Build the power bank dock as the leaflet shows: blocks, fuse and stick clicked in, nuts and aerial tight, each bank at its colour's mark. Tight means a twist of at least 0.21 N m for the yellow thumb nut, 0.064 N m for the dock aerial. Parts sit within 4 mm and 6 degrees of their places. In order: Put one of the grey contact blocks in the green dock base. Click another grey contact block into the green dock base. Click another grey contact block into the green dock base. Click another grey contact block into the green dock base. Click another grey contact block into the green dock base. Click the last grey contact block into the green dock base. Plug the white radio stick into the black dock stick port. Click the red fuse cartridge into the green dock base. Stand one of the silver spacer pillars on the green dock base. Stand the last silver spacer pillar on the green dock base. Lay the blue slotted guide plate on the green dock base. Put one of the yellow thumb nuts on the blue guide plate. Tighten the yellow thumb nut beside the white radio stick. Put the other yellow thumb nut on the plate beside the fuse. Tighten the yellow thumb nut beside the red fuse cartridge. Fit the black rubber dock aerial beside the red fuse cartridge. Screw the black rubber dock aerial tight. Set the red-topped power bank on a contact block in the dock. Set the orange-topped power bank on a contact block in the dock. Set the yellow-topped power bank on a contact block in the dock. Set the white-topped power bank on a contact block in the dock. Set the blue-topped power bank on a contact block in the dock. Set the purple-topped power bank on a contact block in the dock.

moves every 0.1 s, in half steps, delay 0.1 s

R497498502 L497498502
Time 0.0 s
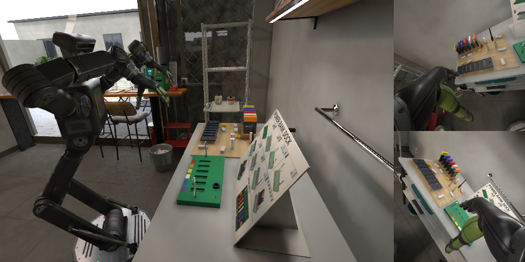C522 R451556456499600500597501524096t515488623i521606624m504606625r487607622l472604602e392519382 L450547533500600500403500475096t515512623i521394624m504394625r487393622l472396602e402517598

Re492490503
Re477472509
Re466458514
Re460450519
Re460448523
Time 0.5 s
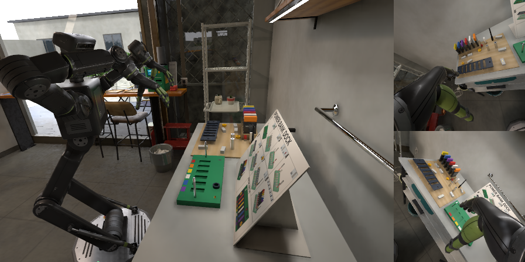C522 R451556456499600500597501524096t515488623i521606624m504606625r487607622l472604602e386510385 L450547533500600500403500475096t515512623i521394624m504394625r487393622l472396602e402517598

Re459448529
Re458448535
Re468460530
hold
hold
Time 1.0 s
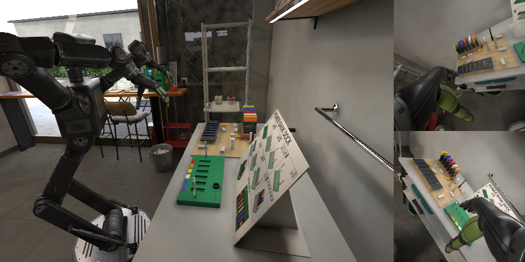C522 R451556456499600500597501524096t515488623i521606624m504606625r487607622l472604602e377499392 L450547533500600500403500475096t515512623i521394624m504394625r487393622l472396602e402517598

R498498501
hold
hold
B501499497
B504498490
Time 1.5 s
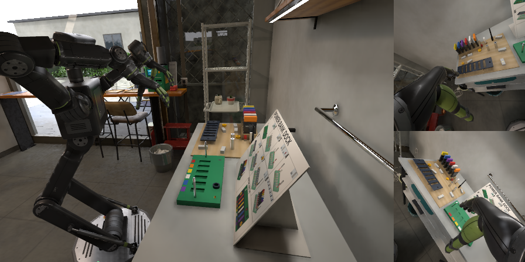C522 R451556455499600500597501524096t515488623i521606624m504606625r487607622l472604602e377500392 L450547532500600500403500476096t515512623i521394624m504394625r487393622l472396602e403517598

B507496480
B511494470
B515492461
B518490452
B521488444
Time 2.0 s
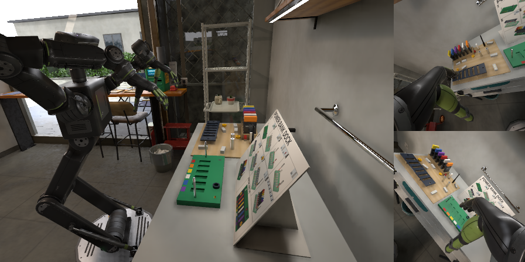C522 R451556441499600500599501512096t515488623i521606624m504606625r487607622l472604602e371500387 L460547518500600500401500488096t515512623i521394624m504394625r487393622l472396602e421517588

B523486437
B525485431
B526484426
B528483422
B529482421
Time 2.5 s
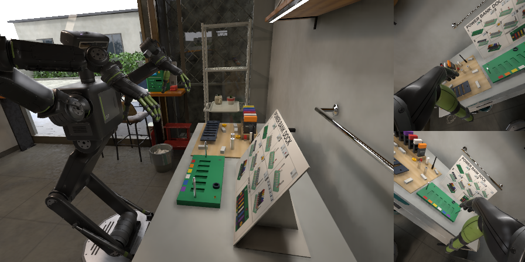C522 R447556410499600500599501485096t515488623i521606624m504606625r487607622l472604602e355500379 L476547482500600500401500514096t515512623i521394624m504394625r487393622l472396602e456517560

B529482420
B529482419
B528482421
B527483424
B526484429
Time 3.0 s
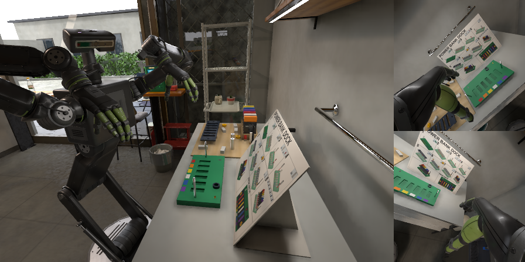C522 R434556381499600501591501459096t515488623i521606624m504606625r487607622l472604602e339500376 L481547442500600501408500540096t515512623i521394624m504394625r487393622l472396602e481517527

B524485433
B522487439
B519489448
B517491456
B513492464
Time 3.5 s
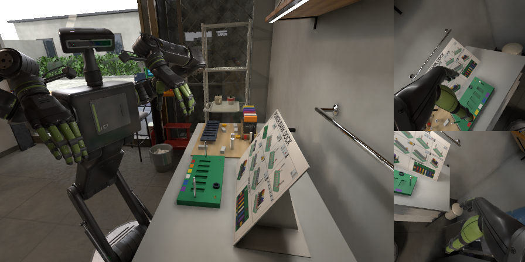C522 R416556358500600501579501438096t515488623i521606624m504606625r487607622l472604602e320500377 L476547406500600501421500561096t515512623i521394624m504394625r487393622l472396602e499517484

B510494473
B506497483
hold
hold
hold
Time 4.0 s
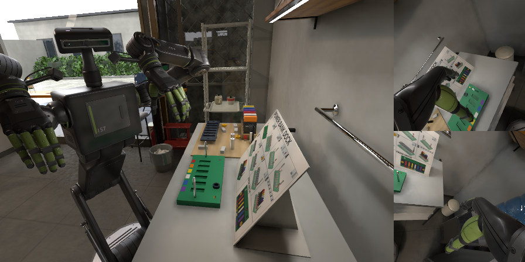C522 R411556354500600501575501434096t515488623i521606624m504606625r487607622l472604602e317500378 L474547399500600500424500566096t515512623i521394624m504394625r487393622l472396602e501517475

hold
hold
hold
hold
hold
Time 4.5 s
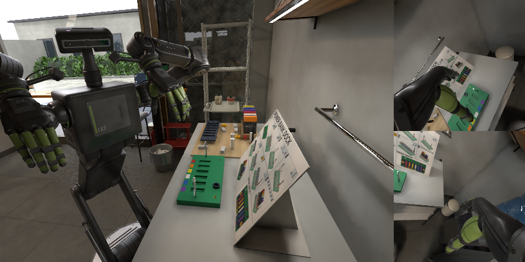C522 R411556354499600501575501434096t515488623i521606624m504606625r487607622l472604602e317500378 L474547398500600501424500566096t515512623i521394624m504394625r487393622l472396602e501517475

hold
Lm500501500
Li498500500m500515500r500508501l500501501
Li496500500m500547485r500538496l502520507
Li495500500m501555465r502563471l505552498
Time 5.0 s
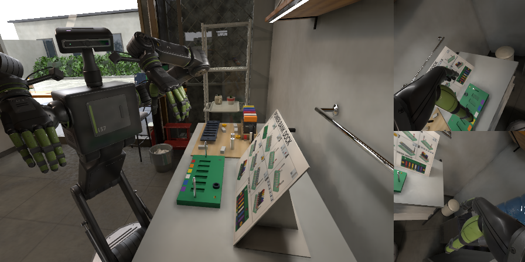C522 R411556354500600501575501434096t515488623i521606624m504606625r487607622l472604602e317500378 L474547399500600500424500565093t515512623i519394624m504414624r487407623l472401605e501517475

Lm502542453r502554450l507562471
Li498500500m502518464r502527451l505541452
Lr501505473l502514462
Ll500500482
Lr500499497
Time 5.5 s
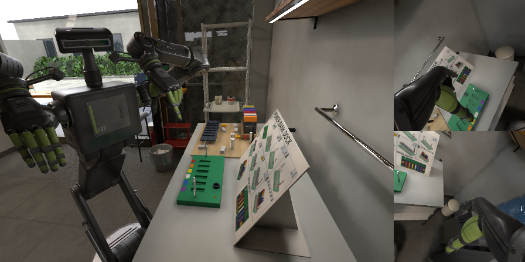C522 R411556354500600501575501434096t515488623i521606624m504606625r487607622l472604602e317500378 L474547399500600500424500565071t515512623i516395624m506457575r490460568l478462562e501517475

L501490504t500489501i500511501
L502474506
L505468514500504500500t500486501i500513501
L507474524500508500500t500488500i500513500
L516496540500512500500t500487500i500513500
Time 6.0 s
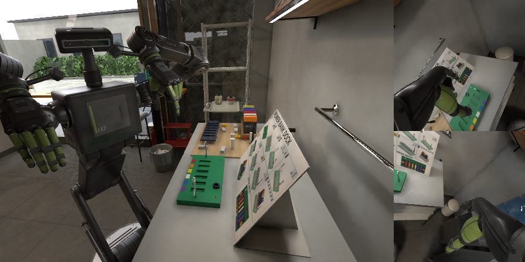C522 R411556354500600501575501434096t515488623i521606624m504606625r487607622l472604602e317500378 L475542400500600501426500567051t515499624i516408625m506457575r490460566l478461560e500516476

L525520556500518500500t500487500i500512500
L534542572500524500500t500488500i500512500
L540558587498528501500t500490500i500511500
L543566597498532501500t500492500i500505500
L542566600500532500500t500500499i500503500e513574638
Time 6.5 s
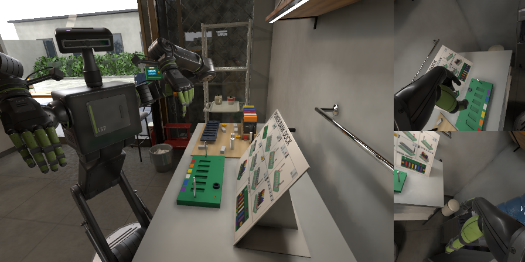C522 R412556354500600501575501434096t515488623i521606624m504606625r487607622l472604602e317500378 L485554420500600500444500583022t515480624i516428625m506457575r490460566l478461560e510531503

L542566600502532499500t501489498i501513497m500500498r500500498l501499498e494570649
L539566600501534502500t500497499i500504499m500499500r501500500l501500499
L538566601501534502500t501485498i501513497m500500498r500500498l500499498
L539564603500532500500t500503501i499493502m500500501r500500501l500500501
L536562605500532500500t499504501
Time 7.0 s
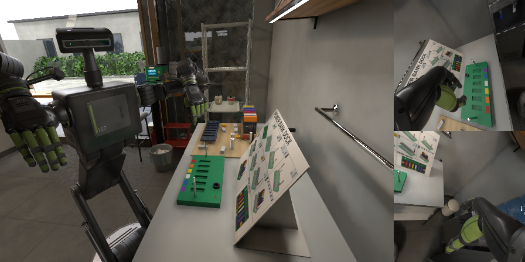C522 R412556354500600501575501434096t515488623i521606624m504606625r487607622l472604602e317500378 L496573448500600500472500596007t516469623i516438624m506457573r490460565l478461559e500548543

L531562606500532500500
L526562605500530500500
L520564606500532500500
L514564603502532499500e412502563
L509560595502530499500e427506545
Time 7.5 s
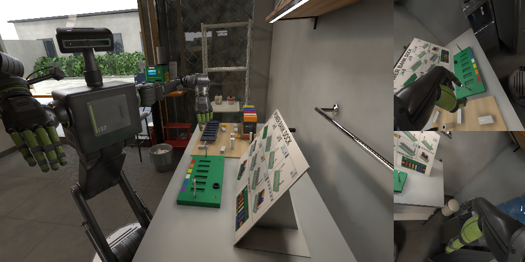C522 R411556355500600501575501434096t515488623i521606624m504606625r487607622l472604602e317500378 L502589474500600499498501600018t515476624i515430626m506457574r490460566l479461560e479550566

L505560575500526500500
L503562549500518500500
L503556528502510499500
L501542512
L500524503
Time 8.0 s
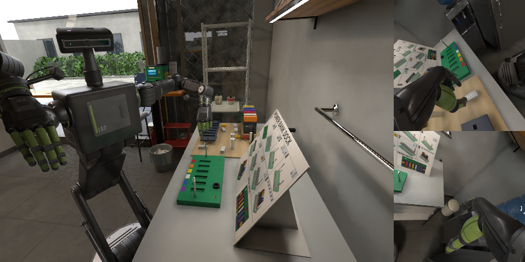C522 R411556355500600501575501434096t515488623i521606624m504606625r487607622l472604602e317500378 L503606489500600499515501599018t515476624i515430626m506457574r490460566l479461560e465550573

L499510498
hold
hold
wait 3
L500496497
hold
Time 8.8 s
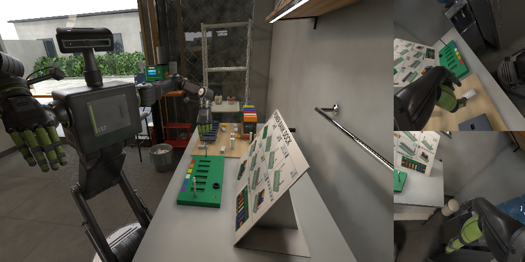C522 R411556355500600501575501434096t515488623i521606624m504606625r487607622l472604602e317500378 L503607489500600500515500599018t515476624i515430626m506457574r490460566l479461560e465550573

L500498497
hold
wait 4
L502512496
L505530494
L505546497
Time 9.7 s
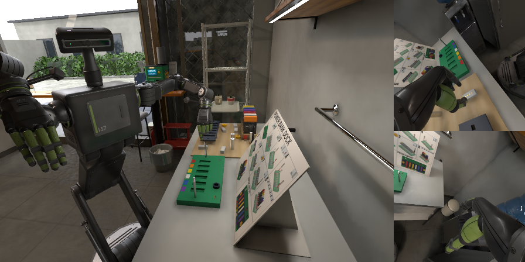C522 R411555355500600501575501434096t515488623i521606624m504606625r487607622l472604602e317500378 L503609489500600500515500599018t515476624i515430626m506457574r490460566l479461560e467550572

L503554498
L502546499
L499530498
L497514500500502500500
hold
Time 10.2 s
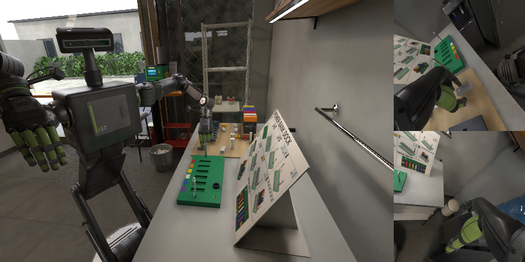C522 R411556355500600501575501434096t515488623i521606624m504606625r487607622l472604602e317500378 L504620488500600500515500599018t515476624i515429626m506457574r490460566l479461560e470550571

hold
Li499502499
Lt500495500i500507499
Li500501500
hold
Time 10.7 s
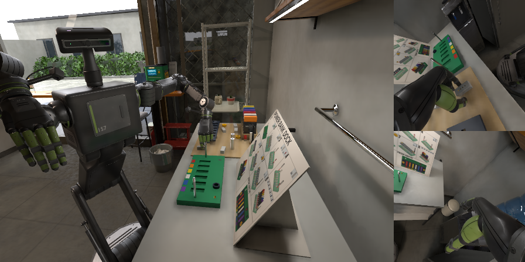C522 R411556355500600501575501434096t515488623i521606624m504606625r487607622l472604602e317500378 L503620489500600500516500599015t515474624i515432625m506457574r490460566l479461560e470550571

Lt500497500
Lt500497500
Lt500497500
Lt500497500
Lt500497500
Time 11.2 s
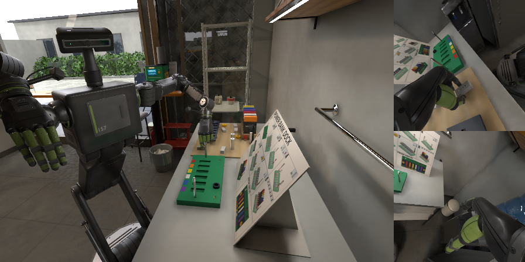C522 R411556355500600501575501434096t515488623i521606624m504606625r487607622l472604602e317500378 L504620489500600500516500599010t515469624i515430626m506457574r490460566l479461560e470550571

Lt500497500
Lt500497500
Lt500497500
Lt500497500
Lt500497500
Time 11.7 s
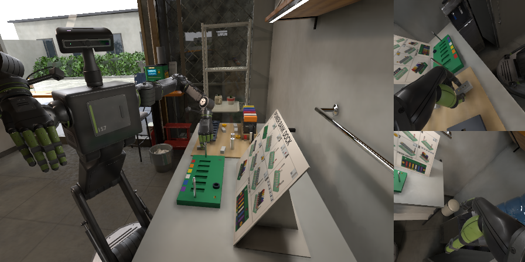C522 R411556355500600501575501434096t515488623i521606624m504606625r487607622l472604602e317500378 L504620489500600500516500599006t515464624i515430626m506457574r490460566l479461560e470550571

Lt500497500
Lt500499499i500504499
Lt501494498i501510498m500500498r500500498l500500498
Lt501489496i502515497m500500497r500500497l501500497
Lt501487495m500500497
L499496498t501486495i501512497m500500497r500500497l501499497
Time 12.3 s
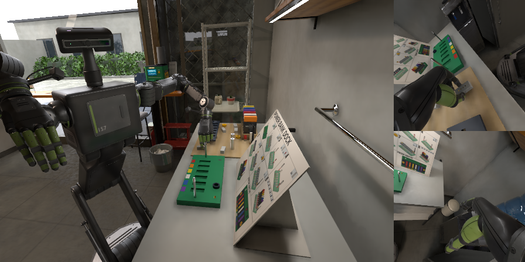C522 R411556355499600501575501434096t515488623i521606624m504606625r487607622l472604602e317500378 L504620489500600500516500599003t515463624i516433625m506457572r490460564l479461558e470550571

L500482497i501513496m500500497r500500497
L500462497m500500497l500500498
L500436493m500500497r500500497l500500498
L499416481503500500500e501510502
L498410462m500500497r500499497l500499498
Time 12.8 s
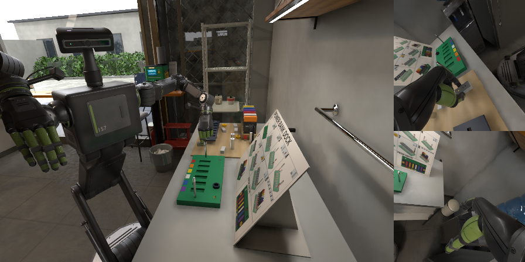C522 R411555355499600501575501434096t515488623i521606624m504606625r487607622l472604602e317500378 L504610488500600500516500599003t515463624i515433625m507457567r490460560l479460554e469551571

L498418442504502502500
L498436418507502503500m500500497r500499498l500499498
L498452398510502503500
L497470386511502502500
L496486380511502502500m500499499r500499499l500499499
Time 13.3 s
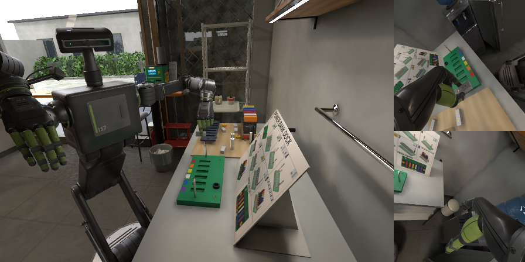C522 R411555355499600501575501434096t515488623i521606624m504606625r487607622l472604602e317500378 L503592467498600506517494598003t515463624i515433625m507457564r490459557l478459552e491551555

L494506391508502501500
L494524409506502501500
L496548432504502502500
L497566451503502500500e526512450
L497576472
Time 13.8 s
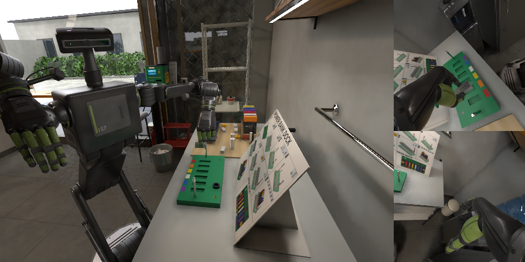C522 R412556354499600501575501434096t515488623i521606624m504606625r487607622l472604602e317499378 L502597444497599513519488597003t515463624i515433625m507456563r490458556l478458551e505554535

L499574488
L498558497
L498534501
L500514503
hold
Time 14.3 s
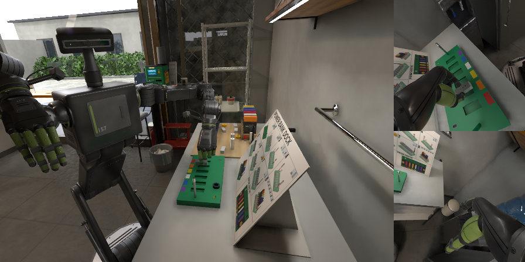C522 R412556354499600501575501434096t515488623i521606624m504606625r487607622l472604602e317500378 L502614440497599514520487597003t515463624i515433625m507456563r490458556l478458551e507558531

L498498501
hold
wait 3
L500498503
hold
hold
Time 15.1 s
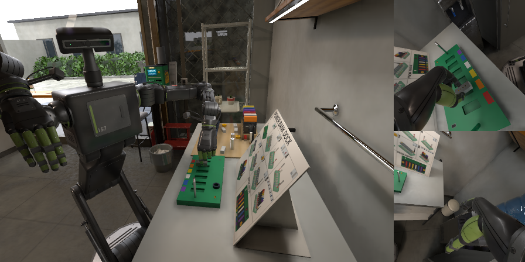C522 R412556354499600501575501434096t515488623i521606624m504606625r487607622l472604602e317500378 L502614440497599514519487597003t515463624i515433625m507456563r490458556l478458551e507558531

hold
hold
L498498501
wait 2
L498500504500504503500
L499504506498506504500
L500504507496508505500
L497504507
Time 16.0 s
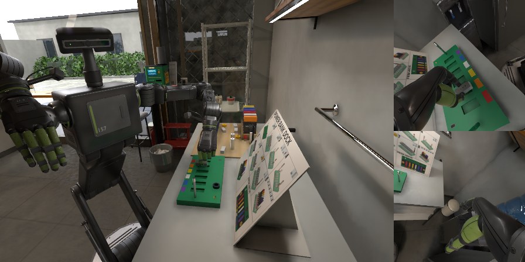C522 R412556354499600501575501434096t515488623i521606624m504606625r487607622l472604602e317500378 L502615441496599513523488597003t515463624i515433625m507456563r490458556l478458551e506558532

L498504504500504503500
L498506501
hold
L500500497
L502498496
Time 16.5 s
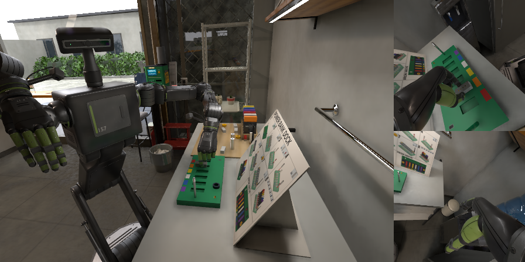C522 R412556354499600501575501434096t515488623i521606624m504606625r487607622l472604602e317500378 L502616441494599512525489596003t515463624i515433625m507456563r490458556l478458551e506559532

L502498496497500500500
L501500502490500497500
L499504506485500496500
L496506508480500497500
L496506508480500497500
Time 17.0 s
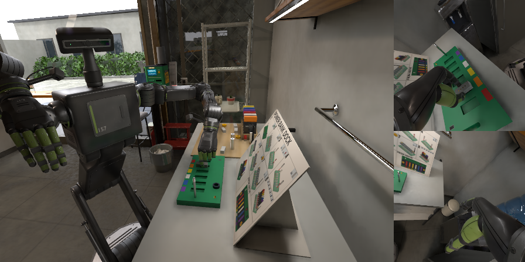C522 R412556354499600501575501434096t515488623i521606624m504606625r487607622l472604602e317500378 L502617441496600505525497597003t515463624i515433625m507456563r490458556l478458551e505559535

L496504505489500498500
hold
hold
L500494500503500498500
L500488500508500494500
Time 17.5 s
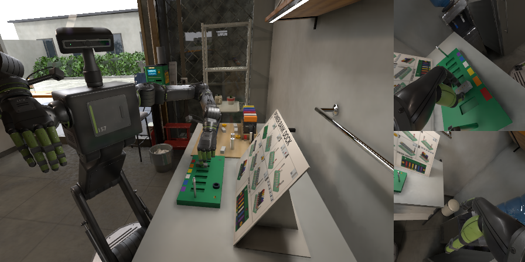C522 R412556354499600501575501434096t515488623i521606624m504606625r487607622l472604602e317500378 L502618441497600498525502597003t515463624i515433625m507456563r490458556l478458551e503559539

L503488498512500489500
L507490495515500487500
L505494497511502492500
L502496499505500497500
hold
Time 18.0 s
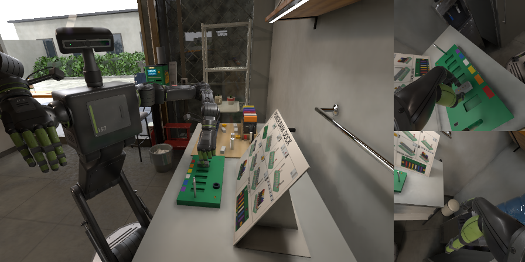C522 R412556354499600501575501434096t515488623i521606624m504606625r487607622l472604602e317500378 L504616441505600508525491596003t515463624i515433625m507456563r490458556l478458551e505559535

hold
hold
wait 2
L500500500502500506500
L502498499505498514500
L502498499505498514500
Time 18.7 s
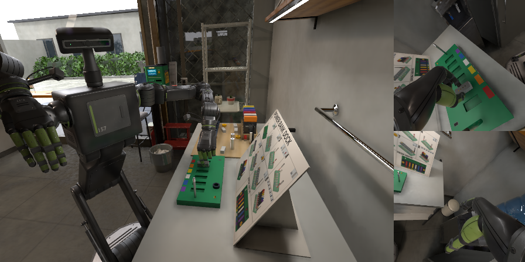C522 R411556354499600501575501434096t515488623i521606624m504606625r487607622l472604602e317500378 L504616441503600509525491596003t515463624i515433625m507456563r490458556l478458551e505559534

L502498499504498509500
L500500500
L500502500501500502500
L500504500
L500502497
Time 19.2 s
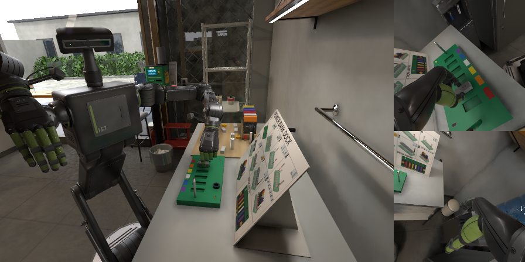C522 R412556354499600501575501434096t515488623i521606624m504606625r487607622l472604602e317500378 L504617441495599512525490596003t515463624i515433625m507456563r490458556l478458551e506560532

L502500496
L502498496
L500500500492500499500
L499502506483500497500
L499504508480500497500
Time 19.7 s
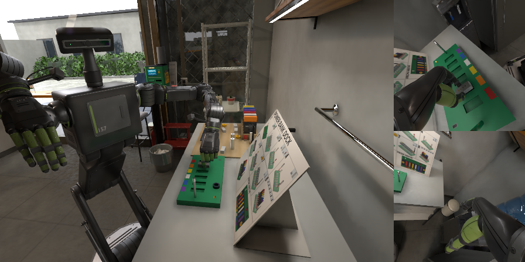C522 R412556354499600501575501434096t515488623i521606624m504606625r487607622l472604602e317500378 L504617440496600508525493597003t515463624i515433625m507456563r490458556l478458551e505560534

L496506508480500497500
hold
hold
hold
Lt501490497i501509498r500499500
Lt500497499i500503499
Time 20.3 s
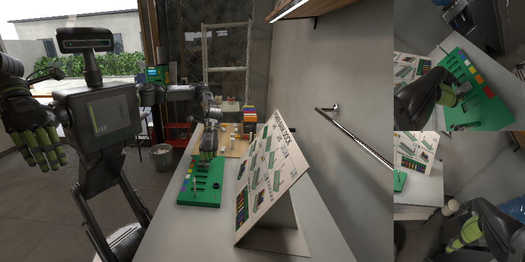C522 R412556354499600501575501434096t515488623i521606624m504606625r487607622l472604602e317500378 L504618441498600498525503597004t515463624i515433625m507456563r490458556l478458551e503560538

Lt500501500i500499500r500501500
Lt500503500i500497500r500501500
hold
hold
Lt500506500i500501500m500501503r500501502l500501501
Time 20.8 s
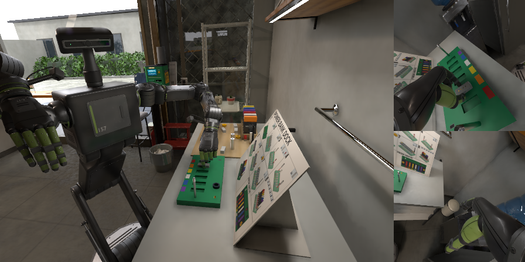C522 R412556354499600501575501434096t515488623i521606624m504606625r487607622l472604602e317500378 L504618441498600498525503597008t515466624i515430625m507456563r490458556l478458551e503560538

Lt500507500i500503500m500500506r500503503l501503503
L498496501m500501508r500501506l500501504
L497486500497500500500m500500503l500501503
L495478496496500501500m500500502r500500503l500500502
L491476487491500501500m500500502r500500502l500500502
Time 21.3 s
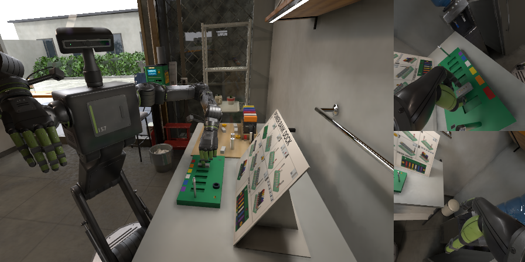C522 R412556354499600501575501434096t515488623i521606624m504606625r487607622l472604602e317500378 L504616440498600496525504597013t515473624i515432625m507457569r491460562l478460555e503560539

L485482479485500503500m500501503r500500502
L485494479486500505500m500500502l500500502e502496499
L488502484490500503500m499500502r499500503l501501503e502496496
L494508492l501501503e500504497
L496510498m500499502l501500501
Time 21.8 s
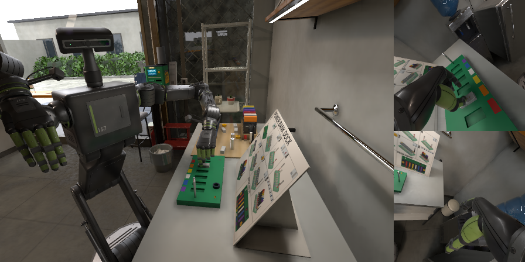C522 R412556354500600501575501434096t515488623i521606624m504606625r487607622l472604602e317500378 L501615435495599486525514596013t515473624i515432625m506457573r490460566l479461559e503560539

L498498501l500500501
L500486500t500501501m500499501
L500480500
L500480500
L498488501
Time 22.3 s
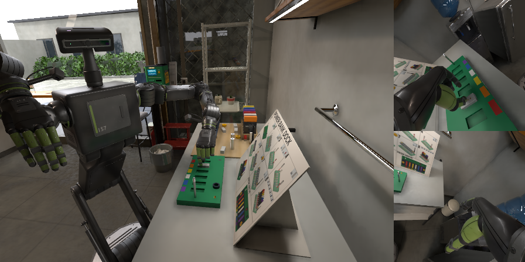C522 R412556354499600501575501434096t515488623i521606624m504606625r487607622l472604602e317500378 L501612435495599486525514596014t515474625i515432625m506456574r490460566l478461560e503559539

hold
hold
hold
L501480502500498500500t500503500i500497500
L505464504500496500500
L517460510500490497500
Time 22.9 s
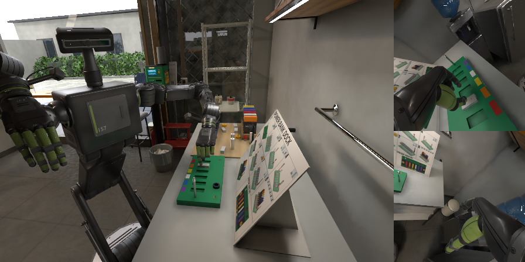C522 R412556354499600501575501434096t515488623i521606624m504606625r487607622l472604602e317500378 L501609436495599486524514596016t515475625i515431625m506456574r490460566l478461560e502558540

L530466518501482494500
L553478529502472489500
L572490539505460487500
L592498550506450484500
L606502555507444483500
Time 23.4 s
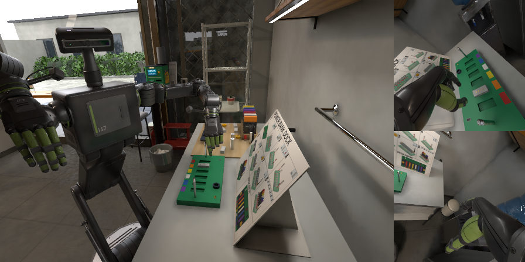C522 R411556354499600501575501434096t515488623i521606624m504606625r487607622l472604602e317500378 L513603442505599489504511599018t514477625i515430625m506456574r490460566l478461560e499556545

L611502556512440482500
L611502556514440482500
L613502555516440484500
L609502553517440486500
L596504545516446488500e522500472
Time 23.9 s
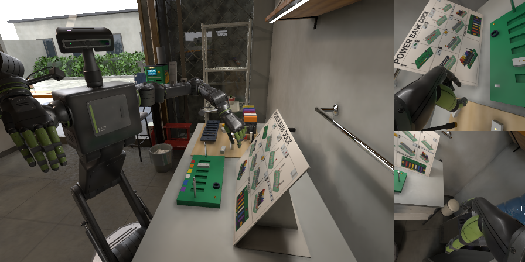C522 R411556355499600501575501434096t515488623i521606624m504606625r487607622l472604602e317500378 L543604458522597507452505588019t514477625i515430625m506456574r490460566l478461560e497555548

L580508536513456491500
L557520525510470493500
L534534517508480497500
L516536508505490497500
L505530504
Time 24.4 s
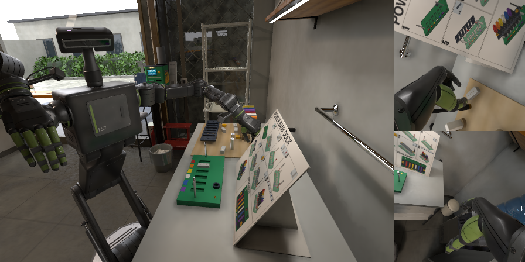C522 R412556354499600501575501434096t515488623i521606624m504606625r487607622l472604602e317500378 L563610468522594525423500564019t514477625i515430625m506456574r490460566l478461560e502557541

L500516500
L497504500500500500500
hold
hold
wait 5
L500514503
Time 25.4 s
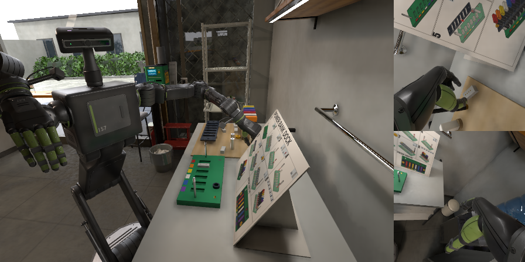C522 R412556354499600501575501434096t515488623i521606624m504606625r487607622l472604602e317500378 L563613468523594526423501564019t514477625i515430625m506456574r490460566l478461560e502557541

L499530506503498500500
L498534504
L497526500500500500500
L499514498
hold
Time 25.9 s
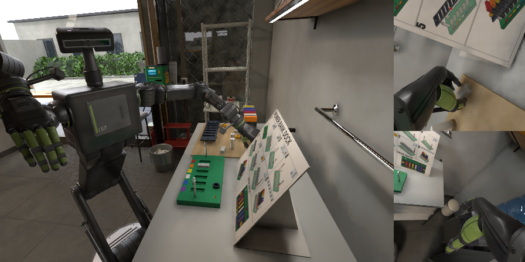C522 R412556354499600501575501434096t515488623i521606624m504606625r487607622l472604602e317500378 L563620469522594527423500564019t514477625i515430625m506456574r490460566l478461560e502559540

hold
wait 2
Lt501493500i500504500
hold
Lt500493500i500504500
Lt500495500i500505500
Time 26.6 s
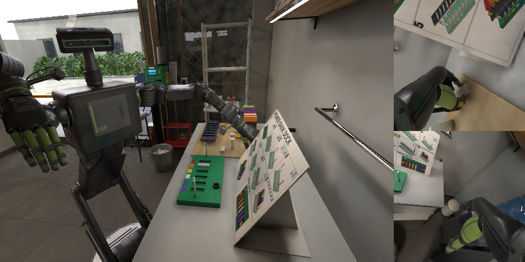C522 R412556354499600501575501434096t515488623i521606624m504606625r487607622l472604602e317500378 L563621469522594527423500564010t515470625i515433625m506456574r490460566l478461560e502559540

Lt500495500
Lt500495500i500505500
Lt500497499i500503499
Lt500492497i501508498m500500498r500500498l501500498
Lt501487495i502513496m500500497r500500497
Lt501486495i502514496m500500497l501499497
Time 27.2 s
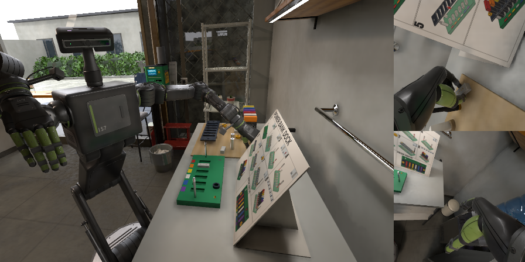C522 R412556354499600501575501434096t515488623i521606624m504606625r487607622l472604602e317500378 L563620469522594527423500564006t515467624i515436625m506456573r490460565l479461559e502559540

L498494501t501486495m500500497r500500497
L498478501i502514496m500500497r500500497l501500498
L497456500t501486496m500500497r500500497l500500498
L491432494500504500500m500500497r500500497l500500498
L482414486500508500500
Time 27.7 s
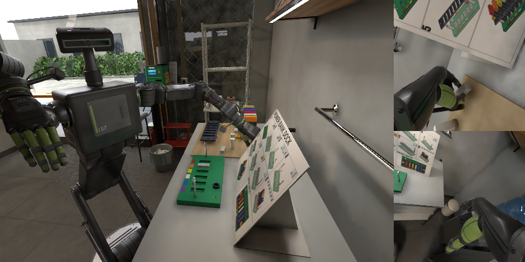C522 R412556354499600501575501434096t515488623i521606624m504606625r487607622l472604602e317500378 L563614469522594527423500564005t515466624i515437625m506456568r490460561l479460555e502557541

L468416476501512502500m500500497r500499497l500499498
L454432464502520503500
L436454448502528503500m500500497r500499497l500499498e509484489
L420472432502534506500
L408490423502540506500
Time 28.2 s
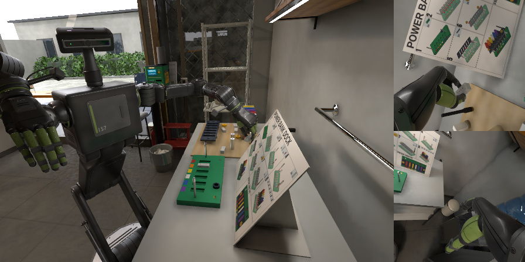C522 R412556354499600501575501434096t515488623i521606624m504606625r487607622l472604602e317500378 L551597458525594523436498577005t515466624i515436625m507456564r490459557l478459552e503554539

L402502418503544505500m500499499r500499499l500499499
L399506417503544505500
L400506419505544507500
L400508419505544507500r500498499e524500434
L400508419505544504500e523498429
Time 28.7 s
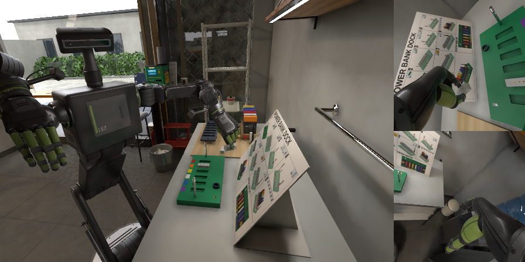C522 R412556354499600501575501434096t515488623i521606624m504606625r487607622l472604602e317500378 L525598436529594516473492596005t515466624i515436625m507455563r490458556l478458551e509555525

L400506419504544502500e521500419
L404508421504542502500
L419516435505536504500
L436528448502530503500
L456546465501520502500
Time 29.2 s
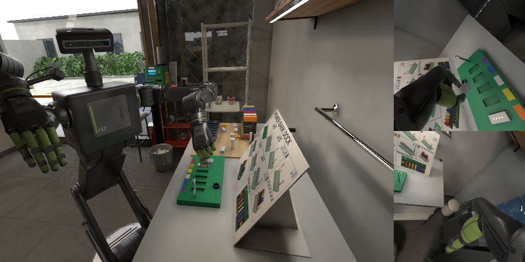C522 R411556354499600501575501434096t515488623i521606624m504606625r487607622l472604602e317500378 L501602415531595510510487599005t515466624i515436625m507455563r490457556l478458551e513557505

L473556480500512500500
L487548492498506501500
L494534499498502501500
L497516502
hold
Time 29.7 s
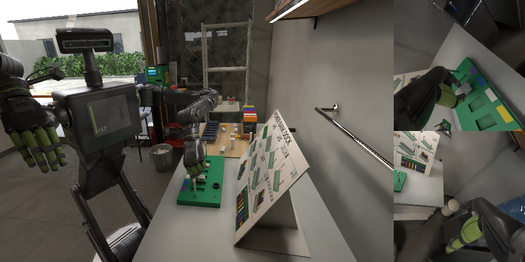C522 R411556354499600501575501434096t515488623i521606624m504606625r487607622l472604602e317500378 L496614410531595508518486597005t515466624i515436625m507455563r490457556l478458551e513563501

hold
hold
hold
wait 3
L502506506497500502500
L503512508495500503500
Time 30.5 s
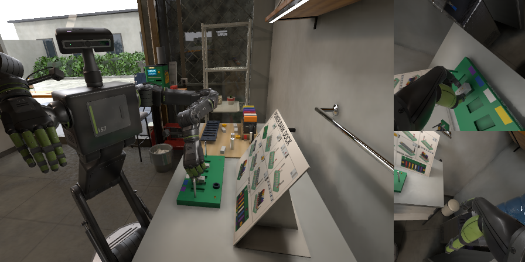C522 R411556354499600501575501434096t515488623i521606624m504606625r487607622l472604602e317500378 L496615410531595506518487598005t515466624i515436625m507455563r490457556l478458551e513563502

L502510506
L501506504498500501500
L501504502
L502500499
L500498497
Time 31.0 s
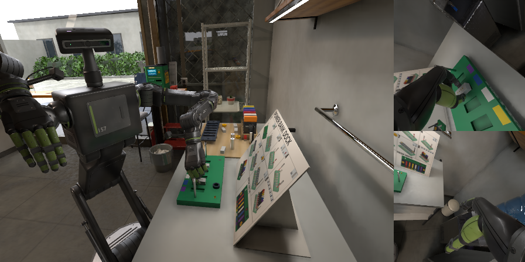C522 R411556354499600501575501434096t515488623i521606624m504606625r487607622l472604602e317500378 L497617411529595505518489598005t515466624i515436625m507455563r490457556l478458551e512564504

L500498497497500500500
L501500502490500497500
L499504506483500497500
L497506510480500497500e496508535
L497506510482500496500
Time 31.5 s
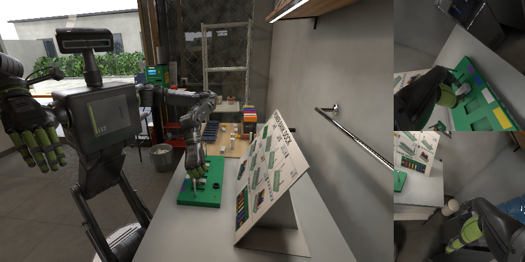C522 R411556354499600501575501434096t515488623i521606624m504606625r487607622l472604602e317500378 L497618411531595495518499598005t515466624i515437625m507455563r490457556l478458551e512566508

L499504506489500498500
hold
hold
Lt502490497i502511497
Lt501496499i501504499
Lt500501500i500499500
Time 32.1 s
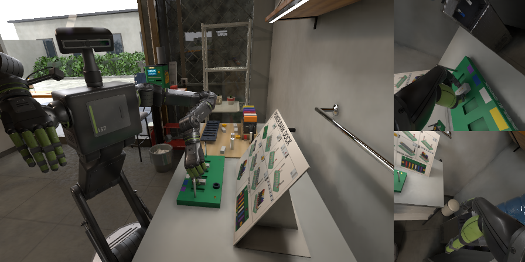C522 R411556354500600501575501434096t515488623i521606624m504606625r487607622l472604602e317500378 L497618411532594491518503598006t514466624i515437625m507455563r490457556l478458551e511567511

Lt500503500i500497500
Lt500505500i500496500
Lt500505500
hold
Lt501505501i500501500
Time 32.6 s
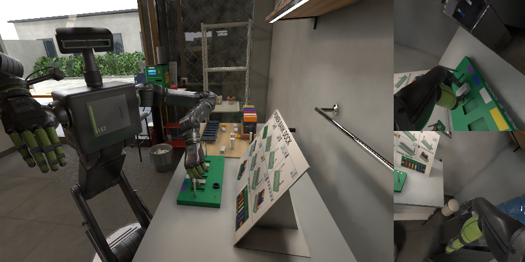C522 R411556354499600501575501434096t515488623i521606624m504606625r487607622l472604602e317500378 L497618411532594491518503598011t514469624i515432626m507455563r490457556l478458551e511567511

Li500501500
L500500503t501505501
L500498503
L498488501t501504501
L499478498497502500500
L495474486491504501500m500501504r500501502l500501501
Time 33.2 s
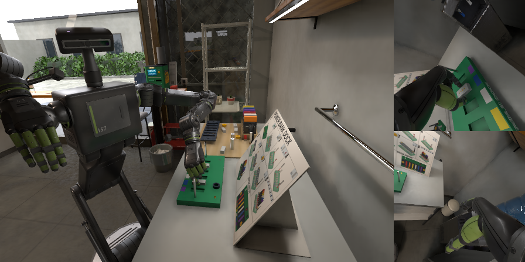C522 R412556354499600501575501434096t515488623i521606624m504606625r487607622l472604602e317500378 L497617411532594491518503598016t515474625i515432626m507455563r490457556l478458551e511567511

L492480479487504502500t500499500m500501507r500502506l501502505
L492490481487504502500m500502507r500502504l500501503
L493500487491504501500m500500505r500503504l501502505
L498508494496502501500m500500504r500502504l500500503
L499510498
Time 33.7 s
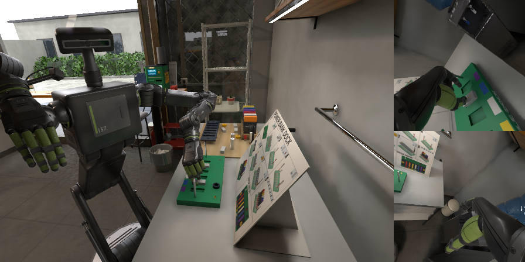C522 R411556354499600501575501434096t515488623i521606624m504606625r487607622l472604602e317500378 L495614406530593481522512597014t515474625i515432626m507457571r490460561l478460556e511567510

L500496503l500500502
L500486503m500500501r500500502
L500480500
L498482501r500499501
L500488503r500499501l501500501
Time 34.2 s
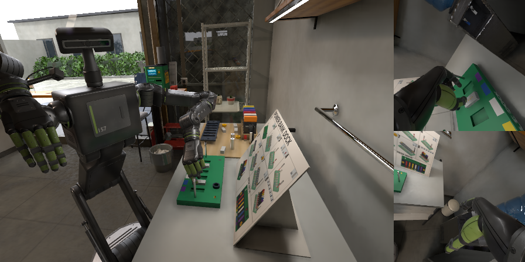C522 R412556354499600501575501434096t515488623i521606624m504606625r487607622l472604602e317500378 L495612406530593481522513597014t514474625i515432626m507457573r490461565l478460559e511567510

L500494503m499500501
hold
hold
L500482503t501511500i500490500
L500466507t501518500i500482500
L507458520501500502500
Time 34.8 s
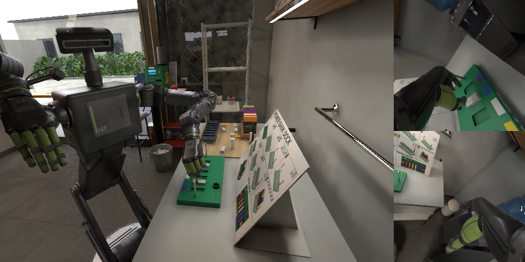C522 R412556354499600501575501434096t515488623i521606624m504606625r487607622l472604602e317500378 L495609406530593481522513597022t515479625i516427626m506457574r490460566l479460560e512565511

L514464534502502503500t500509499
L525476556503502508500
L535490576504502509500
L545498593508504511500
L550500604509506513500
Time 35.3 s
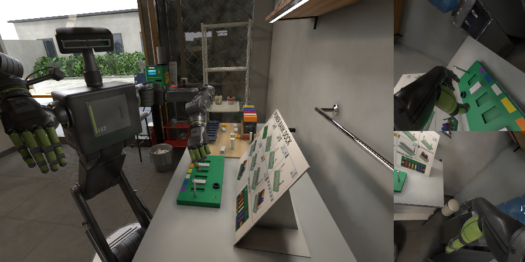C522 R411556354499600501575501434096t515488623i521606624m504606625r487607622l472604602e317500378 L500603417526595483522512597040t515491624i515415626m506457574r490460566l479460560e509560524

L553500609509506513500
L553500612509506513500
L552500610512506513500
L552502608512506513500
L552502608512506513500
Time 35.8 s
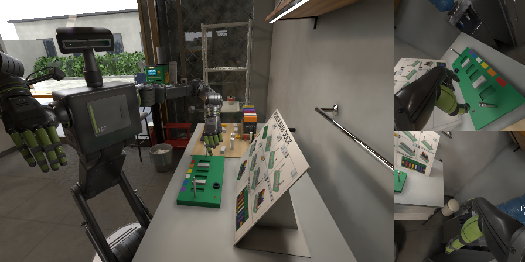C522 R411556355500600501575501434096t515488623i521606624m504606625r487607622l472604602e317500378 L514604447513599490527506596041t515491624i515415626m506457574r490460566l479460560e498555547

L551502606511506512500
L545504593510504510500
L536510575509504509500
L524524551507504507500
L514536534
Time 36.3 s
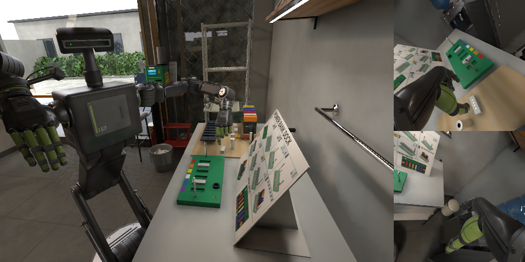C522 R411556355500600501575501434096t515488623i521606624m504606625r487607622l472604602e317500378 L527606475502600498531501595041t515491624i515415626m506457574r490460566l479460560e490553556

L506536515504502502500
L503526505
L500514500
hold
hold
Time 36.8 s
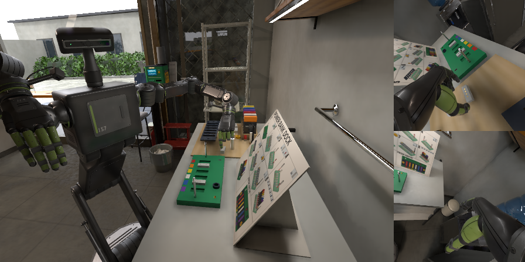C522 R412556355499600501575501434096t515488623i521606624m504606625r487607622l472604602e317500378 L528613479500600500532500595041t515491624i515415626m506457574r490460566l479460560e490554556

hold
hold
L499498498
L498498497
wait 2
L499498498
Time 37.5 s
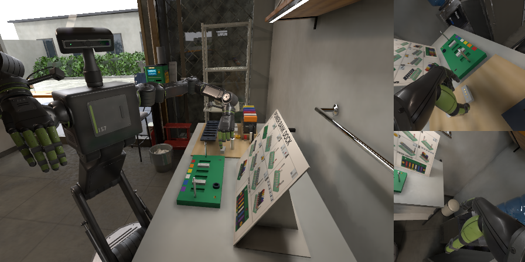C522 R412556355499600501575501434096t515488623i521606624m504606625r487607622l472604602e317500378 L528613478500600500532500595041t515491624i515415626m506457574r490460566l479460560e490554556

hold
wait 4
L499514498
L499530498500498500500
L499534498
L499526498
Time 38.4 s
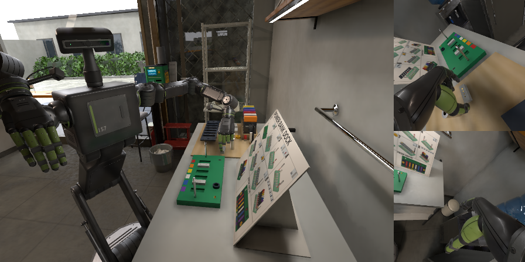C522 R412556355499600501575501434096t515488623i521606624m504606625r487607622l472604602e317500378 L528618478500600500531500595041t515491624i515415626m506457574r490460566l479460560e491554555

L499514498
hold
hold
L498498501t500494500i500503499
hold
Li500504500
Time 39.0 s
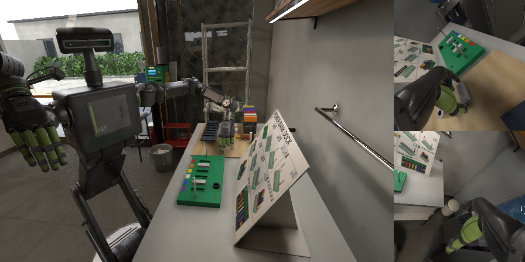C522 R412556355499600501575501434096t515488623i521606624m504606625r487607622l472604602e317500378 L528620478500600500531500595035t515487624i515417625m506457574r490460566l479460560e491555555

Lt500496500i500506500
Lt500497500
Lt500497500i500505500
Lt500501500i500501500
Lt500495500i500506500m500500499r500500499l500500499
Lt501489499i501511499m501500497r500500497l500500497
Lt501485498i501513498
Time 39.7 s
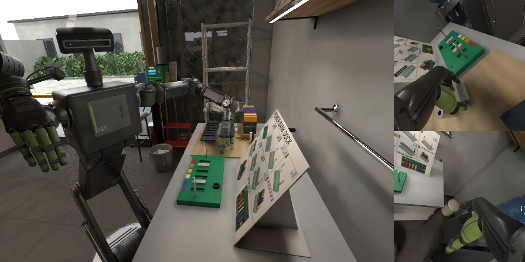C522 R412556355499600501575501434096t515488623i521606624m504606625r487607622l472604602e317500378 L528620478500600500531500595029t515484624i515423625m506457573r490460565l479460558e491555555

L499496498m500500497r500500497
L499480498t501484497i501515497m500500497r500500497l501500498
L497458495499498498500m500500497l501499498
L492438486500492497500m500500497r500500497l501499498
L487428475502484499500t501485498m500500497r500500497l500500498
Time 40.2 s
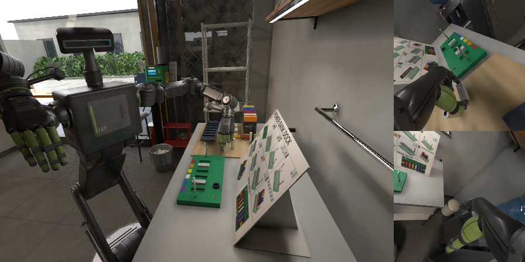C522 R412556355499600501575501434096t515488623i521606624m504606625r487607622l472604602e317500378 L528613477501600500529500596028t515483624i515423625m506457568r491460561l479460555e490554556

L480434458502474499500
L473448441500464497500m500500497r500499497l500500498
L467468426500454497500
L460484416502448496500
Re500498500 L459492411502446496500m500499498r499499499l500499499e535502460
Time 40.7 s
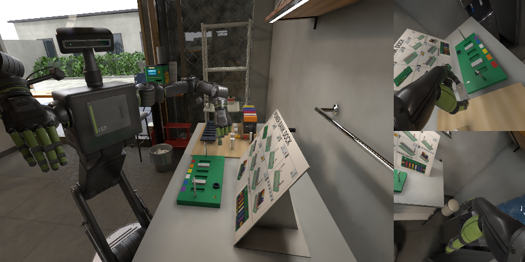C522 R411556355499600501575501434096t515488623i521606624m504606625r487607622l472604602e317500378 L522602463503600502498498600028t515483624i515424625m506457565r491459557l479460552e491553555

L459494411502444496500
L462496412502444496500
L458500407502440496500t500485498m500499499r500498499l500499499
L457498398502434496500
L455496392504430495500
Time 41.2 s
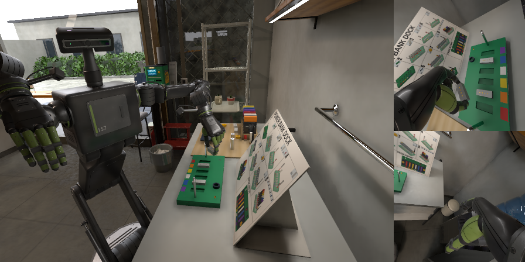C522 R412556355499600501575501434096t515488623i521606624m504606625r487607622l472604602e317499378 L510601435504600507442496582029t515483624i515424625m506455562r490457556l478458551e508556527

L454498390505430497500
L453498393506432498500e511502303
L454500398506434498500e488486314
L461510415506444498500e473472345
L468526434504456499500e469470384
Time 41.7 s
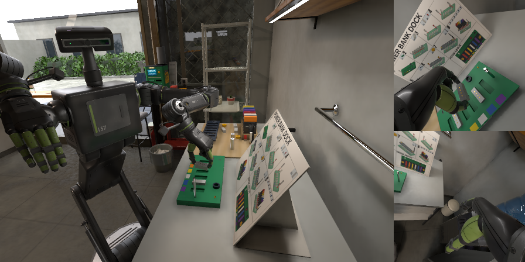C522 R411556354499600501575501434096t515488623i521606624m504606625r487607622l472604602e317500378 L498602407500599514406495534029t514483624i515424625m506455562r490457556l478458551e510554478

L477542457502468499500e471478425
L488550477500480500500e481496452
L496548491e490516480
L499534498e495514489
L498516501e499510498
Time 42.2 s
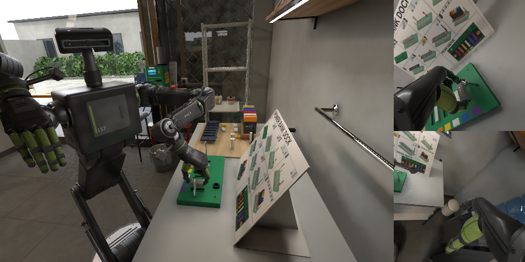C522 R412556354499600501575501434096t515488623i521606624m504606625r487607622l472604602e317499378 L494613400497599515402495518029t514483624i515424625m506455562r490457556l478458551e506554466

Le500506500
hold
L501498504500498500500
hold
hold
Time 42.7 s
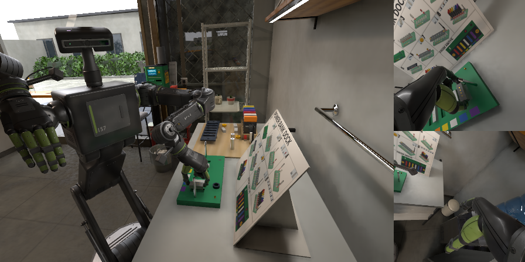C522 R411556354500600501575501434096t515488623i521606624m504606625r487607622l472604602e317499378 L494614400497599515402495517029t514483624i515424625m506455562r490457556l478458551e506554466

hold
hold
hold
L501498504
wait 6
L500504503
L500510503
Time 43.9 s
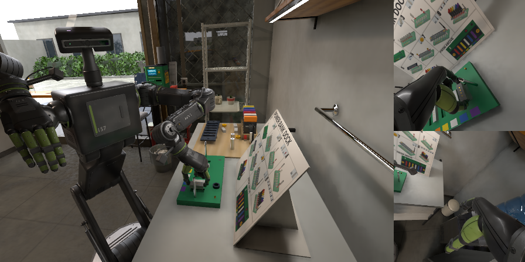C522 R411556354500600501575501434096t515488623i521606624m504606625r487607622l472604602e317499378 L495614400497599515402495517029t514483624i515424625m506455562r490457556l478458551e506555466

L500510503
L501506502
L500504500
L502502499
L503498498
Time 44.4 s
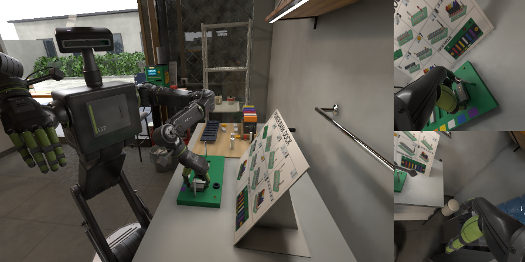C522 R411556354499600501575501434096t515488623i521606624m504606625r487607622l472604602e317499378 L494617400497599515402495517029t514483624i515424625m506455562r490457556l478458551e505556466

L503498498497500500500
L500500503492500499500
L499502508483500497500
L498504511480500497500
L498506511480500497500
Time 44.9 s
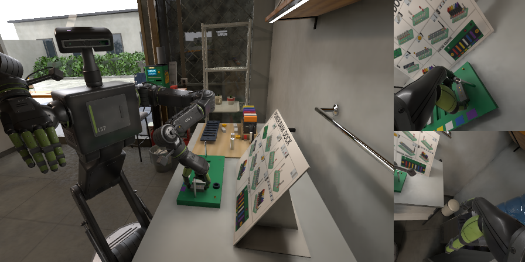C522 R411556354500600501575501434096t515488623i521606624m504606625r487607622l472604602e317499378 L495617400499600507402498518029t514484625i515424625m506455562r490457556l478458551e507557469

hold
hold
hold
Lt501492499i501507499
L500498503499500498500t501500500i500501500
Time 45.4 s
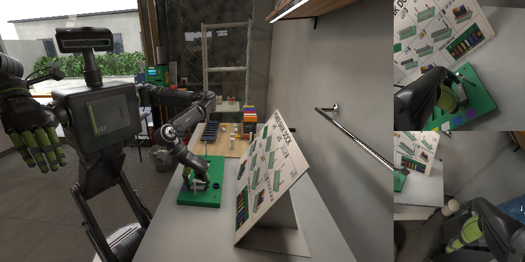C522 R411556354499600501575501434096t515488623i521606624m504606625r487607622l472604602e317499378 L495618400500600500402500518029t514484625i515424625m506455562r490457556l478458551e508558471

Lt500502500i500498500
Lt500504500i500496500
Lt500505500i500495500m500501503r500501502l500501501
Lm500501506r500504503l501503503
Lt500502500r500501505l500502504
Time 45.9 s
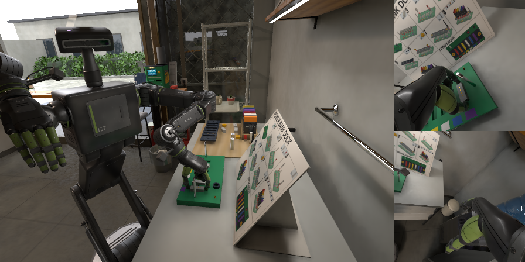C522 R411556354500600501575501434096t515488623i521606624m504606625r487607622l472604602e317499378 L495618400501600500402501518036t515489625i515419625m506455564r490458557l478458551e508558471

Lt500499500m500500506r500501504l501502506
Lt500499500m500500506r500499505
L500496503r500501505l501500504
L501490502m500500503l500500502
L504478502r500500502
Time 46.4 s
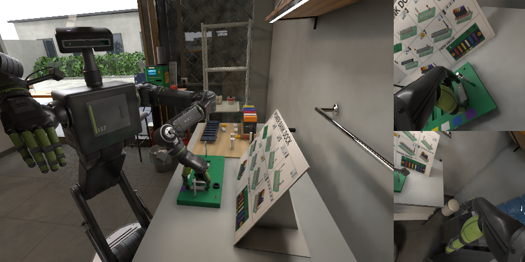C522 R411556354500600501575501434096t515488623i521606624m504606625r487607622l472604602e317499378 L495618400501600500402501518037t515489625i515418625m506456573r490459564l479461558e508558471

L516474501498500494500r500500501l500500501
L529480499497500485500e502482503
L533490498497500482500e502484499
Re500504500 L529496496497500485500
L517504500497500490500
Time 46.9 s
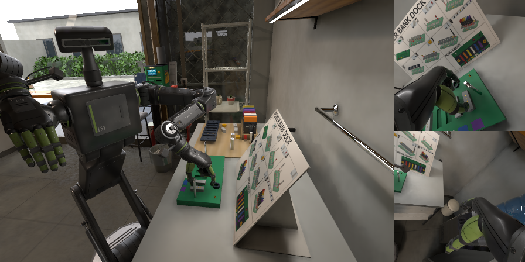C522 R411556354500600501575501434096t515488623i521606624m504606625r487607622l472604602e317500378 L500613400509600498402510518037t515489625i515418625m506456574r490460566l479461560e508554472

L508506501
hold
L500494503
L500484503
L500480503
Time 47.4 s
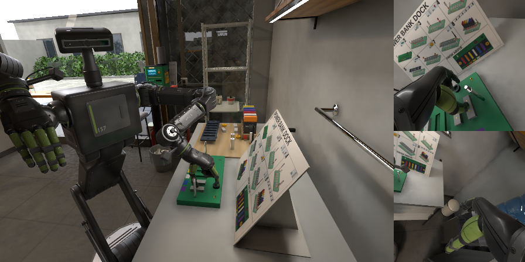C522 R411556354500600501575501434096t515488623i521606624m504606625r487607622l472604602e317500378 L503614399514599497403514518037t515489625i515418625m506456574r490460566l479461560e508554472

L500484503
hold
L500496503
hold
hold
L501478504t500503500i500497500
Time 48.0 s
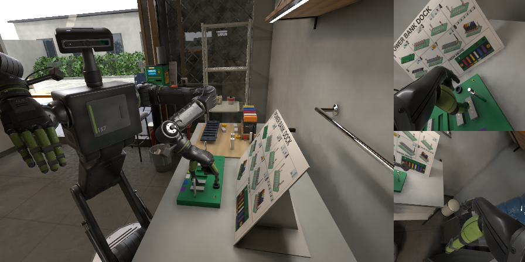C522 R411556354500600501575501434096t515488623i521606624m504606625r487607622l472604602e317500378 L503611399514599497403514518037t515489625i515418625m506456574r490460566l479461560e508553472

L500456507500502500500
L503436518500504500500
L509426530498508501500
L516436550500512503500
L521452571498516504500
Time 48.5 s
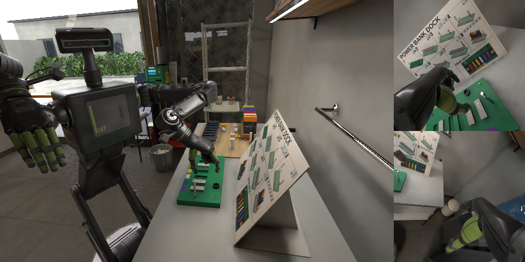C522 R411556354500600501575501434096t515488623i521606624m504606625r487607622l472604602e317500378 L504597403513599496403514522041t515491625i515415625m506456574r490460566l479461560e511546481

L529474595498522504500e517488630
L534492613498528504500e506500663
L537502624496530505500e486514687
L535506628497530507500e461520693
L530504628499530506500
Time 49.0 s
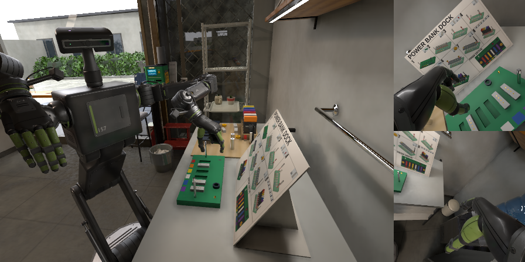C522 R412556354499600501575501434096t515488623i521606624m504606625r487607622l472604602e317500378 L513593431508599491411511544041t515491625i515415625m506456574r490460566l479461560e509547526

L526504626498530504500
L525504627499530506500
L525504627499530506500
L527504628499530506500
L529506627499530506500
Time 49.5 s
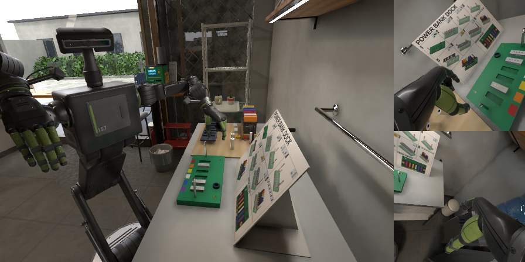C522 R411556355500600501575501434096t515488623i521606624m504606625r487607622l472604602e317500378 L520595466500599489426507567041t515491625i515415625m506456574r490460566l479461560e480554565

L531506626501530504500e406522555
L531506626501532504500e428526534
L531506623502532506500
L531508623502532506500
L531506623503534505500
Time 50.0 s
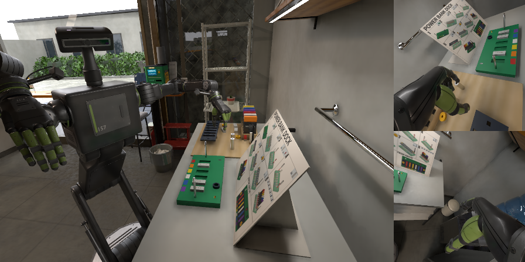C522 R411555355500600501575501434096t515488623i521606624m504606625r487607622l472604602e317499378 L527597501492599490447504585041t515491625i515415625m506456574r490460566l479461560e462558574

L530506624503534505500e508506497
L531506623503532505500e523506491
L529506617503530505500
L525514597503528505500
L520528579505522504500
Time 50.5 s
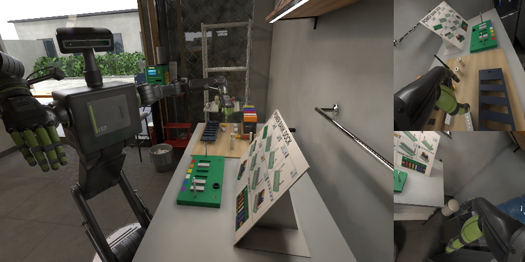C522 R411555355500600501575501434096t515488623i521606624m504606625r487607622l472604602e317500378 L535599534485599494473502596041t515492625i515415625m506456574r490460566l479461560e467559572

L514546554504516502500
L508556531503510500500
L505550514
L501534504503502500500
L499516498
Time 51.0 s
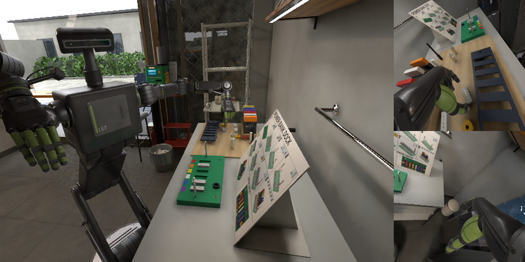C522 R411555355499600501575501434096t515488623i521606624m504606625r487607622l472604602e317500378 L538612545483599497484501599041t515492625i515415625m506456574r490460566l479461560e472558569

hold
hold
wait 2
L500498497
L501498494
L500498493
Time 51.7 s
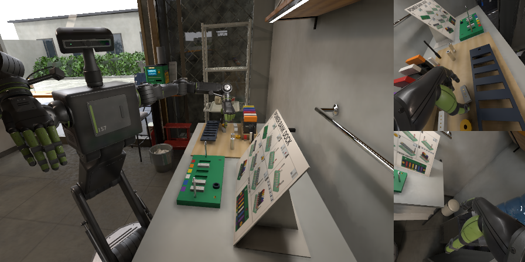C522 R411555355500600501575501434096t515488623i521606624m504606625r487607622l472604602e317500378 L538613545483599497484500599041t515492625i515415625m506456574r490460566l479461560e472558569

hold
hold
hold
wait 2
L499514498
L498530497499498498500
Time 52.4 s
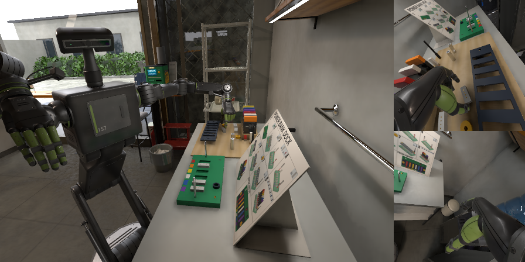C522 R411555355499600501575501434096t515488623i521606624m504606625r487607622l472604602e317500378 L538615545483599497484500599041t515492625i515415625m506456574r490460566l479461560e472558569

L498532497
L499524498
L499512498502500499500
hold
hold
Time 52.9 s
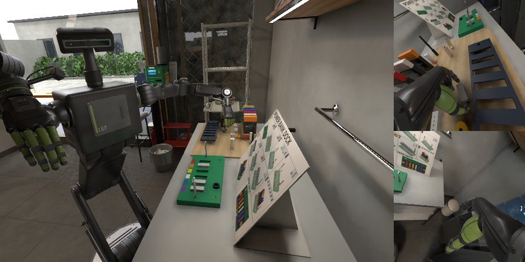C522 R411555355499600501575501434096t515488623i521606624m504606625r487607622l472604602e317500378 L537620545484599497483500599041t515492625i515415625m506456574r490460566l479461560e472558569

hold
Lt500495500i500506500
hold
hold
Lt500497500i500505500
Lt500497500i500505500
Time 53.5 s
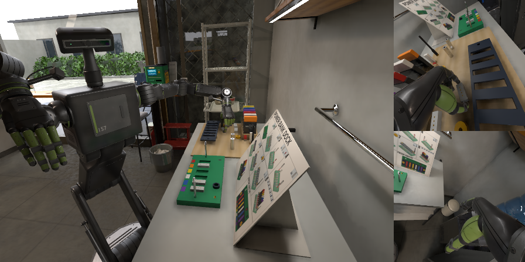C522 R411555355499600501575501434096t515488623i521606624m504606625r487607622l472604602e317500378 L537620545484599497483500599034t515487625i515421625m506456574r490460566l479461560e472558569

Lt500497500i500505500
Lt501500500i500501500
Lt501494499i501505499m500500499r500500499l500500499
Lt501488498i501511498m500500497r500500497l501500497
Lt501485498i502514498
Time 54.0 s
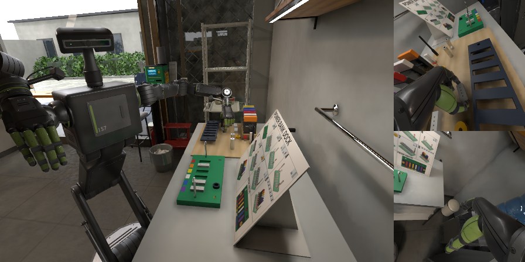C522 R411555355499600501575501434096t515488623i521606624m504606625r487607622l472604602e317500378 L537620545484599497483500599030t515485624i515424625m506456573r490460565l479461559e472558569

L500488497m500500497r500500497
L499468496500502500500t500485498i501515498m500500497r500500497l501500497
L495450486500508500500m500500497
L490438473502514499500m500500497r500500497
L483440453502526499500t501485498m500500497r500500497l500500498
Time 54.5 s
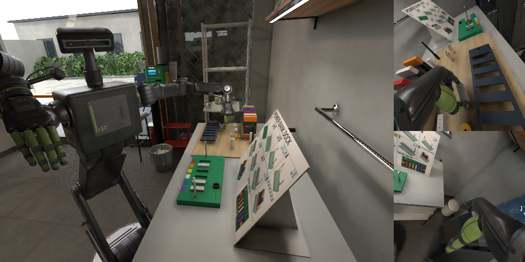C522 R411555355499600501575501434096t515488623i521606624m504606625r487607622l472604602e317500378 L537611542484599498489500599029t514485624i514425625m506456568r491460560l480461555e471557570

L474452430500538497500
L468464407500552497500m500500497r499499498l500499498
L461470390500562497500
L456474379500568497500
L453474376499570496500m500499498r500499499l500499499
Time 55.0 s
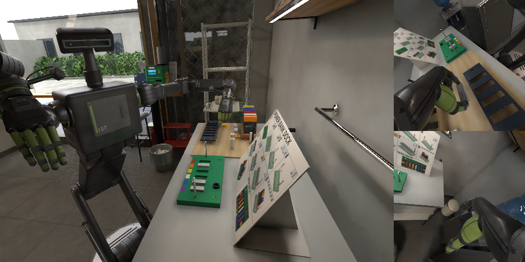C522 R411555355499600501575501434096t515488623i521606624m504606625r487607622l472604602e317500378 L529602520488599505532499595029t514485624i514425625m506456564r490459558l479460552e476556567

L454474378498570494500
L456474379497570495500
L454474378498570497500r500499499l500499499
L454476381498570497500e570470416
L454476381495570496500e567464405
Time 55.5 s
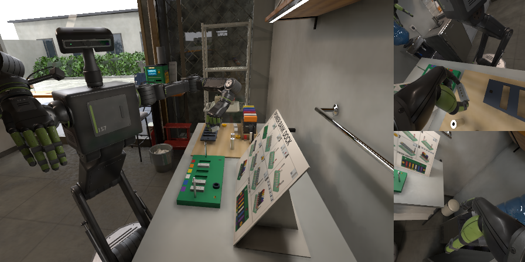C522 R412556355499600501575501434096t515488623i521606624m504606625r487607622l472604602e317500378 L517596487498600509584496555030t514485624i514425625m506455563r490458556l478458551e493551553

L456476379495568496500e564464390
L457488388496564498500
L460504403494558499500
L469526422494546499500
L478548442497534500500
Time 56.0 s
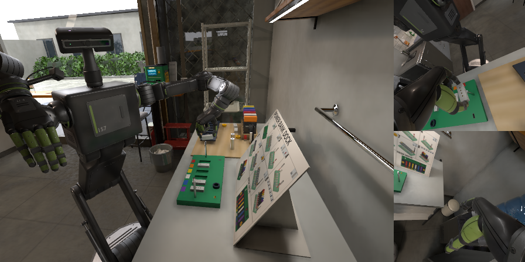C522 R412556354499600501575501434096t515488623i521606624m504606625r487607622l472604602e317500378 L506595455505600504600495494030t514485624i514425625m506455562r490458556l478458551e510544520

L484566464497524500500e513518449
L490578480497514500500e507520468
L495570493
L497548500
L498524501
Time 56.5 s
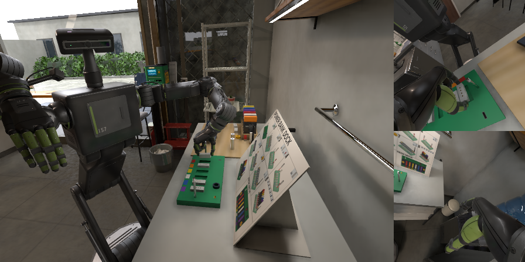C522 R412556354499600501575501434096t515488623i521606624m504606625r487607622l472604602e317500378 L504613449506600502598495482030t514485624i514425625m506455562r490458556l478458551e512550512

hold
hold
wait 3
L498498504
hold
L498498504
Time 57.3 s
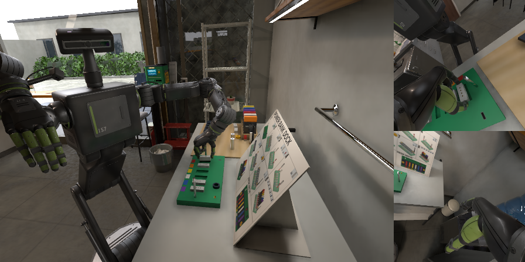C522 R412556354499600501575501434096t515488623i521606624m504606625r487607622l472604602e317500378 L504614450506600502598494483030t514485624i514425625m506455562r490458556l478458551e512550512

hold
hold
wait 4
L498504501500502500500
L497510502
L497510502t500485498i503515497r499499500
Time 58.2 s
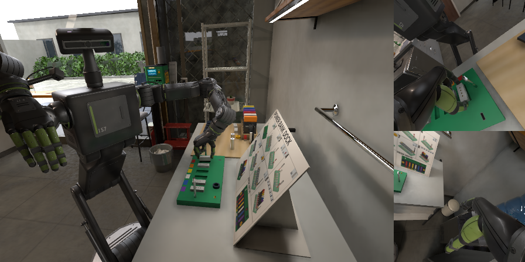C522 R412556354499600501575501434096t515488623i521606624m504606625r487607622l472604602e317500378 L504615450506600502598495482030t514485624i514425625m506455562r490458556l478458551e512550512

L498506501498500501500
L498502504
L496500505
L496500505
L496500505502500499500
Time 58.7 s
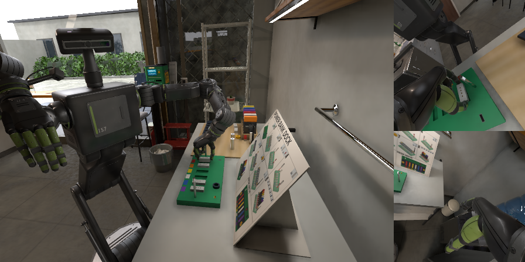C522 R412556354499600501575501434096t515488623i521606624m504606625r487607622l472604602e317500378 L503616450505600501598495482030t513485624i516425625m506455562r489457556l478458551e512551512

L497500502508500501500
L499502498517500503500
L501506494520500503500
L501506494518500504500t503485498i501514497
L499504498511502502500
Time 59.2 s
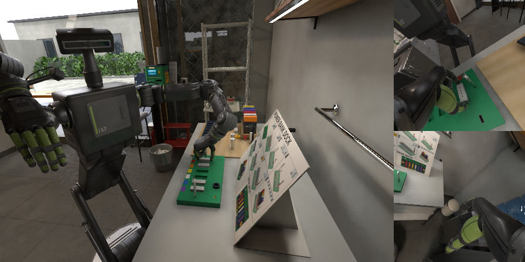C522 R412556354499600501575501434096t515488623i521606624m504606625r487607622l472604602e317500378 L503618450503599514598500482030t514485624i516425625m506455562r489457556l478458551e513552505

hold
hold
L500498503
hold
hold
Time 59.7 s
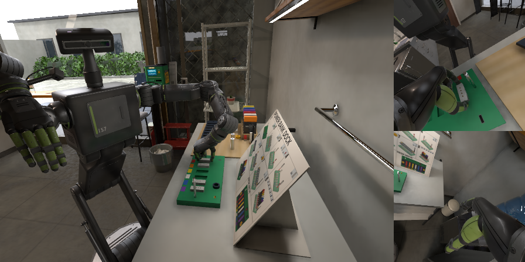C522 R411556354499600501575501434096t515488623i521606624m504606625r487607622l472604602e317500378 L503618450503599516598500481030t515485624i515426625m506455562r489457556l478458551e513552504

Lt501492499i501507499
Lt500501500i500501500
Lt500502500i500498500
Lt500504500i500496500
Lt500504500i500496500
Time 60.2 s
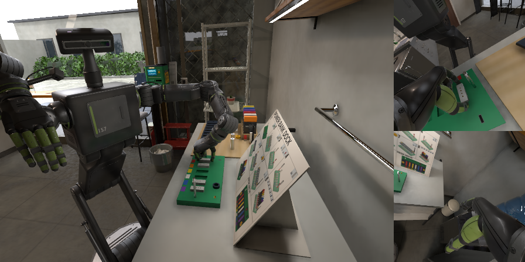C522 R412556354499600501575501434096t515488623i521606624m504606625r487607622l472604602e317500378 L503618450503599516598500481034t515488624i515423625m506455562r489457556l478458551e513552504

Lt500503500i500496500m500500501
Lt500501500i500497500m500501505r500502504l500501501
Lt500499500m500501506r500501504l501502505
Lm500500506r500502507l500502504
Li500499500m500500506l501501506
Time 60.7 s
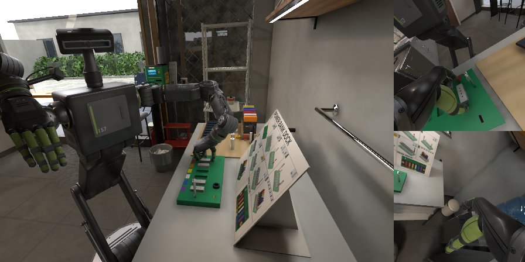C522 R412556354499600501575501434096t515488623i521606624m504606625r487607622l472604602e317500378 L503618450503599516598500481037t515490624i515419625m506456568r490459561l478460554e513552504

L498490501m500501505r500501505
L496478501501498502500m500501504r500500502l501501504
L485474503502498506500r500500502l500500502
L470478507503498515500l500500501
L464484508503498518500e500496503
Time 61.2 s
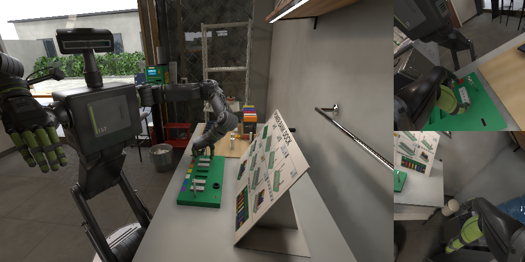C522 R412556354499600501575501434096t515488623i521606624m504606625r487607622l472604602e317500378 L501614450499599517598504482037t515489624i515418625m506457574r490460566l479461559e513551504

L470494507503498515500e501502502
L481504504501498509500e502508499
L490512503501498504500e500508500
L497506502
L500490503
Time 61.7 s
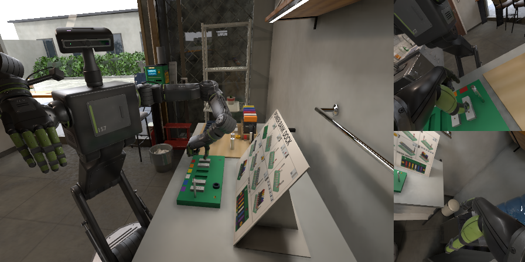C522 R412556354499600501575501434096t515488623i521606624m504606625r487607622l472604602e317499378 L495614451490598519598514484037t515489624i515418625m506457574r490460566l478461559e513552505

L500480503t500499500
L498478501
L498484501
hold
hold
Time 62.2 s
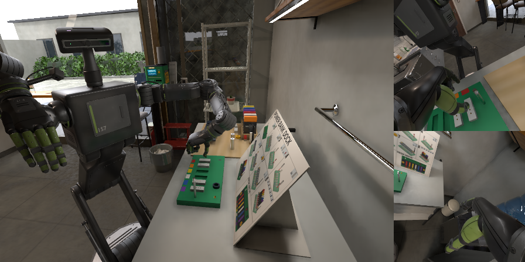C522 R412556354499600501575501434096t515488623i521606624m504606625r487607622l472604602e317499378 L495611451490598519598514484036t515489624i515418625m506457574r490460566l478461559e513551505

hold
L498480501t500503500i500497500
L501458504
L508436514497494500500
L516426526494488499500e494472543
L526434543494480499500e488472565
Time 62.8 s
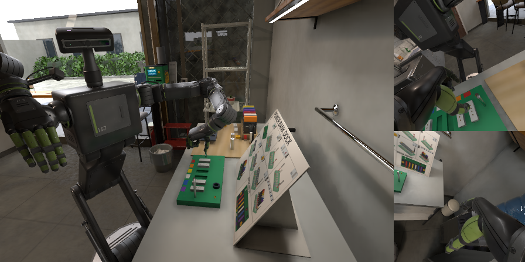C522 R412556354499600501575501434096t515488623i521606624m504606625r487607622l472604602e317500378 L496603452489598518598513485040t515491624i515415625m506457574r490460566l478461559e513548508

L537450559492472499500
L553472580488462497500
L561486596485454496500
L567498607484450494500
L571502609486448490500
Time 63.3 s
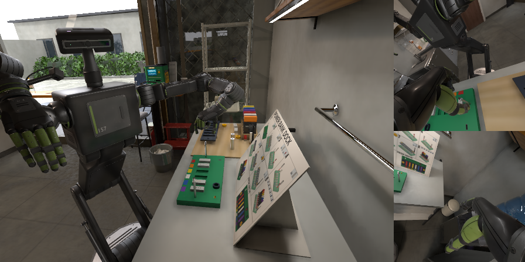C522 R412556354499600501575501434096t515488623i521606624m504606625r487607622l472604602e317500378 L510592472489599502598511518040t515491624i515415625m506457574r490460566l478461559e503548540

L570502608486448488500
L568502606486448488500
L567502607488446487500
L568502606491446484500
L568502606493448483500
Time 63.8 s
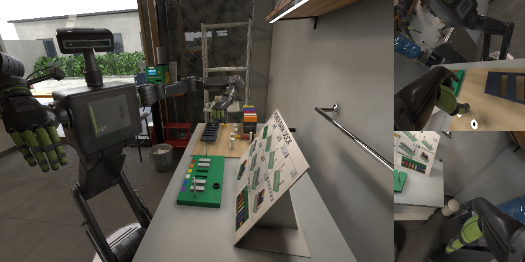C522 R412556355499600501575501434096t515488623i521606624m504606625r487607622l472604602e317500378 L529593502503599486578507563040t515491624i515415625m506457574r490460566l478461559e486553560

L569502603492448481500
Re500498500 L568502602494446482500e461518528
L565502598497448482500
L558504584498454484500
L547508570500462486500
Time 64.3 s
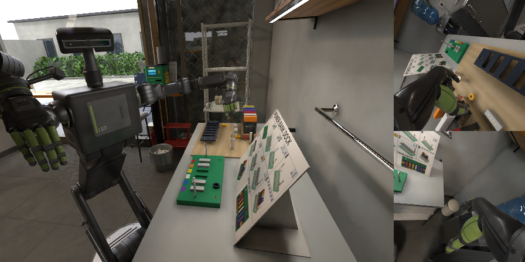C522 R411555355500600501575501434096t515488623i521606624m504606625r487607622l472604602e317500378 L548594530525596487540502592040t515492624i515415625m506457574r490460566l478461559e476556567

L533520546502474489500
L523534528501482492500
L511534512
L502528503
L499516498
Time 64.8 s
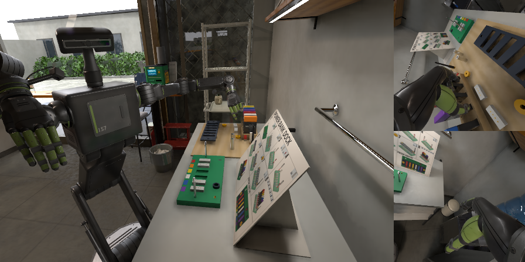C522 R411555355499600501575501434096t515488623i521606624m504606625r487607622l472604602e317500378 L556601540534594492522500598040t515492624i515415625m506457574r490460566l478461559e474557568

hold
hold
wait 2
L500498497
L501498494
hold
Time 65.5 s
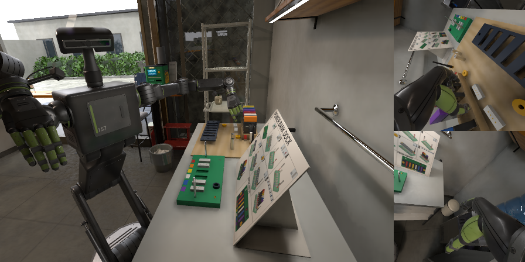C522 R411555355499600501575501434096t515488623i521606624m504606625r487607622l472604602e317500378 L556603541534594492522500598040t515492624i515415625m506457574r490460566l478461559e474557568

L499496496
hold
hold
hold
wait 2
L498510497500498500500
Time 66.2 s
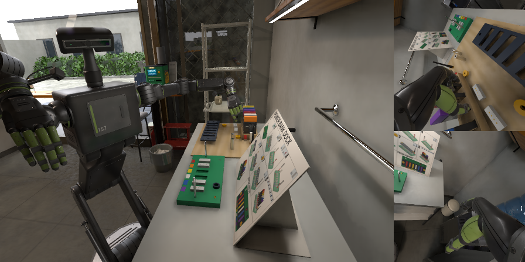C522 R411555355499600501575501434096t515488623i521606624m504606625r487607622l472604602e317500378 L556603540534594492522500598040t515492624i515415625m506457574r490460566l478461559e475557568

L498524497
L499540498
L499550498
L499554498
L499550498
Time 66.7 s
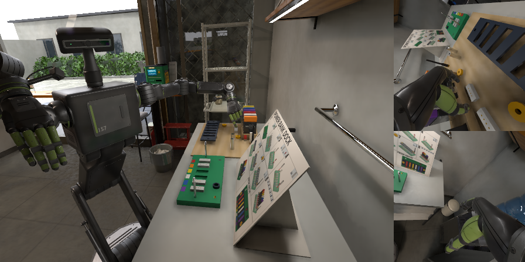C522 R411555355499600501575501434096t515488623i521606624m504606625r487607622l472604602e317500378 L556613540534594493521500598040t515492624i515415625m506457574r490460566l478461559e475557568

L499538498
L499524498
L499510498
hold
hold
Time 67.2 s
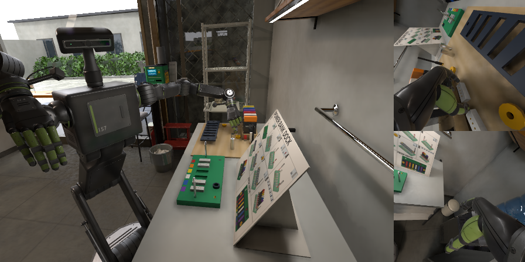C522 R411555355499600501575501434096t515488623i521606624m504606625r487607622l472604602e317500378 L556620540534594493521500598040t515492624i515415625m506457574r490460566l478461559e476558567

Lt500495500i500506500
hold
Lt500495500
Lt500496500i500505500
Lt500497500i500505500
Lt500497500i500505500
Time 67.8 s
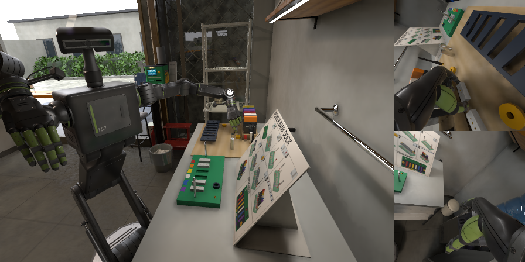C522 R411555355499600501575501434096t515488623i521606624m504606625r487607622l472604602e317500378 L556620540534594493521500598031t515486624i515423625m506457574r490460566l478461559e476558567

Li500502500
Lt501492499i501507499m500500498r500500498l501500499
Lt501487498i501512498m500500497r500500497l501500497
Lt501486498i501513498m500500497
L499494498t501485498i502515498m500500497r500500497l501500497
L498478497m500500497r500500497
L498458494t501485498m500500497l500500498
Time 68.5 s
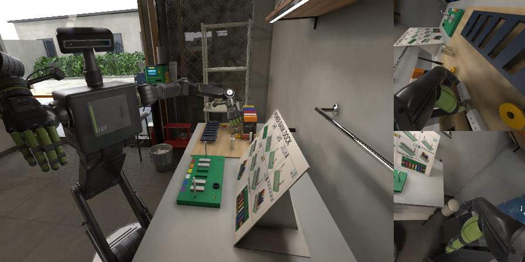C522 R412556355499600501575501434096t515488623i521606624m504606625r487607622l472604602e317500378 L556619540534594493521500598029t515484624i515424625m506457570r490460562l479461556e475558567

L493436483500494500500i501515497m500500497r500500497l500500498e481504511
L485422469501488502500e472508515
L476428449501482502500m500500497r500499497l500499498
L467444430501474502500
L458464407502466503500
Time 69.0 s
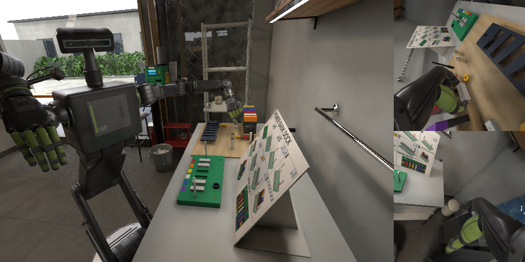C522 R411556355499600501575501434096t515488623i521606624m504606625r487607622l472604602e317500378 L551602530534594498508499600029t515484624i515425625m506456565r490459558l478460553e468558571

L451480390501460504500m500499498r500499498l500499498
L446488384499456506500e487488507
L444490380498456504500e503492498
L447492381498456504500m500499499r500498499l500499500
L450490381498456504500
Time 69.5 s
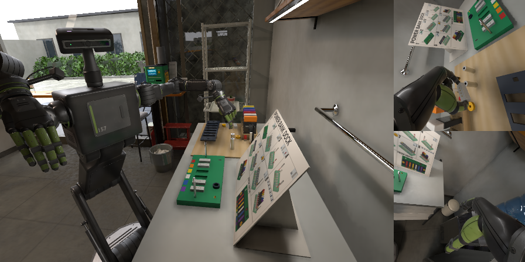C522 R411555355500600500575501434096t515488623i521606624m504606625r487607622l472604602e317499378 L537598500529595511469498595029t515484624i515425625m506455563r490458556l478459551e467555572

L447494381499456506500
L446492379499454506500
L447492378498454504500
L450492378498454504500
L450492381498454504500
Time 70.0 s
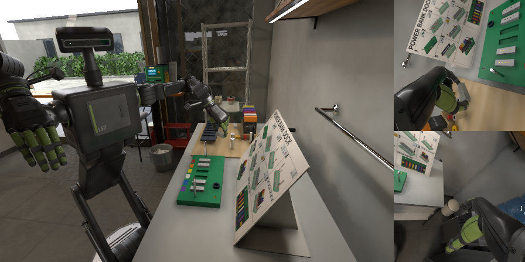C522 R411556355499600501575501434096t515488623i521606624m504606625r487607622l472604602e317499378 L524597471519596520437497577030t515484624i515425625m506455563r490457556l478458551e487552559

L450492381498454504500e603482338
L445492382498454504500e583478323
L442492384497454502500e556482310
L441496390497456502500e530484319
L442500399497460502500e507464338
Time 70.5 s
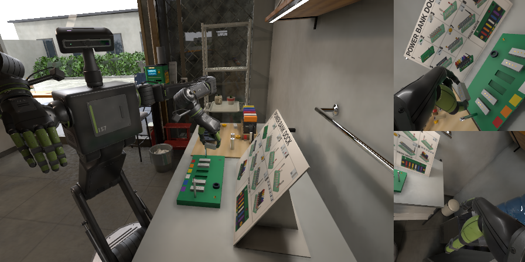C522 R412556354499600501575501434096t515488623i521606624m504606625r487607622l472604602e317499378 L509596439507597523410496544030t515484624i515425625m506455563r490457556l478458551e512548515

L451520417498466504500e492460368
L461538439498474501500e485468400
L475558461498482501500e487498430
L487570478498488501500
L493562490
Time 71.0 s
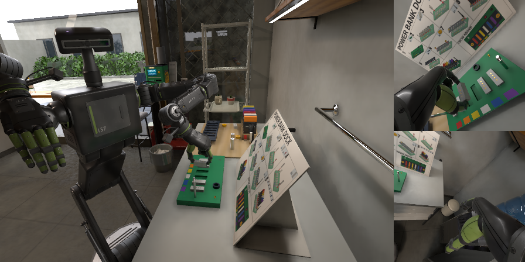C522 R411556354500600501575501434096t515488623i521606624m504606625r487607622l472604602e317500378 L498608420499597523402495519030t515484624i515425625m506455563r490457556l478458551e510544480

L496542498
L498522501
L500506503
hold
hold
hold
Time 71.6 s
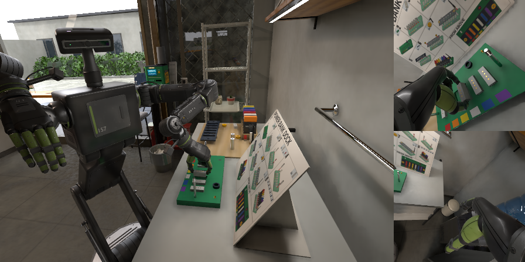C522 R411556354500600501575501434096t515488623i521606624m504606625r487607622l472604602e317500378 L498614419499597522402495519030t515484624i515425625m506455563r490457556l478458551e510548479

hold
L500498503
L499498506
L500498507
hold
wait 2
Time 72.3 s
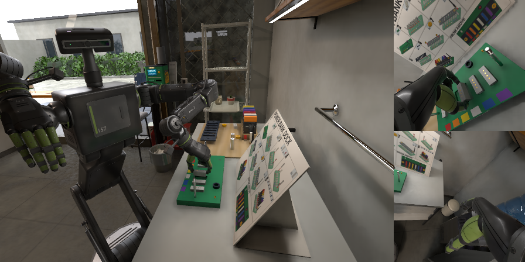C522 R411556354500600501575501434096t515488623i521606624m504606625r487607622l472604602e317500378 L498614420499597522402495519030t515484624i515425625m506455563r490457556l478458551e511547480

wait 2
L500504503500500497500
L500510503500502497500
L500510503
L500506503
L502504503t500485497
L503502505
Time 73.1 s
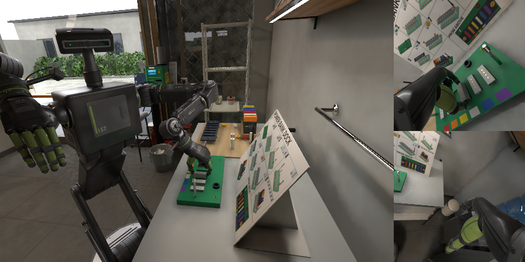C522 R411556354499600501575501434096t515488623i521606624m504606625r487607622l472604602e317500378 L498616420500597523402496520030t515484624i515425625m506455563r490457556l478458551e510549479

L505500507
L503498505500500497500
L501500502507500495500
L497504500513500491500e489494464
L495508496516500488500e485482454
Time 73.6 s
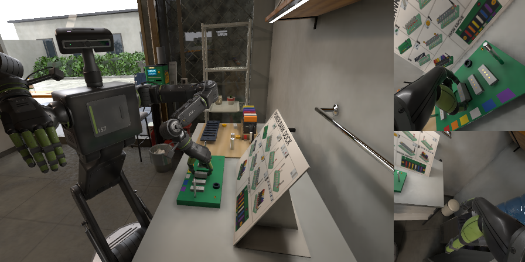C522 R411556354500600501575501434096t515488623i521606624m504606625r487607622l472604602e317499378 L499617421503597526402498519030t514485624i515425625m506455563r490457556l478458551e510548476

L495508496516500488500e482476454
L497504500
hold
hold
hold
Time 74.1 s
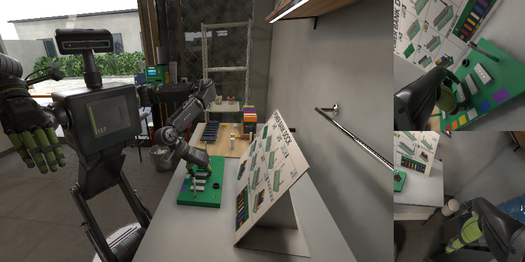C522 R411556354500600501575501434096t515488623i521606624m504606625r487607622l472604602e317500379 L499618420509594534402502519030t514485624i515425625m506455563r490457556l478458551e507545470

hold
hold
Lt501492499i501507499
Lt501500500i500501500
Lt500502500i500498500
Lt500504500i500496500
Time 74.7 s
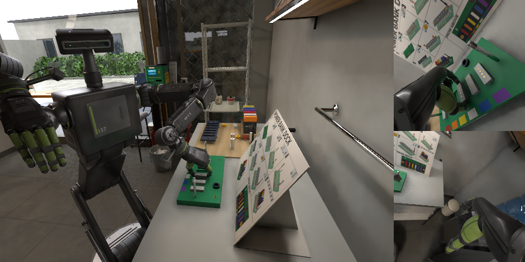C522 R411556354499600501575501434096t515488623i521606624m504606625r487607622l472604602e317500378 L499618420508594534402502519031t514486624i515424625m506455563r490457556l478458551e507546470

Lt500505500i500496500
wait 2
Lt501502500
Lt501502500
L500498503
L501490502e498488497
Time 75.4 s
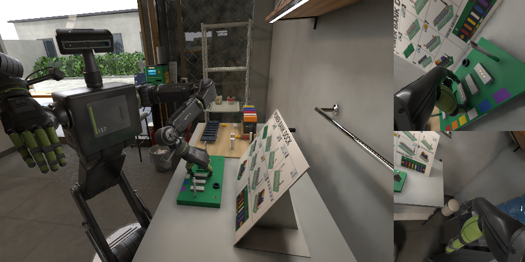C522 R411556354500600501575501434096t515488623i521606624m504606625r487607622l472604602e317500378 L499618420509594534402502519038t514491624i515420625m506455563r490457556l478458551e507546470

L503480500502502499500e495466496
L513474498500502493500t500498500i500498500m500501504r500501502l500501501e493464493
L528476495498504487500m500501506r500502506l501502505e497472502
L536482492497506485500t500498501m500500506r500501505l500501503
L528496495497504490500t501499501m500500506r500501503l501501505
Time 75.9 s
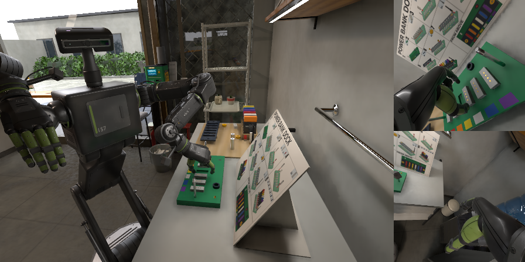C522 R411556354500600501575501434096t515488623i521606624m504606625r487607622l472604602e317500378 L503613418515593534403508522038t514490624i515418625m506456567r490459560l478460554e506539469

L518502497497502492500m500501505r500502504l501501504
L508510501m500501504
Lt500499500l500501502
L500492503m500500501r500500502l500500501
L500482503m500500501l500500501
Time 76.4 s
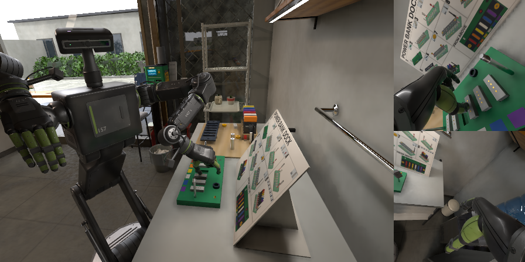C522 R411556354500600501575501434096t515488623i521606624m504606625r487607622l472604602e317500378 L507614417520593532404513523037t514489625i515418625m506457573r490461564l479461559e506539469

L500478503r500499501
L500484503
L500492503
hold
hold
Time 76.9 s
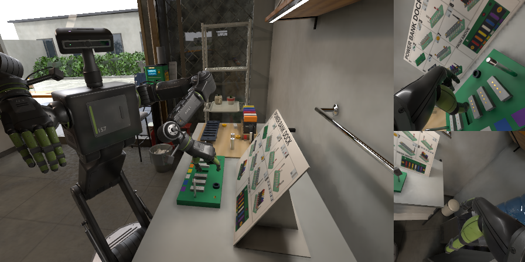C522 R411556354499600501575501434096t515488623i521606624m504606625r487607622l472604602e317500378 L507611417520593532404513523036t515489625i515418625m506457574r490460566l479461560e506538470

L502480506t500503500i500497500
L503462510500498500500
L507458524498492501500
L514464544497486502500e509478540
L527480572496476501500e515482558
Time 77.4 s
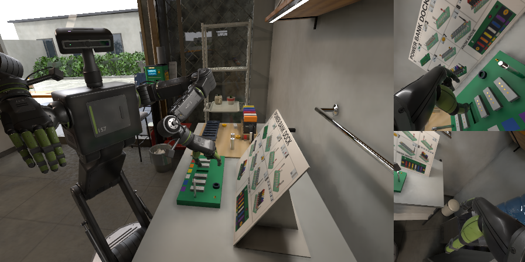C522 R411556354500600501575501434096t515488623i521606624m504606625r487607622l472604602e317500378 L508604421518593532403512519040t515491625i515415625m506457574r490460566l479461560e507533476

L537494594494466502500e514478571
L544498613492460503500e513484591
L547498624492456503500e514498613
L549500630491454501500e508510622
L549500630491454501500e498516624
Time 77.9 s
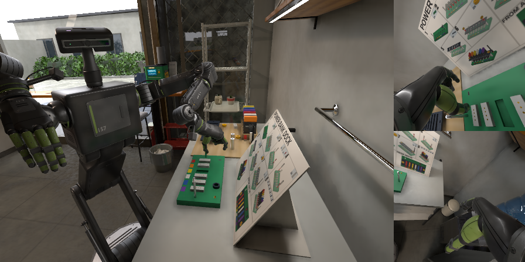C522 R411556354499600501575501434096t515488623i521606624m504606625r487607622l472604602e317500378 L518603449505595529402511484040t515491625i515415625m506457574r490460566l479461560e510531503

L547500628490454500500e488522624
L546500627490454500500e479536626
L547500628492454499500
L547500628493456497500
L547500628492456496500
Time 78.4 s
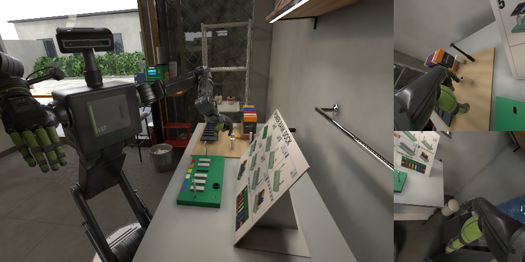C522 R412556354500600501575501434096t515488623i521606624m504606625r487607622l472604602e317500378 L531603483494598520418507444040t515491625i515415625m506457574r490460566l479461560e503541537

L546500627492454496500
L545500625494454495500
L546498627493456493500
L548498626494456492500
L546500627494454492500
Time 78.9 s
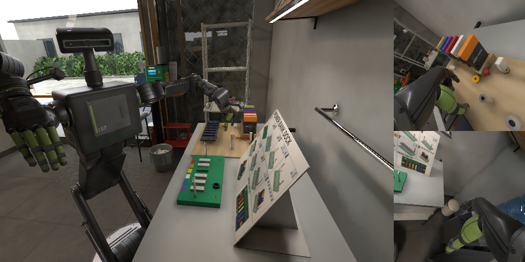C522 R412556355500600501575501434096t515488623i521606624m504606625r487607622l472604602e317500378 L544604518492599508449503414040t515491625i515415625m506457574r490460566l479461560e490552556

L545500625494456492500
L546498622496456491500
L542498610499460491500
L535504590500468493500
L525518566498476494500
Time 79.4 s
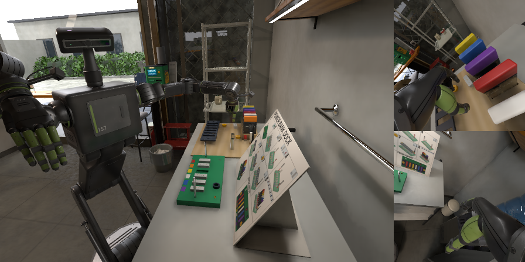C522 R412555355500600501575501434096t515488623i521606624m504606625r487607622l472604602e317500378 L555605551497600501486500401040t515491625i515415625m506457574r490460566l479461560e485555561

L516530540499484496500
L510534517
L505528504500498497500
L500516497
L499502498502500499500
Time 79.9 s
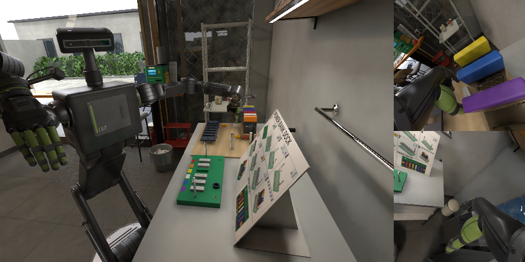C522 R412556355499600501575501434096t515488623i521606624m504606625r487607622l472604602e317500378 L559613559499600499497499400040t515491625i515415625m506457574r490460566l479461560e486555560

L499496498
hold
hold
hold
L499498496
L498498494
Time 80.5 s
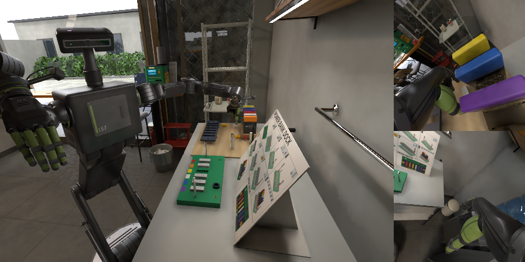C522 R412556355499600501575501434096t515488623i521606624m504606625r487607622l472604602e317500378 L559613559499600500497500400040t515491625i515415625m506457574r490460566l479461560e486555560

hold
hold
hold
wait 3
L497512500
L496528501502502499500
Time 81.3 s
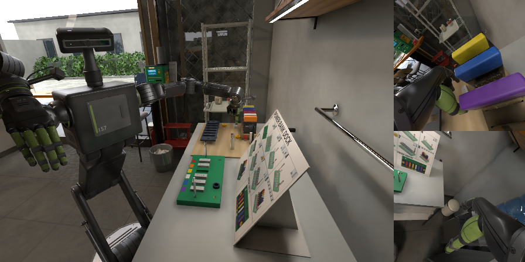C522 R412556355499600501575501434096t515488623i521606624m504606625r487607622l472604602e317500378 L559613558499600500497500400040t515491625i515415625m506457574r490460566l479461560e486555560

L497530500
L499524498
L499512498
hold
hold
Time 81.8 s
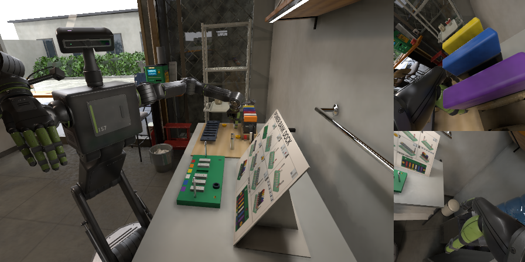C522 R412556355499600501575501434096t515488623i521606624m504606625r487607622l472604602e317500378 L558620559500600501496501400040t515491625i515415625m506457574r490460566l479461560e487555559

Lt500495500i500505500
hold
Li500505500
Lt500497500i500505500
Lt500497500i500505500
Lt500497500i500505500
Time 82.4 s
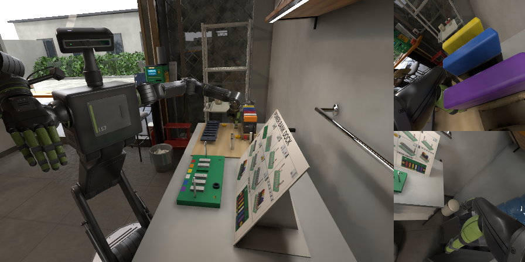C522 R412555355499600501575501434096t515488623i521606624m504606625r487607622l472604602e317500378 L558620559500600501496501400032t514486625i515422625m506457574r490460566l479461560e487555559

Lt501500500i501501500
Lt501495499i501506499m500500499l500500499
Lt501489498i501511498m500500497r500500497l500500497
Lt501485498i501514498l501500497
L499494498m500500497r500500497
L498480497t501485498i502515498m500500497r500500497l501499498
L496464491500502500500m500500497l501500498
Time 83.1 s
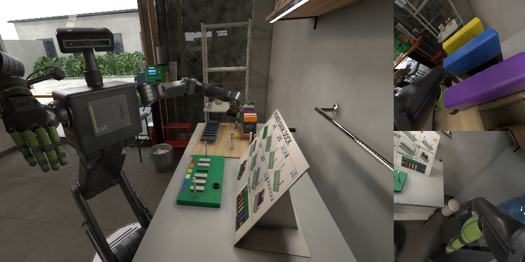C522 R412556355499600501575501434096t515488623i521606624m504606625r487607622l472604602e317500378 L558619559500600501496501400029t515484624i515425625m506456571r490460562l479461556e486555559

L489456478500508500500t500485498m500500497r500500497l500500498
L482458461500514500500m500500497r500500497l500500498
L470466438498524501500
L462474416500532503500t501485498m500500497r499499498l500499498
L455478399501538504500
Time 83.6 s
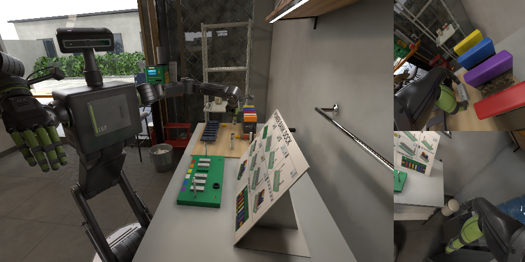C522 R412556355499600501575501434096t515488623i521606624m504606625r487607622l472604602e317500378 L553610548499600500482500402029t514485624i515425625m506456566r491460559l479460553e483556562

L450478388499542506500
L446478384499544506500m500499498r500499499l500499499
L446478384499544506500
L446478384499544506500
L448478382501544504500t502485498r500499499l500499499
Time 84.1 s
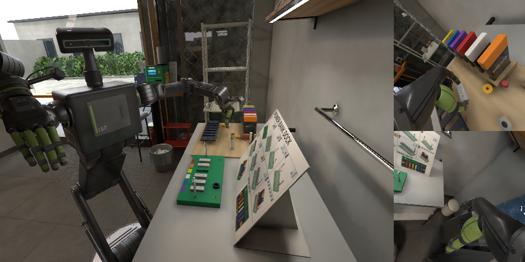C522 R411556355499600501575501434096t515488623i521606624m504606625r487607622l472604602e317499378 L540604518496600502445499416029t514485624i515425625m506455563r490459557l478459552e486554559

L448478382502544506500
L445478382502544506500e549468445
Re499502498 L446478384502544506500e551460437
L448478382501544504500
L447478385501544504500
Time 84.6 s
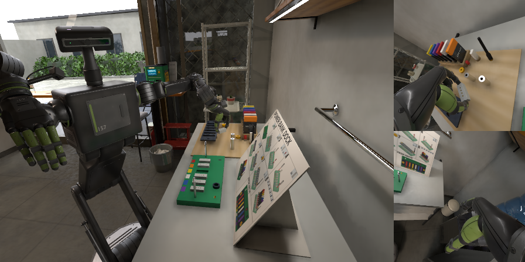C522 R412556355499600501575501434096t515488623i521606624m504606625r487607622l472604602e317500378 L526598487494600506416498446029t515485624i516425625m506455563r490458556l478458551e500545544

L445478385501544504500
L447478385502544503500e538456402
L446478384502544503500e530454395
L447478385502542503500e522460393
L448484390502542503500e514470396
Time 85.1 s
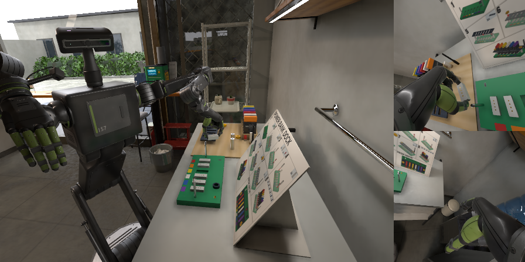C522 R412556354499600501575501434096t515488623i521606624m504606625r487607622l472604602e317500378 L512593455495599511401497484029t515485624i516425625m506455563r490458556l478458551e509534516

L455500402502538503500e507482404
L460520416501534502500
L469542436501526502500
L479562456500518500500
L488574477498510501500
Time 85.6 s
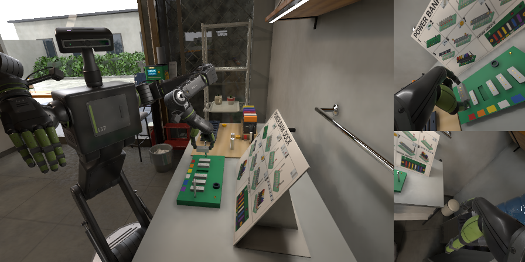C522 R411556354499600501575501434096t515488623i521606624m504606625r487607622l472604602e317500378 L501598432497599516401495514029t515485624i516425625m506455563r490458556l478458551e511535495

L493574490498504501500e504536475
L496558498e503526483
L498536501
L500516503
hold
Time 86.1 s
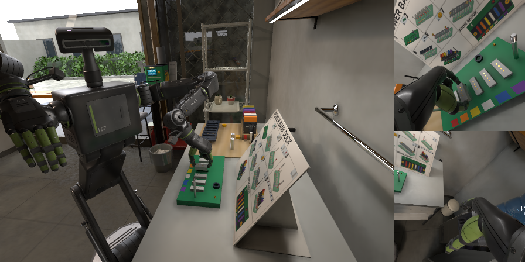C522 R411556354499600501575501434096t515488623i521606624m504606625r487607622l472604602e317500378 L500613429497599516402495518029t515485624i516425625m506455563r490458556l478458551e512541490

hold
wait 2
L501498504
L500498507
hold
hold
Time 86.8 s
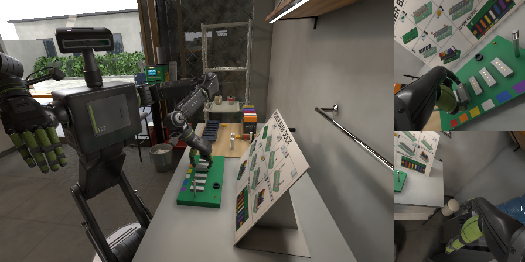C522 R411556354499600501575501434096t515488623i521606624m504606625r487607622l472604602e317500378 L500614430497599516402495517029t515485624i516425625m506455563r490458556l478458551e512541491

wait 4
L500502503499502498500
L500508503499504496500
L500510503
L501506502
L501502502
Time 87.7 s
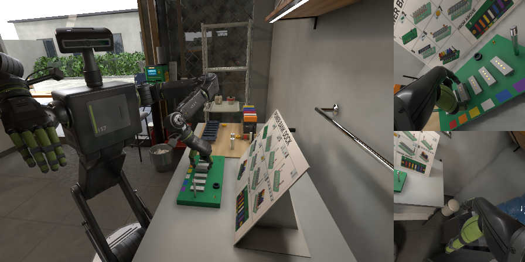C522 R411556354499600501575501434096t515488623i521606624m504606625r487607622l472604602e317500378 L500615430500599515402497519029t515485624i516425625m506455563r490458556l478458551e512542491

L502500499
L502500499
L502500499
L500500503492500499500
L497502507483500497500
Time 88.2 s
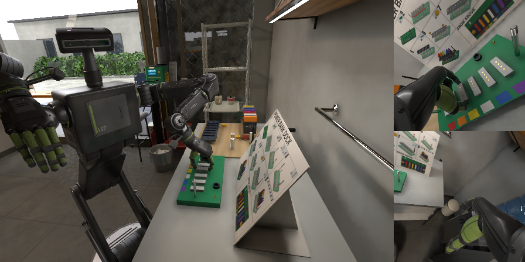C522 R411556354499600501575501434096t515488623i521606624m504606625r487607622l472604602e317500378 L501616429500599515402497519029t515485624i515425625m506455563r490458556l478458551e512543491

L497506510480500497500
L497506510480500497500
hold
hold
L498498501
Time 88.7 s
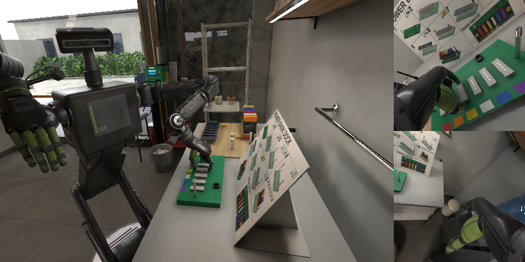C522 R412556354499600501575501434096t515488623i521606624m504606625r487607622l472604602e317500378 L501618430502600501402502519029t515485624i515425625m506455563r490458556l478458551e513545497

hold
hold
hold
Lt501492499i500507499
Lt500499500i500501500
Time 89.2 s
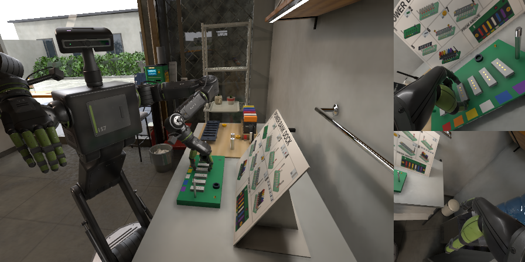C522 R411556354499600501575501434096t515488623i521606624m504606625r487607622l472604602e317500378 L501618430502600501402502519029t515485624i515425625m506455563r490458556l478458551e513545497

Lt500502500i500498500
Lt500504500i501496500
Lt500505500i500494500m500501503r500501502l500501501
Lm500500506r500503503l501502504
Lt500501500m500500506r500501506l500501503
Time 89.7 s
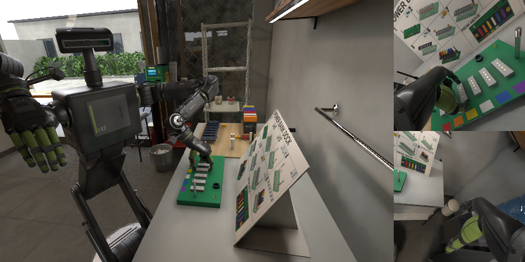C522 R411556354499600501575501434096t515488623i521606624m504606625r487607622l472604602e317500378 L501618430502600501402502519035t515489624i516420626m506456563r490458556l478458551e513545497

Lt500499500m500500506r500501504l501502505
Lm500501505r500500503l500500503
Lt500499500m500501504r500500502l500500503
L501490502499500498500m500500503r500500502l500500502
L504478502r500500502
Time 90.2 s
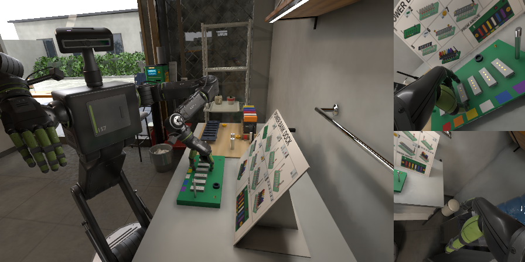C522 R411556354499600501575501434096t515488623i521606624m504606625r487607622l472604602e317500378 L501618430502600501402502519037t515489624i515418626m506457573r490460563l478460557e513545497

L514474500498500494500r500500502
L528478495496500488500r500500502l500500501e499484506
L533488494497500485500
L528494495498500487500
L516504498499500491500l501501501
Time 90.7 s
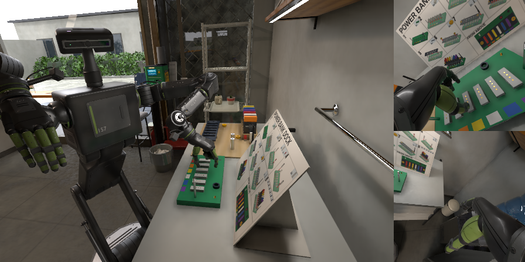C522 R411556354499600501575501434096t515488623i521606624m504606625r487607622l472604602e317500378 L507613429511599499402511519037t515489624i515418626m506456574r490460566l478460559e513543498

L506512501
L501506502
L500488503
L500480503
L498478501
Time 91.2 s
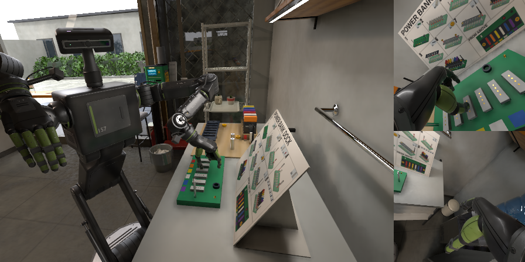C522 R411556354499600501575501434096t515488623i521606624m504606625r487607622l472604602e317500378 L509613428514599499403514519037t515489624i515418626m506456574r490460566l479461560e513543497

L498484501
hold
hold
hold
L501482504t500490500i500510500
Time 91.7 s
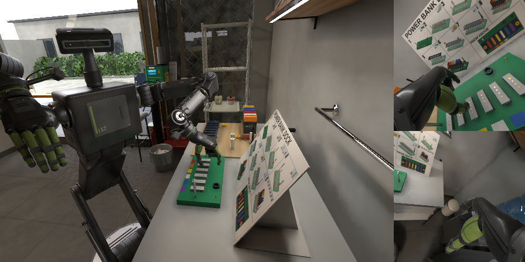C522 R411556354499600501575501434096t515488623i521606624m504606625r487607622l472604602e317500378 L509610428514599499403514519037t515489624i515418626m506456574r490460566l479461560e513542498

L505464507t500495500i500504500m500500499l500500499
L514454517i500503500m499500500l500499500e496472532
L525454531503502500500t500497500i500504500m499500500l500499500
L544460552504500502500m500500501l500500501
L559470569505500504500t500496500l500501500
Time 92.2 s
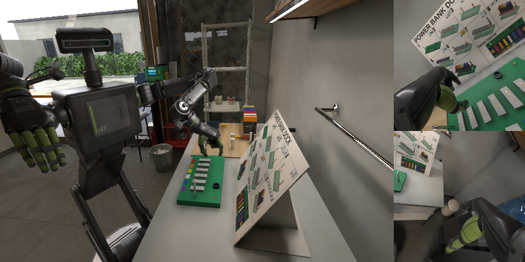C522 R411556354500600501575501434096t515488623i521606624m504606625r487607622l472604602e317500378 L515600435513599500403513520025t515482624i515426626m506456574r490460566l479460560e511537510

L573472581507500503500i500504499m501500500e479506611
L581472590508500504500t500492499i500509498m500500498r500499498l500500498e469508608
L582470591508500504500t500499500i499500500m500500499r500499500l501500500e464518602
L581470590507500503500m500500501r500500501e462522588
L581470590507498503500i500496501m500500501l500500501
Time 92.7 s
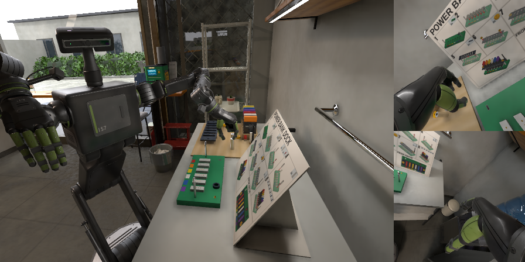C522 R412556354500600501575501434096t515488623i521606624m504606625r487607622l472604602e317500378 L536593459509599507402507520019t515477624i515429625m506457574r490460566l479461559e503541538

L581472590510498503500
L581472590510500503500
L580472588507500503500
L576478586507500503500
L570490578508498501500
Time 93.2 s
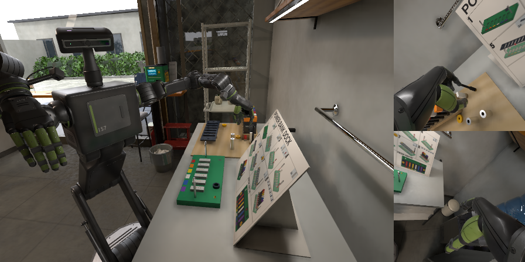C522 R412556355499600501575501434096t515488623i521606624m504606625r487607622l472604602e317500378 L558586483505599513402502520021t515479624i515428626m506457574r490460566l479461560e495546550

L558510564507498503500
L542532549506500501500
L527552530
L516564518502500499500
L507554510
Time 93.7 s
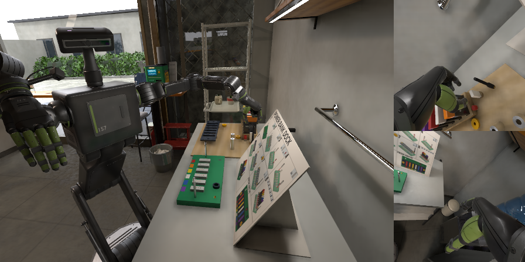C522 R412556355499600501575501434096t515488623i521606624m504606625r487607622l472604602e317500378 L569596496503598518402500519021t515479624i515428626m506457574r490460566l479461560e494549552

L501534502
L498514497
hold
hold
hold
hold
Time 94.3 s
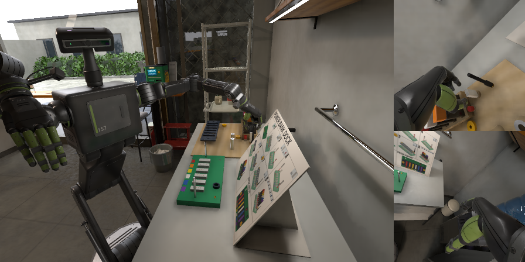C522 R412556355499600501575501434096t515488623i521606624m504606625r487607622l472604602e317500378 L569601496504598518402500519021t515479624i515428626m506457574r490460566l479461560e494550552

hold
hold
L496496498
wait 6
L500518500500502500500
L498536501
L498538501500502500500
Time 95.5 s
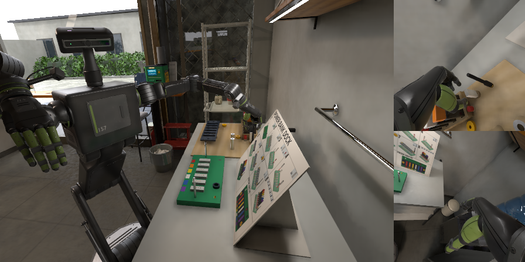C522 R412556355499600501575501434096t515488623i521606624m504606625r487607622l472604602e317500378 L569603496504598518402500520021t515479624i515428626m506457574r490460566l479461560e494550552

L499530498
L499516498
hold
hold
Lt500494500i500506500
hold
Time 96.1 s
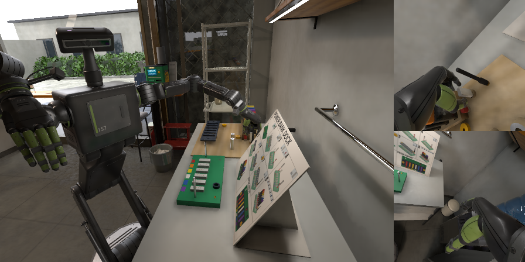C522 R412556355499600501575501434096t515488623i521606624m504606625r487607622l472604602e317500378 L569610496504598518402500521021t515479624i515428626m506457574r490460566l479461560e494551551

Lt500494500i500506500
Lt500495500i500506500
Lt500496500i500506500
Lt499496500i500506500
Lt500496499i501505499
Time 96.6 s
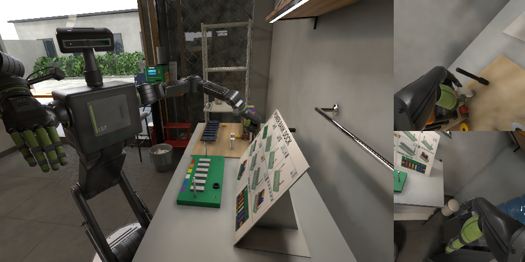C522 R412556355499600501575501434096t515488623i521606624m504606625r487607622l472604602e317500378 L569610496504598518402500521010t515471625i515436626m506457574r490460566l479461560e494551551

Lt501488496i502512495m500500498r500500498l500500498
Lt502480493i503519492m500500497r500500497l501500497
Lt502478493i503520492m500500497
L497496500t502479493m500500497r500500497l501499497
L497482500m500500497r500500497
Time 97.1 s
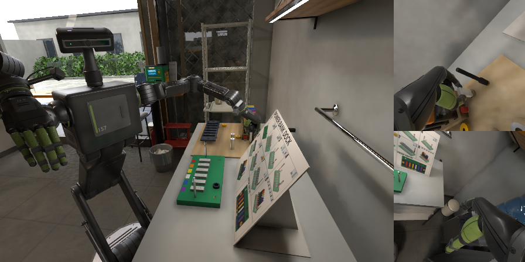C522 R412556355499600501575501434096t515488623i521606624m504606625r487607622l472604602e317500378 L569610496504598518402500521007t515470624i515439625m506456571r490460563l479461557e494551551

L497464500m500500497r500500497l500500498
L498440497m500500497r500500497l500500498
L494424495
L485416486m500500497r500499497l500499498
L473422475
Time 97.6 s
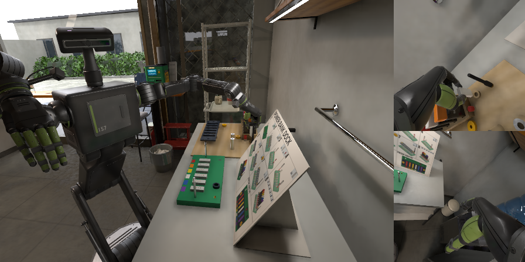C522 R412556355499600501575501434096t515488623i521606624m504606625r487607622l472604602e317500378 L568596495504598517402500521007t515470624i515439625m507456567r491460559l479460554e494549552

L458440461502500499500m500500497l500499498
L447462450500500497500r499499498
L432486436
L419508428499498498500m500499499r499499499l500499499
L411522421e523480464
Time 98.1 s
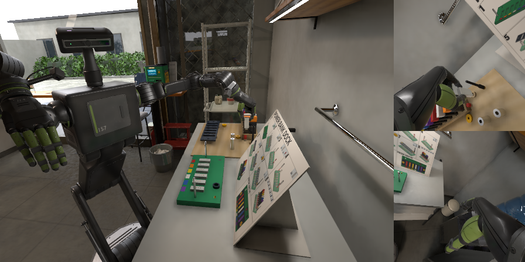C522 R412556355499600501575501434096t515488623i521606624m504606625r487607622l472604602e317500378 L554586482505598517402502521007t515470624i515439625m507456564r490459556l478459551e497547548

L412526418499498498500m500499499r500498499
L411526416
L411528421500500500500
L423526430500498497500
L433526440e530484429
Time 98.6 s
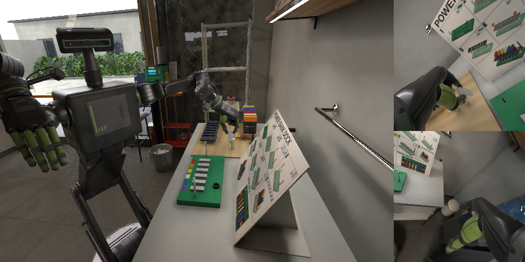C522 R412556354499600501575501434096t515488623i521606624m504606625r487607622l472604602e317500378 L531593460508598517402504519008t515470624i515439625m507455563r490457555l478458551e506542532

L453536458e521490443
L470542475
L485540489
L493528497
L498514501
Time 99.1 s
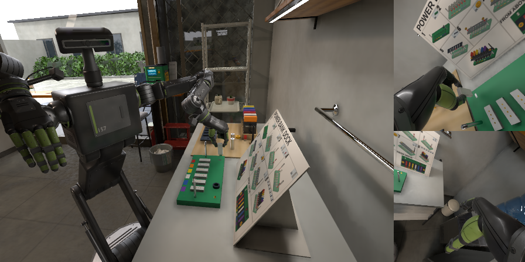C522 R411556354499600501575501434096t515488623i521606624m504606625r487607622l472604602e317500378 L522603451508598517402505518008t515470624i515439625m507455563r490457555l478458551e510543522

hold
hold
hold
L498498501
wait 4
L500500503
hold
hold
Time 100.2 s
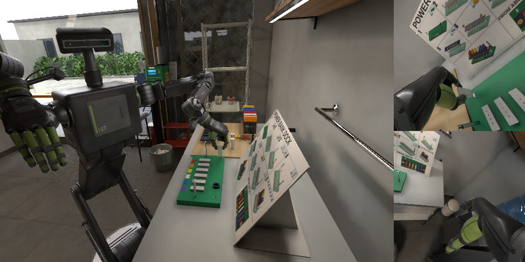C522 R412556354499600501575501434096t515488623i521606624m504606625r487607622l472604602e317500378 L522605451508598517402505519008t515470624i515439625m507455563r490457555l478458551e510543522

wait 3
Lt503479493
hold
hold
L498504501501500504500
L498508501500500507500
L500504503499500506500
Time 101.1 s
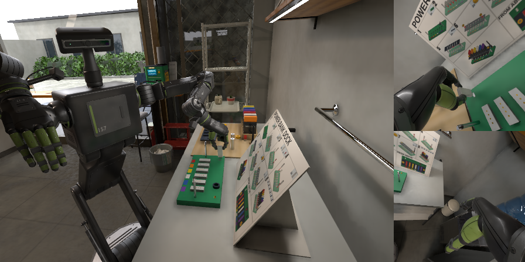C522 R411556354499600501575501434096t515488623i521606624m504606625r487607622l472604602e317500378 L521606451506598517402503519008t516470624i515439625m507455563r490457555l478458551e510543522

L500500503
hold
hold
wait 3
L498498501500504500500
L498500501
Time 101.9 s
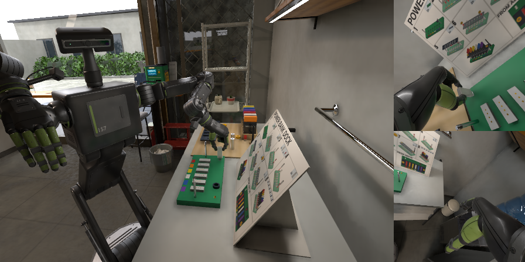C522 R412556354499600501575501434096t515488623i521606624m504606625r487607622l472604602e317500378 L521606451505598517402501519008t516470624i515439625m507455563r490457555l478458551e509544523

L498504501500502500500
L498510501
L498508501
hold
hold
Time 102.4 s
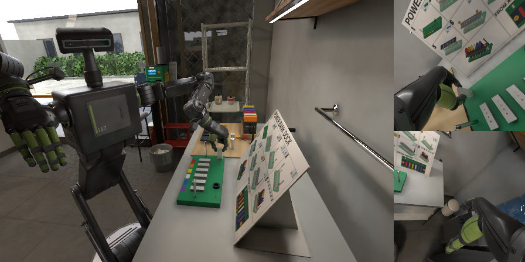C522 R411556354499600501575501434096t515488623i521606624m504606625r487607622l472604602e317500378 L521608451505598517402501521008t515470624i515439625m507455563r490457555l478458551e509544523

L498506501
L498512501503500500500
L498516501
L500516503
L500514503
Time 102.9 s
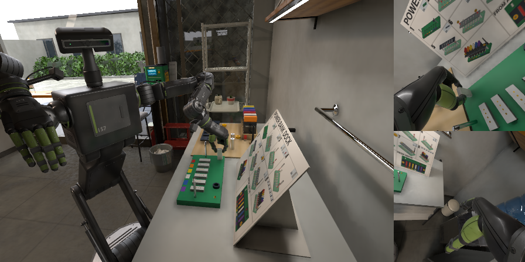C522 R411556354500600501575501434096t515488623i521606624m504606625r487607622l472604602e317500378 L521609451505598517402502521008t515470624i515439625m507455563r490457555l478458551e510545522

hold
hold
hold
hold
L498500504
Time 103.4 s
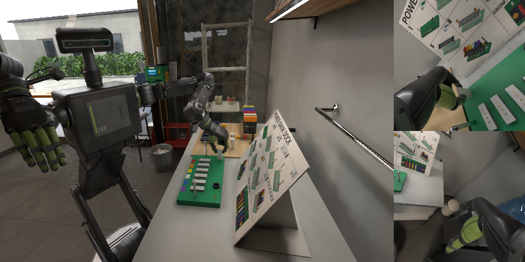C522 R411556354500600501575501434096t515488623i521606624m504606625r487607622l472604602e317500378 L521609451505598518402501521008t515469624i515439625m507455563r490457555l478458551e510545522

L500494503
L500494503
hold
hold
hold
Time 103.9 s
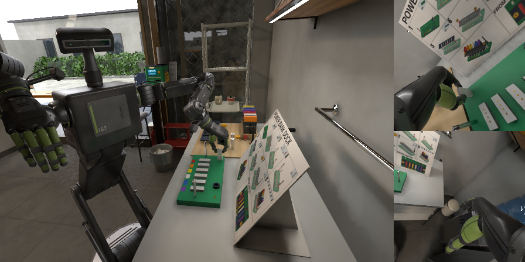C522 R412556354499600501575501434096t515488623i521606624m504606625r487607622l472604602e317500378 L521609451505598518402501521008t516470624i515439625m507455563r490457555l478458551e510545522

Lt501489497i502510497
Lt499500500i500501500
Lt500502500i500498500
Lt500504500i500496500
L498496501t500507500i500492500m500500502r500501502l500501501
Li500492500m500503504r500504503l501503503
Lt500504500i500495500m500502507r500501505l500501504
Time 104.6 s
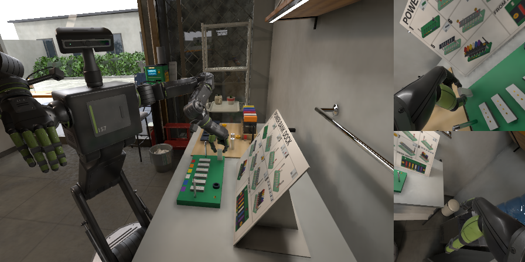C522 R412556354499600501575501434096t515488623i521606624m504606625r487607622l472604602e317500378 L521609451505598518402501521015t515474624i515433625m507455563r490457556l478458551e510545522

Lm500501507r500501504l500501503
Lm499500506r500500507l500499504
Lm499499504r500501505l501501504
Lm500499503r500500504l501501504
hold
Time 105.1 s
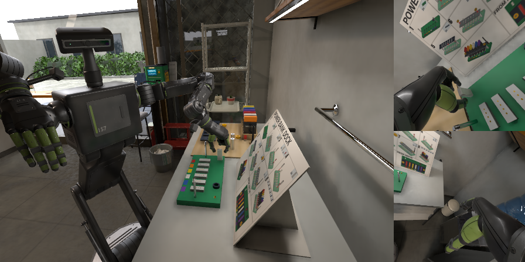C522 R412556354499600501575501434096t515488623i521606624m504606625r487607622l472604602e317500378 L521609451505598518402501521020t515478624i516428625m506457573r490460565l478461558e510545522

L500488500m500500501
L500470500
L502452506503500500500
L509438516504500499500e492474516
L521442529508500497500
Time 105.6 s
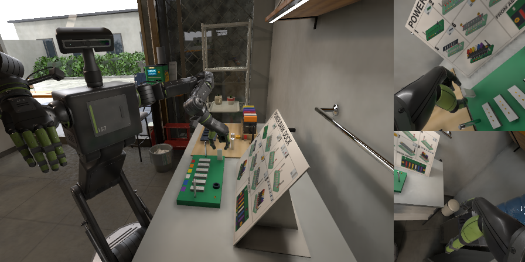C522 R412556354499600501575501434096t515488623i521606624m504606625r487607622l472604602e317500378 L522603452504598519402500521021t515478624i516428625m506457574r490460566l479461559e509543523

L534458544512500496500
L551478564519500496500
L567494583524500495500
L575506594527498496500
L577508600528498495500e476512549
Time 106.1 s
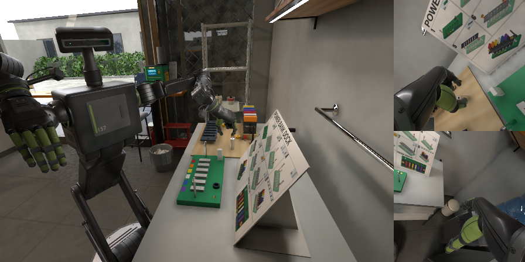C522 R411556354499600501575501434096t515488623i521606624m504606625r487607622l472604602e317499378 L535594469507594534402500520021t515478624i516428625m506457574r490460566l479461559e504543536

L577508600529498492500
L577506597529498492500
L573506593525498494500
L565508584524500495500
L549518566519500496500
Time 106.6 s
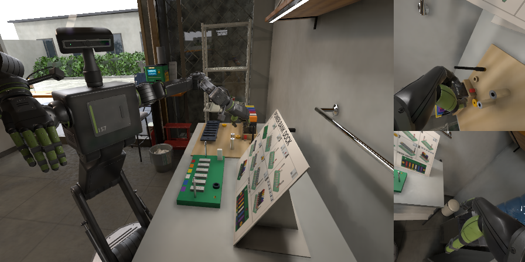C522 R412556354499600501575501434096t515488623i521606624m504606625r487607622l472604602e317500378 L556596497510582557402499518021t515478624i516428625m506457574r490460566l479461559e499547546

L533532543514500495500
L518538522
L506534508503500498500
L500522503
L499508498
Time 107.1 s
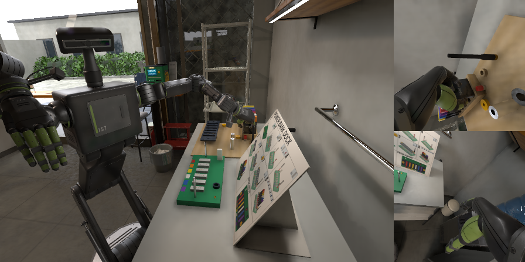C522 R412556355499600501575501434096t515488623i521606624m504606625r487607622l472604602e317500378 L563605506512576564402500518021t515478624i516428625m506457574r490460566l479461559e499549546

hold
hold
hold
hold
hold
hold
L497496500
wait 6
L499512498t500497500i500503500
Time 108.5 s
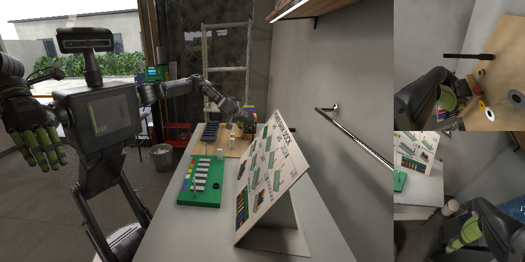C522 R412556354499600501575501434096t515488623i521606624m504606625r487607622l472604602e317500378 L563605506512576564402500518021t515478624i516428625m506457574r490460566l479461559e499549546

L499528498t500490498i500510498m500500498r500500498l500500499
L497544500t500496499i500504499m500499500r500501500l501500500e506500491
L497548500t500490498i501510498m500500498r500500498l500499499e509506489
L497540500t499504501i499496501m500500501r500500501l500500501
L497526500m500500501
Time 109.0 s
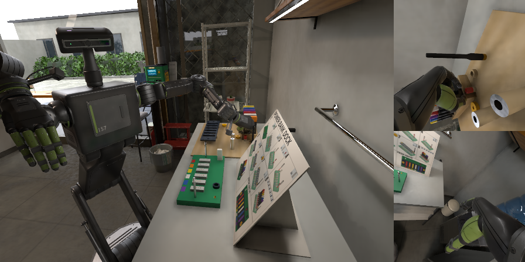C522 R412556354499600501575501434096t515488623i521606624m504606625r487607622l472604602e317500378 L563614505512576564402500518010t515471623i516435624m506456573r490460565l479461559e500550544

L498510501
Lm500500501
hold
Li500498500
Lt501500500
hold
Lt501495500i500503500
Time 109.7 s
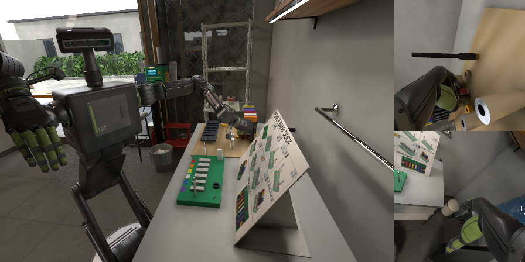C522 R412556354499600501575501434096t515488623i521606624m504606625r487607622l472604602e317500378 L563617505512576564402500518017t515475624i515431625m506456574r490460566l479461560e501551543

hold
Lt500496500i500504500
Lt500496500i500504500
Li500504500
Lt500497500i500504500
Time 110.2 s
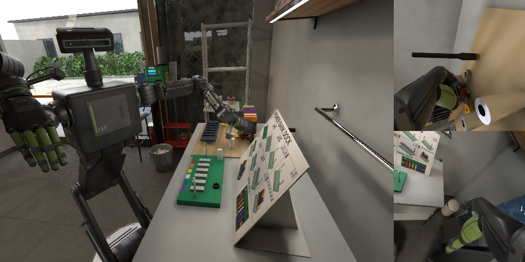C522 R412556354499600501575501434096t515488623i521606624m504606625r487607622l472604602e317500378 L563617505512576564402500518009t515470624i516435625m506456574r490460566l479461560e501551543

Lt500502500i500504500
Li500504500
Li500505500
Li500505500
Li501505500
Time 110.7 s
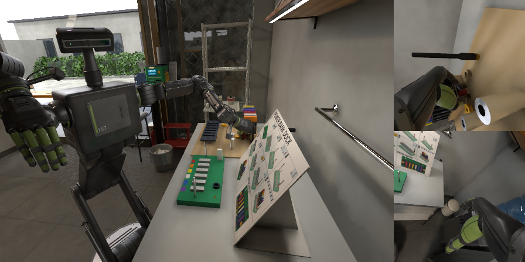C522 R412556354499600501575501434096t515488623i521606624m504606625r487607622l472604602e317500378 L563617505512576564402500518008t515472624i516441626m506456574r490460566l479461560e501551543

hold
Lt500494499i501505498m500500499l500500499
Lt500489498i501508497m500500497r500500497l501500497
L499488498
L499470498t501489497i501509497m500500497r500500497l501499497
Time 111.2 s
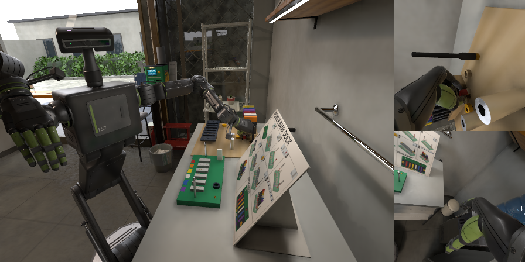C522 R412556355499600501575501434096t515488623i521606624m504606625r487607622l472604602e317500378 L563617505512576564402500518005t515470624i516444625m506456572r490460564l479461558e501551543

L499442498m500500497r500500497l501499497
L499412498i502510496m500500497
L493396487500502500500m500500497r500500497l500500498
L484400474t502489497i502512496m500500497r500500497l500500498
L476418456t502487496i502513495m500500497l500500498
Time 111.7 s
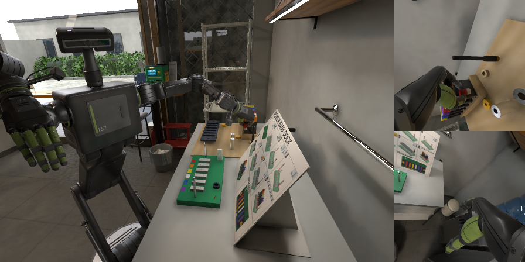C522 R412556355499600501575501434096t515488623i521606624m504606625r487607622l472604602e317500378 L561595503512576564402500519005t515470624i517444625m506456568r490460560l479460554e499548546

L467442437502502499500t502485496i502515495m500500497r500499497l500499498
L458468417502504499500t503483495i503516493m500500497e529472447
L450492398i503517493e536470427
L444506387500502500500t503483495m500499498r499499499l500499499e540474408
L441514383499504498500t503481494i502518492e536480398
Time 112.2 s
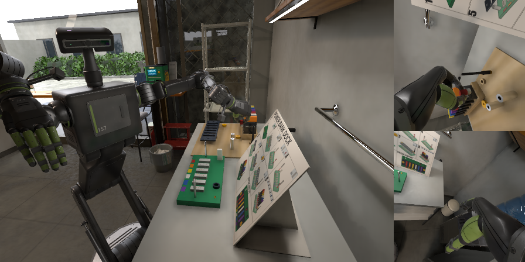C522 R412556355499600501575501434096t515488623i521606624m504606625r487607622l472604602e317500378 L551588482515576564402501521004t515469624i518444625m506456564r490459557l479459552e505543534

L439518384499504498500r500498499
L439520387500504500500i502517493e522488383
L439518384500504500500e510466373
L440516385500504500500e495456366
L440516385499504498500e483464370
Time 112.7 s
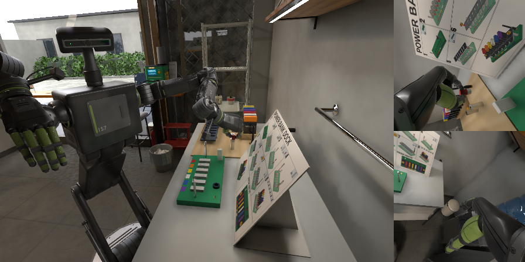C522 R412556354499600501575501434096t515488623i521606624m504606625r487607622l472604602e317499378 L534594447518575563403502526004t515469624i519444626m506455563r490457556l478458551e511534496

L440516385497504500500e471474371
L441516387497504500500e465490375
L440516385499504498500t504482494i500518492e460508381
L443518393499506498500e457522391
L449518404e454528405
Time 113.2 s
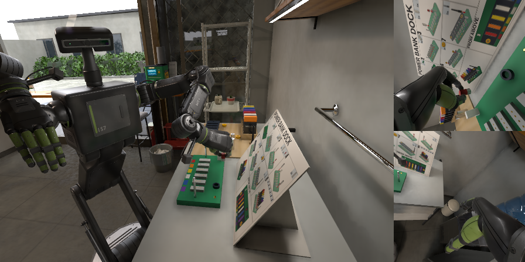C522 R411556354499600501575501434096t515488623i521606624m504606625r487607622l472604602e317499378 L518599415522576562404504529004t516469624i516444625m506455563r490457556l478458551e501533462

L461522425e459530426
L474536450498502501500
L486540473
L494536492499502498500
L497524500
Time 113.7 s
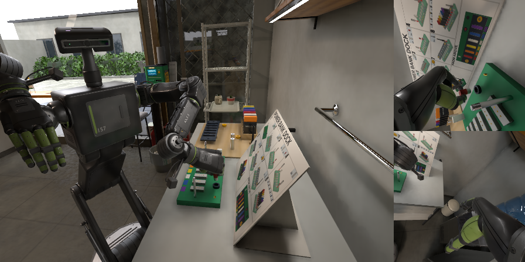C522 R411556354500600501575501434096t515488623i521606624m504606625r487607622l472604602e317500378 L512607402522576561405503531004t516469624i516444625m506455563r490457556l478458551e495540450

L500510503
hold
hold
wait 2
L501498504
L502498506
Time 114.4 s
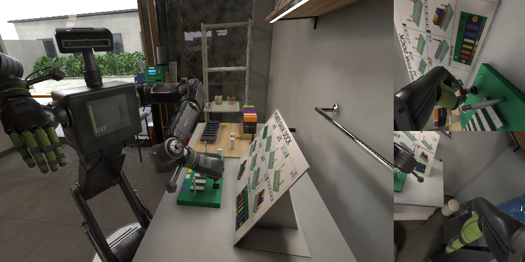C522 R411556354500600501575501434096t515488623i521606624m504606625r487607622l472604602e317500378 L512609402523576561405504531004t516469624i516444625m506455563r490457556l478458551e495543450

hold
hold
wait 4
L502502503502500506500
L505504504503500515500
L507506503504500517500
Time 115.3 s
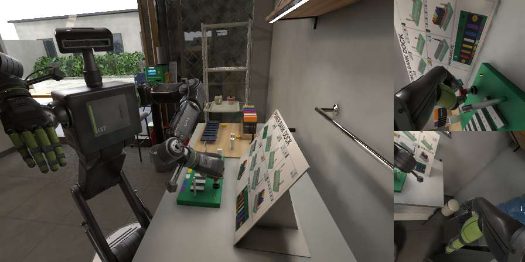C522 R411556354500600501575501434096t515488623i521606624m504606625r487607622l472604602e317500378 L512610403521576562405501531004t516469624i516444625m506455563r490457556l478458551e495543450

L504504502504500512500
L501502502
L500500503501500502500
hold
hold
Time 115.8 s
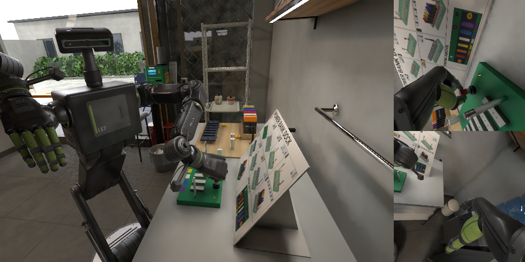C522 R411556354499600501575501434096t515488623i521606624m504606625r487607622l472604602e317500378 L513611403515576564405493531004t516469624i516444625m506455563r490457556l478458551e496544451

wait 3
L500502503
L500506503
L500508503
L500506503
hold
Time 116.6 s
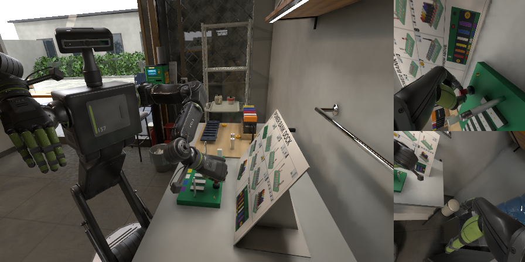C522 R411556354500600501575501434096t515488623i521606624m504606625r487607622l472604602e317500378 L513613403515575564405493531004t516469624i516444625m506455563r490457556l478458551e496545450

hold
L500498503
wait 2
L500504503
L501508504
L501510504
L500510503498500501500
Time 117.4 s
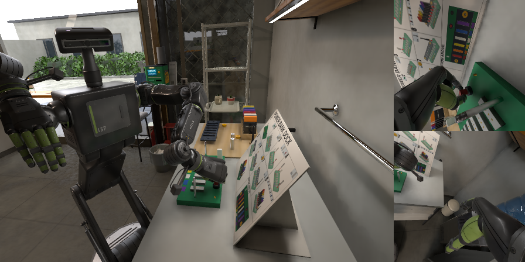C522 R411556354500600501575501434096t515488623i521606624m504606625r487607622l472604602e317500378 L513614403515576564405493531004t516469624i516444625m506455563r490457556l478458551e496546450

hold
hold
hold
L501500504
L501494504
L501494504
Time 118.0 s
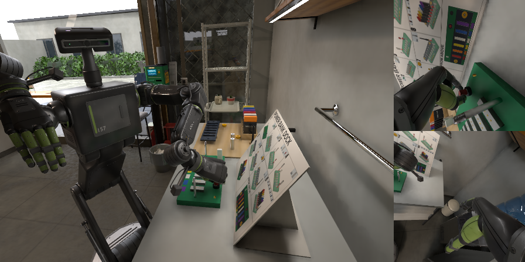C522 R411556354500600501575501434096t515488623i521606624m504606625r487607622l472604602e317499378 L513614402515576563405493531005t516469624i516444625m506455563r490457556l478458551e496546450

hold
hold
Lt501485496i502513495
Lt500495499i500504499
L500494503t500501500i500499500
Lt500503500i500497500
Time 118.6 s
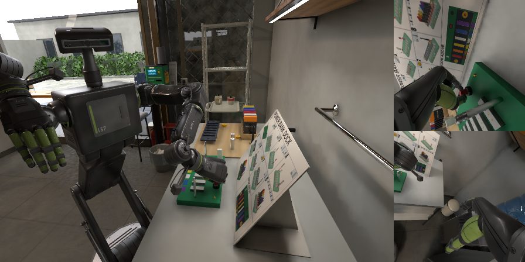C522 R411556354499600501575501434096t515488623i521606624m504606625r487607622l472604602e317500378 L513614403515576563405492531005t517470624i516444625m506455563r490457556l478458551e496546451

Lt500505500i500495500
Lt499508500i499488500m500502503r500500503l500501504
Lt499504500i499490500m500503505r500501504l500501503
Lt499500500i499494500m500501507r500502507l501502506
Lr500501504l500501503
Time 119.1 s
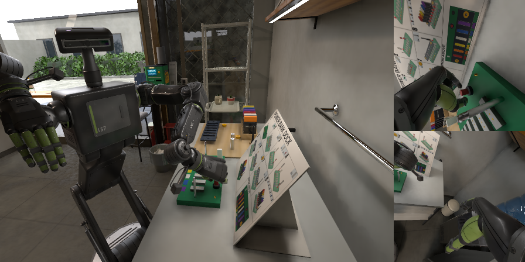C522 R411556354500600501575501434096t515488623i521606624m504606625r487607622l472604602e317500378 L513613403515576563405492531017t516477624i515432626m507458567r490458559l478459554e496546451

Lt499498500m500500504r499499503l500500503
L501494504m500500502r500500502l500500502
L501478504m500500502r500500502e498480501
L500460503m500500502
L498454501r500501501l500500501
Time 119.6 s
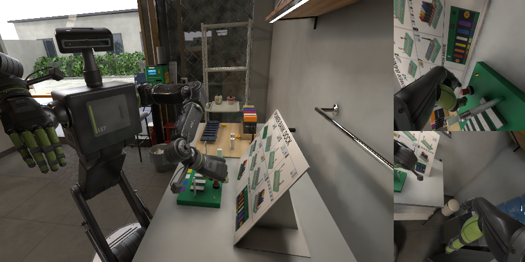C522 R411556354499600501575501434096t515488623i521606624m504606625r487607622l472604602e317500378 L513612403515576563405492531016t515475624i515431626m507457571r490459564l478460558e496544451

L500462503m500499502r500501501
L501478504
Lr500501501
L500498503
hold
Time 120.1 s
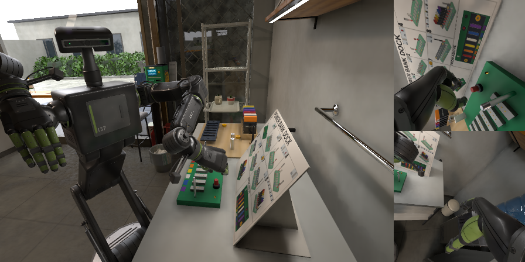C522 R411556354499600501575501434096t515488623i521606624m504606625r487607622l472604602e317499378 L513604403515576563405492531016t515475624i515431626m507457574r490460566l478460559e496540452

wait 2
Lt500501500i500498500m499500501
Lt500508502i500489502m499499510
Lt500522502i503477502m498486535
Lt500531499i506470499m498463547
Lt500528497i505477497m499442538
Li506485496m502456516
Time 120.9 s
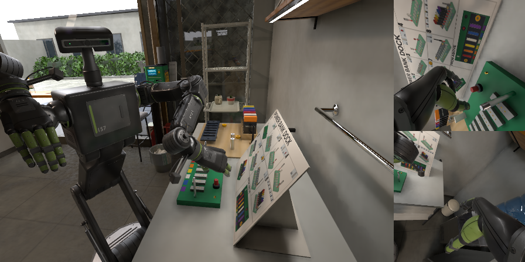C522 R411556354500600501575501434096t515488623i521606624m504606625r487607622l472604602e317499378 L513604403515576563405492531053t515495627i518409628m505444609r490460566l478460559e496540452

Li504493498m502472502
Lm502489499
hold
hold
Lm500499500
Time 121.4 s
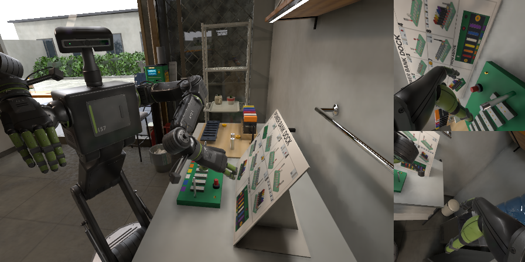C522 R411556354500600501575501434096t515488623i521606624m504606625r487607622l472604602e317499378 L513604403515576563405492531096t515512623i524394624m507394625r490460566l478460559e496540452

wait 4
L501480504t500492501i500507501m500505500
L503462510497502500500t500484501i500516501m500512500
L507458524493504500500t500485501i500515501m500512500
L513464542491504501500t500488500i500512500m500512500
L523474567486508505500t500487500i500512500m500512500
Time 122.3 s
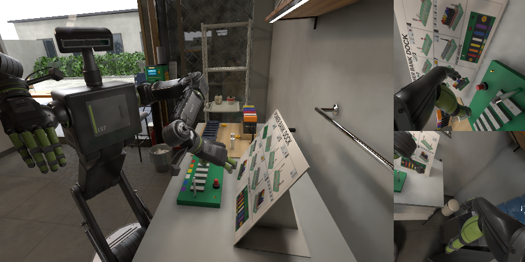C522 R411556354500600501575501434096t515488623i521606624m504606625r487607622l472604602e317499378 L514598406516578561406494533074t515497624i524409625m506405625r490460566l478460559e500534459

L531486591480512507500t500486500i500512500m500512500e552476620
L537494611475514510500t500486500i500512500m500512500e550480656
L541494623472514513500i500507500m500512500
L542494627472516513500t500498500i500505500m500510500
L539496627472516513500t500498500i500504500m500505500
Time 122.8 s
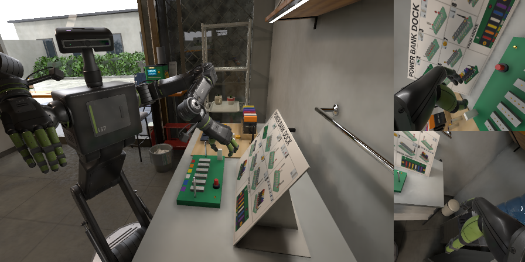C522 R412556354500600501575501434096t515488623i521606624m504606625r487607622l472604602e317500378 L524595432516590541411495546039t515479624i524425625m506424625r490460566l478460559e511532503

L542496627472514513500t500499500i500502500m500500499
L543496626473514514500t501492498i499504499m500502499r500499498l501500499
L543494626473514514500t500498500i500502500m500502500r500499500l501500500
L541496623473514514500t501493499i500504500m500505500r500500498l501500499
L536500609478512513500t500501500i501500500m500500501r500500501l500501501
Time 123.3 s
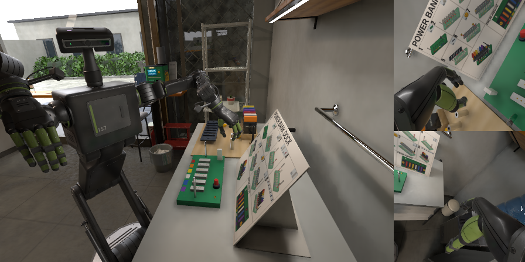C522 R412556354500600501575501434096t515488623i521606624m504606625r487607622l472604602e317500378 L535595465508599514419498559030t515475624i523430625m506429625r490459565l479460559e494549552

L532504590483510510500t500503500i500498500
L523518563489508508500t499505501
L515532538493506505500e469524522
L508536519497502502500e484518512
L502528506
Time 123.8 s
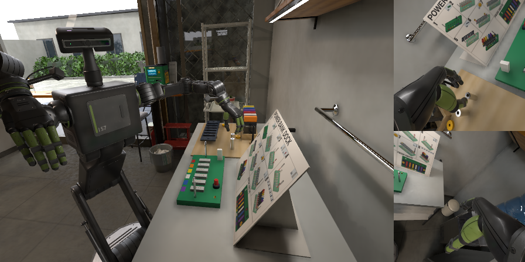C522 R411556355500600501575501434096t515488623i521606624m504606625r487607622l472604602e317500378 L541600483501600501425500566034t515478624i524429625m506429625r490460566l479461560e481557563

L498516501
hold
hold
hold
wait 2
L498498494
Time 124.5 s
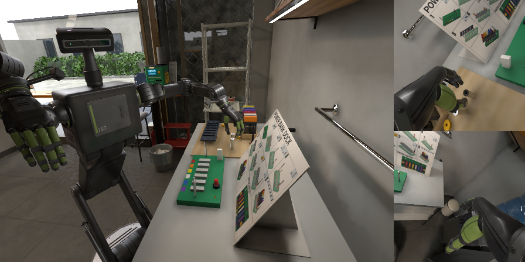C522 R411556355499600501575501434096t515488623i521606624m504606625r487607622l472604602e317500378 L541603484500600501424500565034t515478625i524429625m506429625r490460566l479461560e481558564

hold
hold
hold
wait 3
L500518500
L501536502
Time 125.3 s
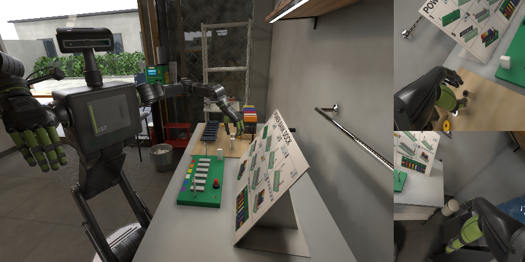C522 R411556355499600501575501434096t515488623i521606624m504606625r487607622l472604602e317500378 L541605483500600501424500565034t515478625i524429625m506429625r490460566l479461560e482557563

L498540501
L497534500
L499518498
hold
hold
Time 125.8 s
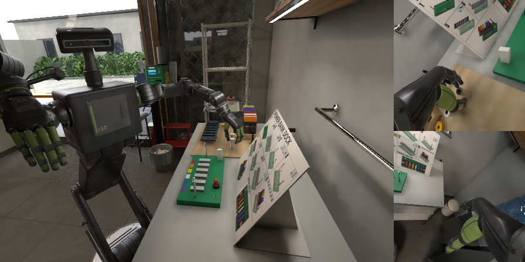C522 R412556355499600501575501434096t515488623i521606624m504606625r487607622l472604602e317500378 L541612483500600501424500565034t515478625i524429625m506429625r490460566l479461560e482557563

Lt500494500i500504500m500505500
hold
Lt500494500i500504500m500506500
Lt500495500i500504500m500506500
Lt500495500i500504500m500505500
Lt500496500i500505500m500506500
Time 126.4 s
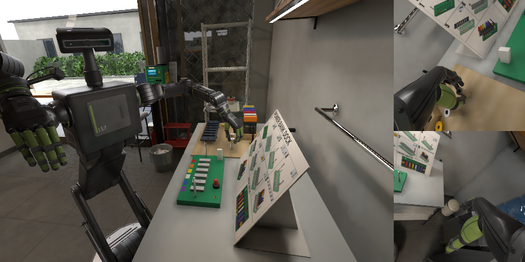C522 R411556355499600501575501434096t515488623i521606624m504606625r487607622l472604602e317500378 L541612483500600501424500565018t515470625i524435625m506437626r490460566l479461560e482557563

Lt500495500i500505500m500506500
Lt500500499i500505500m500501500
Li500505500
Lt500494498i500501499m500504498
Lt501487497i499502498m500507497r500500498l500499498
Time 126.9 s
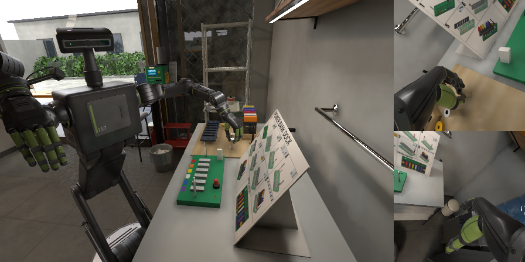C522 R411556355499600501575501434096t515488623i521606624m504606625r487607622l472604602e317500378 L541612483500600501424500565014t515469624i524440626m506440626r490460566l479461560e482557563

Lt501489498i499501499m500506498r500500497l501500497
L500496500t501489497i499504499l501499497
L500482500i499505499m499506498r500500497l501499497
L499464498500502500500r500500497
L494446495500504500500m499507497l500500498
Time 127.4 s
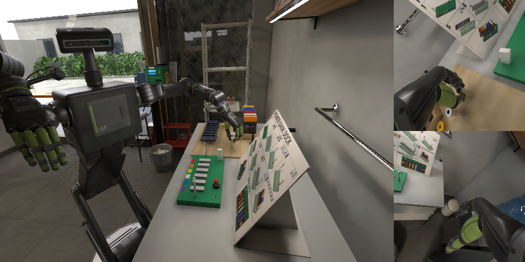C522 R412556355499600501575501434096t515488623i521606624m504606625r487607622l472604602e317500378 L541608484500600501425500566011t515466624i524439625m506441626r490460562l479460555e481557563

L486438490500508500500t501489497r500500497l500500498
L472440481500518500500
L453444469500530500500r500499497l500499498
L430444454500546500500
L415444443500556500500t500489497i499506498l500499498
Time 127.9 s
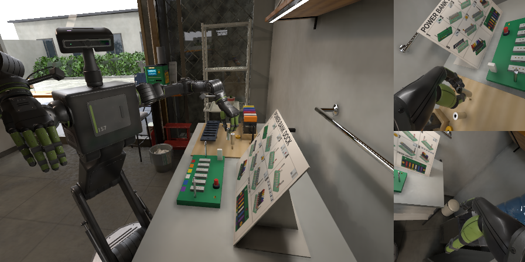C522 R411556355499600501575501434096t515488623i521606624m504606625r487607622l472604602e317500378 L534594478501600500438500578011t516466624i524439625m506441625r491459558l479459553e482557563

L409442437501560502500t500488496i499507498m500507497r499499498
L410444439501560502500t500486496m500508497l500499499
L423454447500552503500r499499499
L438468458500542503500r500498499
L456492470498530501500
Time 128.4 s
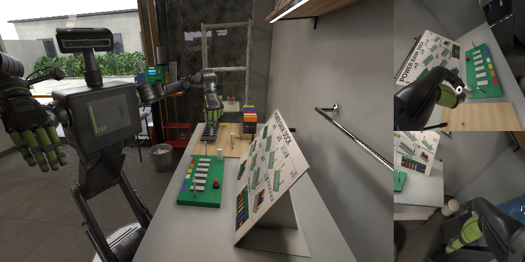C522 R411556354499600501575501434096t515488623i521606624m504606625r487607622l472604602e317500378 L510580462501600501488500599010t515466624i524439625m506442626r490458556l478458551e490551557

L470514479498518501500
L483526490498508501500
L493528497500504500500
L497516500
L500504500
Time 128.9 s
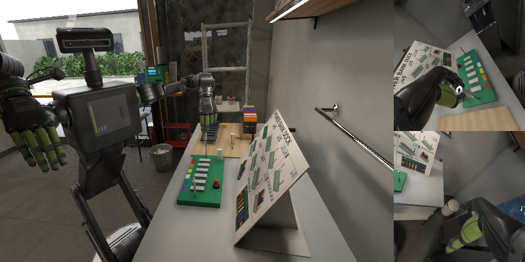C522 R411556355499600501575501434096t515488623i521606624m504606625r487607622l472604602e317500378 L506585459500600500497500600010t515466624i524439625m506442626r490457556l478458551e490550556

hold
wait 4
L500504503497500500500
L502508506494500499500
L501506504494500499500
hold
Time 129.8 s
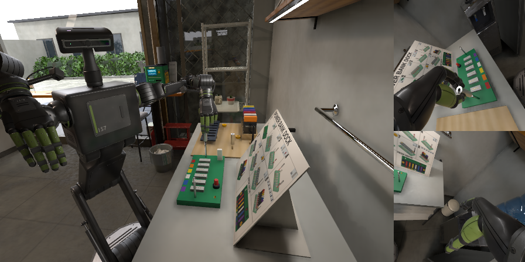C522 R411556354499600501575501434096t515488623i521606624m504606625r487607622l472604602e317500378 L506587460501600498497502600010t515466624i524439625m506442626r490457556l478458551e489551557

hold
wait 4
L500500500
hold
L500504500
L498508501
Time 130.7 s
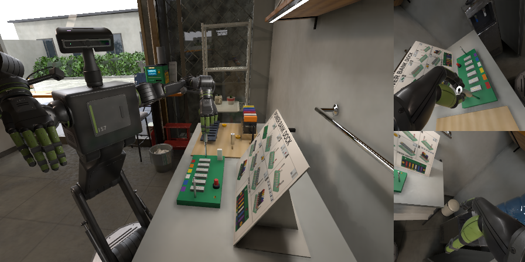C522 R411556355499600501575501434096t515488623i521606624m504606625r487607622l472604602e317500378 L506588460501600497497503600010t515466624i524439625m506442626r490457556l478458551e488552558

L498508501
L500506500
hold
hold
hold
L497516500
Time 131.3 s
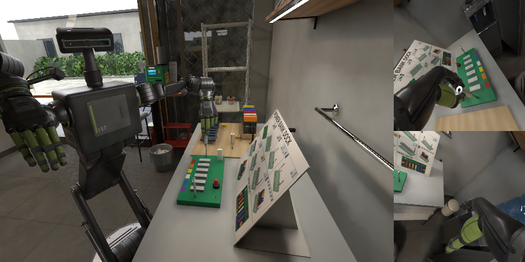C522 R411556355499600501575501434096t515488623i521606624m504606625r487607622l472604602e317500378 L506589460501600497497503600010t515466624i524439625m506442626r490457556l478458551e488552558

L497536500
L500548500
L500554500
L500554500
L497552500
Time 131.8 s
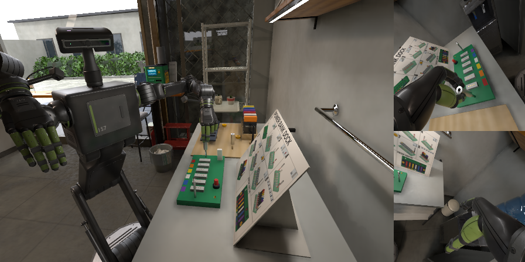C522 R411556355499600501575501434096t515488623i521606624m504606625r487607622l472604602e317500378 L506599460501600497497503600010t515466624i524439625m506442626r490457556l478458551e488553558

L499538498
L500522500
L500508500
hold
hold
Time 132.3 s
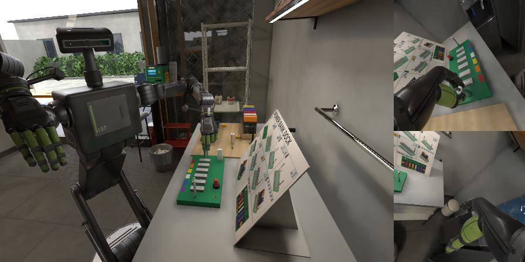C522 R411556355499600501575501434096t515488623i521606624m504606625r487607622l472604602e317500378 L506609460501600497497503600010t515466624i524439625m506442626r490457556l478458551e488553558

Lt500490497i499506498m500506497
Lt500497499i500502499m500502499
Lt500501500i500499500m500499500
Lt500503500i500496500m500497500
Lt500505500i500495500m500495500
Lt500511500i500488500m500486499r500502504l501502502
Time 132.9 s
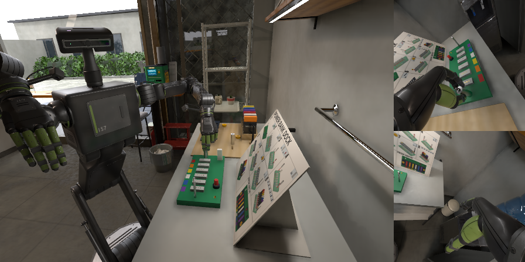C522 R411556355499600501575501434096t515488623i521606624m504606625r487607622l472604602e317500378 L506608460501600497497503600016t515469625i524437625m506439626r490457556l478458551e488553558

Lt500509500i500491500m500489500l500501503
Li500496500m500494500r500502507l501502506
Lt500501500r500500504l500501504
Lr500500502
Lr500500502l500500502
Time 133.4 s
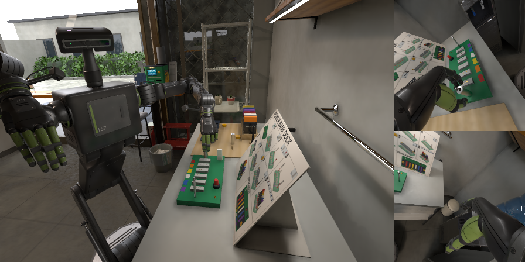C522 R411556355499600501575501434096t515488623i521606624m504606625r487607622l472604602e317500378 L506608460501600497497503600034t515478625i524429625m506429626r490459563l478460557e488553558

hold
L500496500r500500502
L500480500r500500502l500500501
L500462500l500500501
L503450505502500499500r500501501
L511446512r500501501
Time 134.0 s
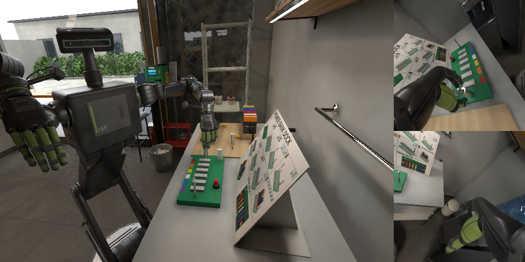C522 R411556355499600501575501434096t515488623i521606624m504606625r487607622l472604602e317500378 L506603460501600497497503600034t515478625i524429625m506429626r490459565l478461559e487553558

L526458526
L545474542
L565486564501500502500
L583494581503502500500
L591498590503502500500e486510508
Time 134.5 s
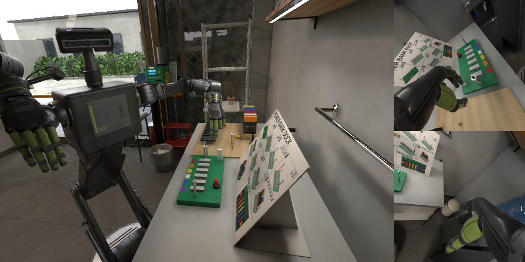C522 R411556355500600501575501434096t515488623i521606624m504606625r487607622l472604602e317500378 L521595475501600498498502600034t515478625i524429625m506429626r490460566l478460559e482554563

L592500591e496512501
L585500582503500500500
L573504571
L552518552
L533532533
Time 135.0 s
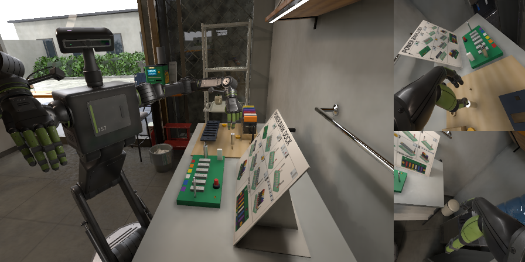C522 R412555355500600501575501434096t515488623i521606624m504606625r487607622l472604602e317500378 L541596495500600499498501600034t515478625i524429625m506429626r490460566l478460559e483555563

L516536516
L505528504502500499500
L499516498
hold
hold
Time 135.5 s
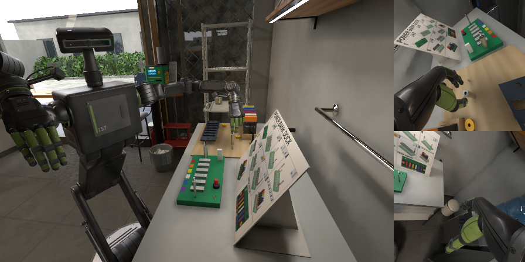C522 R412556355499600501575501434096t515488623i521606624m504606625r487607622l472604602e317500378 L544604498500600500498500600034t515478625i524429625m506429626r490460566l478460559e484555562

hold
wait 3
L499518498
L499536498
L500538500
L500530500
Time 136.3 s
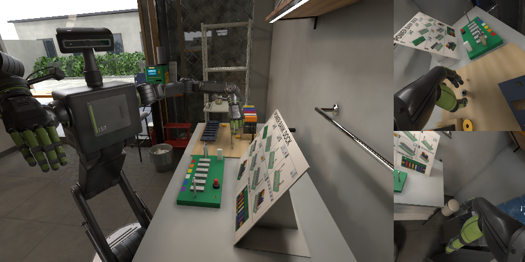C522 R411556355499600501575501434096t515488623i521606624m504606625r487607622l472604602e317500378 L544608498500600500498500600034t515478625i524429625m506429626r490460566l478460559e484555562

L499516498
hold
hold
Lt500494500i500505500m500506500
hold
Lt500494500i499505500m500506500
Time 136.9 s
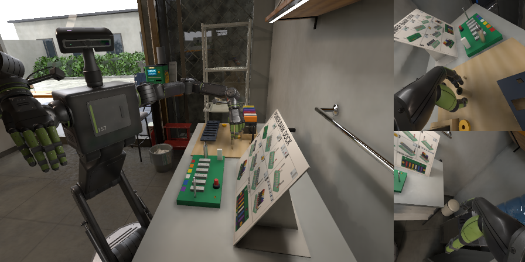C522 R412556355499600501575501434096t515488623i521606624m504606625r487607622l472604602e317500378 L544612498500600500498500600028t515475625i524431625m506432626r490460566l478460559e484555561

Lt500495500i499505500m500506500
Lt500495500i500505500m500506500
Lt500495500i500505500m500506500
Lt500495500i500505500m500506500
Lt500500499i500505500m500501499
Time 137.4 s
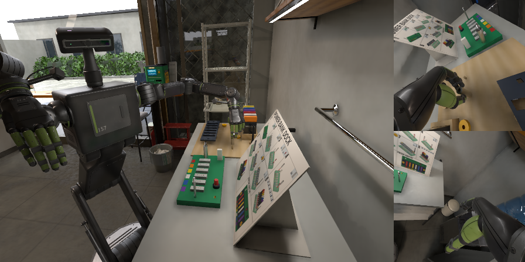C522 R412556355499600501575501434096t515488623i521606624m504606625r487607622l472604602e317500378 L544612498500600500498500600014t515468625i524438626m506440626r490460566l478460559e484555561

Lt500495498i500502499m500502498
Lt501489496i499503498m500504497r500500498l501500499
Lt501484496i499504498m500506498r500500497l501500497
Lt501488497i499504499m500505499
L499496498t501490497m500505498r500500497
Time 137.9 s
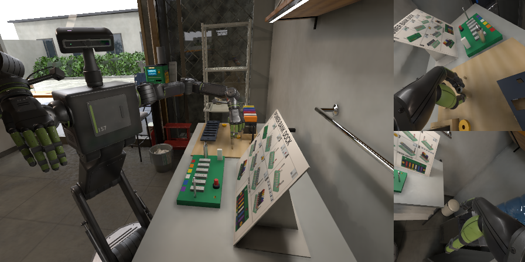C522 R412556355499600501575501434096t515488623i521606624m504606625r487607622l472604602e317500378 L544612498500600500498500600011t515466624i524439625m506441625r490460564l479460557e484555561

L499482498i499506498r500500497l500500498
L498464497t501490497m499506497l500500498
L495448493r500500497l500499498
L492440486t501489497r500500497l500499498
L483448466m500505498l500499498
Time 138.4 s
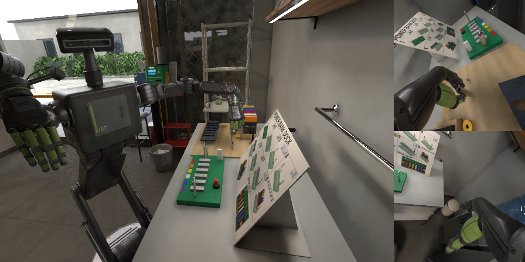C522 R412556355499600501575501434096t515488623i521606624m504606625r487607622l472604602e317500378 L544604497501600500498500600011t515466624i524439625m506442625r490460560l479460554e484555562

L472462444t501488496r500499498l500499498
L462470419i498506498l500499498
L451474400r499499499
L445474389i498507498r499499499
L442474384t501488496
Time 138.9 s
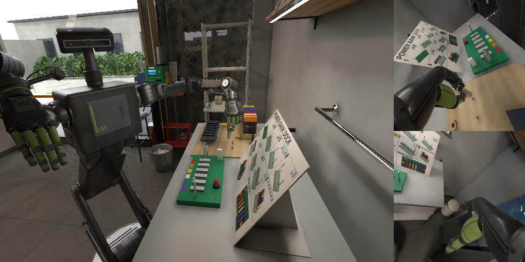C522 R412556355499600501575501434096t515488623i521606624m504606625r487607622l472604602e317500378 L536595480500600500498500600011t515466624i524439625m506442625r490459557l478458551e487553559

L442474384t501487496r500499499
L442476384i499508497m500506498r500499499e546468440
L443476386r500498499e547460432
L445474385e546456423
L443474386
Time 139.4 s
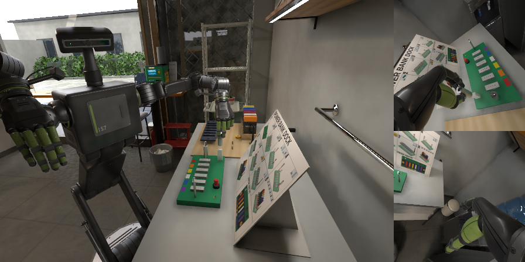C522 R412555354499600501575501434096t515488623i521606624m504606625r487607622l472604602e317499378 L521589449501600500498500600010t515466624i524439625m506442625r490458556l478458551e499545544

L443474386
L443474386
L443476386498498501500e524458392
L443474386e513456385
L447474391e505462386
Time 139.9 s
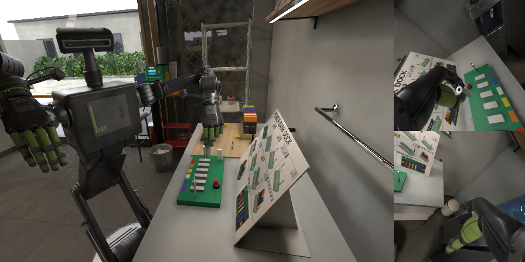C522 R412556354499600501575501434096t515488623i521606624m504606625r487607622l472604602e317500378 L504582414500600500498500600010t515466624i524439625m506442625r490457556l478458551e510532511

L450480403e497470399
L459488421
L470506445
L483524466
L492532486
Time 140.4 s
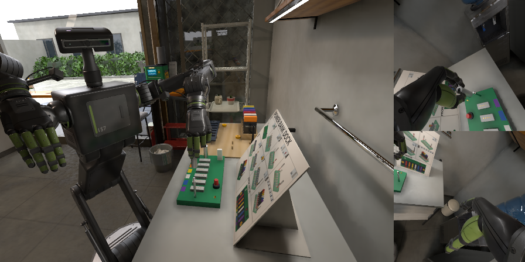C522 R411556354499600501575501434096t515488623i521606624m504606625r487607622l472604602e317500378 L493581391500600500497500600010t515466624i524439625m506442625r490457556l478458551e509528490

L499528498
L500514503
hold
hold
L500498503
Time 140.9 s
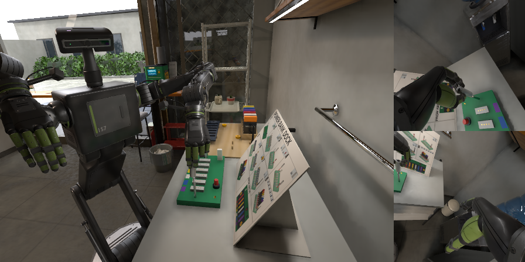C522 R411556354499600501575501434096t515488623i521606624m504606625r487607622l472604602e317500378 L493586390500600500497500600010t515466624i524439625m506442625r490457556l478458551e509530489

hold
hold
L501498504
L500498507
hold
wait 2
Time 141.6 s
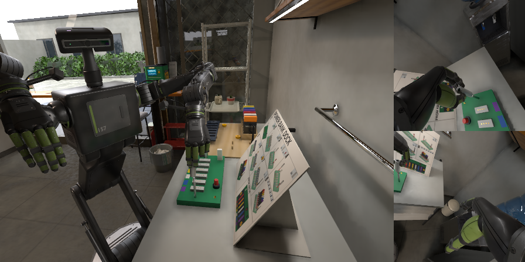C522 R411556354500600501575501434096t515488623i521606624m504606625r487607622l472604602e317500378 L493586391500600500497500600010t515466624i524439625m506442625r490457556l478458551e509530490

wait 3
L502502506495500496500
L501506509490500493500
L500504507492500496500
hold
hold
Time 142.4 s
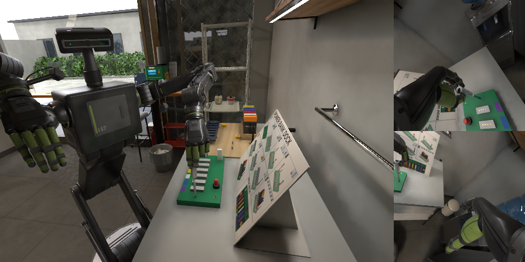C522 R411556354499600501575501434096t515488623i521606624m504606625r487607622l472604602e317500378 L494587391503600495497505600010t515466624i524439625m506442625r490457556l478458551e510531492

L498498501
hold
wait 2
L497498502t500487496
hold
hold
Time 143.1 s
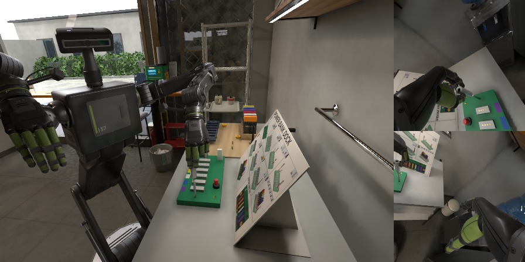C522 R411556354499600501575501434096t515488623i521606624m504606625r487607622l472604602e317500378 L493587391503600495497505600010t515466624i524439625m506442625r490457556l478458551e510531492

hold
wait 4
L501500502
L501504502
L500508503
L500508503
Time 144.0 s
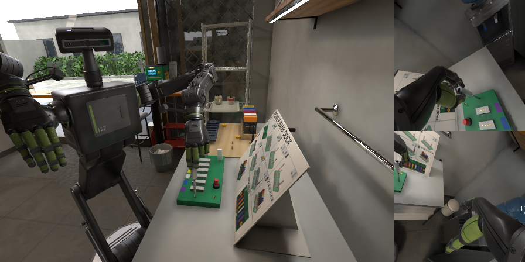C522 R411556354499600501575501434096t515488623i521606624m504606625r487607622l472604602e317500378 L493588391503600495497505600010t515466624i524440625m506442625r490457556l478458551e510531491

L500506503
hold
hold
hold
L500514503e501502502
L500534503e502510496
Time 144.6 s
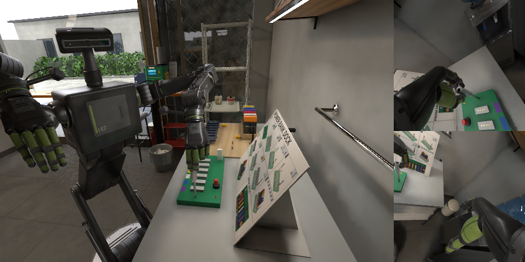C522 R411556354499600501575501434096t515488623i521606624m504606625r487607622l472604602e317500378 L493590391503600495497505600010t515466624i524440625m506442625r490457556l478458551e510532491

L500548503e505520497
L500554503497500500500e504524492
L498556504
L498552504
L500538503
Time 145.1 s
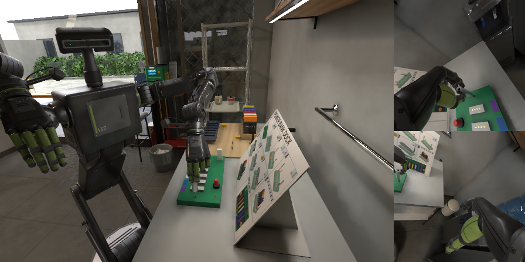C522 R411556354499600501575501434096t515488623i521606624m504606625r487607622l472604602e317500378 L493602391503600494497506600010t515466624i524440625m506442625r490457556l478458551e511537490

L500522503
L500508503
hold
hold
hold
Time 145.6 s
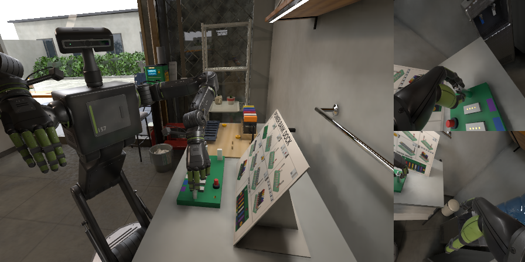C522 R411556354500600501575501434096t515488623i521606624m504606625r487607622l472604602e317500378 L493608391503600494497506600010t515466624i524440625m506442625r490457556l478458551e512540489

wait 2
L501496502
hold
Lt502487496i498509497
hold
Lt501490497i499506498m500504498
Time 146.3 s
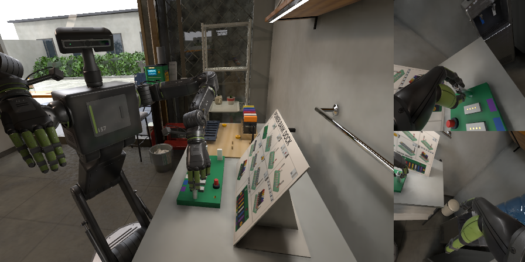C522 R411556354500600501575501434096t515488623i521606624m504606625r487607622l472604602e317500378 L494608391503600494497506600010t515466624i524440625m506442625r490457556l478458551e512540489

Lt500497499i500502499m500501499
Lt499501500i500499500m500499500
Lt500503500i500497500m500497500
Lt500505500i500495500m500495500
Lt500517500i501484500m500484499r500502503l501502502
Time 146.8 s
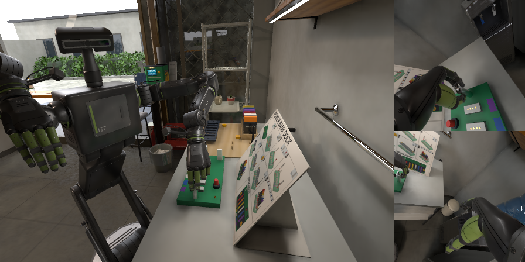C522 R411556354499600501575501434096t515488623i521606624m504606625r487607622l472604602e317500378 L494608391503600494497506600015t515469624i524437625m506440625r490457556l478458551e512540489

Lt500527500i499474501m500476500r500503504l500502505
Lt500534500i499466500m500464500r500501505l500501504
Lt500522500i499475499m500472500r500501503l500501503
Lt500514499i500487499m500482499r500500502l500500502
Lt500506499r500500502
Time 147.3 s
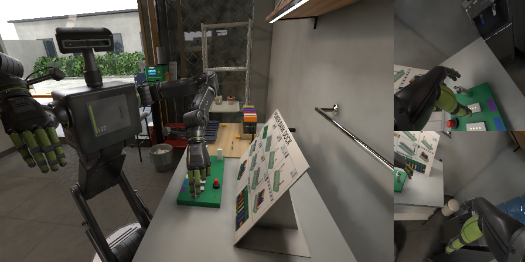C522 R411556354499600501575501434096t515488623i521606624m504606625r487607622l472604602e317500378 L494608391503600494497506600092t515506625i524398625m506399625r490460561l478461556e512540489

Lm500498500r500500502l501500502
Lr500500502l501500502
Lr500500502
L500494503r500500502l500500502
L500480503r500500502
L500464503
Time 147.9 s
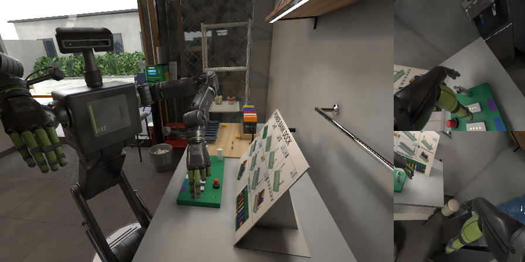C522 R411556354499600501575501434096t515488623i521606624m504606625r487607622l472604602e317500378 L494608391503600494497506600096t515509624i524398625m506397625r490459565l479461559e512540489

L500446507
L502436513500498500500
L510440527502492499500e496466532
L515452546502488499500e495468545
L526470570500482500500
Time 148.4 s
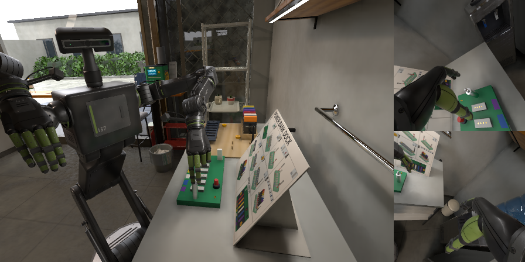C522 R411556354499600501575501434096t515488623i521606624m504606625r487607622l472604602e317500378 L495595394504600494495506600096t515509624i524398625m506397625r490459566l478461560e511533494

L533488592501476502500
L539500610501472502500
L543504619501468502500
L544506621501468502500e473524617
L543506619503468500500
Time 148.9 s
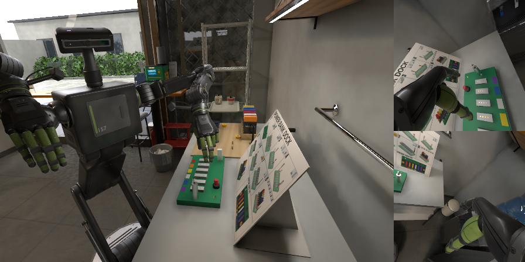C522 R412556354500600501575501434096t515488623i521606624m504606625r487607622l472604602e317500378 L505592423504600496469506595096t515509624i524398625m506397625r490459566l478461560e507536527

L543504619503468500500
L542506620504468502500
L542506620504468502500
L540506621503468500500
L532504624503470500500
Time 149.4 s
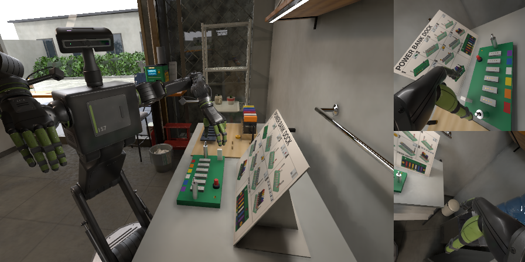C522 R411556354500600501575501434096t515488623i521606624m504606625r487607622l472604602e317500378 L517594455504600498442504581096t515509624i524398625m506397625r490459566l478461560e491551555

L525504627503470500500e409572575
L517504628501470502500e402578563
L512504627501472502500
L510506628504472502500
L507506627504470502500e402550531
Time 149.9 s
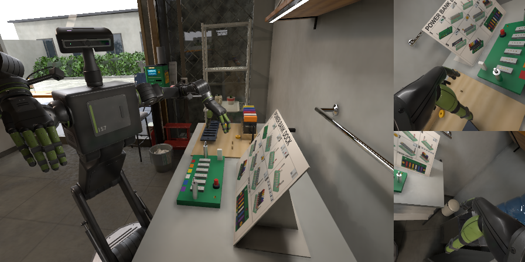C522 R411556355500600501575501434096t515488623i521606624m504606625r487607622l472604602e317500378 L522595490503600499422503562096t515509624i524398625m506397625r490459566l478461560e464569571

L503504628503468500500e404548520
L497504627503468500500e408540512
L492506626502466503500e411530507
L488508621502466503500e418524502
L488516604501470502500e430518498
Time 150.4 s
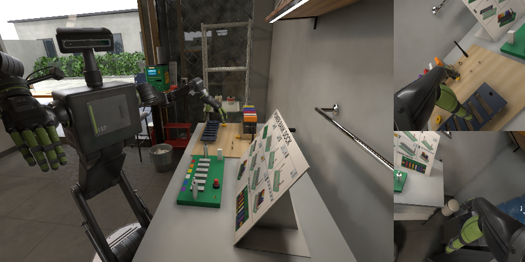C522 R411555355500600501575501434096t515488623i521606624m504606625r487607622l472604602e317499378 L520597525501600500407501536096t515509624i524398625m506397625r490459566l478461560e439580574

L489528581501476502500e440518496
L492544555503484500500e453518492
L496556532503490500500e463520490
L499550516e474514491
L501534504500498500500e483498500
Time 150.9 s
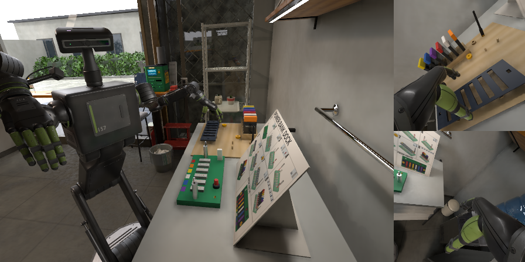C522 R411555355500600501575501434096t515488623i521606624m504606625r487607622l472604602e317500378 L518608542500600501402500519096t515509624i524398625m506397625r490459566l478461560e427585572

L500516497e491490504
L500504497
hold
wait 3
L502500496
L503500493
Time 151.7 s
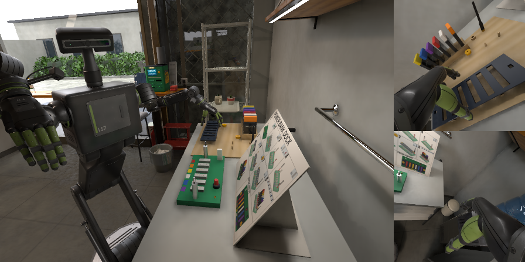C522 R411555355500600501575501434096t515488623i521606624m504606625r487607622l472604602e317500378 L518612542500600501402500519096t515509624i524398625m506397625r490459566l478461560e426584573

hold
hold
hold
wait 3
L500516497e492490503
L498532497e487478507
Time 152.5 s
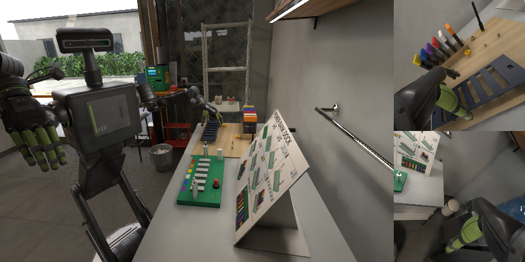C522 R411555355500600501575501434096t515488623i521606624m504606625r487607622l472604602e317500378 L518612542500600501402500519096t515509624i524398625m506397625r490459566l478461560e426584573

L499534498e487480507
L499528498e491488504
L500516497e496496501
Le498498501
L502498499
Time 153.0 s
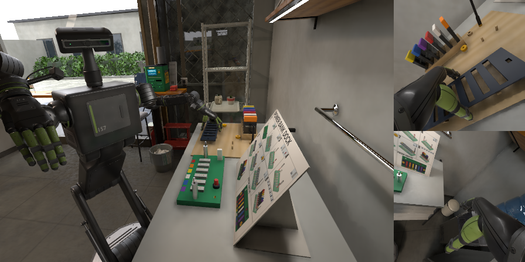C522 R411555355500600501575501434096t515488623i521606624m504606625r487607622l472604602e317500378 L518619542500600501402500519096t515509624i524398625m506397625r490459566l478461560e424580574

hold
Lt500494500i500505500m500505500
hold
Lt500495500i500504500m500505500
Lt500495500i500504500m500505500
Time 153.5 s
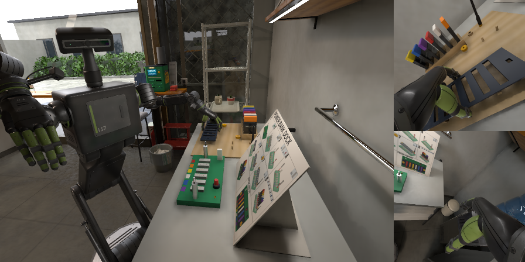C522 R411555355500600501575501434096t515488623i521606624m504606625r487607622l472604602e317500378 L518619542500600501402500519086t515503624i524403626m506402625r490459566l478461560e424579574

Lt500494500i500505500m500505500
Lt500499500i500499500m500505500
Lt500494501i500501500m500502500
Lt500487501i500505501m500504500r500500498l501500498
Lt501480501i499509501m500508500r500500497
Lt501480501m500509500l501500497
L500496497i499510501m500510500r500500497
L502480496r500500497l501500497e503478508
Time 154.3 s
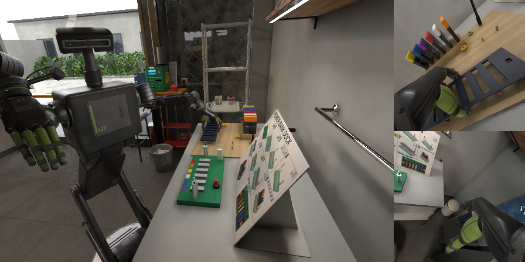C522 R411555355500600501575501434096t515488623i521606624m504606625r487607622l472604602e317500378 L518619542500600501402500519081t515500624i524404625m506404625r490459563l479461558e424579574

L504458492t500481500m500511500e510458515
L508440480r500500497l500500498
L512432462m500510500l500500498
L523440437
L530456412r500499497l500499498e588482503
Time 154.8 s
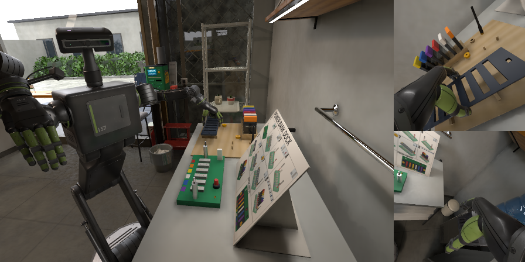C522 R411555355500600501575501434096t515488623i521606624m504606625r487607622l472604602e317500378 L520606536500600501402500519081t515500624i523404625m506404625r490460559l479461554e432570577

L533466391e608482497
L530472380e620472488
L524476372r499499499l500499499e631468473
L516476371
L510476370
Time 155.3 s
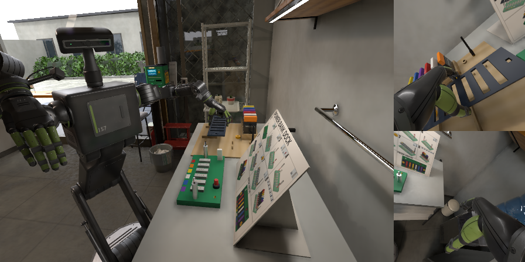C522 R411555355499600500575501434096t515488623i521606624m504606625r487607622l472604602e317499378 L527599506500600501402500519081t515500624i523404625m506404625r490458557l478459552e465563572

L502480368r500498499l500499499
L489478371
L475478373
L459478377498500501500
L448476380e582446385
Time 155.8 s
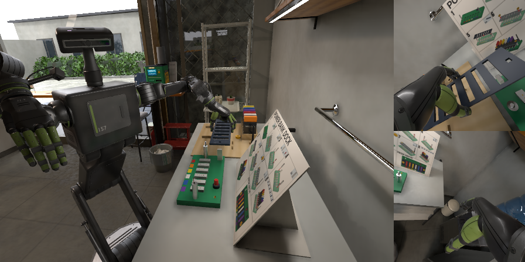C522 R412556355499600501575501434096t515488623i521606624m504606625r487607622l472604602e317499378 L526594474500600501402500519081t515500624i523404625m506404625r490457556l478458551e491551555

L442476384e569442372
L439474387e554440363
L437474391e539446362
L437476395e524452365
L443486413e510468380
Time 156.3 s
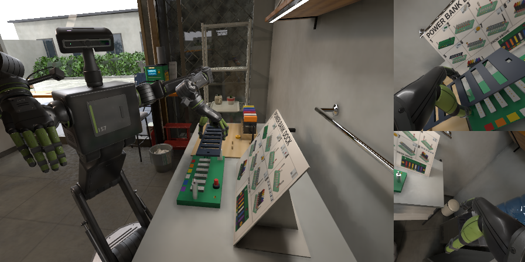C522 R412556354499600501575501434096t515488623i521606624m504606625r487607622l472604602e317499378 L511588442500600501402500518081t515500624i523404625m506404625r490457556l478458551e509536521

L455502434500500500500e504486406
L469528456e503502432
L481544474e502512454
L490544490498500501500
L496532498
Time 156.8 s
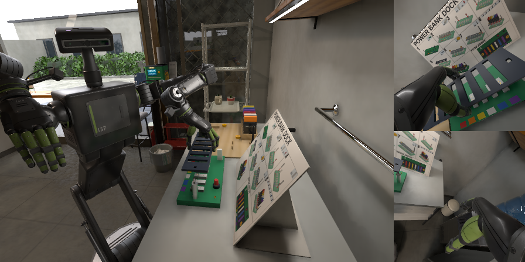C522 R411556354499600501575501434096t515488623i521606624m504606625r487607622l472604602e317500378 L500592425500600501402500518081t515500624i523404625m506404625r490457556l478458551e511533497

L497516502
hold
hold
hold
hold
hold
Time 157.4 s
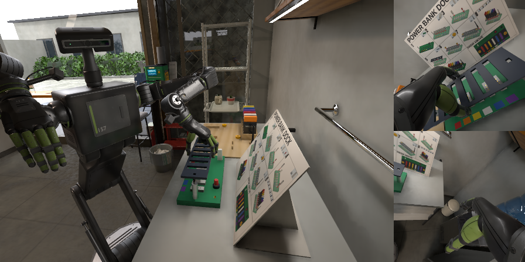C522 R411556354499600501575501434096t515488623i521606624m504606625r487607622l472604602e317500378 L500597425500600501402500518081t515500624i523404625m506404625r490457556l478458551e511535496

L499496506
L497496507
hold
hold
hold
L500498503
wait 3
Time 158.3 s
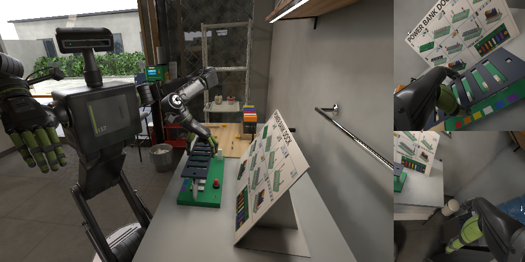C522 R412556354499600501575501434096t515488623i521606624m504606625r487607622l472604602e317500378 L500597425500600501402500518081t515500624i523404625m506404625r490457556l478458551e511535496

L497500502
L495504503
hold
L498500504
L500502503
L500508503
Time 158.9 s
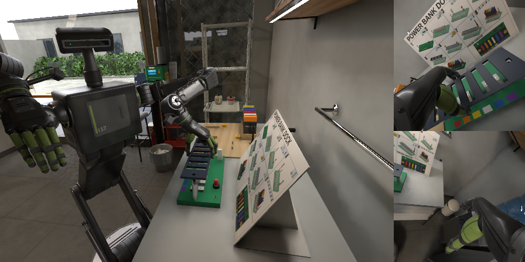C522 R411556354499600501575501434096t515488623i521606624m504606625r487607622l472604602e317500378 L499598425500600501402500518081t515500624i523404625m506404625r490457556l478458551e511536496

L498508501
L498506501
L500502503
L500500503
hold
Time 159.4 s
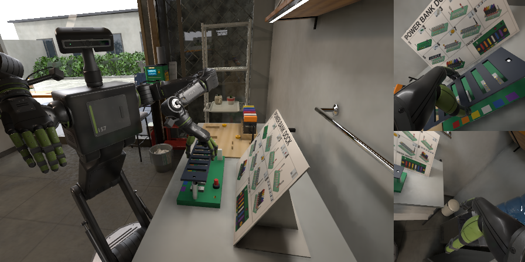C522 R411556354499600501575501434096t515488623i521606624m504606625r487607622l472604602e317500378 L499600425500600501402500518081t515500624i523404625m506404625r490457556l478458551e512537496

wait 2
L500506503
L498514504
L497516502
L498512501
L500510503
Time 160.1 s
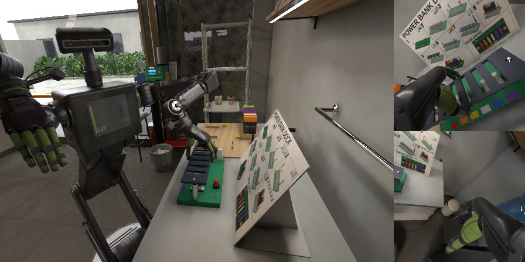C522 R411556354499600501575501434096t515488623i521606624m504606625r487607622l472604602e317500378 L499603425500600500402500518081t515500624i523404625m506404625r490457556l478458551e512538495

hold
Li501510501
hold
L498498501t500486501i500507501m500508500
L498498501t500495500i499502500m500503500
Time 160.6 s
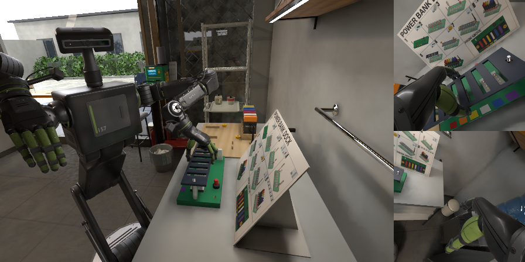C522 R411556354499600501575501434096t515488623i521606624m504606625r487607622l472604602e317500378 L499604425500600501402500518082t515501624i524404625m506404625r490457556l478458551e512539495

Lt500501500i499499500m500499500
Lt500503500i499497500m500497500
Lt500505500i500496500m500495500
Lt500508500i500495500m500492500r500502504l500502503
Lm500495500r500501503l500501503
Lt500503500i500498500m500498500r500502507l501502506
L500498503r500501504l501501502
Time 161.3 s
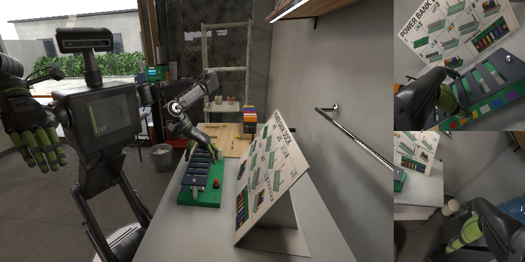C522 R411556354499600501575501434096t515488623i521606624m504606625r487607622l472604602e317500378 L499604425500600501402500518096t515510623i524397625m506396625r490458559l478459553e512539495

Ll501502503
Lr500500502l501501503
hold
L500496503r500500502
L500486503r500500502l500500501
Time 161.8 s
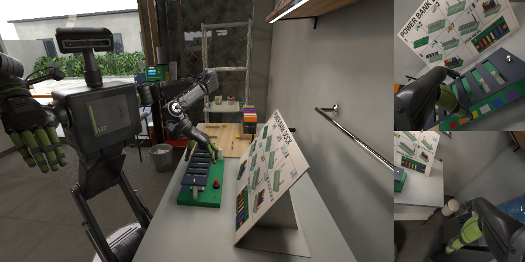C522 R411556354499600501575501434096t515488623i521606624m504606625r487607622l472604602e317500378 L499604425500600501402500518096t515510624i524397625m506396625r490459564l479461558e512539495

L500478503
L498478501r500501501
L498482501r500501501
L500488503
hold
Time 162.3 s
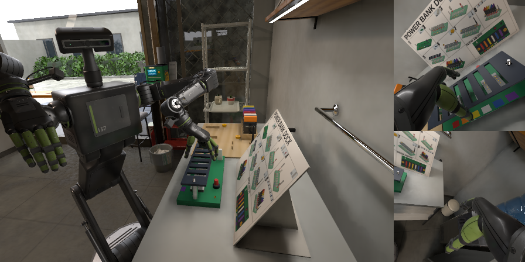C522 R411556354499600501575501434096t515488623i521606624m504606625r487607622l472604602e317500378 L499600425500600501402500518096t515510624i524397625m506396625r490460566l479461559e512537496

hold
hold
L500480503t500487501i500511500m500512500
L503464508
L514460520t500489500i500510499m500512500e496478532
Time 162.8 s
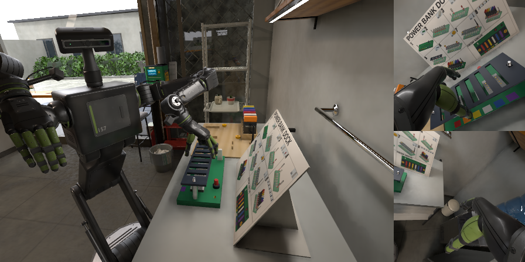C522 R412556354499600501575501434096t515488623i521606624m504606625r487607622l472604602e317500378 L499597426500600501402500518084t515503625i523404626m506403625r490460566l479461559e512537496

L524470537500502500500t500492499i500510499m500512500e497484554
L541484557500506500500t500490500i500512500m500512500
L556500578500508500500t500488500i500513500m500512500
L567510597500508500500t500499500i500501500m500501500
L568510609500510500500t500495499i500502500m500502499r500500499
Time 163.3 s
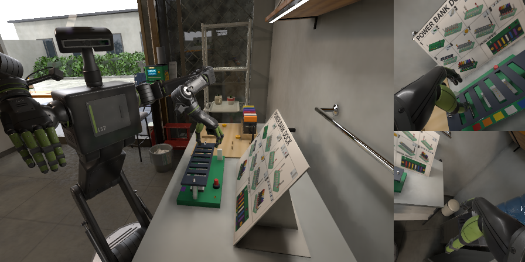C522 R412556354500600501575501434096t515488623i521606624m504606625r487607622l472604602e317500378 L512593443499600501403499523050t515487625i524422625m506421625r490460566l479461559e509538523

L559510617499510498500t500498500i500503500m500504500r500499500
L549510620499508498500t500496500m500505500
L537510624500508500500t500500501i500501500m500501500
L530508628500508500500t500493499i500503499m500502499r500500499
L526508629502508499500t500497500i500501500m500501500r500501500e384562600
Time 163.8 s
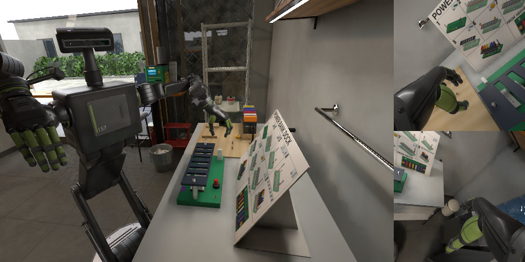C522 R412556355500600501575501434096t515488623i521606624m504606625r487607622l472604602e317500378 L525596476499600500405499531045t515484625i524424625m506424625r490459566l479461559e486553559

L524510630502508499500t500494499i500503500m500504500r500500499e381566580
L523510629500508500500t501500500i500499500m500499500r500500501e382560562
L525510627500510500500t500501500m500499500e392546545
L525512627502510499500i500499500e408534529
L525512627502510499500e422528519
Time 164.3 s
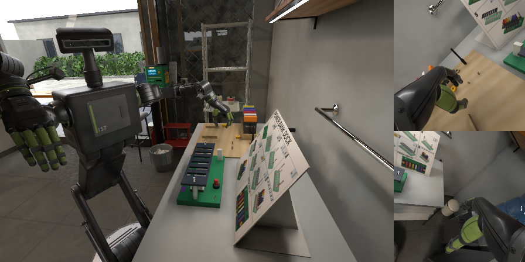C522 R411556355500600501575501434096t515488623i521606624m504606625r487607622l472604602e317500378 L531599508500600500408500538041t515480624i524425625m506425625r490460566l479461559e461566573

L526512626502510499500e439520511
L526512629502510499500e453516507
L525512627503510500500e472512503
L525510625502510499500e490508500
L523512614502510499500e502504499
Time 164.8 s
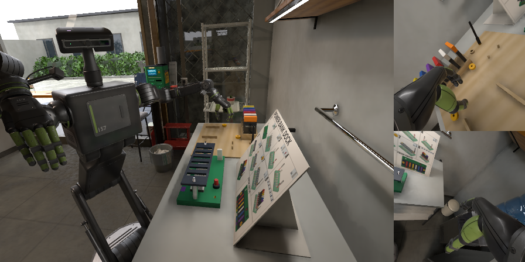C522 R411555355500600501575501434096t515488623i521606624m504606625r487607622l472604602e317500378 L538603547500600500412500547041t515481624i524425625m506425625r490460566l479461559e446572576

L521514598502508499500e510504497
L514526568503506500500
L509538543503504500500
L505536521
L501530504
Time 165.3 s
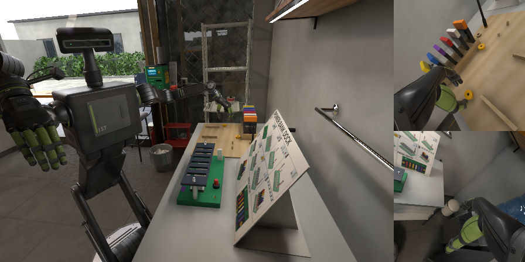C522 R411555355500600501575501434096t515488623i521606624m504606625r487607622l472604602e317500378 L541611564500600500414500552041t515481624i524425625m506425625r490460566l479461559e448573575

L499516498
L500504497
hold
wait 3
L499498496
L500498493
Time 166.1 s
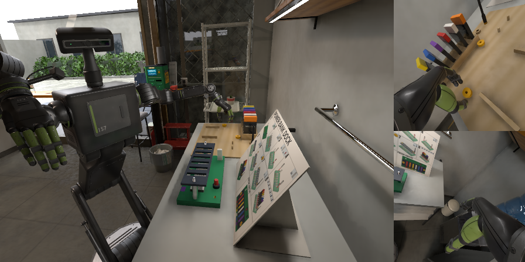C522 R411555355500600501575501434096t515488623i521606624m504606625r487607622l472604602e317500378 L541614565500600501414500552041t515481624i524425625m506425625r490460566l479461559e448574575

hold
L499496496
hold
hold
hold
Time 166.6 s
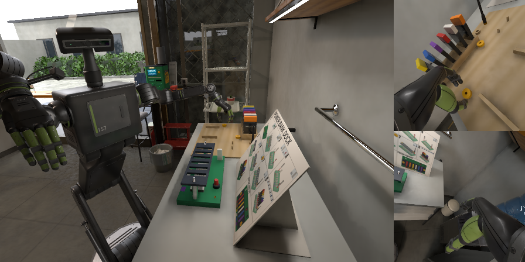C522 R411555355499600501575501434096t515488623i521606624m504606625r487607622l472604602e317500378 L541614564500600501414500552041t515481624i524425625m506425625r490460566l479461559e447574575

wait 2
L500516497
L500532497499498498500
L500534497
L499526496
L499514496
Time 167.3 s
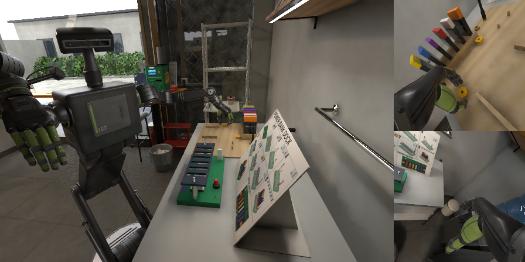C522 R411555355500600501575501434096t515488623i521606624m504606625r487607622l472604602e317500378 L541621564501600500414501551041t515481624i524425625m506425625r490460566l479461559e447576575

hold
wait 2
Lt500495500i500504500m500504500
hold
Li500504500m500504500
Lt500496500i500504500m500504500
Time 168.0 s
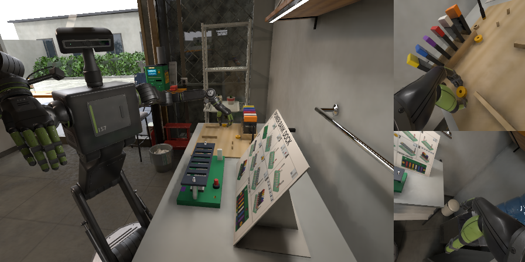C522 R411555355500600501575501434096t515488623i521606624m504606625r487607622l472604602e317500378 L541621564501600500414501551035t515478624i523428625m506427625r490460566l479461559e447576575

Li500504500m500504500
Lt500497500i500504500m500504500
Lt500496500i500504500m500504500
Lt500496500i500504500m500504500
Lt500501500i500501500m500505500
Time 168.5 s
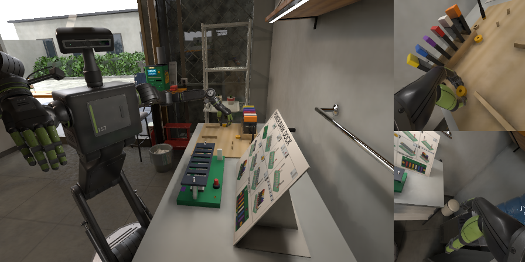C522 R411555355500600501575501434096t515488623i521606624m504606625r487607622l472604602e317500378 L541621564501600500414501551025t515473624i524433625m506433625r490460566l479461559e447576575

Lt500496499i500501500m500501500r500500499
Lt501490497i499503499m500503498r500500497l500499498
Lt501484495i499506498m500504497l501500497
L500490497t501486496m500506497r500500497l501499497
L499472496i499507498m500507498r500500497l501499497
L496458483500504500500r500500497e501494502
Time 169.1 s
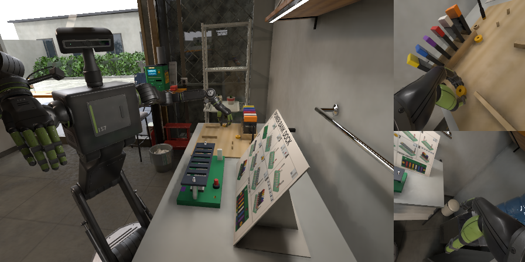C522 R411555355499600501575501434096t515488623i521606624m504606625r487607622l472604602e317500378 L541620564501600500414501551022t515471624i523434625m506434625r490460563l479461556e447575575

L490452465500508500500r500500497l500500498e498496501
L482456444500514500500r500500497l500500498e497494502
L473466421501520502500e494496502
L466472401500526500500r500499497l500499498
L463470386500530500500
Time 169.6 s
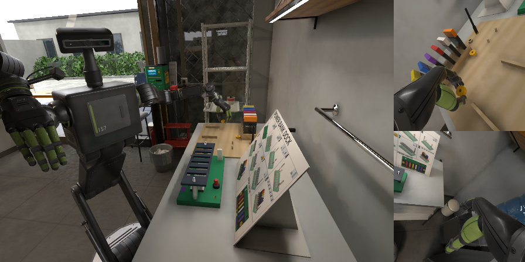C522 R411555355500600501575501434096t515488623i521606624m504606625r487607622l472604602e317500378 L536609550501600501421500561022t515471624i523434625m506434625r490460559l479460553e445574575

L460468381498530501500
L458468380498532501500r499499499l500499499e520494498
L458470380500532500500e531496495
L461470380500532500500e544486493
L461468380498532501500t500488497r500499499e551480493
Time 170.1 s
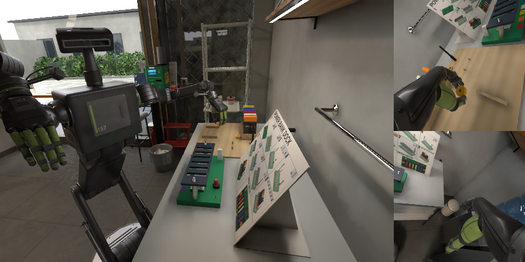C522 R411556355499600501575501434096t515488623i521606624m504606625r487607622l472604602e317500378 L527602521501600501440500580022t515471624i523434625m506434625r490458557l478458551e449572575

L458468380498532501500e560478487
L460470381498530501500e568476481
L460468381500530500500e579468473
L461470383500532500500
L461470383497532500500
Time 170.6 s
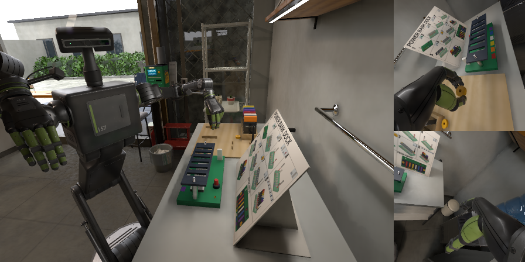C522 R411555355499600501575501434096t515488623i521606624m504606625r487607622l472604602e317499378 L515593486501600501469500595022t515472624i523435625m506434625r490457556l478458551e472562569

L463474394498528501500
L468480410500524500500
L477496433497518500500
L483516456497512500500
L490526475
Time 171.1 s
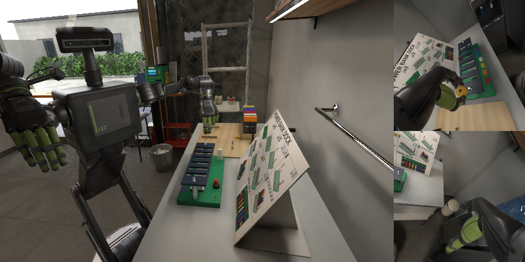C522 R411556354499600501575501434096t515488623i521606624m504606625r487607622l472604602e317499378 L507589463501600500489500599022t515472624i523435625m506434625r490457556l478458551e487553559

L495528489500502500500
L499522498
L500510500
hold
hold
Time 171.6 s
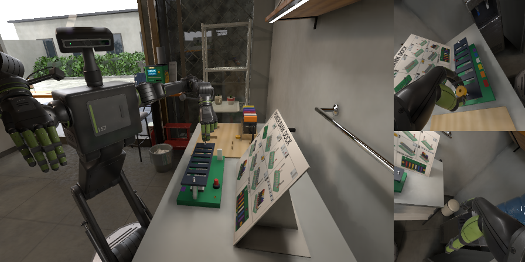C522 R411556355499600501575501434096t515488623i521606624m504606625r487607622l472604602e317499378 L506595459501600500492500600022t515472624i523435625m506434625r490457556l478458551e489552557

hold
hold
L500498503
hold
Lt502487497i500506499m499507497
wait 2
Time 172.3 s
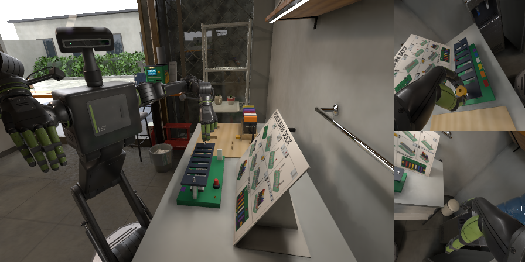C522 R411556355499600501575501434096t515488623i521606624m504606625r487607622l472604602e317499378 L506595460501600500492500600022t515472624i524435625m506435625r490457556l478458551e489552557

hold
hold
hold
L500504503496500505500
L501508504496500508500
L500510503497500507500
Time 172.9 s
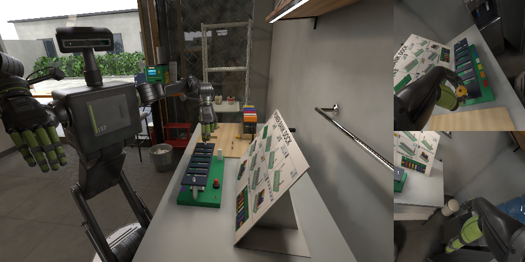C522 R411556354499600501575501434096t515488623i521606624m504606625r487607622l472604602e317499378 L506596460498600498492502600022t516472624i524435625m505435625r490457556l478458551e488553558

L500510500
L499510498
L499508498
hold
L498500501
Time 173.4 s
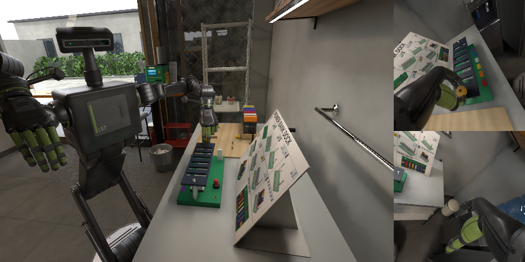C522 R411556354499600501575501434096t515488623i521606624m504606625r487607622l472604602e317499378 L506599460497600498492502600022t516472624i524435625m505435625r490457556l478458551e488553558

hold
hold
L499502498502500496500
L498504497504504492500
L496504498503520493500
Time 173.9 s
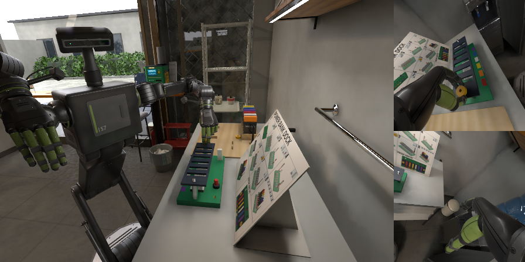C522 R411556355499600501575501434096t515488623i521606624m504606625r487607622l472604602e317499378 L506600460500600499493501600022t516472624i524435625m505435625r490457556l478458551e488553558

L497502500502542496500
L500502500502566499500
L500500500501582502500t500487497i499506498m501506498
L500500500501588502500
L500502500501590502500e547474435
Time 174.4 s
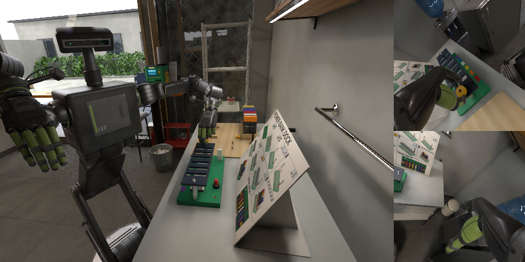C522 R411556354499600501575501434096t515488623i521606624m504606625r487607622l472604602e317499378 L506600460501600500552500586022t516472624i524435625m506435625r490457556l478458551e496549550

L500500500500592500500
L500500500500588500500
L500500500500576500500
L500500500500558500500
L500500500500532500500
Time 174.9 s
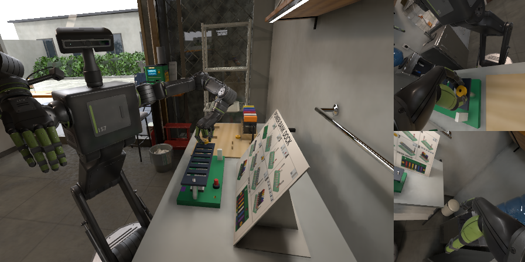C522 R412556354499600501575501434096t515488623i521606624m504606625r487607622l472604602e317500378 L506600460500600499596500529022t516472624i524435625m506435625r490457556l478458551e506545533

hold
hold
L498500501502500499500t499490498i499505499m500504499
Lt500497499i500502499m500502499e500492497
Lt500501500i500499500m500499500
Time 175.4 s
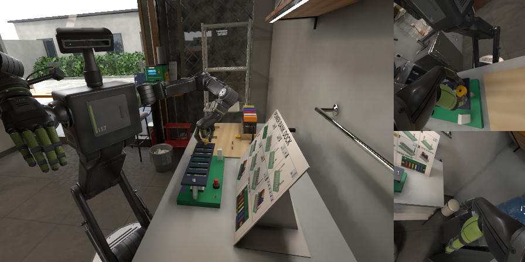C522 R411556354499600501575501434096t515488623i521606624m504606625r487607622l472604602e317500378 L506600460501600499597499524023t516472625i524434625m506434625r490457556l478458551e506544532

Lt500503500i500497500m500497500
Lt500504500i500496500m500496500
hold
Lr500501502l500501501
Lt500501500r500503503l501503503
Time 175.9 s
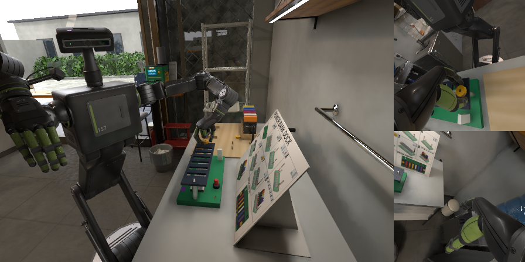C522 R412556354499600501575501434096t515488623i521606624m504606625r487607622l472604602e317500378 L506600460501600499597499524031t516476624i524430625m506430625r490458556l478458551e506544532

Lr500502506l500502505
Lt499501500m500499501r500501504l500501503
L498496501500500503500r500500503l500500502
L494496499499500508500i499499500r500500502l501500502
L491494494497498512500r500500502
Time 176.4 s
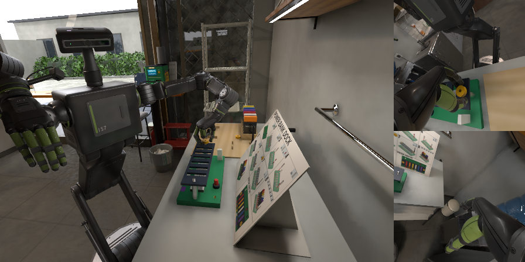C522 R412556354499600501575501434096t515488623i521606624m504606625r487607622l472604602e317500378 L506600460499600499597501525033t515477624i524430625m506429626r490460562l478461556e506544532

L486496480497494510500r500500502
L482498468498488504500r500500502l500500502
L472498468500484500500t500498500r500500502
L462498478500484500500t500495499r500500502l500500502
L456498497500486500500t501493499
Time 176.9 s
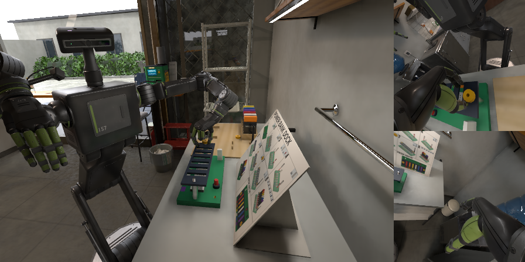C522 R412556354499600501575501434096t515488623i521606624m504606625r487607622l472604602e317500378 L502599453494600497594507533038t513483625i523429625m506429626r490460565l479461559e507544530

L460498516500484500500t503492499
L477498533500484500500t506493500
L499498543500484500500t507497500
L521500536498484501500t505501501
L537500520498484501500t502504501
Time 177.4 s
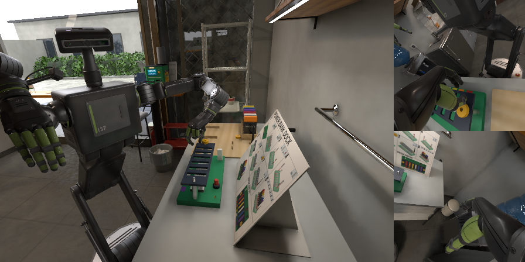C522 R411556355500600501575501434096t515488623i521606624m504606625r487607622l472604602e317500378 L497599460494600496588507547027t518472624i523429625m506429626r490460566l479461559e502547541

L539500499500484500500t499505501
L536500482502484499500t496506501e506492488
L524498468502484499500t494505500e510488480
L511498457499484498500t491504500e510490480
L491498457499486498500t491498499
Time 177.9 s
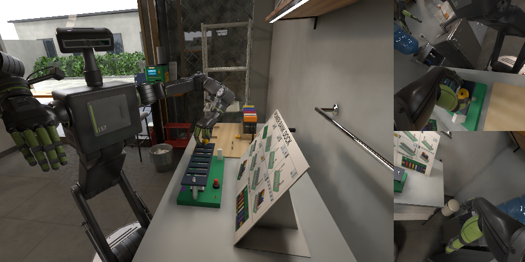C522 R412556355499600501575501434096t515488623i521606624m504606625r487607622l472604602e317500378 L505600456495600495579507560040t518484625i523429625m506429626r490460566l479461559e503546539

L474498464500486500500t493494499
L460498482498486501500t497492499
L457498501500484500500t501493499
L467498523500484500500t504495500
L483498539500484500500t507497500
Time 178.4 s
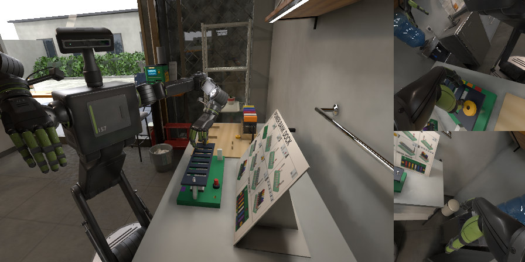C522 R411556354499600501575501434096t515488623i521606624m504606625r487607622l472604602e317500378 L498599452496600495570506571029t508473623i523429625m506429626r490460566l479461559e501546542

L505500541500484500500t507501501
L524502534500484500500t506506502
L537502518500484500500t503509502
L543502499500484500500t500511502
L536502479500484500500t497510501
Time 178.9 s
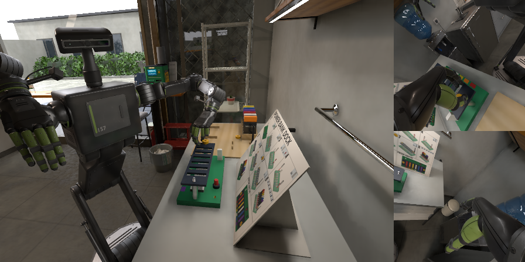C522 R411555355500600501575501434096t515488623i521606624m504606625r487607622l472604602e317500378 L503599459496600494559507580030t523474624i523429625m506429626r490460566l479461559e496549549

L529500465499486498500t492508501
L509500457499486498500
L490500458500484500500t492495500
L470498468500484500500t495491499
L458498486498486501500t499489499
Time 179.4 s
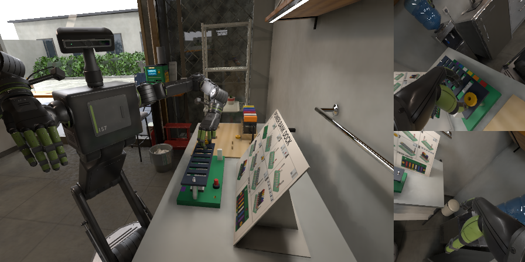C522 R412556354499600501575501434096t515488623i521606624m504606625r487607622l472604602e317500378 L505600450498600494547506588042t509486625i523429625m506429626r490460566l479461559e499548545

L458496510498486501500t504489499
L469498532500484500500t508492500
L490500541500482500500t509499501
L512502541500484500500t508504501
L531502530500484500500t505508502
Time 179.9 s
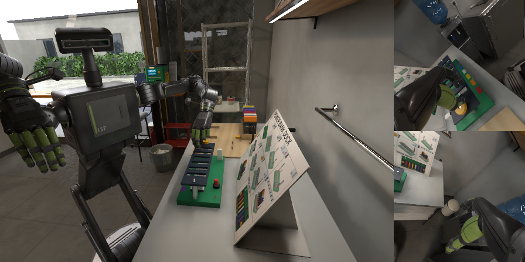C522 R411556354500600501575501434096t515488623i521606624m504606625r487607622l472604602e317500378 L499599455499600493535507593023t515468623i523429625m506429626r490460566l479461559e494550552

L542502514500484500500t501511502
L543502494500484500500t497511502
L538502478502484499500t493509501
L525500463500484500500t492503500
L506500457499486498500t491496499
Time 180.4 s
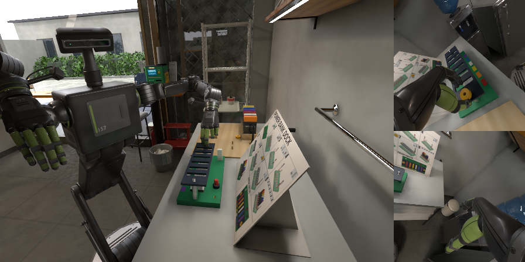C522 R411555355500600500575501434096t515488623i521606624m504606625r487607622l472604602e317500378 L508600456499600493521507598042t521486625i523429625m506429626r490460566l479461559e493551553

L484498460499486498500t493490499e512484482
L465498471500484500500t497487499
L458496493500484500500t503487499
L458498517500484500500t508490500
L475500537500484500500t509497501
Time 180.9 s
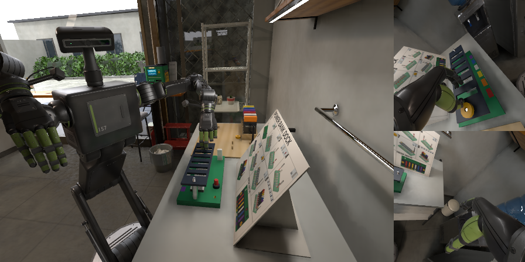C522 R412556354499600501575501434096t515488623i521606624m504606625r487607622l472604602e317499378 L503600450501600493506507600026t509470622i523429625m506429626r490460566l479461559e494550552

L495502545500484500500t509503502
L517502544500484500500t506508502
L530504538500480500500t501511502
L525504524500460500500t497512502
L513500511500442500500t494509501
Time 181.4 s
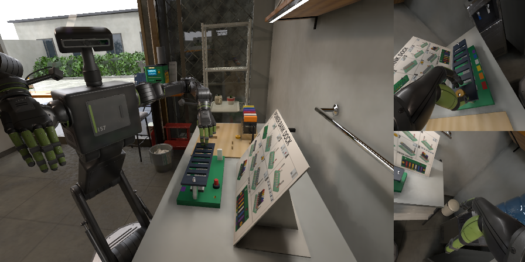C522 R411556355500600501575501434096t515488623i521606624m504606625r487607622l472604602e317499378 L505600459502600493489507599030t522474624i523429625m506429626r490460566l479461559e486554559

L501498502500458500500t495504500
L498496497500484500500t497500500
Lt498498500
hold
L503500500
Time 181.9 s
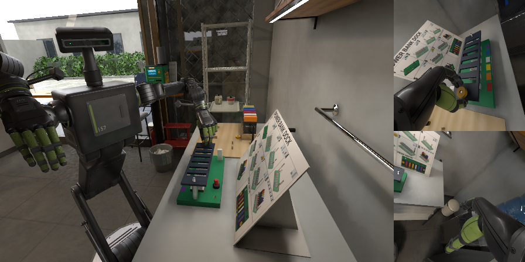C522 R411556354499600501575501434096t515488623i521606624m504606625r487607622l472604602e317499378 L506600460503600493465507593034t515478625i523429625m506429626r490460566l479461559e485554561

L519500492
L535500480
L535500470
L522500462t500495499
L500498456t502492499
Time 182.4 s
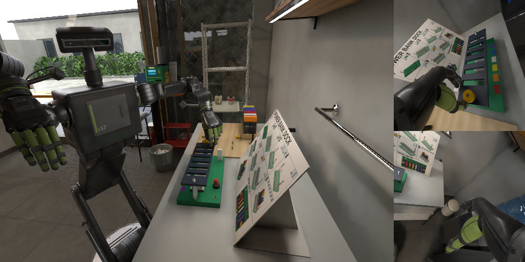C522 R411555355499600501575501434096t515488623i521606624m504606625r487607622l472604602e317499378 L512600455503600494465507593039t512483625i523429625m506429626r490460566l479461559e491551555

L483498456t504491499
L482498464t507492499
L493498480t507497500
L517496513t502501500
L527498542t499503501
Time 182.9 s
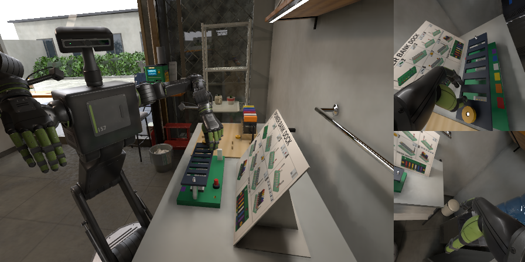C522 R411556354499600501575501434096t515488623i521606624m504606625r487607622l472604602e317499378 L512600448503600494465507593030t517474624i523429625m506429626r490460566l479461559e495550550

L512500558
L485500555
L460498536t499501500
L452496515e476516517
L467498502e489510508
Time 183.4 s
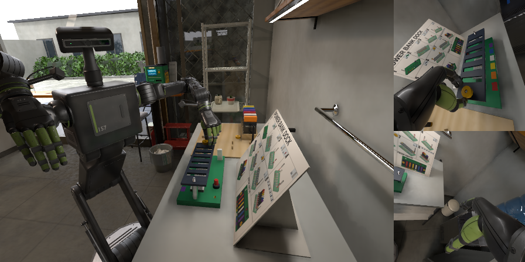C522 R411555355499600501575501434096t515488623i521606624m504606625r487607622l472604602e317499378 L509600460504600493465508593033t515477625i523429625m506429626r490460566l479461559e486554560

Le498506501
L499498498
L500500500
L503498498
L519498492
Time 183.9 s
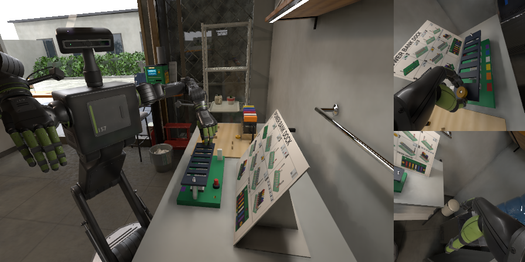C522 R411556355499600501575501434096t515488623i521606624m504606625r487607622l472604602e317500378 L506600460503600493465507593033t515477625i523429625m506429626r490460566l479461559e485555561

L532498487
L530498493
L517500503t499496499
L486500508t500495499
L460498506t500498500
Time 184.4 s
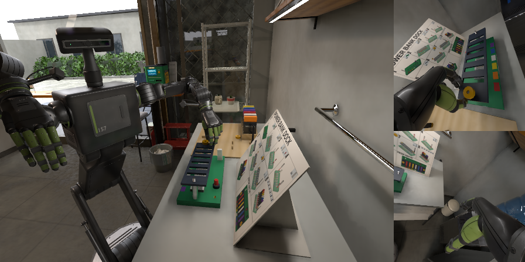C522 R412556354499600501575501434096t515488623i521606624m504606625r487607622l472604602e317500378 L510600459503600494465507593033t514477624i523429625m506429626r490460566l479461559e486554560

L466498504t501500500
L486498500
hold
hold
L500500500
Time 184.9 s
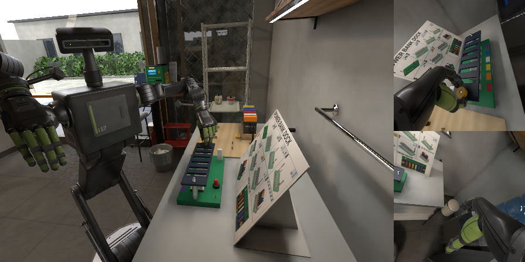C522 R411556354499600501575501434096t515488623i521606624m504606625r487607622l472604602e317500378 L506600460503600493465507593033t515477624i523429625m506429626r490460566l479461559e485555561

hold
L498500501506502501500t500496500i500509500m500506499
L497502500512502503500
L499502498511504505500t500496500i500504500m500505500
Lt500496500i500499500m500499500
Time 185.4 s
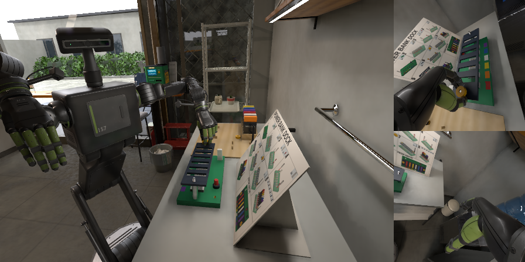C522 R411556354499600501575501434096t515488623i521606624m504606625r487607622l472604602e317500378 L506601460501600499467501594024t515474624i524435625m506434625r490460566l479461559e487554559

L500500500503502500500t500495499i500503499m500502499
Lt501482495i499510498m499508497r500500498l500500498
Lt503471489i498516495m499515494r500500497l501500497
Lt503469487i497516494m499516493
Lt502469487i497517494m500516493r500500497l501499497
Lr500500497
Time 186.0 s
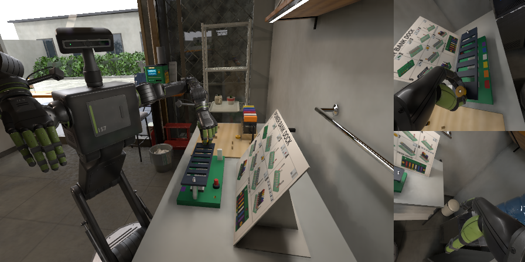C522 R411556354500600501575501434096t515488623i521606624m504606625r487607622l472604602e317500378 L506601460501600501467500595020t516471624i524437625m506435624r490460563l479461557e488553558

L500498500500512500500l500500498
L500498500500534500500t502471488m499515494r500500497l500500498
L500500500500556500500t502472489i498515495l500500498
L500500500500572500500t501473490m499514494r500499497l500499498
L501500502500582500500t501475491i498514496m500513495l500499498
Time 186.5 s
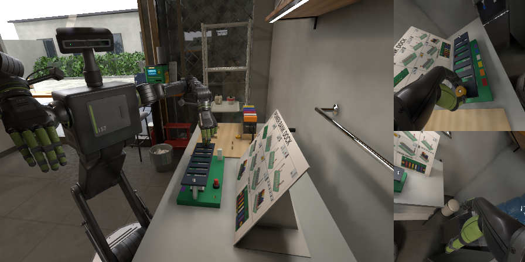C522 R411556355500600501575501434096t515488623i521606624m504606625r487607622l472604602e317500378 L505601460501600500490500600020t516471624i524437625m506435625r490460559l479460553e488553558

L501500502500592500500t501476491i498513496e536476457
L500500500500596500500t501477492m500512495r499499499l500499499
L500500500500596500500t501478493i498512496l500499499
L500500500500598500500t501479493m499511496r500499499e549472424
L501498502500598500500i498511496r500499499
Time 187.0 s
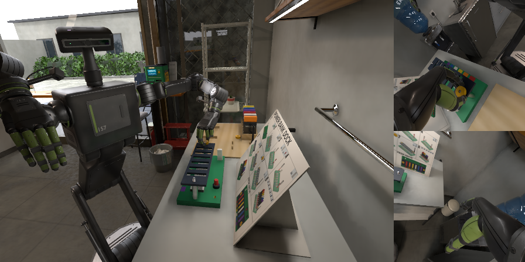C522 R412556354499600501575501434096t515488623i521606624m504606625r487607622l472604602e317499378 L506601460501600499574500567020t515472624i524437625m507435625r490459557l478458551e501546541

L501498502502598499500
L500498500502598499500r500498499e534478417
L502498499500594500500
L500498500500578500500
L500498500500558497500
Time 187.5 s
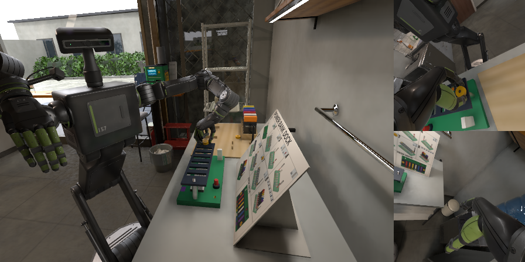C522 R412556354499600501575501434096t515488623i521606624m504606625r487607622l472604602e317500378 L506601460499600499599501486020t516471624i524437625m506435625r490457556l478458551e510542521

L500498500500530497500t501477492i498512496m500512495
hold
L498498501
hold
hold
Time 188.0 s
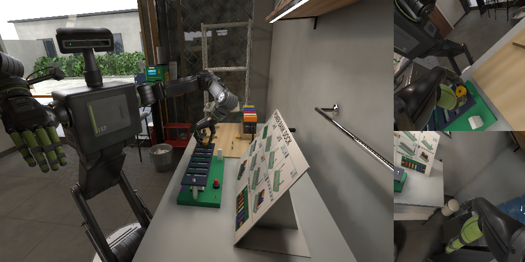C522 R412556354499600501575501434096t515488623i521606624m504606625r487607622l472604602e317500378 L506601460500600500594500467020t516471624i524437625m507435625r490457556l478458551e510542519

Lt500485495i499508497m499508497
Lt500496499i500502499m500502499
Lt500502500i500498500m500499500
Lt500503500i500496500m501496500
Lt500506500i500493500m500494500r500501501l500500501
Lt499507500i499492500m500492500r500502504l500502504
Lt499505500i499495500m500495500r500501503l500501503
Lt499502500m500498500r500502506l501502505
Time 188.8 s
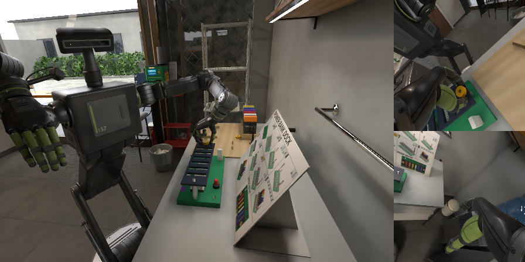C522 R412556354499600501575501434096t515488623i521606624m504606625r487607622l472604602e317500378 L506601460500600500594499467034t516478624i524429625m507429625r490458557l478459552e510542519

Lr500501504l500500503
Lt500499500r500500504l500500503
Lr500500502l500500502
Lr500500502
Lr500500502
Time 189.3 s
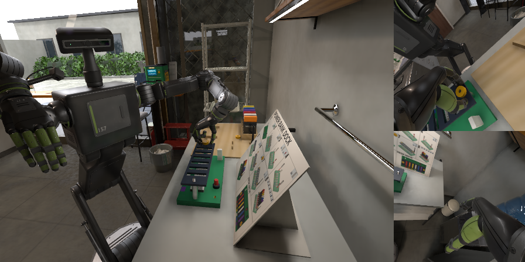C522 R412556354499600501575501434096t515488623i521606624m504606625r487607622l472604602e317500378 L506601460500600500594499467037t515479624i523427625m507427625r490459565l478460558e510542519

Lr500500502l500500501
Lr500501501
hold
L498496501500494500500l501501501
L498496501500474500500e496498518
L498496501500448500500
L497498502500424500500
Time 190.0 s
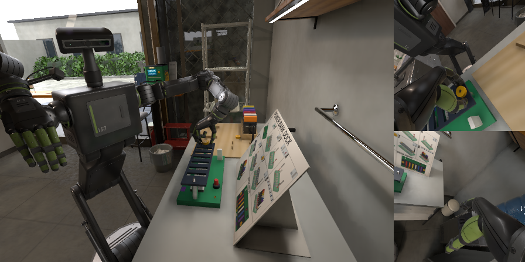C522 R412556354499600501575501434096t515488623i521606624m504606625r487607622l472604602e317499378 L506600460500600500598499480037t515479624i523427625m507427625r490460566l479461560e509542523

L497500502498408501500e473512579
L497498502497402500500
L497498502499402498500
L497498502500402500500
L497498500498400501500
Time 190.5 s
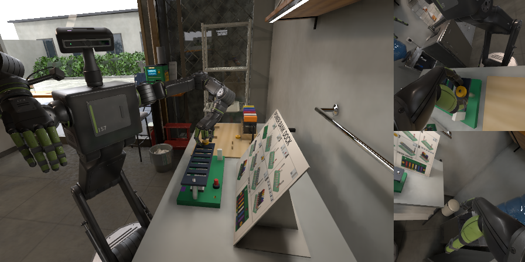C522 R412556354499600501575501434096t515488623i521606624m504606625r487607622l472604602e317500378 L506601460501600500584499554037t515479624i523427625m507427625r490460566l479461560e502545540

L497496500497402500500
L497496500499406498500
L497498500500420500500
L498498497498442501500
L498498497498470501500
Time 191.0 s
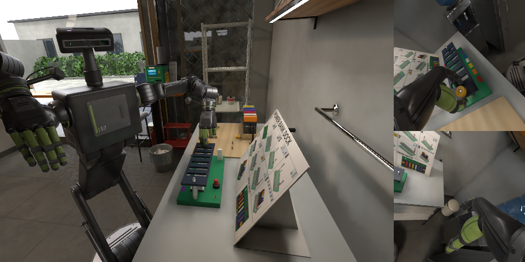C522 R411556355500600501575501434096t515488623i521606624m504606625r487607622l472604602e317500378 L506601460501600500513500599037t515479624i523428625m507427625r490460566l479461560e490552556

hold
L500500500
hold
hold
hold
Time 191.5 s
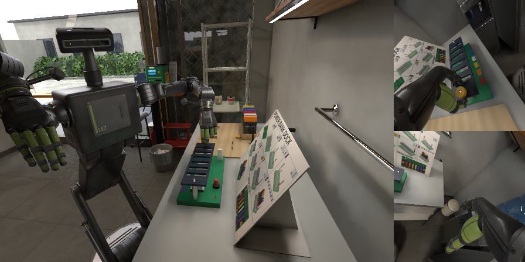C522 R411556355499600501575501434096t515488623i521606624m504606625r487607622l472604602e317500378 L505601460501600500499500600037t515479624i523427625m507427625r490460566l479461560e489553557

hold
L500500500500490500500t500493500i500507500m500508500
L500500500500482500500t500497500i500501500m500502500
L500500500500480500500t501487497i499506499m499506498r500499498l500499498
L499498498502482499500t500497500i500504500m500505500r499500500l500499500
L499498498502488499500i500503501m500504501r500500501l500500501
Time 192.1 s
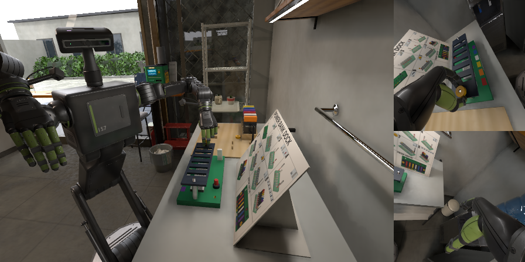C522 R411556355499600501575501434096t515488623i521606624m504606625r487607622l472604602e317500378 L506601460501600500487500599025t516472623i523432625m506432624r490460565l479461559e488553558

Lt500499500i500499500m501500500r500500501l500501501
Lt502484496i499505498m500505497r500500498l500500498
Lt503478493i499509497m499508496r500500497l501500497
Lt502487496i500505499m499505498r500500497
L499498498500506500500t502486496i500506499m499506498r500500497l501499497
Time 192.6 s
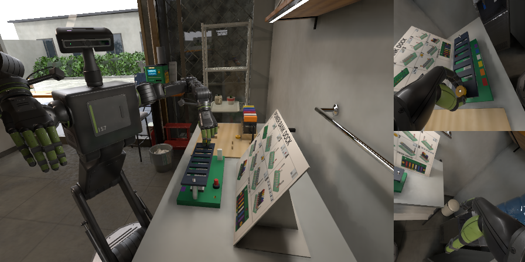C522 R411556355499600501575501434096t515488623i521606624m504606625r487607622l472604602e317500378 L506601460501600500484500599022t515471623i523434625m506433624r490460564l479461557e488553558

L499498498500534500500t502483495i499508498m500507497r500500497
L499498498500562500500t502481493i499509497m500508496r500500497l500500498
L499498498498550501500t501478493i498511497m500511497r500500497l500500498
Lt500478492m500511496l500500498
Lt499475491i498512497m500512496r500499497l500499498
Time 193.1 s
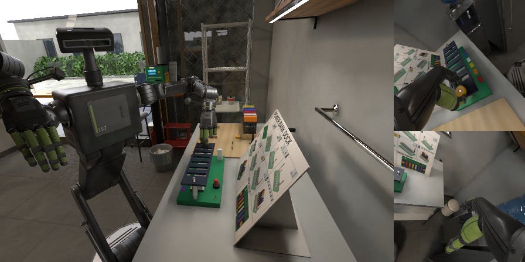C522 R412556355499600501575501434096t515488623i521606624m504606625r487607622l472604602e317500378 L506601460501600500516500599020t518470623i524435625m505434624r490460559l479460554e490552556

Lt499471489i498514496m500513495l500499498
Lt500470487i498514495m500514494
Lr499499499l500499499
L497498500500506500500t499470487m501514494l500499499
L497498500502536499500r500498499
L497498500502566499500
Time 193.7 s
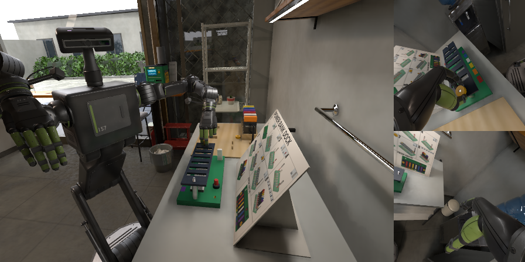C522 R412556355499600501575501434096t515488623i521606624m504606625r487607622l472604602e317500378 L506601460501600500521500598019t518469623i523435625m505434624r490459556l478458551e492551554

L499498498500554500500
L499498498498524501500
Lt496471488
hold
hold
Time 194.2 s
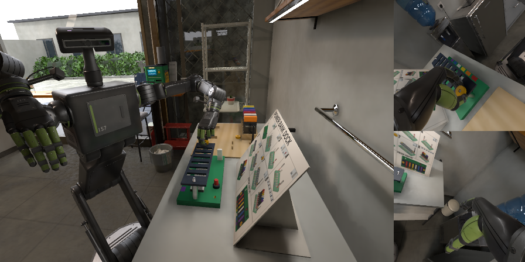C522 R412556355499600501575501434096t515488623i521606624m504606625r487607622l472604602e317500378 L506601460500600499549501587019t519469623i523436625m506435624r490457556l478458551e495550550

hold
L497498500502538499500
L497498500502572499500t495471487i499513496
L499498498500554500500
hold
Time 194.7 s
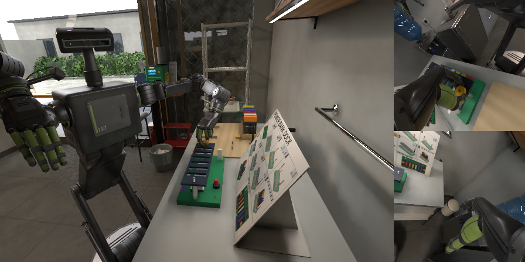C522 R412556354499600501575501434096t515488623i521606624m504606625r487607622l472604602e317500378 L506601460501600500575500566018t519469623i523436624m506435624r490457556l478458551e500548543

L497496500500504500500
Lt493471487
hold
hold
L499498498500540500500e518486467
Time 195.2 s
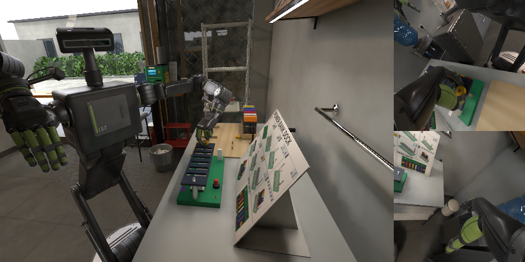C522 R412556355499600501575501434096t515488623i521606624m504606625r487607622l472604602e317500378 L506601460500600500576500565018t519469623i524436625m505435624r490457556l478458551e500548543

L499498498500572500500t492472487i498512496
L500496497500554500500
hold
hold
L496496498499502498500
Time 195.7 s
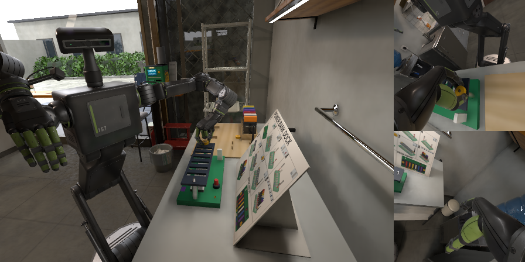C522 R412556354499600501575501434096t515488623i521606624m504606625r487607622l472604602e317500378 L506601460500600499593500536018t519468623i523436625m505435624r490457556l478458551e505546535

hold
Lt490472487
L498496497502506499500
L498496497502526499500
L499496498500544500500
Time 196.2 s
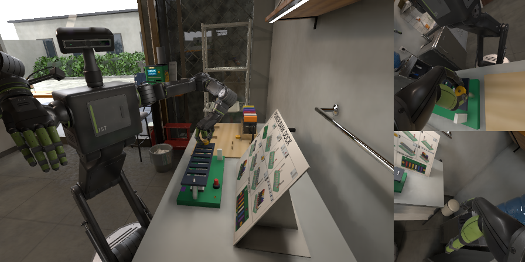C522 R412556355499600501575501434096t515488623i521606624m504606625r487607622l472604602e317500378 L506601460500600500595500532018t519469623i523436625m505435624r490457556l478458551e505546535

L498496497500534500500
L498496497499516498500t489472487
hold
hold
hold
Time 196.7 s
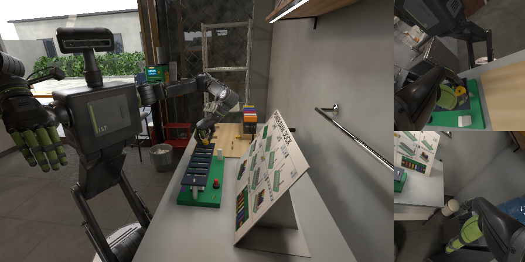C522 R412556355499600501575501434096t515488623i521606624m504606625r487607622l472604602e317500378 L506601460500600499599500513018t519468623i523436625m505435624r490457556l478458551e507546530

hold
L498496497502526499500
L498496497502546499500
L499496496500536500500
Lt487472487i499509497m501515493
hold
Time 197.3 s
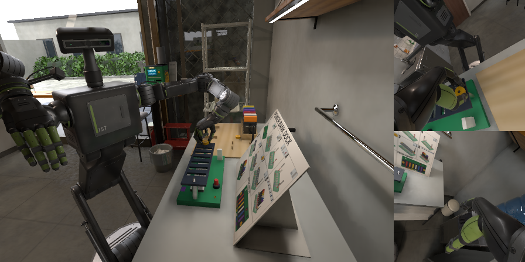C522 R412556355499600501575501434096t515488623i521606624m504606625r487607622l472604602e317500378 L506601461499600500600501492016t521467623i523438624m505434624r490457556l478458551e509546525

hold
Lt495487496i499504499m501508497
Lt500501500i499500500m500501500
Lt500502500i500498500m500498500
Lt498504500i500496500m500496500
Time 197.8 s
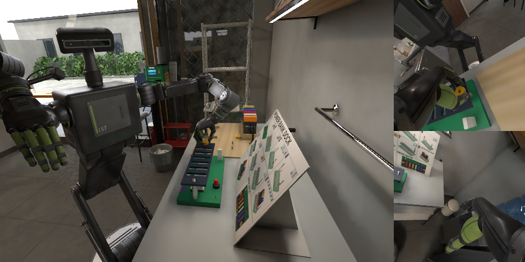C522 R412556355499600501575501434096t515488623i521606624m504606625r487607622l472604602e317500378 L506601460499600500600500491019t523469623i524436625m505434625r490457556l478458551e509546524

Lt496511500i500490500m500490500r500501502l500501501
Lt493513501i499489501m501491501r500503503l501503503
Lt492512501i500492501m501495501r500502506l500501504
Lt496504500i500498500r500501504l500501503
Lt499500500r500500503l500499504
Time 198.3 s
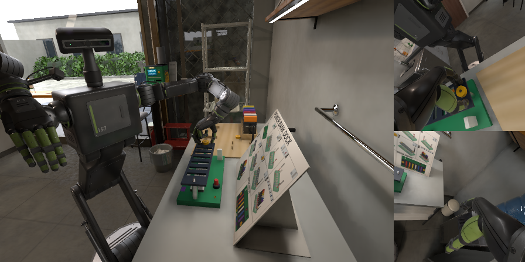C522 R411556354499600501575501434096t515488623i521606624m504606625r487607622l472604602e317500378 L506601460500600499600500490044t515483624i524424625m506424626r490460561l478460555e509545524

Lt500498500i500501500r500500502l501501504
Ll501501504
Lr500500502
Lr500500502
hold
Lr499500502
hold
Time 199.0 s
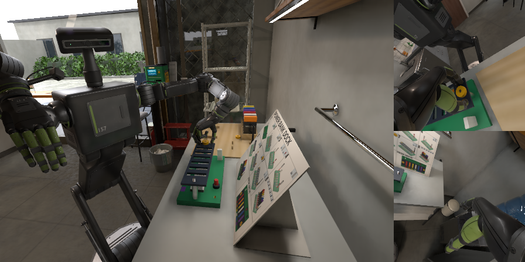C522 R412556354499600501575501434096t515488623i521606624m504606625r487607622l472604602e317500378 L506601460500600500600500491041t515482624i524425625m506425626r490460565l479461559e509545524

L498488501r500500501
L498470501e498484501
L501460504499494498500
L505458507499482498500
L510462515500464500500
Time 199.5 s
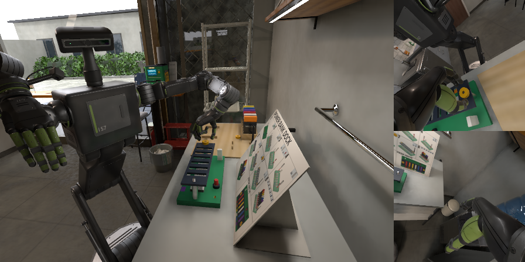C522 R412556354499600501575501434096t515488623i521606624m504606625r487607622l472604602e317499378 L507594460501600499600499497041t515482624i524425625m506425626r490460566l479461559e508543526

L519472523501446502500
L523484528500436500500
L524492530500432500500
L524498530500430500500
L523500528500428500500
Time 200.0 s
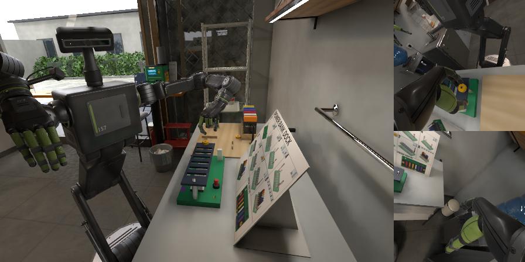C522 R412556354499600501575501434096t515488623i521606624m504606625r487607622l472604602e317499378 L513590468500600500585500553041t515482624i524425625m506425626r490460566l479461559e501546543

L521498527500430500500
L523498528500430500500
L523498528500430500500
L523498528500430500500
L523498528502430499500
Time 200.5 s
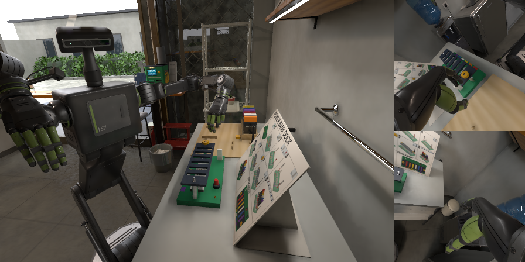C522 R412556355499600501575501434096t515488623i521606624m504606625r487607622l472604602e317499378 L519590475500600500534500594041t515482624i524425625m506425626r490460566l479461559e488552558

L524500527502430499500e454526538
L524500527500430500500e456526534
L524498527500430500500e461524528
L523498525500430500500e466520522
L523502525500430500500e470514519
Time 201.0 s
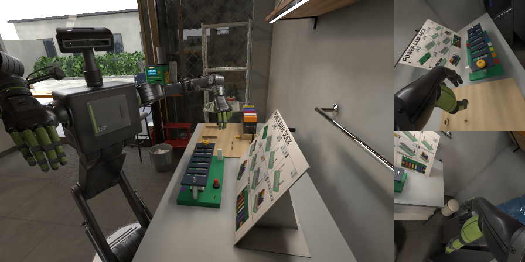C522 R411555355499600501575501434096t515488623i521606624m504606625r487607622l472604602e317499378 L526590483500600500469500595041t515482624i524425625m506425626r490460566l479461559e478558566

L524500527500430500500e474508516
L524498527500428500500e483506510
L524498527502428499500
L524498527502430499500
L524500527500430500500
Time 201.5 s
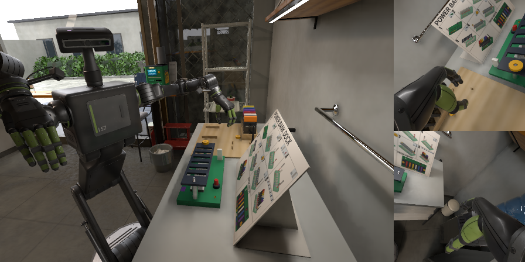C522 R411556355499600501575501434096t515488623i521606624m504606625r487607622l472604602e317499378 L532590490500600500420500561041t515482624i524425625m506425626r490460566l479461559e474559568

L523500525500430500500
L523500525500428500500
L526500526500430500500
L526500526501430502500
L524500527501428502500
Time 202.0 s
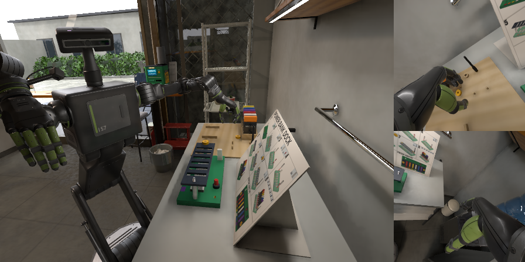C522 R411556355500600501575501434096t515488623i521606624m504606625r487607622l472604602e317499378 L540591499500600500400500492041t515482624i524425625m506425626r490460566l479461559e480555565

L524500527503428500500
L524502527503430500500
L524504527500430500500
L524506527500430500500
L524510527503430500500
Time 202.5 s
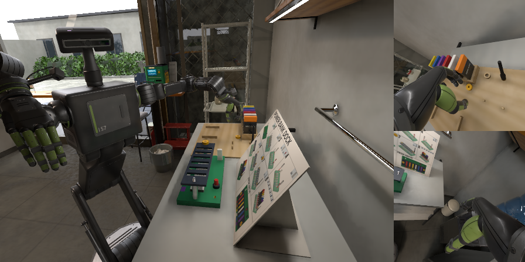C522 R412556355499600501575501434096t515488623i521606624m504606625r487607622l472604602e317499378 L546592506500600499422500437041t515482624i524425625m506425626r490460566l479461559e488552558

L524516527503430500500
L524526527500428500500e531490461
L524536527500430500500e527490461
L520546525502440499500
L514558520502454499500
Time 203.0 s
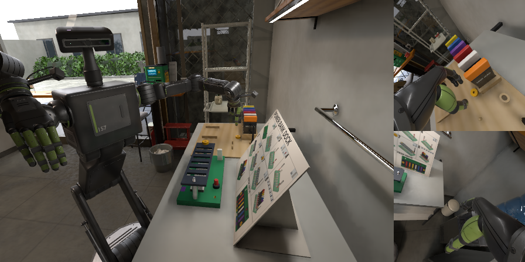C522 R412556354499600501575501434096t515488623i521606624m504606625r487607622l472604602e317500378 L553601514500600500482500402041t515482624i524425625m506425626r490460566l479461559e498549546

L508558511500472500500
L502544503500488500500
L498526501
hold
hold
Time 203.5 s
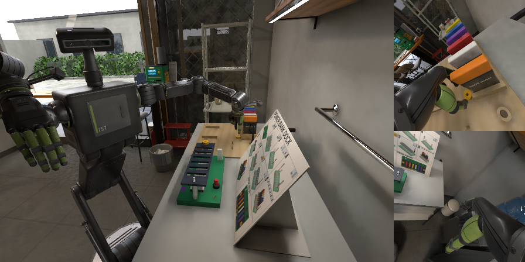C522 R412556355499600501575501434096t515488623i521606624m504606625r487607622l472604602e317500378 L554611516500600500495500400041t515482624i524425625m506425626r490460566l479461559e500551544

hold
hold
hold
L496496498
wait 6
L499510498
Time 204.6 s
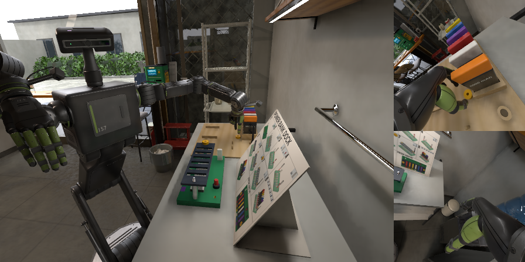C522 R412556355499600501575501434096t515488623i521606624m504606625r487607622l472604602e317500378 L554611515500600500495500400041t515482624i524425625m506425626r490460566l479461559e500551544

L499522498
L497534500
L497538500
L497532500
L499520498
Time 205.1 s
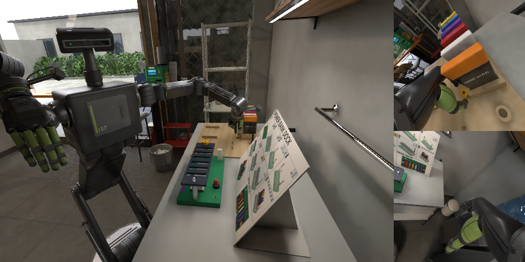C522 R412556355499600501575501434096t515488623i521606624m504606625r487607622l472604602e317500378 L554618515500600500495500400041t515482624i524425625m506425626r490460566l479461559e501553543

hold
L498500501
hold
hold
Lt500496500i500505500m500505500
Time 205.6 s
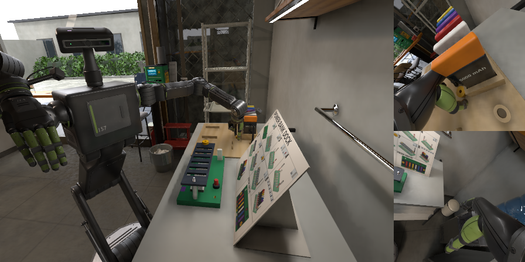C522 R412556355499600501575501434096t515488623i521606624m504606625r487607622l472604602e317500378 L554621515500600500495500400041t515482624i524425625m506425626r490460566l479461559e501553542

hold
Lt500496500i500505500m500506500
Lt500496500i500505500m500506500
Li500505500m501506500
Lt500497500i500505500m501506500
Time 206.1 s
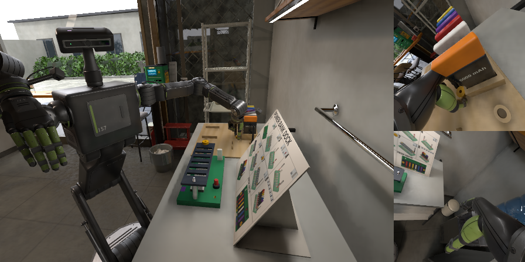C522 R412556355499600501575501434096t515488623i521606624m504606625r487607622l472604602e317500378 L554621515500600500495500400027t515476624i524433625m506434626r490460566l479461559e501553542

Lt500496500i500505500m500506500
Lt500499500i500505500m500506500
Lt500498500i500502500m500502499
Lt500492498i499503499m500503498r500500498l500500499
Lt501485496i499505498m499505497r500500497l500500497
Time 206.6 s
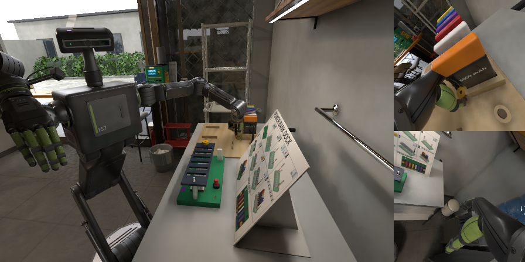C522 R412556355499600501575501434096t515488623i521606624m504606625r487607622l472604602e317500378 L554621515500600500495500400023t515476625i524437626m507437626r490460566l479461559e501553542

Lt501484496i499506498m499506497l501500497
L497494500t501485496i499508497m500508497r500500497
L496478498t501486497r500500497l501499498
L497458495500502500500l500500498
L490444483500508500500r500500497l500500498
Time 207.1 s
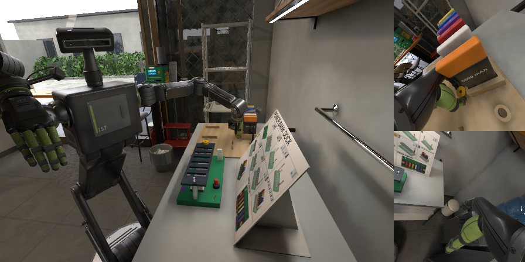C522 R412556355499600501575501434096t515488623i521606624m504606625r487607622l472604602e317500378 L554617515500600500494500400021t515474624i524437625m507438625r491460561l479460555e501552543

L481438467500514500500t502485496i499507498l500500498
L470446445500524500500r500499497l500499498e501484494
L463460424500534500500e508484487
L453472403500542500500e514486475
L444478390500550500500r499499499l500499498
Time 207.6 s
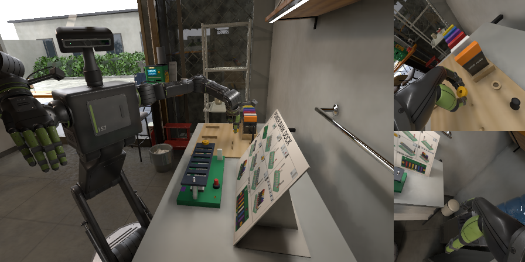C522 R412556355499600501575501434096t515488623i521606624m504606625r487607622l472604602e317499378 L547605501500600500473500404021t515474624i524437625m507438625r491459558l479460553e501550542

L440478385500552500500
L440478385500552500500
L442480384500552503500r500499499l500499499e526478437
L442480384500552503500e523454429
L441478387498552501500e516440420
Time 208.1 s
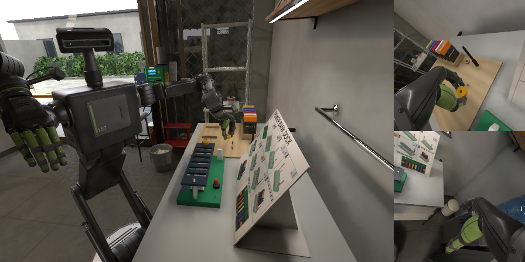C522 R412556354499600501575501434096t515488623i521606624m504606625r487607622l472604602e317499378 L530600466500600501427501432021t515474624i524437625m507438625r490458556l478458551e509543524

L441478387498552501500e510442414
L441478387500552500500e507456414
L441478387500552500500e503470412
L441478387498552501500e498476415
L444478387498552501500e495480420
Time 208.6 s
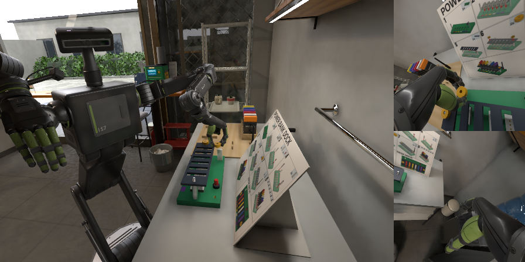C522 R411556354499600501575501434096t515488623i521606624m504606625r487607622l472604602e317499378 L515594435500600501403501474021t515474624i524437625m507438625r490458556l478458551e511531500

L444476387498552501500e489482419
L441478387498552501500e485488417
L443478389498552501500e483490424
L446480394497550500500
L452484409497544500500
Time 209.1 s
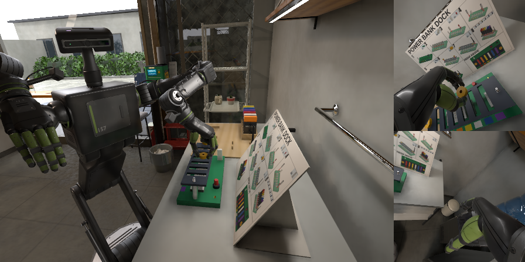C522 R411556354499600501575501434096t515488623i521606624m504606625r487607622l472604602e317500378 L499589404500600502403500522021t515474624i524437625m507438625r490458556l478458551e506528479

L461490425497536500500
L474510447498526501500
L484526467498516501500
L492532486
L499528498497502500500
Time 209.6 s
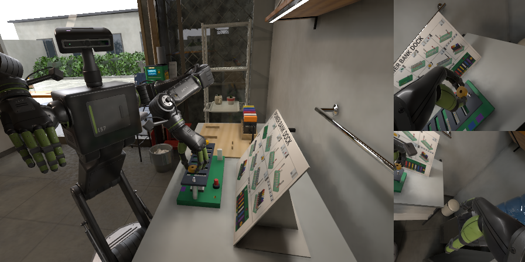C522 R411556354500600501575501434096t515488623i521606624m504606625r487607622l472604602e317500378 L492593390500600501410500543021t515474624i524437625m507438625r490458556l478458551e504531469

L500516503
Li498508498m499506498r500499500
hold
hold
hold
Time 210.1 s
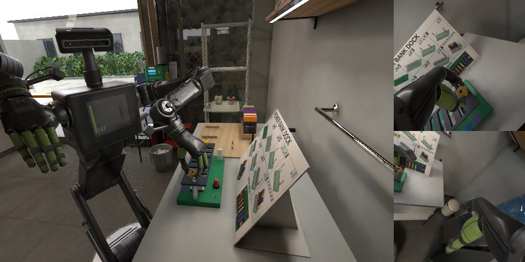C522 R411556354500600501575501434096t515488623i521606624m504606625r487607622l472604602e317500378 L492595390501600500410500543021t515474624i524437626m506438626r490457556l478458550e504533469

hold
L502498506
hold
hold
L501498504
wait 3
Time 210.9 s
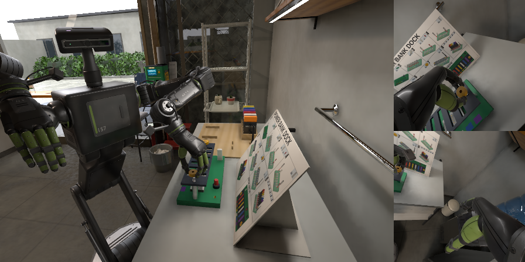C522 R411556354500600501575501434096t515488623i521606624m504606625r487607622l472604602e317500378 L493595391501600500410500543021t515474624i524437626m506438626r490457556l478458550e505533469

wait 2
L502502503
L503504505
L503504505
hold
L500504503
L500510503
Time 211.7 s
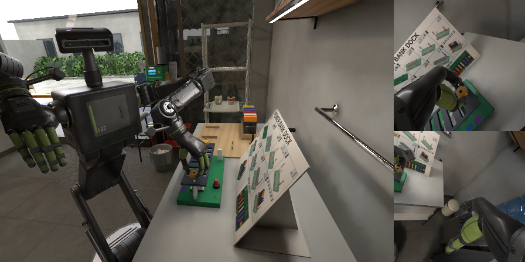C522 R411556354499600501575501434096t515488623i521606624m504606625r487607622l472604602e317500378 L493596391501600500410500543021t515474624i524437626m506438626r490457556l478458550e505534470

L500512503
L501510504
hold
L500500503
L500498503
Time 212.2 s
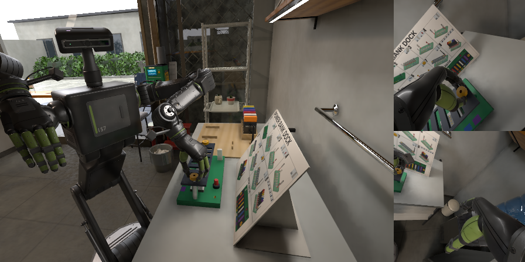C522 R411556354500600501575501434096t515488623i521606624m504606625r487607622l472604602e317500378 L493599391501600500410500543021t515474624i524437626m506438626r490457556l478458550e505535469

hold
hold
L500500503
L500504503499504498500
L500504503499520498500
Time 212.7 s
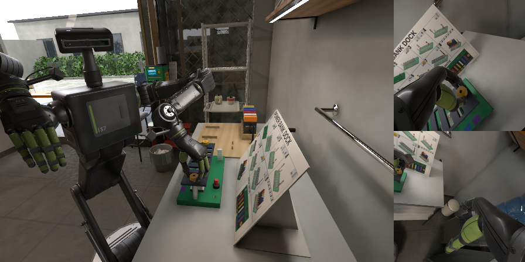C522 R411556354500600501575501434096t515488623i521606624m504606625r487607622l472604602e317500378 L493599391501600500410501544021t515474624i524437626m506438625r490457556l478458550e505535469

L500502503500542500500
L500502503501566502500
L500502500501582502500t500485496e521508561
L498502501500588500500
L498500501500590500500
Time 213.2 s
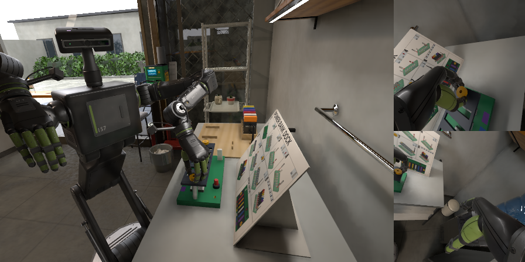C522 R411556354500600501575501434096t515488623i521606624m504606625r487607622l472604602e317499378 L493600390501600501451500587021t516474624i524437626m506439625r490457556l478458550e510537482

L498500501500584500500e509504540
L498500501498578501500
L498500501498570501500
L498500501498562501500
L498500501498544501500
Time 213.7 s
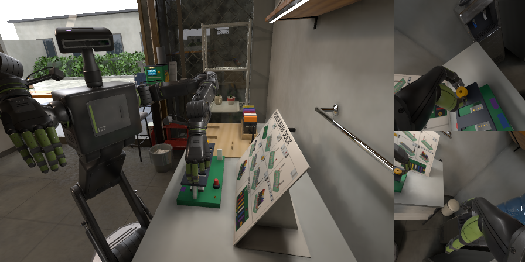C522 R411556354500600501575501434096t515488623i521606624m504606625r487607622l472604602e317500378 L493600390502600500518500598021t516474624i524437626m506439625r490457556l478458550e512542488

L500500503498520501500e500508497
Lt499485496i499509497m500505498
hold
L500500503500500500500
Lt500493499i499504499m500503499
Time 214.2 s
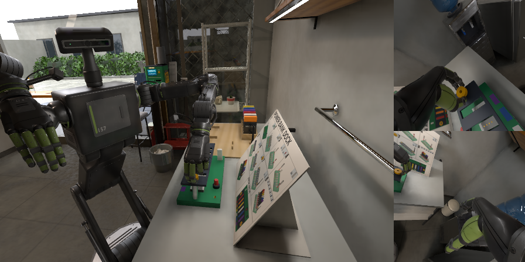C522 R411556354500600501575501434096t515488623i521606624m504606625r487607622l472604602e317500378 L493600390501600500527500596021t514474624i524437625m506438625r490457556l478458550e512542488

Lt501500500i499500500m500501500
Lt501502500i500498500m500498500
L501500502t501504500i500496500m500496500
Lt500505500i500492500m500491500r500501502l500501501
Lm500492500r500502504l501502505
Lt500499500i500497500m500495500r500501503l500502504
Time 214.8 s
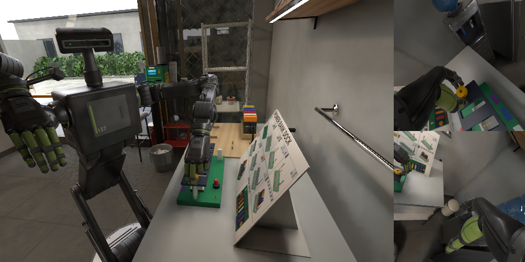C522 R411556354499600501575501434096t515488623i521606624m504606625r487607622l472604602e317500378 L493600390501600500527500596035t515480624i524429626m506430626r490458558l478459552e512543488

Lr500501506l501502504
Ll500501504
Lr500501505
L500496503496500501500r500500502l500500503
L498492501490500503500r500500502
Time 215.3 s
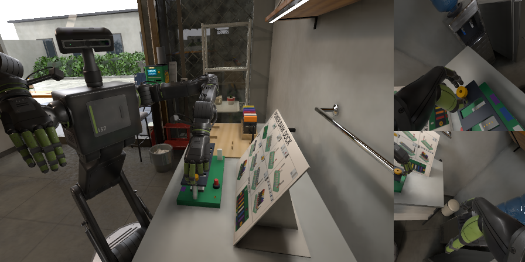C522 R411556354499600501575501434096t515488623i521606624m504606625r487607622l472604602e317500378 L493600390501600499527501596033t515477624i524429625m506429626r490460565l478461558e512543488

L505492494488496504500
L518494480494490502500
L518496467498486501500
L508498460500486500500
L490500463500486500500t500494500
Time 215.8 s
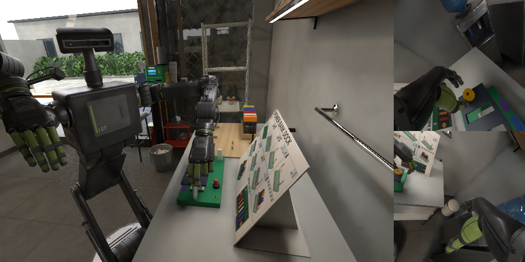C522 R412556354499600501575501434096t515488623i521606624m504606625r487607622l472604602e317500378 L496599385499600493519507598038t514482625i524429625m506429626r490459566l478461559e512544487

L471498469499484498500t501493500
L460496489499484498500e493476483
L459498515498484501500t504497500e496470501
L472500533500484500500t504501500e501478519
L493500542500484500500e505488531
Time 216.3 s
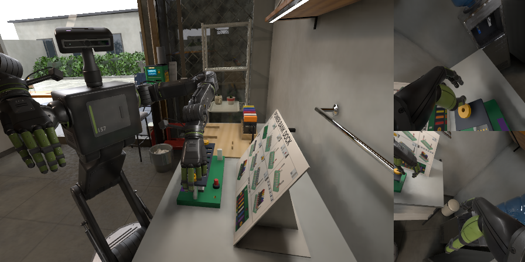C522 R411556354500600501575501434096t515488623i521606624m504606625r487607622l472604602e317500378 L489599382501600493504507600027t516471624i524429625m506429626r490459566l478461559e510538482

L513500540500484500500t501505500
L529502533500486500500t499507501
L538500519500486500500t496508501
L546500502502484499500t492508501
L543500484502484499500
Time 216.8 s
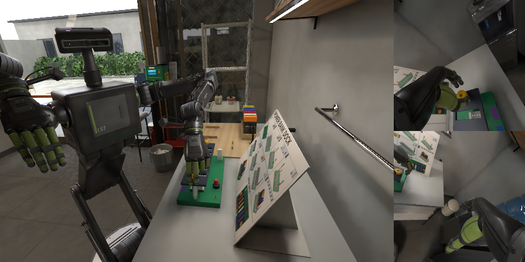C522 R411556354500600501575501434096t515488623i521606624m504606625r487607622l472604602e317499378 L493599388501600493491507599037t523481625i524429625m506429626r490459566l478461559e511538489

L530500469500486500500t491497499
L509500461500486500500t494493499
L485498462499484498500t497492499
L469496478499484498500t500494499e489488464
L458496500500484500500t504496500
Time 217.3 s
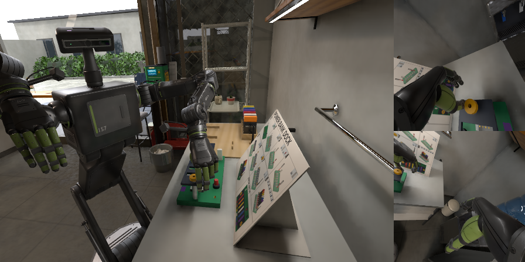C522 R412556354499600501575501434096t515488623i521606624m504606625r487607622l472604602e317500378 L497599380503600493477507597033t508477624i524429625m506429626r490459566l478461559e510538481

L464498521500484500500t506499501
L475500537500484500500t507504502
L495502545500484500500t505508502
L515504546500486500500t502512502
L534504534500484500500t497513502
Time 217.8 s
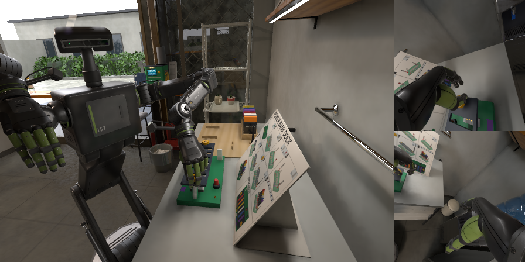C522 R411556354500600501575501434096t515488623i521606624m504606625r487607622l472604602e317499378 L491599386504600493463508593026t520470623i524429625m506429626r490459566l478461559e509536482

L544502517502484499500t494511501
L545502497502484499500t492505500e499494498
L538500480500486500500t492498499
L520498469500486500500t495494499
L498498462500484500500t498493500
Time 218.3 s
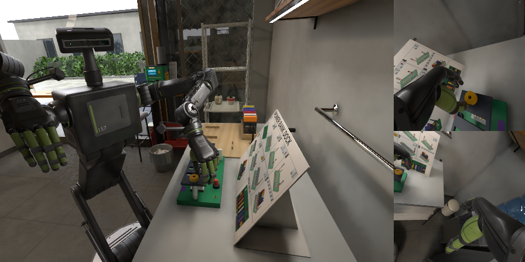C522 R412556354499600501575501434096t515488623i521606624m504606625r487607622l472604602e317499378 L501599386504600494449507586040t511484624i524429625m506429626r490459566l478461559e509536482

L478498469500484500500t501493500
L463496487499484498500t504494500
L458498510499486498500t507498500
L464500528500486500500t507503501
L480502541500484500500t505508502
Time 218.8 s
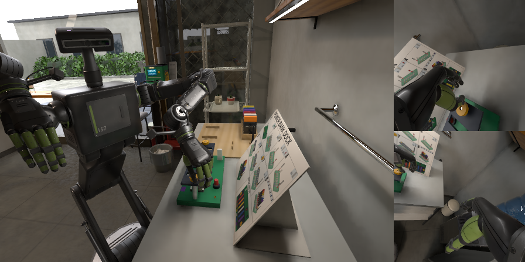C522 R411556354499600501575501434096t515488623i521606624m504606625r487607622l472604602e317500378 L495599382506600494439508579024t514468623i524429625m506429626r490459566l478461559e507536474

L500502549500484500500t501511502e504492519
L520502545502484499500t497511502
L535502532503484500500t494509501
L544502513501484502500t492504500
L543500494500484500500t493498499
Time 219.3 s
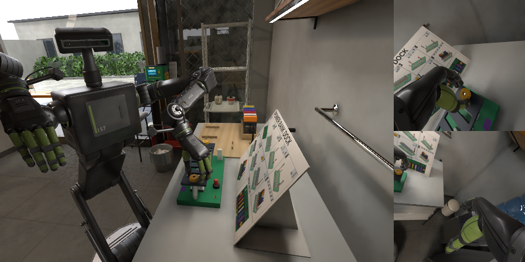C522 R411556354500600501575501434096t515488623i521606624m504606625r487607622l472604602e317499378 L498600391506600495427507568042t517486625i524429625m506429626r490459566l478461559e508535479

L533498477502484499500t495494499
L514498465502484499500t498491499
L493498466499486498500t502490500
L471498477499486498500t506491500
L457498494500484500500t508496501e483494463
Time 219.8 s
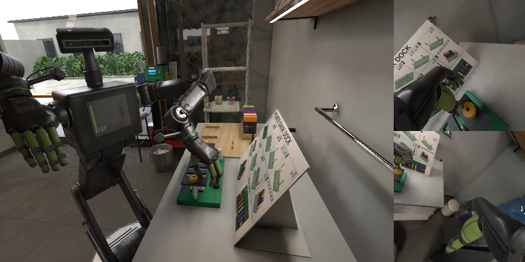C522 R412556354499600501575501434096t515488623i521606624m504606625r487607622l472604602e317500378 L501599384507600496418508557028t509472623i524429625m506429626r490459566l478461559e505536470

L456500514500484500500t508502501e488492477
L464502533500486500500t506508502e495494493
L476502549500484500500t502511502e503492510
L489502547500488500500t497513502
L498500528t495510501
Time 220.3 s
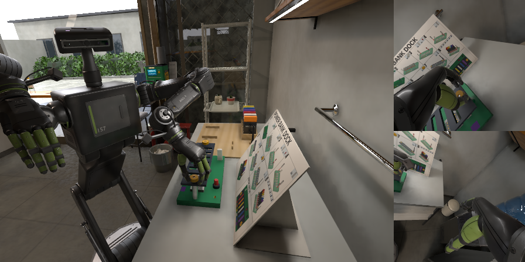C522 R411556354500600501575501434096t515488623i521606624m504606625r487607622l472604602e317500378 L493599389507600496412508546030t521474624i524429625m506429626r490459566l478461559e504534468

Lt496504500
Lt497499500
Lt498497500
hold
hold
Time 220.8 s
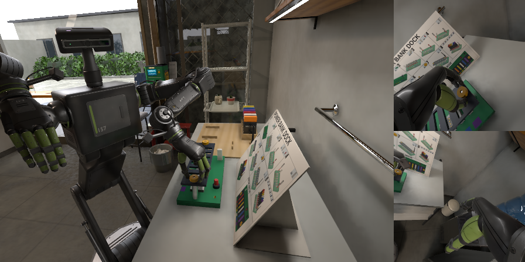C522 R411556354500600501575501434096t515488623i521606624m504606625r487607622l472604602e317500378 L493600391507600497411508545034t515478625i524429625m506429626r490459566l478461559e505533469

L498498504
hold
hold
hold
L519498509
L539498514
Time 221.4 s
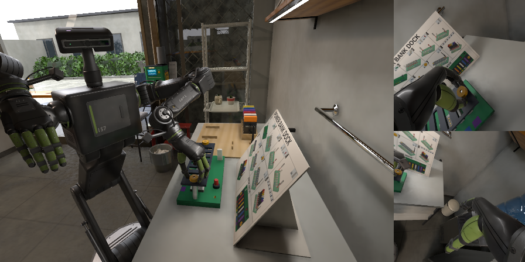C522 R411556354499600501575501434096t515488623i521606624m504606625r487607622l472604602e317500378 L493600391507600497411508545033t515478625i524429625m506429626r490459566l478461559e505534470

L547498508500498500500
L543498491t501496499
L529498472
L510498459t503493499
L485498462t505495499
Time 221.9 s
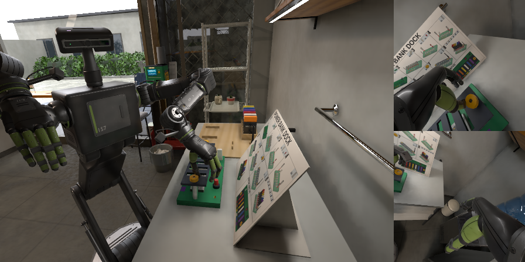C522 R412556354499600501575501434096t515488623i521606624m504606625r487607622l472604602e317500378 L503600390507600498411508544036t511480625i524429625m506429626r490459566l478461559e506535472

L461498473t506498500e482494464
L452498495t506502500
L457500519t504506501
L471500535t501509502
L490502544t498511502
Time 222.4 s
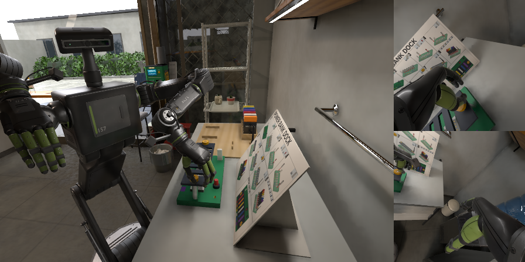C522 R411556354500600501575501434096t515488623i521606624m504606625r487607622l472604602e317500378 L495599385508600497411508545025t521470623i524429625m506429626r490459566l478461559e504534466

L513502542t495510502
L530500532t492506501
L541500513t492500500
L542500497t493496499
L532500497500500500500t497492499e503498508
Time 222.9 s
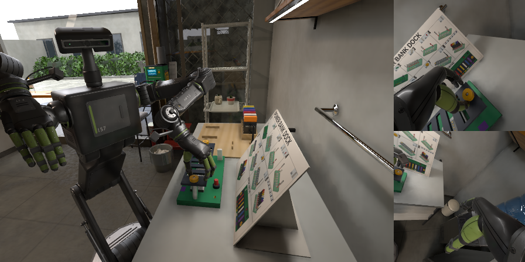C522 R411556354499600501575501434096t515488623i521606624m504606625r487607622l472604602e317500378 L500600392507600497411508544041t514485625i524429625m506429626r490459566l478461559e507535473

L515498507t499493499
L484496519t502496500
L456498521
L448496503
L453498482t501500500
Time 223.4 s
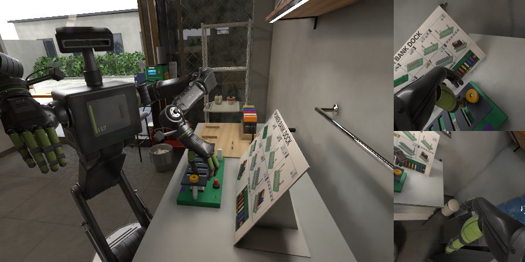C522 R411556354500600501575501434096t515488623i521606624m504606625r487607622l472604602e317499378 L499600394507600497411508545033t514477624i524429625m506429626r490459566l478461559e507534474

L473500483t501500500
L491500494
hold
hold
hold
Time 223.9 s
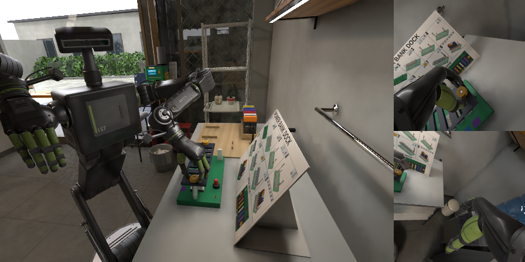C522 R411556354499600501575501434096t515488623i521606624m504606625r487607622l472604602e317499378 L493600391507600497411508544033t515477624i524429625m506429626r490459566l478461559e505534469

hold
hold
L501498502
hold
hold
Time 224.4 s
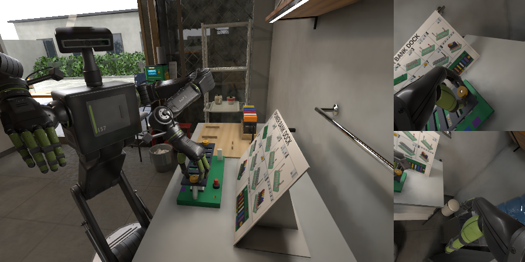C522 R411556354500600501575501434096t515488623i521606624m504606625r487607622l472604602e317499378 L493600391507600497411508545033t515477624i524429625m506429626r490459566l478461559e505534469

hold
L500500503503502508500t500495500i500505500m500506500
L498502501507506513500e502498506
L498502501504506509500t500495500i500505500m500506500
L500498503502504503500t501500500i500503500
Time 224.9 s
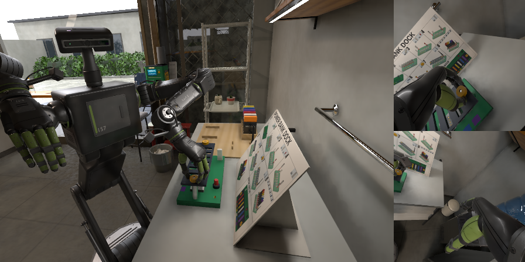C522 R411556354499600501575501434096t515488623i521606624m504606625r487607622l472604602e317500378 L493601391501600500412501547025t515474625i524434626m506434626r490459566l478461559e505534470

L500498503t501488497i499506498m500506497r500500499l501500499
L500498503500502500500t502476492i498512496m500511495r500500497l501500498
Lt503467486i498516494m499515492l501500497
L500498503t504468487m499515493r500500497
Li498516494m500516493r500500497l501500497
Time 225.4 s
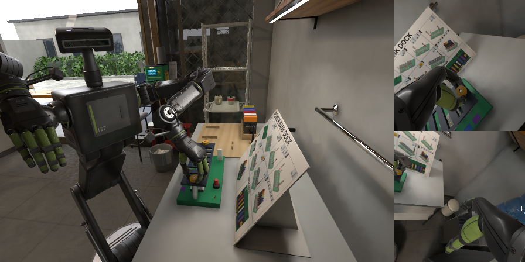C522 R411556354499600501575501434096t515488623i521606624m504606625r487607622l472604602e317500378 L493601391501600501413501549020t515471624i524435625m505436625r490459563l479461557e505534470

L501496502500502500500m500515494
L501496502500518500500i497516495r500500497l500500498
L500498503498538501500t504470488i497515495r500500497l500500498
L498498501498558501500t503473490i498513496m500512495
L498498501500570500500t502478492i499512496m501509496r499499497l500499498e518504553
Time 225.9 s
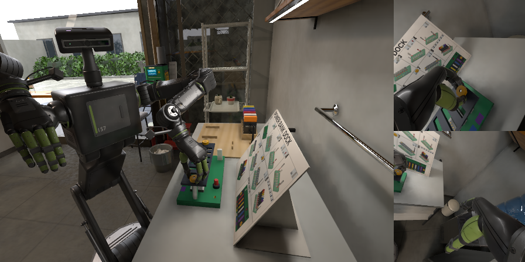C522 R411556354500600501575501434096t515488623i521606624m504606625r487607622l472604602e317500378 L493601391501600501424500565020t516471624i523435625m505437625r491460559l479461553e507535474

L498496501500566500500t501481494i499510497m501508497
L498496501498552501500m500508497
L498496501498530501500t500482494r500499499l500499499
Lm500508497
Lr500499499l500499499
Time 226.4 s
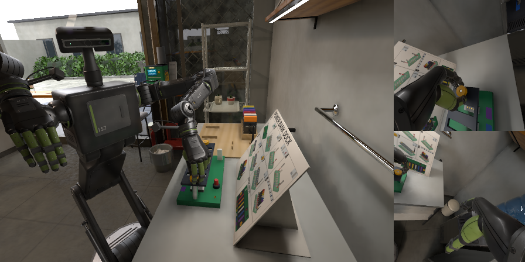C522 R412556354499600501575501434096t515488623i521606624m504606625r487607622l472604602e317499378 L493601391501600500460500592021t515472624i524435625m506436625r490458557l478459551e510537484

Lt501479493i499511496m500509496r500498499l500499500
Lt502474491i498513496m500511495
Lt502471489i498515495m499513494
L497496500500506500500t503469488i498516495m499514494
L497496500500532500500i498516495e502498513
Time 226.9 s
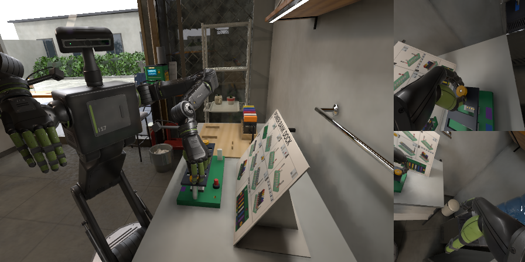C522 R412556354499600501575501434096t515488623i521606624m504606625r487607622l472604602e317499378 L493601391501600500462500592020t515471624i524436625m505437625r490457556l478458551e510537484

L498498501500558500500t503469488m500513495e502494520
L498496501499554498500t503471489i497514495m500512495
L498496501499528498500t502475491i498512496m500510496
Lt501482494i498509497m500507497
Lt500481494
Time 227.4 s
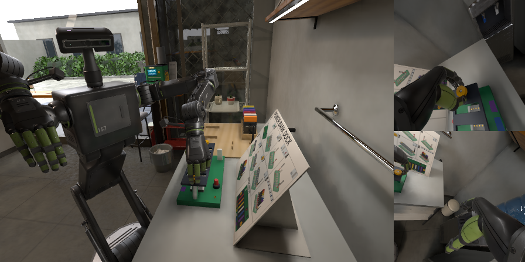C522 R412556354499600501575501434096t515488623i521606624m504606625r487607622l472604602e317500378 L493601391502600500494500600020t515472624i524436625m505437625r490457556l478458551e511537488

Lt501478493i499511497m500508497
Lt501476491i499512496m500509496
Lt501474491i499513496m500510496
L498498501500516500500t501475491
L498498501500542500500t501474491
L498498501501560502500
L498498501500546500500t500479493i498510497m501507497e505536497
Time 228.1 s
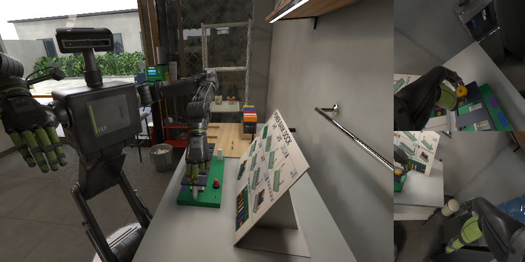C522 R411556354499600501575501434096t515488623i521606624m504606625r487607622l472604602e317500378 L493601391501600500514500599020t515472624i524436625m505437625r490457556l478458551e511539488

L497496502498520501500t499482495i498509498m501506498
Lt499480493i498510497e502516503
L497498502t499478493i498511497m500508497
L497498502t500476492i499512496m500509496
hold
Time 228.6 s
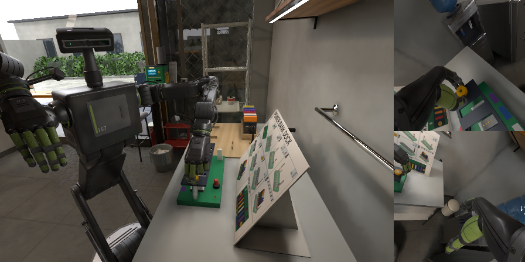C522 R412556354499600501575501434096t515488623i521606624m504606625r487607622l472604602e317500378 L493601391500600500528500596021t516472624i523435625m506437625r490457556l478458551e512545488

L497498502500502497500
L497498502500528497500i498512496e501534487
L497498502500560500500e500566476
L497498502498560501500
L497498502500532500500
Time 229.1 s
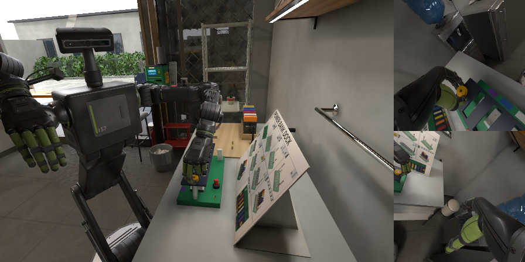C522 R412556354499600501575501434096t515488623i521606624m504606625r487607622l472604602e317500378 L493601391500600499552500585020t516472624i524435625m506437625r490457556l478458551e512551486

hold
Lt497476492i498513496
hold
hold
L496498505502540499500
L495498503500572500500
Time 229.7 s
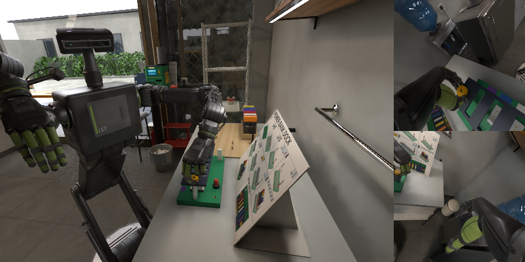C522 R412556354499600501575501434096t515488623i521606624m504606625r487607622l472604602e317500378 L493601391501600499561500579020t517471624i523435625m506437625r490457556l478458551e511555482

L495498503500556500500
Lt496477492m500507498
hold
hold
Lt495479492i499513496m500505497
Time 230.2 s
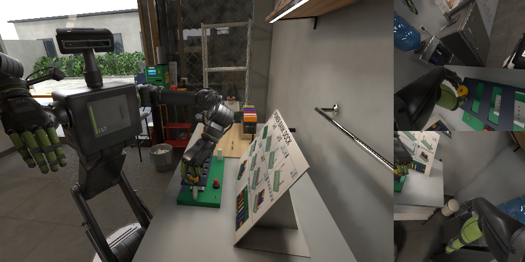C522 R412556354499600501575501434096t515488623i521606624m504606625r487607622l472604602e317500379 L493601390500600499583500556020t517471624i523434625m506438625r490457556l478458551e510557476

hold
L496498505502508499500t495480493i500512496
L496498505502528499500t495479493m500505498
L495498506500546500500t495477492i499513496m500506498
L495498506500536500500
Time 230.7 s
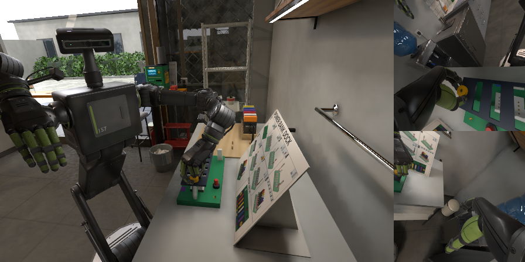C522 R412556354499600501575501434096t515488623i521606624m504606625r487607622l472604602e317500379 L493601390500600499591501541020t516471624i524434625m506438625r490457556l478458551e508557472

Lt495476491
Li498514496
Lt494477492
hold
hold
L497498507502528499500t494478492i499513496m501504498
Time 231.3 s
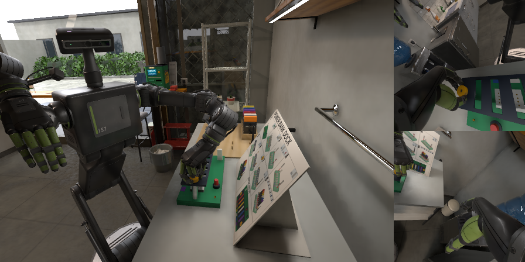C522 R412556354499600501575501434096t515488623i521606624m504606625r487607622l472604602e317500379 L493601390500600498593501536020t516471624i523434625m506439625r490457556l478458551e507558470

L497498507502548499500
L497498507503538498500t493480493i499513496m501503498
hold
hold
hold
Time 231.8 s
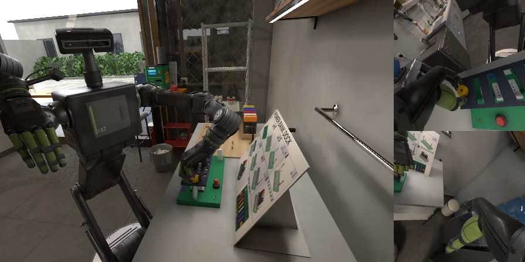C522 R411556354499600501575501434096t515488623i521606624m504606625r487607622l472604602e317500379 L493601390499600499599501514020t516472624i524434626m506439624r490457556l478458551e504557463

Lt496490497i499506498m500502499
Lt500501500i499500500m500501500
Lt500502500i500498500m500498500
Lt500504500i500496500m500496500
L500498507t499508500i500490500m501488500r500501502l500501501
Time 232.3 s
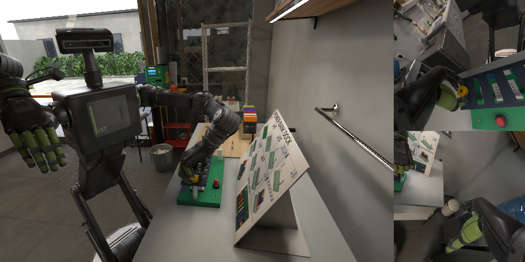C522 R411556354500600501575501434096t515488623i521606624m504606625r487607622l472604602e317500379 L492601390499600499599501513026t517475624i524432626m505436625r490457556l478458551e504557463

Lt498509500i500493500m501487500r500502505l501503503
Lt499505500m501491501r500501504l501502505
Lt499501500r500502506l500501503
Li499500500r500501505l500500502
Lm500501500r500501504l500500502
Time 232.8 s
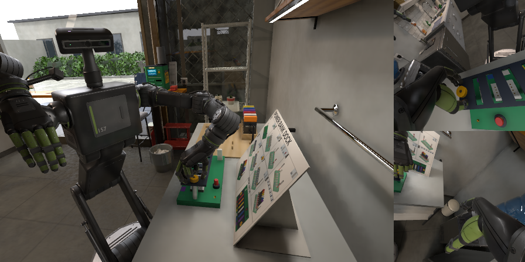C522 R411556354500600501575501434096t515488623i521606624m504606625r487607622l472604602e317500378 L493601391500600500599500513042t515482624i524425626m506424626r490459562l478461555e504557463

hold
Lr500500502
Ll501500502
hold
hold
L500496503l500500501
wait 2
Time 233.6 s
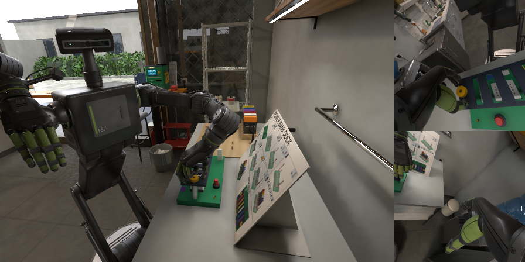C522 R411556354499600501575501434096t515488623i521606624m504606625r487607622l472604602e317500378 L493600391500600500599500513041t515482624i523425626m506425625r490459566l479461559e504557463

L500490503
L500474503e500482503
L503458508498498501500e504474509
L509450516498492501500
L521454529500482500500
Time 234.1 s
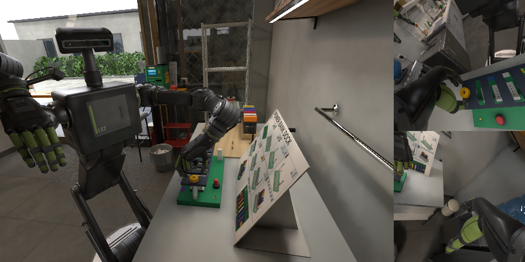C522 R411556354499600501575501434096t515488623i521606624m504606625r487607622l472604602e317500378 L494593392500600499599500516041t515482624i523425626m506425625r490459566l479461559e505553465

L534466544500472500500
L550478563500460503500
L564484582498450504500e534500616
L572486594498442504500e527500633
L575488599498438504500e513498636
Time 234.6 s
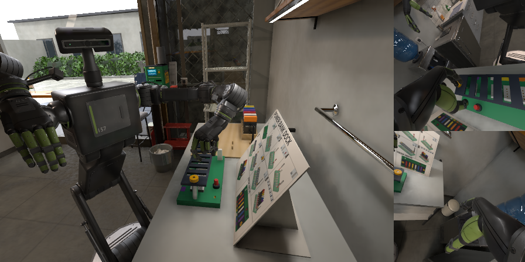C522 R412556354500600501575501434096t515488623i521606624m504606625r487607622l472604602e317499378 L508587409499600498585502553041t515482624i523425626m506425625r490459566l479461559e513551492

L577488600498436504500e501496632
L578484599497434502500
L578484599497434502500
L577486597498436501500
L577486597498436501500
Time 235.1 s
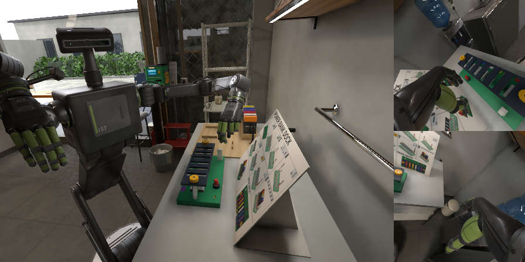C522 R412556354500600501575501434096t515488623i521606624m504606625r487607622l472604602e317500378 L529584436499600494538506592041t515482624i523425626m506425625r490459566l479461559e509551525

L578484599496436501500
L577486597497436500500
L577486597497436500500
L575484594497436500500
L572486594499438498500
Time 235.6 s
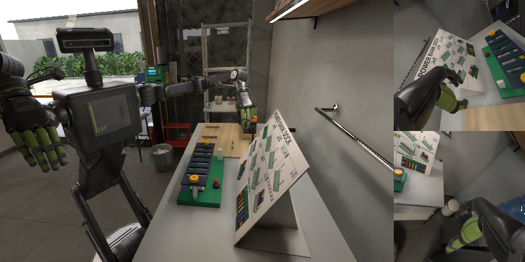C522 R412556355499600501575501434096t515488623i521606624m504606625r487607622l472604602e317500378 L551580463502600491478509597041t515482624i523425626m506425625r490459566l479461559e499551546

L566488586498444497500
L556492571498452497500
L542506551499464498500
L527522535500476500500
L514532520502486499500
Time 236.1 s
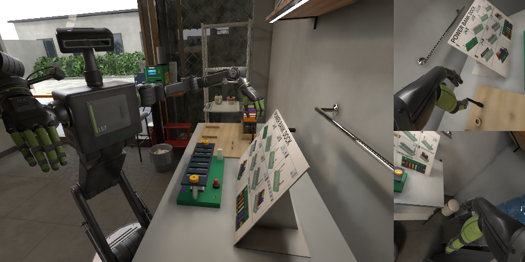C522 R412556355499600501575501434096t515488623i521606624m504606625r487607622l472604602e317500378 L564580480506599491443511582041t515482624i523425626m506425625r490459566l479461559e494551552

L506530508
L500522500
hold
hold
L497498500
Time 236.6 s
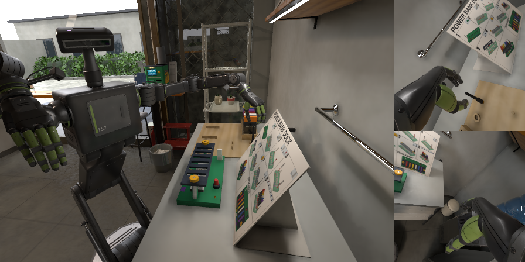C522 R412556355499600501575501434096t515488623i521606624m504606625r487607622l472604602e317500378 L566586482507599492440511579041t515482624i523425626m506425625r490459566l479461559e492552554

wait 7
L498496497
L497496495
hold
hold
hold
hold
hold
hold
L499510498t500495500i500505500m500505500
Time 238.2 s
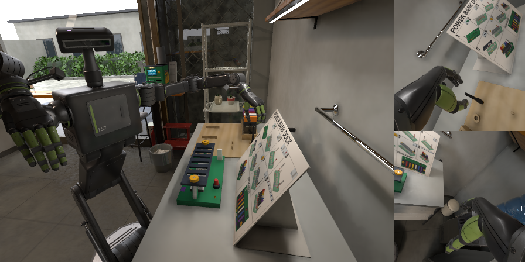C522 R412556355499600501575501434096t515488623i521606624m504606625r487607622l472604602e317500378 L566586481507599492440511579041t515482624i523425626m506425625r490459566l479461559e492552554

L499522498
L500534500t500495500i500506500m500505500
L500538500t500496500i500505500m500504500
L498532501t500497499i500502499m500502499
L497518500t501487497i500507498m500507498r500500498l500500499
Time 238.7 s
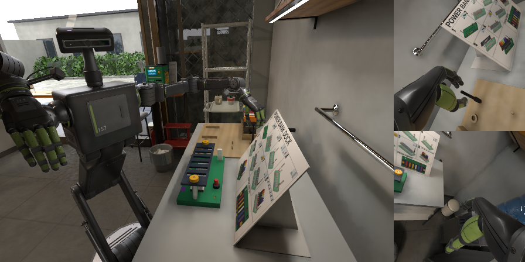C522 R412556355499600501575501434096t515488623i521606624m504606625r487607622l472604602e317500378 L566594481507599492440511579028t515476624i523432626m506432625r490459566l479461559e492553554

L497508500t500496499i500503499m500502499r500500499l501500500
Lt501490498i500506499m500505499r500500498l500500498
Lt499506501i500496501m500498501r500500501l500500501
Lt499505501i500496501
Lt499501502i500501501m500503501
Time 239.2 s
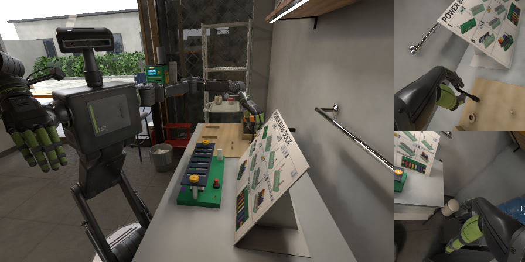C522 R412556355499600501575501434096t515488623i521606624m504606625r487607622l472604602e317500378 L566596481507599492440511579018t516469623i523436625m506435624r490460565l479461559e492553554

Lt500498501i500503500m500504500
Lt500496500i500504500m500505500
Lt500495500i500504500m500505500
hold
Li500504500m500505500
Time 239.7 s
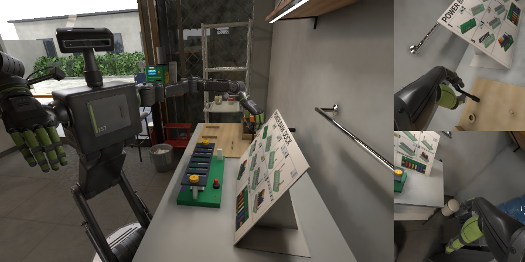C522 R412556355499600501575501434096t515488623i521606624m504606625r487607622l472604602e317500378 L566596481507599492440511579012t515467624i523439625m506441625r490459566l479461560e492553554

Lt500496500i500504500m500505500
Lt500496500i500504500m500505500
Lt500496500i500505500m500505500
Lt500495500i500505500
Lt500498499i500501499m500501499
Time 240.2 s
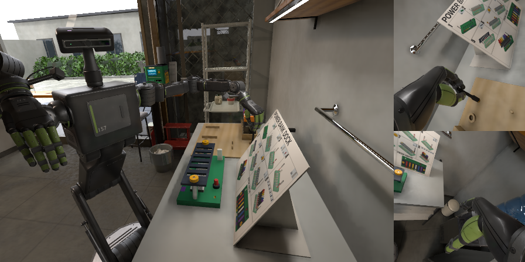C522 R412556355499600501575501434096t515488623i521606624m504606625r487607622l472604602e317500378 L566596481507599492440511579002t515462625i524444626m506447625r490459566l479461560e492553554

Lt500494498i499502499m500501499r500500498l500500499
L499494498t501493497m500502498r500500497l501500497
L499478498i499504499m500503499
L498456497r500500497l501500497
L495428493500498500500i499505498r500500497l500500498
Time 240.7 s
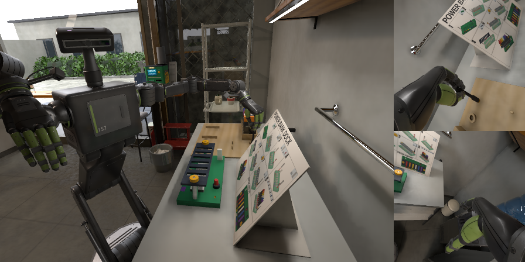C522 R412556355499600501575501434096t515488623i521606624m504606625r487607622l472604602e317500378 L566595481507599492440511579000t515460624i524444626m506448625r490459563l479461557e492553554

L490410485500494500500l500500498
L478410469500488500500r500500497l500499498
Re502500499 L468428452500482500500e513486483
L456450431500474500500
L444470412500466500500r499499499l500499499
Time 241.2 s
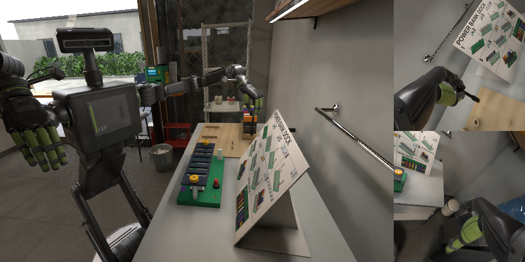C522 R412555355499600501575501434096t515488623i521606624m504606625r487607622l472604602e317499378 L561573473508599492432511572000t515461624i524445625m506449625r490460559l479460554e496550550

L436492396500460500500
L430504388500456500500
L427512385498454501500e552482401
L427512385498454501500e552476380
L427510385500454500500e546478359
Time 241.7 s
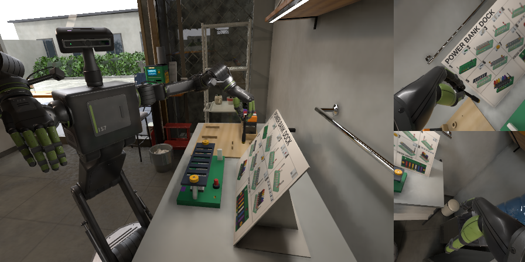C522 R412556355499600501575501434096t515488623i521606624m504606625r487607622l472604602e317500378 L545573448510599496411511545000t515461624i524445625m506449625r490459559l478459553e505547534

L427512385500454500500e535482342
L429512386500454500500e517484335
L429512386500456500500e494462330
L427512387500456500500e470442334
L427510390500456500500e448432341
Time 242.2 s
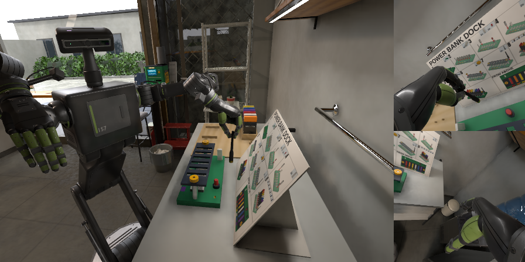C522 R412556354499600501575501434096t515488623i521606624m504606625r487607622l472604602e317499378 L525577413511599501401511500000t515461624i524445625m506449625r490459559l478459553e510537484

L433512400500460500500e434444356
L446512414500466500500e427458377
L461526439498474501500e442482411
L476536463497484500500e465508444
L490538485498492501500e485520469
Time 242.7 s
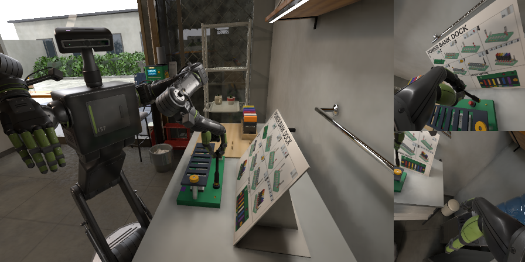C522 R411556354500600501575501434096t515488623i521606624m504606625r487607622l472604602e317499378 L510582390511599505406512469000t515461624i524445625m506449625r490459559l478459553e495529455

L496532498
L500516503
hold
hold
hold
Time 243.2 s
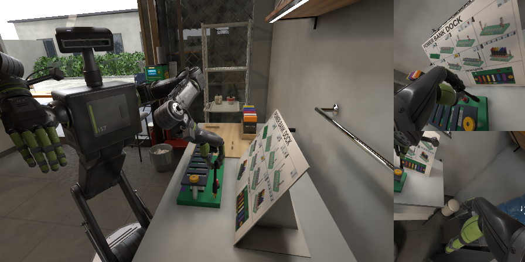C522 R411556354499600501575501434096t515488623i521606624m504606625r487607622l472604602e317499378 L509588389510599504406511467000t515461624i524445625m506449625r490459559l478459553e495531453

L500498503
hold
L501498504
L502498506
L500498507
hold
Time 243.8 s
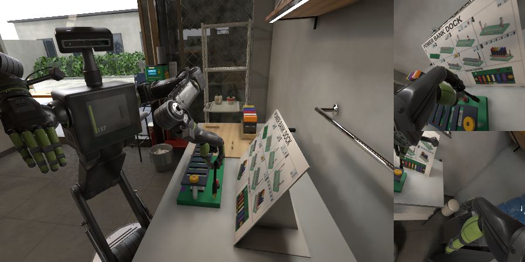C522 R411556354500600501575501434096t515488623i521606624m504606625r487607622l472604602e317499378 L510588389510599504406511467000t515461624i524445625m506449625r490459559l478459553e495531454

L500498503
hold
hold
hold
hold
Lt501495499i499505498m499500500r500499499
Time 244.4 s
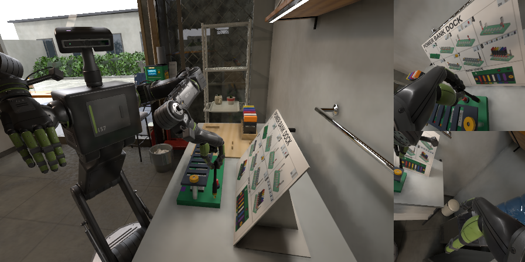C522 R411556354500600501575501434096t515488623i521606624m504606625r487607622l472604602e317499378 L510588389510599504406511467000t515461624i524445625m506449625r490459559l478459553e495531453

hold
hold
L495502503499500496500t501497499i499503499m501499500r500500501
L493506505499500491500l501500501
L495506503500500493500
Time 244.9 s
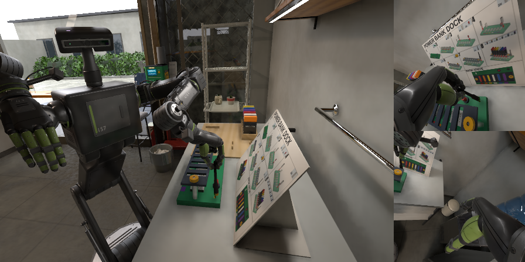C522 R411556354500600501575501434096t515488623i521606624m504606625r487607622l472604602e317499378 L509589389513599504407514467000t515461624i524445625m506449625r490458559l478459553e495532453

Lr500500501
hold
hold
hold
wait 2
L495498503t501496499i499504499
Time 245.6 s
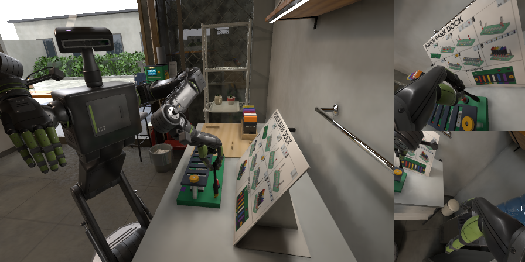C522 R411556354499600501575501434096t515488623i521606624m504606625r487607622l472604602e317499378 L509589389515599504407515467000t515461624i524445625m507449625r490458560l479459554e494532453

L491498501
hold
Lm500501500
hold
hold
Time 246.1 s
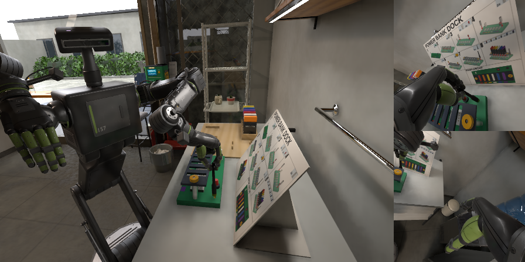C522 R411556354500600501575501434096t515488623i521606624m504606625r487607622l472604602e317499378 L508590389515599504407515467000t515461624i524445626m507449625r490458560l479459554e494532452

Lt501495499
Lr500500499
Li499505498
hold
Lt501495498l500500499
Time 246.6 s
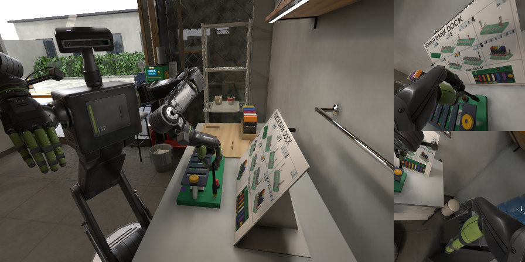C522 R411556354499600501575501434096t515488623i521606624m504606625r487607622l472604602e317499378 L508590389515599504407515467000t515461624i524445625m507449625r490458559l479459554e494532452

hold
hold
L503496505498500504500
L506496505496500508500
hold
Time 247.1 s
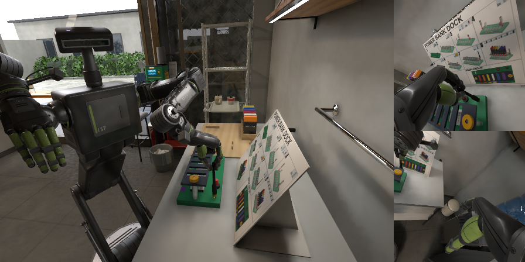C522 R411556354500600501575501434096t515488623i521606624m504606625r487607622l472604602e317499378 L508589389512599503407512467000t515461624i524445625m507449625r490458559l479459553e495532454

hold
L500498503
hold
hold
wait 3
L501498504
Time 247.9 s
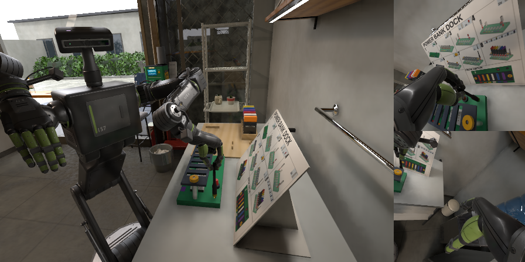C522 R411556354500600501575501434096t515488623i521606624m504606625r487607622l472604602e317499378 L509589389511599502406511467000t515461624i524445625m507449625r490458559l479459553e495532454

L500502507
L500506507
L501508504
L500506503
hold
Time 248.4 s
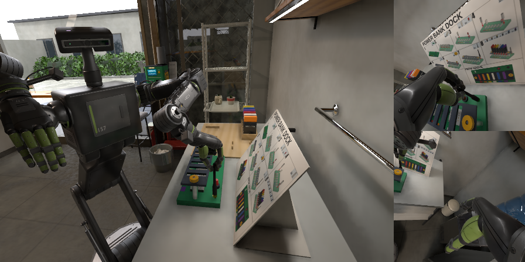C522 R411556354500600501575501434096t515488623i521606624m504606625r487607622l472604602e317499378 L509591390511599503406511467000t515461624i524445625m507449625r490458559l479459553e496533454

hold
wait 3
L500500500
L500502500500502500500
L501502502500524500500
L501498504500550500500
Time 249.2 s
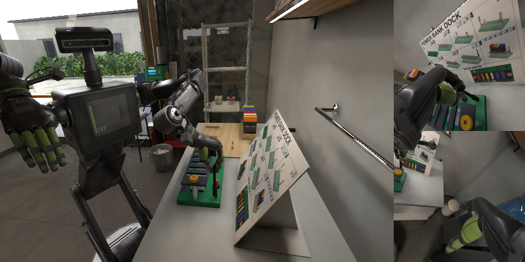C522 R411556354500600501575501434096t515488623i521606624m504606625r487607622l472604602e317499378 L509592389511599502404512473000t516460624i524445625m506449625r490458559l479459553e497533455

L500498507500576500500e536480568
L501498509500594500500
L501498509500604500500t500494498i499503499m500501499e546494605
L502498506498606501500e541506609
L502498506498606501500
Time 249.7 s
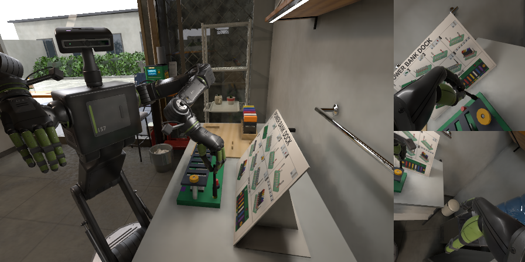C522 R411556354500600501575501434096t515488623i521606624m504606625r487607622l472604602e317500378 L509592390509599494417511555000t517460624i524444626m506450624r490458559l479459553e507530479

L502498506498604501500e522512590
L503498505498588501500
L504498502498570501500
L503498500498562501500
L503498500498560501500
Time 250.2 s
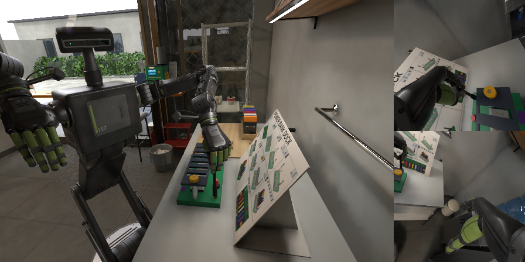C522 R412556354500600501575501434096t515488623i521606624m504606625r487607622l472604602e317500378 L510592390503599490474511596000t517459623i524444626m506451624r490458559l479459553e511533493

L503496500497560500500t499497500e510550503
L503496500499560498500t498498500i499503499m500499501e510572493
L503498500499564498500l500500501e507582478
L504498499500574500500t499496499r500500501
L503498498500586500500t499495498i499505498m500501500
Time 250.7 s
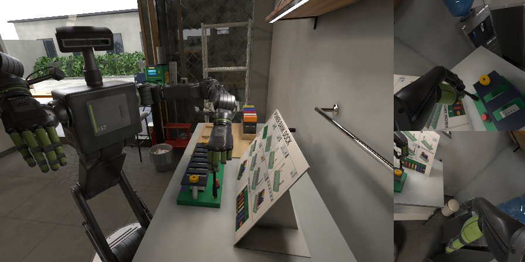C522 R412556354500600501575501434096t515488623i521606624m504606625r487607622l472604602e317499378 L511592390495599490538511592000t516459624i524443626m506451624r490458559l478459554e513551490

L500498497499590498500t500494498i499506498
L500498497499586498500r500500499l501500499
L500498497500578500500
L499498498502564499500t499494498
L497498500500552497500
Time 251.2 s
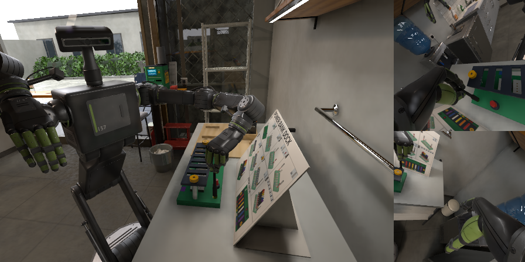C522 R412556354499600501575501434096t515488623i521606624m504606625r487607622l472604602e317499378 L511592389488599495590513543000t517459624i524444626m506452624r490459559l479459553e504553463

L498498501500542497500
hold
L497498502502506496500
hold
hold
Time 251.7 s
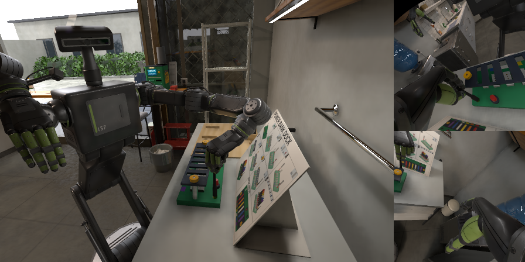C522 R411556354499600501575501434096t515488623i521606624m504606625r487607622l472604602e317499378 L510592389488599497596513525000t517459624i524444626m506453624r490459559l479459553e498551452

Lt499496498i499503499
Lt500499500i500501500
Lt500502500i500498500m500498500
Lt500503500i500496500m500496500
Lt500506500i500493500m500489501r500500501l500500501
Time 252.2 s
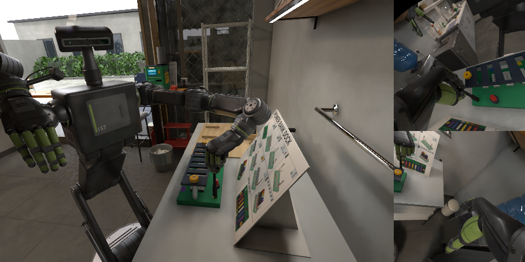C522 R411556354500600501575501434096t515488623i521606624m504606625r487607622l472604602e317499378 L510592389489599497596512525000t517462624i524442626m506452623r490459559l479459553e497551452

Lt499511500i500490500m500484501r500500502l500500502
Lt498508500i500495500m500484502l500500503
Lm500492501r500500502l500500503
Li500501500m500498501r500500502
Ll500500502
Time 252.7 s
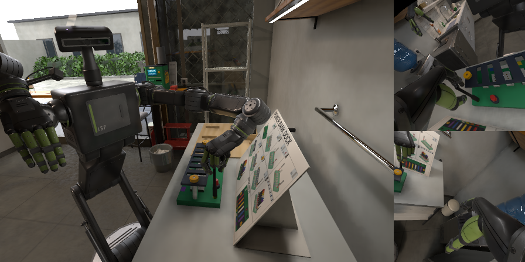C522 R411556354500600501575501434096t515488623i521606624m504606625r487607622l472604602e317499378 L510592389489599498596511525021t515471624i524435626m506435625r490459562l478459557e497551452

Lr500500502
Lr500500502
Ll500501501
Lr500500502
hold
Lr500501501l501501501
L501496504500496500500r500501501
L501498504500484497500
L499498506498470494500
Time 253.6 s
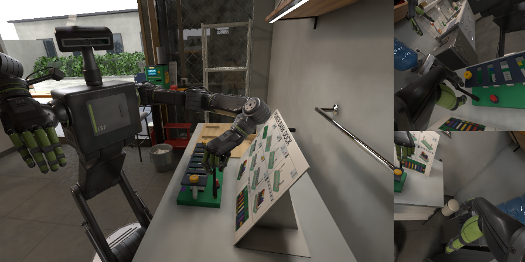C522 R411556354500600501575501434096t515488623i521606624m504606625r487607622l472604602e317499378 L511592389490599497595510530021t515471624i524435626m506435625r490460566l479461559e500552456

L497498507497464495500
L497498507498452494500e540504584
L496498505500436490500
L495496506502426489500
L495496503502420489500e521472581
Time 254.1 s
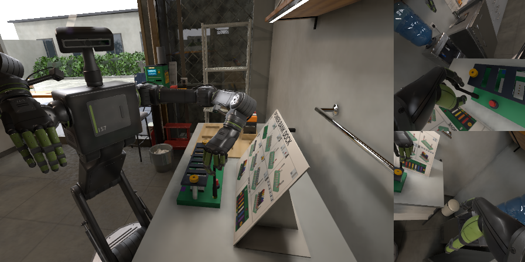C522 R412556354499600501575501434096t515488623i521606624m504606625r487607622l472604602e317500378 L511592389500600495574503567021t515471624i524435626m506435625r490460566l479461559e509553474

L496496501503418490500
L496496501506420491500e503446535
L496498501507420493500
L496498501507418493500
L497498500510416493500e485446472
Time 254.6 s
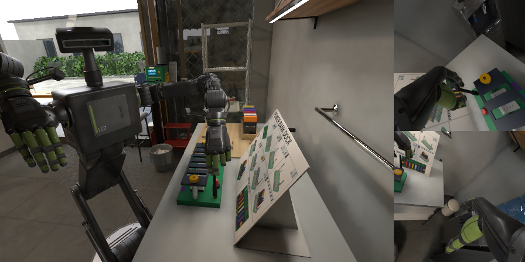C522 R411556354499600501575501434096t515488623i521606624m504606625r487607622l472604602e317500378 L510592390510599506500494600021t515471624i524435626m506435625r490460566l479461559e511539487

L498498497512410496500
L500498497513402498500
L502498499516394501500e463464418
L503498500518388504500
L503496500517384507500
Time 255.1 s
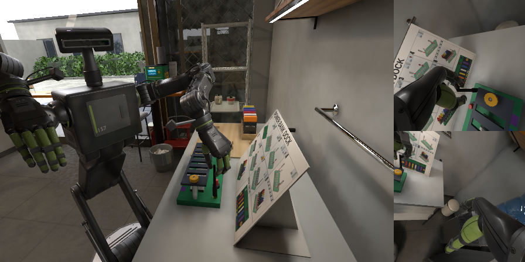C522 R411556354499600501575501434096t515488623i521606624m504606625r487607622l472604602e317499378 L510592390495597523420482558021t515471624i524435626m506435625r490460566l479461559e503528469

L503498500514384510500e456508414
L503500505512384513500
L503502508510384517500e460522433
L503500508506384518500e466528446
L501498509503384518500e477532460
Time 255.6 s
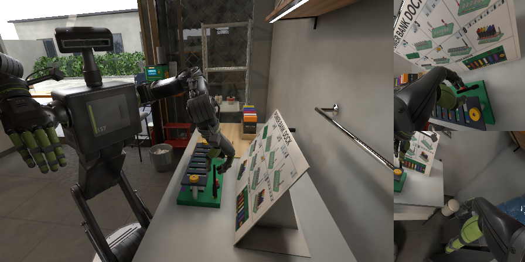C522 R411556354499600501575501434096t515488623i521606624m504606625r487607622l472604602e317499378 L510592389464593512411470466021t515471624i524435626m506435625r490460566l479461559e495532453

L500500510500386517500
L500500510496386515500
L499500513494402512500
L498498511494422509500
L497498507495454506500
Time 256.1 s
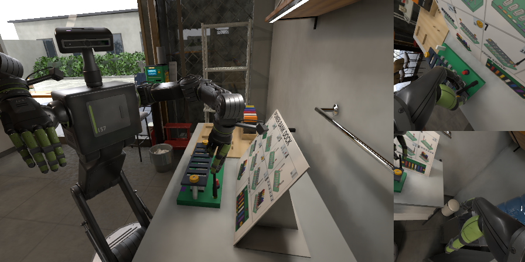C522 R412556354500600501575501434096t515488623i521606624m504606625r487607622l472604602e317500378 L510592389463586465490459409021t515471624i524435626m506435625r490460566l479461559e497539454

L498498504498484504500
hold
hold
hold
hold
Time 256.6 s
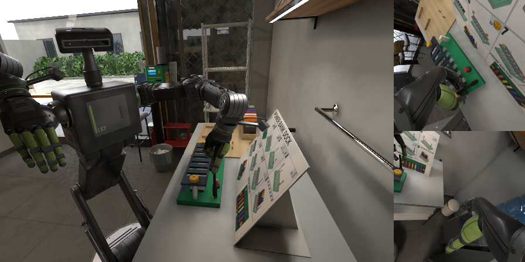C522 R411556354500600501575501434096t515488623i521606624m504606625r487607622l472604602e317500378 L509592389464585462497458409021t515471624i524435626m506435625r490460566l479461559e498539455

Lt500495500i500506500m500505500
hold
Li500506500m500505500
Lt500496500i500506500m500505500
Lt500496500i500506500m500505500
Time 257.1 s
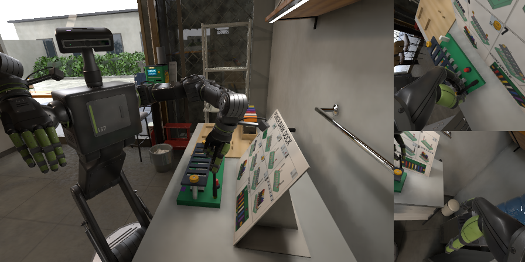C522 R411556354499600501575501434096t515488623i521606624m504606625r487607622l472604602e317500378 L510592389464585462497458409009t515466624i524442626m506441625r490460566l479461559e498539455

Lt500496500i500501499m500505500
Li499500499m500505500
Lt500499500i499502499m500503500
L500498503t500493498i499508499m500502499r500500499
Lt501488496i498511497m500503497r500500497l500500497
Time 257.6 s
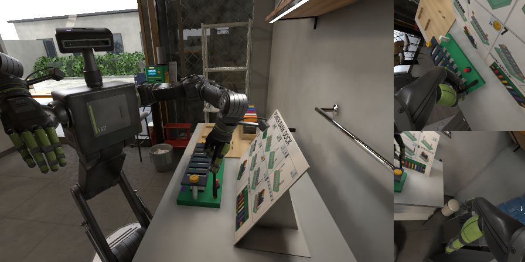C522 R411556354499600501575501434096t515488623i521606624m504606625r487607622l472604602e317500378 L510592389464585462497458409004t515464625i524442626m506447625r490460566l479461559e498539455

Lt501484494i497512496m500505496l501500497
Lt501488495i498509496m500503498r500500497
Lt502488496i498510497r500500497l501499497
hold
Lr500500497l500500498
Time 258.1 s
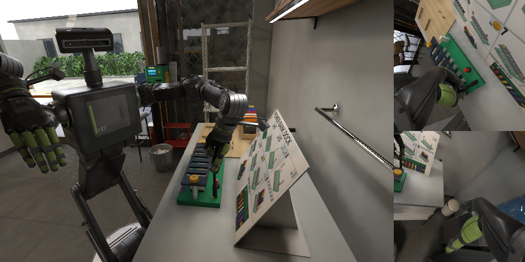C522 R411556354499600501575501434096t515488623i521606624m504606625r487607622l472604602e317500378 L510592389464585462497458409000t514461624i525445626m506449623r491460561l479460555e498539455

Lr499500497l500500498
hold
hold
L500498503499510498500r500499498l500499498
L501498502499534498500
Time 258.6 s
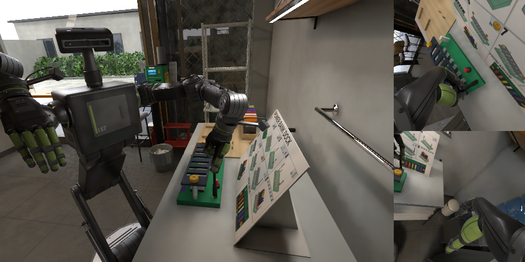C522 R411556354500600501575501434096t515488623i521606624m504606625r487607622l472604602e317500378 L510592389463585463494458409000t515463624i525445626m506449623r490460558l479460552e498539454

L502498499498560501500e475494469
L503498498498584501500t501486495m500503499r500498499l500499499
L502498496500600500500t502484494i497511496m499504498
L499498496500604500500t502482493i497512495
L499498496500606500500t502481493m499505497
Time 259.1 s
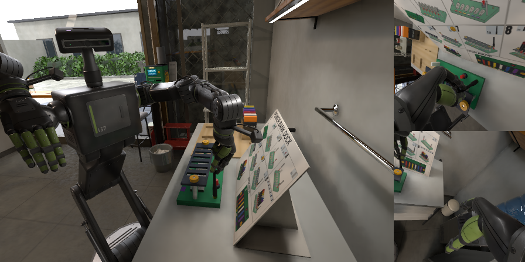C522 R411556354499600501575501434096t515488623i521606624m504606625r487607622l472604602e317500378 L510592389448585500432458439000t515462624i525445626m505450623r490457556l478458551e491538447

L498498497499606498500m500504498e499482506
L496498498499606498500
L496498501500606500500
L496498501500606500500e517478527
L496498501498606501500
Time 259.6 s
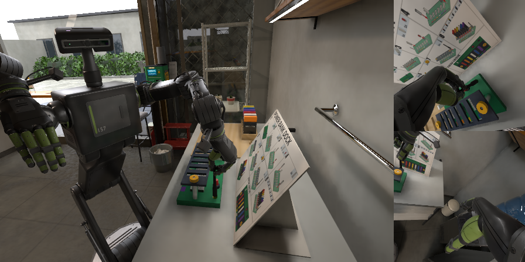C522 R411556354500600501575501434096t515488623i521606624m504606625r487607622l472604602e317500378 L510592389472586543412459523000t515459623i526446626m506451623r490457556l478458551e493533451

L495498503500606500500
L493498505500606500500e526490540
L495498506500606500500e527490545
L495498506500604500500e529500548
L496498508500604500500e530510550
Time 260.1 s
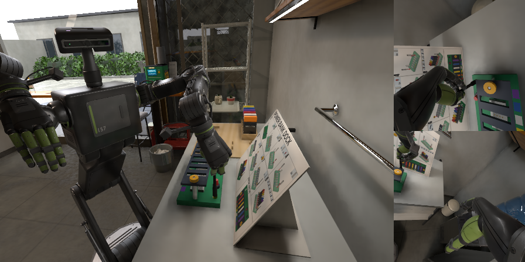C522 R411556354500600501575501434096t515488623i521606624m504606625r487607622l472604602e317499378 L509592389521585548471459586000t516459623i526446626m506451623r490457556l478458551e500531462

L497498510500606500500e529514548
L497500510500606500500e528520549
L498500511501604502500e524526544
L499500513501606502500e521530536
L501498512500606500500e518532532
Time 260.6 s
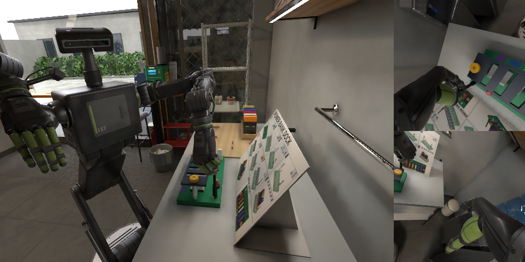C522 R411556354499600501575501434096t515488623i521606624m504606625r487607622l472604602e317500378 L510592389552585510556458571000t516459623i526446626m506451623r490457556l478458551e507536474

L503498510498606501500e513532522
L501500509498606501500
L500500507500606500500
L500500507500604500500
L500500507501606502500e492514471
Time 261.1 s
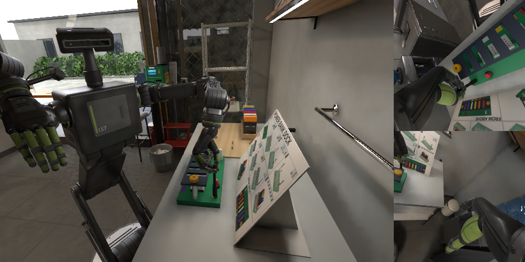C522 R412556354499600501575501434096t515488623i521606624m504606625r487607622l472604602e317500378 L510592389537585462590458493000t517458623i525450625m506450623r490457556l478458551e509545476

L500500507501606502500
L500500507500598500500
L500500507500582500500
L499500506502558499500
L497498507502528499500
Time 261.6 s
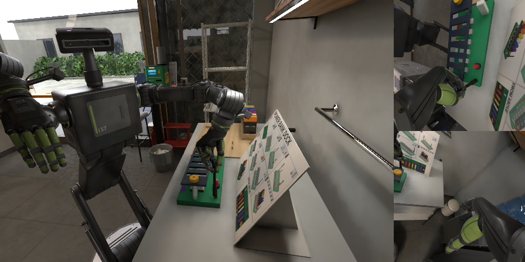C522 R412556354499600501575501434096t515488623i521606624m504606625r487607622l472604602e317500378 L510592389499585447558457431000t517458623i524450624m506451623r490457556l478458551e506546467

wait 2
Lm500505498
Lt500491496i498503499m500501499r500500502l500501501
Lt499502499i499494500m501492501r500502506l501502505
Lt498511501i500488501m501487501r500502505
Lt498512501i499490500m501485502r500502507l501501507
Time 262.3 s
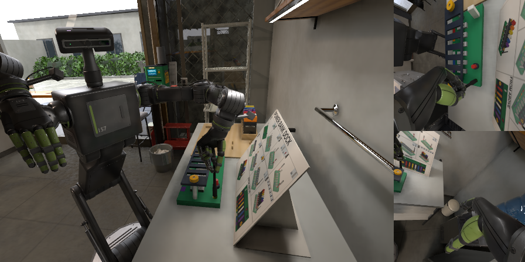C522 R412556354499600501575501434096t515488623i521606624m504606625r487607622l472604602e317500378 L510592389497585447555457428000t516459623i524450624m506449623r490458558l478460552e506546466

Li500485502m501485503
Li499484502m501487503r500500504
Li500483503m500496501
Li500497501m500502500
Li500504500
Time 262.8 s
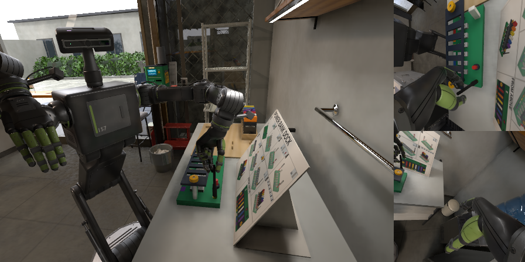C522 R411556355500600501575501434096t515488623i521606624m504606625r487607622l472604602e317500378 L509592390497585447555457428024t515471624i523431625m507432626r490460566l479461559e506546467

hold
hold
hold
hold
L498498504500496500500
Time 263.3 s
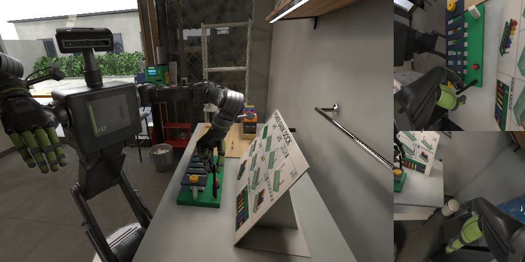C522 R411556354499600501575501434096t515488623i521606624m504606625r487607622l472604602e317500378 L510592389497585448556458428021t515471624i523435625m507435626r490460566l479461559e506546466

L498498504500476500500e505494511
L497498502500452500500
L494498502500422500500
L493498500498400501500e516494540
L492498499498390501500
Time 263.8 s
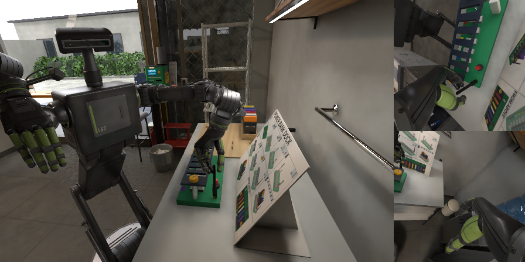C522 R411556354499600501575501434096t515488623i521606624m504606625r487607622l472604602e317500378 L510593389520585452581458460021t515471624i523435625m507435626r490460566l479461559e508545474

L493496497498386501500
L493498497498388501500e502472516
L495496496500392500500
L497496495500390500500
L500498493498388501500
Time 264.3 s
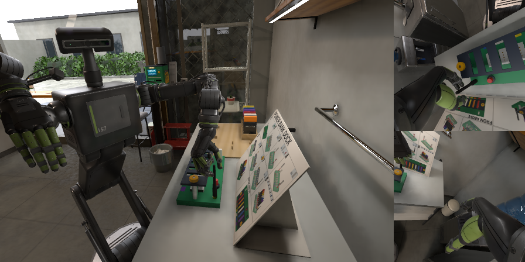C522 R411556354499600501575501434096t515488623i521606624m504606625r487607622l472604602e317500378 L510592389551585487580457541021t515471624i523435625m507435626r490460566l479461559e509540477

L501498492498386501500e480466465
L503498493500386500500
L505496497500386500500e471472452
L506498498498386501500
L506496498499386498500
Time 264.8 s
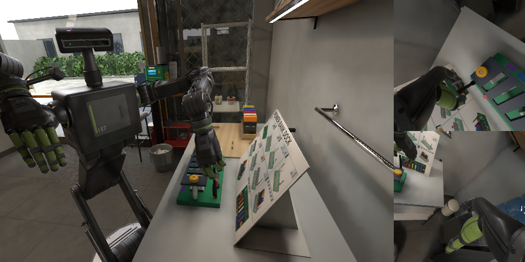C522 R411556354499600501575501434096t515488623i521606624m504606625r487607622l472604602e317500378 L510592389532585542494458590021t515471624i523435625m507435626r490460566l479461559e502531464

L508498501499388498500e467494447
L508498504500388500500
L508498504500386500500
L506500505500386500500e471516457
L506498508500388500500e475516461
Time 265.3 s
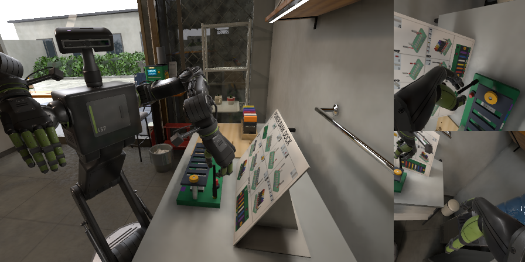C522 R411556354500600501575501434096t515488623i521606624m504606625r487607622l472604602e317500378 L510592389479585548418458538021t515471624i523435625m507435626r490460566l479461559e494533452

L505498511500388500500e480518468
L504500512500388500500
L503498510502386499500
L501498512502386499500
L498498511500388500500
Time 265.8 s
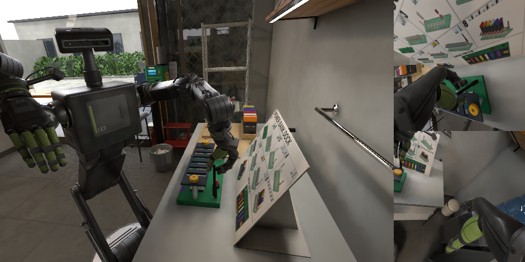C522 R411556354499600501575501434096t515488623i521606624m504606625r487607622l472604602e317499378 L510592389448585505426458447021t515471624i523435625m507435626r490460566l479461559e491538447

L499498513500390500500e522504524
L497498512500402500500e526496533
L496496508500422500500
L496498505500452500500
hold
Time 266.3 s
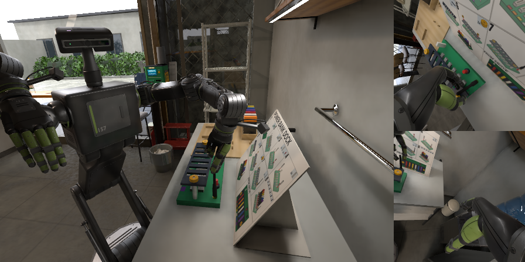C522 R411556354500600501575501434096t515488623i521606624m504606625r487607622l472604602e317500378 L510592389462585465489458410021t515471624i523435625m507435626r490460566l479461559e497538454

L500498503
hold
Lt500498501i500504500m500504500
Lt500497501i500505500m500506500
Lt500496500i500505500m500506500
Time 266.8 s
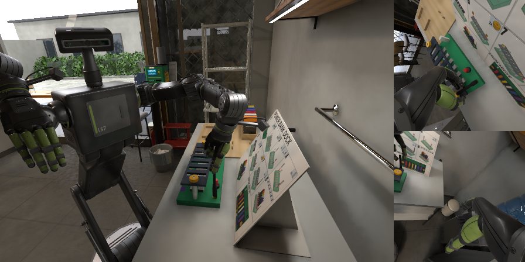C522 R411556354500600501575501434096t515488623i521606624m504606625r487607622l472604602e317500378 L510592389464585462496458409018t515470625i523437626m507437626r490460566l479461559e498538455

Lt500494500i500505500m500506500
Lt500494500i500505500m500506500
Lt500495500i500506500m500506500
Lt500496500i500501500m500506500
Lt501495498i500503498m500502498r500500499
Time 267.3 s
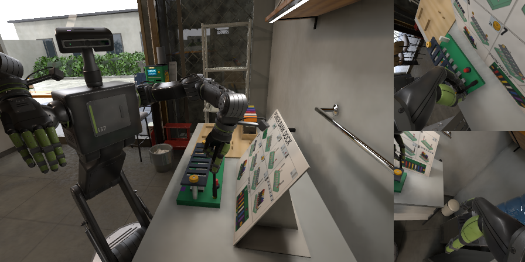C522 R411556354499600501575501434096t515488623i521606624m504606625r487607622l472604602e317500378 L510592389464586462496458409003t515463625i524443626m507446626r490460566l479461559e498538455

Lt501492497i499504498m499502498r500500497l500500498
Lt501492497i499505498
Lt501490497i499508498m499505498r500500497l500500497
Lt501488496r500500497
Lt501487496i498508498m500505498l501499498
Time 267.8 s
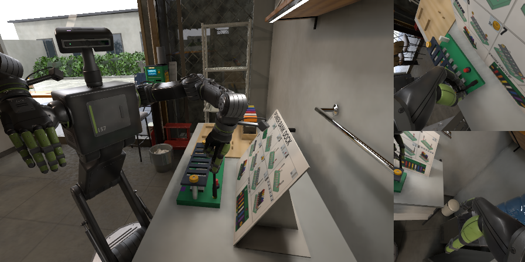C522 R411556354500600501575501434096t515488623i521606624m504606625r487607622l472604602e317500378 L510592389464586462496458409000t515461624i524444625m506449624r490460563l479461557e498538455

Lr500500497l501499498
hold
L500498503498518501500i498508497m500504498r500500497l500500498
L501498502498544501500
L503498500500572500500t501485495r499499498l500500498
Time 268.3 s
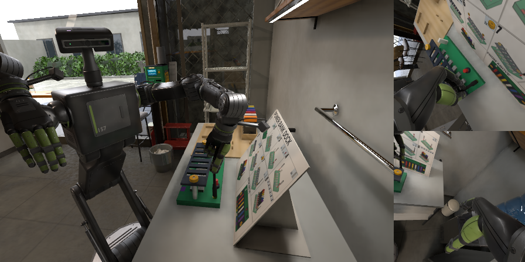C522 R411556354499600501575501434096t515488623i521606624m504606625r487607622l472604602e317500378 L510592389459585468482458411000t516461624i524445626m506451624r491460558l479460553e496539453

L503498498500592500500t501484494i498509497m500504498l500499498
L502498496500602500500t501482493i498510496m499505497r500499499e472496471
L499498496500604500500t501481492r500499499l500499499
L498498497499606498500r500499499
L499498498497606500500m500504498e504478509
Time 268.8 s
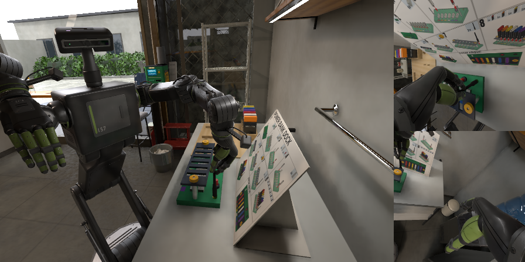C522 R411556354500600501575501434096t515488623i521606624m504606625r487607622l472604602e317500378 L510592389450586514418459460000t516461624i525444626m505452623r490458557l478458551e491537447

L497498500498608501500
L496498501500606500500m500503499r500499499
L496500501500606500500e518482529
L494500502500606500500
L493498505500606500500
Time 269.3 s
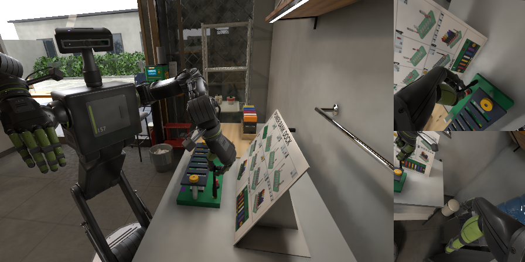C522 R411556354500600501575501434096t515488623i521606624m504606625r487607622l472604602e317500378 L510592389480585548418459539000t517461624i525444626m505453623r490457556l478458551e494533451

L495498506498604501500t499481492i496512495e529490543
L495500506498606501500e529494548
L496498508500606500500e529502548
L497498510500606500500e531514547
L497500510500604500500t498482493m501502499e529518548
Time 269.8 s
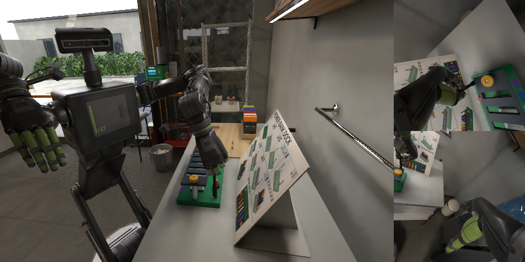C522 R411556354500600501575501434096t515488623i521606624m504606625r487607622l472604602e317499378 L509592389533585541495458591000t517460624i524443626m505453624r490457556l478458551e503531466

L500500510500606500500e527524545
L501500512500606500500e523524543
L501500512500606500500
L502500513500604500500
L504500512500604500500
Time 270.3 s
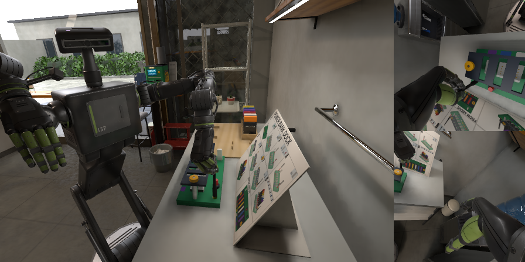C522 R411556354500600501575501434096t515488623i521606624m504606625r487607622l472604602e317500378 L509592389553585500568458561000t516460624i524443626m506452624r490457556l478458551e508537475

L505500511500606500500
L505500511502606499500e500524490
L507500510502606499500e495514479
L509500509500606500500e491512470
L509500506500604500500e485508459
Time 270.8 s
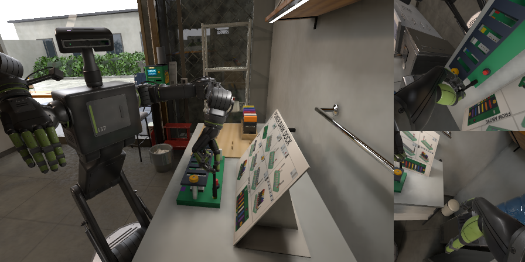C522 R411556354500600501575501434096t515488623i521606624m504606625r487607622l472604602e317500378 L510592389525585454585458468000t516460624i524443626m506452624r490457556l478458551e509545474

L506500505499592498500t497482493i498512496m499502499
L506500505499574498500
L503500505500544500500i497513495
L502498503500516500500
L500498503t500483493m500502498
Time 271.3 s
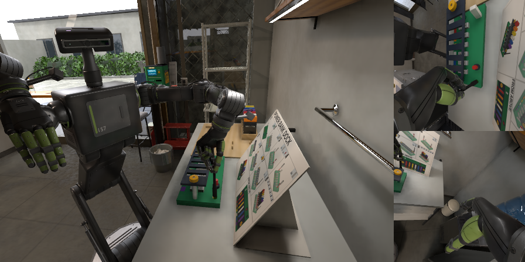C522 R411556354500600501575501434096t515488623i521606624m504606625r487607622l472604602e317500378 L510593389496585448556459428000t514459624i525445626m505453624r490457556l478458551e506546466

hold
Lt500488495i498510496m500501499
Lt499495498i499504499m500501500
Lt500501500i500499500m500499500
Lt500503500i500497500m500497500
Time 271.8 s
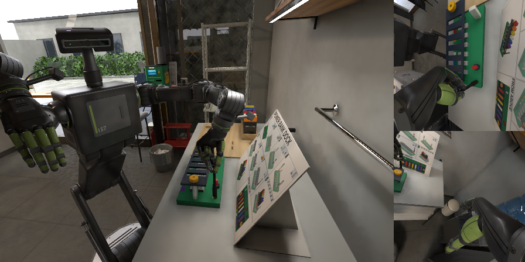C522 R411556354500600501575501434096t515488623i521606624m504606625r487607622l472604602e317500378 L510593389497585448556459428000t514460624i525444626m505453623r490457556l478458551e505546466

Lt500505500i500495500m500495500
L501498504499500498500t500511500i500488500m500486501r500500503l500501501
Li500489499m500482501r500501504l501502505
Lt501506501i499495500m501485502r500502507l500501504
Lt501502500i499501500m501495501l500501503
Lm501501501r500500503l500500502
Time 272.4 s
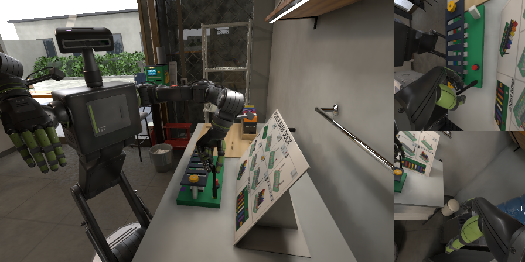C522 R411556354500600501575501434096t515488623i521606624m504606625r487607622l472604602e317500378 L510593390497585448556458428023t514471624i524433625m506433625r490459561l478460555e506546467

Lr500500502
Lr500500502l500500502
hold
Lr500500502l500500502
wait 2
L500498503500498500500
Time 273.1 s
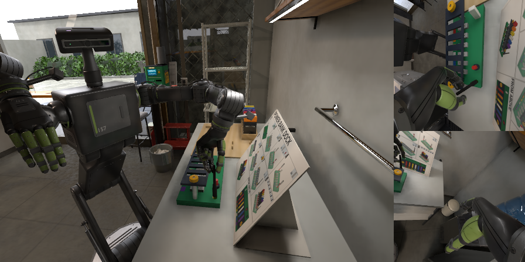C522 R411556354500600501575501434096t515488623i521606624m504606625r487607622l472604602e317500378 L510593390497585448556458428020t515471624i524435625m506436625r490459566l478460559e506546466

L497498502500480500500l501501501
L497498502498454501500
L495498503498424501500e516498540
L492498503500400500500
L490498500500390500500e512484541
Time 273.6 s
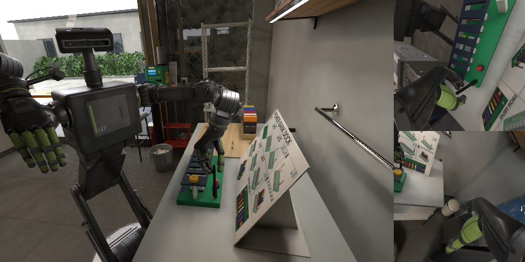C522 R411556354499600501575501434096t515488623i521606624m504606625r487607622l472604602e317500378 L510593389524585454584458467020t515471624i524435625m506436625r490459566l479461560e509545474

L492498496498388501500e507480527
L494496495498388501500e502474516
L494496495498386501500e497470502
L497498495498386501500e490462490
L498498494500386500500
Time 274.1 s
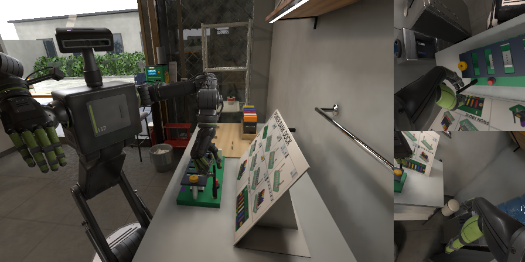C522 R411556354500600501575501434096t515488623i521606624m504606625r487607622l472604602e317500378 L510593389553585498570458557020t515471624i524435625m506436625r490459566l479461560e508538476

L501496494500386500500
L503496493498386501500
L504498495498386501500e471472452
L506498498500388500500
L507496500499388498500
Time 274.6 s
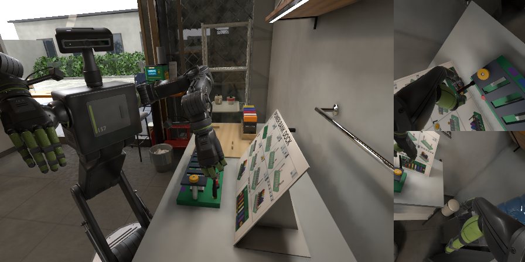C522 R411556354499600501575501434096t515488623i521606624m504606625r487607622l472604602e317500378 L510592389527585545484458589020t515471624i524435625m506436625r490459566l479461560e501530464

L507498500499386498500
L508498501500386500500e467504447
L508498504500386500500
L507498507500388500500
L506500508500386500500e474520460
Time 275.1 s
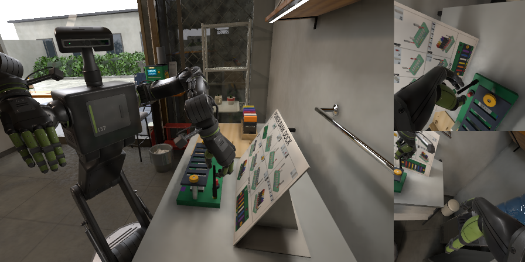C522 R411556354500600501575501434096t515488623i521606624m504606625r487607622l472604602e317499378 L510592389474585545414458530020t515471624i524435625m506436625r490459566l479461560e494533452

L506498508500386500500e477520467
L504498509500388500500e483522473
L504498512502388499500
L500500514502388499500
L499498513500388500500
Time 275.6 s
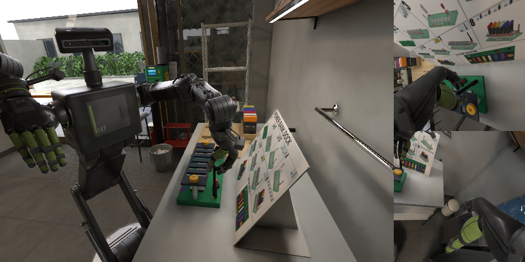C522 R411556354500600501575501434096t515488623i521606624m504606625r487607622l472604602e317499378 L510593389448585499432458439020t515471624i524435625m506436625r490459566l479461560e492538447

L498498511500388500500e521504522
L497498510500402500500
L497496510500422500500
L497496507500454500500
L498498504500482500500
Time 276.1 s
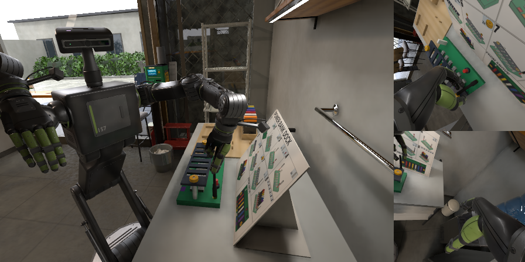C522 R411556354499600501575501434096t515488623i521606624m504606625r487607622l472604602e317500378 L510592389463585463493458410020t515471624i524435625m506436625r490459566l479461560e497538454

hold
hold
Lt500498500i500504500m500504500
Lt500496500i500505500m500505500
Li500505500m500505500
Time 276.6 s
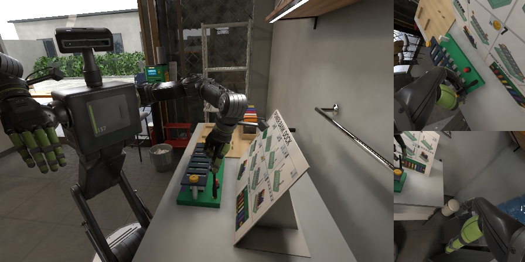C522 R411556354500600501575501434096t515488623i521606624m504606625r487607622l472604602e317500378 L510592389464585462496458409016t515469624i524438626m506439625r490459566l479461560e498538455

Lt500497501i500506500m500505500
Lt500497500i500506500m500505500
Lt500496500i500506500m500505500
Lt500495500i499501500m500505500
Lt500498500m500505500
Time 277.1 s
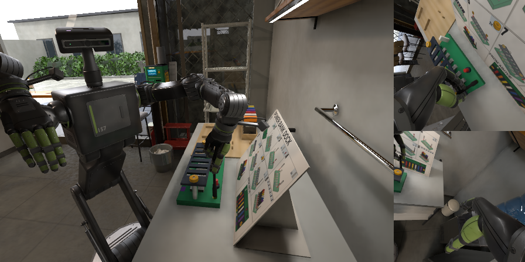C522 R411556354499600501575501434096t515488623i521606624m504606625r487607622l472604602e317500378 L510592389464585462496458409004t515465625i524444626m506446626r490459566l479461560e498538455

Lt500495498i499505498m500502498r500500499l500500499
Lt501490496i498510497m499504497r500500497l500500497
Lt501489496l501500497
Lt501489496i498509497m499504498r500500497
Lm500504498r500500497l501499497
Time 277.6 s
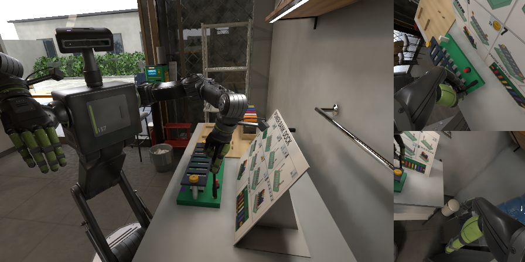C522 R411556354499600501575501434096t515488623i521606624m504606625r487607622l472604602e317500378 L510593389465585462496458409000t515462624i524445626m506449624r490459563l479461557e498538455

hold
Lr500500497l500500498
Lr499500497l500500498
hold
L500498503500520500500r500499497l500499498
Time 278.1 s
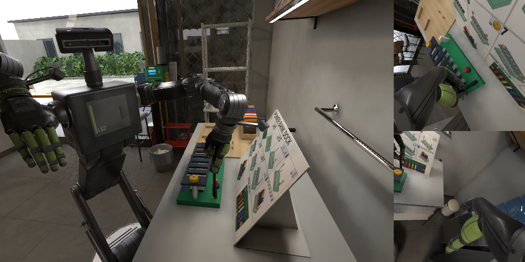C522 R411556354500600501575501434096t515488623i521606624m504606625r487607622l472604602e317500378 L510593389465585462496458409000t515462624i524445626m506449624r490460559l479460553e498538455

L501498502500544500500
L502498499498570501500t501488496i498509497r500499498
L502498496498592501500t501486495i498510496m500504498r499499499l500499499
L502498496500604500500t501484494i497511496m500505497e471494469
L499498496500606500500t501483493r500499499
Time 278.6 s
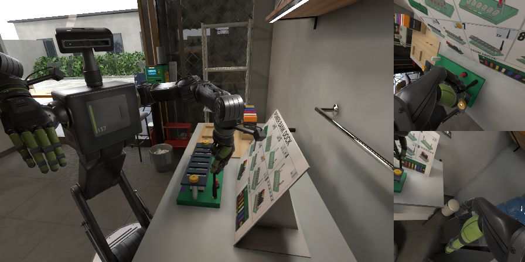C522 R411556354499600501575501434096t515488623i521606624m504606625r487607622l472604602e317500378 L510593389449585488447458426000t516463624i525446626m506450624r490458557l479459551e493539449

L498498497500606500500r500499499
L496498498500606500500t501483494
L494498499500606500500e507476517
L494498499498606501500
L493498500498606501500
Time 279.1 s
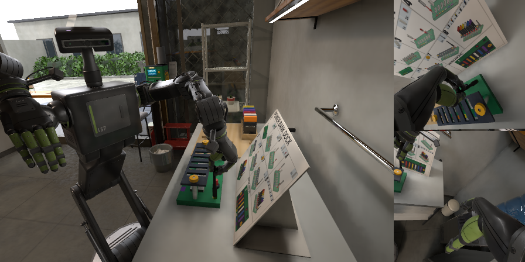C522 R411556354500600501575501434096t515488623i521606624m504606625r487607622l472604602e317499378 L510592389463585536409459504000t517462624i524445626m507450624r490457556l478459551e492535448

L492498503500606500500e522482538
L493498505500606500500e523482540
L493498505500606500500i497513495e527490545
L493498507498606501500e531498547
L494498509498606501500e532504551
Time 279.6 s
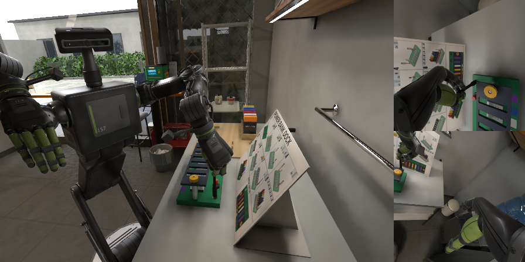C522 R411556354500600501575501434096t515488623i521606624m504606625r487607622l472604602e317499378 L509592389510585551453459578000t517462624i525445626m507450624r490457556l478459551e498530458

L495498511500604500500e530512550
L495498511500604500500e529518548
L497500512500606500500e528522546
L499500513500606500500e525528541
L499500513501606502500e520532535
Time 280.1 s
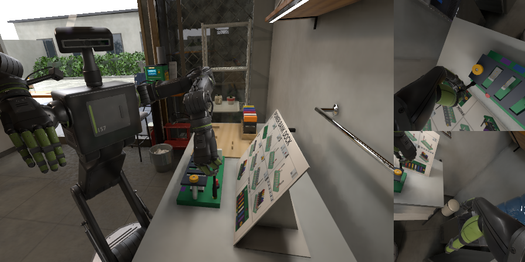C522 R411556354500600501575501434096t515488623i521606624m504606625r487607622l472604602e317499378 L509593389549585520539458582000t517461624i525445626m507450624r490457556l478459551e505533471

L502500513501606502500e516534526
L504500512500606500500
L505500511500604500500
L507498510500604500500
L507498510499606498500t499485494e497520478
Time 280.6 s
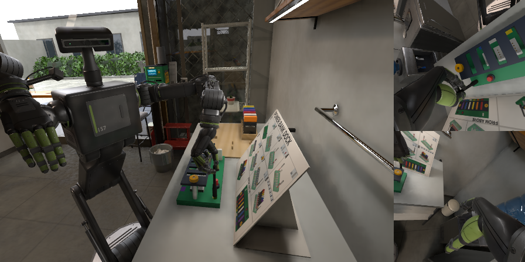C522 R411556354500600501575501434096t515488623i521606624m504606625r487607622l472604602e317499378 L509593389540585467591458503000t517461624i525445626m507450624r490457556l478459551e509544477

L509500509499606498500e491510467
L509500506500604500500e485508459
L508498504500590500500e484504460
L507498503499572498500
L504498502499546498500
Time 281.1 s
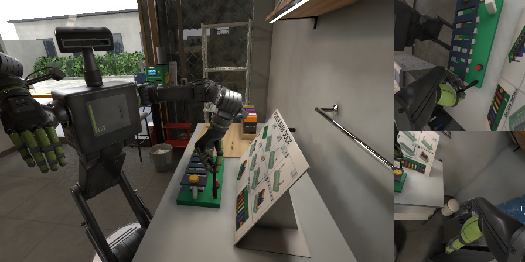C522 R411556354499600501575501434096t515488623i521606624m504606625r487607622l472604602e317499378 L510593389500585448561458433000t516462624i525445626m507450624r490457556l478459551e506546468

hold
L500498503t499486495i496511496m499504498l500499500
Lt498490496i497509496m499502499
Lt499492497i497508497
Lt500496499i499503499m500501500
L500498503t501500500i500499500m500499500l500501500
Lt501502500i500497500m501497500
Lt500504500i500495500m501495500
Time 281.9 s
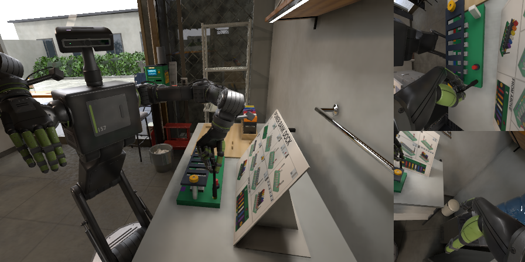C522 R411556354500600501575501434096t515488623i521606624m504606625r487607622l472604602e317499378 L510593389497585448556458428002t517463624i525444626m506449624r490457556l478458551e506546466

Lt499510500i501490499m501488500r500501504l500500501
Li500489499m500486501l501502506
Lt499504500i499494499m500490501r500503504l501501504
Li498500500m500497501r500501505
Lr500500504l501501503
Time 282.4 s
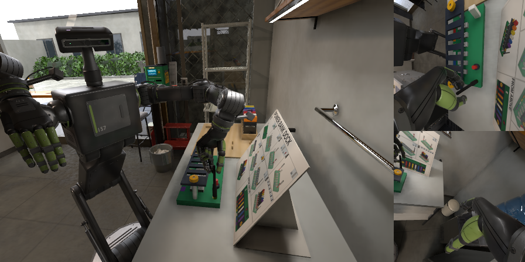C522 R411556354500600501575501434096t515488623i521606624m504606625r487607622l472604602e317499378 L510593389497585448556458429023t516472624i525433625m507434625r490459560l478460555e506546466

Lm500502500r500500504
Li500501500l501501503
Lr500500502l500500502
hold
Lr500500501
L498498504500480500500
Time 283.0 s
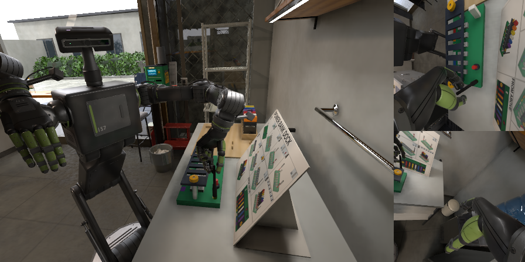C522 R411556354500600501575501434096t515488623i521606624m504606625r487607622l472604602e317499378 L510593389497585448556458429020t515471624i524436625m507436625r490460566l479461559e506546466

L495498503500454500500
L494498502500424500500e514494537
L493498500500402500500
L493496500500390500500
L492496499498388501500e508480529
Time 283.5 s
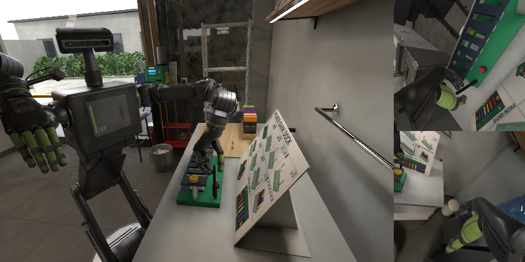C522 R411556354499600501575501434096t515488623i521606624m504606625r487607622l472604602e317500378 L510593389533585459589458484020t515471624i524436625m507436625r490460566l479461559e509545475

L492498496498388501500
L495498493500386500500
L498498494500388500500e490464485
L498496494498388501500
L499496496498402501500
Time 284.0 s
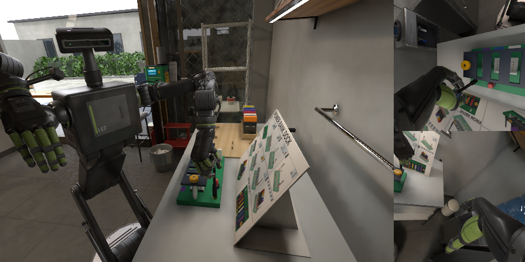C522 R411556354499600501575501434096t515488623i521606624m504606625r487607622l472604602e317500378 L510593389553585503565457563020t515471624i524436625m507436625r490460566l479461559e508538476

L500498497498422501500
L502498499499454498500e488484484
L500498503499482498500
hold
hold
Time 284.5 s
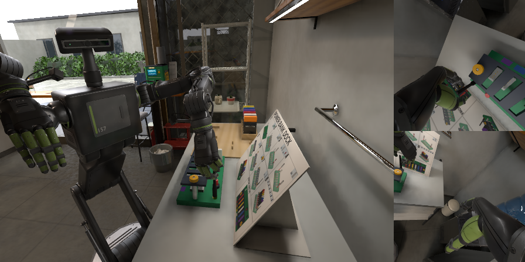C522 R411556354499600501575501434096t515488623i521606624m504606625r487607622l472604602e317500378 L510593389546585526528458587020t515471624i524436625m507436625r490460566l479461559e505533471

Lt500497500i500503500m500503500
Lt500496500i500505500m500504500
Lt500496500m500504500
Lt500496500m500504500
Lt500497500i500499500m500504500
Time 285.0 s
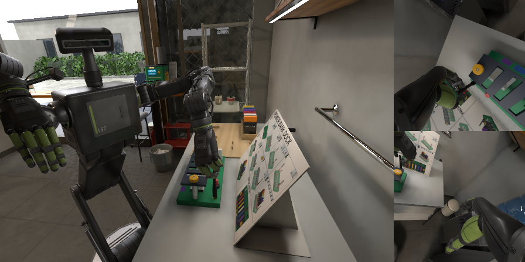C522 R411556354499600501575501434096t515488623i521606624m504606625r487607622l472604602e317500378 L510593389546585526528458587012t515467624i524439626m507440625r490460566l479461559e505533471

Lt500497500i500499500m500505500
Lt500496500m500505500
Lm500505500
Lt499496500m500505500
Lt499496500
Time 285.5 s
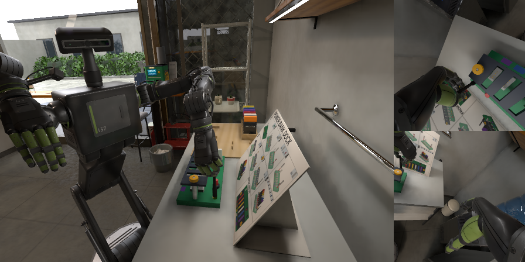C522 R411556354500600501575501434096t515488623i521606624m504606625r487607622l472604602e317500378 L510593389546585526528458587004t515462624i524438626m507447625r490460566l479461559e505533471

Lt500496500
Lt500496500
Lt501496498i499504499m499503498r500500499
Lt501493497i499505499m499505498r500500497l501500497
Lt501493497
Lt501492497i499505498m500504498r500500497
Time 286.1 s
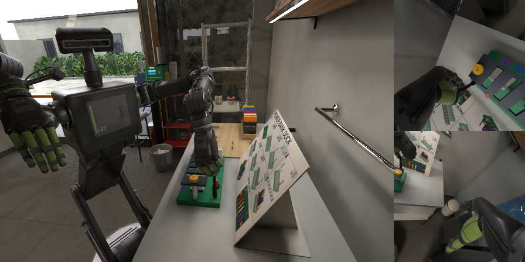C522 R411556354499600501575501434096t515488623i521606624m504606625r487607622l472604602e317500378 L510593389546585526528458586000t515458624i523439625m506450625r490460565l479461559e505533471

Lt501490496i499507498r500500497l501500497
hold
Lt500489496m499504498r500500497
Lr500500497l500500498
L500496503500502500500
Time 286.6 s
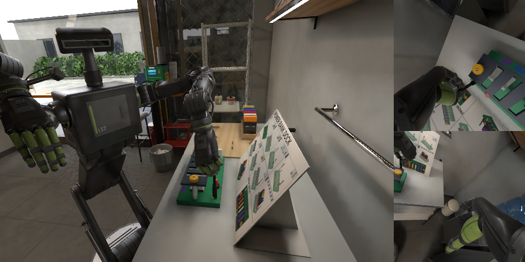C522 R411556354499600501575501434096t515488623i521606624m504606625r487607622l472604602e317500378 L510593389546585526528458587000t516459624i524439626m506453624r490460561l479461554e505533471

L498496504500520500500
L497498507500546500500r500499498l500499499
L496498508500576500500
L497498510500598500500e516528526
L498498511500608500500t500487495r499499499l500499499e513532522
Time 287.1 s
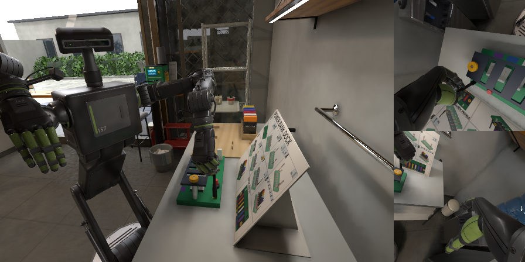C522 R411556354500600501575501434096t515488623i521606624m504606625r487607622l472604602e317500378 L510593389552585510554458573000t516459624i524439626m505454623r490459557l479460552e507536475

L501498512500612500500e509532509
L503498510502614499500t500485494i499508497m500503498r500499499l500499499e503532493
L503498510502614499500t501484493m500504498r500498499l500499499e497524478
L504498509500614500500t500487495m500503498e491516467
L506498508500612500500t500485494m500504498e485512459
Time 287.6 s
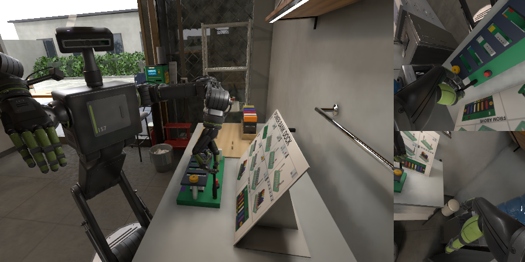C522 R411556354499600501575501434096t515488623i521606624m504606625r487607622l472604602e317500378 L510593389531585458589458481000t516459624i524441625m505455623r490458556l478458551e509545474

L505498507499598498500t499484494i498507498e484510457
L502498506500578497500t499484493e483502463
L502498506502546499500
L500498507502518499500t497484493i499508497
hold
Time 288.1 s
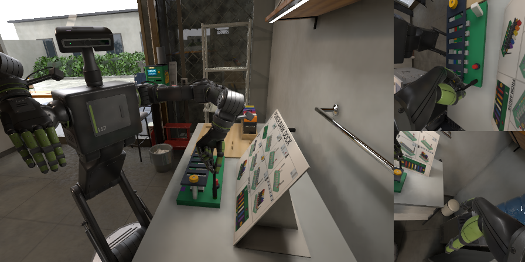C522 R411556354499600501575501434096t515488623i521606624m504606625r487607622l472604602e317499378 L510593389496585448557459429000t518459624i523440625m505456623r490457556l478458551e506546466

hold
Lt497490496i499505499m500501499
Lt500498499i499500500m500500499
Lt500502500i500498500m500498500
Lt500503500i500496500m500496500
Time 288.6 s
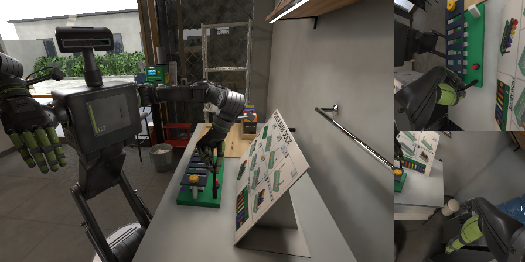C522 R411556354500600501575501434096t515488623i521606624m504606625r487607622l472604602e317499378 L509593389496585448556459428000t519461624i523440625m505456622r490457556l478458551e506546466

Lt498507500i500491500m500486502r500501501l500501501
Lt497513499i500489500m500479502r500501502
Lt496514499i500495500m500480501r500502506l501502505
Lt497507500i501500500m501487501r500501504l501501504
Li500502500m501496501l501502504
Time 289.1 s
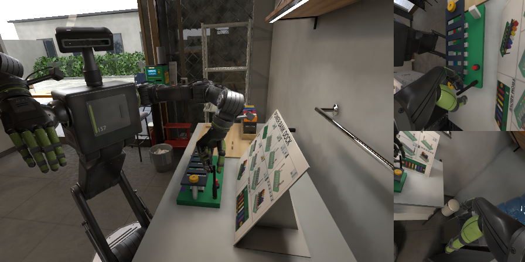C522 R411556354500600501575501434096t515488623i521606624m504606625r487607622l472604602e317499378 L510593390497585448556458428029t516476624i524431625m506432624r490459561l478460555e506546466

Lr500502503l500501504
Lt500498500r500502503l500500504
Lt500499500r500501503
Lr500500502
hold
Lr500499501
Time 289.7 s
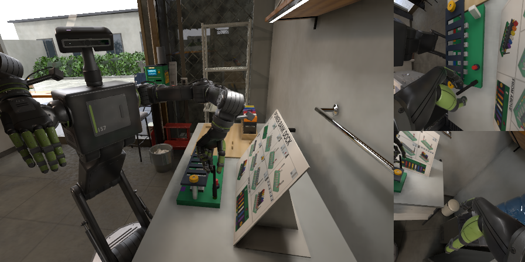C522 R411556354499600501575501434096t515488623i521606624m504606625r487607622l472604602e317499378 L510593389497585448556458428027t515474624i523432625m506432625r490461565l478461559e506545466

L500496503r500499501
L498496504500492500500
L497498502500470500500
L495500503500442500500
L494498502502418499500e513492535
L493498500504402499500
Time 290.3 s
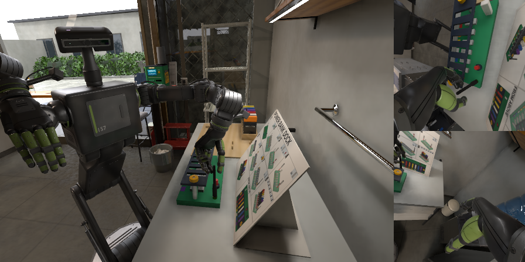C522 R411556354499600501575501434096t515488623i521606624m504606625r487607622l472604602e317500378 L510593389513586450575458448027t515474624i523432625m506432625r490460566l478461559e508545472

L492496499508396501500
L492496496512394503500e498480501
L495496493516396508500e492474486
L499496491519398516500e488480477
L504496492519398523500e488490477
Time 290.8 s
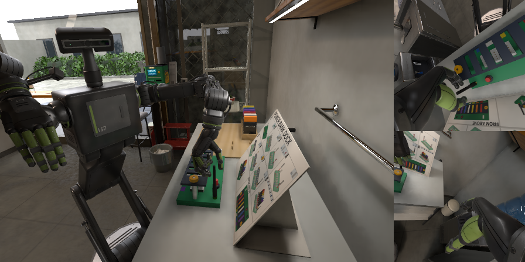C522 R411556354500600501575501434096t515488623i521606624m504606625r487607622l472604602e317500378 L509593389542589485590461521027t515474624i523432625m506432625r490460566l478461559e507541472

L507496495518400529500e490498480
L508496497514404537500e497508492
L510498500507404544500e507512510
L512498503499406547500
L513500508492408550500
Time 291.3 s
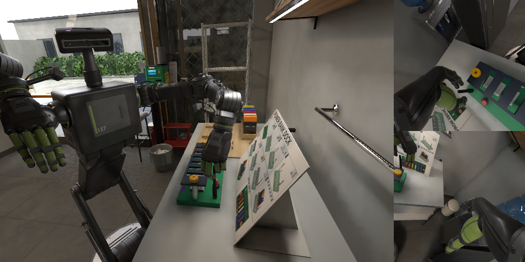C522 R411556354500600501575501434096t515488623i521606624m504606625r487607622l472604602e317500378 L510593389505597525548476584027t515474624i523432625m506432625r490460566l478461559e506541469

L513500511481410553500
L509500513476418549500e527528599
L505498514476432539500e518520588
L501508509481450528500e509518567
L501528504490476514500e504522529
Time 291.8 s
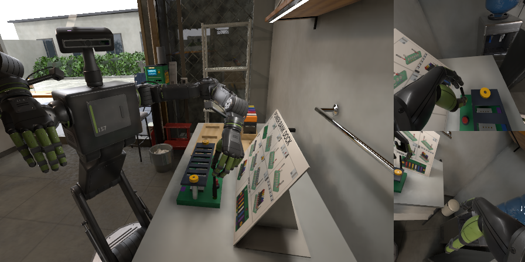C522 R412555354500600501575501434096t515488623i521606624m504606625r487607622l472604602e317499378 L511593390451587488475499597027t515474624i523432625m506432625r490460566l478461559e513548494

L498548501e501528504
L499554498e499526496
L498560501500490500500e500520503
L499556506500468500500e503494515
L499544508499460498500
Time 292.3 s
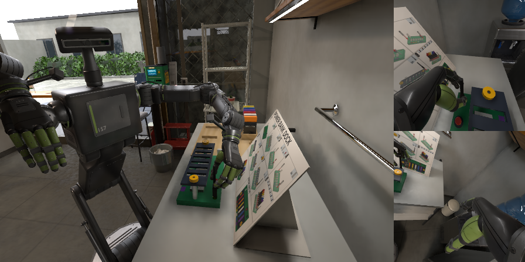C522 R412556354499600501575501434096t515488623i521606624m504606625r487607622l472604602e317499378 L511607389450584480463500593027t515474624i523432625m506432625r490460566l478461559e513553496

L495528506499476498500
L497514502
hold
hold
hold
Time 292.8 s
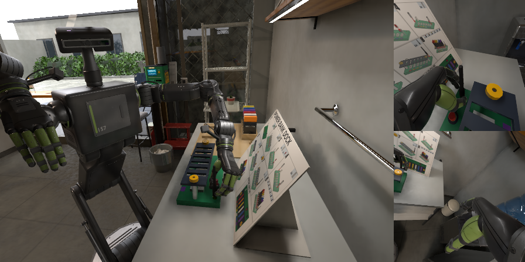C522 R411556354499600501575501434096t515488623i521606624m504606625r487607622l472604602e317499378 L511613389454585473449501586027t515474624i523432625m506432625r490460566l478461559e513551497

hold
hold
hold
L498498501
L497498500
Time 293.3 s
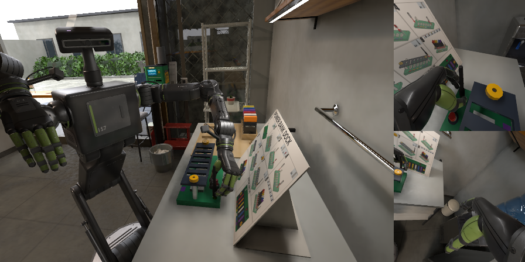C522 R411556354499600501575501434096t515488623i521606624m504606625r487607622l472604602e317499378 L511613390454585473449500586027t515474624i523432625m506432625r490460566l478461559e513551497

hold
hold
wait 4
L500496503t500496500i500504500m500504500
hold
Lt500496500m500505500
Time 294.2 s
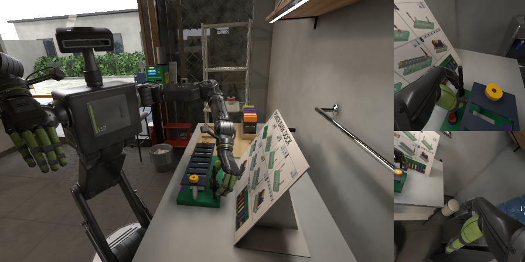C522 R411556354499600501575501434096t515488623i521606624m504606625r487607622l472604602e317499378 L511613389454585473449500586022t515472624i523435625m506435625r490460566l478461559e513551497

Lt500496500i500504500m500505500
hold
Lt500497500i500504500m500505500
Lt500497500i500504500m500505500
L498498501499502498500t500496500i500504500m500505500
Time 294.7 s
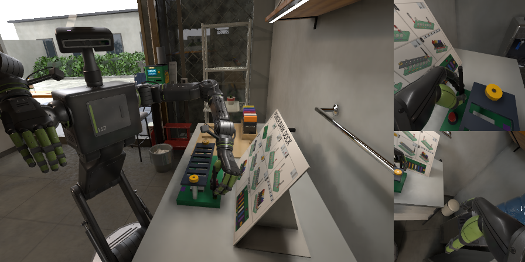C522 R411556354499600501575501434096t515488623i521606624m504606625r487607622l472604602e317499378 L511613389454585473449500586013t515468624i523439625m506441625r490460566l478461559e513551497

L498498501499514498500t500501500i500504500m500499500
L499498498500530500500t500498499i500500499m500502499
L500500497501548502500t501486496i499505498m499508497r500500499l501500499
L499500496501560502500t502474490i498511496m499513494r500500497l501500497
L499498496500564500500t502476491
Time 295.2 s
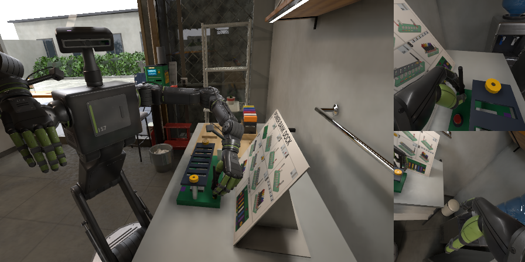C522 R412556354499600501575501434096t515488623i521606624m504606625r487607622l472604602e317499378 L511613389448584489480500598009t516466624i524442625m506443625r490460565l479460558e512561490

L497498495500564500500r500500497
L495498496500556500500t501474489i498512495m499513493r500500497l500500498
L494498499500544500500t500475490i498511496m500512494l500500498
L496498501500524500500t500471488i498512496m500513494r500500497l500499498
Lt501468485i497513494m500514493r500500497l501499498
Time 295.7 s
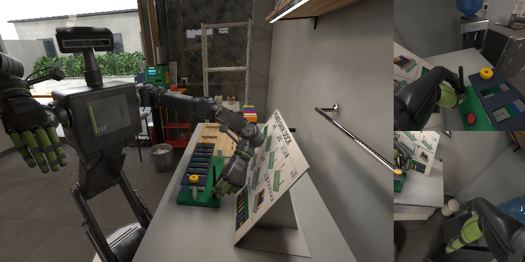C522 R412556354499600501575501434096t515488623i521606624m504606625r487607622l472604602e317499378 L510613388447584512522501597008t517467624i524443625m506443625r490460561l479460555e507565472

Lt501467484m499515492l500499498
L498498504r500499498l500499498
Lt500477491i499509497m499511495
Lt499492498i500504499m499505498r500500501l501500500
Lt500501500i500499500m499500500l500501501
Lt500504500i499497500m499497500
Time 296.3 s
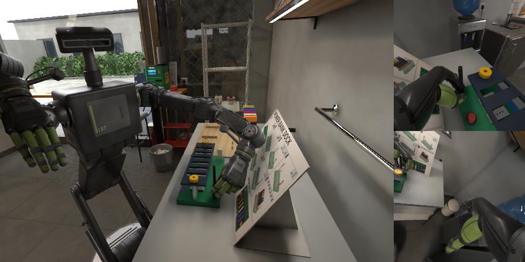C522 R411556354499600501575501434096t515488623i521606624m504606625r487607622l472604602e317500378 L510613389448584512524500597009t517467625i524442625m507443625r491460558l479459552e506565470

Lt500505500i500495500m500495500l500500501
Lt499507500i500492500m499490500r500500502l500500502
Lt498504500m500492500r500500504
Lm500496500
L500498503r500500504l500500502
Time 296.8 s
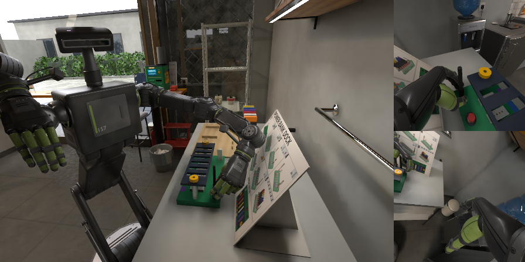C522 R411556354500600501575501434096t515488623i521606624m504606625r487607622l472604602e317500378 L510613389448584513524500597026t516474625i523433625m506433625r491460562l478460555e506565470

hold
Lt500499500
Lr499500502l500500502
L500498503500496500500e503492505
L501498504500478500500
L500498507500458500500l500501501
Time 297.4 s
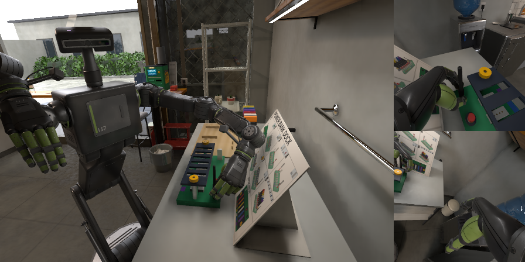C522 R411556354499600501575501434096t515488623i521606624m504606625r487607622l472604602e317500378 L510613389447584512523500597025t515473624i523433625m506433625r490460566l478460558e507564471

L501498512499438498500
L501496512499426498500e525470600
L498494511497428500500l501500501e515454580
L496496508497438500500l501500501e509442547
L495496503498456501500e503446522
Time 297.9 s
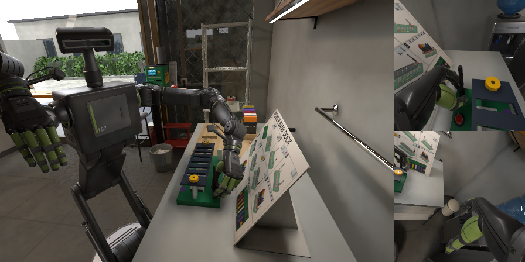C522 R411555355500600501575501434096t515488623i521606624m504606625r487607622l472604602e317499378 L511613390451585480463501593025t515473624i523433625m506433625r490460566l478461559e513554496

L497500502500478503500
L500494500498494501500
hold
hold
Lt500495500i500503500m500504500
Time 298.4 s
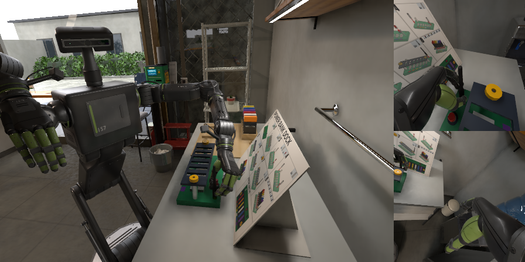C522 R412556354499600501575501434096t515488623i521606624m504606625r487607622l472604602e317499378 L511613389454584472450501586025t515473624i523433625m506433625r490460566l479461560e513551497

hold
Lt500495500i500503500m500505500
Lt500495500i500503500m500505500
Lt500496500i500503500m500505500
L498498501t499500500i500503500m500505500
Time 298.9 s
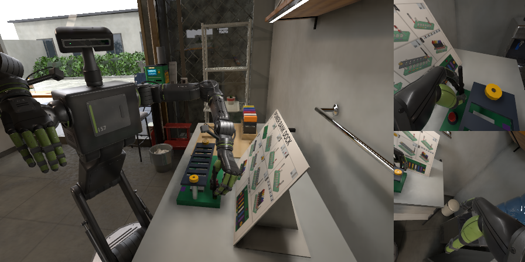C522 R411556354499600501575501434096t515488623i521606624m504606625r487607622l472604602e317499378 L511613389454584472450501586014t516467625i523437625m506440625r490460566l479461560e513551497

Li500504500m500501500
Lm500499500
Li500504500
Lt500494499i500501500m500503499
Lt502482494i499506497m499509496r500500498l500500498
Lt503472488i498511495m499514493r500500497
Lt503476491m499512495l501500497
Lr500500497
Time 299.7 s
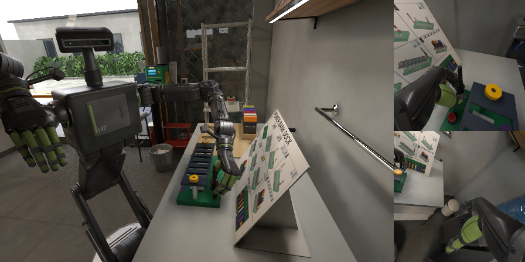C522 R411556354499600501575501434096t515488623i521606624m504606625r487607622l472604602e317499378 L510613389454584473450501587008t515465624i524442625m506441625r490460565l479460558e513551497

Lt503478491r500500497l501499498
Ll500500498
Lr500500497l500500498
hold
L500498500500506500500r500499497l500499498
L502498499500520500500
L503498498500536500500t503476490m500512494r500499498l500499498
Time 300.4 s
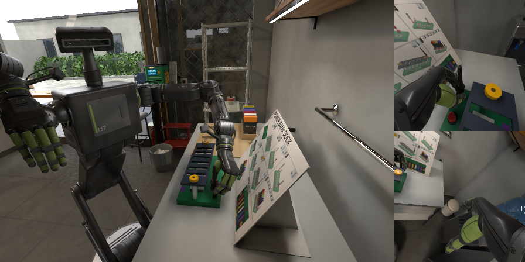C522 R411556354500600501575501434096t515488623i521606624m504606625r487607622l472604602e317499378 L510613389453585474453501588008t515465624i524442624m506442625r490460559l478460553e513554496

L502498496500552500500t503473488i497512495m500513493r500499498l500499498
L501498494500562500500t502469486i497513495m500514493
L498498494501566502500t501468485i497514495m499514493r500499499e482526412
L497496495501562502500t499467484r500499499
L496496498500550500500r500498499
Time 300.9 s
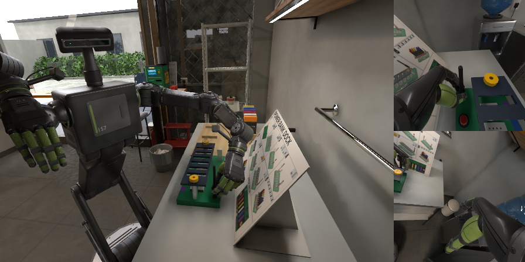C522 R412556354499600501575501434096t515488623i521606624m504606625r487607622l472604602e317499378 L510613389446584498497500600008t518466625i523443624m507443625r490459557l478458551e511563484

L498496501500534500500
L500496503500518500500
L500496503
Lt497468485i499512495
hold
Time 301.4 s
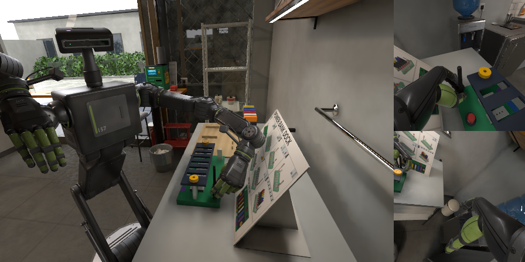C522 R411556354500600501575501434096t515488623i521606624m504606625r487607622l472604602e317500378 L510613389448584512524501597007t519465624i522444624m505443624r490457556l478458551e506565470

Lt497481493i499507497m500508497
Lt500498500i499500500m500501500
Lt500502500i499498500m500498500
Lt500504500i500496500m500496500
Lt499509499i500491500m500490500r500501502l500501501
Lt497509499i501489500m501490500r500502504l501502503
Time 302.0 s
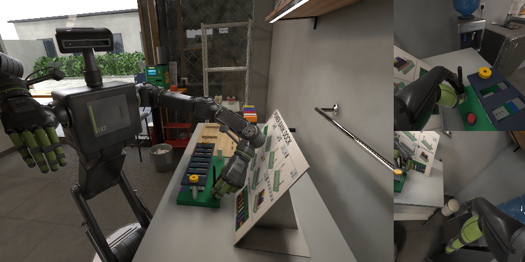C522 R411556354500600501575501434096t515488623i521606624m504606625r487607622l472604602e317500378 L510613389448584513524500597012t519468625i522441625m505441624r490457556l478458551e506564470

Lt497505500i501493501m501494501r500503505l501502506
Lm501498501r500501506l500500504
Lt499499500l500500503
L500496503r500500504l500500502
hold
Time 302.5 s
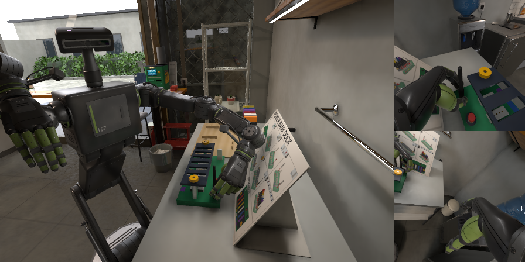C522 R411556354499600501575501434096t515488623i521606624m504606625r487607622l472604602e317500378 L510613389448584513524500597028t516475624i523432626m506432625r490459563l478460557e506564470

Ll500500502
Lr500500501
hold
L500488503l501501501
L500468503
L500446503
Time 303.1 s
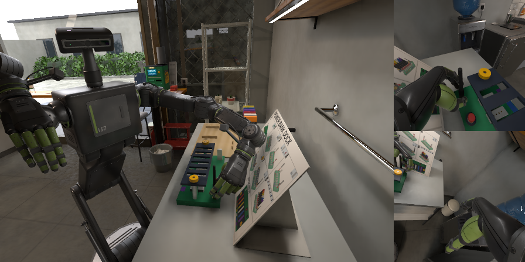C522 R411556354499600501575501434096t515488623i521606624m504606625r487607622l472604602e317500378 L510610389448584513524500597028t516475624i523432626m506432625r490460566l479461560e507563470

L498428504
L500416503e506454501
L500414503e503452500
L500426503e502462499
L500446503
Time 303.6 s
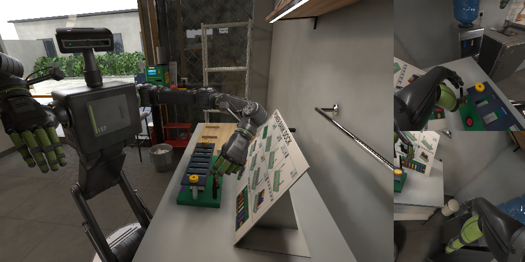C522 R411556354500600501575501434096t515488623i521606624m504606625r487607622l472604602e317500378 L510589389448584513524500597028t516475624i523432626m506432625r490460566l479461560e508552472

L498466501
L498484501
hold
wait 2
Lt499503501i500495501m500503498
Lt499514502i498484502m499515488
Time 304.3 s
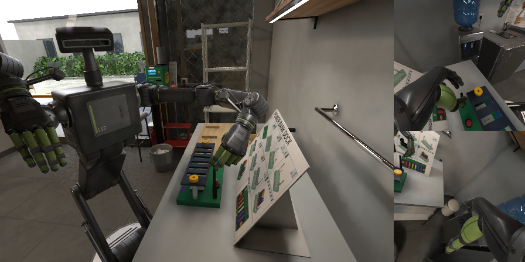C522 R411556354499600501575501434096t515488623i521606624m504606625r487607622l472604602e317499378 L510585389448584513524500597029t515475624i523431626m506432625r490460566l479461560e508550471

Lt499526501i495474501m499523470
Lt501530498i494473498m500521460
Lt500525497i494478496m501509468
Lm501501479
Lt500506499
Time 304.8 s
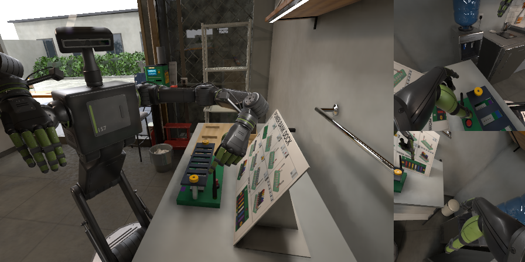C522 R411556354499600501575501434096t515488623i521606624m504606625r487607622l472604602e317499378 L510585389448584513524500597070t515511623i516395624m506457579r490460566l479461560e508550471

Lm500500495
L500496503t500496501i499505501
L499482506t500494502
L501464509499498498500t500493501i500505501
L507458524499494498500t500494501i500505501
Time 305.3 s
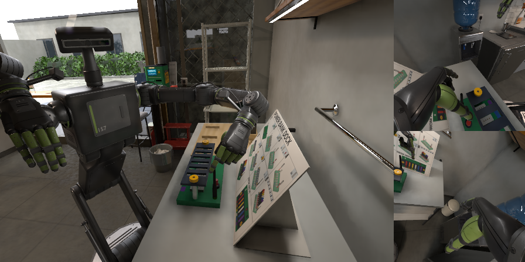C522 R411556354499600501575501434096t515488623i521606624m504606625r487607622l472604602e317499378 L510582389448584512523500597064t515507624i515399625m506457574r490460566l479461560e508549472

L513462540499490496500
L527476565500482493500t500498500
L536488588500474490500e523486614
L545496608500468490500e513486638
L548498618501466487500t500502499
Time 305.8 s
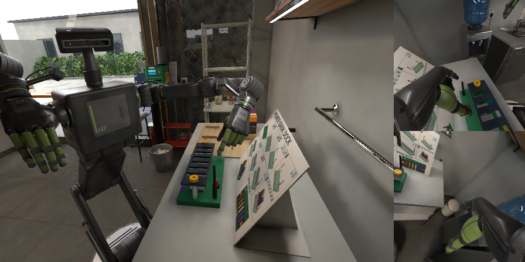C522 R411556354499600501575501434096t515488623i521606624m504606625r487607622l472604602e317500378 L519577408453588503504499600058t515503625i515403626m506457574r490460566l479461560e513545498

L550498622503464488500t500496501i500507501m500500499r500500499l500500499
L550498622503464488500t500499500i500501500m501500500r499500500l500499500
L549498620505464487500t500494501i500504501m500500499l500500499
L549496620506464488500t500490501i500507501m500500497r500500497l500500498e462500606
L548496618509464489500t500502499i500498499m500500501r500500501l500500501e459502593
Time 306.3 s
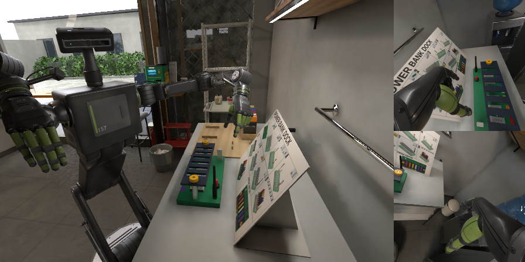C522 R412556354499600501575501434096t515488623i521606624m504606625r487607622l472604602e317500378 L533577440465593491469497595050t515498625i515409627m506457573r490460565l479461559e506545532

L549498617509464489500t500505499m500500501r500500501l500500501e458508582
L549498617509464489500m500500502r500500502e456512573
L549498617510462490500e458512562
L549498617510462490500i500499500
L549498617513464491500
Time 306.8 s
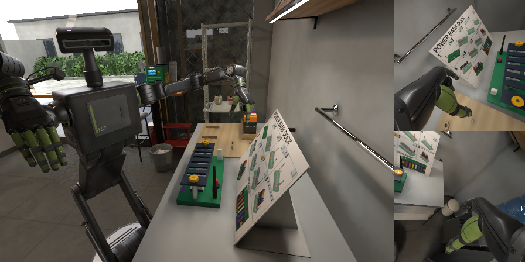C522 R412556355499600501575501434096t515488623i521606624m504606625r487607622l472604602e317500378 L547577473478597489438495578057t515503625i515404625m506457574r490460566l478461560e494548551

L550498619514464492500
L551498616513464493500
L553498615513462493500
L553498615514462492500
L551498613515462494500
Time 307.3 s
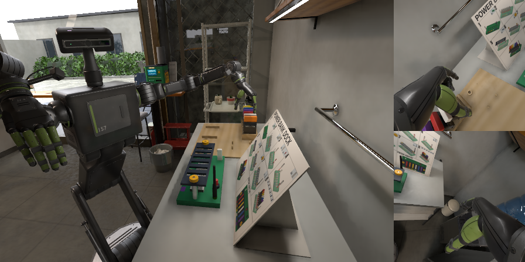C522 R412556355499600501575501434096t515488623i521606624m504606625r487607622l472604602e317500378 L562577505487599494414492551057t515503625i515404625m506457574r490460566l478461560e487552559

L550498612515464497500
L546500602513468498500
L538504584513472498500
L527516559510480497500
L518530536506488498500
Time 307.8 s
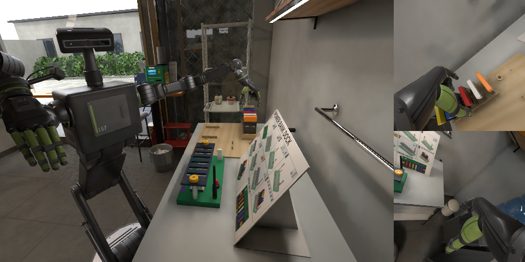C522 R412555355499600501575501434096t515488623i521606624m504606625r487607622l472604602e317500378 L573579531489599501403489524057t515503625i515404625m506457574r490460566l478461560e487552559

L508534519504492499500
L502530506
L499518498
hold
hold
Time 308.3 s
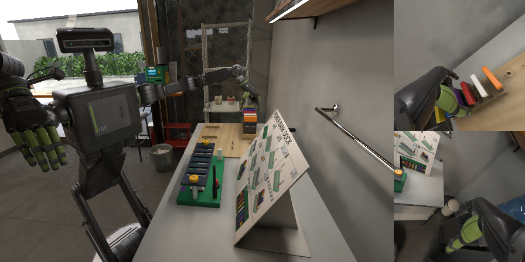C522 R412556355499600501575501434096t515488623i521606624m504606625r487607622l472604602e317500378 L574586534489599503403489520057t515503625i515404625m506457574r490460566l478461560e486552560

hold
hold
hold
L499496496
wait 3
L499498498
hold
hold
L498518497499500498500
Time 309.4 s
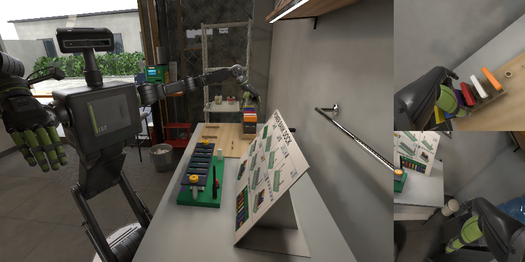C522 R412556355499600501575501434096t515488623i521606624m504606625r487607622l472604602e317500378 L574586533489599503403489520057t515503625i515404625m506457574r490460566l478461560e486552560

L495538496499498498500
L496542498
L496534498
L496518498
L499504498
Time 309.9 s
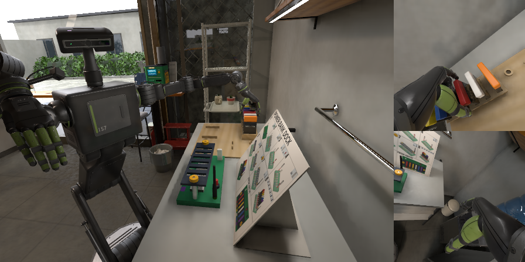C522 R412556355499600501575501434096t515488623i521606624m504606625r487607622l472604602e317500378 L574595533490599502402490519057t515503625i515404625m506457574r490460566l478461560e484553562

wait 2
Lt500496500i500505500
hold
Lt500496500i500505500
Lt500496500i500505500
Lt500496500i500506500
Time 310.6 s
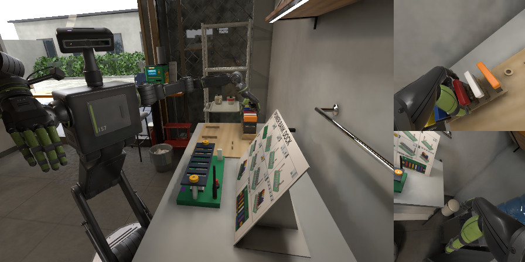C522 R412556355499600501575501434096t515488623i521606624m504606625r487607622l472604602e317500378 L574595533490599502402490519051t515499625i515409625m506457574r490460566l478461560e484553562

Lt500496500i500505500
Lt500496500i500505500
Lt500496500i500501500
Lt500492500i501509500m500500499r500500499l501500499
Lt501482499i502519498m500500497r500500497l501500497
L497494500t501474497i502528496
L497480500m500500497r500500497l501500497
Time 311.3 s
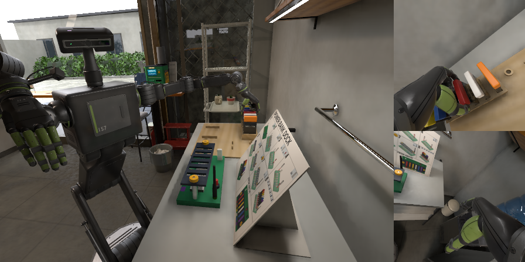C522 R412556355499600501575501434096t515488623i521606624m504606625r487607622l472604602e317500378 L574595533490599502402490519043t515494624i515415625m506457573r490460565l479461559e484553562

L499462498t501472497i502528496m500500497r500500497l501500497
L499450498m500500497
L499442498m500500497r500500497l500500498
L499426498m500500497r500499497l500500498
L498410497
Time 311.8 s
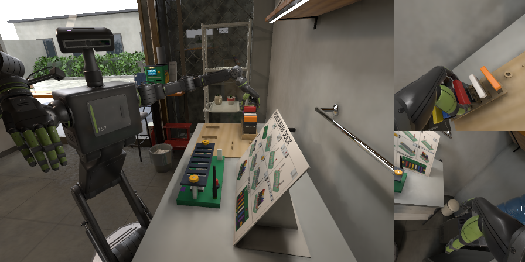C522 R412556355499600501575501434096t515488623i521606624m504606625r487607622l472604602e317500378 L574584533490599502402490519042t515493624i515416625m506456568r490460560l479461554e486552560

L493396490m500500497r500499498l500499498
L484392482
L471408467
L457430450m500499498r500499499l500499499
L441456431
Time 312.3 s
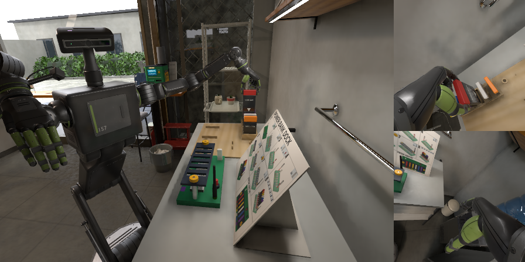C522 R412556355499600501575501434096t515488623i521606624m504606625r487607622l472604602e317500378 L571561529490600502402490519042t515493624i515416625m506456564r490459558l479460552e491548555

L428478416
L419496408r499499499l500499499
L415508401
L412512398
L412512398
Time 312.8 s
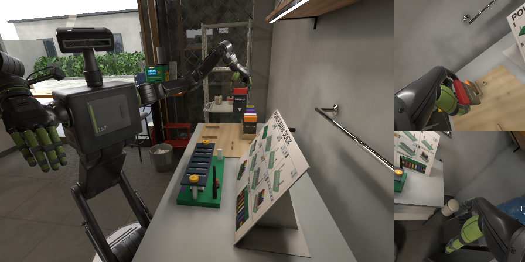C522 R412556355499600501575501434096t515488623i521606624m504606625r487607622l472604602e317499378 L550556504491600503402491519042t515493624i515416625m506455563r490458556l478458551e490549556

Re500500500 L412512398e516484481
L412512398
L408512396
L410514397
L414512400
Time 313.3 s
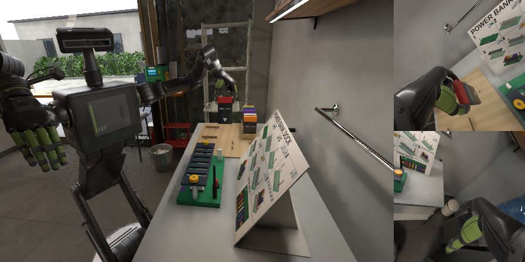C522 R412556355499600501575501434096t515488623i521606624m504606625r487607622l472604602e317499378 L527560477491600503402491519042t515493624i515416625m506455563r490458556l478458551e497543547

L416512400500498503500e541458424
L423512410e536458423
L434514424e528466426
L452526446
L468536466
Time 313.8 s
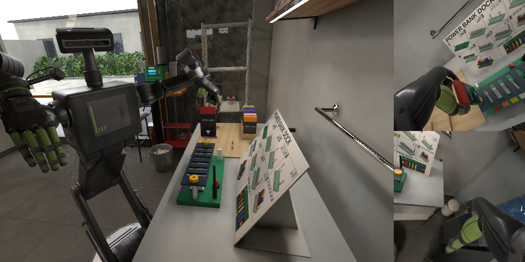C522 R411556354499600501575501434096t515488623i521606624m504606625r487607622l472604602e317500378 L507564453491600503402490518042t515493624i515416625m506455563r490458556l478458551e506534528

L484536484
L495528496
L498516501
hold
L498498501
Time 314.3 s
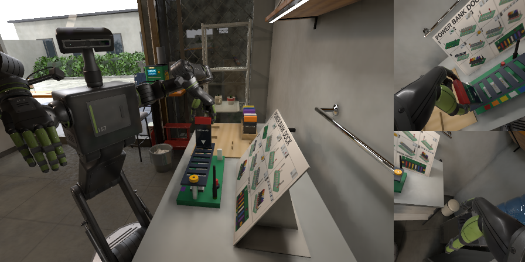C522 R412556354499600501575501434096t515488623i521606624m504606625r487607622l472604602e317500378 L504572450490599502402490518042t515493624i515416625m506455563r490458556l478458551e507536526

hold
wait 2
L500498503
L501498504
hold
L498498501
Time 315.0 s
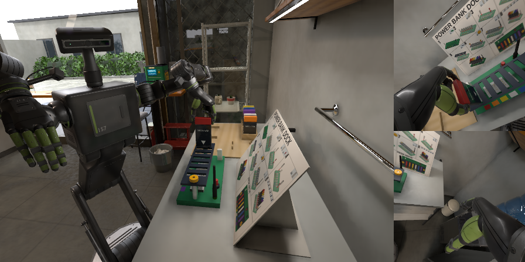C522 R412556354499600501575501434096t515488623i521606624m504606625r487607622l472604602e317500378 L504572450490599502402490518042t515493624i515416625m506455563r490458556l478458551e507536526

hold
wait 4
L500500500
L499504498500502500500
L499504498
hold
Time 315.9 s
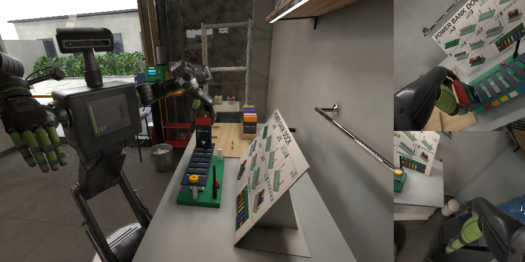C522 R412556354499600501575501434096t515488623i521606624m504606625r487607622l472604602e317500378 L504573450490599502402490519042t515493624i515416625m506455563r490458556l478458551e507537526

L498502501t503472497r500499500
L498508501
L498510501
L498508501
hold
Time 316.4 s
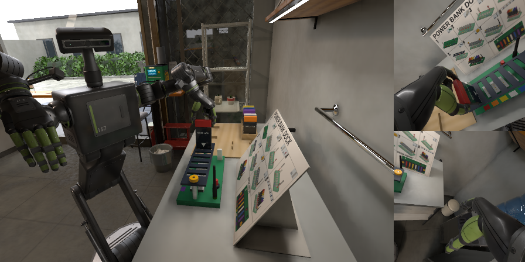C522 R412556354499600501575501434096t515488623i521606624m504606625r487607622l472604602e317500378 L504575450490599502402490519042t516493625i515416625m506455563r490457556l478458551e507538526

hold
hold
L498516501499500498500
L500534503
L498546504499500498500
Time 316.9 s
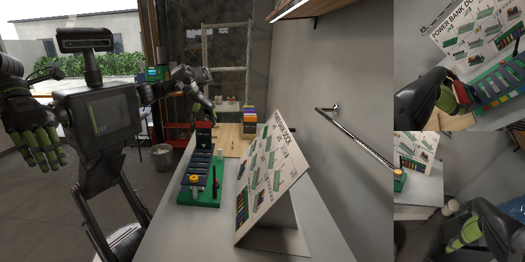C522 R411556354499600501575501434096t515488623i521606624m504606625r487607622l472604602e317500378 L504579450491600502402490519042t516493625i515416625m506455563r490457556l478458550e508540527

L495550503
L497538502497500500500t501472496
L498522501
L498510501
hold
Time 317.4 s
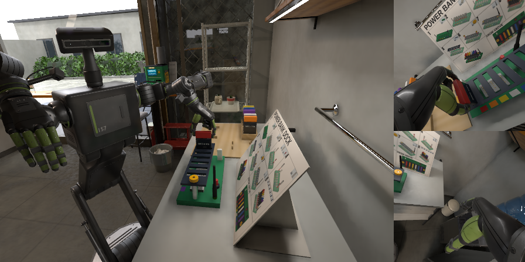C522 R412556354499600501575501434096t515488623i521606624m504606625r487607622l472604602e317500378 L504588450491600501402491519042t516493624i515416625m506455563r490457556l478458550e508543528

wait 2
Lt500486499i501515499
Lt500500501i500501500
Lt500502500i500498500
Lt500503500i500496500
Lt500509500i500489500m500501503r500501502l500501501
Lt500510500i501489500m500500506r500500504l501502505
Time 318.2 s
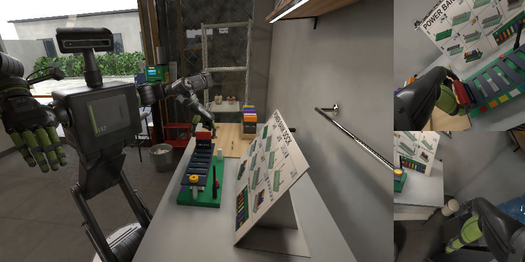C522 R411556354499600501575501434096t515488623i521606624m504606625r487607622l472604602e317500378 L504589450491600501402491519047t516496624i514412625m506455563r490457556l478458551e508544528

Lt500505500i501493500m500500506r500501504l500501504
Li500499500m500500506r500503504l501502504
Lm500500505r500502504l501501504
Lm500501504r500501505l501501504
L498488501m500500503
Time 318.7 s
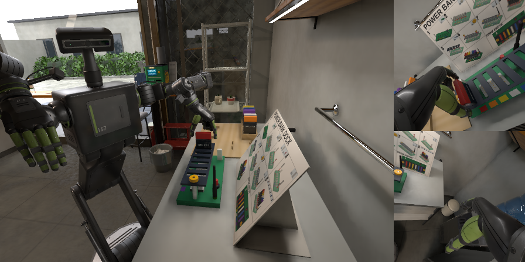C522 R411556354499600501575501434096t515488623i521606624m504606625r487607622l472604602e317500378 L504589450491600501402491519058t516503625i515404625m506456572r490460563l479461557e508544528

L498472501
L501456502r500500501l500500501e496476498
L503444505
L512446513502500499500
L525458524
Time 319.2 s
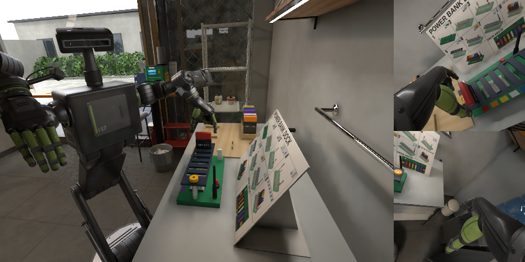C522 R411556354499600501575501434096t515488623i521606624m504606625r487607622l472604602e317499378 L504580450491600501402491519058t516503625i515404625m506456574r490460566l479461559e507540528

L545474542500500497500
L563490561
L579498576498500497500
L589502586499500496500
L592502591
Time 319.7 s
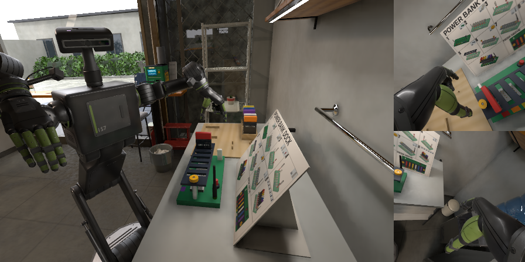C522 R411556354499600501575501434096t515488623i521606624m504606625r487607622l472604602e317499378 L521575466493600501402493519058t516503625i515404625m506456574r490460566l479461559e497546547

L594502590499500496500
L596502589500498493500
L594502587
L596502589501500494500
L594500587
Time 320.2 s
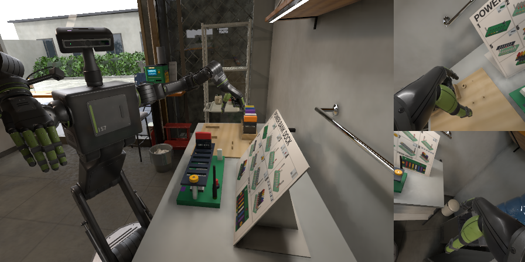C522 R411556355500600501575501434096t515488623i521606624m504606625r487607622l472604602e317499378 L547576491496600501402496519058t516503625i515404625m506456574r490460566l479461559e487551559

L589500584499500496500
L580502573499500496500
L562514556501500494500
L541528537
L521536519
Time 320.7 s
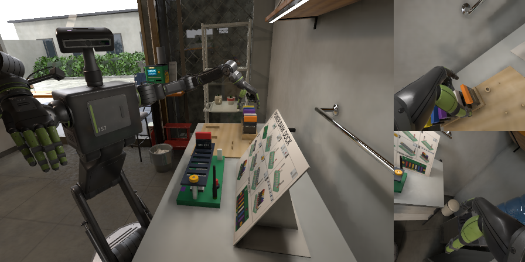C522 R412555355499600501575501434096t515488623i521606624m504606625r487607622l472604602e317499378 L568579511499600501402499519058t516503625i515404625m506456574r490460566l479461559e486552560

L508532504
L502522499
hold
L498500497
hold
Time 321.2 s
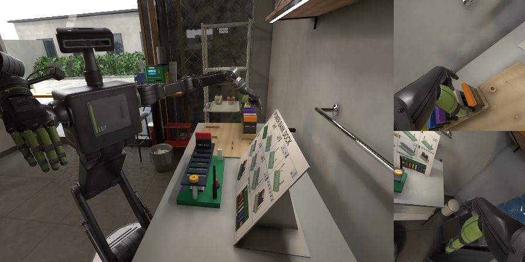C522 R412556355499600501575501434096t515488623i521606624m504606625r487607622l472604602e317499378 L570585513500600501402500519058t516503625i515404625m506456574r490460566l479461559e485552561

hold
hold
hold
L498496497
hold
L498496497
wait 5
L499508498
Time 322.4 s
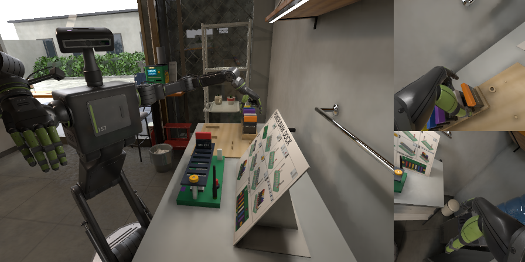C522 R412556355499600501575501434096t515488623i521606624m504606625r487607622l472604602e317499378 L570585512500600501402500519058t516503625i515404625m506456574r490460566l479461559e485552561

L499520498
L497532500
L497538500
L499530498
L498518497
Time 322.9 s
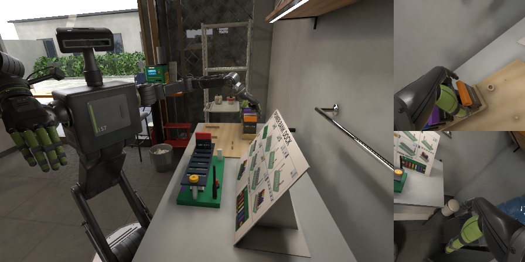C522 R412556355499600501575501434096t515488623i521606624m504606625r487607622l472604602e317499378 L570593512500600501402500519058t516503625i515404625m506456574r490460566l479461559e484552561

hold
L497500500
L499498498
L499498498
Lt499496500i500504500
hold
Li500504500
Lt500497500i500504500
Lt500497500i500504500
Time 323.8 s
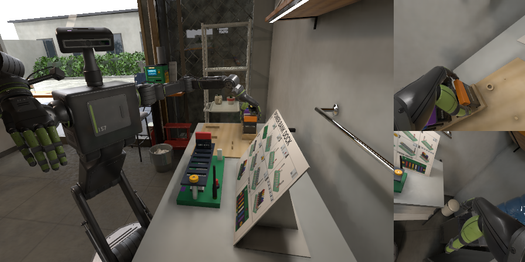C522 R412556355499600501575501434096t515488623i521606624m504606625r487607622l472604602e317499378 L570594512500600501402500519052t515499625i515408626m506456574r490460566l479461559e484552562

Lt500497500i500504500
Lt500497500i500504500
Lt500497500i500504500
Lt500497500i500504500
Lt500497500i500499500
Li500504500
Lt501487500i501514500m500500498r500500498l500499498
Lt501477498i502525497m500500497r500500497l501500497
Lt501474497i502526496m500500497l501499497
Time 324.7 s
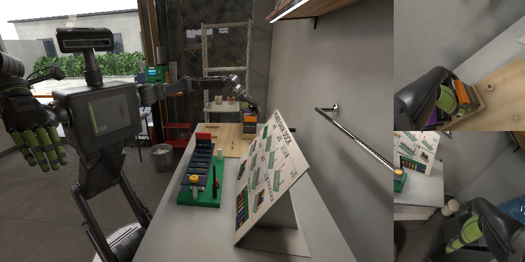C522 R412556355499600501575501434096t515488623i521606624m504606625r487607622l472604602e317499378 L570594512500600501402500519043t515494625i515415626m506456573r490460565l478461558e484552562

L499494498t501473497i502527496m500500497r500500497l501499497
L499480498i503527496m500500497r500500497
L499462498m500500497l500500498
L497448500m500500497r500500497l500500498
L496436498
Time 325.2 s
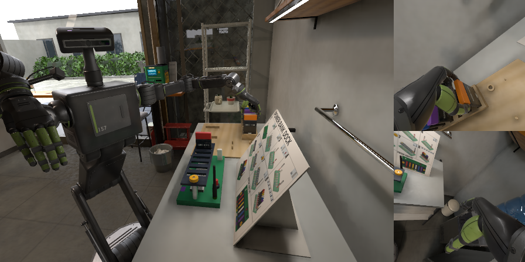C522 R412556355499600501575501434096t515488623i521606624m504606625r487607622l472604602e317499378 L570590512500600501402500519042t515493625i515416626m506456568r490460561l479460554e485552561

L493422493m500500497r500499497l500499498
L487412485
L471410469t502473497m500500497r500499498l500499498
L453418452
L436436430
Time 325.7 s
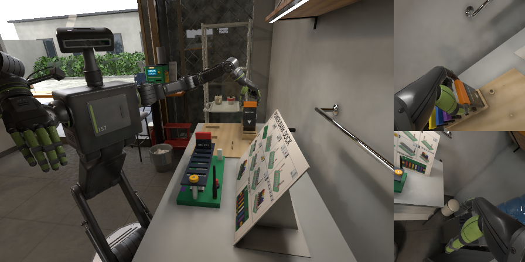C522 R412556355499600501575501434096t515488623i521606624m504606625r487607622l472604602e317499378 L566569508500600500402500519042t515493625i515416626m506456564r490459557l478459552e488550558

L421452417m500499499r500499499
L411464406
L407470404
L407472404e531478461
L407472401
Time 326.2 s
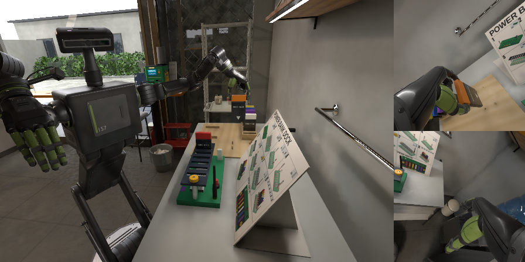C522 R412556355499600501575501434096t515488623i521606624m504606625r487607622l472604602e317499378 L546558487501600501402500519042t515493625i516416626m506455563r490458556l478459551e493548552

L407470401
L407472401
L406472403498500501500e536446416
L407476404t503473497r499499500e519422420
L414488414e507418427
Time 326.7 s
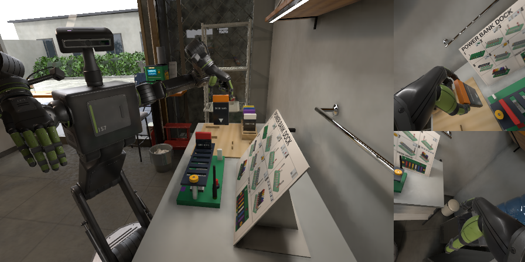C522 R412556354499600501575501434096t515488623i521606624m504606625r487607622l472604602e317499378 L519551458501600500402501519042t515493625i516416626m506455563r490458556l478459551e505533530

L424506424e498426435
L441534441e494446450
L457556457e499474461
L474574474e507504473
L487578489e511520485
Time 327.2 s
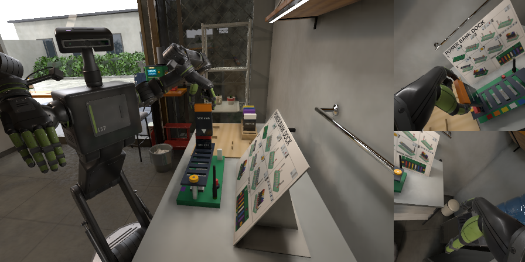C522 R411556354499600501575501434096t515488623i521606624m504606625r487607622l472604602e317499378 L503559441501600501402501518042t516493625i516416626m506455563r490457556l478459551e505522516

L493562497
L496538501
L498516501
L500502503
hold
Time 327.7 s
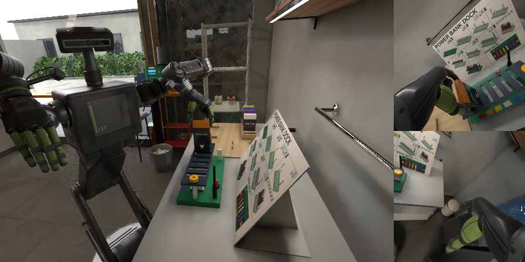C522 R412556354499600501575501434096t515488623i521606624m504606625r487607622l472604602e317499378 L502571440501600500402501519042t516493625i516416626m506455563r490457556l478459551e507526516

hold
hold
hold
hold
L500498503
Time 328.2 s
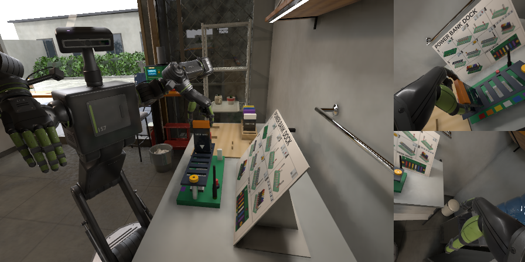C522 R411556354499600501575501434096t515488623i521606624m504606625r487607622l472604602e317499378 L502571440501600500402501519042t516493625i516416626m506455563r490457556l478459551e507526516

hold
hold
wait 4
L498502504500498500500
L499504506
hold
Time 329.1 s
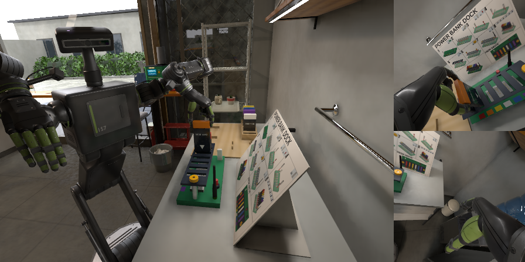C522 R411556354499600501575501434096t515488623i521606624m504606625r487607622l472604602e317499378 L502572440501600500402501518042t516493625i516416626m506455563r490457556l478459551e507526516

L500500503
L500504503
L498510501
L498510501
L498508501
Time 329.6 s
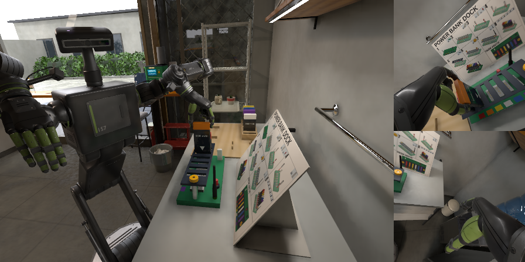C522 R411556354499600501575501434096t515488623i521606624m504606625r487607622l472604602e317499378 L502574441501600500402500518042t516493625i516416626m506455563r490457556l478459551e508527516

L500504503
hold
hold
L498498501
L498500501
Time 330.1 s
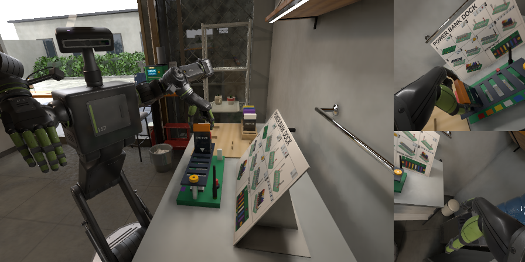C522 R411556354499600501575501434096t515488623i521606624m504606625r487607622l472604602e317499378 L502575441501600500402501518042t516493625i516416626m506455563r490457556l478459551e508528516

L498516501
L498534501
L498546501
L500548500
L501538502501500502500
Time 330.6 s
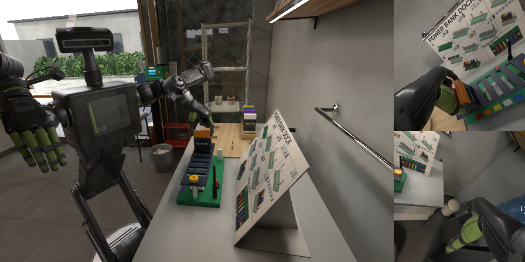C522 R411556354499600501575501434096t515488623i521606624m504606625r487607622l472604602e317499378 L502584441501600500402501518042t516493625i516416626m506455563r490457556l478459551e509531515

L500522503
L498508501
L498500501
hold
hold
Lt501486499i501513499
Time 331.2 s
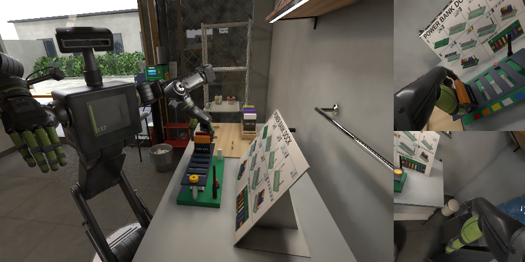C522 R411556354499600501575501434096t515488623i521606624m504606625r487607622l472604602e317499378 L502588441500600501402500518045t516495625i516415626m506455563r490457556l478459551e510534515

Lt500501500i500501500
Lt500502500i500498500
Lt500504500i500496500
Lt500509500i500489500m500501503r500501502l500501501
Lt500509500i500489500m500501507r500502504l501503503
Lt500504500i500493500m500502507r500501503l501502505
Lm500500506r500501506l500501503
Lt499499500m500500505l500500502
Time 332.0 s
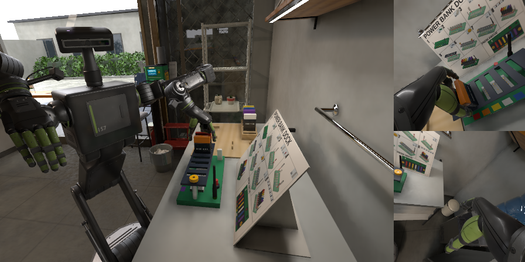C522 R411556354499600501575501434096t515488623i521606624m504606625r487607622l472604602e317499378 L502588441500600501402500518058t516504625i515403626m506457570r490459560l479461555e510534515

Lr500501505l500500502
L498488501r500500502
L498472501r500500502l501500502e495482503
L500456503l501500502e493478507
L502446506e491478511
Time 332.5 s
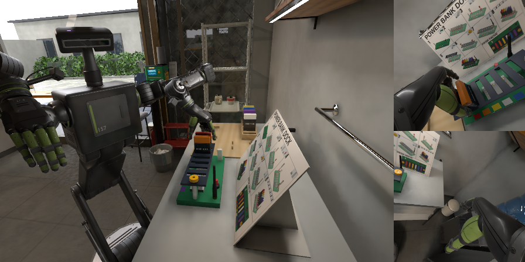C522 R412556354499600501575501434096t515488623i521606624m504606625r487607622l472604602e317499378 L502586441500600501402500518058t515503625i515403626m506457574r490460565l478461557e509532515

L508448514l500500502e490482524
L517458527l500500501
L532472548
L550488573
L561498592499502498500
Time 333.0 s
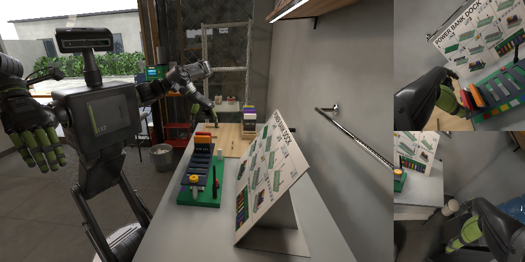C522 R411556354500600501575501434096t515488623i521606624m504606625r487607622l472604602e317499378 L506574447500600501402500518058t515503625i515403626m506457574r490460566l478461559e506530524

L567502604
L570502608
L570502608
L570500608
L568500609
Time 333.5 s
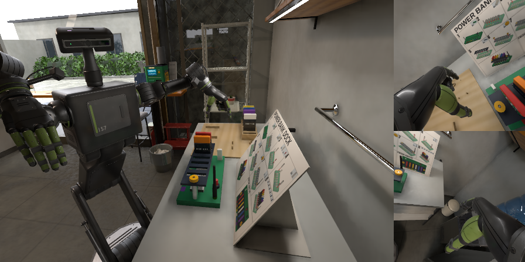C522 R411556355500600501575501434096t515488623i521606624m504606625r487607622l472604602e317500378 L526575477500600500402500519058t515503625i515403626m506457574r490460566l478461559e489550557

L568502609
L568502609e451544535
L568500609e461540525
L568500609e470532517
L569502610
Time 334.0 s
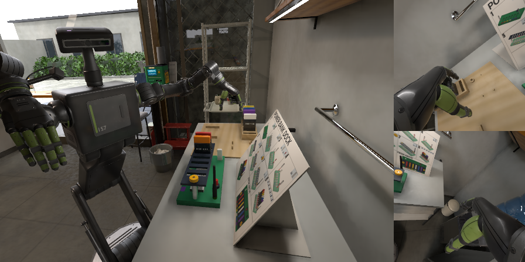C522 R411556355500600501575501434096t515488623i521606624m504606625r487607622l472604602e317499378 L545575507500600500402500519058t515503625i515403626m506457574r490460566l478461559e477561566

L570500608
L568500609502502499500
L568500609
L568500606
L568498606e526486484
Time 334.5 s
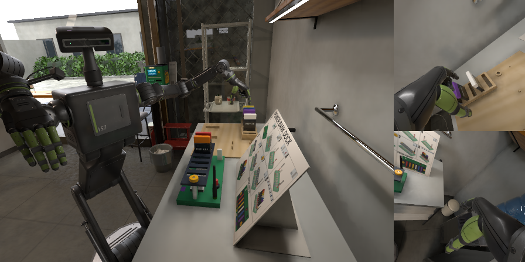C522 R411556355499600501575501434096t515488623i521606624m504606625r487607622l472604602e317499378 L562576535499600500402499520058t515503625i515403626m506457574r490460566l478461559e476561567

L564500600
L557500587
L547508565
L531524544
L517534524
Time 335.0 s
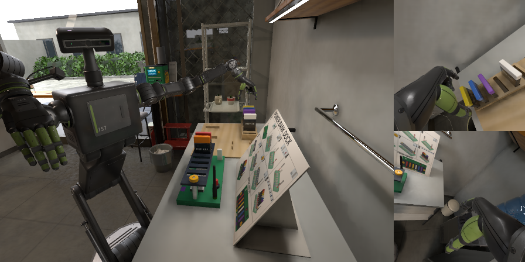C522 R412555355499600501575501434096t515488623i521606624m504606625r487607622l472604602e317500378 L577578561499600500402499520058t515503625i515403626m506457574r490460566l478461559e484555561

L509532509
L502520499
L498508497
hold
hold
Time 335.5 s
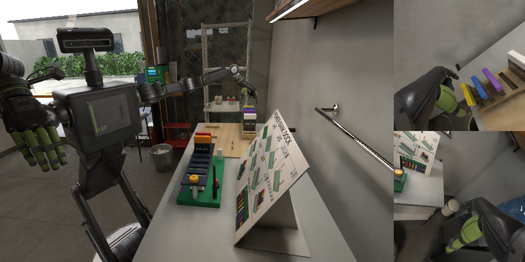C522 R412555355499600501575501434096t515488623i521606624m504606625r487607622l472604602e317500378 L580586564500600500402500520058t515503625i515403626m506457574r490460566l478461559e484554561

hold
hold
L499496496
hold
L499496496
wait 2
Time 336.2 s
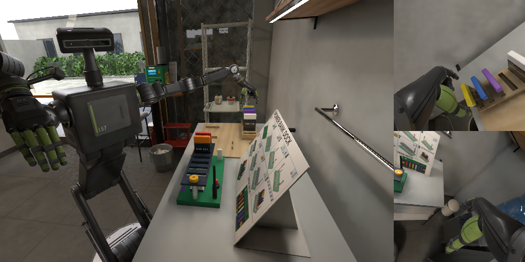C522 R412556355499600501575501434096t515488623i521606624m504606625r487607622l472604602e317500378 L580585564500600500402500520058t515503625i515403626m506457574r490460566l478461559e485554561

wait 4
L497518500
L496538498
L497544500500498500500
L499534498
L499518498
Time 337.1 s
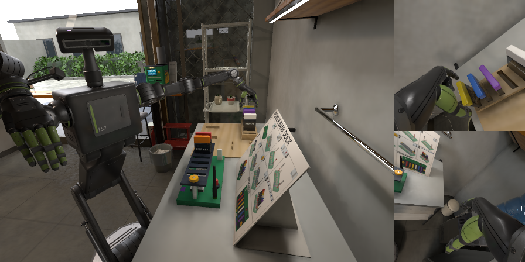C522 R411556355499600501575501434096t515488623i521606624m504606625r487607622l472604602e317500378 L580592564500600501402500519058t515503625i515403626m506457574r490460566l478461559e483556562

hold
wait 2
Lt500496500i499504500
hold
Li500503500
Lt500497500i500503500
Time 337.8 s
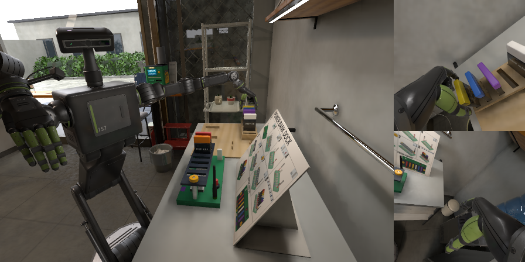C522 R412555355499600501575501434096t515488623i521606624m504606625r487607622l472604602e317500378 L580594564500600500402500519050t515498625i515409626m506457574r490460566l478461559e483556563

Lt500497500
Lt500497500i500503500
Lt500497500i500503500
Lt500497500
Lt500497500i500503500
Lt500501500i500503500
Lt500502500i500503500
Li500503500
Lt500497500i500502500
Lt500486500i501512500m500500498r500500498l501499498
Lt501476499i502521498m500500497r500500497
Lt501474498i502525497m500500497l501500497
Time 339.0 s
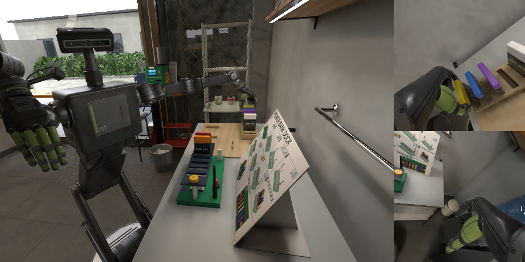C522 R412556355499600501575501434096t515488623i521606624m504606625r487607622l472604602e317500378 L580594564500600501402500519042t515494625i515416626m506457572r490460565l479460558e483556563

L498488497t501474497i502526496m500500497r500500497l501500498
L499472498m500500497r500500497l500500498
L499456498t502474497m500500497l500500498
L498444497m500500497r500500497l500500498
L498432497
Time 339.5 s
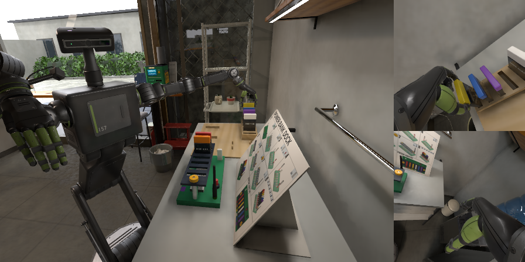C522 R412556355499600501575501434096t515488623i521606624m504606625r487607622l472604602e317500378 L580587564500600500402500519041t515493625i515416626m506456568r490460561l479461555e484555562

L499418498m500500497r500499497l500499498
L497402492
L491390484
L482392468m500499498r500499498l500499498
L471408452
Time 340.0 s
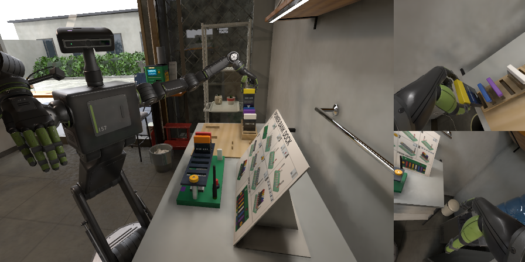C522 R412556355499600501575501434096t515488623i521606624m504606625r487607622l472604602e317500378 L578562561500600500402500519042t515493625i515416626m506456564r490459558l478459552e489548556

L457432430
L446456411m500499499r500499499
L437474398
L430484388
L429492384
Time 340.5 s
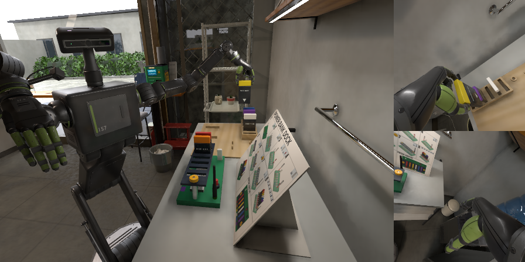C522 R412555355499600501575501434096t515488623i521606624m504606625r487607622l472604602e317500378 L564550537501600501402500519042t515493625i515416626m506455563r490458556l478459551e486551560

L429494384
L430494385498500501500
L429494384
L431494382
L432494384
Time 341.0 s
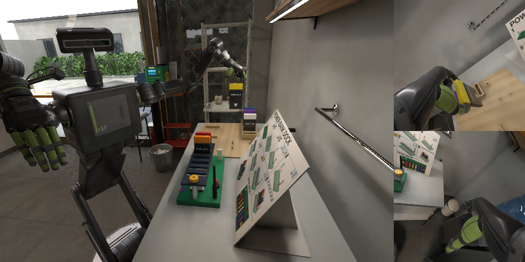C522 R412555355499600501575501434096t515488623i521606624m504606625r487607622l472604602e317499378 L546549507501600501402501518042t515493625i515416626m506455563r490458556l478459551e487550558

Re502500499 L429494384e530464469
L430492385
L425490381
L426494383
L430494385
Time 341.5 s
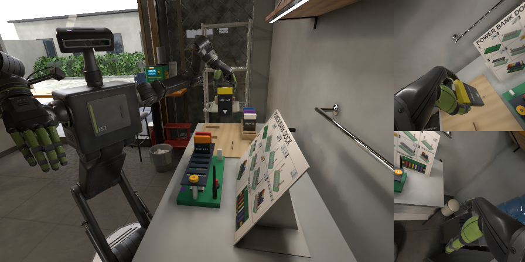C522 R412556355499600501575501434096t515488623i521606624m504606625r487607622l472604602e317499378 L527548476501600501402501518042t515493625i515416626m506455563r490458556l478459551e497537546

L431492387498500501500e532434421
L433492388e525432411
L431494390e516428405
L434504394e507432407
L441516404e502446410
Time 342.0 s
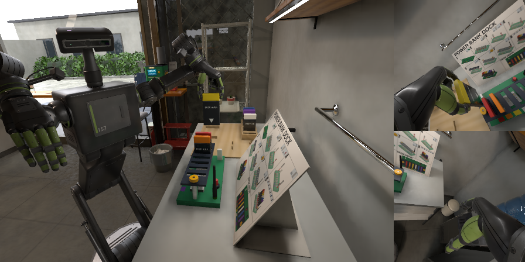C522 R412556354499600501575501434096t515488623i521606624m504606625r487607622l472604602e317499378 L509547445501600501402501518042t515493625i515416626m506455563r490458556l478459551e503519522

L450538420e505472420
L463560441498500501500e509496437
L476574463
L487582482
L494570495
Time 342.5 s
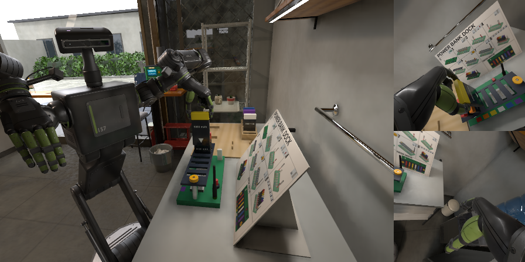C522 R411556354499600501575501434096t515488623i521606624m504606625r487607622l472604602e317500378 L500564430501600500402501518042t515493625i515416626m506455563r490458556l478459551e505518506

L497548502
L498524504
Lt500474497
L498498501
hold
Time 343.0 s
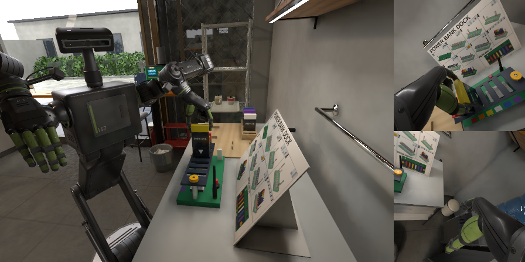C522 R411556354499600501575501434096t515488623i521606624m504606625r487607622l472604602e317500378 L500571430501600500402501518042t515493625i515416626m506455563r490458556l478459551e507521505

hold
hold
hold
L499498506
L500498507
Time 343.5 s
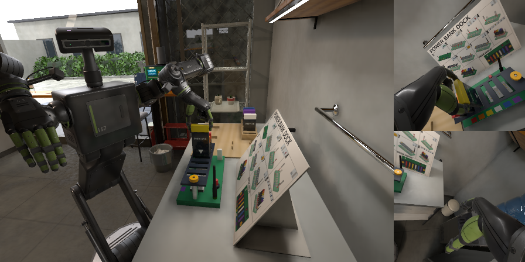C522 R411556354499600501575501434096t515488623i521606624m504606625r487607622l472604602e317500378 L500572430501600500402501518042t514493625i515416626m506455563r490458556l478459551e507521505

hold
hold
hold
hold
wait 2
L497502502
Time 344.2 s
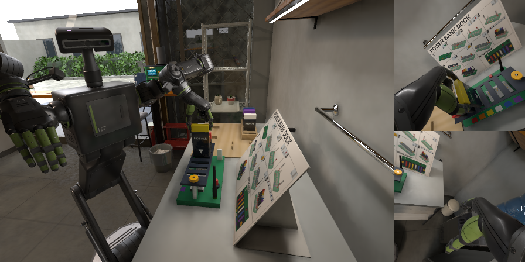C522 R411556354499600501575501434096t515488623i521606624m504606625r487607622l472604602e317500378 L500572430501600500402501518042t514493625i515416626m506455563r490458556l478459551e507522506

L496506501
L498508501
L498510501t502474497
L500510503
L500508503
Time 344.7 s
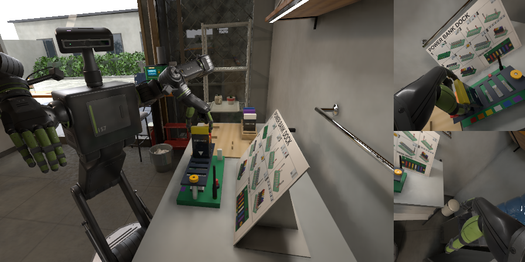C522 R411556354499600501575501434096t515488623i521606624m504606625r487607622l472604602e317500378 L500574430501600500402501518042t514493625i515416626m506455563r490458556l478459551e507522505

L500504503
hold
hold
hold
L498514501e502500499
L500534503e503506498
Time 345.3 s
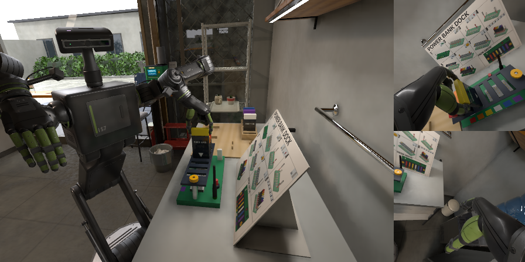C522 R411556354499600501575501434096t515488623i521606624m504606625r487607622l472604602e317499378 L500576430501600500402501518042t515493625i515416626m506455563r490458556l478459551e508523505

L498548504
L498550504498500501500
L500538503
L500522503
L498510501
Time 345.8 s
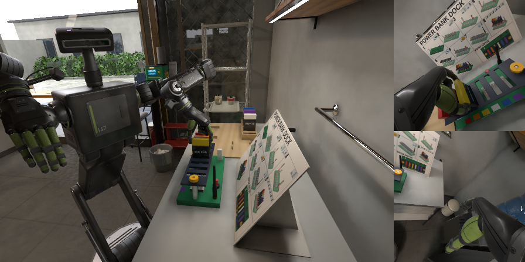C522 R412556354499600501575501434096t515488623i521606624m504606625r487607622l472604602e317499378 L500588430500600499402500518042t515493625i515416626m506455563r490458556l478459551e509528504

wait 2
L500498503
Lt502481499i502520498
Lt501493500i501507500
Lt500501500i500499500
Lt500503500i500497500
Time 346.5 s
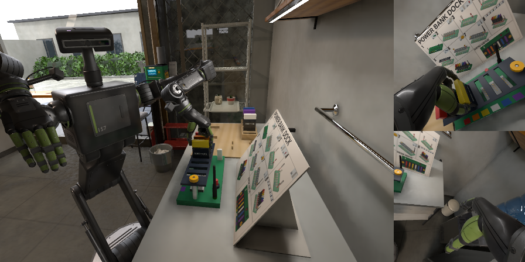C522 R411556354499600501575501434096t515488623i521606624m504606625r487607622l472604602e317499378 L500588430500600499402500518045t515494625i515414626m506455563r490458556l478459551e510528504

Lt500505500i500495500
Lt500510500i500489500m500501505r500500503l500500503
Lt500507500i500491500m500502507r500501504l500501503
Lm500502507r500502507l501502506
Lm500500506r500501504l500501504
Lm500500505r500500504
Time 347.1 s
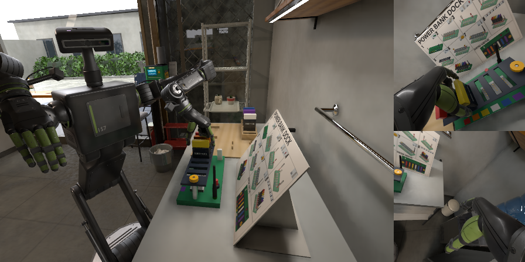C522 R411556354499600501575501434096t515488623i521606624m504606625r487607622l472604602e317499378 L500588430500600499402500518058t515503625i515403626m506457570r490459562l478460556e510528504

L498494501r500500502l500500502
L498480501r500500502
L500464503r500500502
L502452506r500500502l501500501
L504444509r500501501
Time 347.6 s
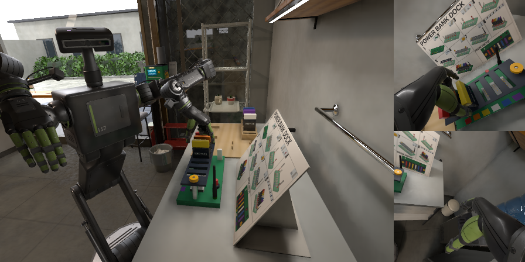C522 R411556354499600501575501434096t515488623i521606624m504606625r487607622l472604602e317499378 L500583431500600499402500518058t515503625i515403626m506457574r490459565l478461558e509526505

L514452520
L526464536
L543482557e491512577
L559494579
L572500594
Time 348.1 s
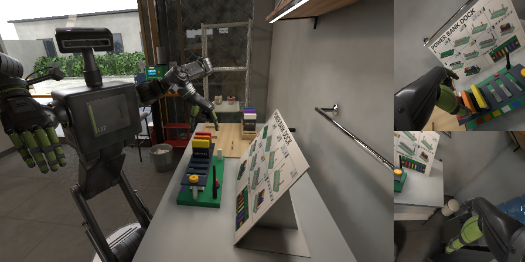C522 R411556354500600501575501434096t515488623i521606624m504606625r487607622l472604602e317499378 L508574440500600499402500518058t515503625i515403626m506457574r490460566l479460559e506528522

L578502602
L579502603502500499500
L578500602
L579500601
L579502601
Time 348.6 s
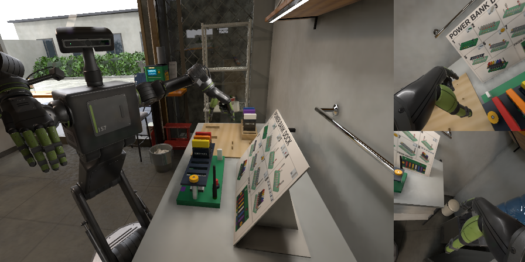C522 R412556355500600501575501434096t515488623i521606624m504606625r487607622l472604602e317499378 L527575465500600500402500518058t515503625i515403626m506457574r490460566l479460559e498541545

L579502601
L579500601
L579502601
L579502601
L579500601502500499500e482520513
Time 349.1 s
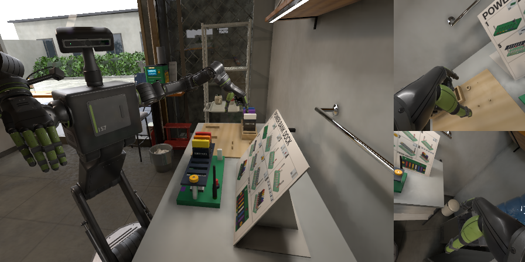C522 R411556355500600501575501434096t515488623i521606624m504606625r487607622l472604602e317499378 L551576496499600500402499518058t515503625i515403626m506457574r490460566l479460559e485553561

L578500599e491514504
L570502588e496508501
L560506573
L542520551
L525532531
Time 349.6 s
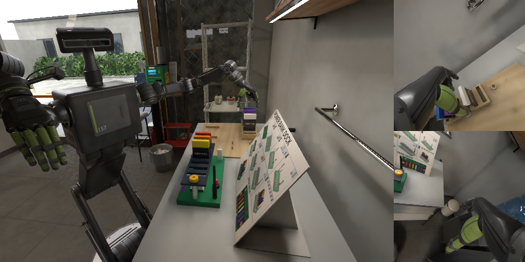C522 R412555355499600501575501434096t515488623i521606624m504606625r487607622l472604602e317499378 L570578520499600500402499518058t515503625i515403626m506457574r490460566l479460559e484555561

L512534513502502499500
L502528503
L499516498
hold
hold
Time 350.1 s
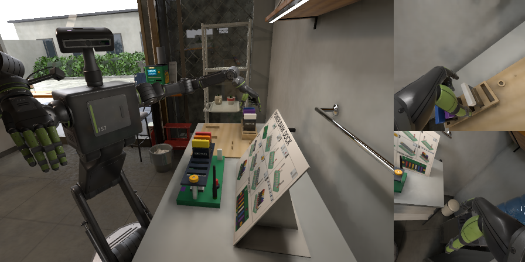C522 R412556355499600501575501434096t515488623i521606624m504606625r487607622l472604602e317500378 L572585523500600501402499519058t515503625i515403626m506457574r490460566l479460559e483556562

hold
hold
hold
L498496497
L498496494
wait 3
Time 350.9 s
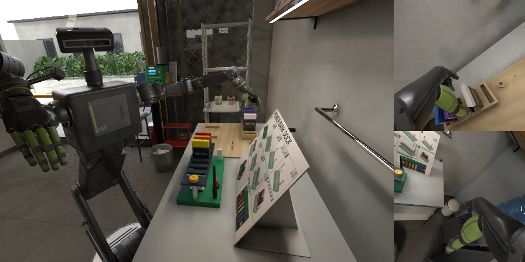C522 R412556355499600501575501434096t515488623i521606624m504606625r487607622l472604602e317499378 L572585522500600501402500519058t515503625i515403626m506457574r490460566l479460559e483556562

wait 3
L496518501
L495538503499498498500
L497542502
L499534498
L499520498
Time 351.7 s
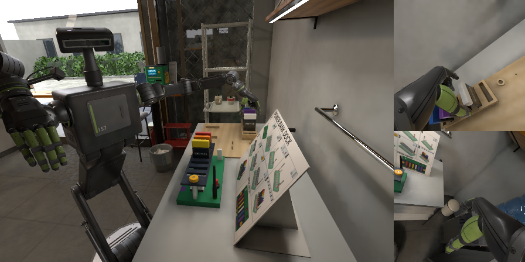C522 R412556355499600501575501434096t515488623i521606624m504606625r487607622l472604602e317499378 L572592523500600500402500519058t515503625i515403626m506457574r490460566l479460559e482557563

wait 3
Lt500497500i500503500
hold
Li500503500
Lt500498499i500503499
Lt500498500
Lt500497500i500504500
Lt500495500i500506500
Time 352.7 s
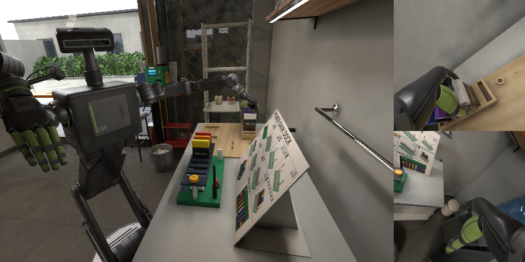C522 R412556355499600501575501434096t515488623i521606624m504606625r487607622l472604602e317499378 L572594523500600500402500519051t515499625i515409625m506457574r490460566l479460559e481557563

Lt500496500i500506500
Lt500497500i500505500
Lt500496500i500499500
Li500506500
Lt501486499i501516499m500500498r500499498l500500499
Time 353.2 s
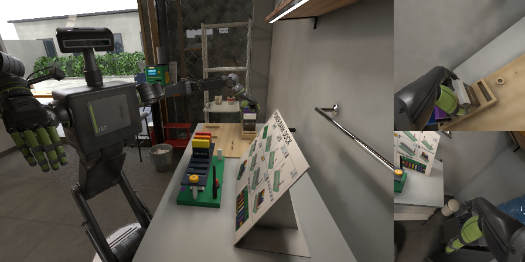C522 R412556355499600501575501434096t515488623i521606624m504606625r487607622l472604602e317499378 L572594523500600500402500519044t515495625i515414625m506457574r490460566l479460559e481557563

Lt501477498i502527497m500500497r500500497l500500497
Lt501474497i502527496m500500497
L498494497t501473497i503528496m500500497r500500497
L496480498m500500497r500500497l501499498
L499462498m500500497l501499498
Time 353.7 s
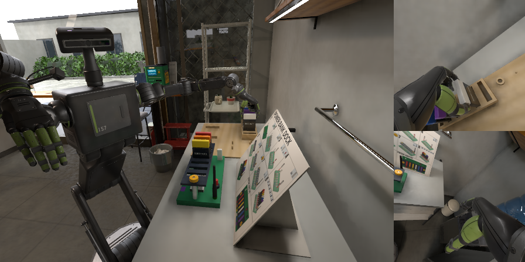C522 R412556355499600501575501434096t515488623i521606624m504606625r487607622l472604602e317499378 L572594523500600500402500519042t515493624i516416625m506457570r490460562l479460556e481557563

L499450498m500500497r500500497l500499498
L498442497
L493436490t502472496i501527495m500500497r500499497l500500498
L485436479
L470446458m500500497l500499498
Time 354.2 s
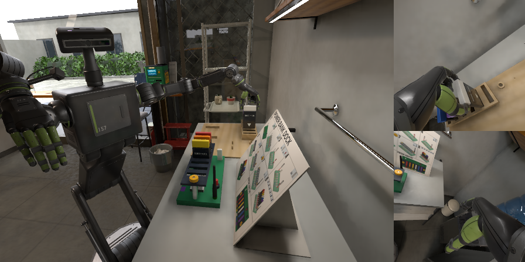C522 R412556355499600501575501434096t515488623i521606624m504606625r487607622l472604602e317500378 L571580522500600500402500519041t515493624i515416625m506456566r491459558l479459553e483556562

L454456439m500499498r499499499
L440460420
L433460406
L428458399t502473497r500499499l500500499
L424458397
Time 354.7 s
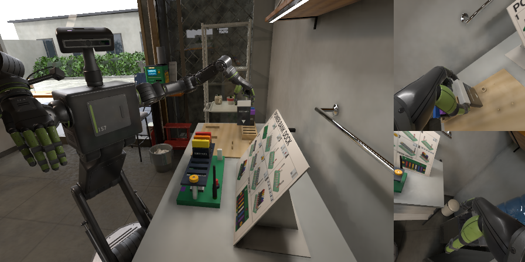C522 R412556355499600501575501434096t515488623i521606624m504606625r487607622l472604602e317499378 L555568499501600500402501519042t515493624i515416625m506456563r490458557l478458551e487551559

L424460397
L425460399e536454454
L427460397e536440450
L425458399
L425460399
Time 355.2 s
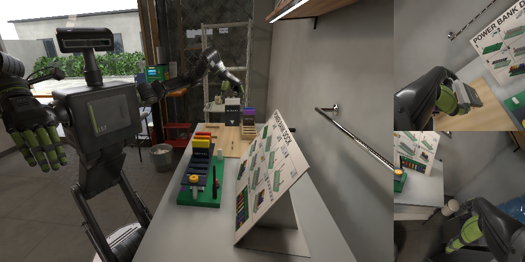C522 R412556355499600501575501434096t515488623i521606624m504606625r487607622l472604602e317499378 L535557472501600500402501518042t515493624i515417625m506456563r490458556l478458551e497538546

L425460399
L426458400
L426458400e516426405
L426460400e507426399
L426462400e497430396
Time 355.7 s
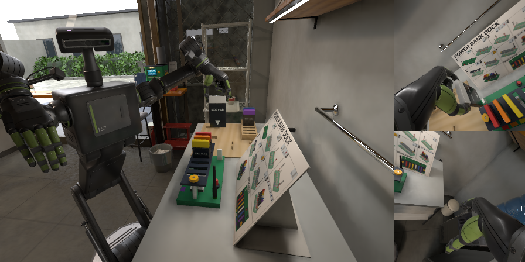C522 R412556354499600501575501434096t515488623i521606624m504606625r487607622l472604602e317499378 L517548447501600500402501518042t515493624i515417625m506456563r490458556l478458551e503523527

L431474407e483430407
L438490417e478444415
L449514436498498501500e487470430
L461540452
L476564470
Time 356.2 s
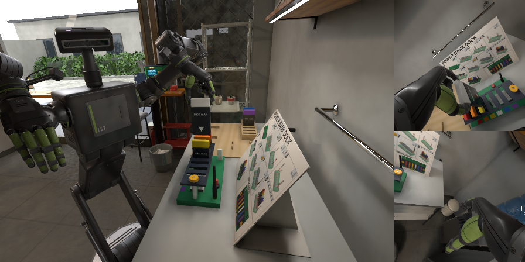C522 R411556354499600501575501434096t515488623i521606624m504606625r487607622l472604602e317499378 L500548423500600500402500517042t515493624i515417625m506456563r490458556l478458551e500508500

L486582483
L494584495
L498578501e516526491
L499558506
L498534504
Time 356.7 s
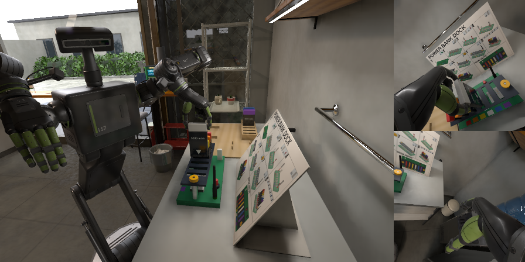C522 R412556354499600501575501434096t515488623i521606624m504606625r487607622l472604602e317499378 L498569420500600500402500518042t515493624i515417625m506456563r490458556l478458551e504514495

L498514504t501472497r500499500
hold
L500498503
hold
hold
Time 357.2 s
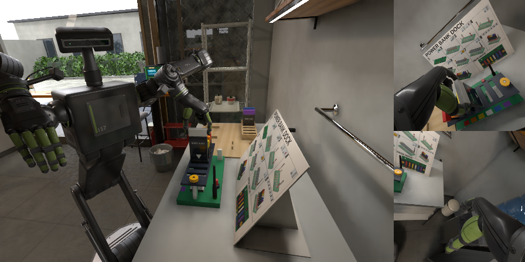C522 R411556354500600501575501434096t515488623i521606624m504606625r487607622l472604602e317499378 L498572420500600500402500518042t515493624i515417625m506456563r490457556l478458551e504516495

hold
L499496506
L500498507
hold
hold
hold
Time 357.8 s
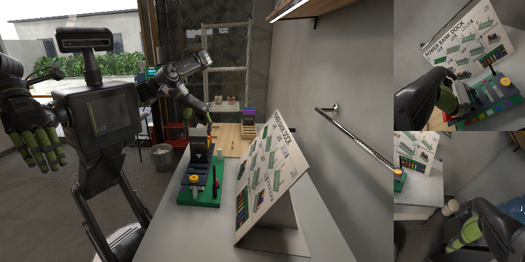C522 R411556354499600501575501434096t515488623i521606624m504606625r487607622l472604602e317499378 L498572421500600500402500518042t515493624i515417625m506456563r490457556l478458551e504516496

hold
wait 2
L500500503500502500500
L498504501
L500508503
L500510503
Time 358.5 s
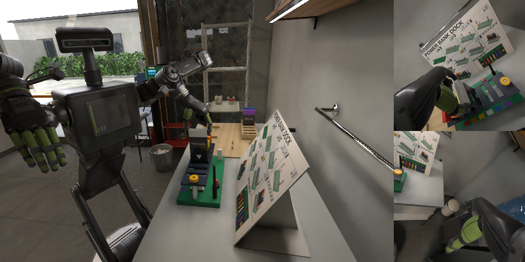C522 R411556354499600501575501434096t515488623i521606624m504606625r487607622l472604602e317499378 L498573420500600500402500519042t515493624i515417625m506456563r490457556l478458551e505516495

L500510503
L498508501
L498506504
hold
hold
Lt500472497
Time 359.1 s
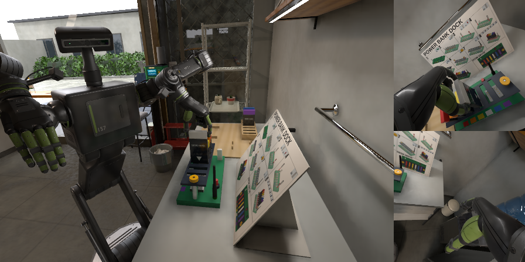C522 R411556354500600501575501434096t515488623i521606624m504606625r487607622l472604602e317499378 L498574420500600500402501518042t515493624i515417625m506456563r490457556l478458551e505517495

L500504503
L500496503
L498490504
L500488503
hold
hold
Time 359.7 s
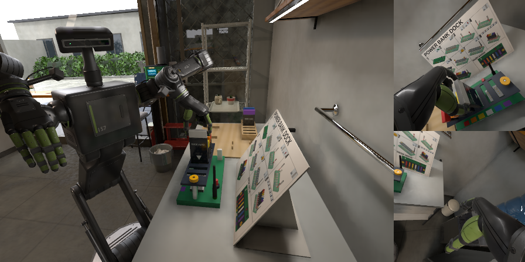C522 R411556354499600501575501434096t515488623i521606624m504606625r487607622l472604602e317499378 L498573420500600500402500518042t514493624i515417625m506456563r490457556l478458551e505517495

hold
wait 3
L498496501500498500500
L499496498500496500500
Lt503472497
L498500501
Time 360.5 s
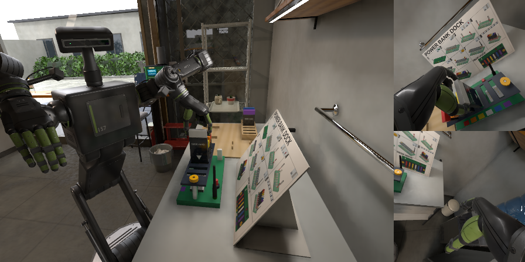C522 R411556354499600501575501434096t515488623i521606624m504606625r487607622l472604602e317499378 L498573420500600500401500517042t514493624i515417625m506456563r490457556l478458551e505516494

L497504502
L498506504
L500506503
L500506503
hold
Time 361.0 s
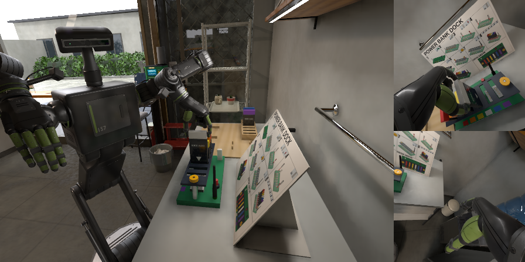C522 R411556354500600501575501434096t515488623i521606624m504606625r487607622l472604602e317499378 L498574420500600500401500517042t515494624i515417625m506456563r490457556l478458551e505517494

hold
hold
L500496503
L500490503
L501490502
L500492503
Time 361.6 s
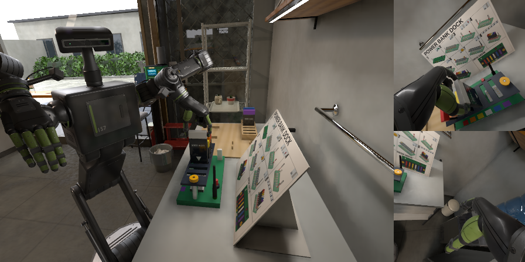C522 R411556354499600501575501434096t515488623i521606624m504606625r487607622l472604602e317499378 L498573420500600500401500517042t515494624i515417625m506456563r490457556l478458551e505517494

hold
hold
hold
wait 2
L500498503500502500500
L501500504
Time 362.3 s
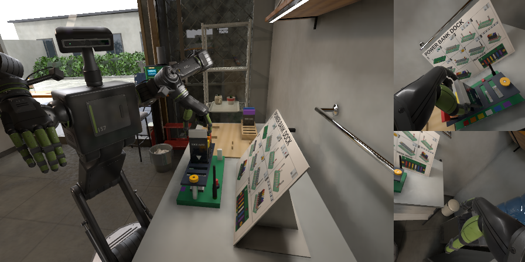C522 R411556354499600501575501434096t515488623i521606624m504606625r487607622l472604602e317499378 L498573420500600500401500517042t515494624i515417625m506456563r490457556l478458551e505517494

L501504504
L500508503
L500508503
L500506503
Le497494502
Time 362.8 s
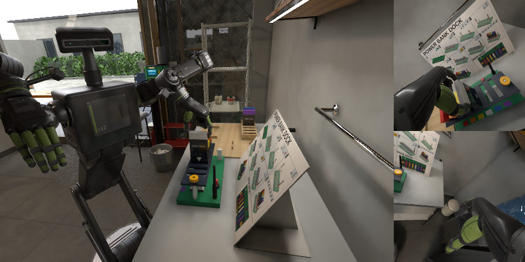C522 R411556354499600501575501434096t515488623i521606624m504606625r487607622l472604602e317499378 L499575420500600500402500518042t515494624i515417625m506456563r490457556l478458551e505518494

hold
L497496502
hold
L500500503
L500516503
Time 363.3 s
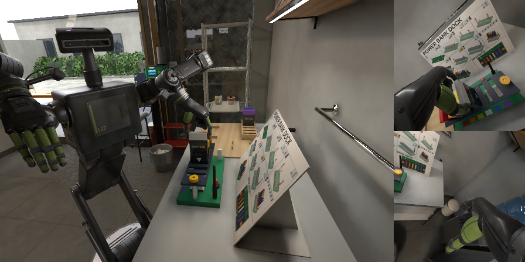C522 R411556354500600501575501434096t515488623i521606624m504606625r487607622l472604602e317499378 L498575420500600500402500518042t515494624i515417625m506456563r490457556l478458551e505517494

L501534504497500500500
L499546506
L499548506
L498538504
L500522503
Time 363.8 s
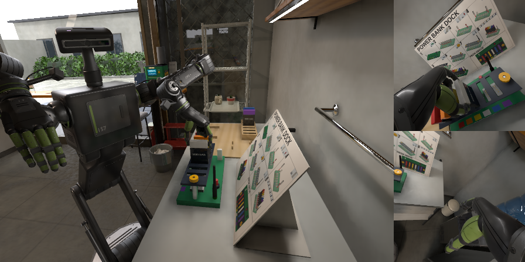C522 R411556354499600501575501434096t515488623i521606624m504606625r487607622l472604602e317499378 L499585421501600499402501518042t515494624i515417625m506456563r490457556l478458551e507522493

L500508503
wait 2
Lt500485499i501514499
Lt499500500i500501500
Lt500502500i500498500
Lt500504500i500496500
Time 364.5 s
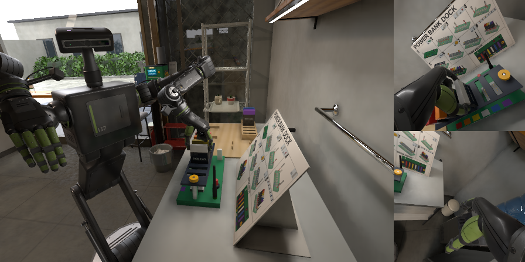C522 R411556354499600501575501434096t515488623i521606624m504606625r487607622l472604602e317499378 L499588421501600499402501518044t514495624i515416625m506456563r490457556l478458551e508523493

Lt501510500i500488500m500501503r500501502l500501501
Lt501510500i501487500m500500506r500500504l501502505
Lt501504500i501492500m500501507r500501505l500501504
Lt500499500i500499500m500500506r500501503l501502504
Lm500500505r500503504l501501504
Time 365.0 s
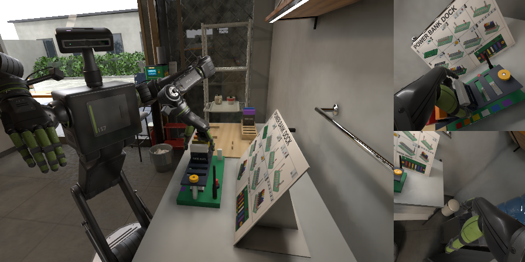C522 R411556354499600501575501434096t515488623i521606624m504606625r487607622l472604602e317499378 L499588421501600499402501518060t515504624i515402625m506456570r490458561l478460555e508523493

Ll501501504
L500488503m500500502r500501503
L500474503m500500501r500500502
L500458503r500500502l500500501
L501446504e490474514
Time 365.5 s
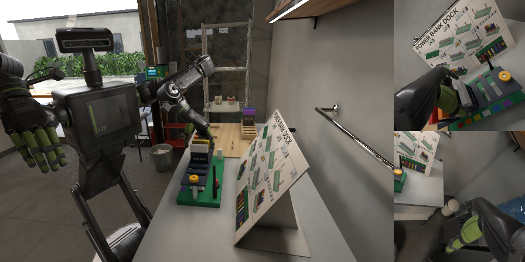C522 R411556354499600501575501434096t515488623i521606624m504606625r487607622l472604602e317499378 L499584421500600499402501518058t515503624i515403625m506456574r490460565l479461559e507521494

L506446515e491474529
L514456530
L528472549
L541486571500502500500
L552496590
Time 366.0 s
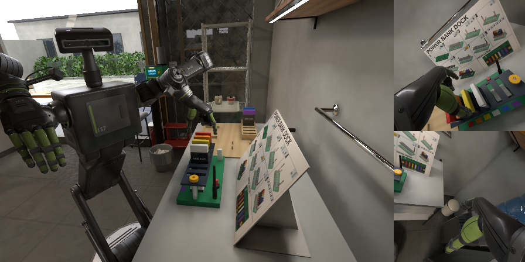C522 R411556354500600501575501434096t515488623i521606624m504606625r487607622l472604602e317500378 L504574431500600499402501518058t515503624i515403625m506456574r490460566l479461560e506520508

L560500605e491544625
L563502609e479552628
L563500609e470564623
L563500609e461572614
L563500609
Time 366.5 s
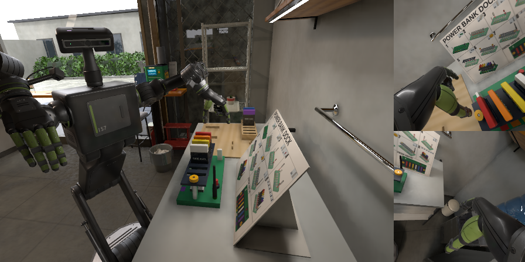C522 R411556354500600501575501434096t515488623i521606624m504606625r487607622l472604602e317499378 L522574460500600499402500519058t515503624i515403625m506456574r490460566l479461560e499536542

L565500608
L564502607
L564502607502502499500
L565500608
L565500608e459550532
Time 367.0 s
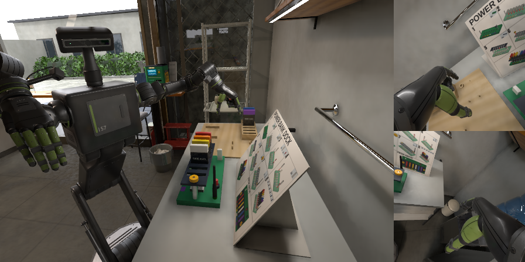C522 R411556355500600501575501434096t515488623i521606624m504606625r487607622l472604602e317499378 L540575490500600499402500519058t515503624i515403625m506456574r490460566l479461560e485554560

L564500607e466542524
L564500607502500499500e473534517
L565500608e479522512
L565502608e489514505
L566500606e500504500
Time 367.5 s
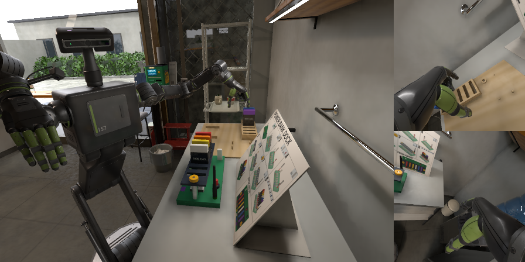C522 R411555355500600501575501434096t515488623i521606624m504606625r487607622l472604602e317499378 L557576520499600499402500520058t515503624i515403625m506456574r490460566l479461560e479562565

L566498606e503498498
L566500606e513486493
L561500599503500498500e517480490
L552502586
L541510564
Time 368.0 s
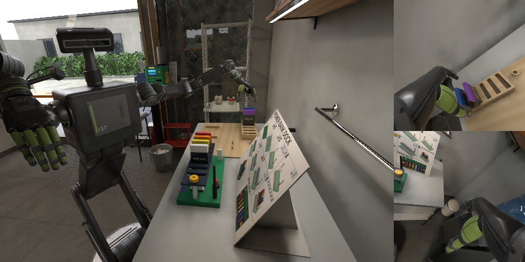C522 R412555355499600501575501434096t515488623i521606624m504606625r487607622l472604602e317500378 L572577546499600499402500520058t515503624i515403625m506456574r490460566l479461560e481560563

L527526542
L515532521
L507530507
L500520500
L499508498
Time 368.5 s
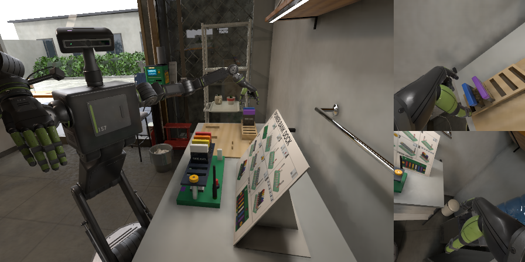C522 R412556355499600501575501434096t515488623i521606624m504606625r487607622l472604602e317500378 L578585555500600500402500520058t515503624i515403625m506456574r490460566l479461560e482558562

hold
L499498496500502500500
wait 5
L499496498
hold
L498496497
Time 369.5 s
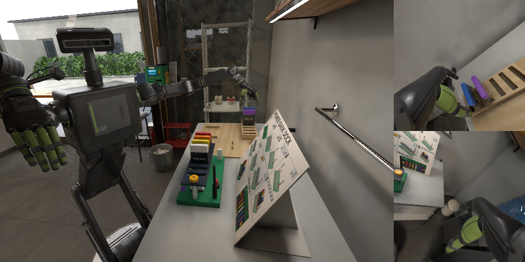C522 R412556355499600501575501434096t515488623i521606624m504606625r487607622l472604602e317500378 L578585554500600500402500520058t515503624i515403625m506456574r490460566l479461560e482558562

L498496494
hold
hold
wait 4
L499508498500498500500
L499520498500496500500
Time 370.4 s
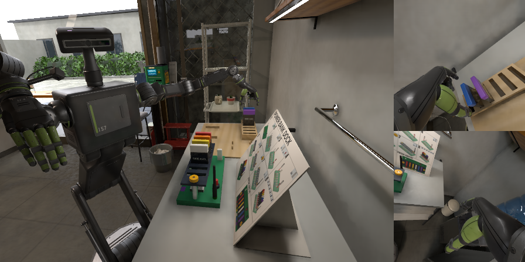C522 R412556355499600501575501434096t515488623i521606624m504606625r487607622l472604602e317500378 L578585554500600500402500520058t515503624i515403625m506456574r490460566l479461560e482558563

L497532500
L499536498
L499530498
L499520498
hold
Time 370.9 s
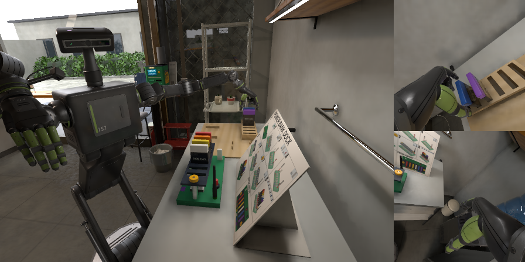C522 R412555355499600501575501434096t515488623i521606624m504606625r487607622l472604602e317500378 L578593554500600500402500519058t515503624i515403625m506456574r490460566l479461560e481560564

hold
hold
Lt500495500i500505500
L499498498
Li500505500
Lt500496500i500505500
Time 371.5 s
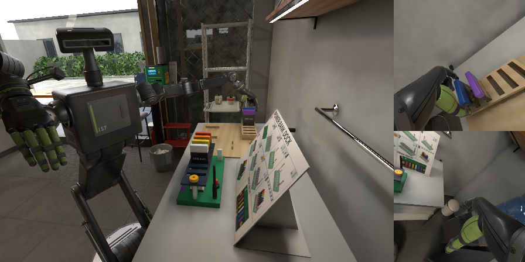C522 R411556355499600501575501434096t515488623i521606624m504606625r487607622l472604602e317500378 L578594554500600500402500519052t515499625i515407625m506456574r490460566l479461560e481560564

Lt500496500i500505500
Lt500496500i500505500
Lt500496500i500505500
Lt500501500i500505500
Lt500495500
Lt500485499i501514499m500500498r500499498l500499498
Lt501474498i502523498m500500497r500500497l501500497
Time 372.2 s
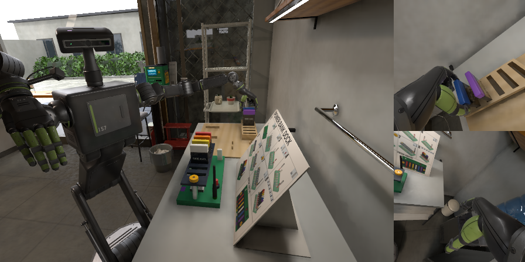C522 R412556355499600501575501434096t515488623i521606624m504606625r487607622l472604602e317500378 L578594554500600500402500519043t515494624i515415625m506456574r490460565l479461559e480560564

Lt502473497i503526496m500500497l501500497
L499488498t502472497i503528496m500500497r500500497l501499497
L499472498m500500497r500500497l501500497
L499456498t502472496m500500497r500500497l500500498
L498444497m500500497r500500497l500500498
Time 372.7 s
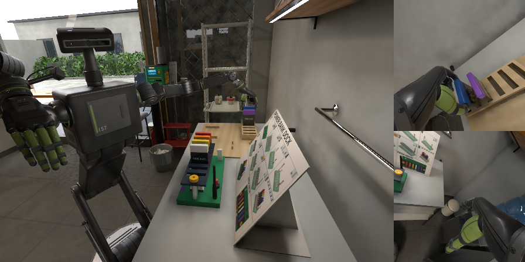C522 R412555355499600501575501434096t515488623i521606624m504606625r487607622l472604602e317500378 L578590554500600500402500519042t515493624i516416625m506456568r491460560l479461555e481559563

L498434497
L499422498503500500500m500500497r500499498l500499498
L498406494
L492390486m500500497r499499498l500499498
L485392472500500500500
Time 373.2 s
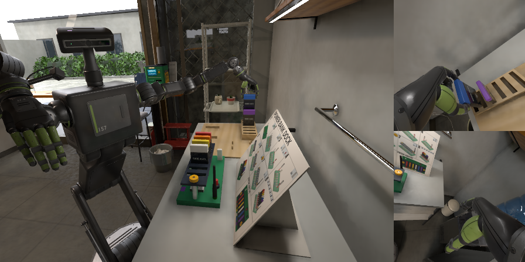C522 R412555355499600501575501434096t515488623i521606624m504606625r487607622l472604602e317500378 L578571553500600501402500519041t515492624i516416625m506456565r491459558l479460552e485554561

L475408454
L462430434m500499499r500498499l500499499
L450452416
L442470401
L437484391
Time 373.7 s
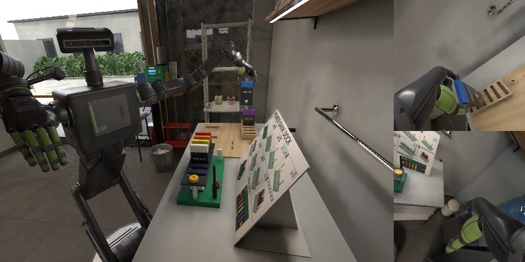C522 R412556355499600501575501434096t515488623i521606624m504606625r487607622l472604602e317500378 L567551534501600501402500519042t515492624i516416625m506455563r490457556l478458551e488550558

L434492387
L434494387
L433494386
L433494386498500501500
L433492386e520470476
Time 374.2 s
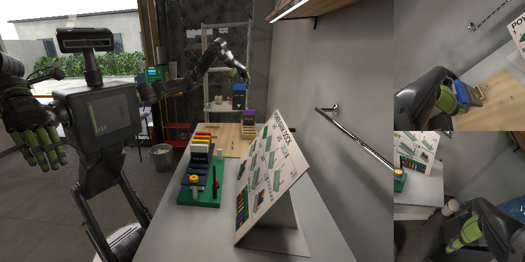C522 R412556355499600501575501434096t515488623i521606624m504606625r487607622l472604602e317500378 L551550507501600501402501518042t515492624i516416625m506455563r490457556l478458551e488549557

L433492386e521456470
L433492386
L434492387
L434494387t503472497
L435494389e526438437
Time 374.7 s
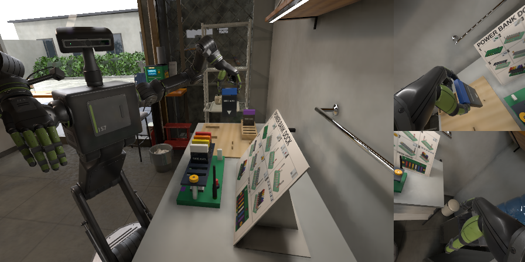C522 R412556355499600501575501434096t515488623i521606624m504606625r487607622l472604602e317499378 L532548473501600501402501518042t515492624i516416625m506455563r490457556l478458551e497535545

L434494387e523434429
L434490390e520434417
L434492390498500501500e516438410
L435492389e510440400
L437492391e503446394
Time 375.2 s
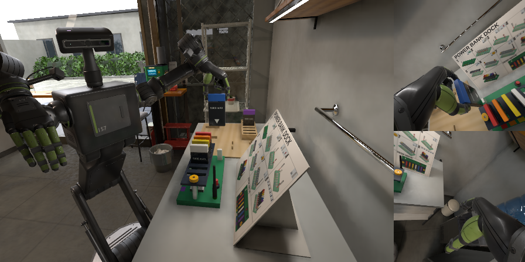C522 R412556354499600501575501434096t515488623i521606624m504606625r487607622l472604602e317500378 L516547446501600501402500518042t516493625i516416625m506455563r490457556l478458551e501520527

L435494392e495452390
L440504398e490462394
L444520407
L455540427
L466560446
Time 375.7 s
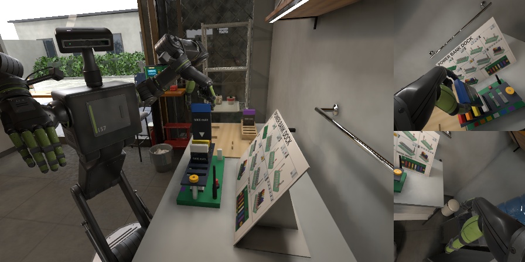C522 R411556354499600501575501434096t515488623i521606624m504606625r487607622l472604602e317499378 L499551416501600501402501518042t516493625i516416625m506455563r490457556l478458551e500509493

L478574466497500500500
L488578484e510524473
L495568496e510522486
L497546502e509518491
L498524504e505510497
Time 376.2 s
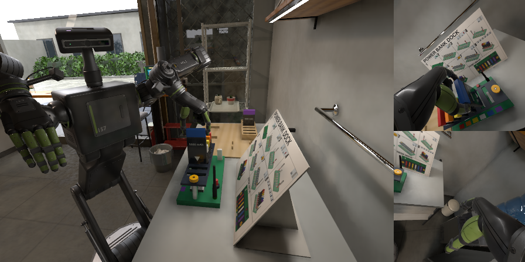C522 R411556354499600501575501434096t515488623i521606624m504606625r487607622l472604602e317500378 L496570410501600500402501518042t516493625i516416625m506455563r490457556l478458551e502514485

L500508503
hold
hold
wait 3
L500498507
Lt501472496
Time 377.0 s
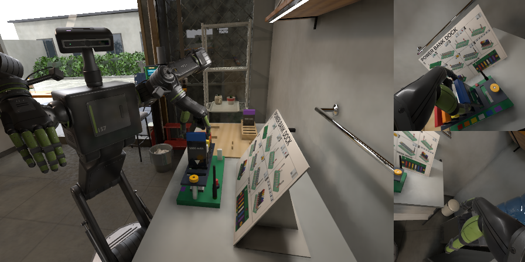C522 R411556354500600501575501434096t515488623i521606624m504606625r487607622l472604602e317500378 L496571410501600500402501518042t516493625i516416625m506455563r490457556l478458551e503515486

hold
hold
hold
hold
hold
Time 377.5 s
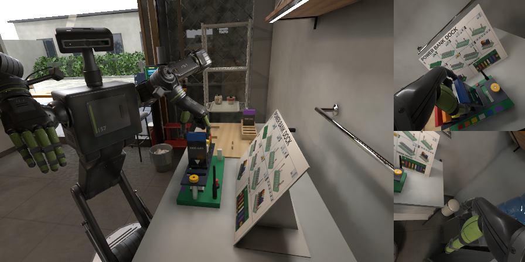C522 R411556354499600501575501434096t515488623i521606624m504606625r487607622l472604602e317499378 L497571411501600500402501518042t516492625i516416625m506455563r490457556l478458551e503515486

L499500506500502500500
L499504508
hold
L499500506
L500504503
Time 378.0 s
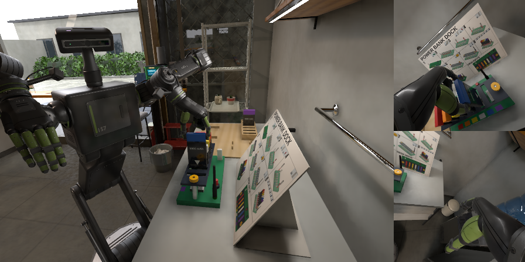C522 R411556354499600501575501434096t515488623i521606624m504606625r487607622l472604602e317499378 L496572411501600500402501519042t516492625i516416625m506455563r490457556l478458551e503515486

L500510503
L500512503
L500510503
hold
hold
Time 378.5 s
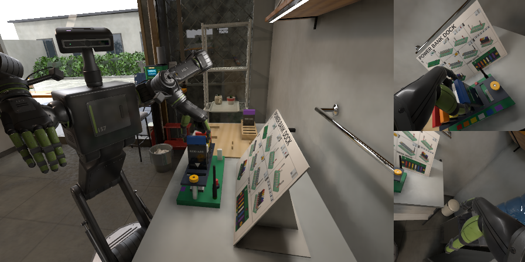C522 R411556354499600501575501434096t515488623i521606624m504606625r487607622l472604602e317499378 L497576411501600500402501519042t516492625i516416625m506455563r490457556l478458551e504517486

hold
L500516503
L500534503
L500548503501502502500
L501550502
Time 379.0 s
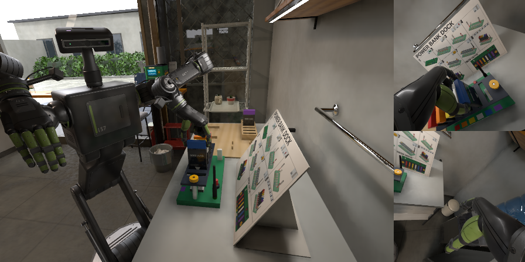C522 R411556354499600501575501434096t515488623i521606624m504606625r487607622l472604602e317499378 L497581411501600500402501519042t516492625i516416625m506455563r490457556l478458551e504519485

L501538502500500500500
L498522501
L498508504
hold
hold
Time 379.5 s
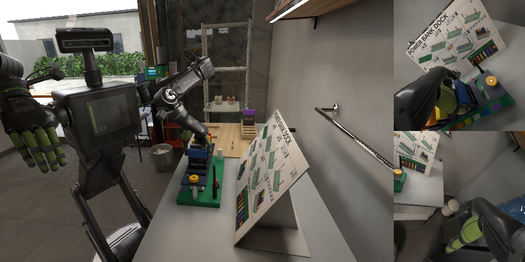C522 R411556354500600501575501434096t515488623i521606624m504606625r487607622l472604602e317499378 L497588411500600500402500519042t516492625i516416625m506455563r490457556l478458551e506523483

Lt500472496
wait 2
L500500503t500486499i501514499
Lt501500500i500501500e496492498
L500498503t500502500i500498500
Lt500504500i500496500
Lt500509500i500489500m500501503r500501502l500501501
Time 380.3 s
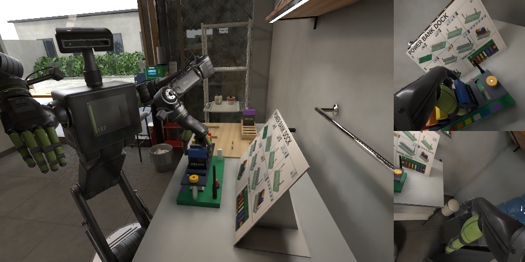C522 R411556354500600501575501434096t515488623i521606624m504606625r487607622l472604602e317499378 L497588411501600500402501519046t516495624i515414625m506455563r490457556l478458551e506522483

Lt500509500i500489500m500501507r500503503l501502505
Lt500505500i500493500m500501508r500502506l500501504
Li500499500m500500506r500501504l501502504
Lm500500505r500500503l500501504
Lr500500502l501501504
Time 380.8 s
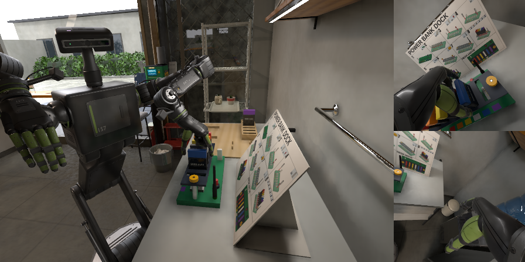C522 R411556354499600501575501434096t515488623i521606624m504606625r487607622l472604602e317499378 L497588411500600500402500519058t516503624i515403626m506456571r490460561l479461556e506522483

L500488503r500500502
L500472503r500500502
L501456504t499500500r500500502l500500501
L502446506r500500502
L506448515
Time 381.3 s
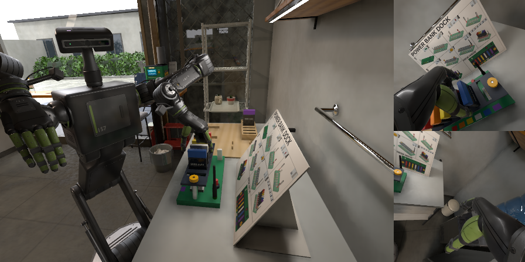C522 R411556354499600501575501434096t515488623i521606624m504606625r487607622l472604602e317499378 L497583411500600500402500519058t516503625i515404626m506457574r490460564l479461559e505520484

L514456527
L528472549
L541486571
L552496590e508516605
L562500603
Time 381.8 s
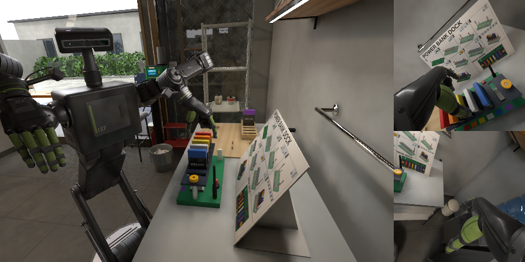C522 R411556354500600501575501434096t515488623i521606624m504606625r487607622l472604602e317499378 L502574421500600500402500519058t515503624i515404626m506457574r490460566l479461559e506519498

L563500609
L565500611
L565502611
L563502609e465560613
L562500608e457560602
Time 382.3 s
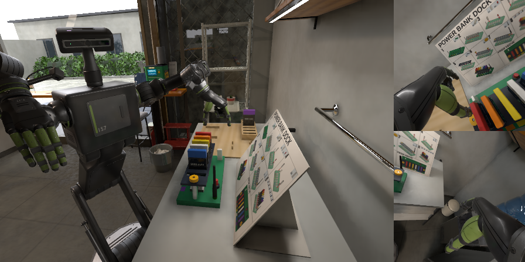C522 R412556354500600501575501434096t515488623i521606624m504606625r487607622l472604602e317500378 L522575453500600500402500519058t515503624i515404626m506457574r490460566l479461559e501535538

L564500607e454564590
L565500608e453566575
L565500608
L565500608
L566500606
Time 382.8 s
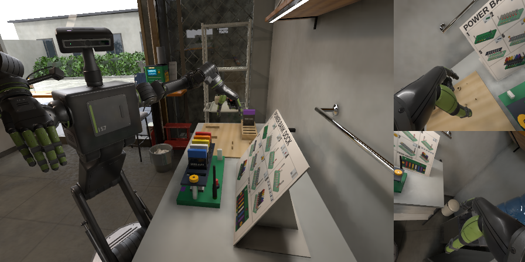C522 R411555355500600501575501434096t515488623i521606624m504606625r487607622l472604602e317499378 L538575480500600500402500519058t515503625i515404626m506457574r490460566l479461559e491549555

L567500607
L565500608e471538521
L564500607
L564500607
L564500607
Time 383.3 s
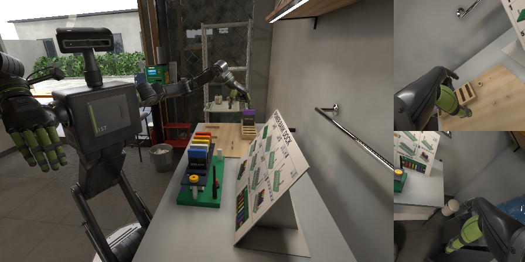C522 R411556355499600501575501434096t515488623i521606624m504606625r487607622l472604602e317500378 L557576513499600500402499519058t515503625i515404626m506457574r490460566l479461559e481560563

L564500607
L561500599
L553502585
L540512563
L526526540
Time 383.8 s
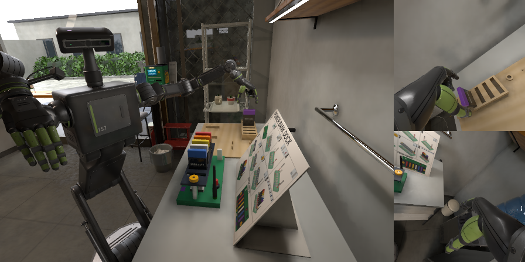C522 R412555355499600501575501434096t515488623i521606624m504606625r487607622l472604602e317500378 L572577538499600500402499519058t515503625i515404626m506457574r490460566l479461559e482558563

L515534521e499510498
L506532508
L500520500
L499508498
hold
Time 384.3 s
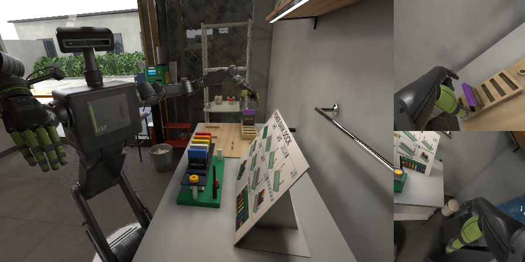C522 R412556355499600501575501434096t515488623i521606624m504606625r487607622l472604602e317499378 L576585544500600500402500519058t515503625i515404626m506457574r490460566l479461559e482559563

hold
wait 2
L498498497
L498498494500502500500
L498498494
hold
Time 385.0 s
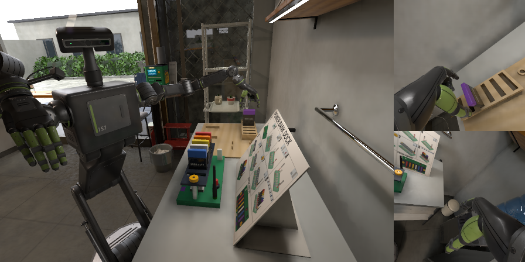C522 R412556355499600501575501434096t515488623i521606624m504606625r487607622l472604602e317499378 L576585544500600500402500520058t515503625i515404626m506457574r490460566l479461559e482559563

hold
hold
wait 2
L497518500502498499500
L496538498
L496542498
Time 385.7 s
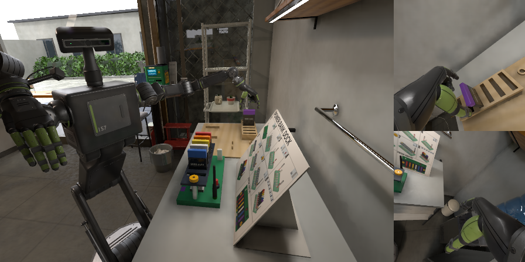C522 R411556355499600501575501434096t515488623i521606624m504606625r487607622l472604602e317499378 L576589543500600501402500519058t515503625i515404626m506457574r490460566l479461559e481560564

L499534498
L499518498
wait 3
Lt500496500i499504500
hold
Lt500496500i500504500
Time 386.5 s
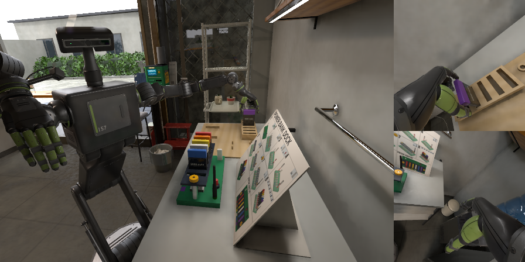C522 R411556355499600501575501434096t515488623i521606624m504606625r487607622l472604602e317499378 L576594543500600501402500519055t515501625i515406626m506457574r490460566l479461559e480561564

Lt500496500i500503500
Lt500496500i500504500
Lt500496500
Lt500496500i500504500
Lt500496500i500503500
Lt500496500i500504500
Lt500497500
Lt501487500i501513500m500500498r500500498l500499498
Lt501477498i502522498m500500497r500500497l501500497
L499488498t501474497i502525497m500500497l501500497
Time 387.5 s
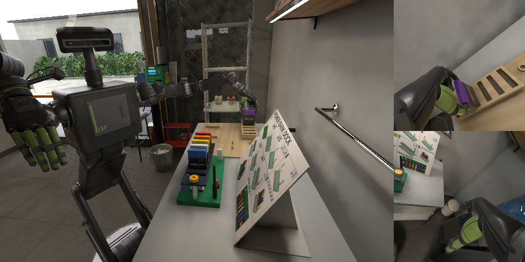C522 R412556355499600501575501434096t515488623i521606624m504606625r487607622l472604602e317499378 L576594543500600501402500519042t515493625i515414626m506456573r490460565l479461558e480561564

L499472498t501473496i502526496m500500497r500500497l501499497
L499456498i502527496m500500497r500500497l501500498
L499446498m500500497l500500498
L497440492m500500497r500500497l500500498
L492438486
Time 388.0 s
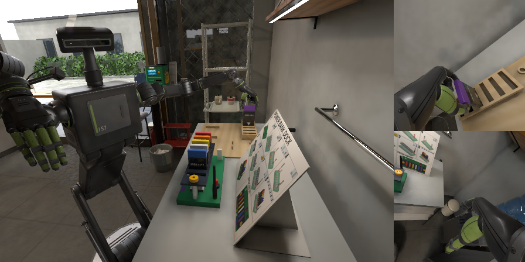C522 R412556355499600501575501434096t515488623i521606624m504606625r487607622l472604602e317499378 L576587544500600501402500519041t515492624i515415626m506456568r490460561l479461555e481559563

L483444470m500500497r500499497l500499498
L471454449
L459464429
L447468408m500499498r499499499l500499499e499510498
L438468397
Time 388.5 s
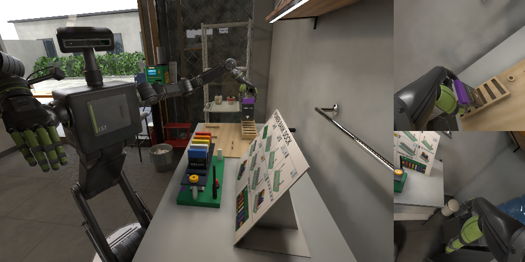C522 R412556355499600501575501434096t515488623i521606624m504606625r487607622l472604602e317500378 L569573531501600501402500519041t515492624i514415626m506456564r491459557l479459552e482558563

L438466392
L437468391r500498499l500499499
L437468391
L437468391
L435468389498500501500
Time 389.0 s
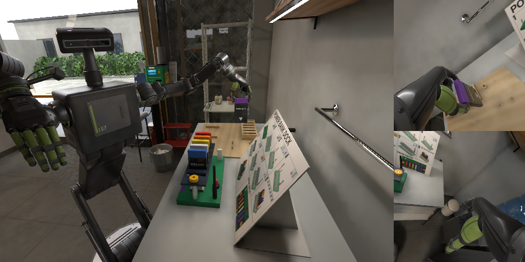C522 R412555355499600501575501434096t515488623i521606624m504606625r487607622l472604602e317499378 L552565502501600501402501519041t515492624i514415626m506455563r490457556l478458551e487552559

L437468391
L437468391
L437468391e536432444
L437468391e534424434
L438466392e530422425
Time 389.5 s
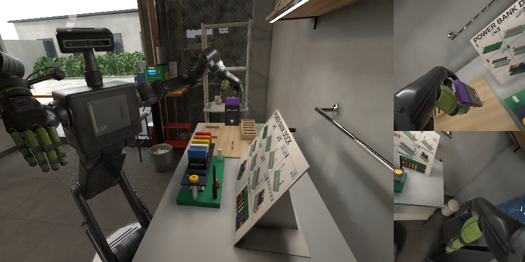C522 R412556355499600501575501434096t515488623i521606624m504606625r487607622l472604602e317499378 L535557472501600501402501519041t515492624i514415626m506455563r490457556l478458551e497535545

L438468392
L437468395
L436468393
L439468394
L439468394e495438393
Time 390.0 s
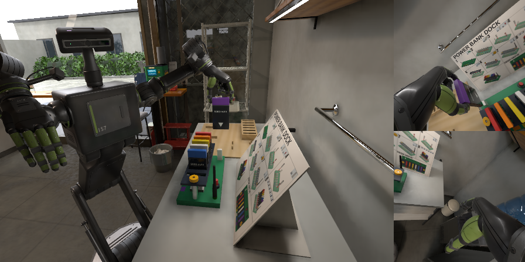C522 R412556354499600501575501434096t515488623i521606624m504606625r487607622l472604602e317499378 L519549442501600501402501519041t515492624i514415626m506455563r490457556l478458551e503517518

L437468395e485440390
L436466393e477450389
L439476401498500501500e475464393
L444492407e473476401
L453514423e478488417
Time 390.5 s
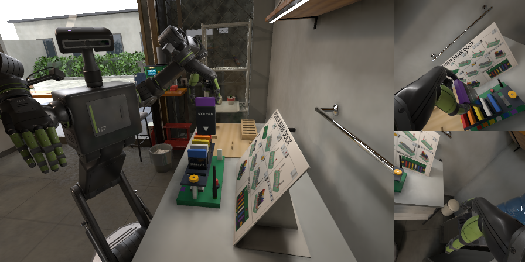C522 R411556354499600501575501434096t515488623i521606624m504606625r487607622l472604602e317499378 L504543416500600501402500519041t515492624i514415626m506455563r490457556l478458551e498506494

L464538442
L476558463
L486576480
L494582492
L497580500e514530485
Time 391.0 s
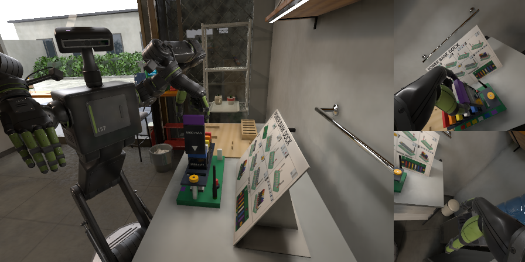C522 R411556354500600501575501434096t515488623i521606624m504606625r487607622l472604602e317499378 L495555401500600501402500519041t515492624i514415626m506455563r490457556l478458551e497508478

L498566501e510522490
L497544502
L498524504
hold
hold
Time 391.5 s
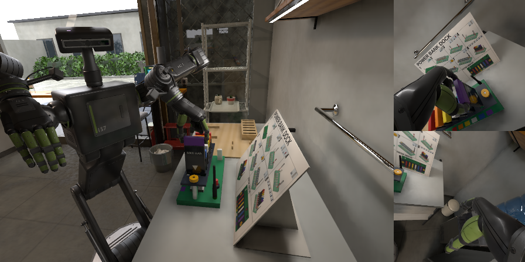C522 R411556354500600501575501434096t515488623i521606624m504606625r487607622l472604602e317499378 L494571400500600500402500519041t515492624i514415626m506455563r490457556l478458551e499514476

hold
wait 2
L502498506
L501498509
hold
hold
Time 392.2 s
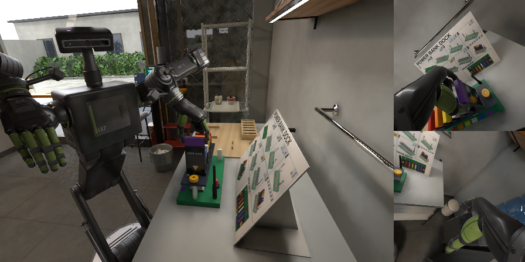C522 R411556354500600501575501434096t515488623i521606624m504606625r487607622l472604602e317499378 L495571401500600500402500519041t515492624i514415626m506455563r490457556l478458551e500514476

hold
hold
hold
hold
L498502504
L497506502
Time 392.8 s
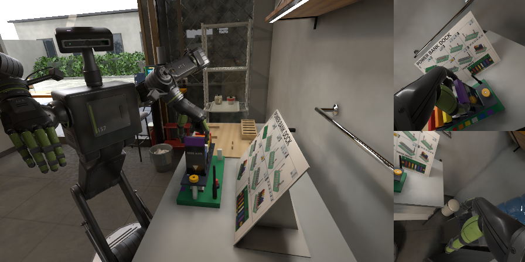C522 R411556354500600501575501434096t515488623i521606624m504606625r487607622l472604602e317499378 L495571401500600500402500519041t515492624i514415626m506455563r490457556l478458551e500514476

L497508502
L500510503
L501510504
L501508504
L500504503
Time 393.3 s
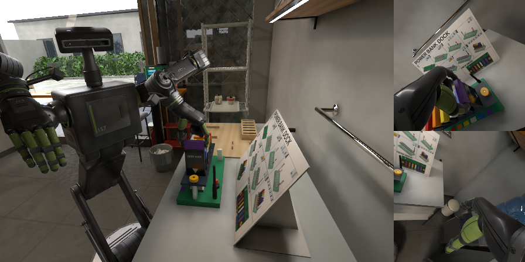C522 R411556354500600501575501434096t515488623i521606624m504606625r487607622l472604602e317499378 L494575401500600500402500519041t515492624i514415626m506455563r490457556l478458551e500516476

hold
hold
hold
L500514503
L498534504
L499548506
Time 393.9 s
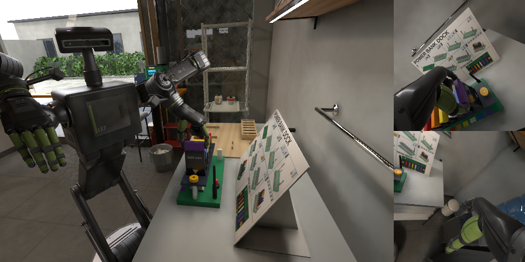C522 R411556354500600501575501434096t515488623i521606624m504606625r487607622l472604602e317499378 L494578401500600500402500519041t515492624i514415626m506455563r490457556l478458551e501518475

L499550506e505518489
L500540503
L500522503499500498500
L500508503
hold
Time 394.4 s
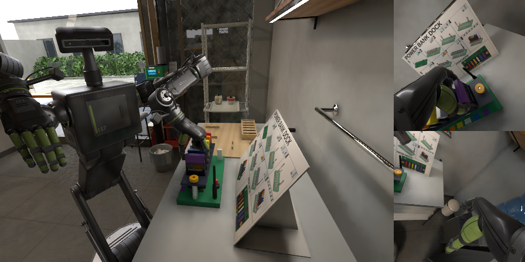C522 R411556354499600501575501434096t515488623i521606624m504606625r487607622l472604602e317499378 L494588401501600500402501519041t515492624i514415626m506455563r490457556l478458551e502521473

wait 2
L500498503t501486499i502513499
Lt500499500i500501500
Lt500502500i500498500
Lt500504500i499496500
Lt500511500i500490500m500501503r500501502l500501501
Li500490500m500500506r500503503l501503503
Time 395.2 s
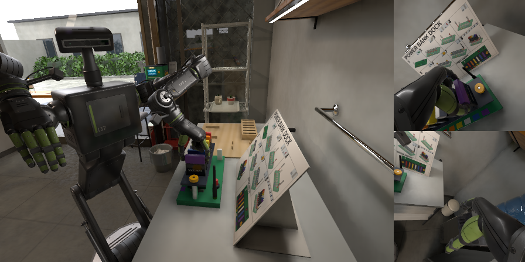C522 R411556354500600501575501434096t515488623i521606624m504606625r487607622l472604602e317499378 L494588401501600500402501519050t515497624i514409626m506456564r490457556l478458551e502521473

Lt500506500i500495500m500500506r500502506l501502506
Lm500500506r500501504l501502505
Lm500501505l500500502
Li501500500m500501504r500500502l500500502
L501490504l500500502
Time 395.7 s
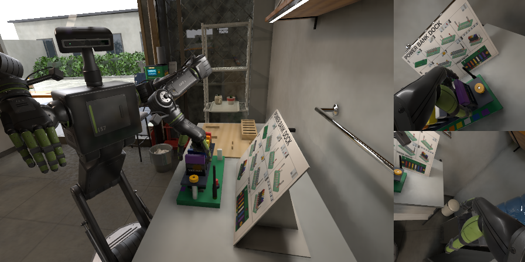C522 R411556354500600501575501434096t515488623i521606624m504606625r487607622l472604602e317499378 L494588401501600500402501519058t514503624i514404626m506457573r490459562l478461556e502521473

L501476504r500500502
L500458503r500500502l500500502
L500442503m500500501r500500502
L500432503r500500502
L500428503e485466510
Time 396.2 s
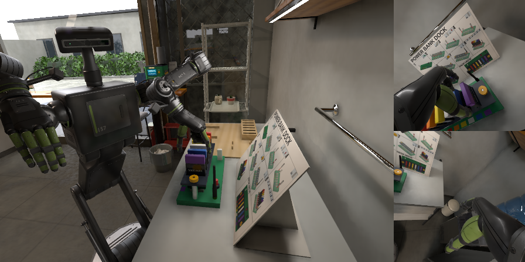C522 R411556354499600501575501434096t515488623i521606624m504606625r487607622l472604602e317499378 L494576401501600500402501519058t515503624i515403626m506457574r490460565l478461559e501517475

L500430503l501500500
L501432502
L501444502
L500460503
L500478503
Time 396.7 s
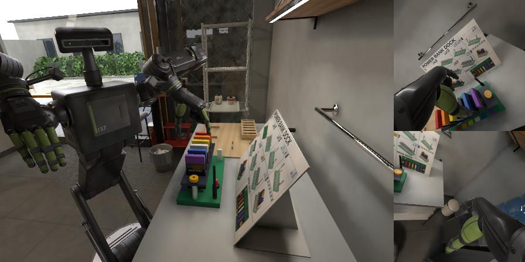C522 R411556354500600501575501434096t515488623i521606624m504606625r487607622l472604602e317499378 L494561401501600500402501519058t515503624i515403626m506457574r490460566l479461559e498510478

hold
hold
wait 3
L499500506
hold
hold
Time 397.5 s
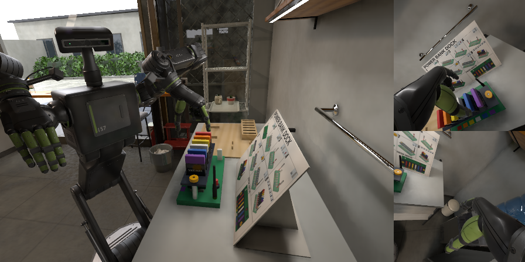C522 R411556354500600501575501434096t515488623i521606624m504606625r487607622l472604602e317499378 L494560401501600500402501519058t515503624i515403626m506457574r490460566l479461559e498510478

hold
hold
hold
hold
hold
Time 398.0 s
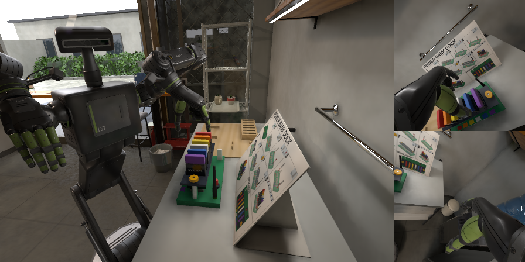C522 R411556354500600501575501434096t515488623i521606624m504606625r487607622l472604602e317499378 L494560401501600500402501519058t515503624i515403626m506457574r490460566l479461559e498510478

hold
hold
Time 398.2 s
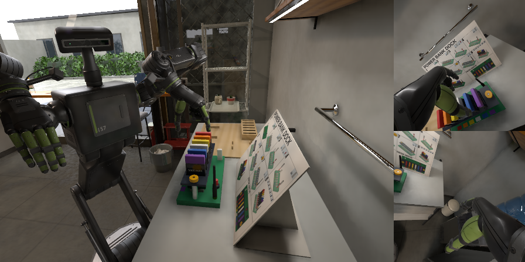C522 R411556354500600501575501434096t515488623i521606624m504606625r487607622l472604602e317499378 L494560401501600500402501519058t515503624i515403626m506457574r490460566l479461559e498510478

hold
hold
L500498503
done
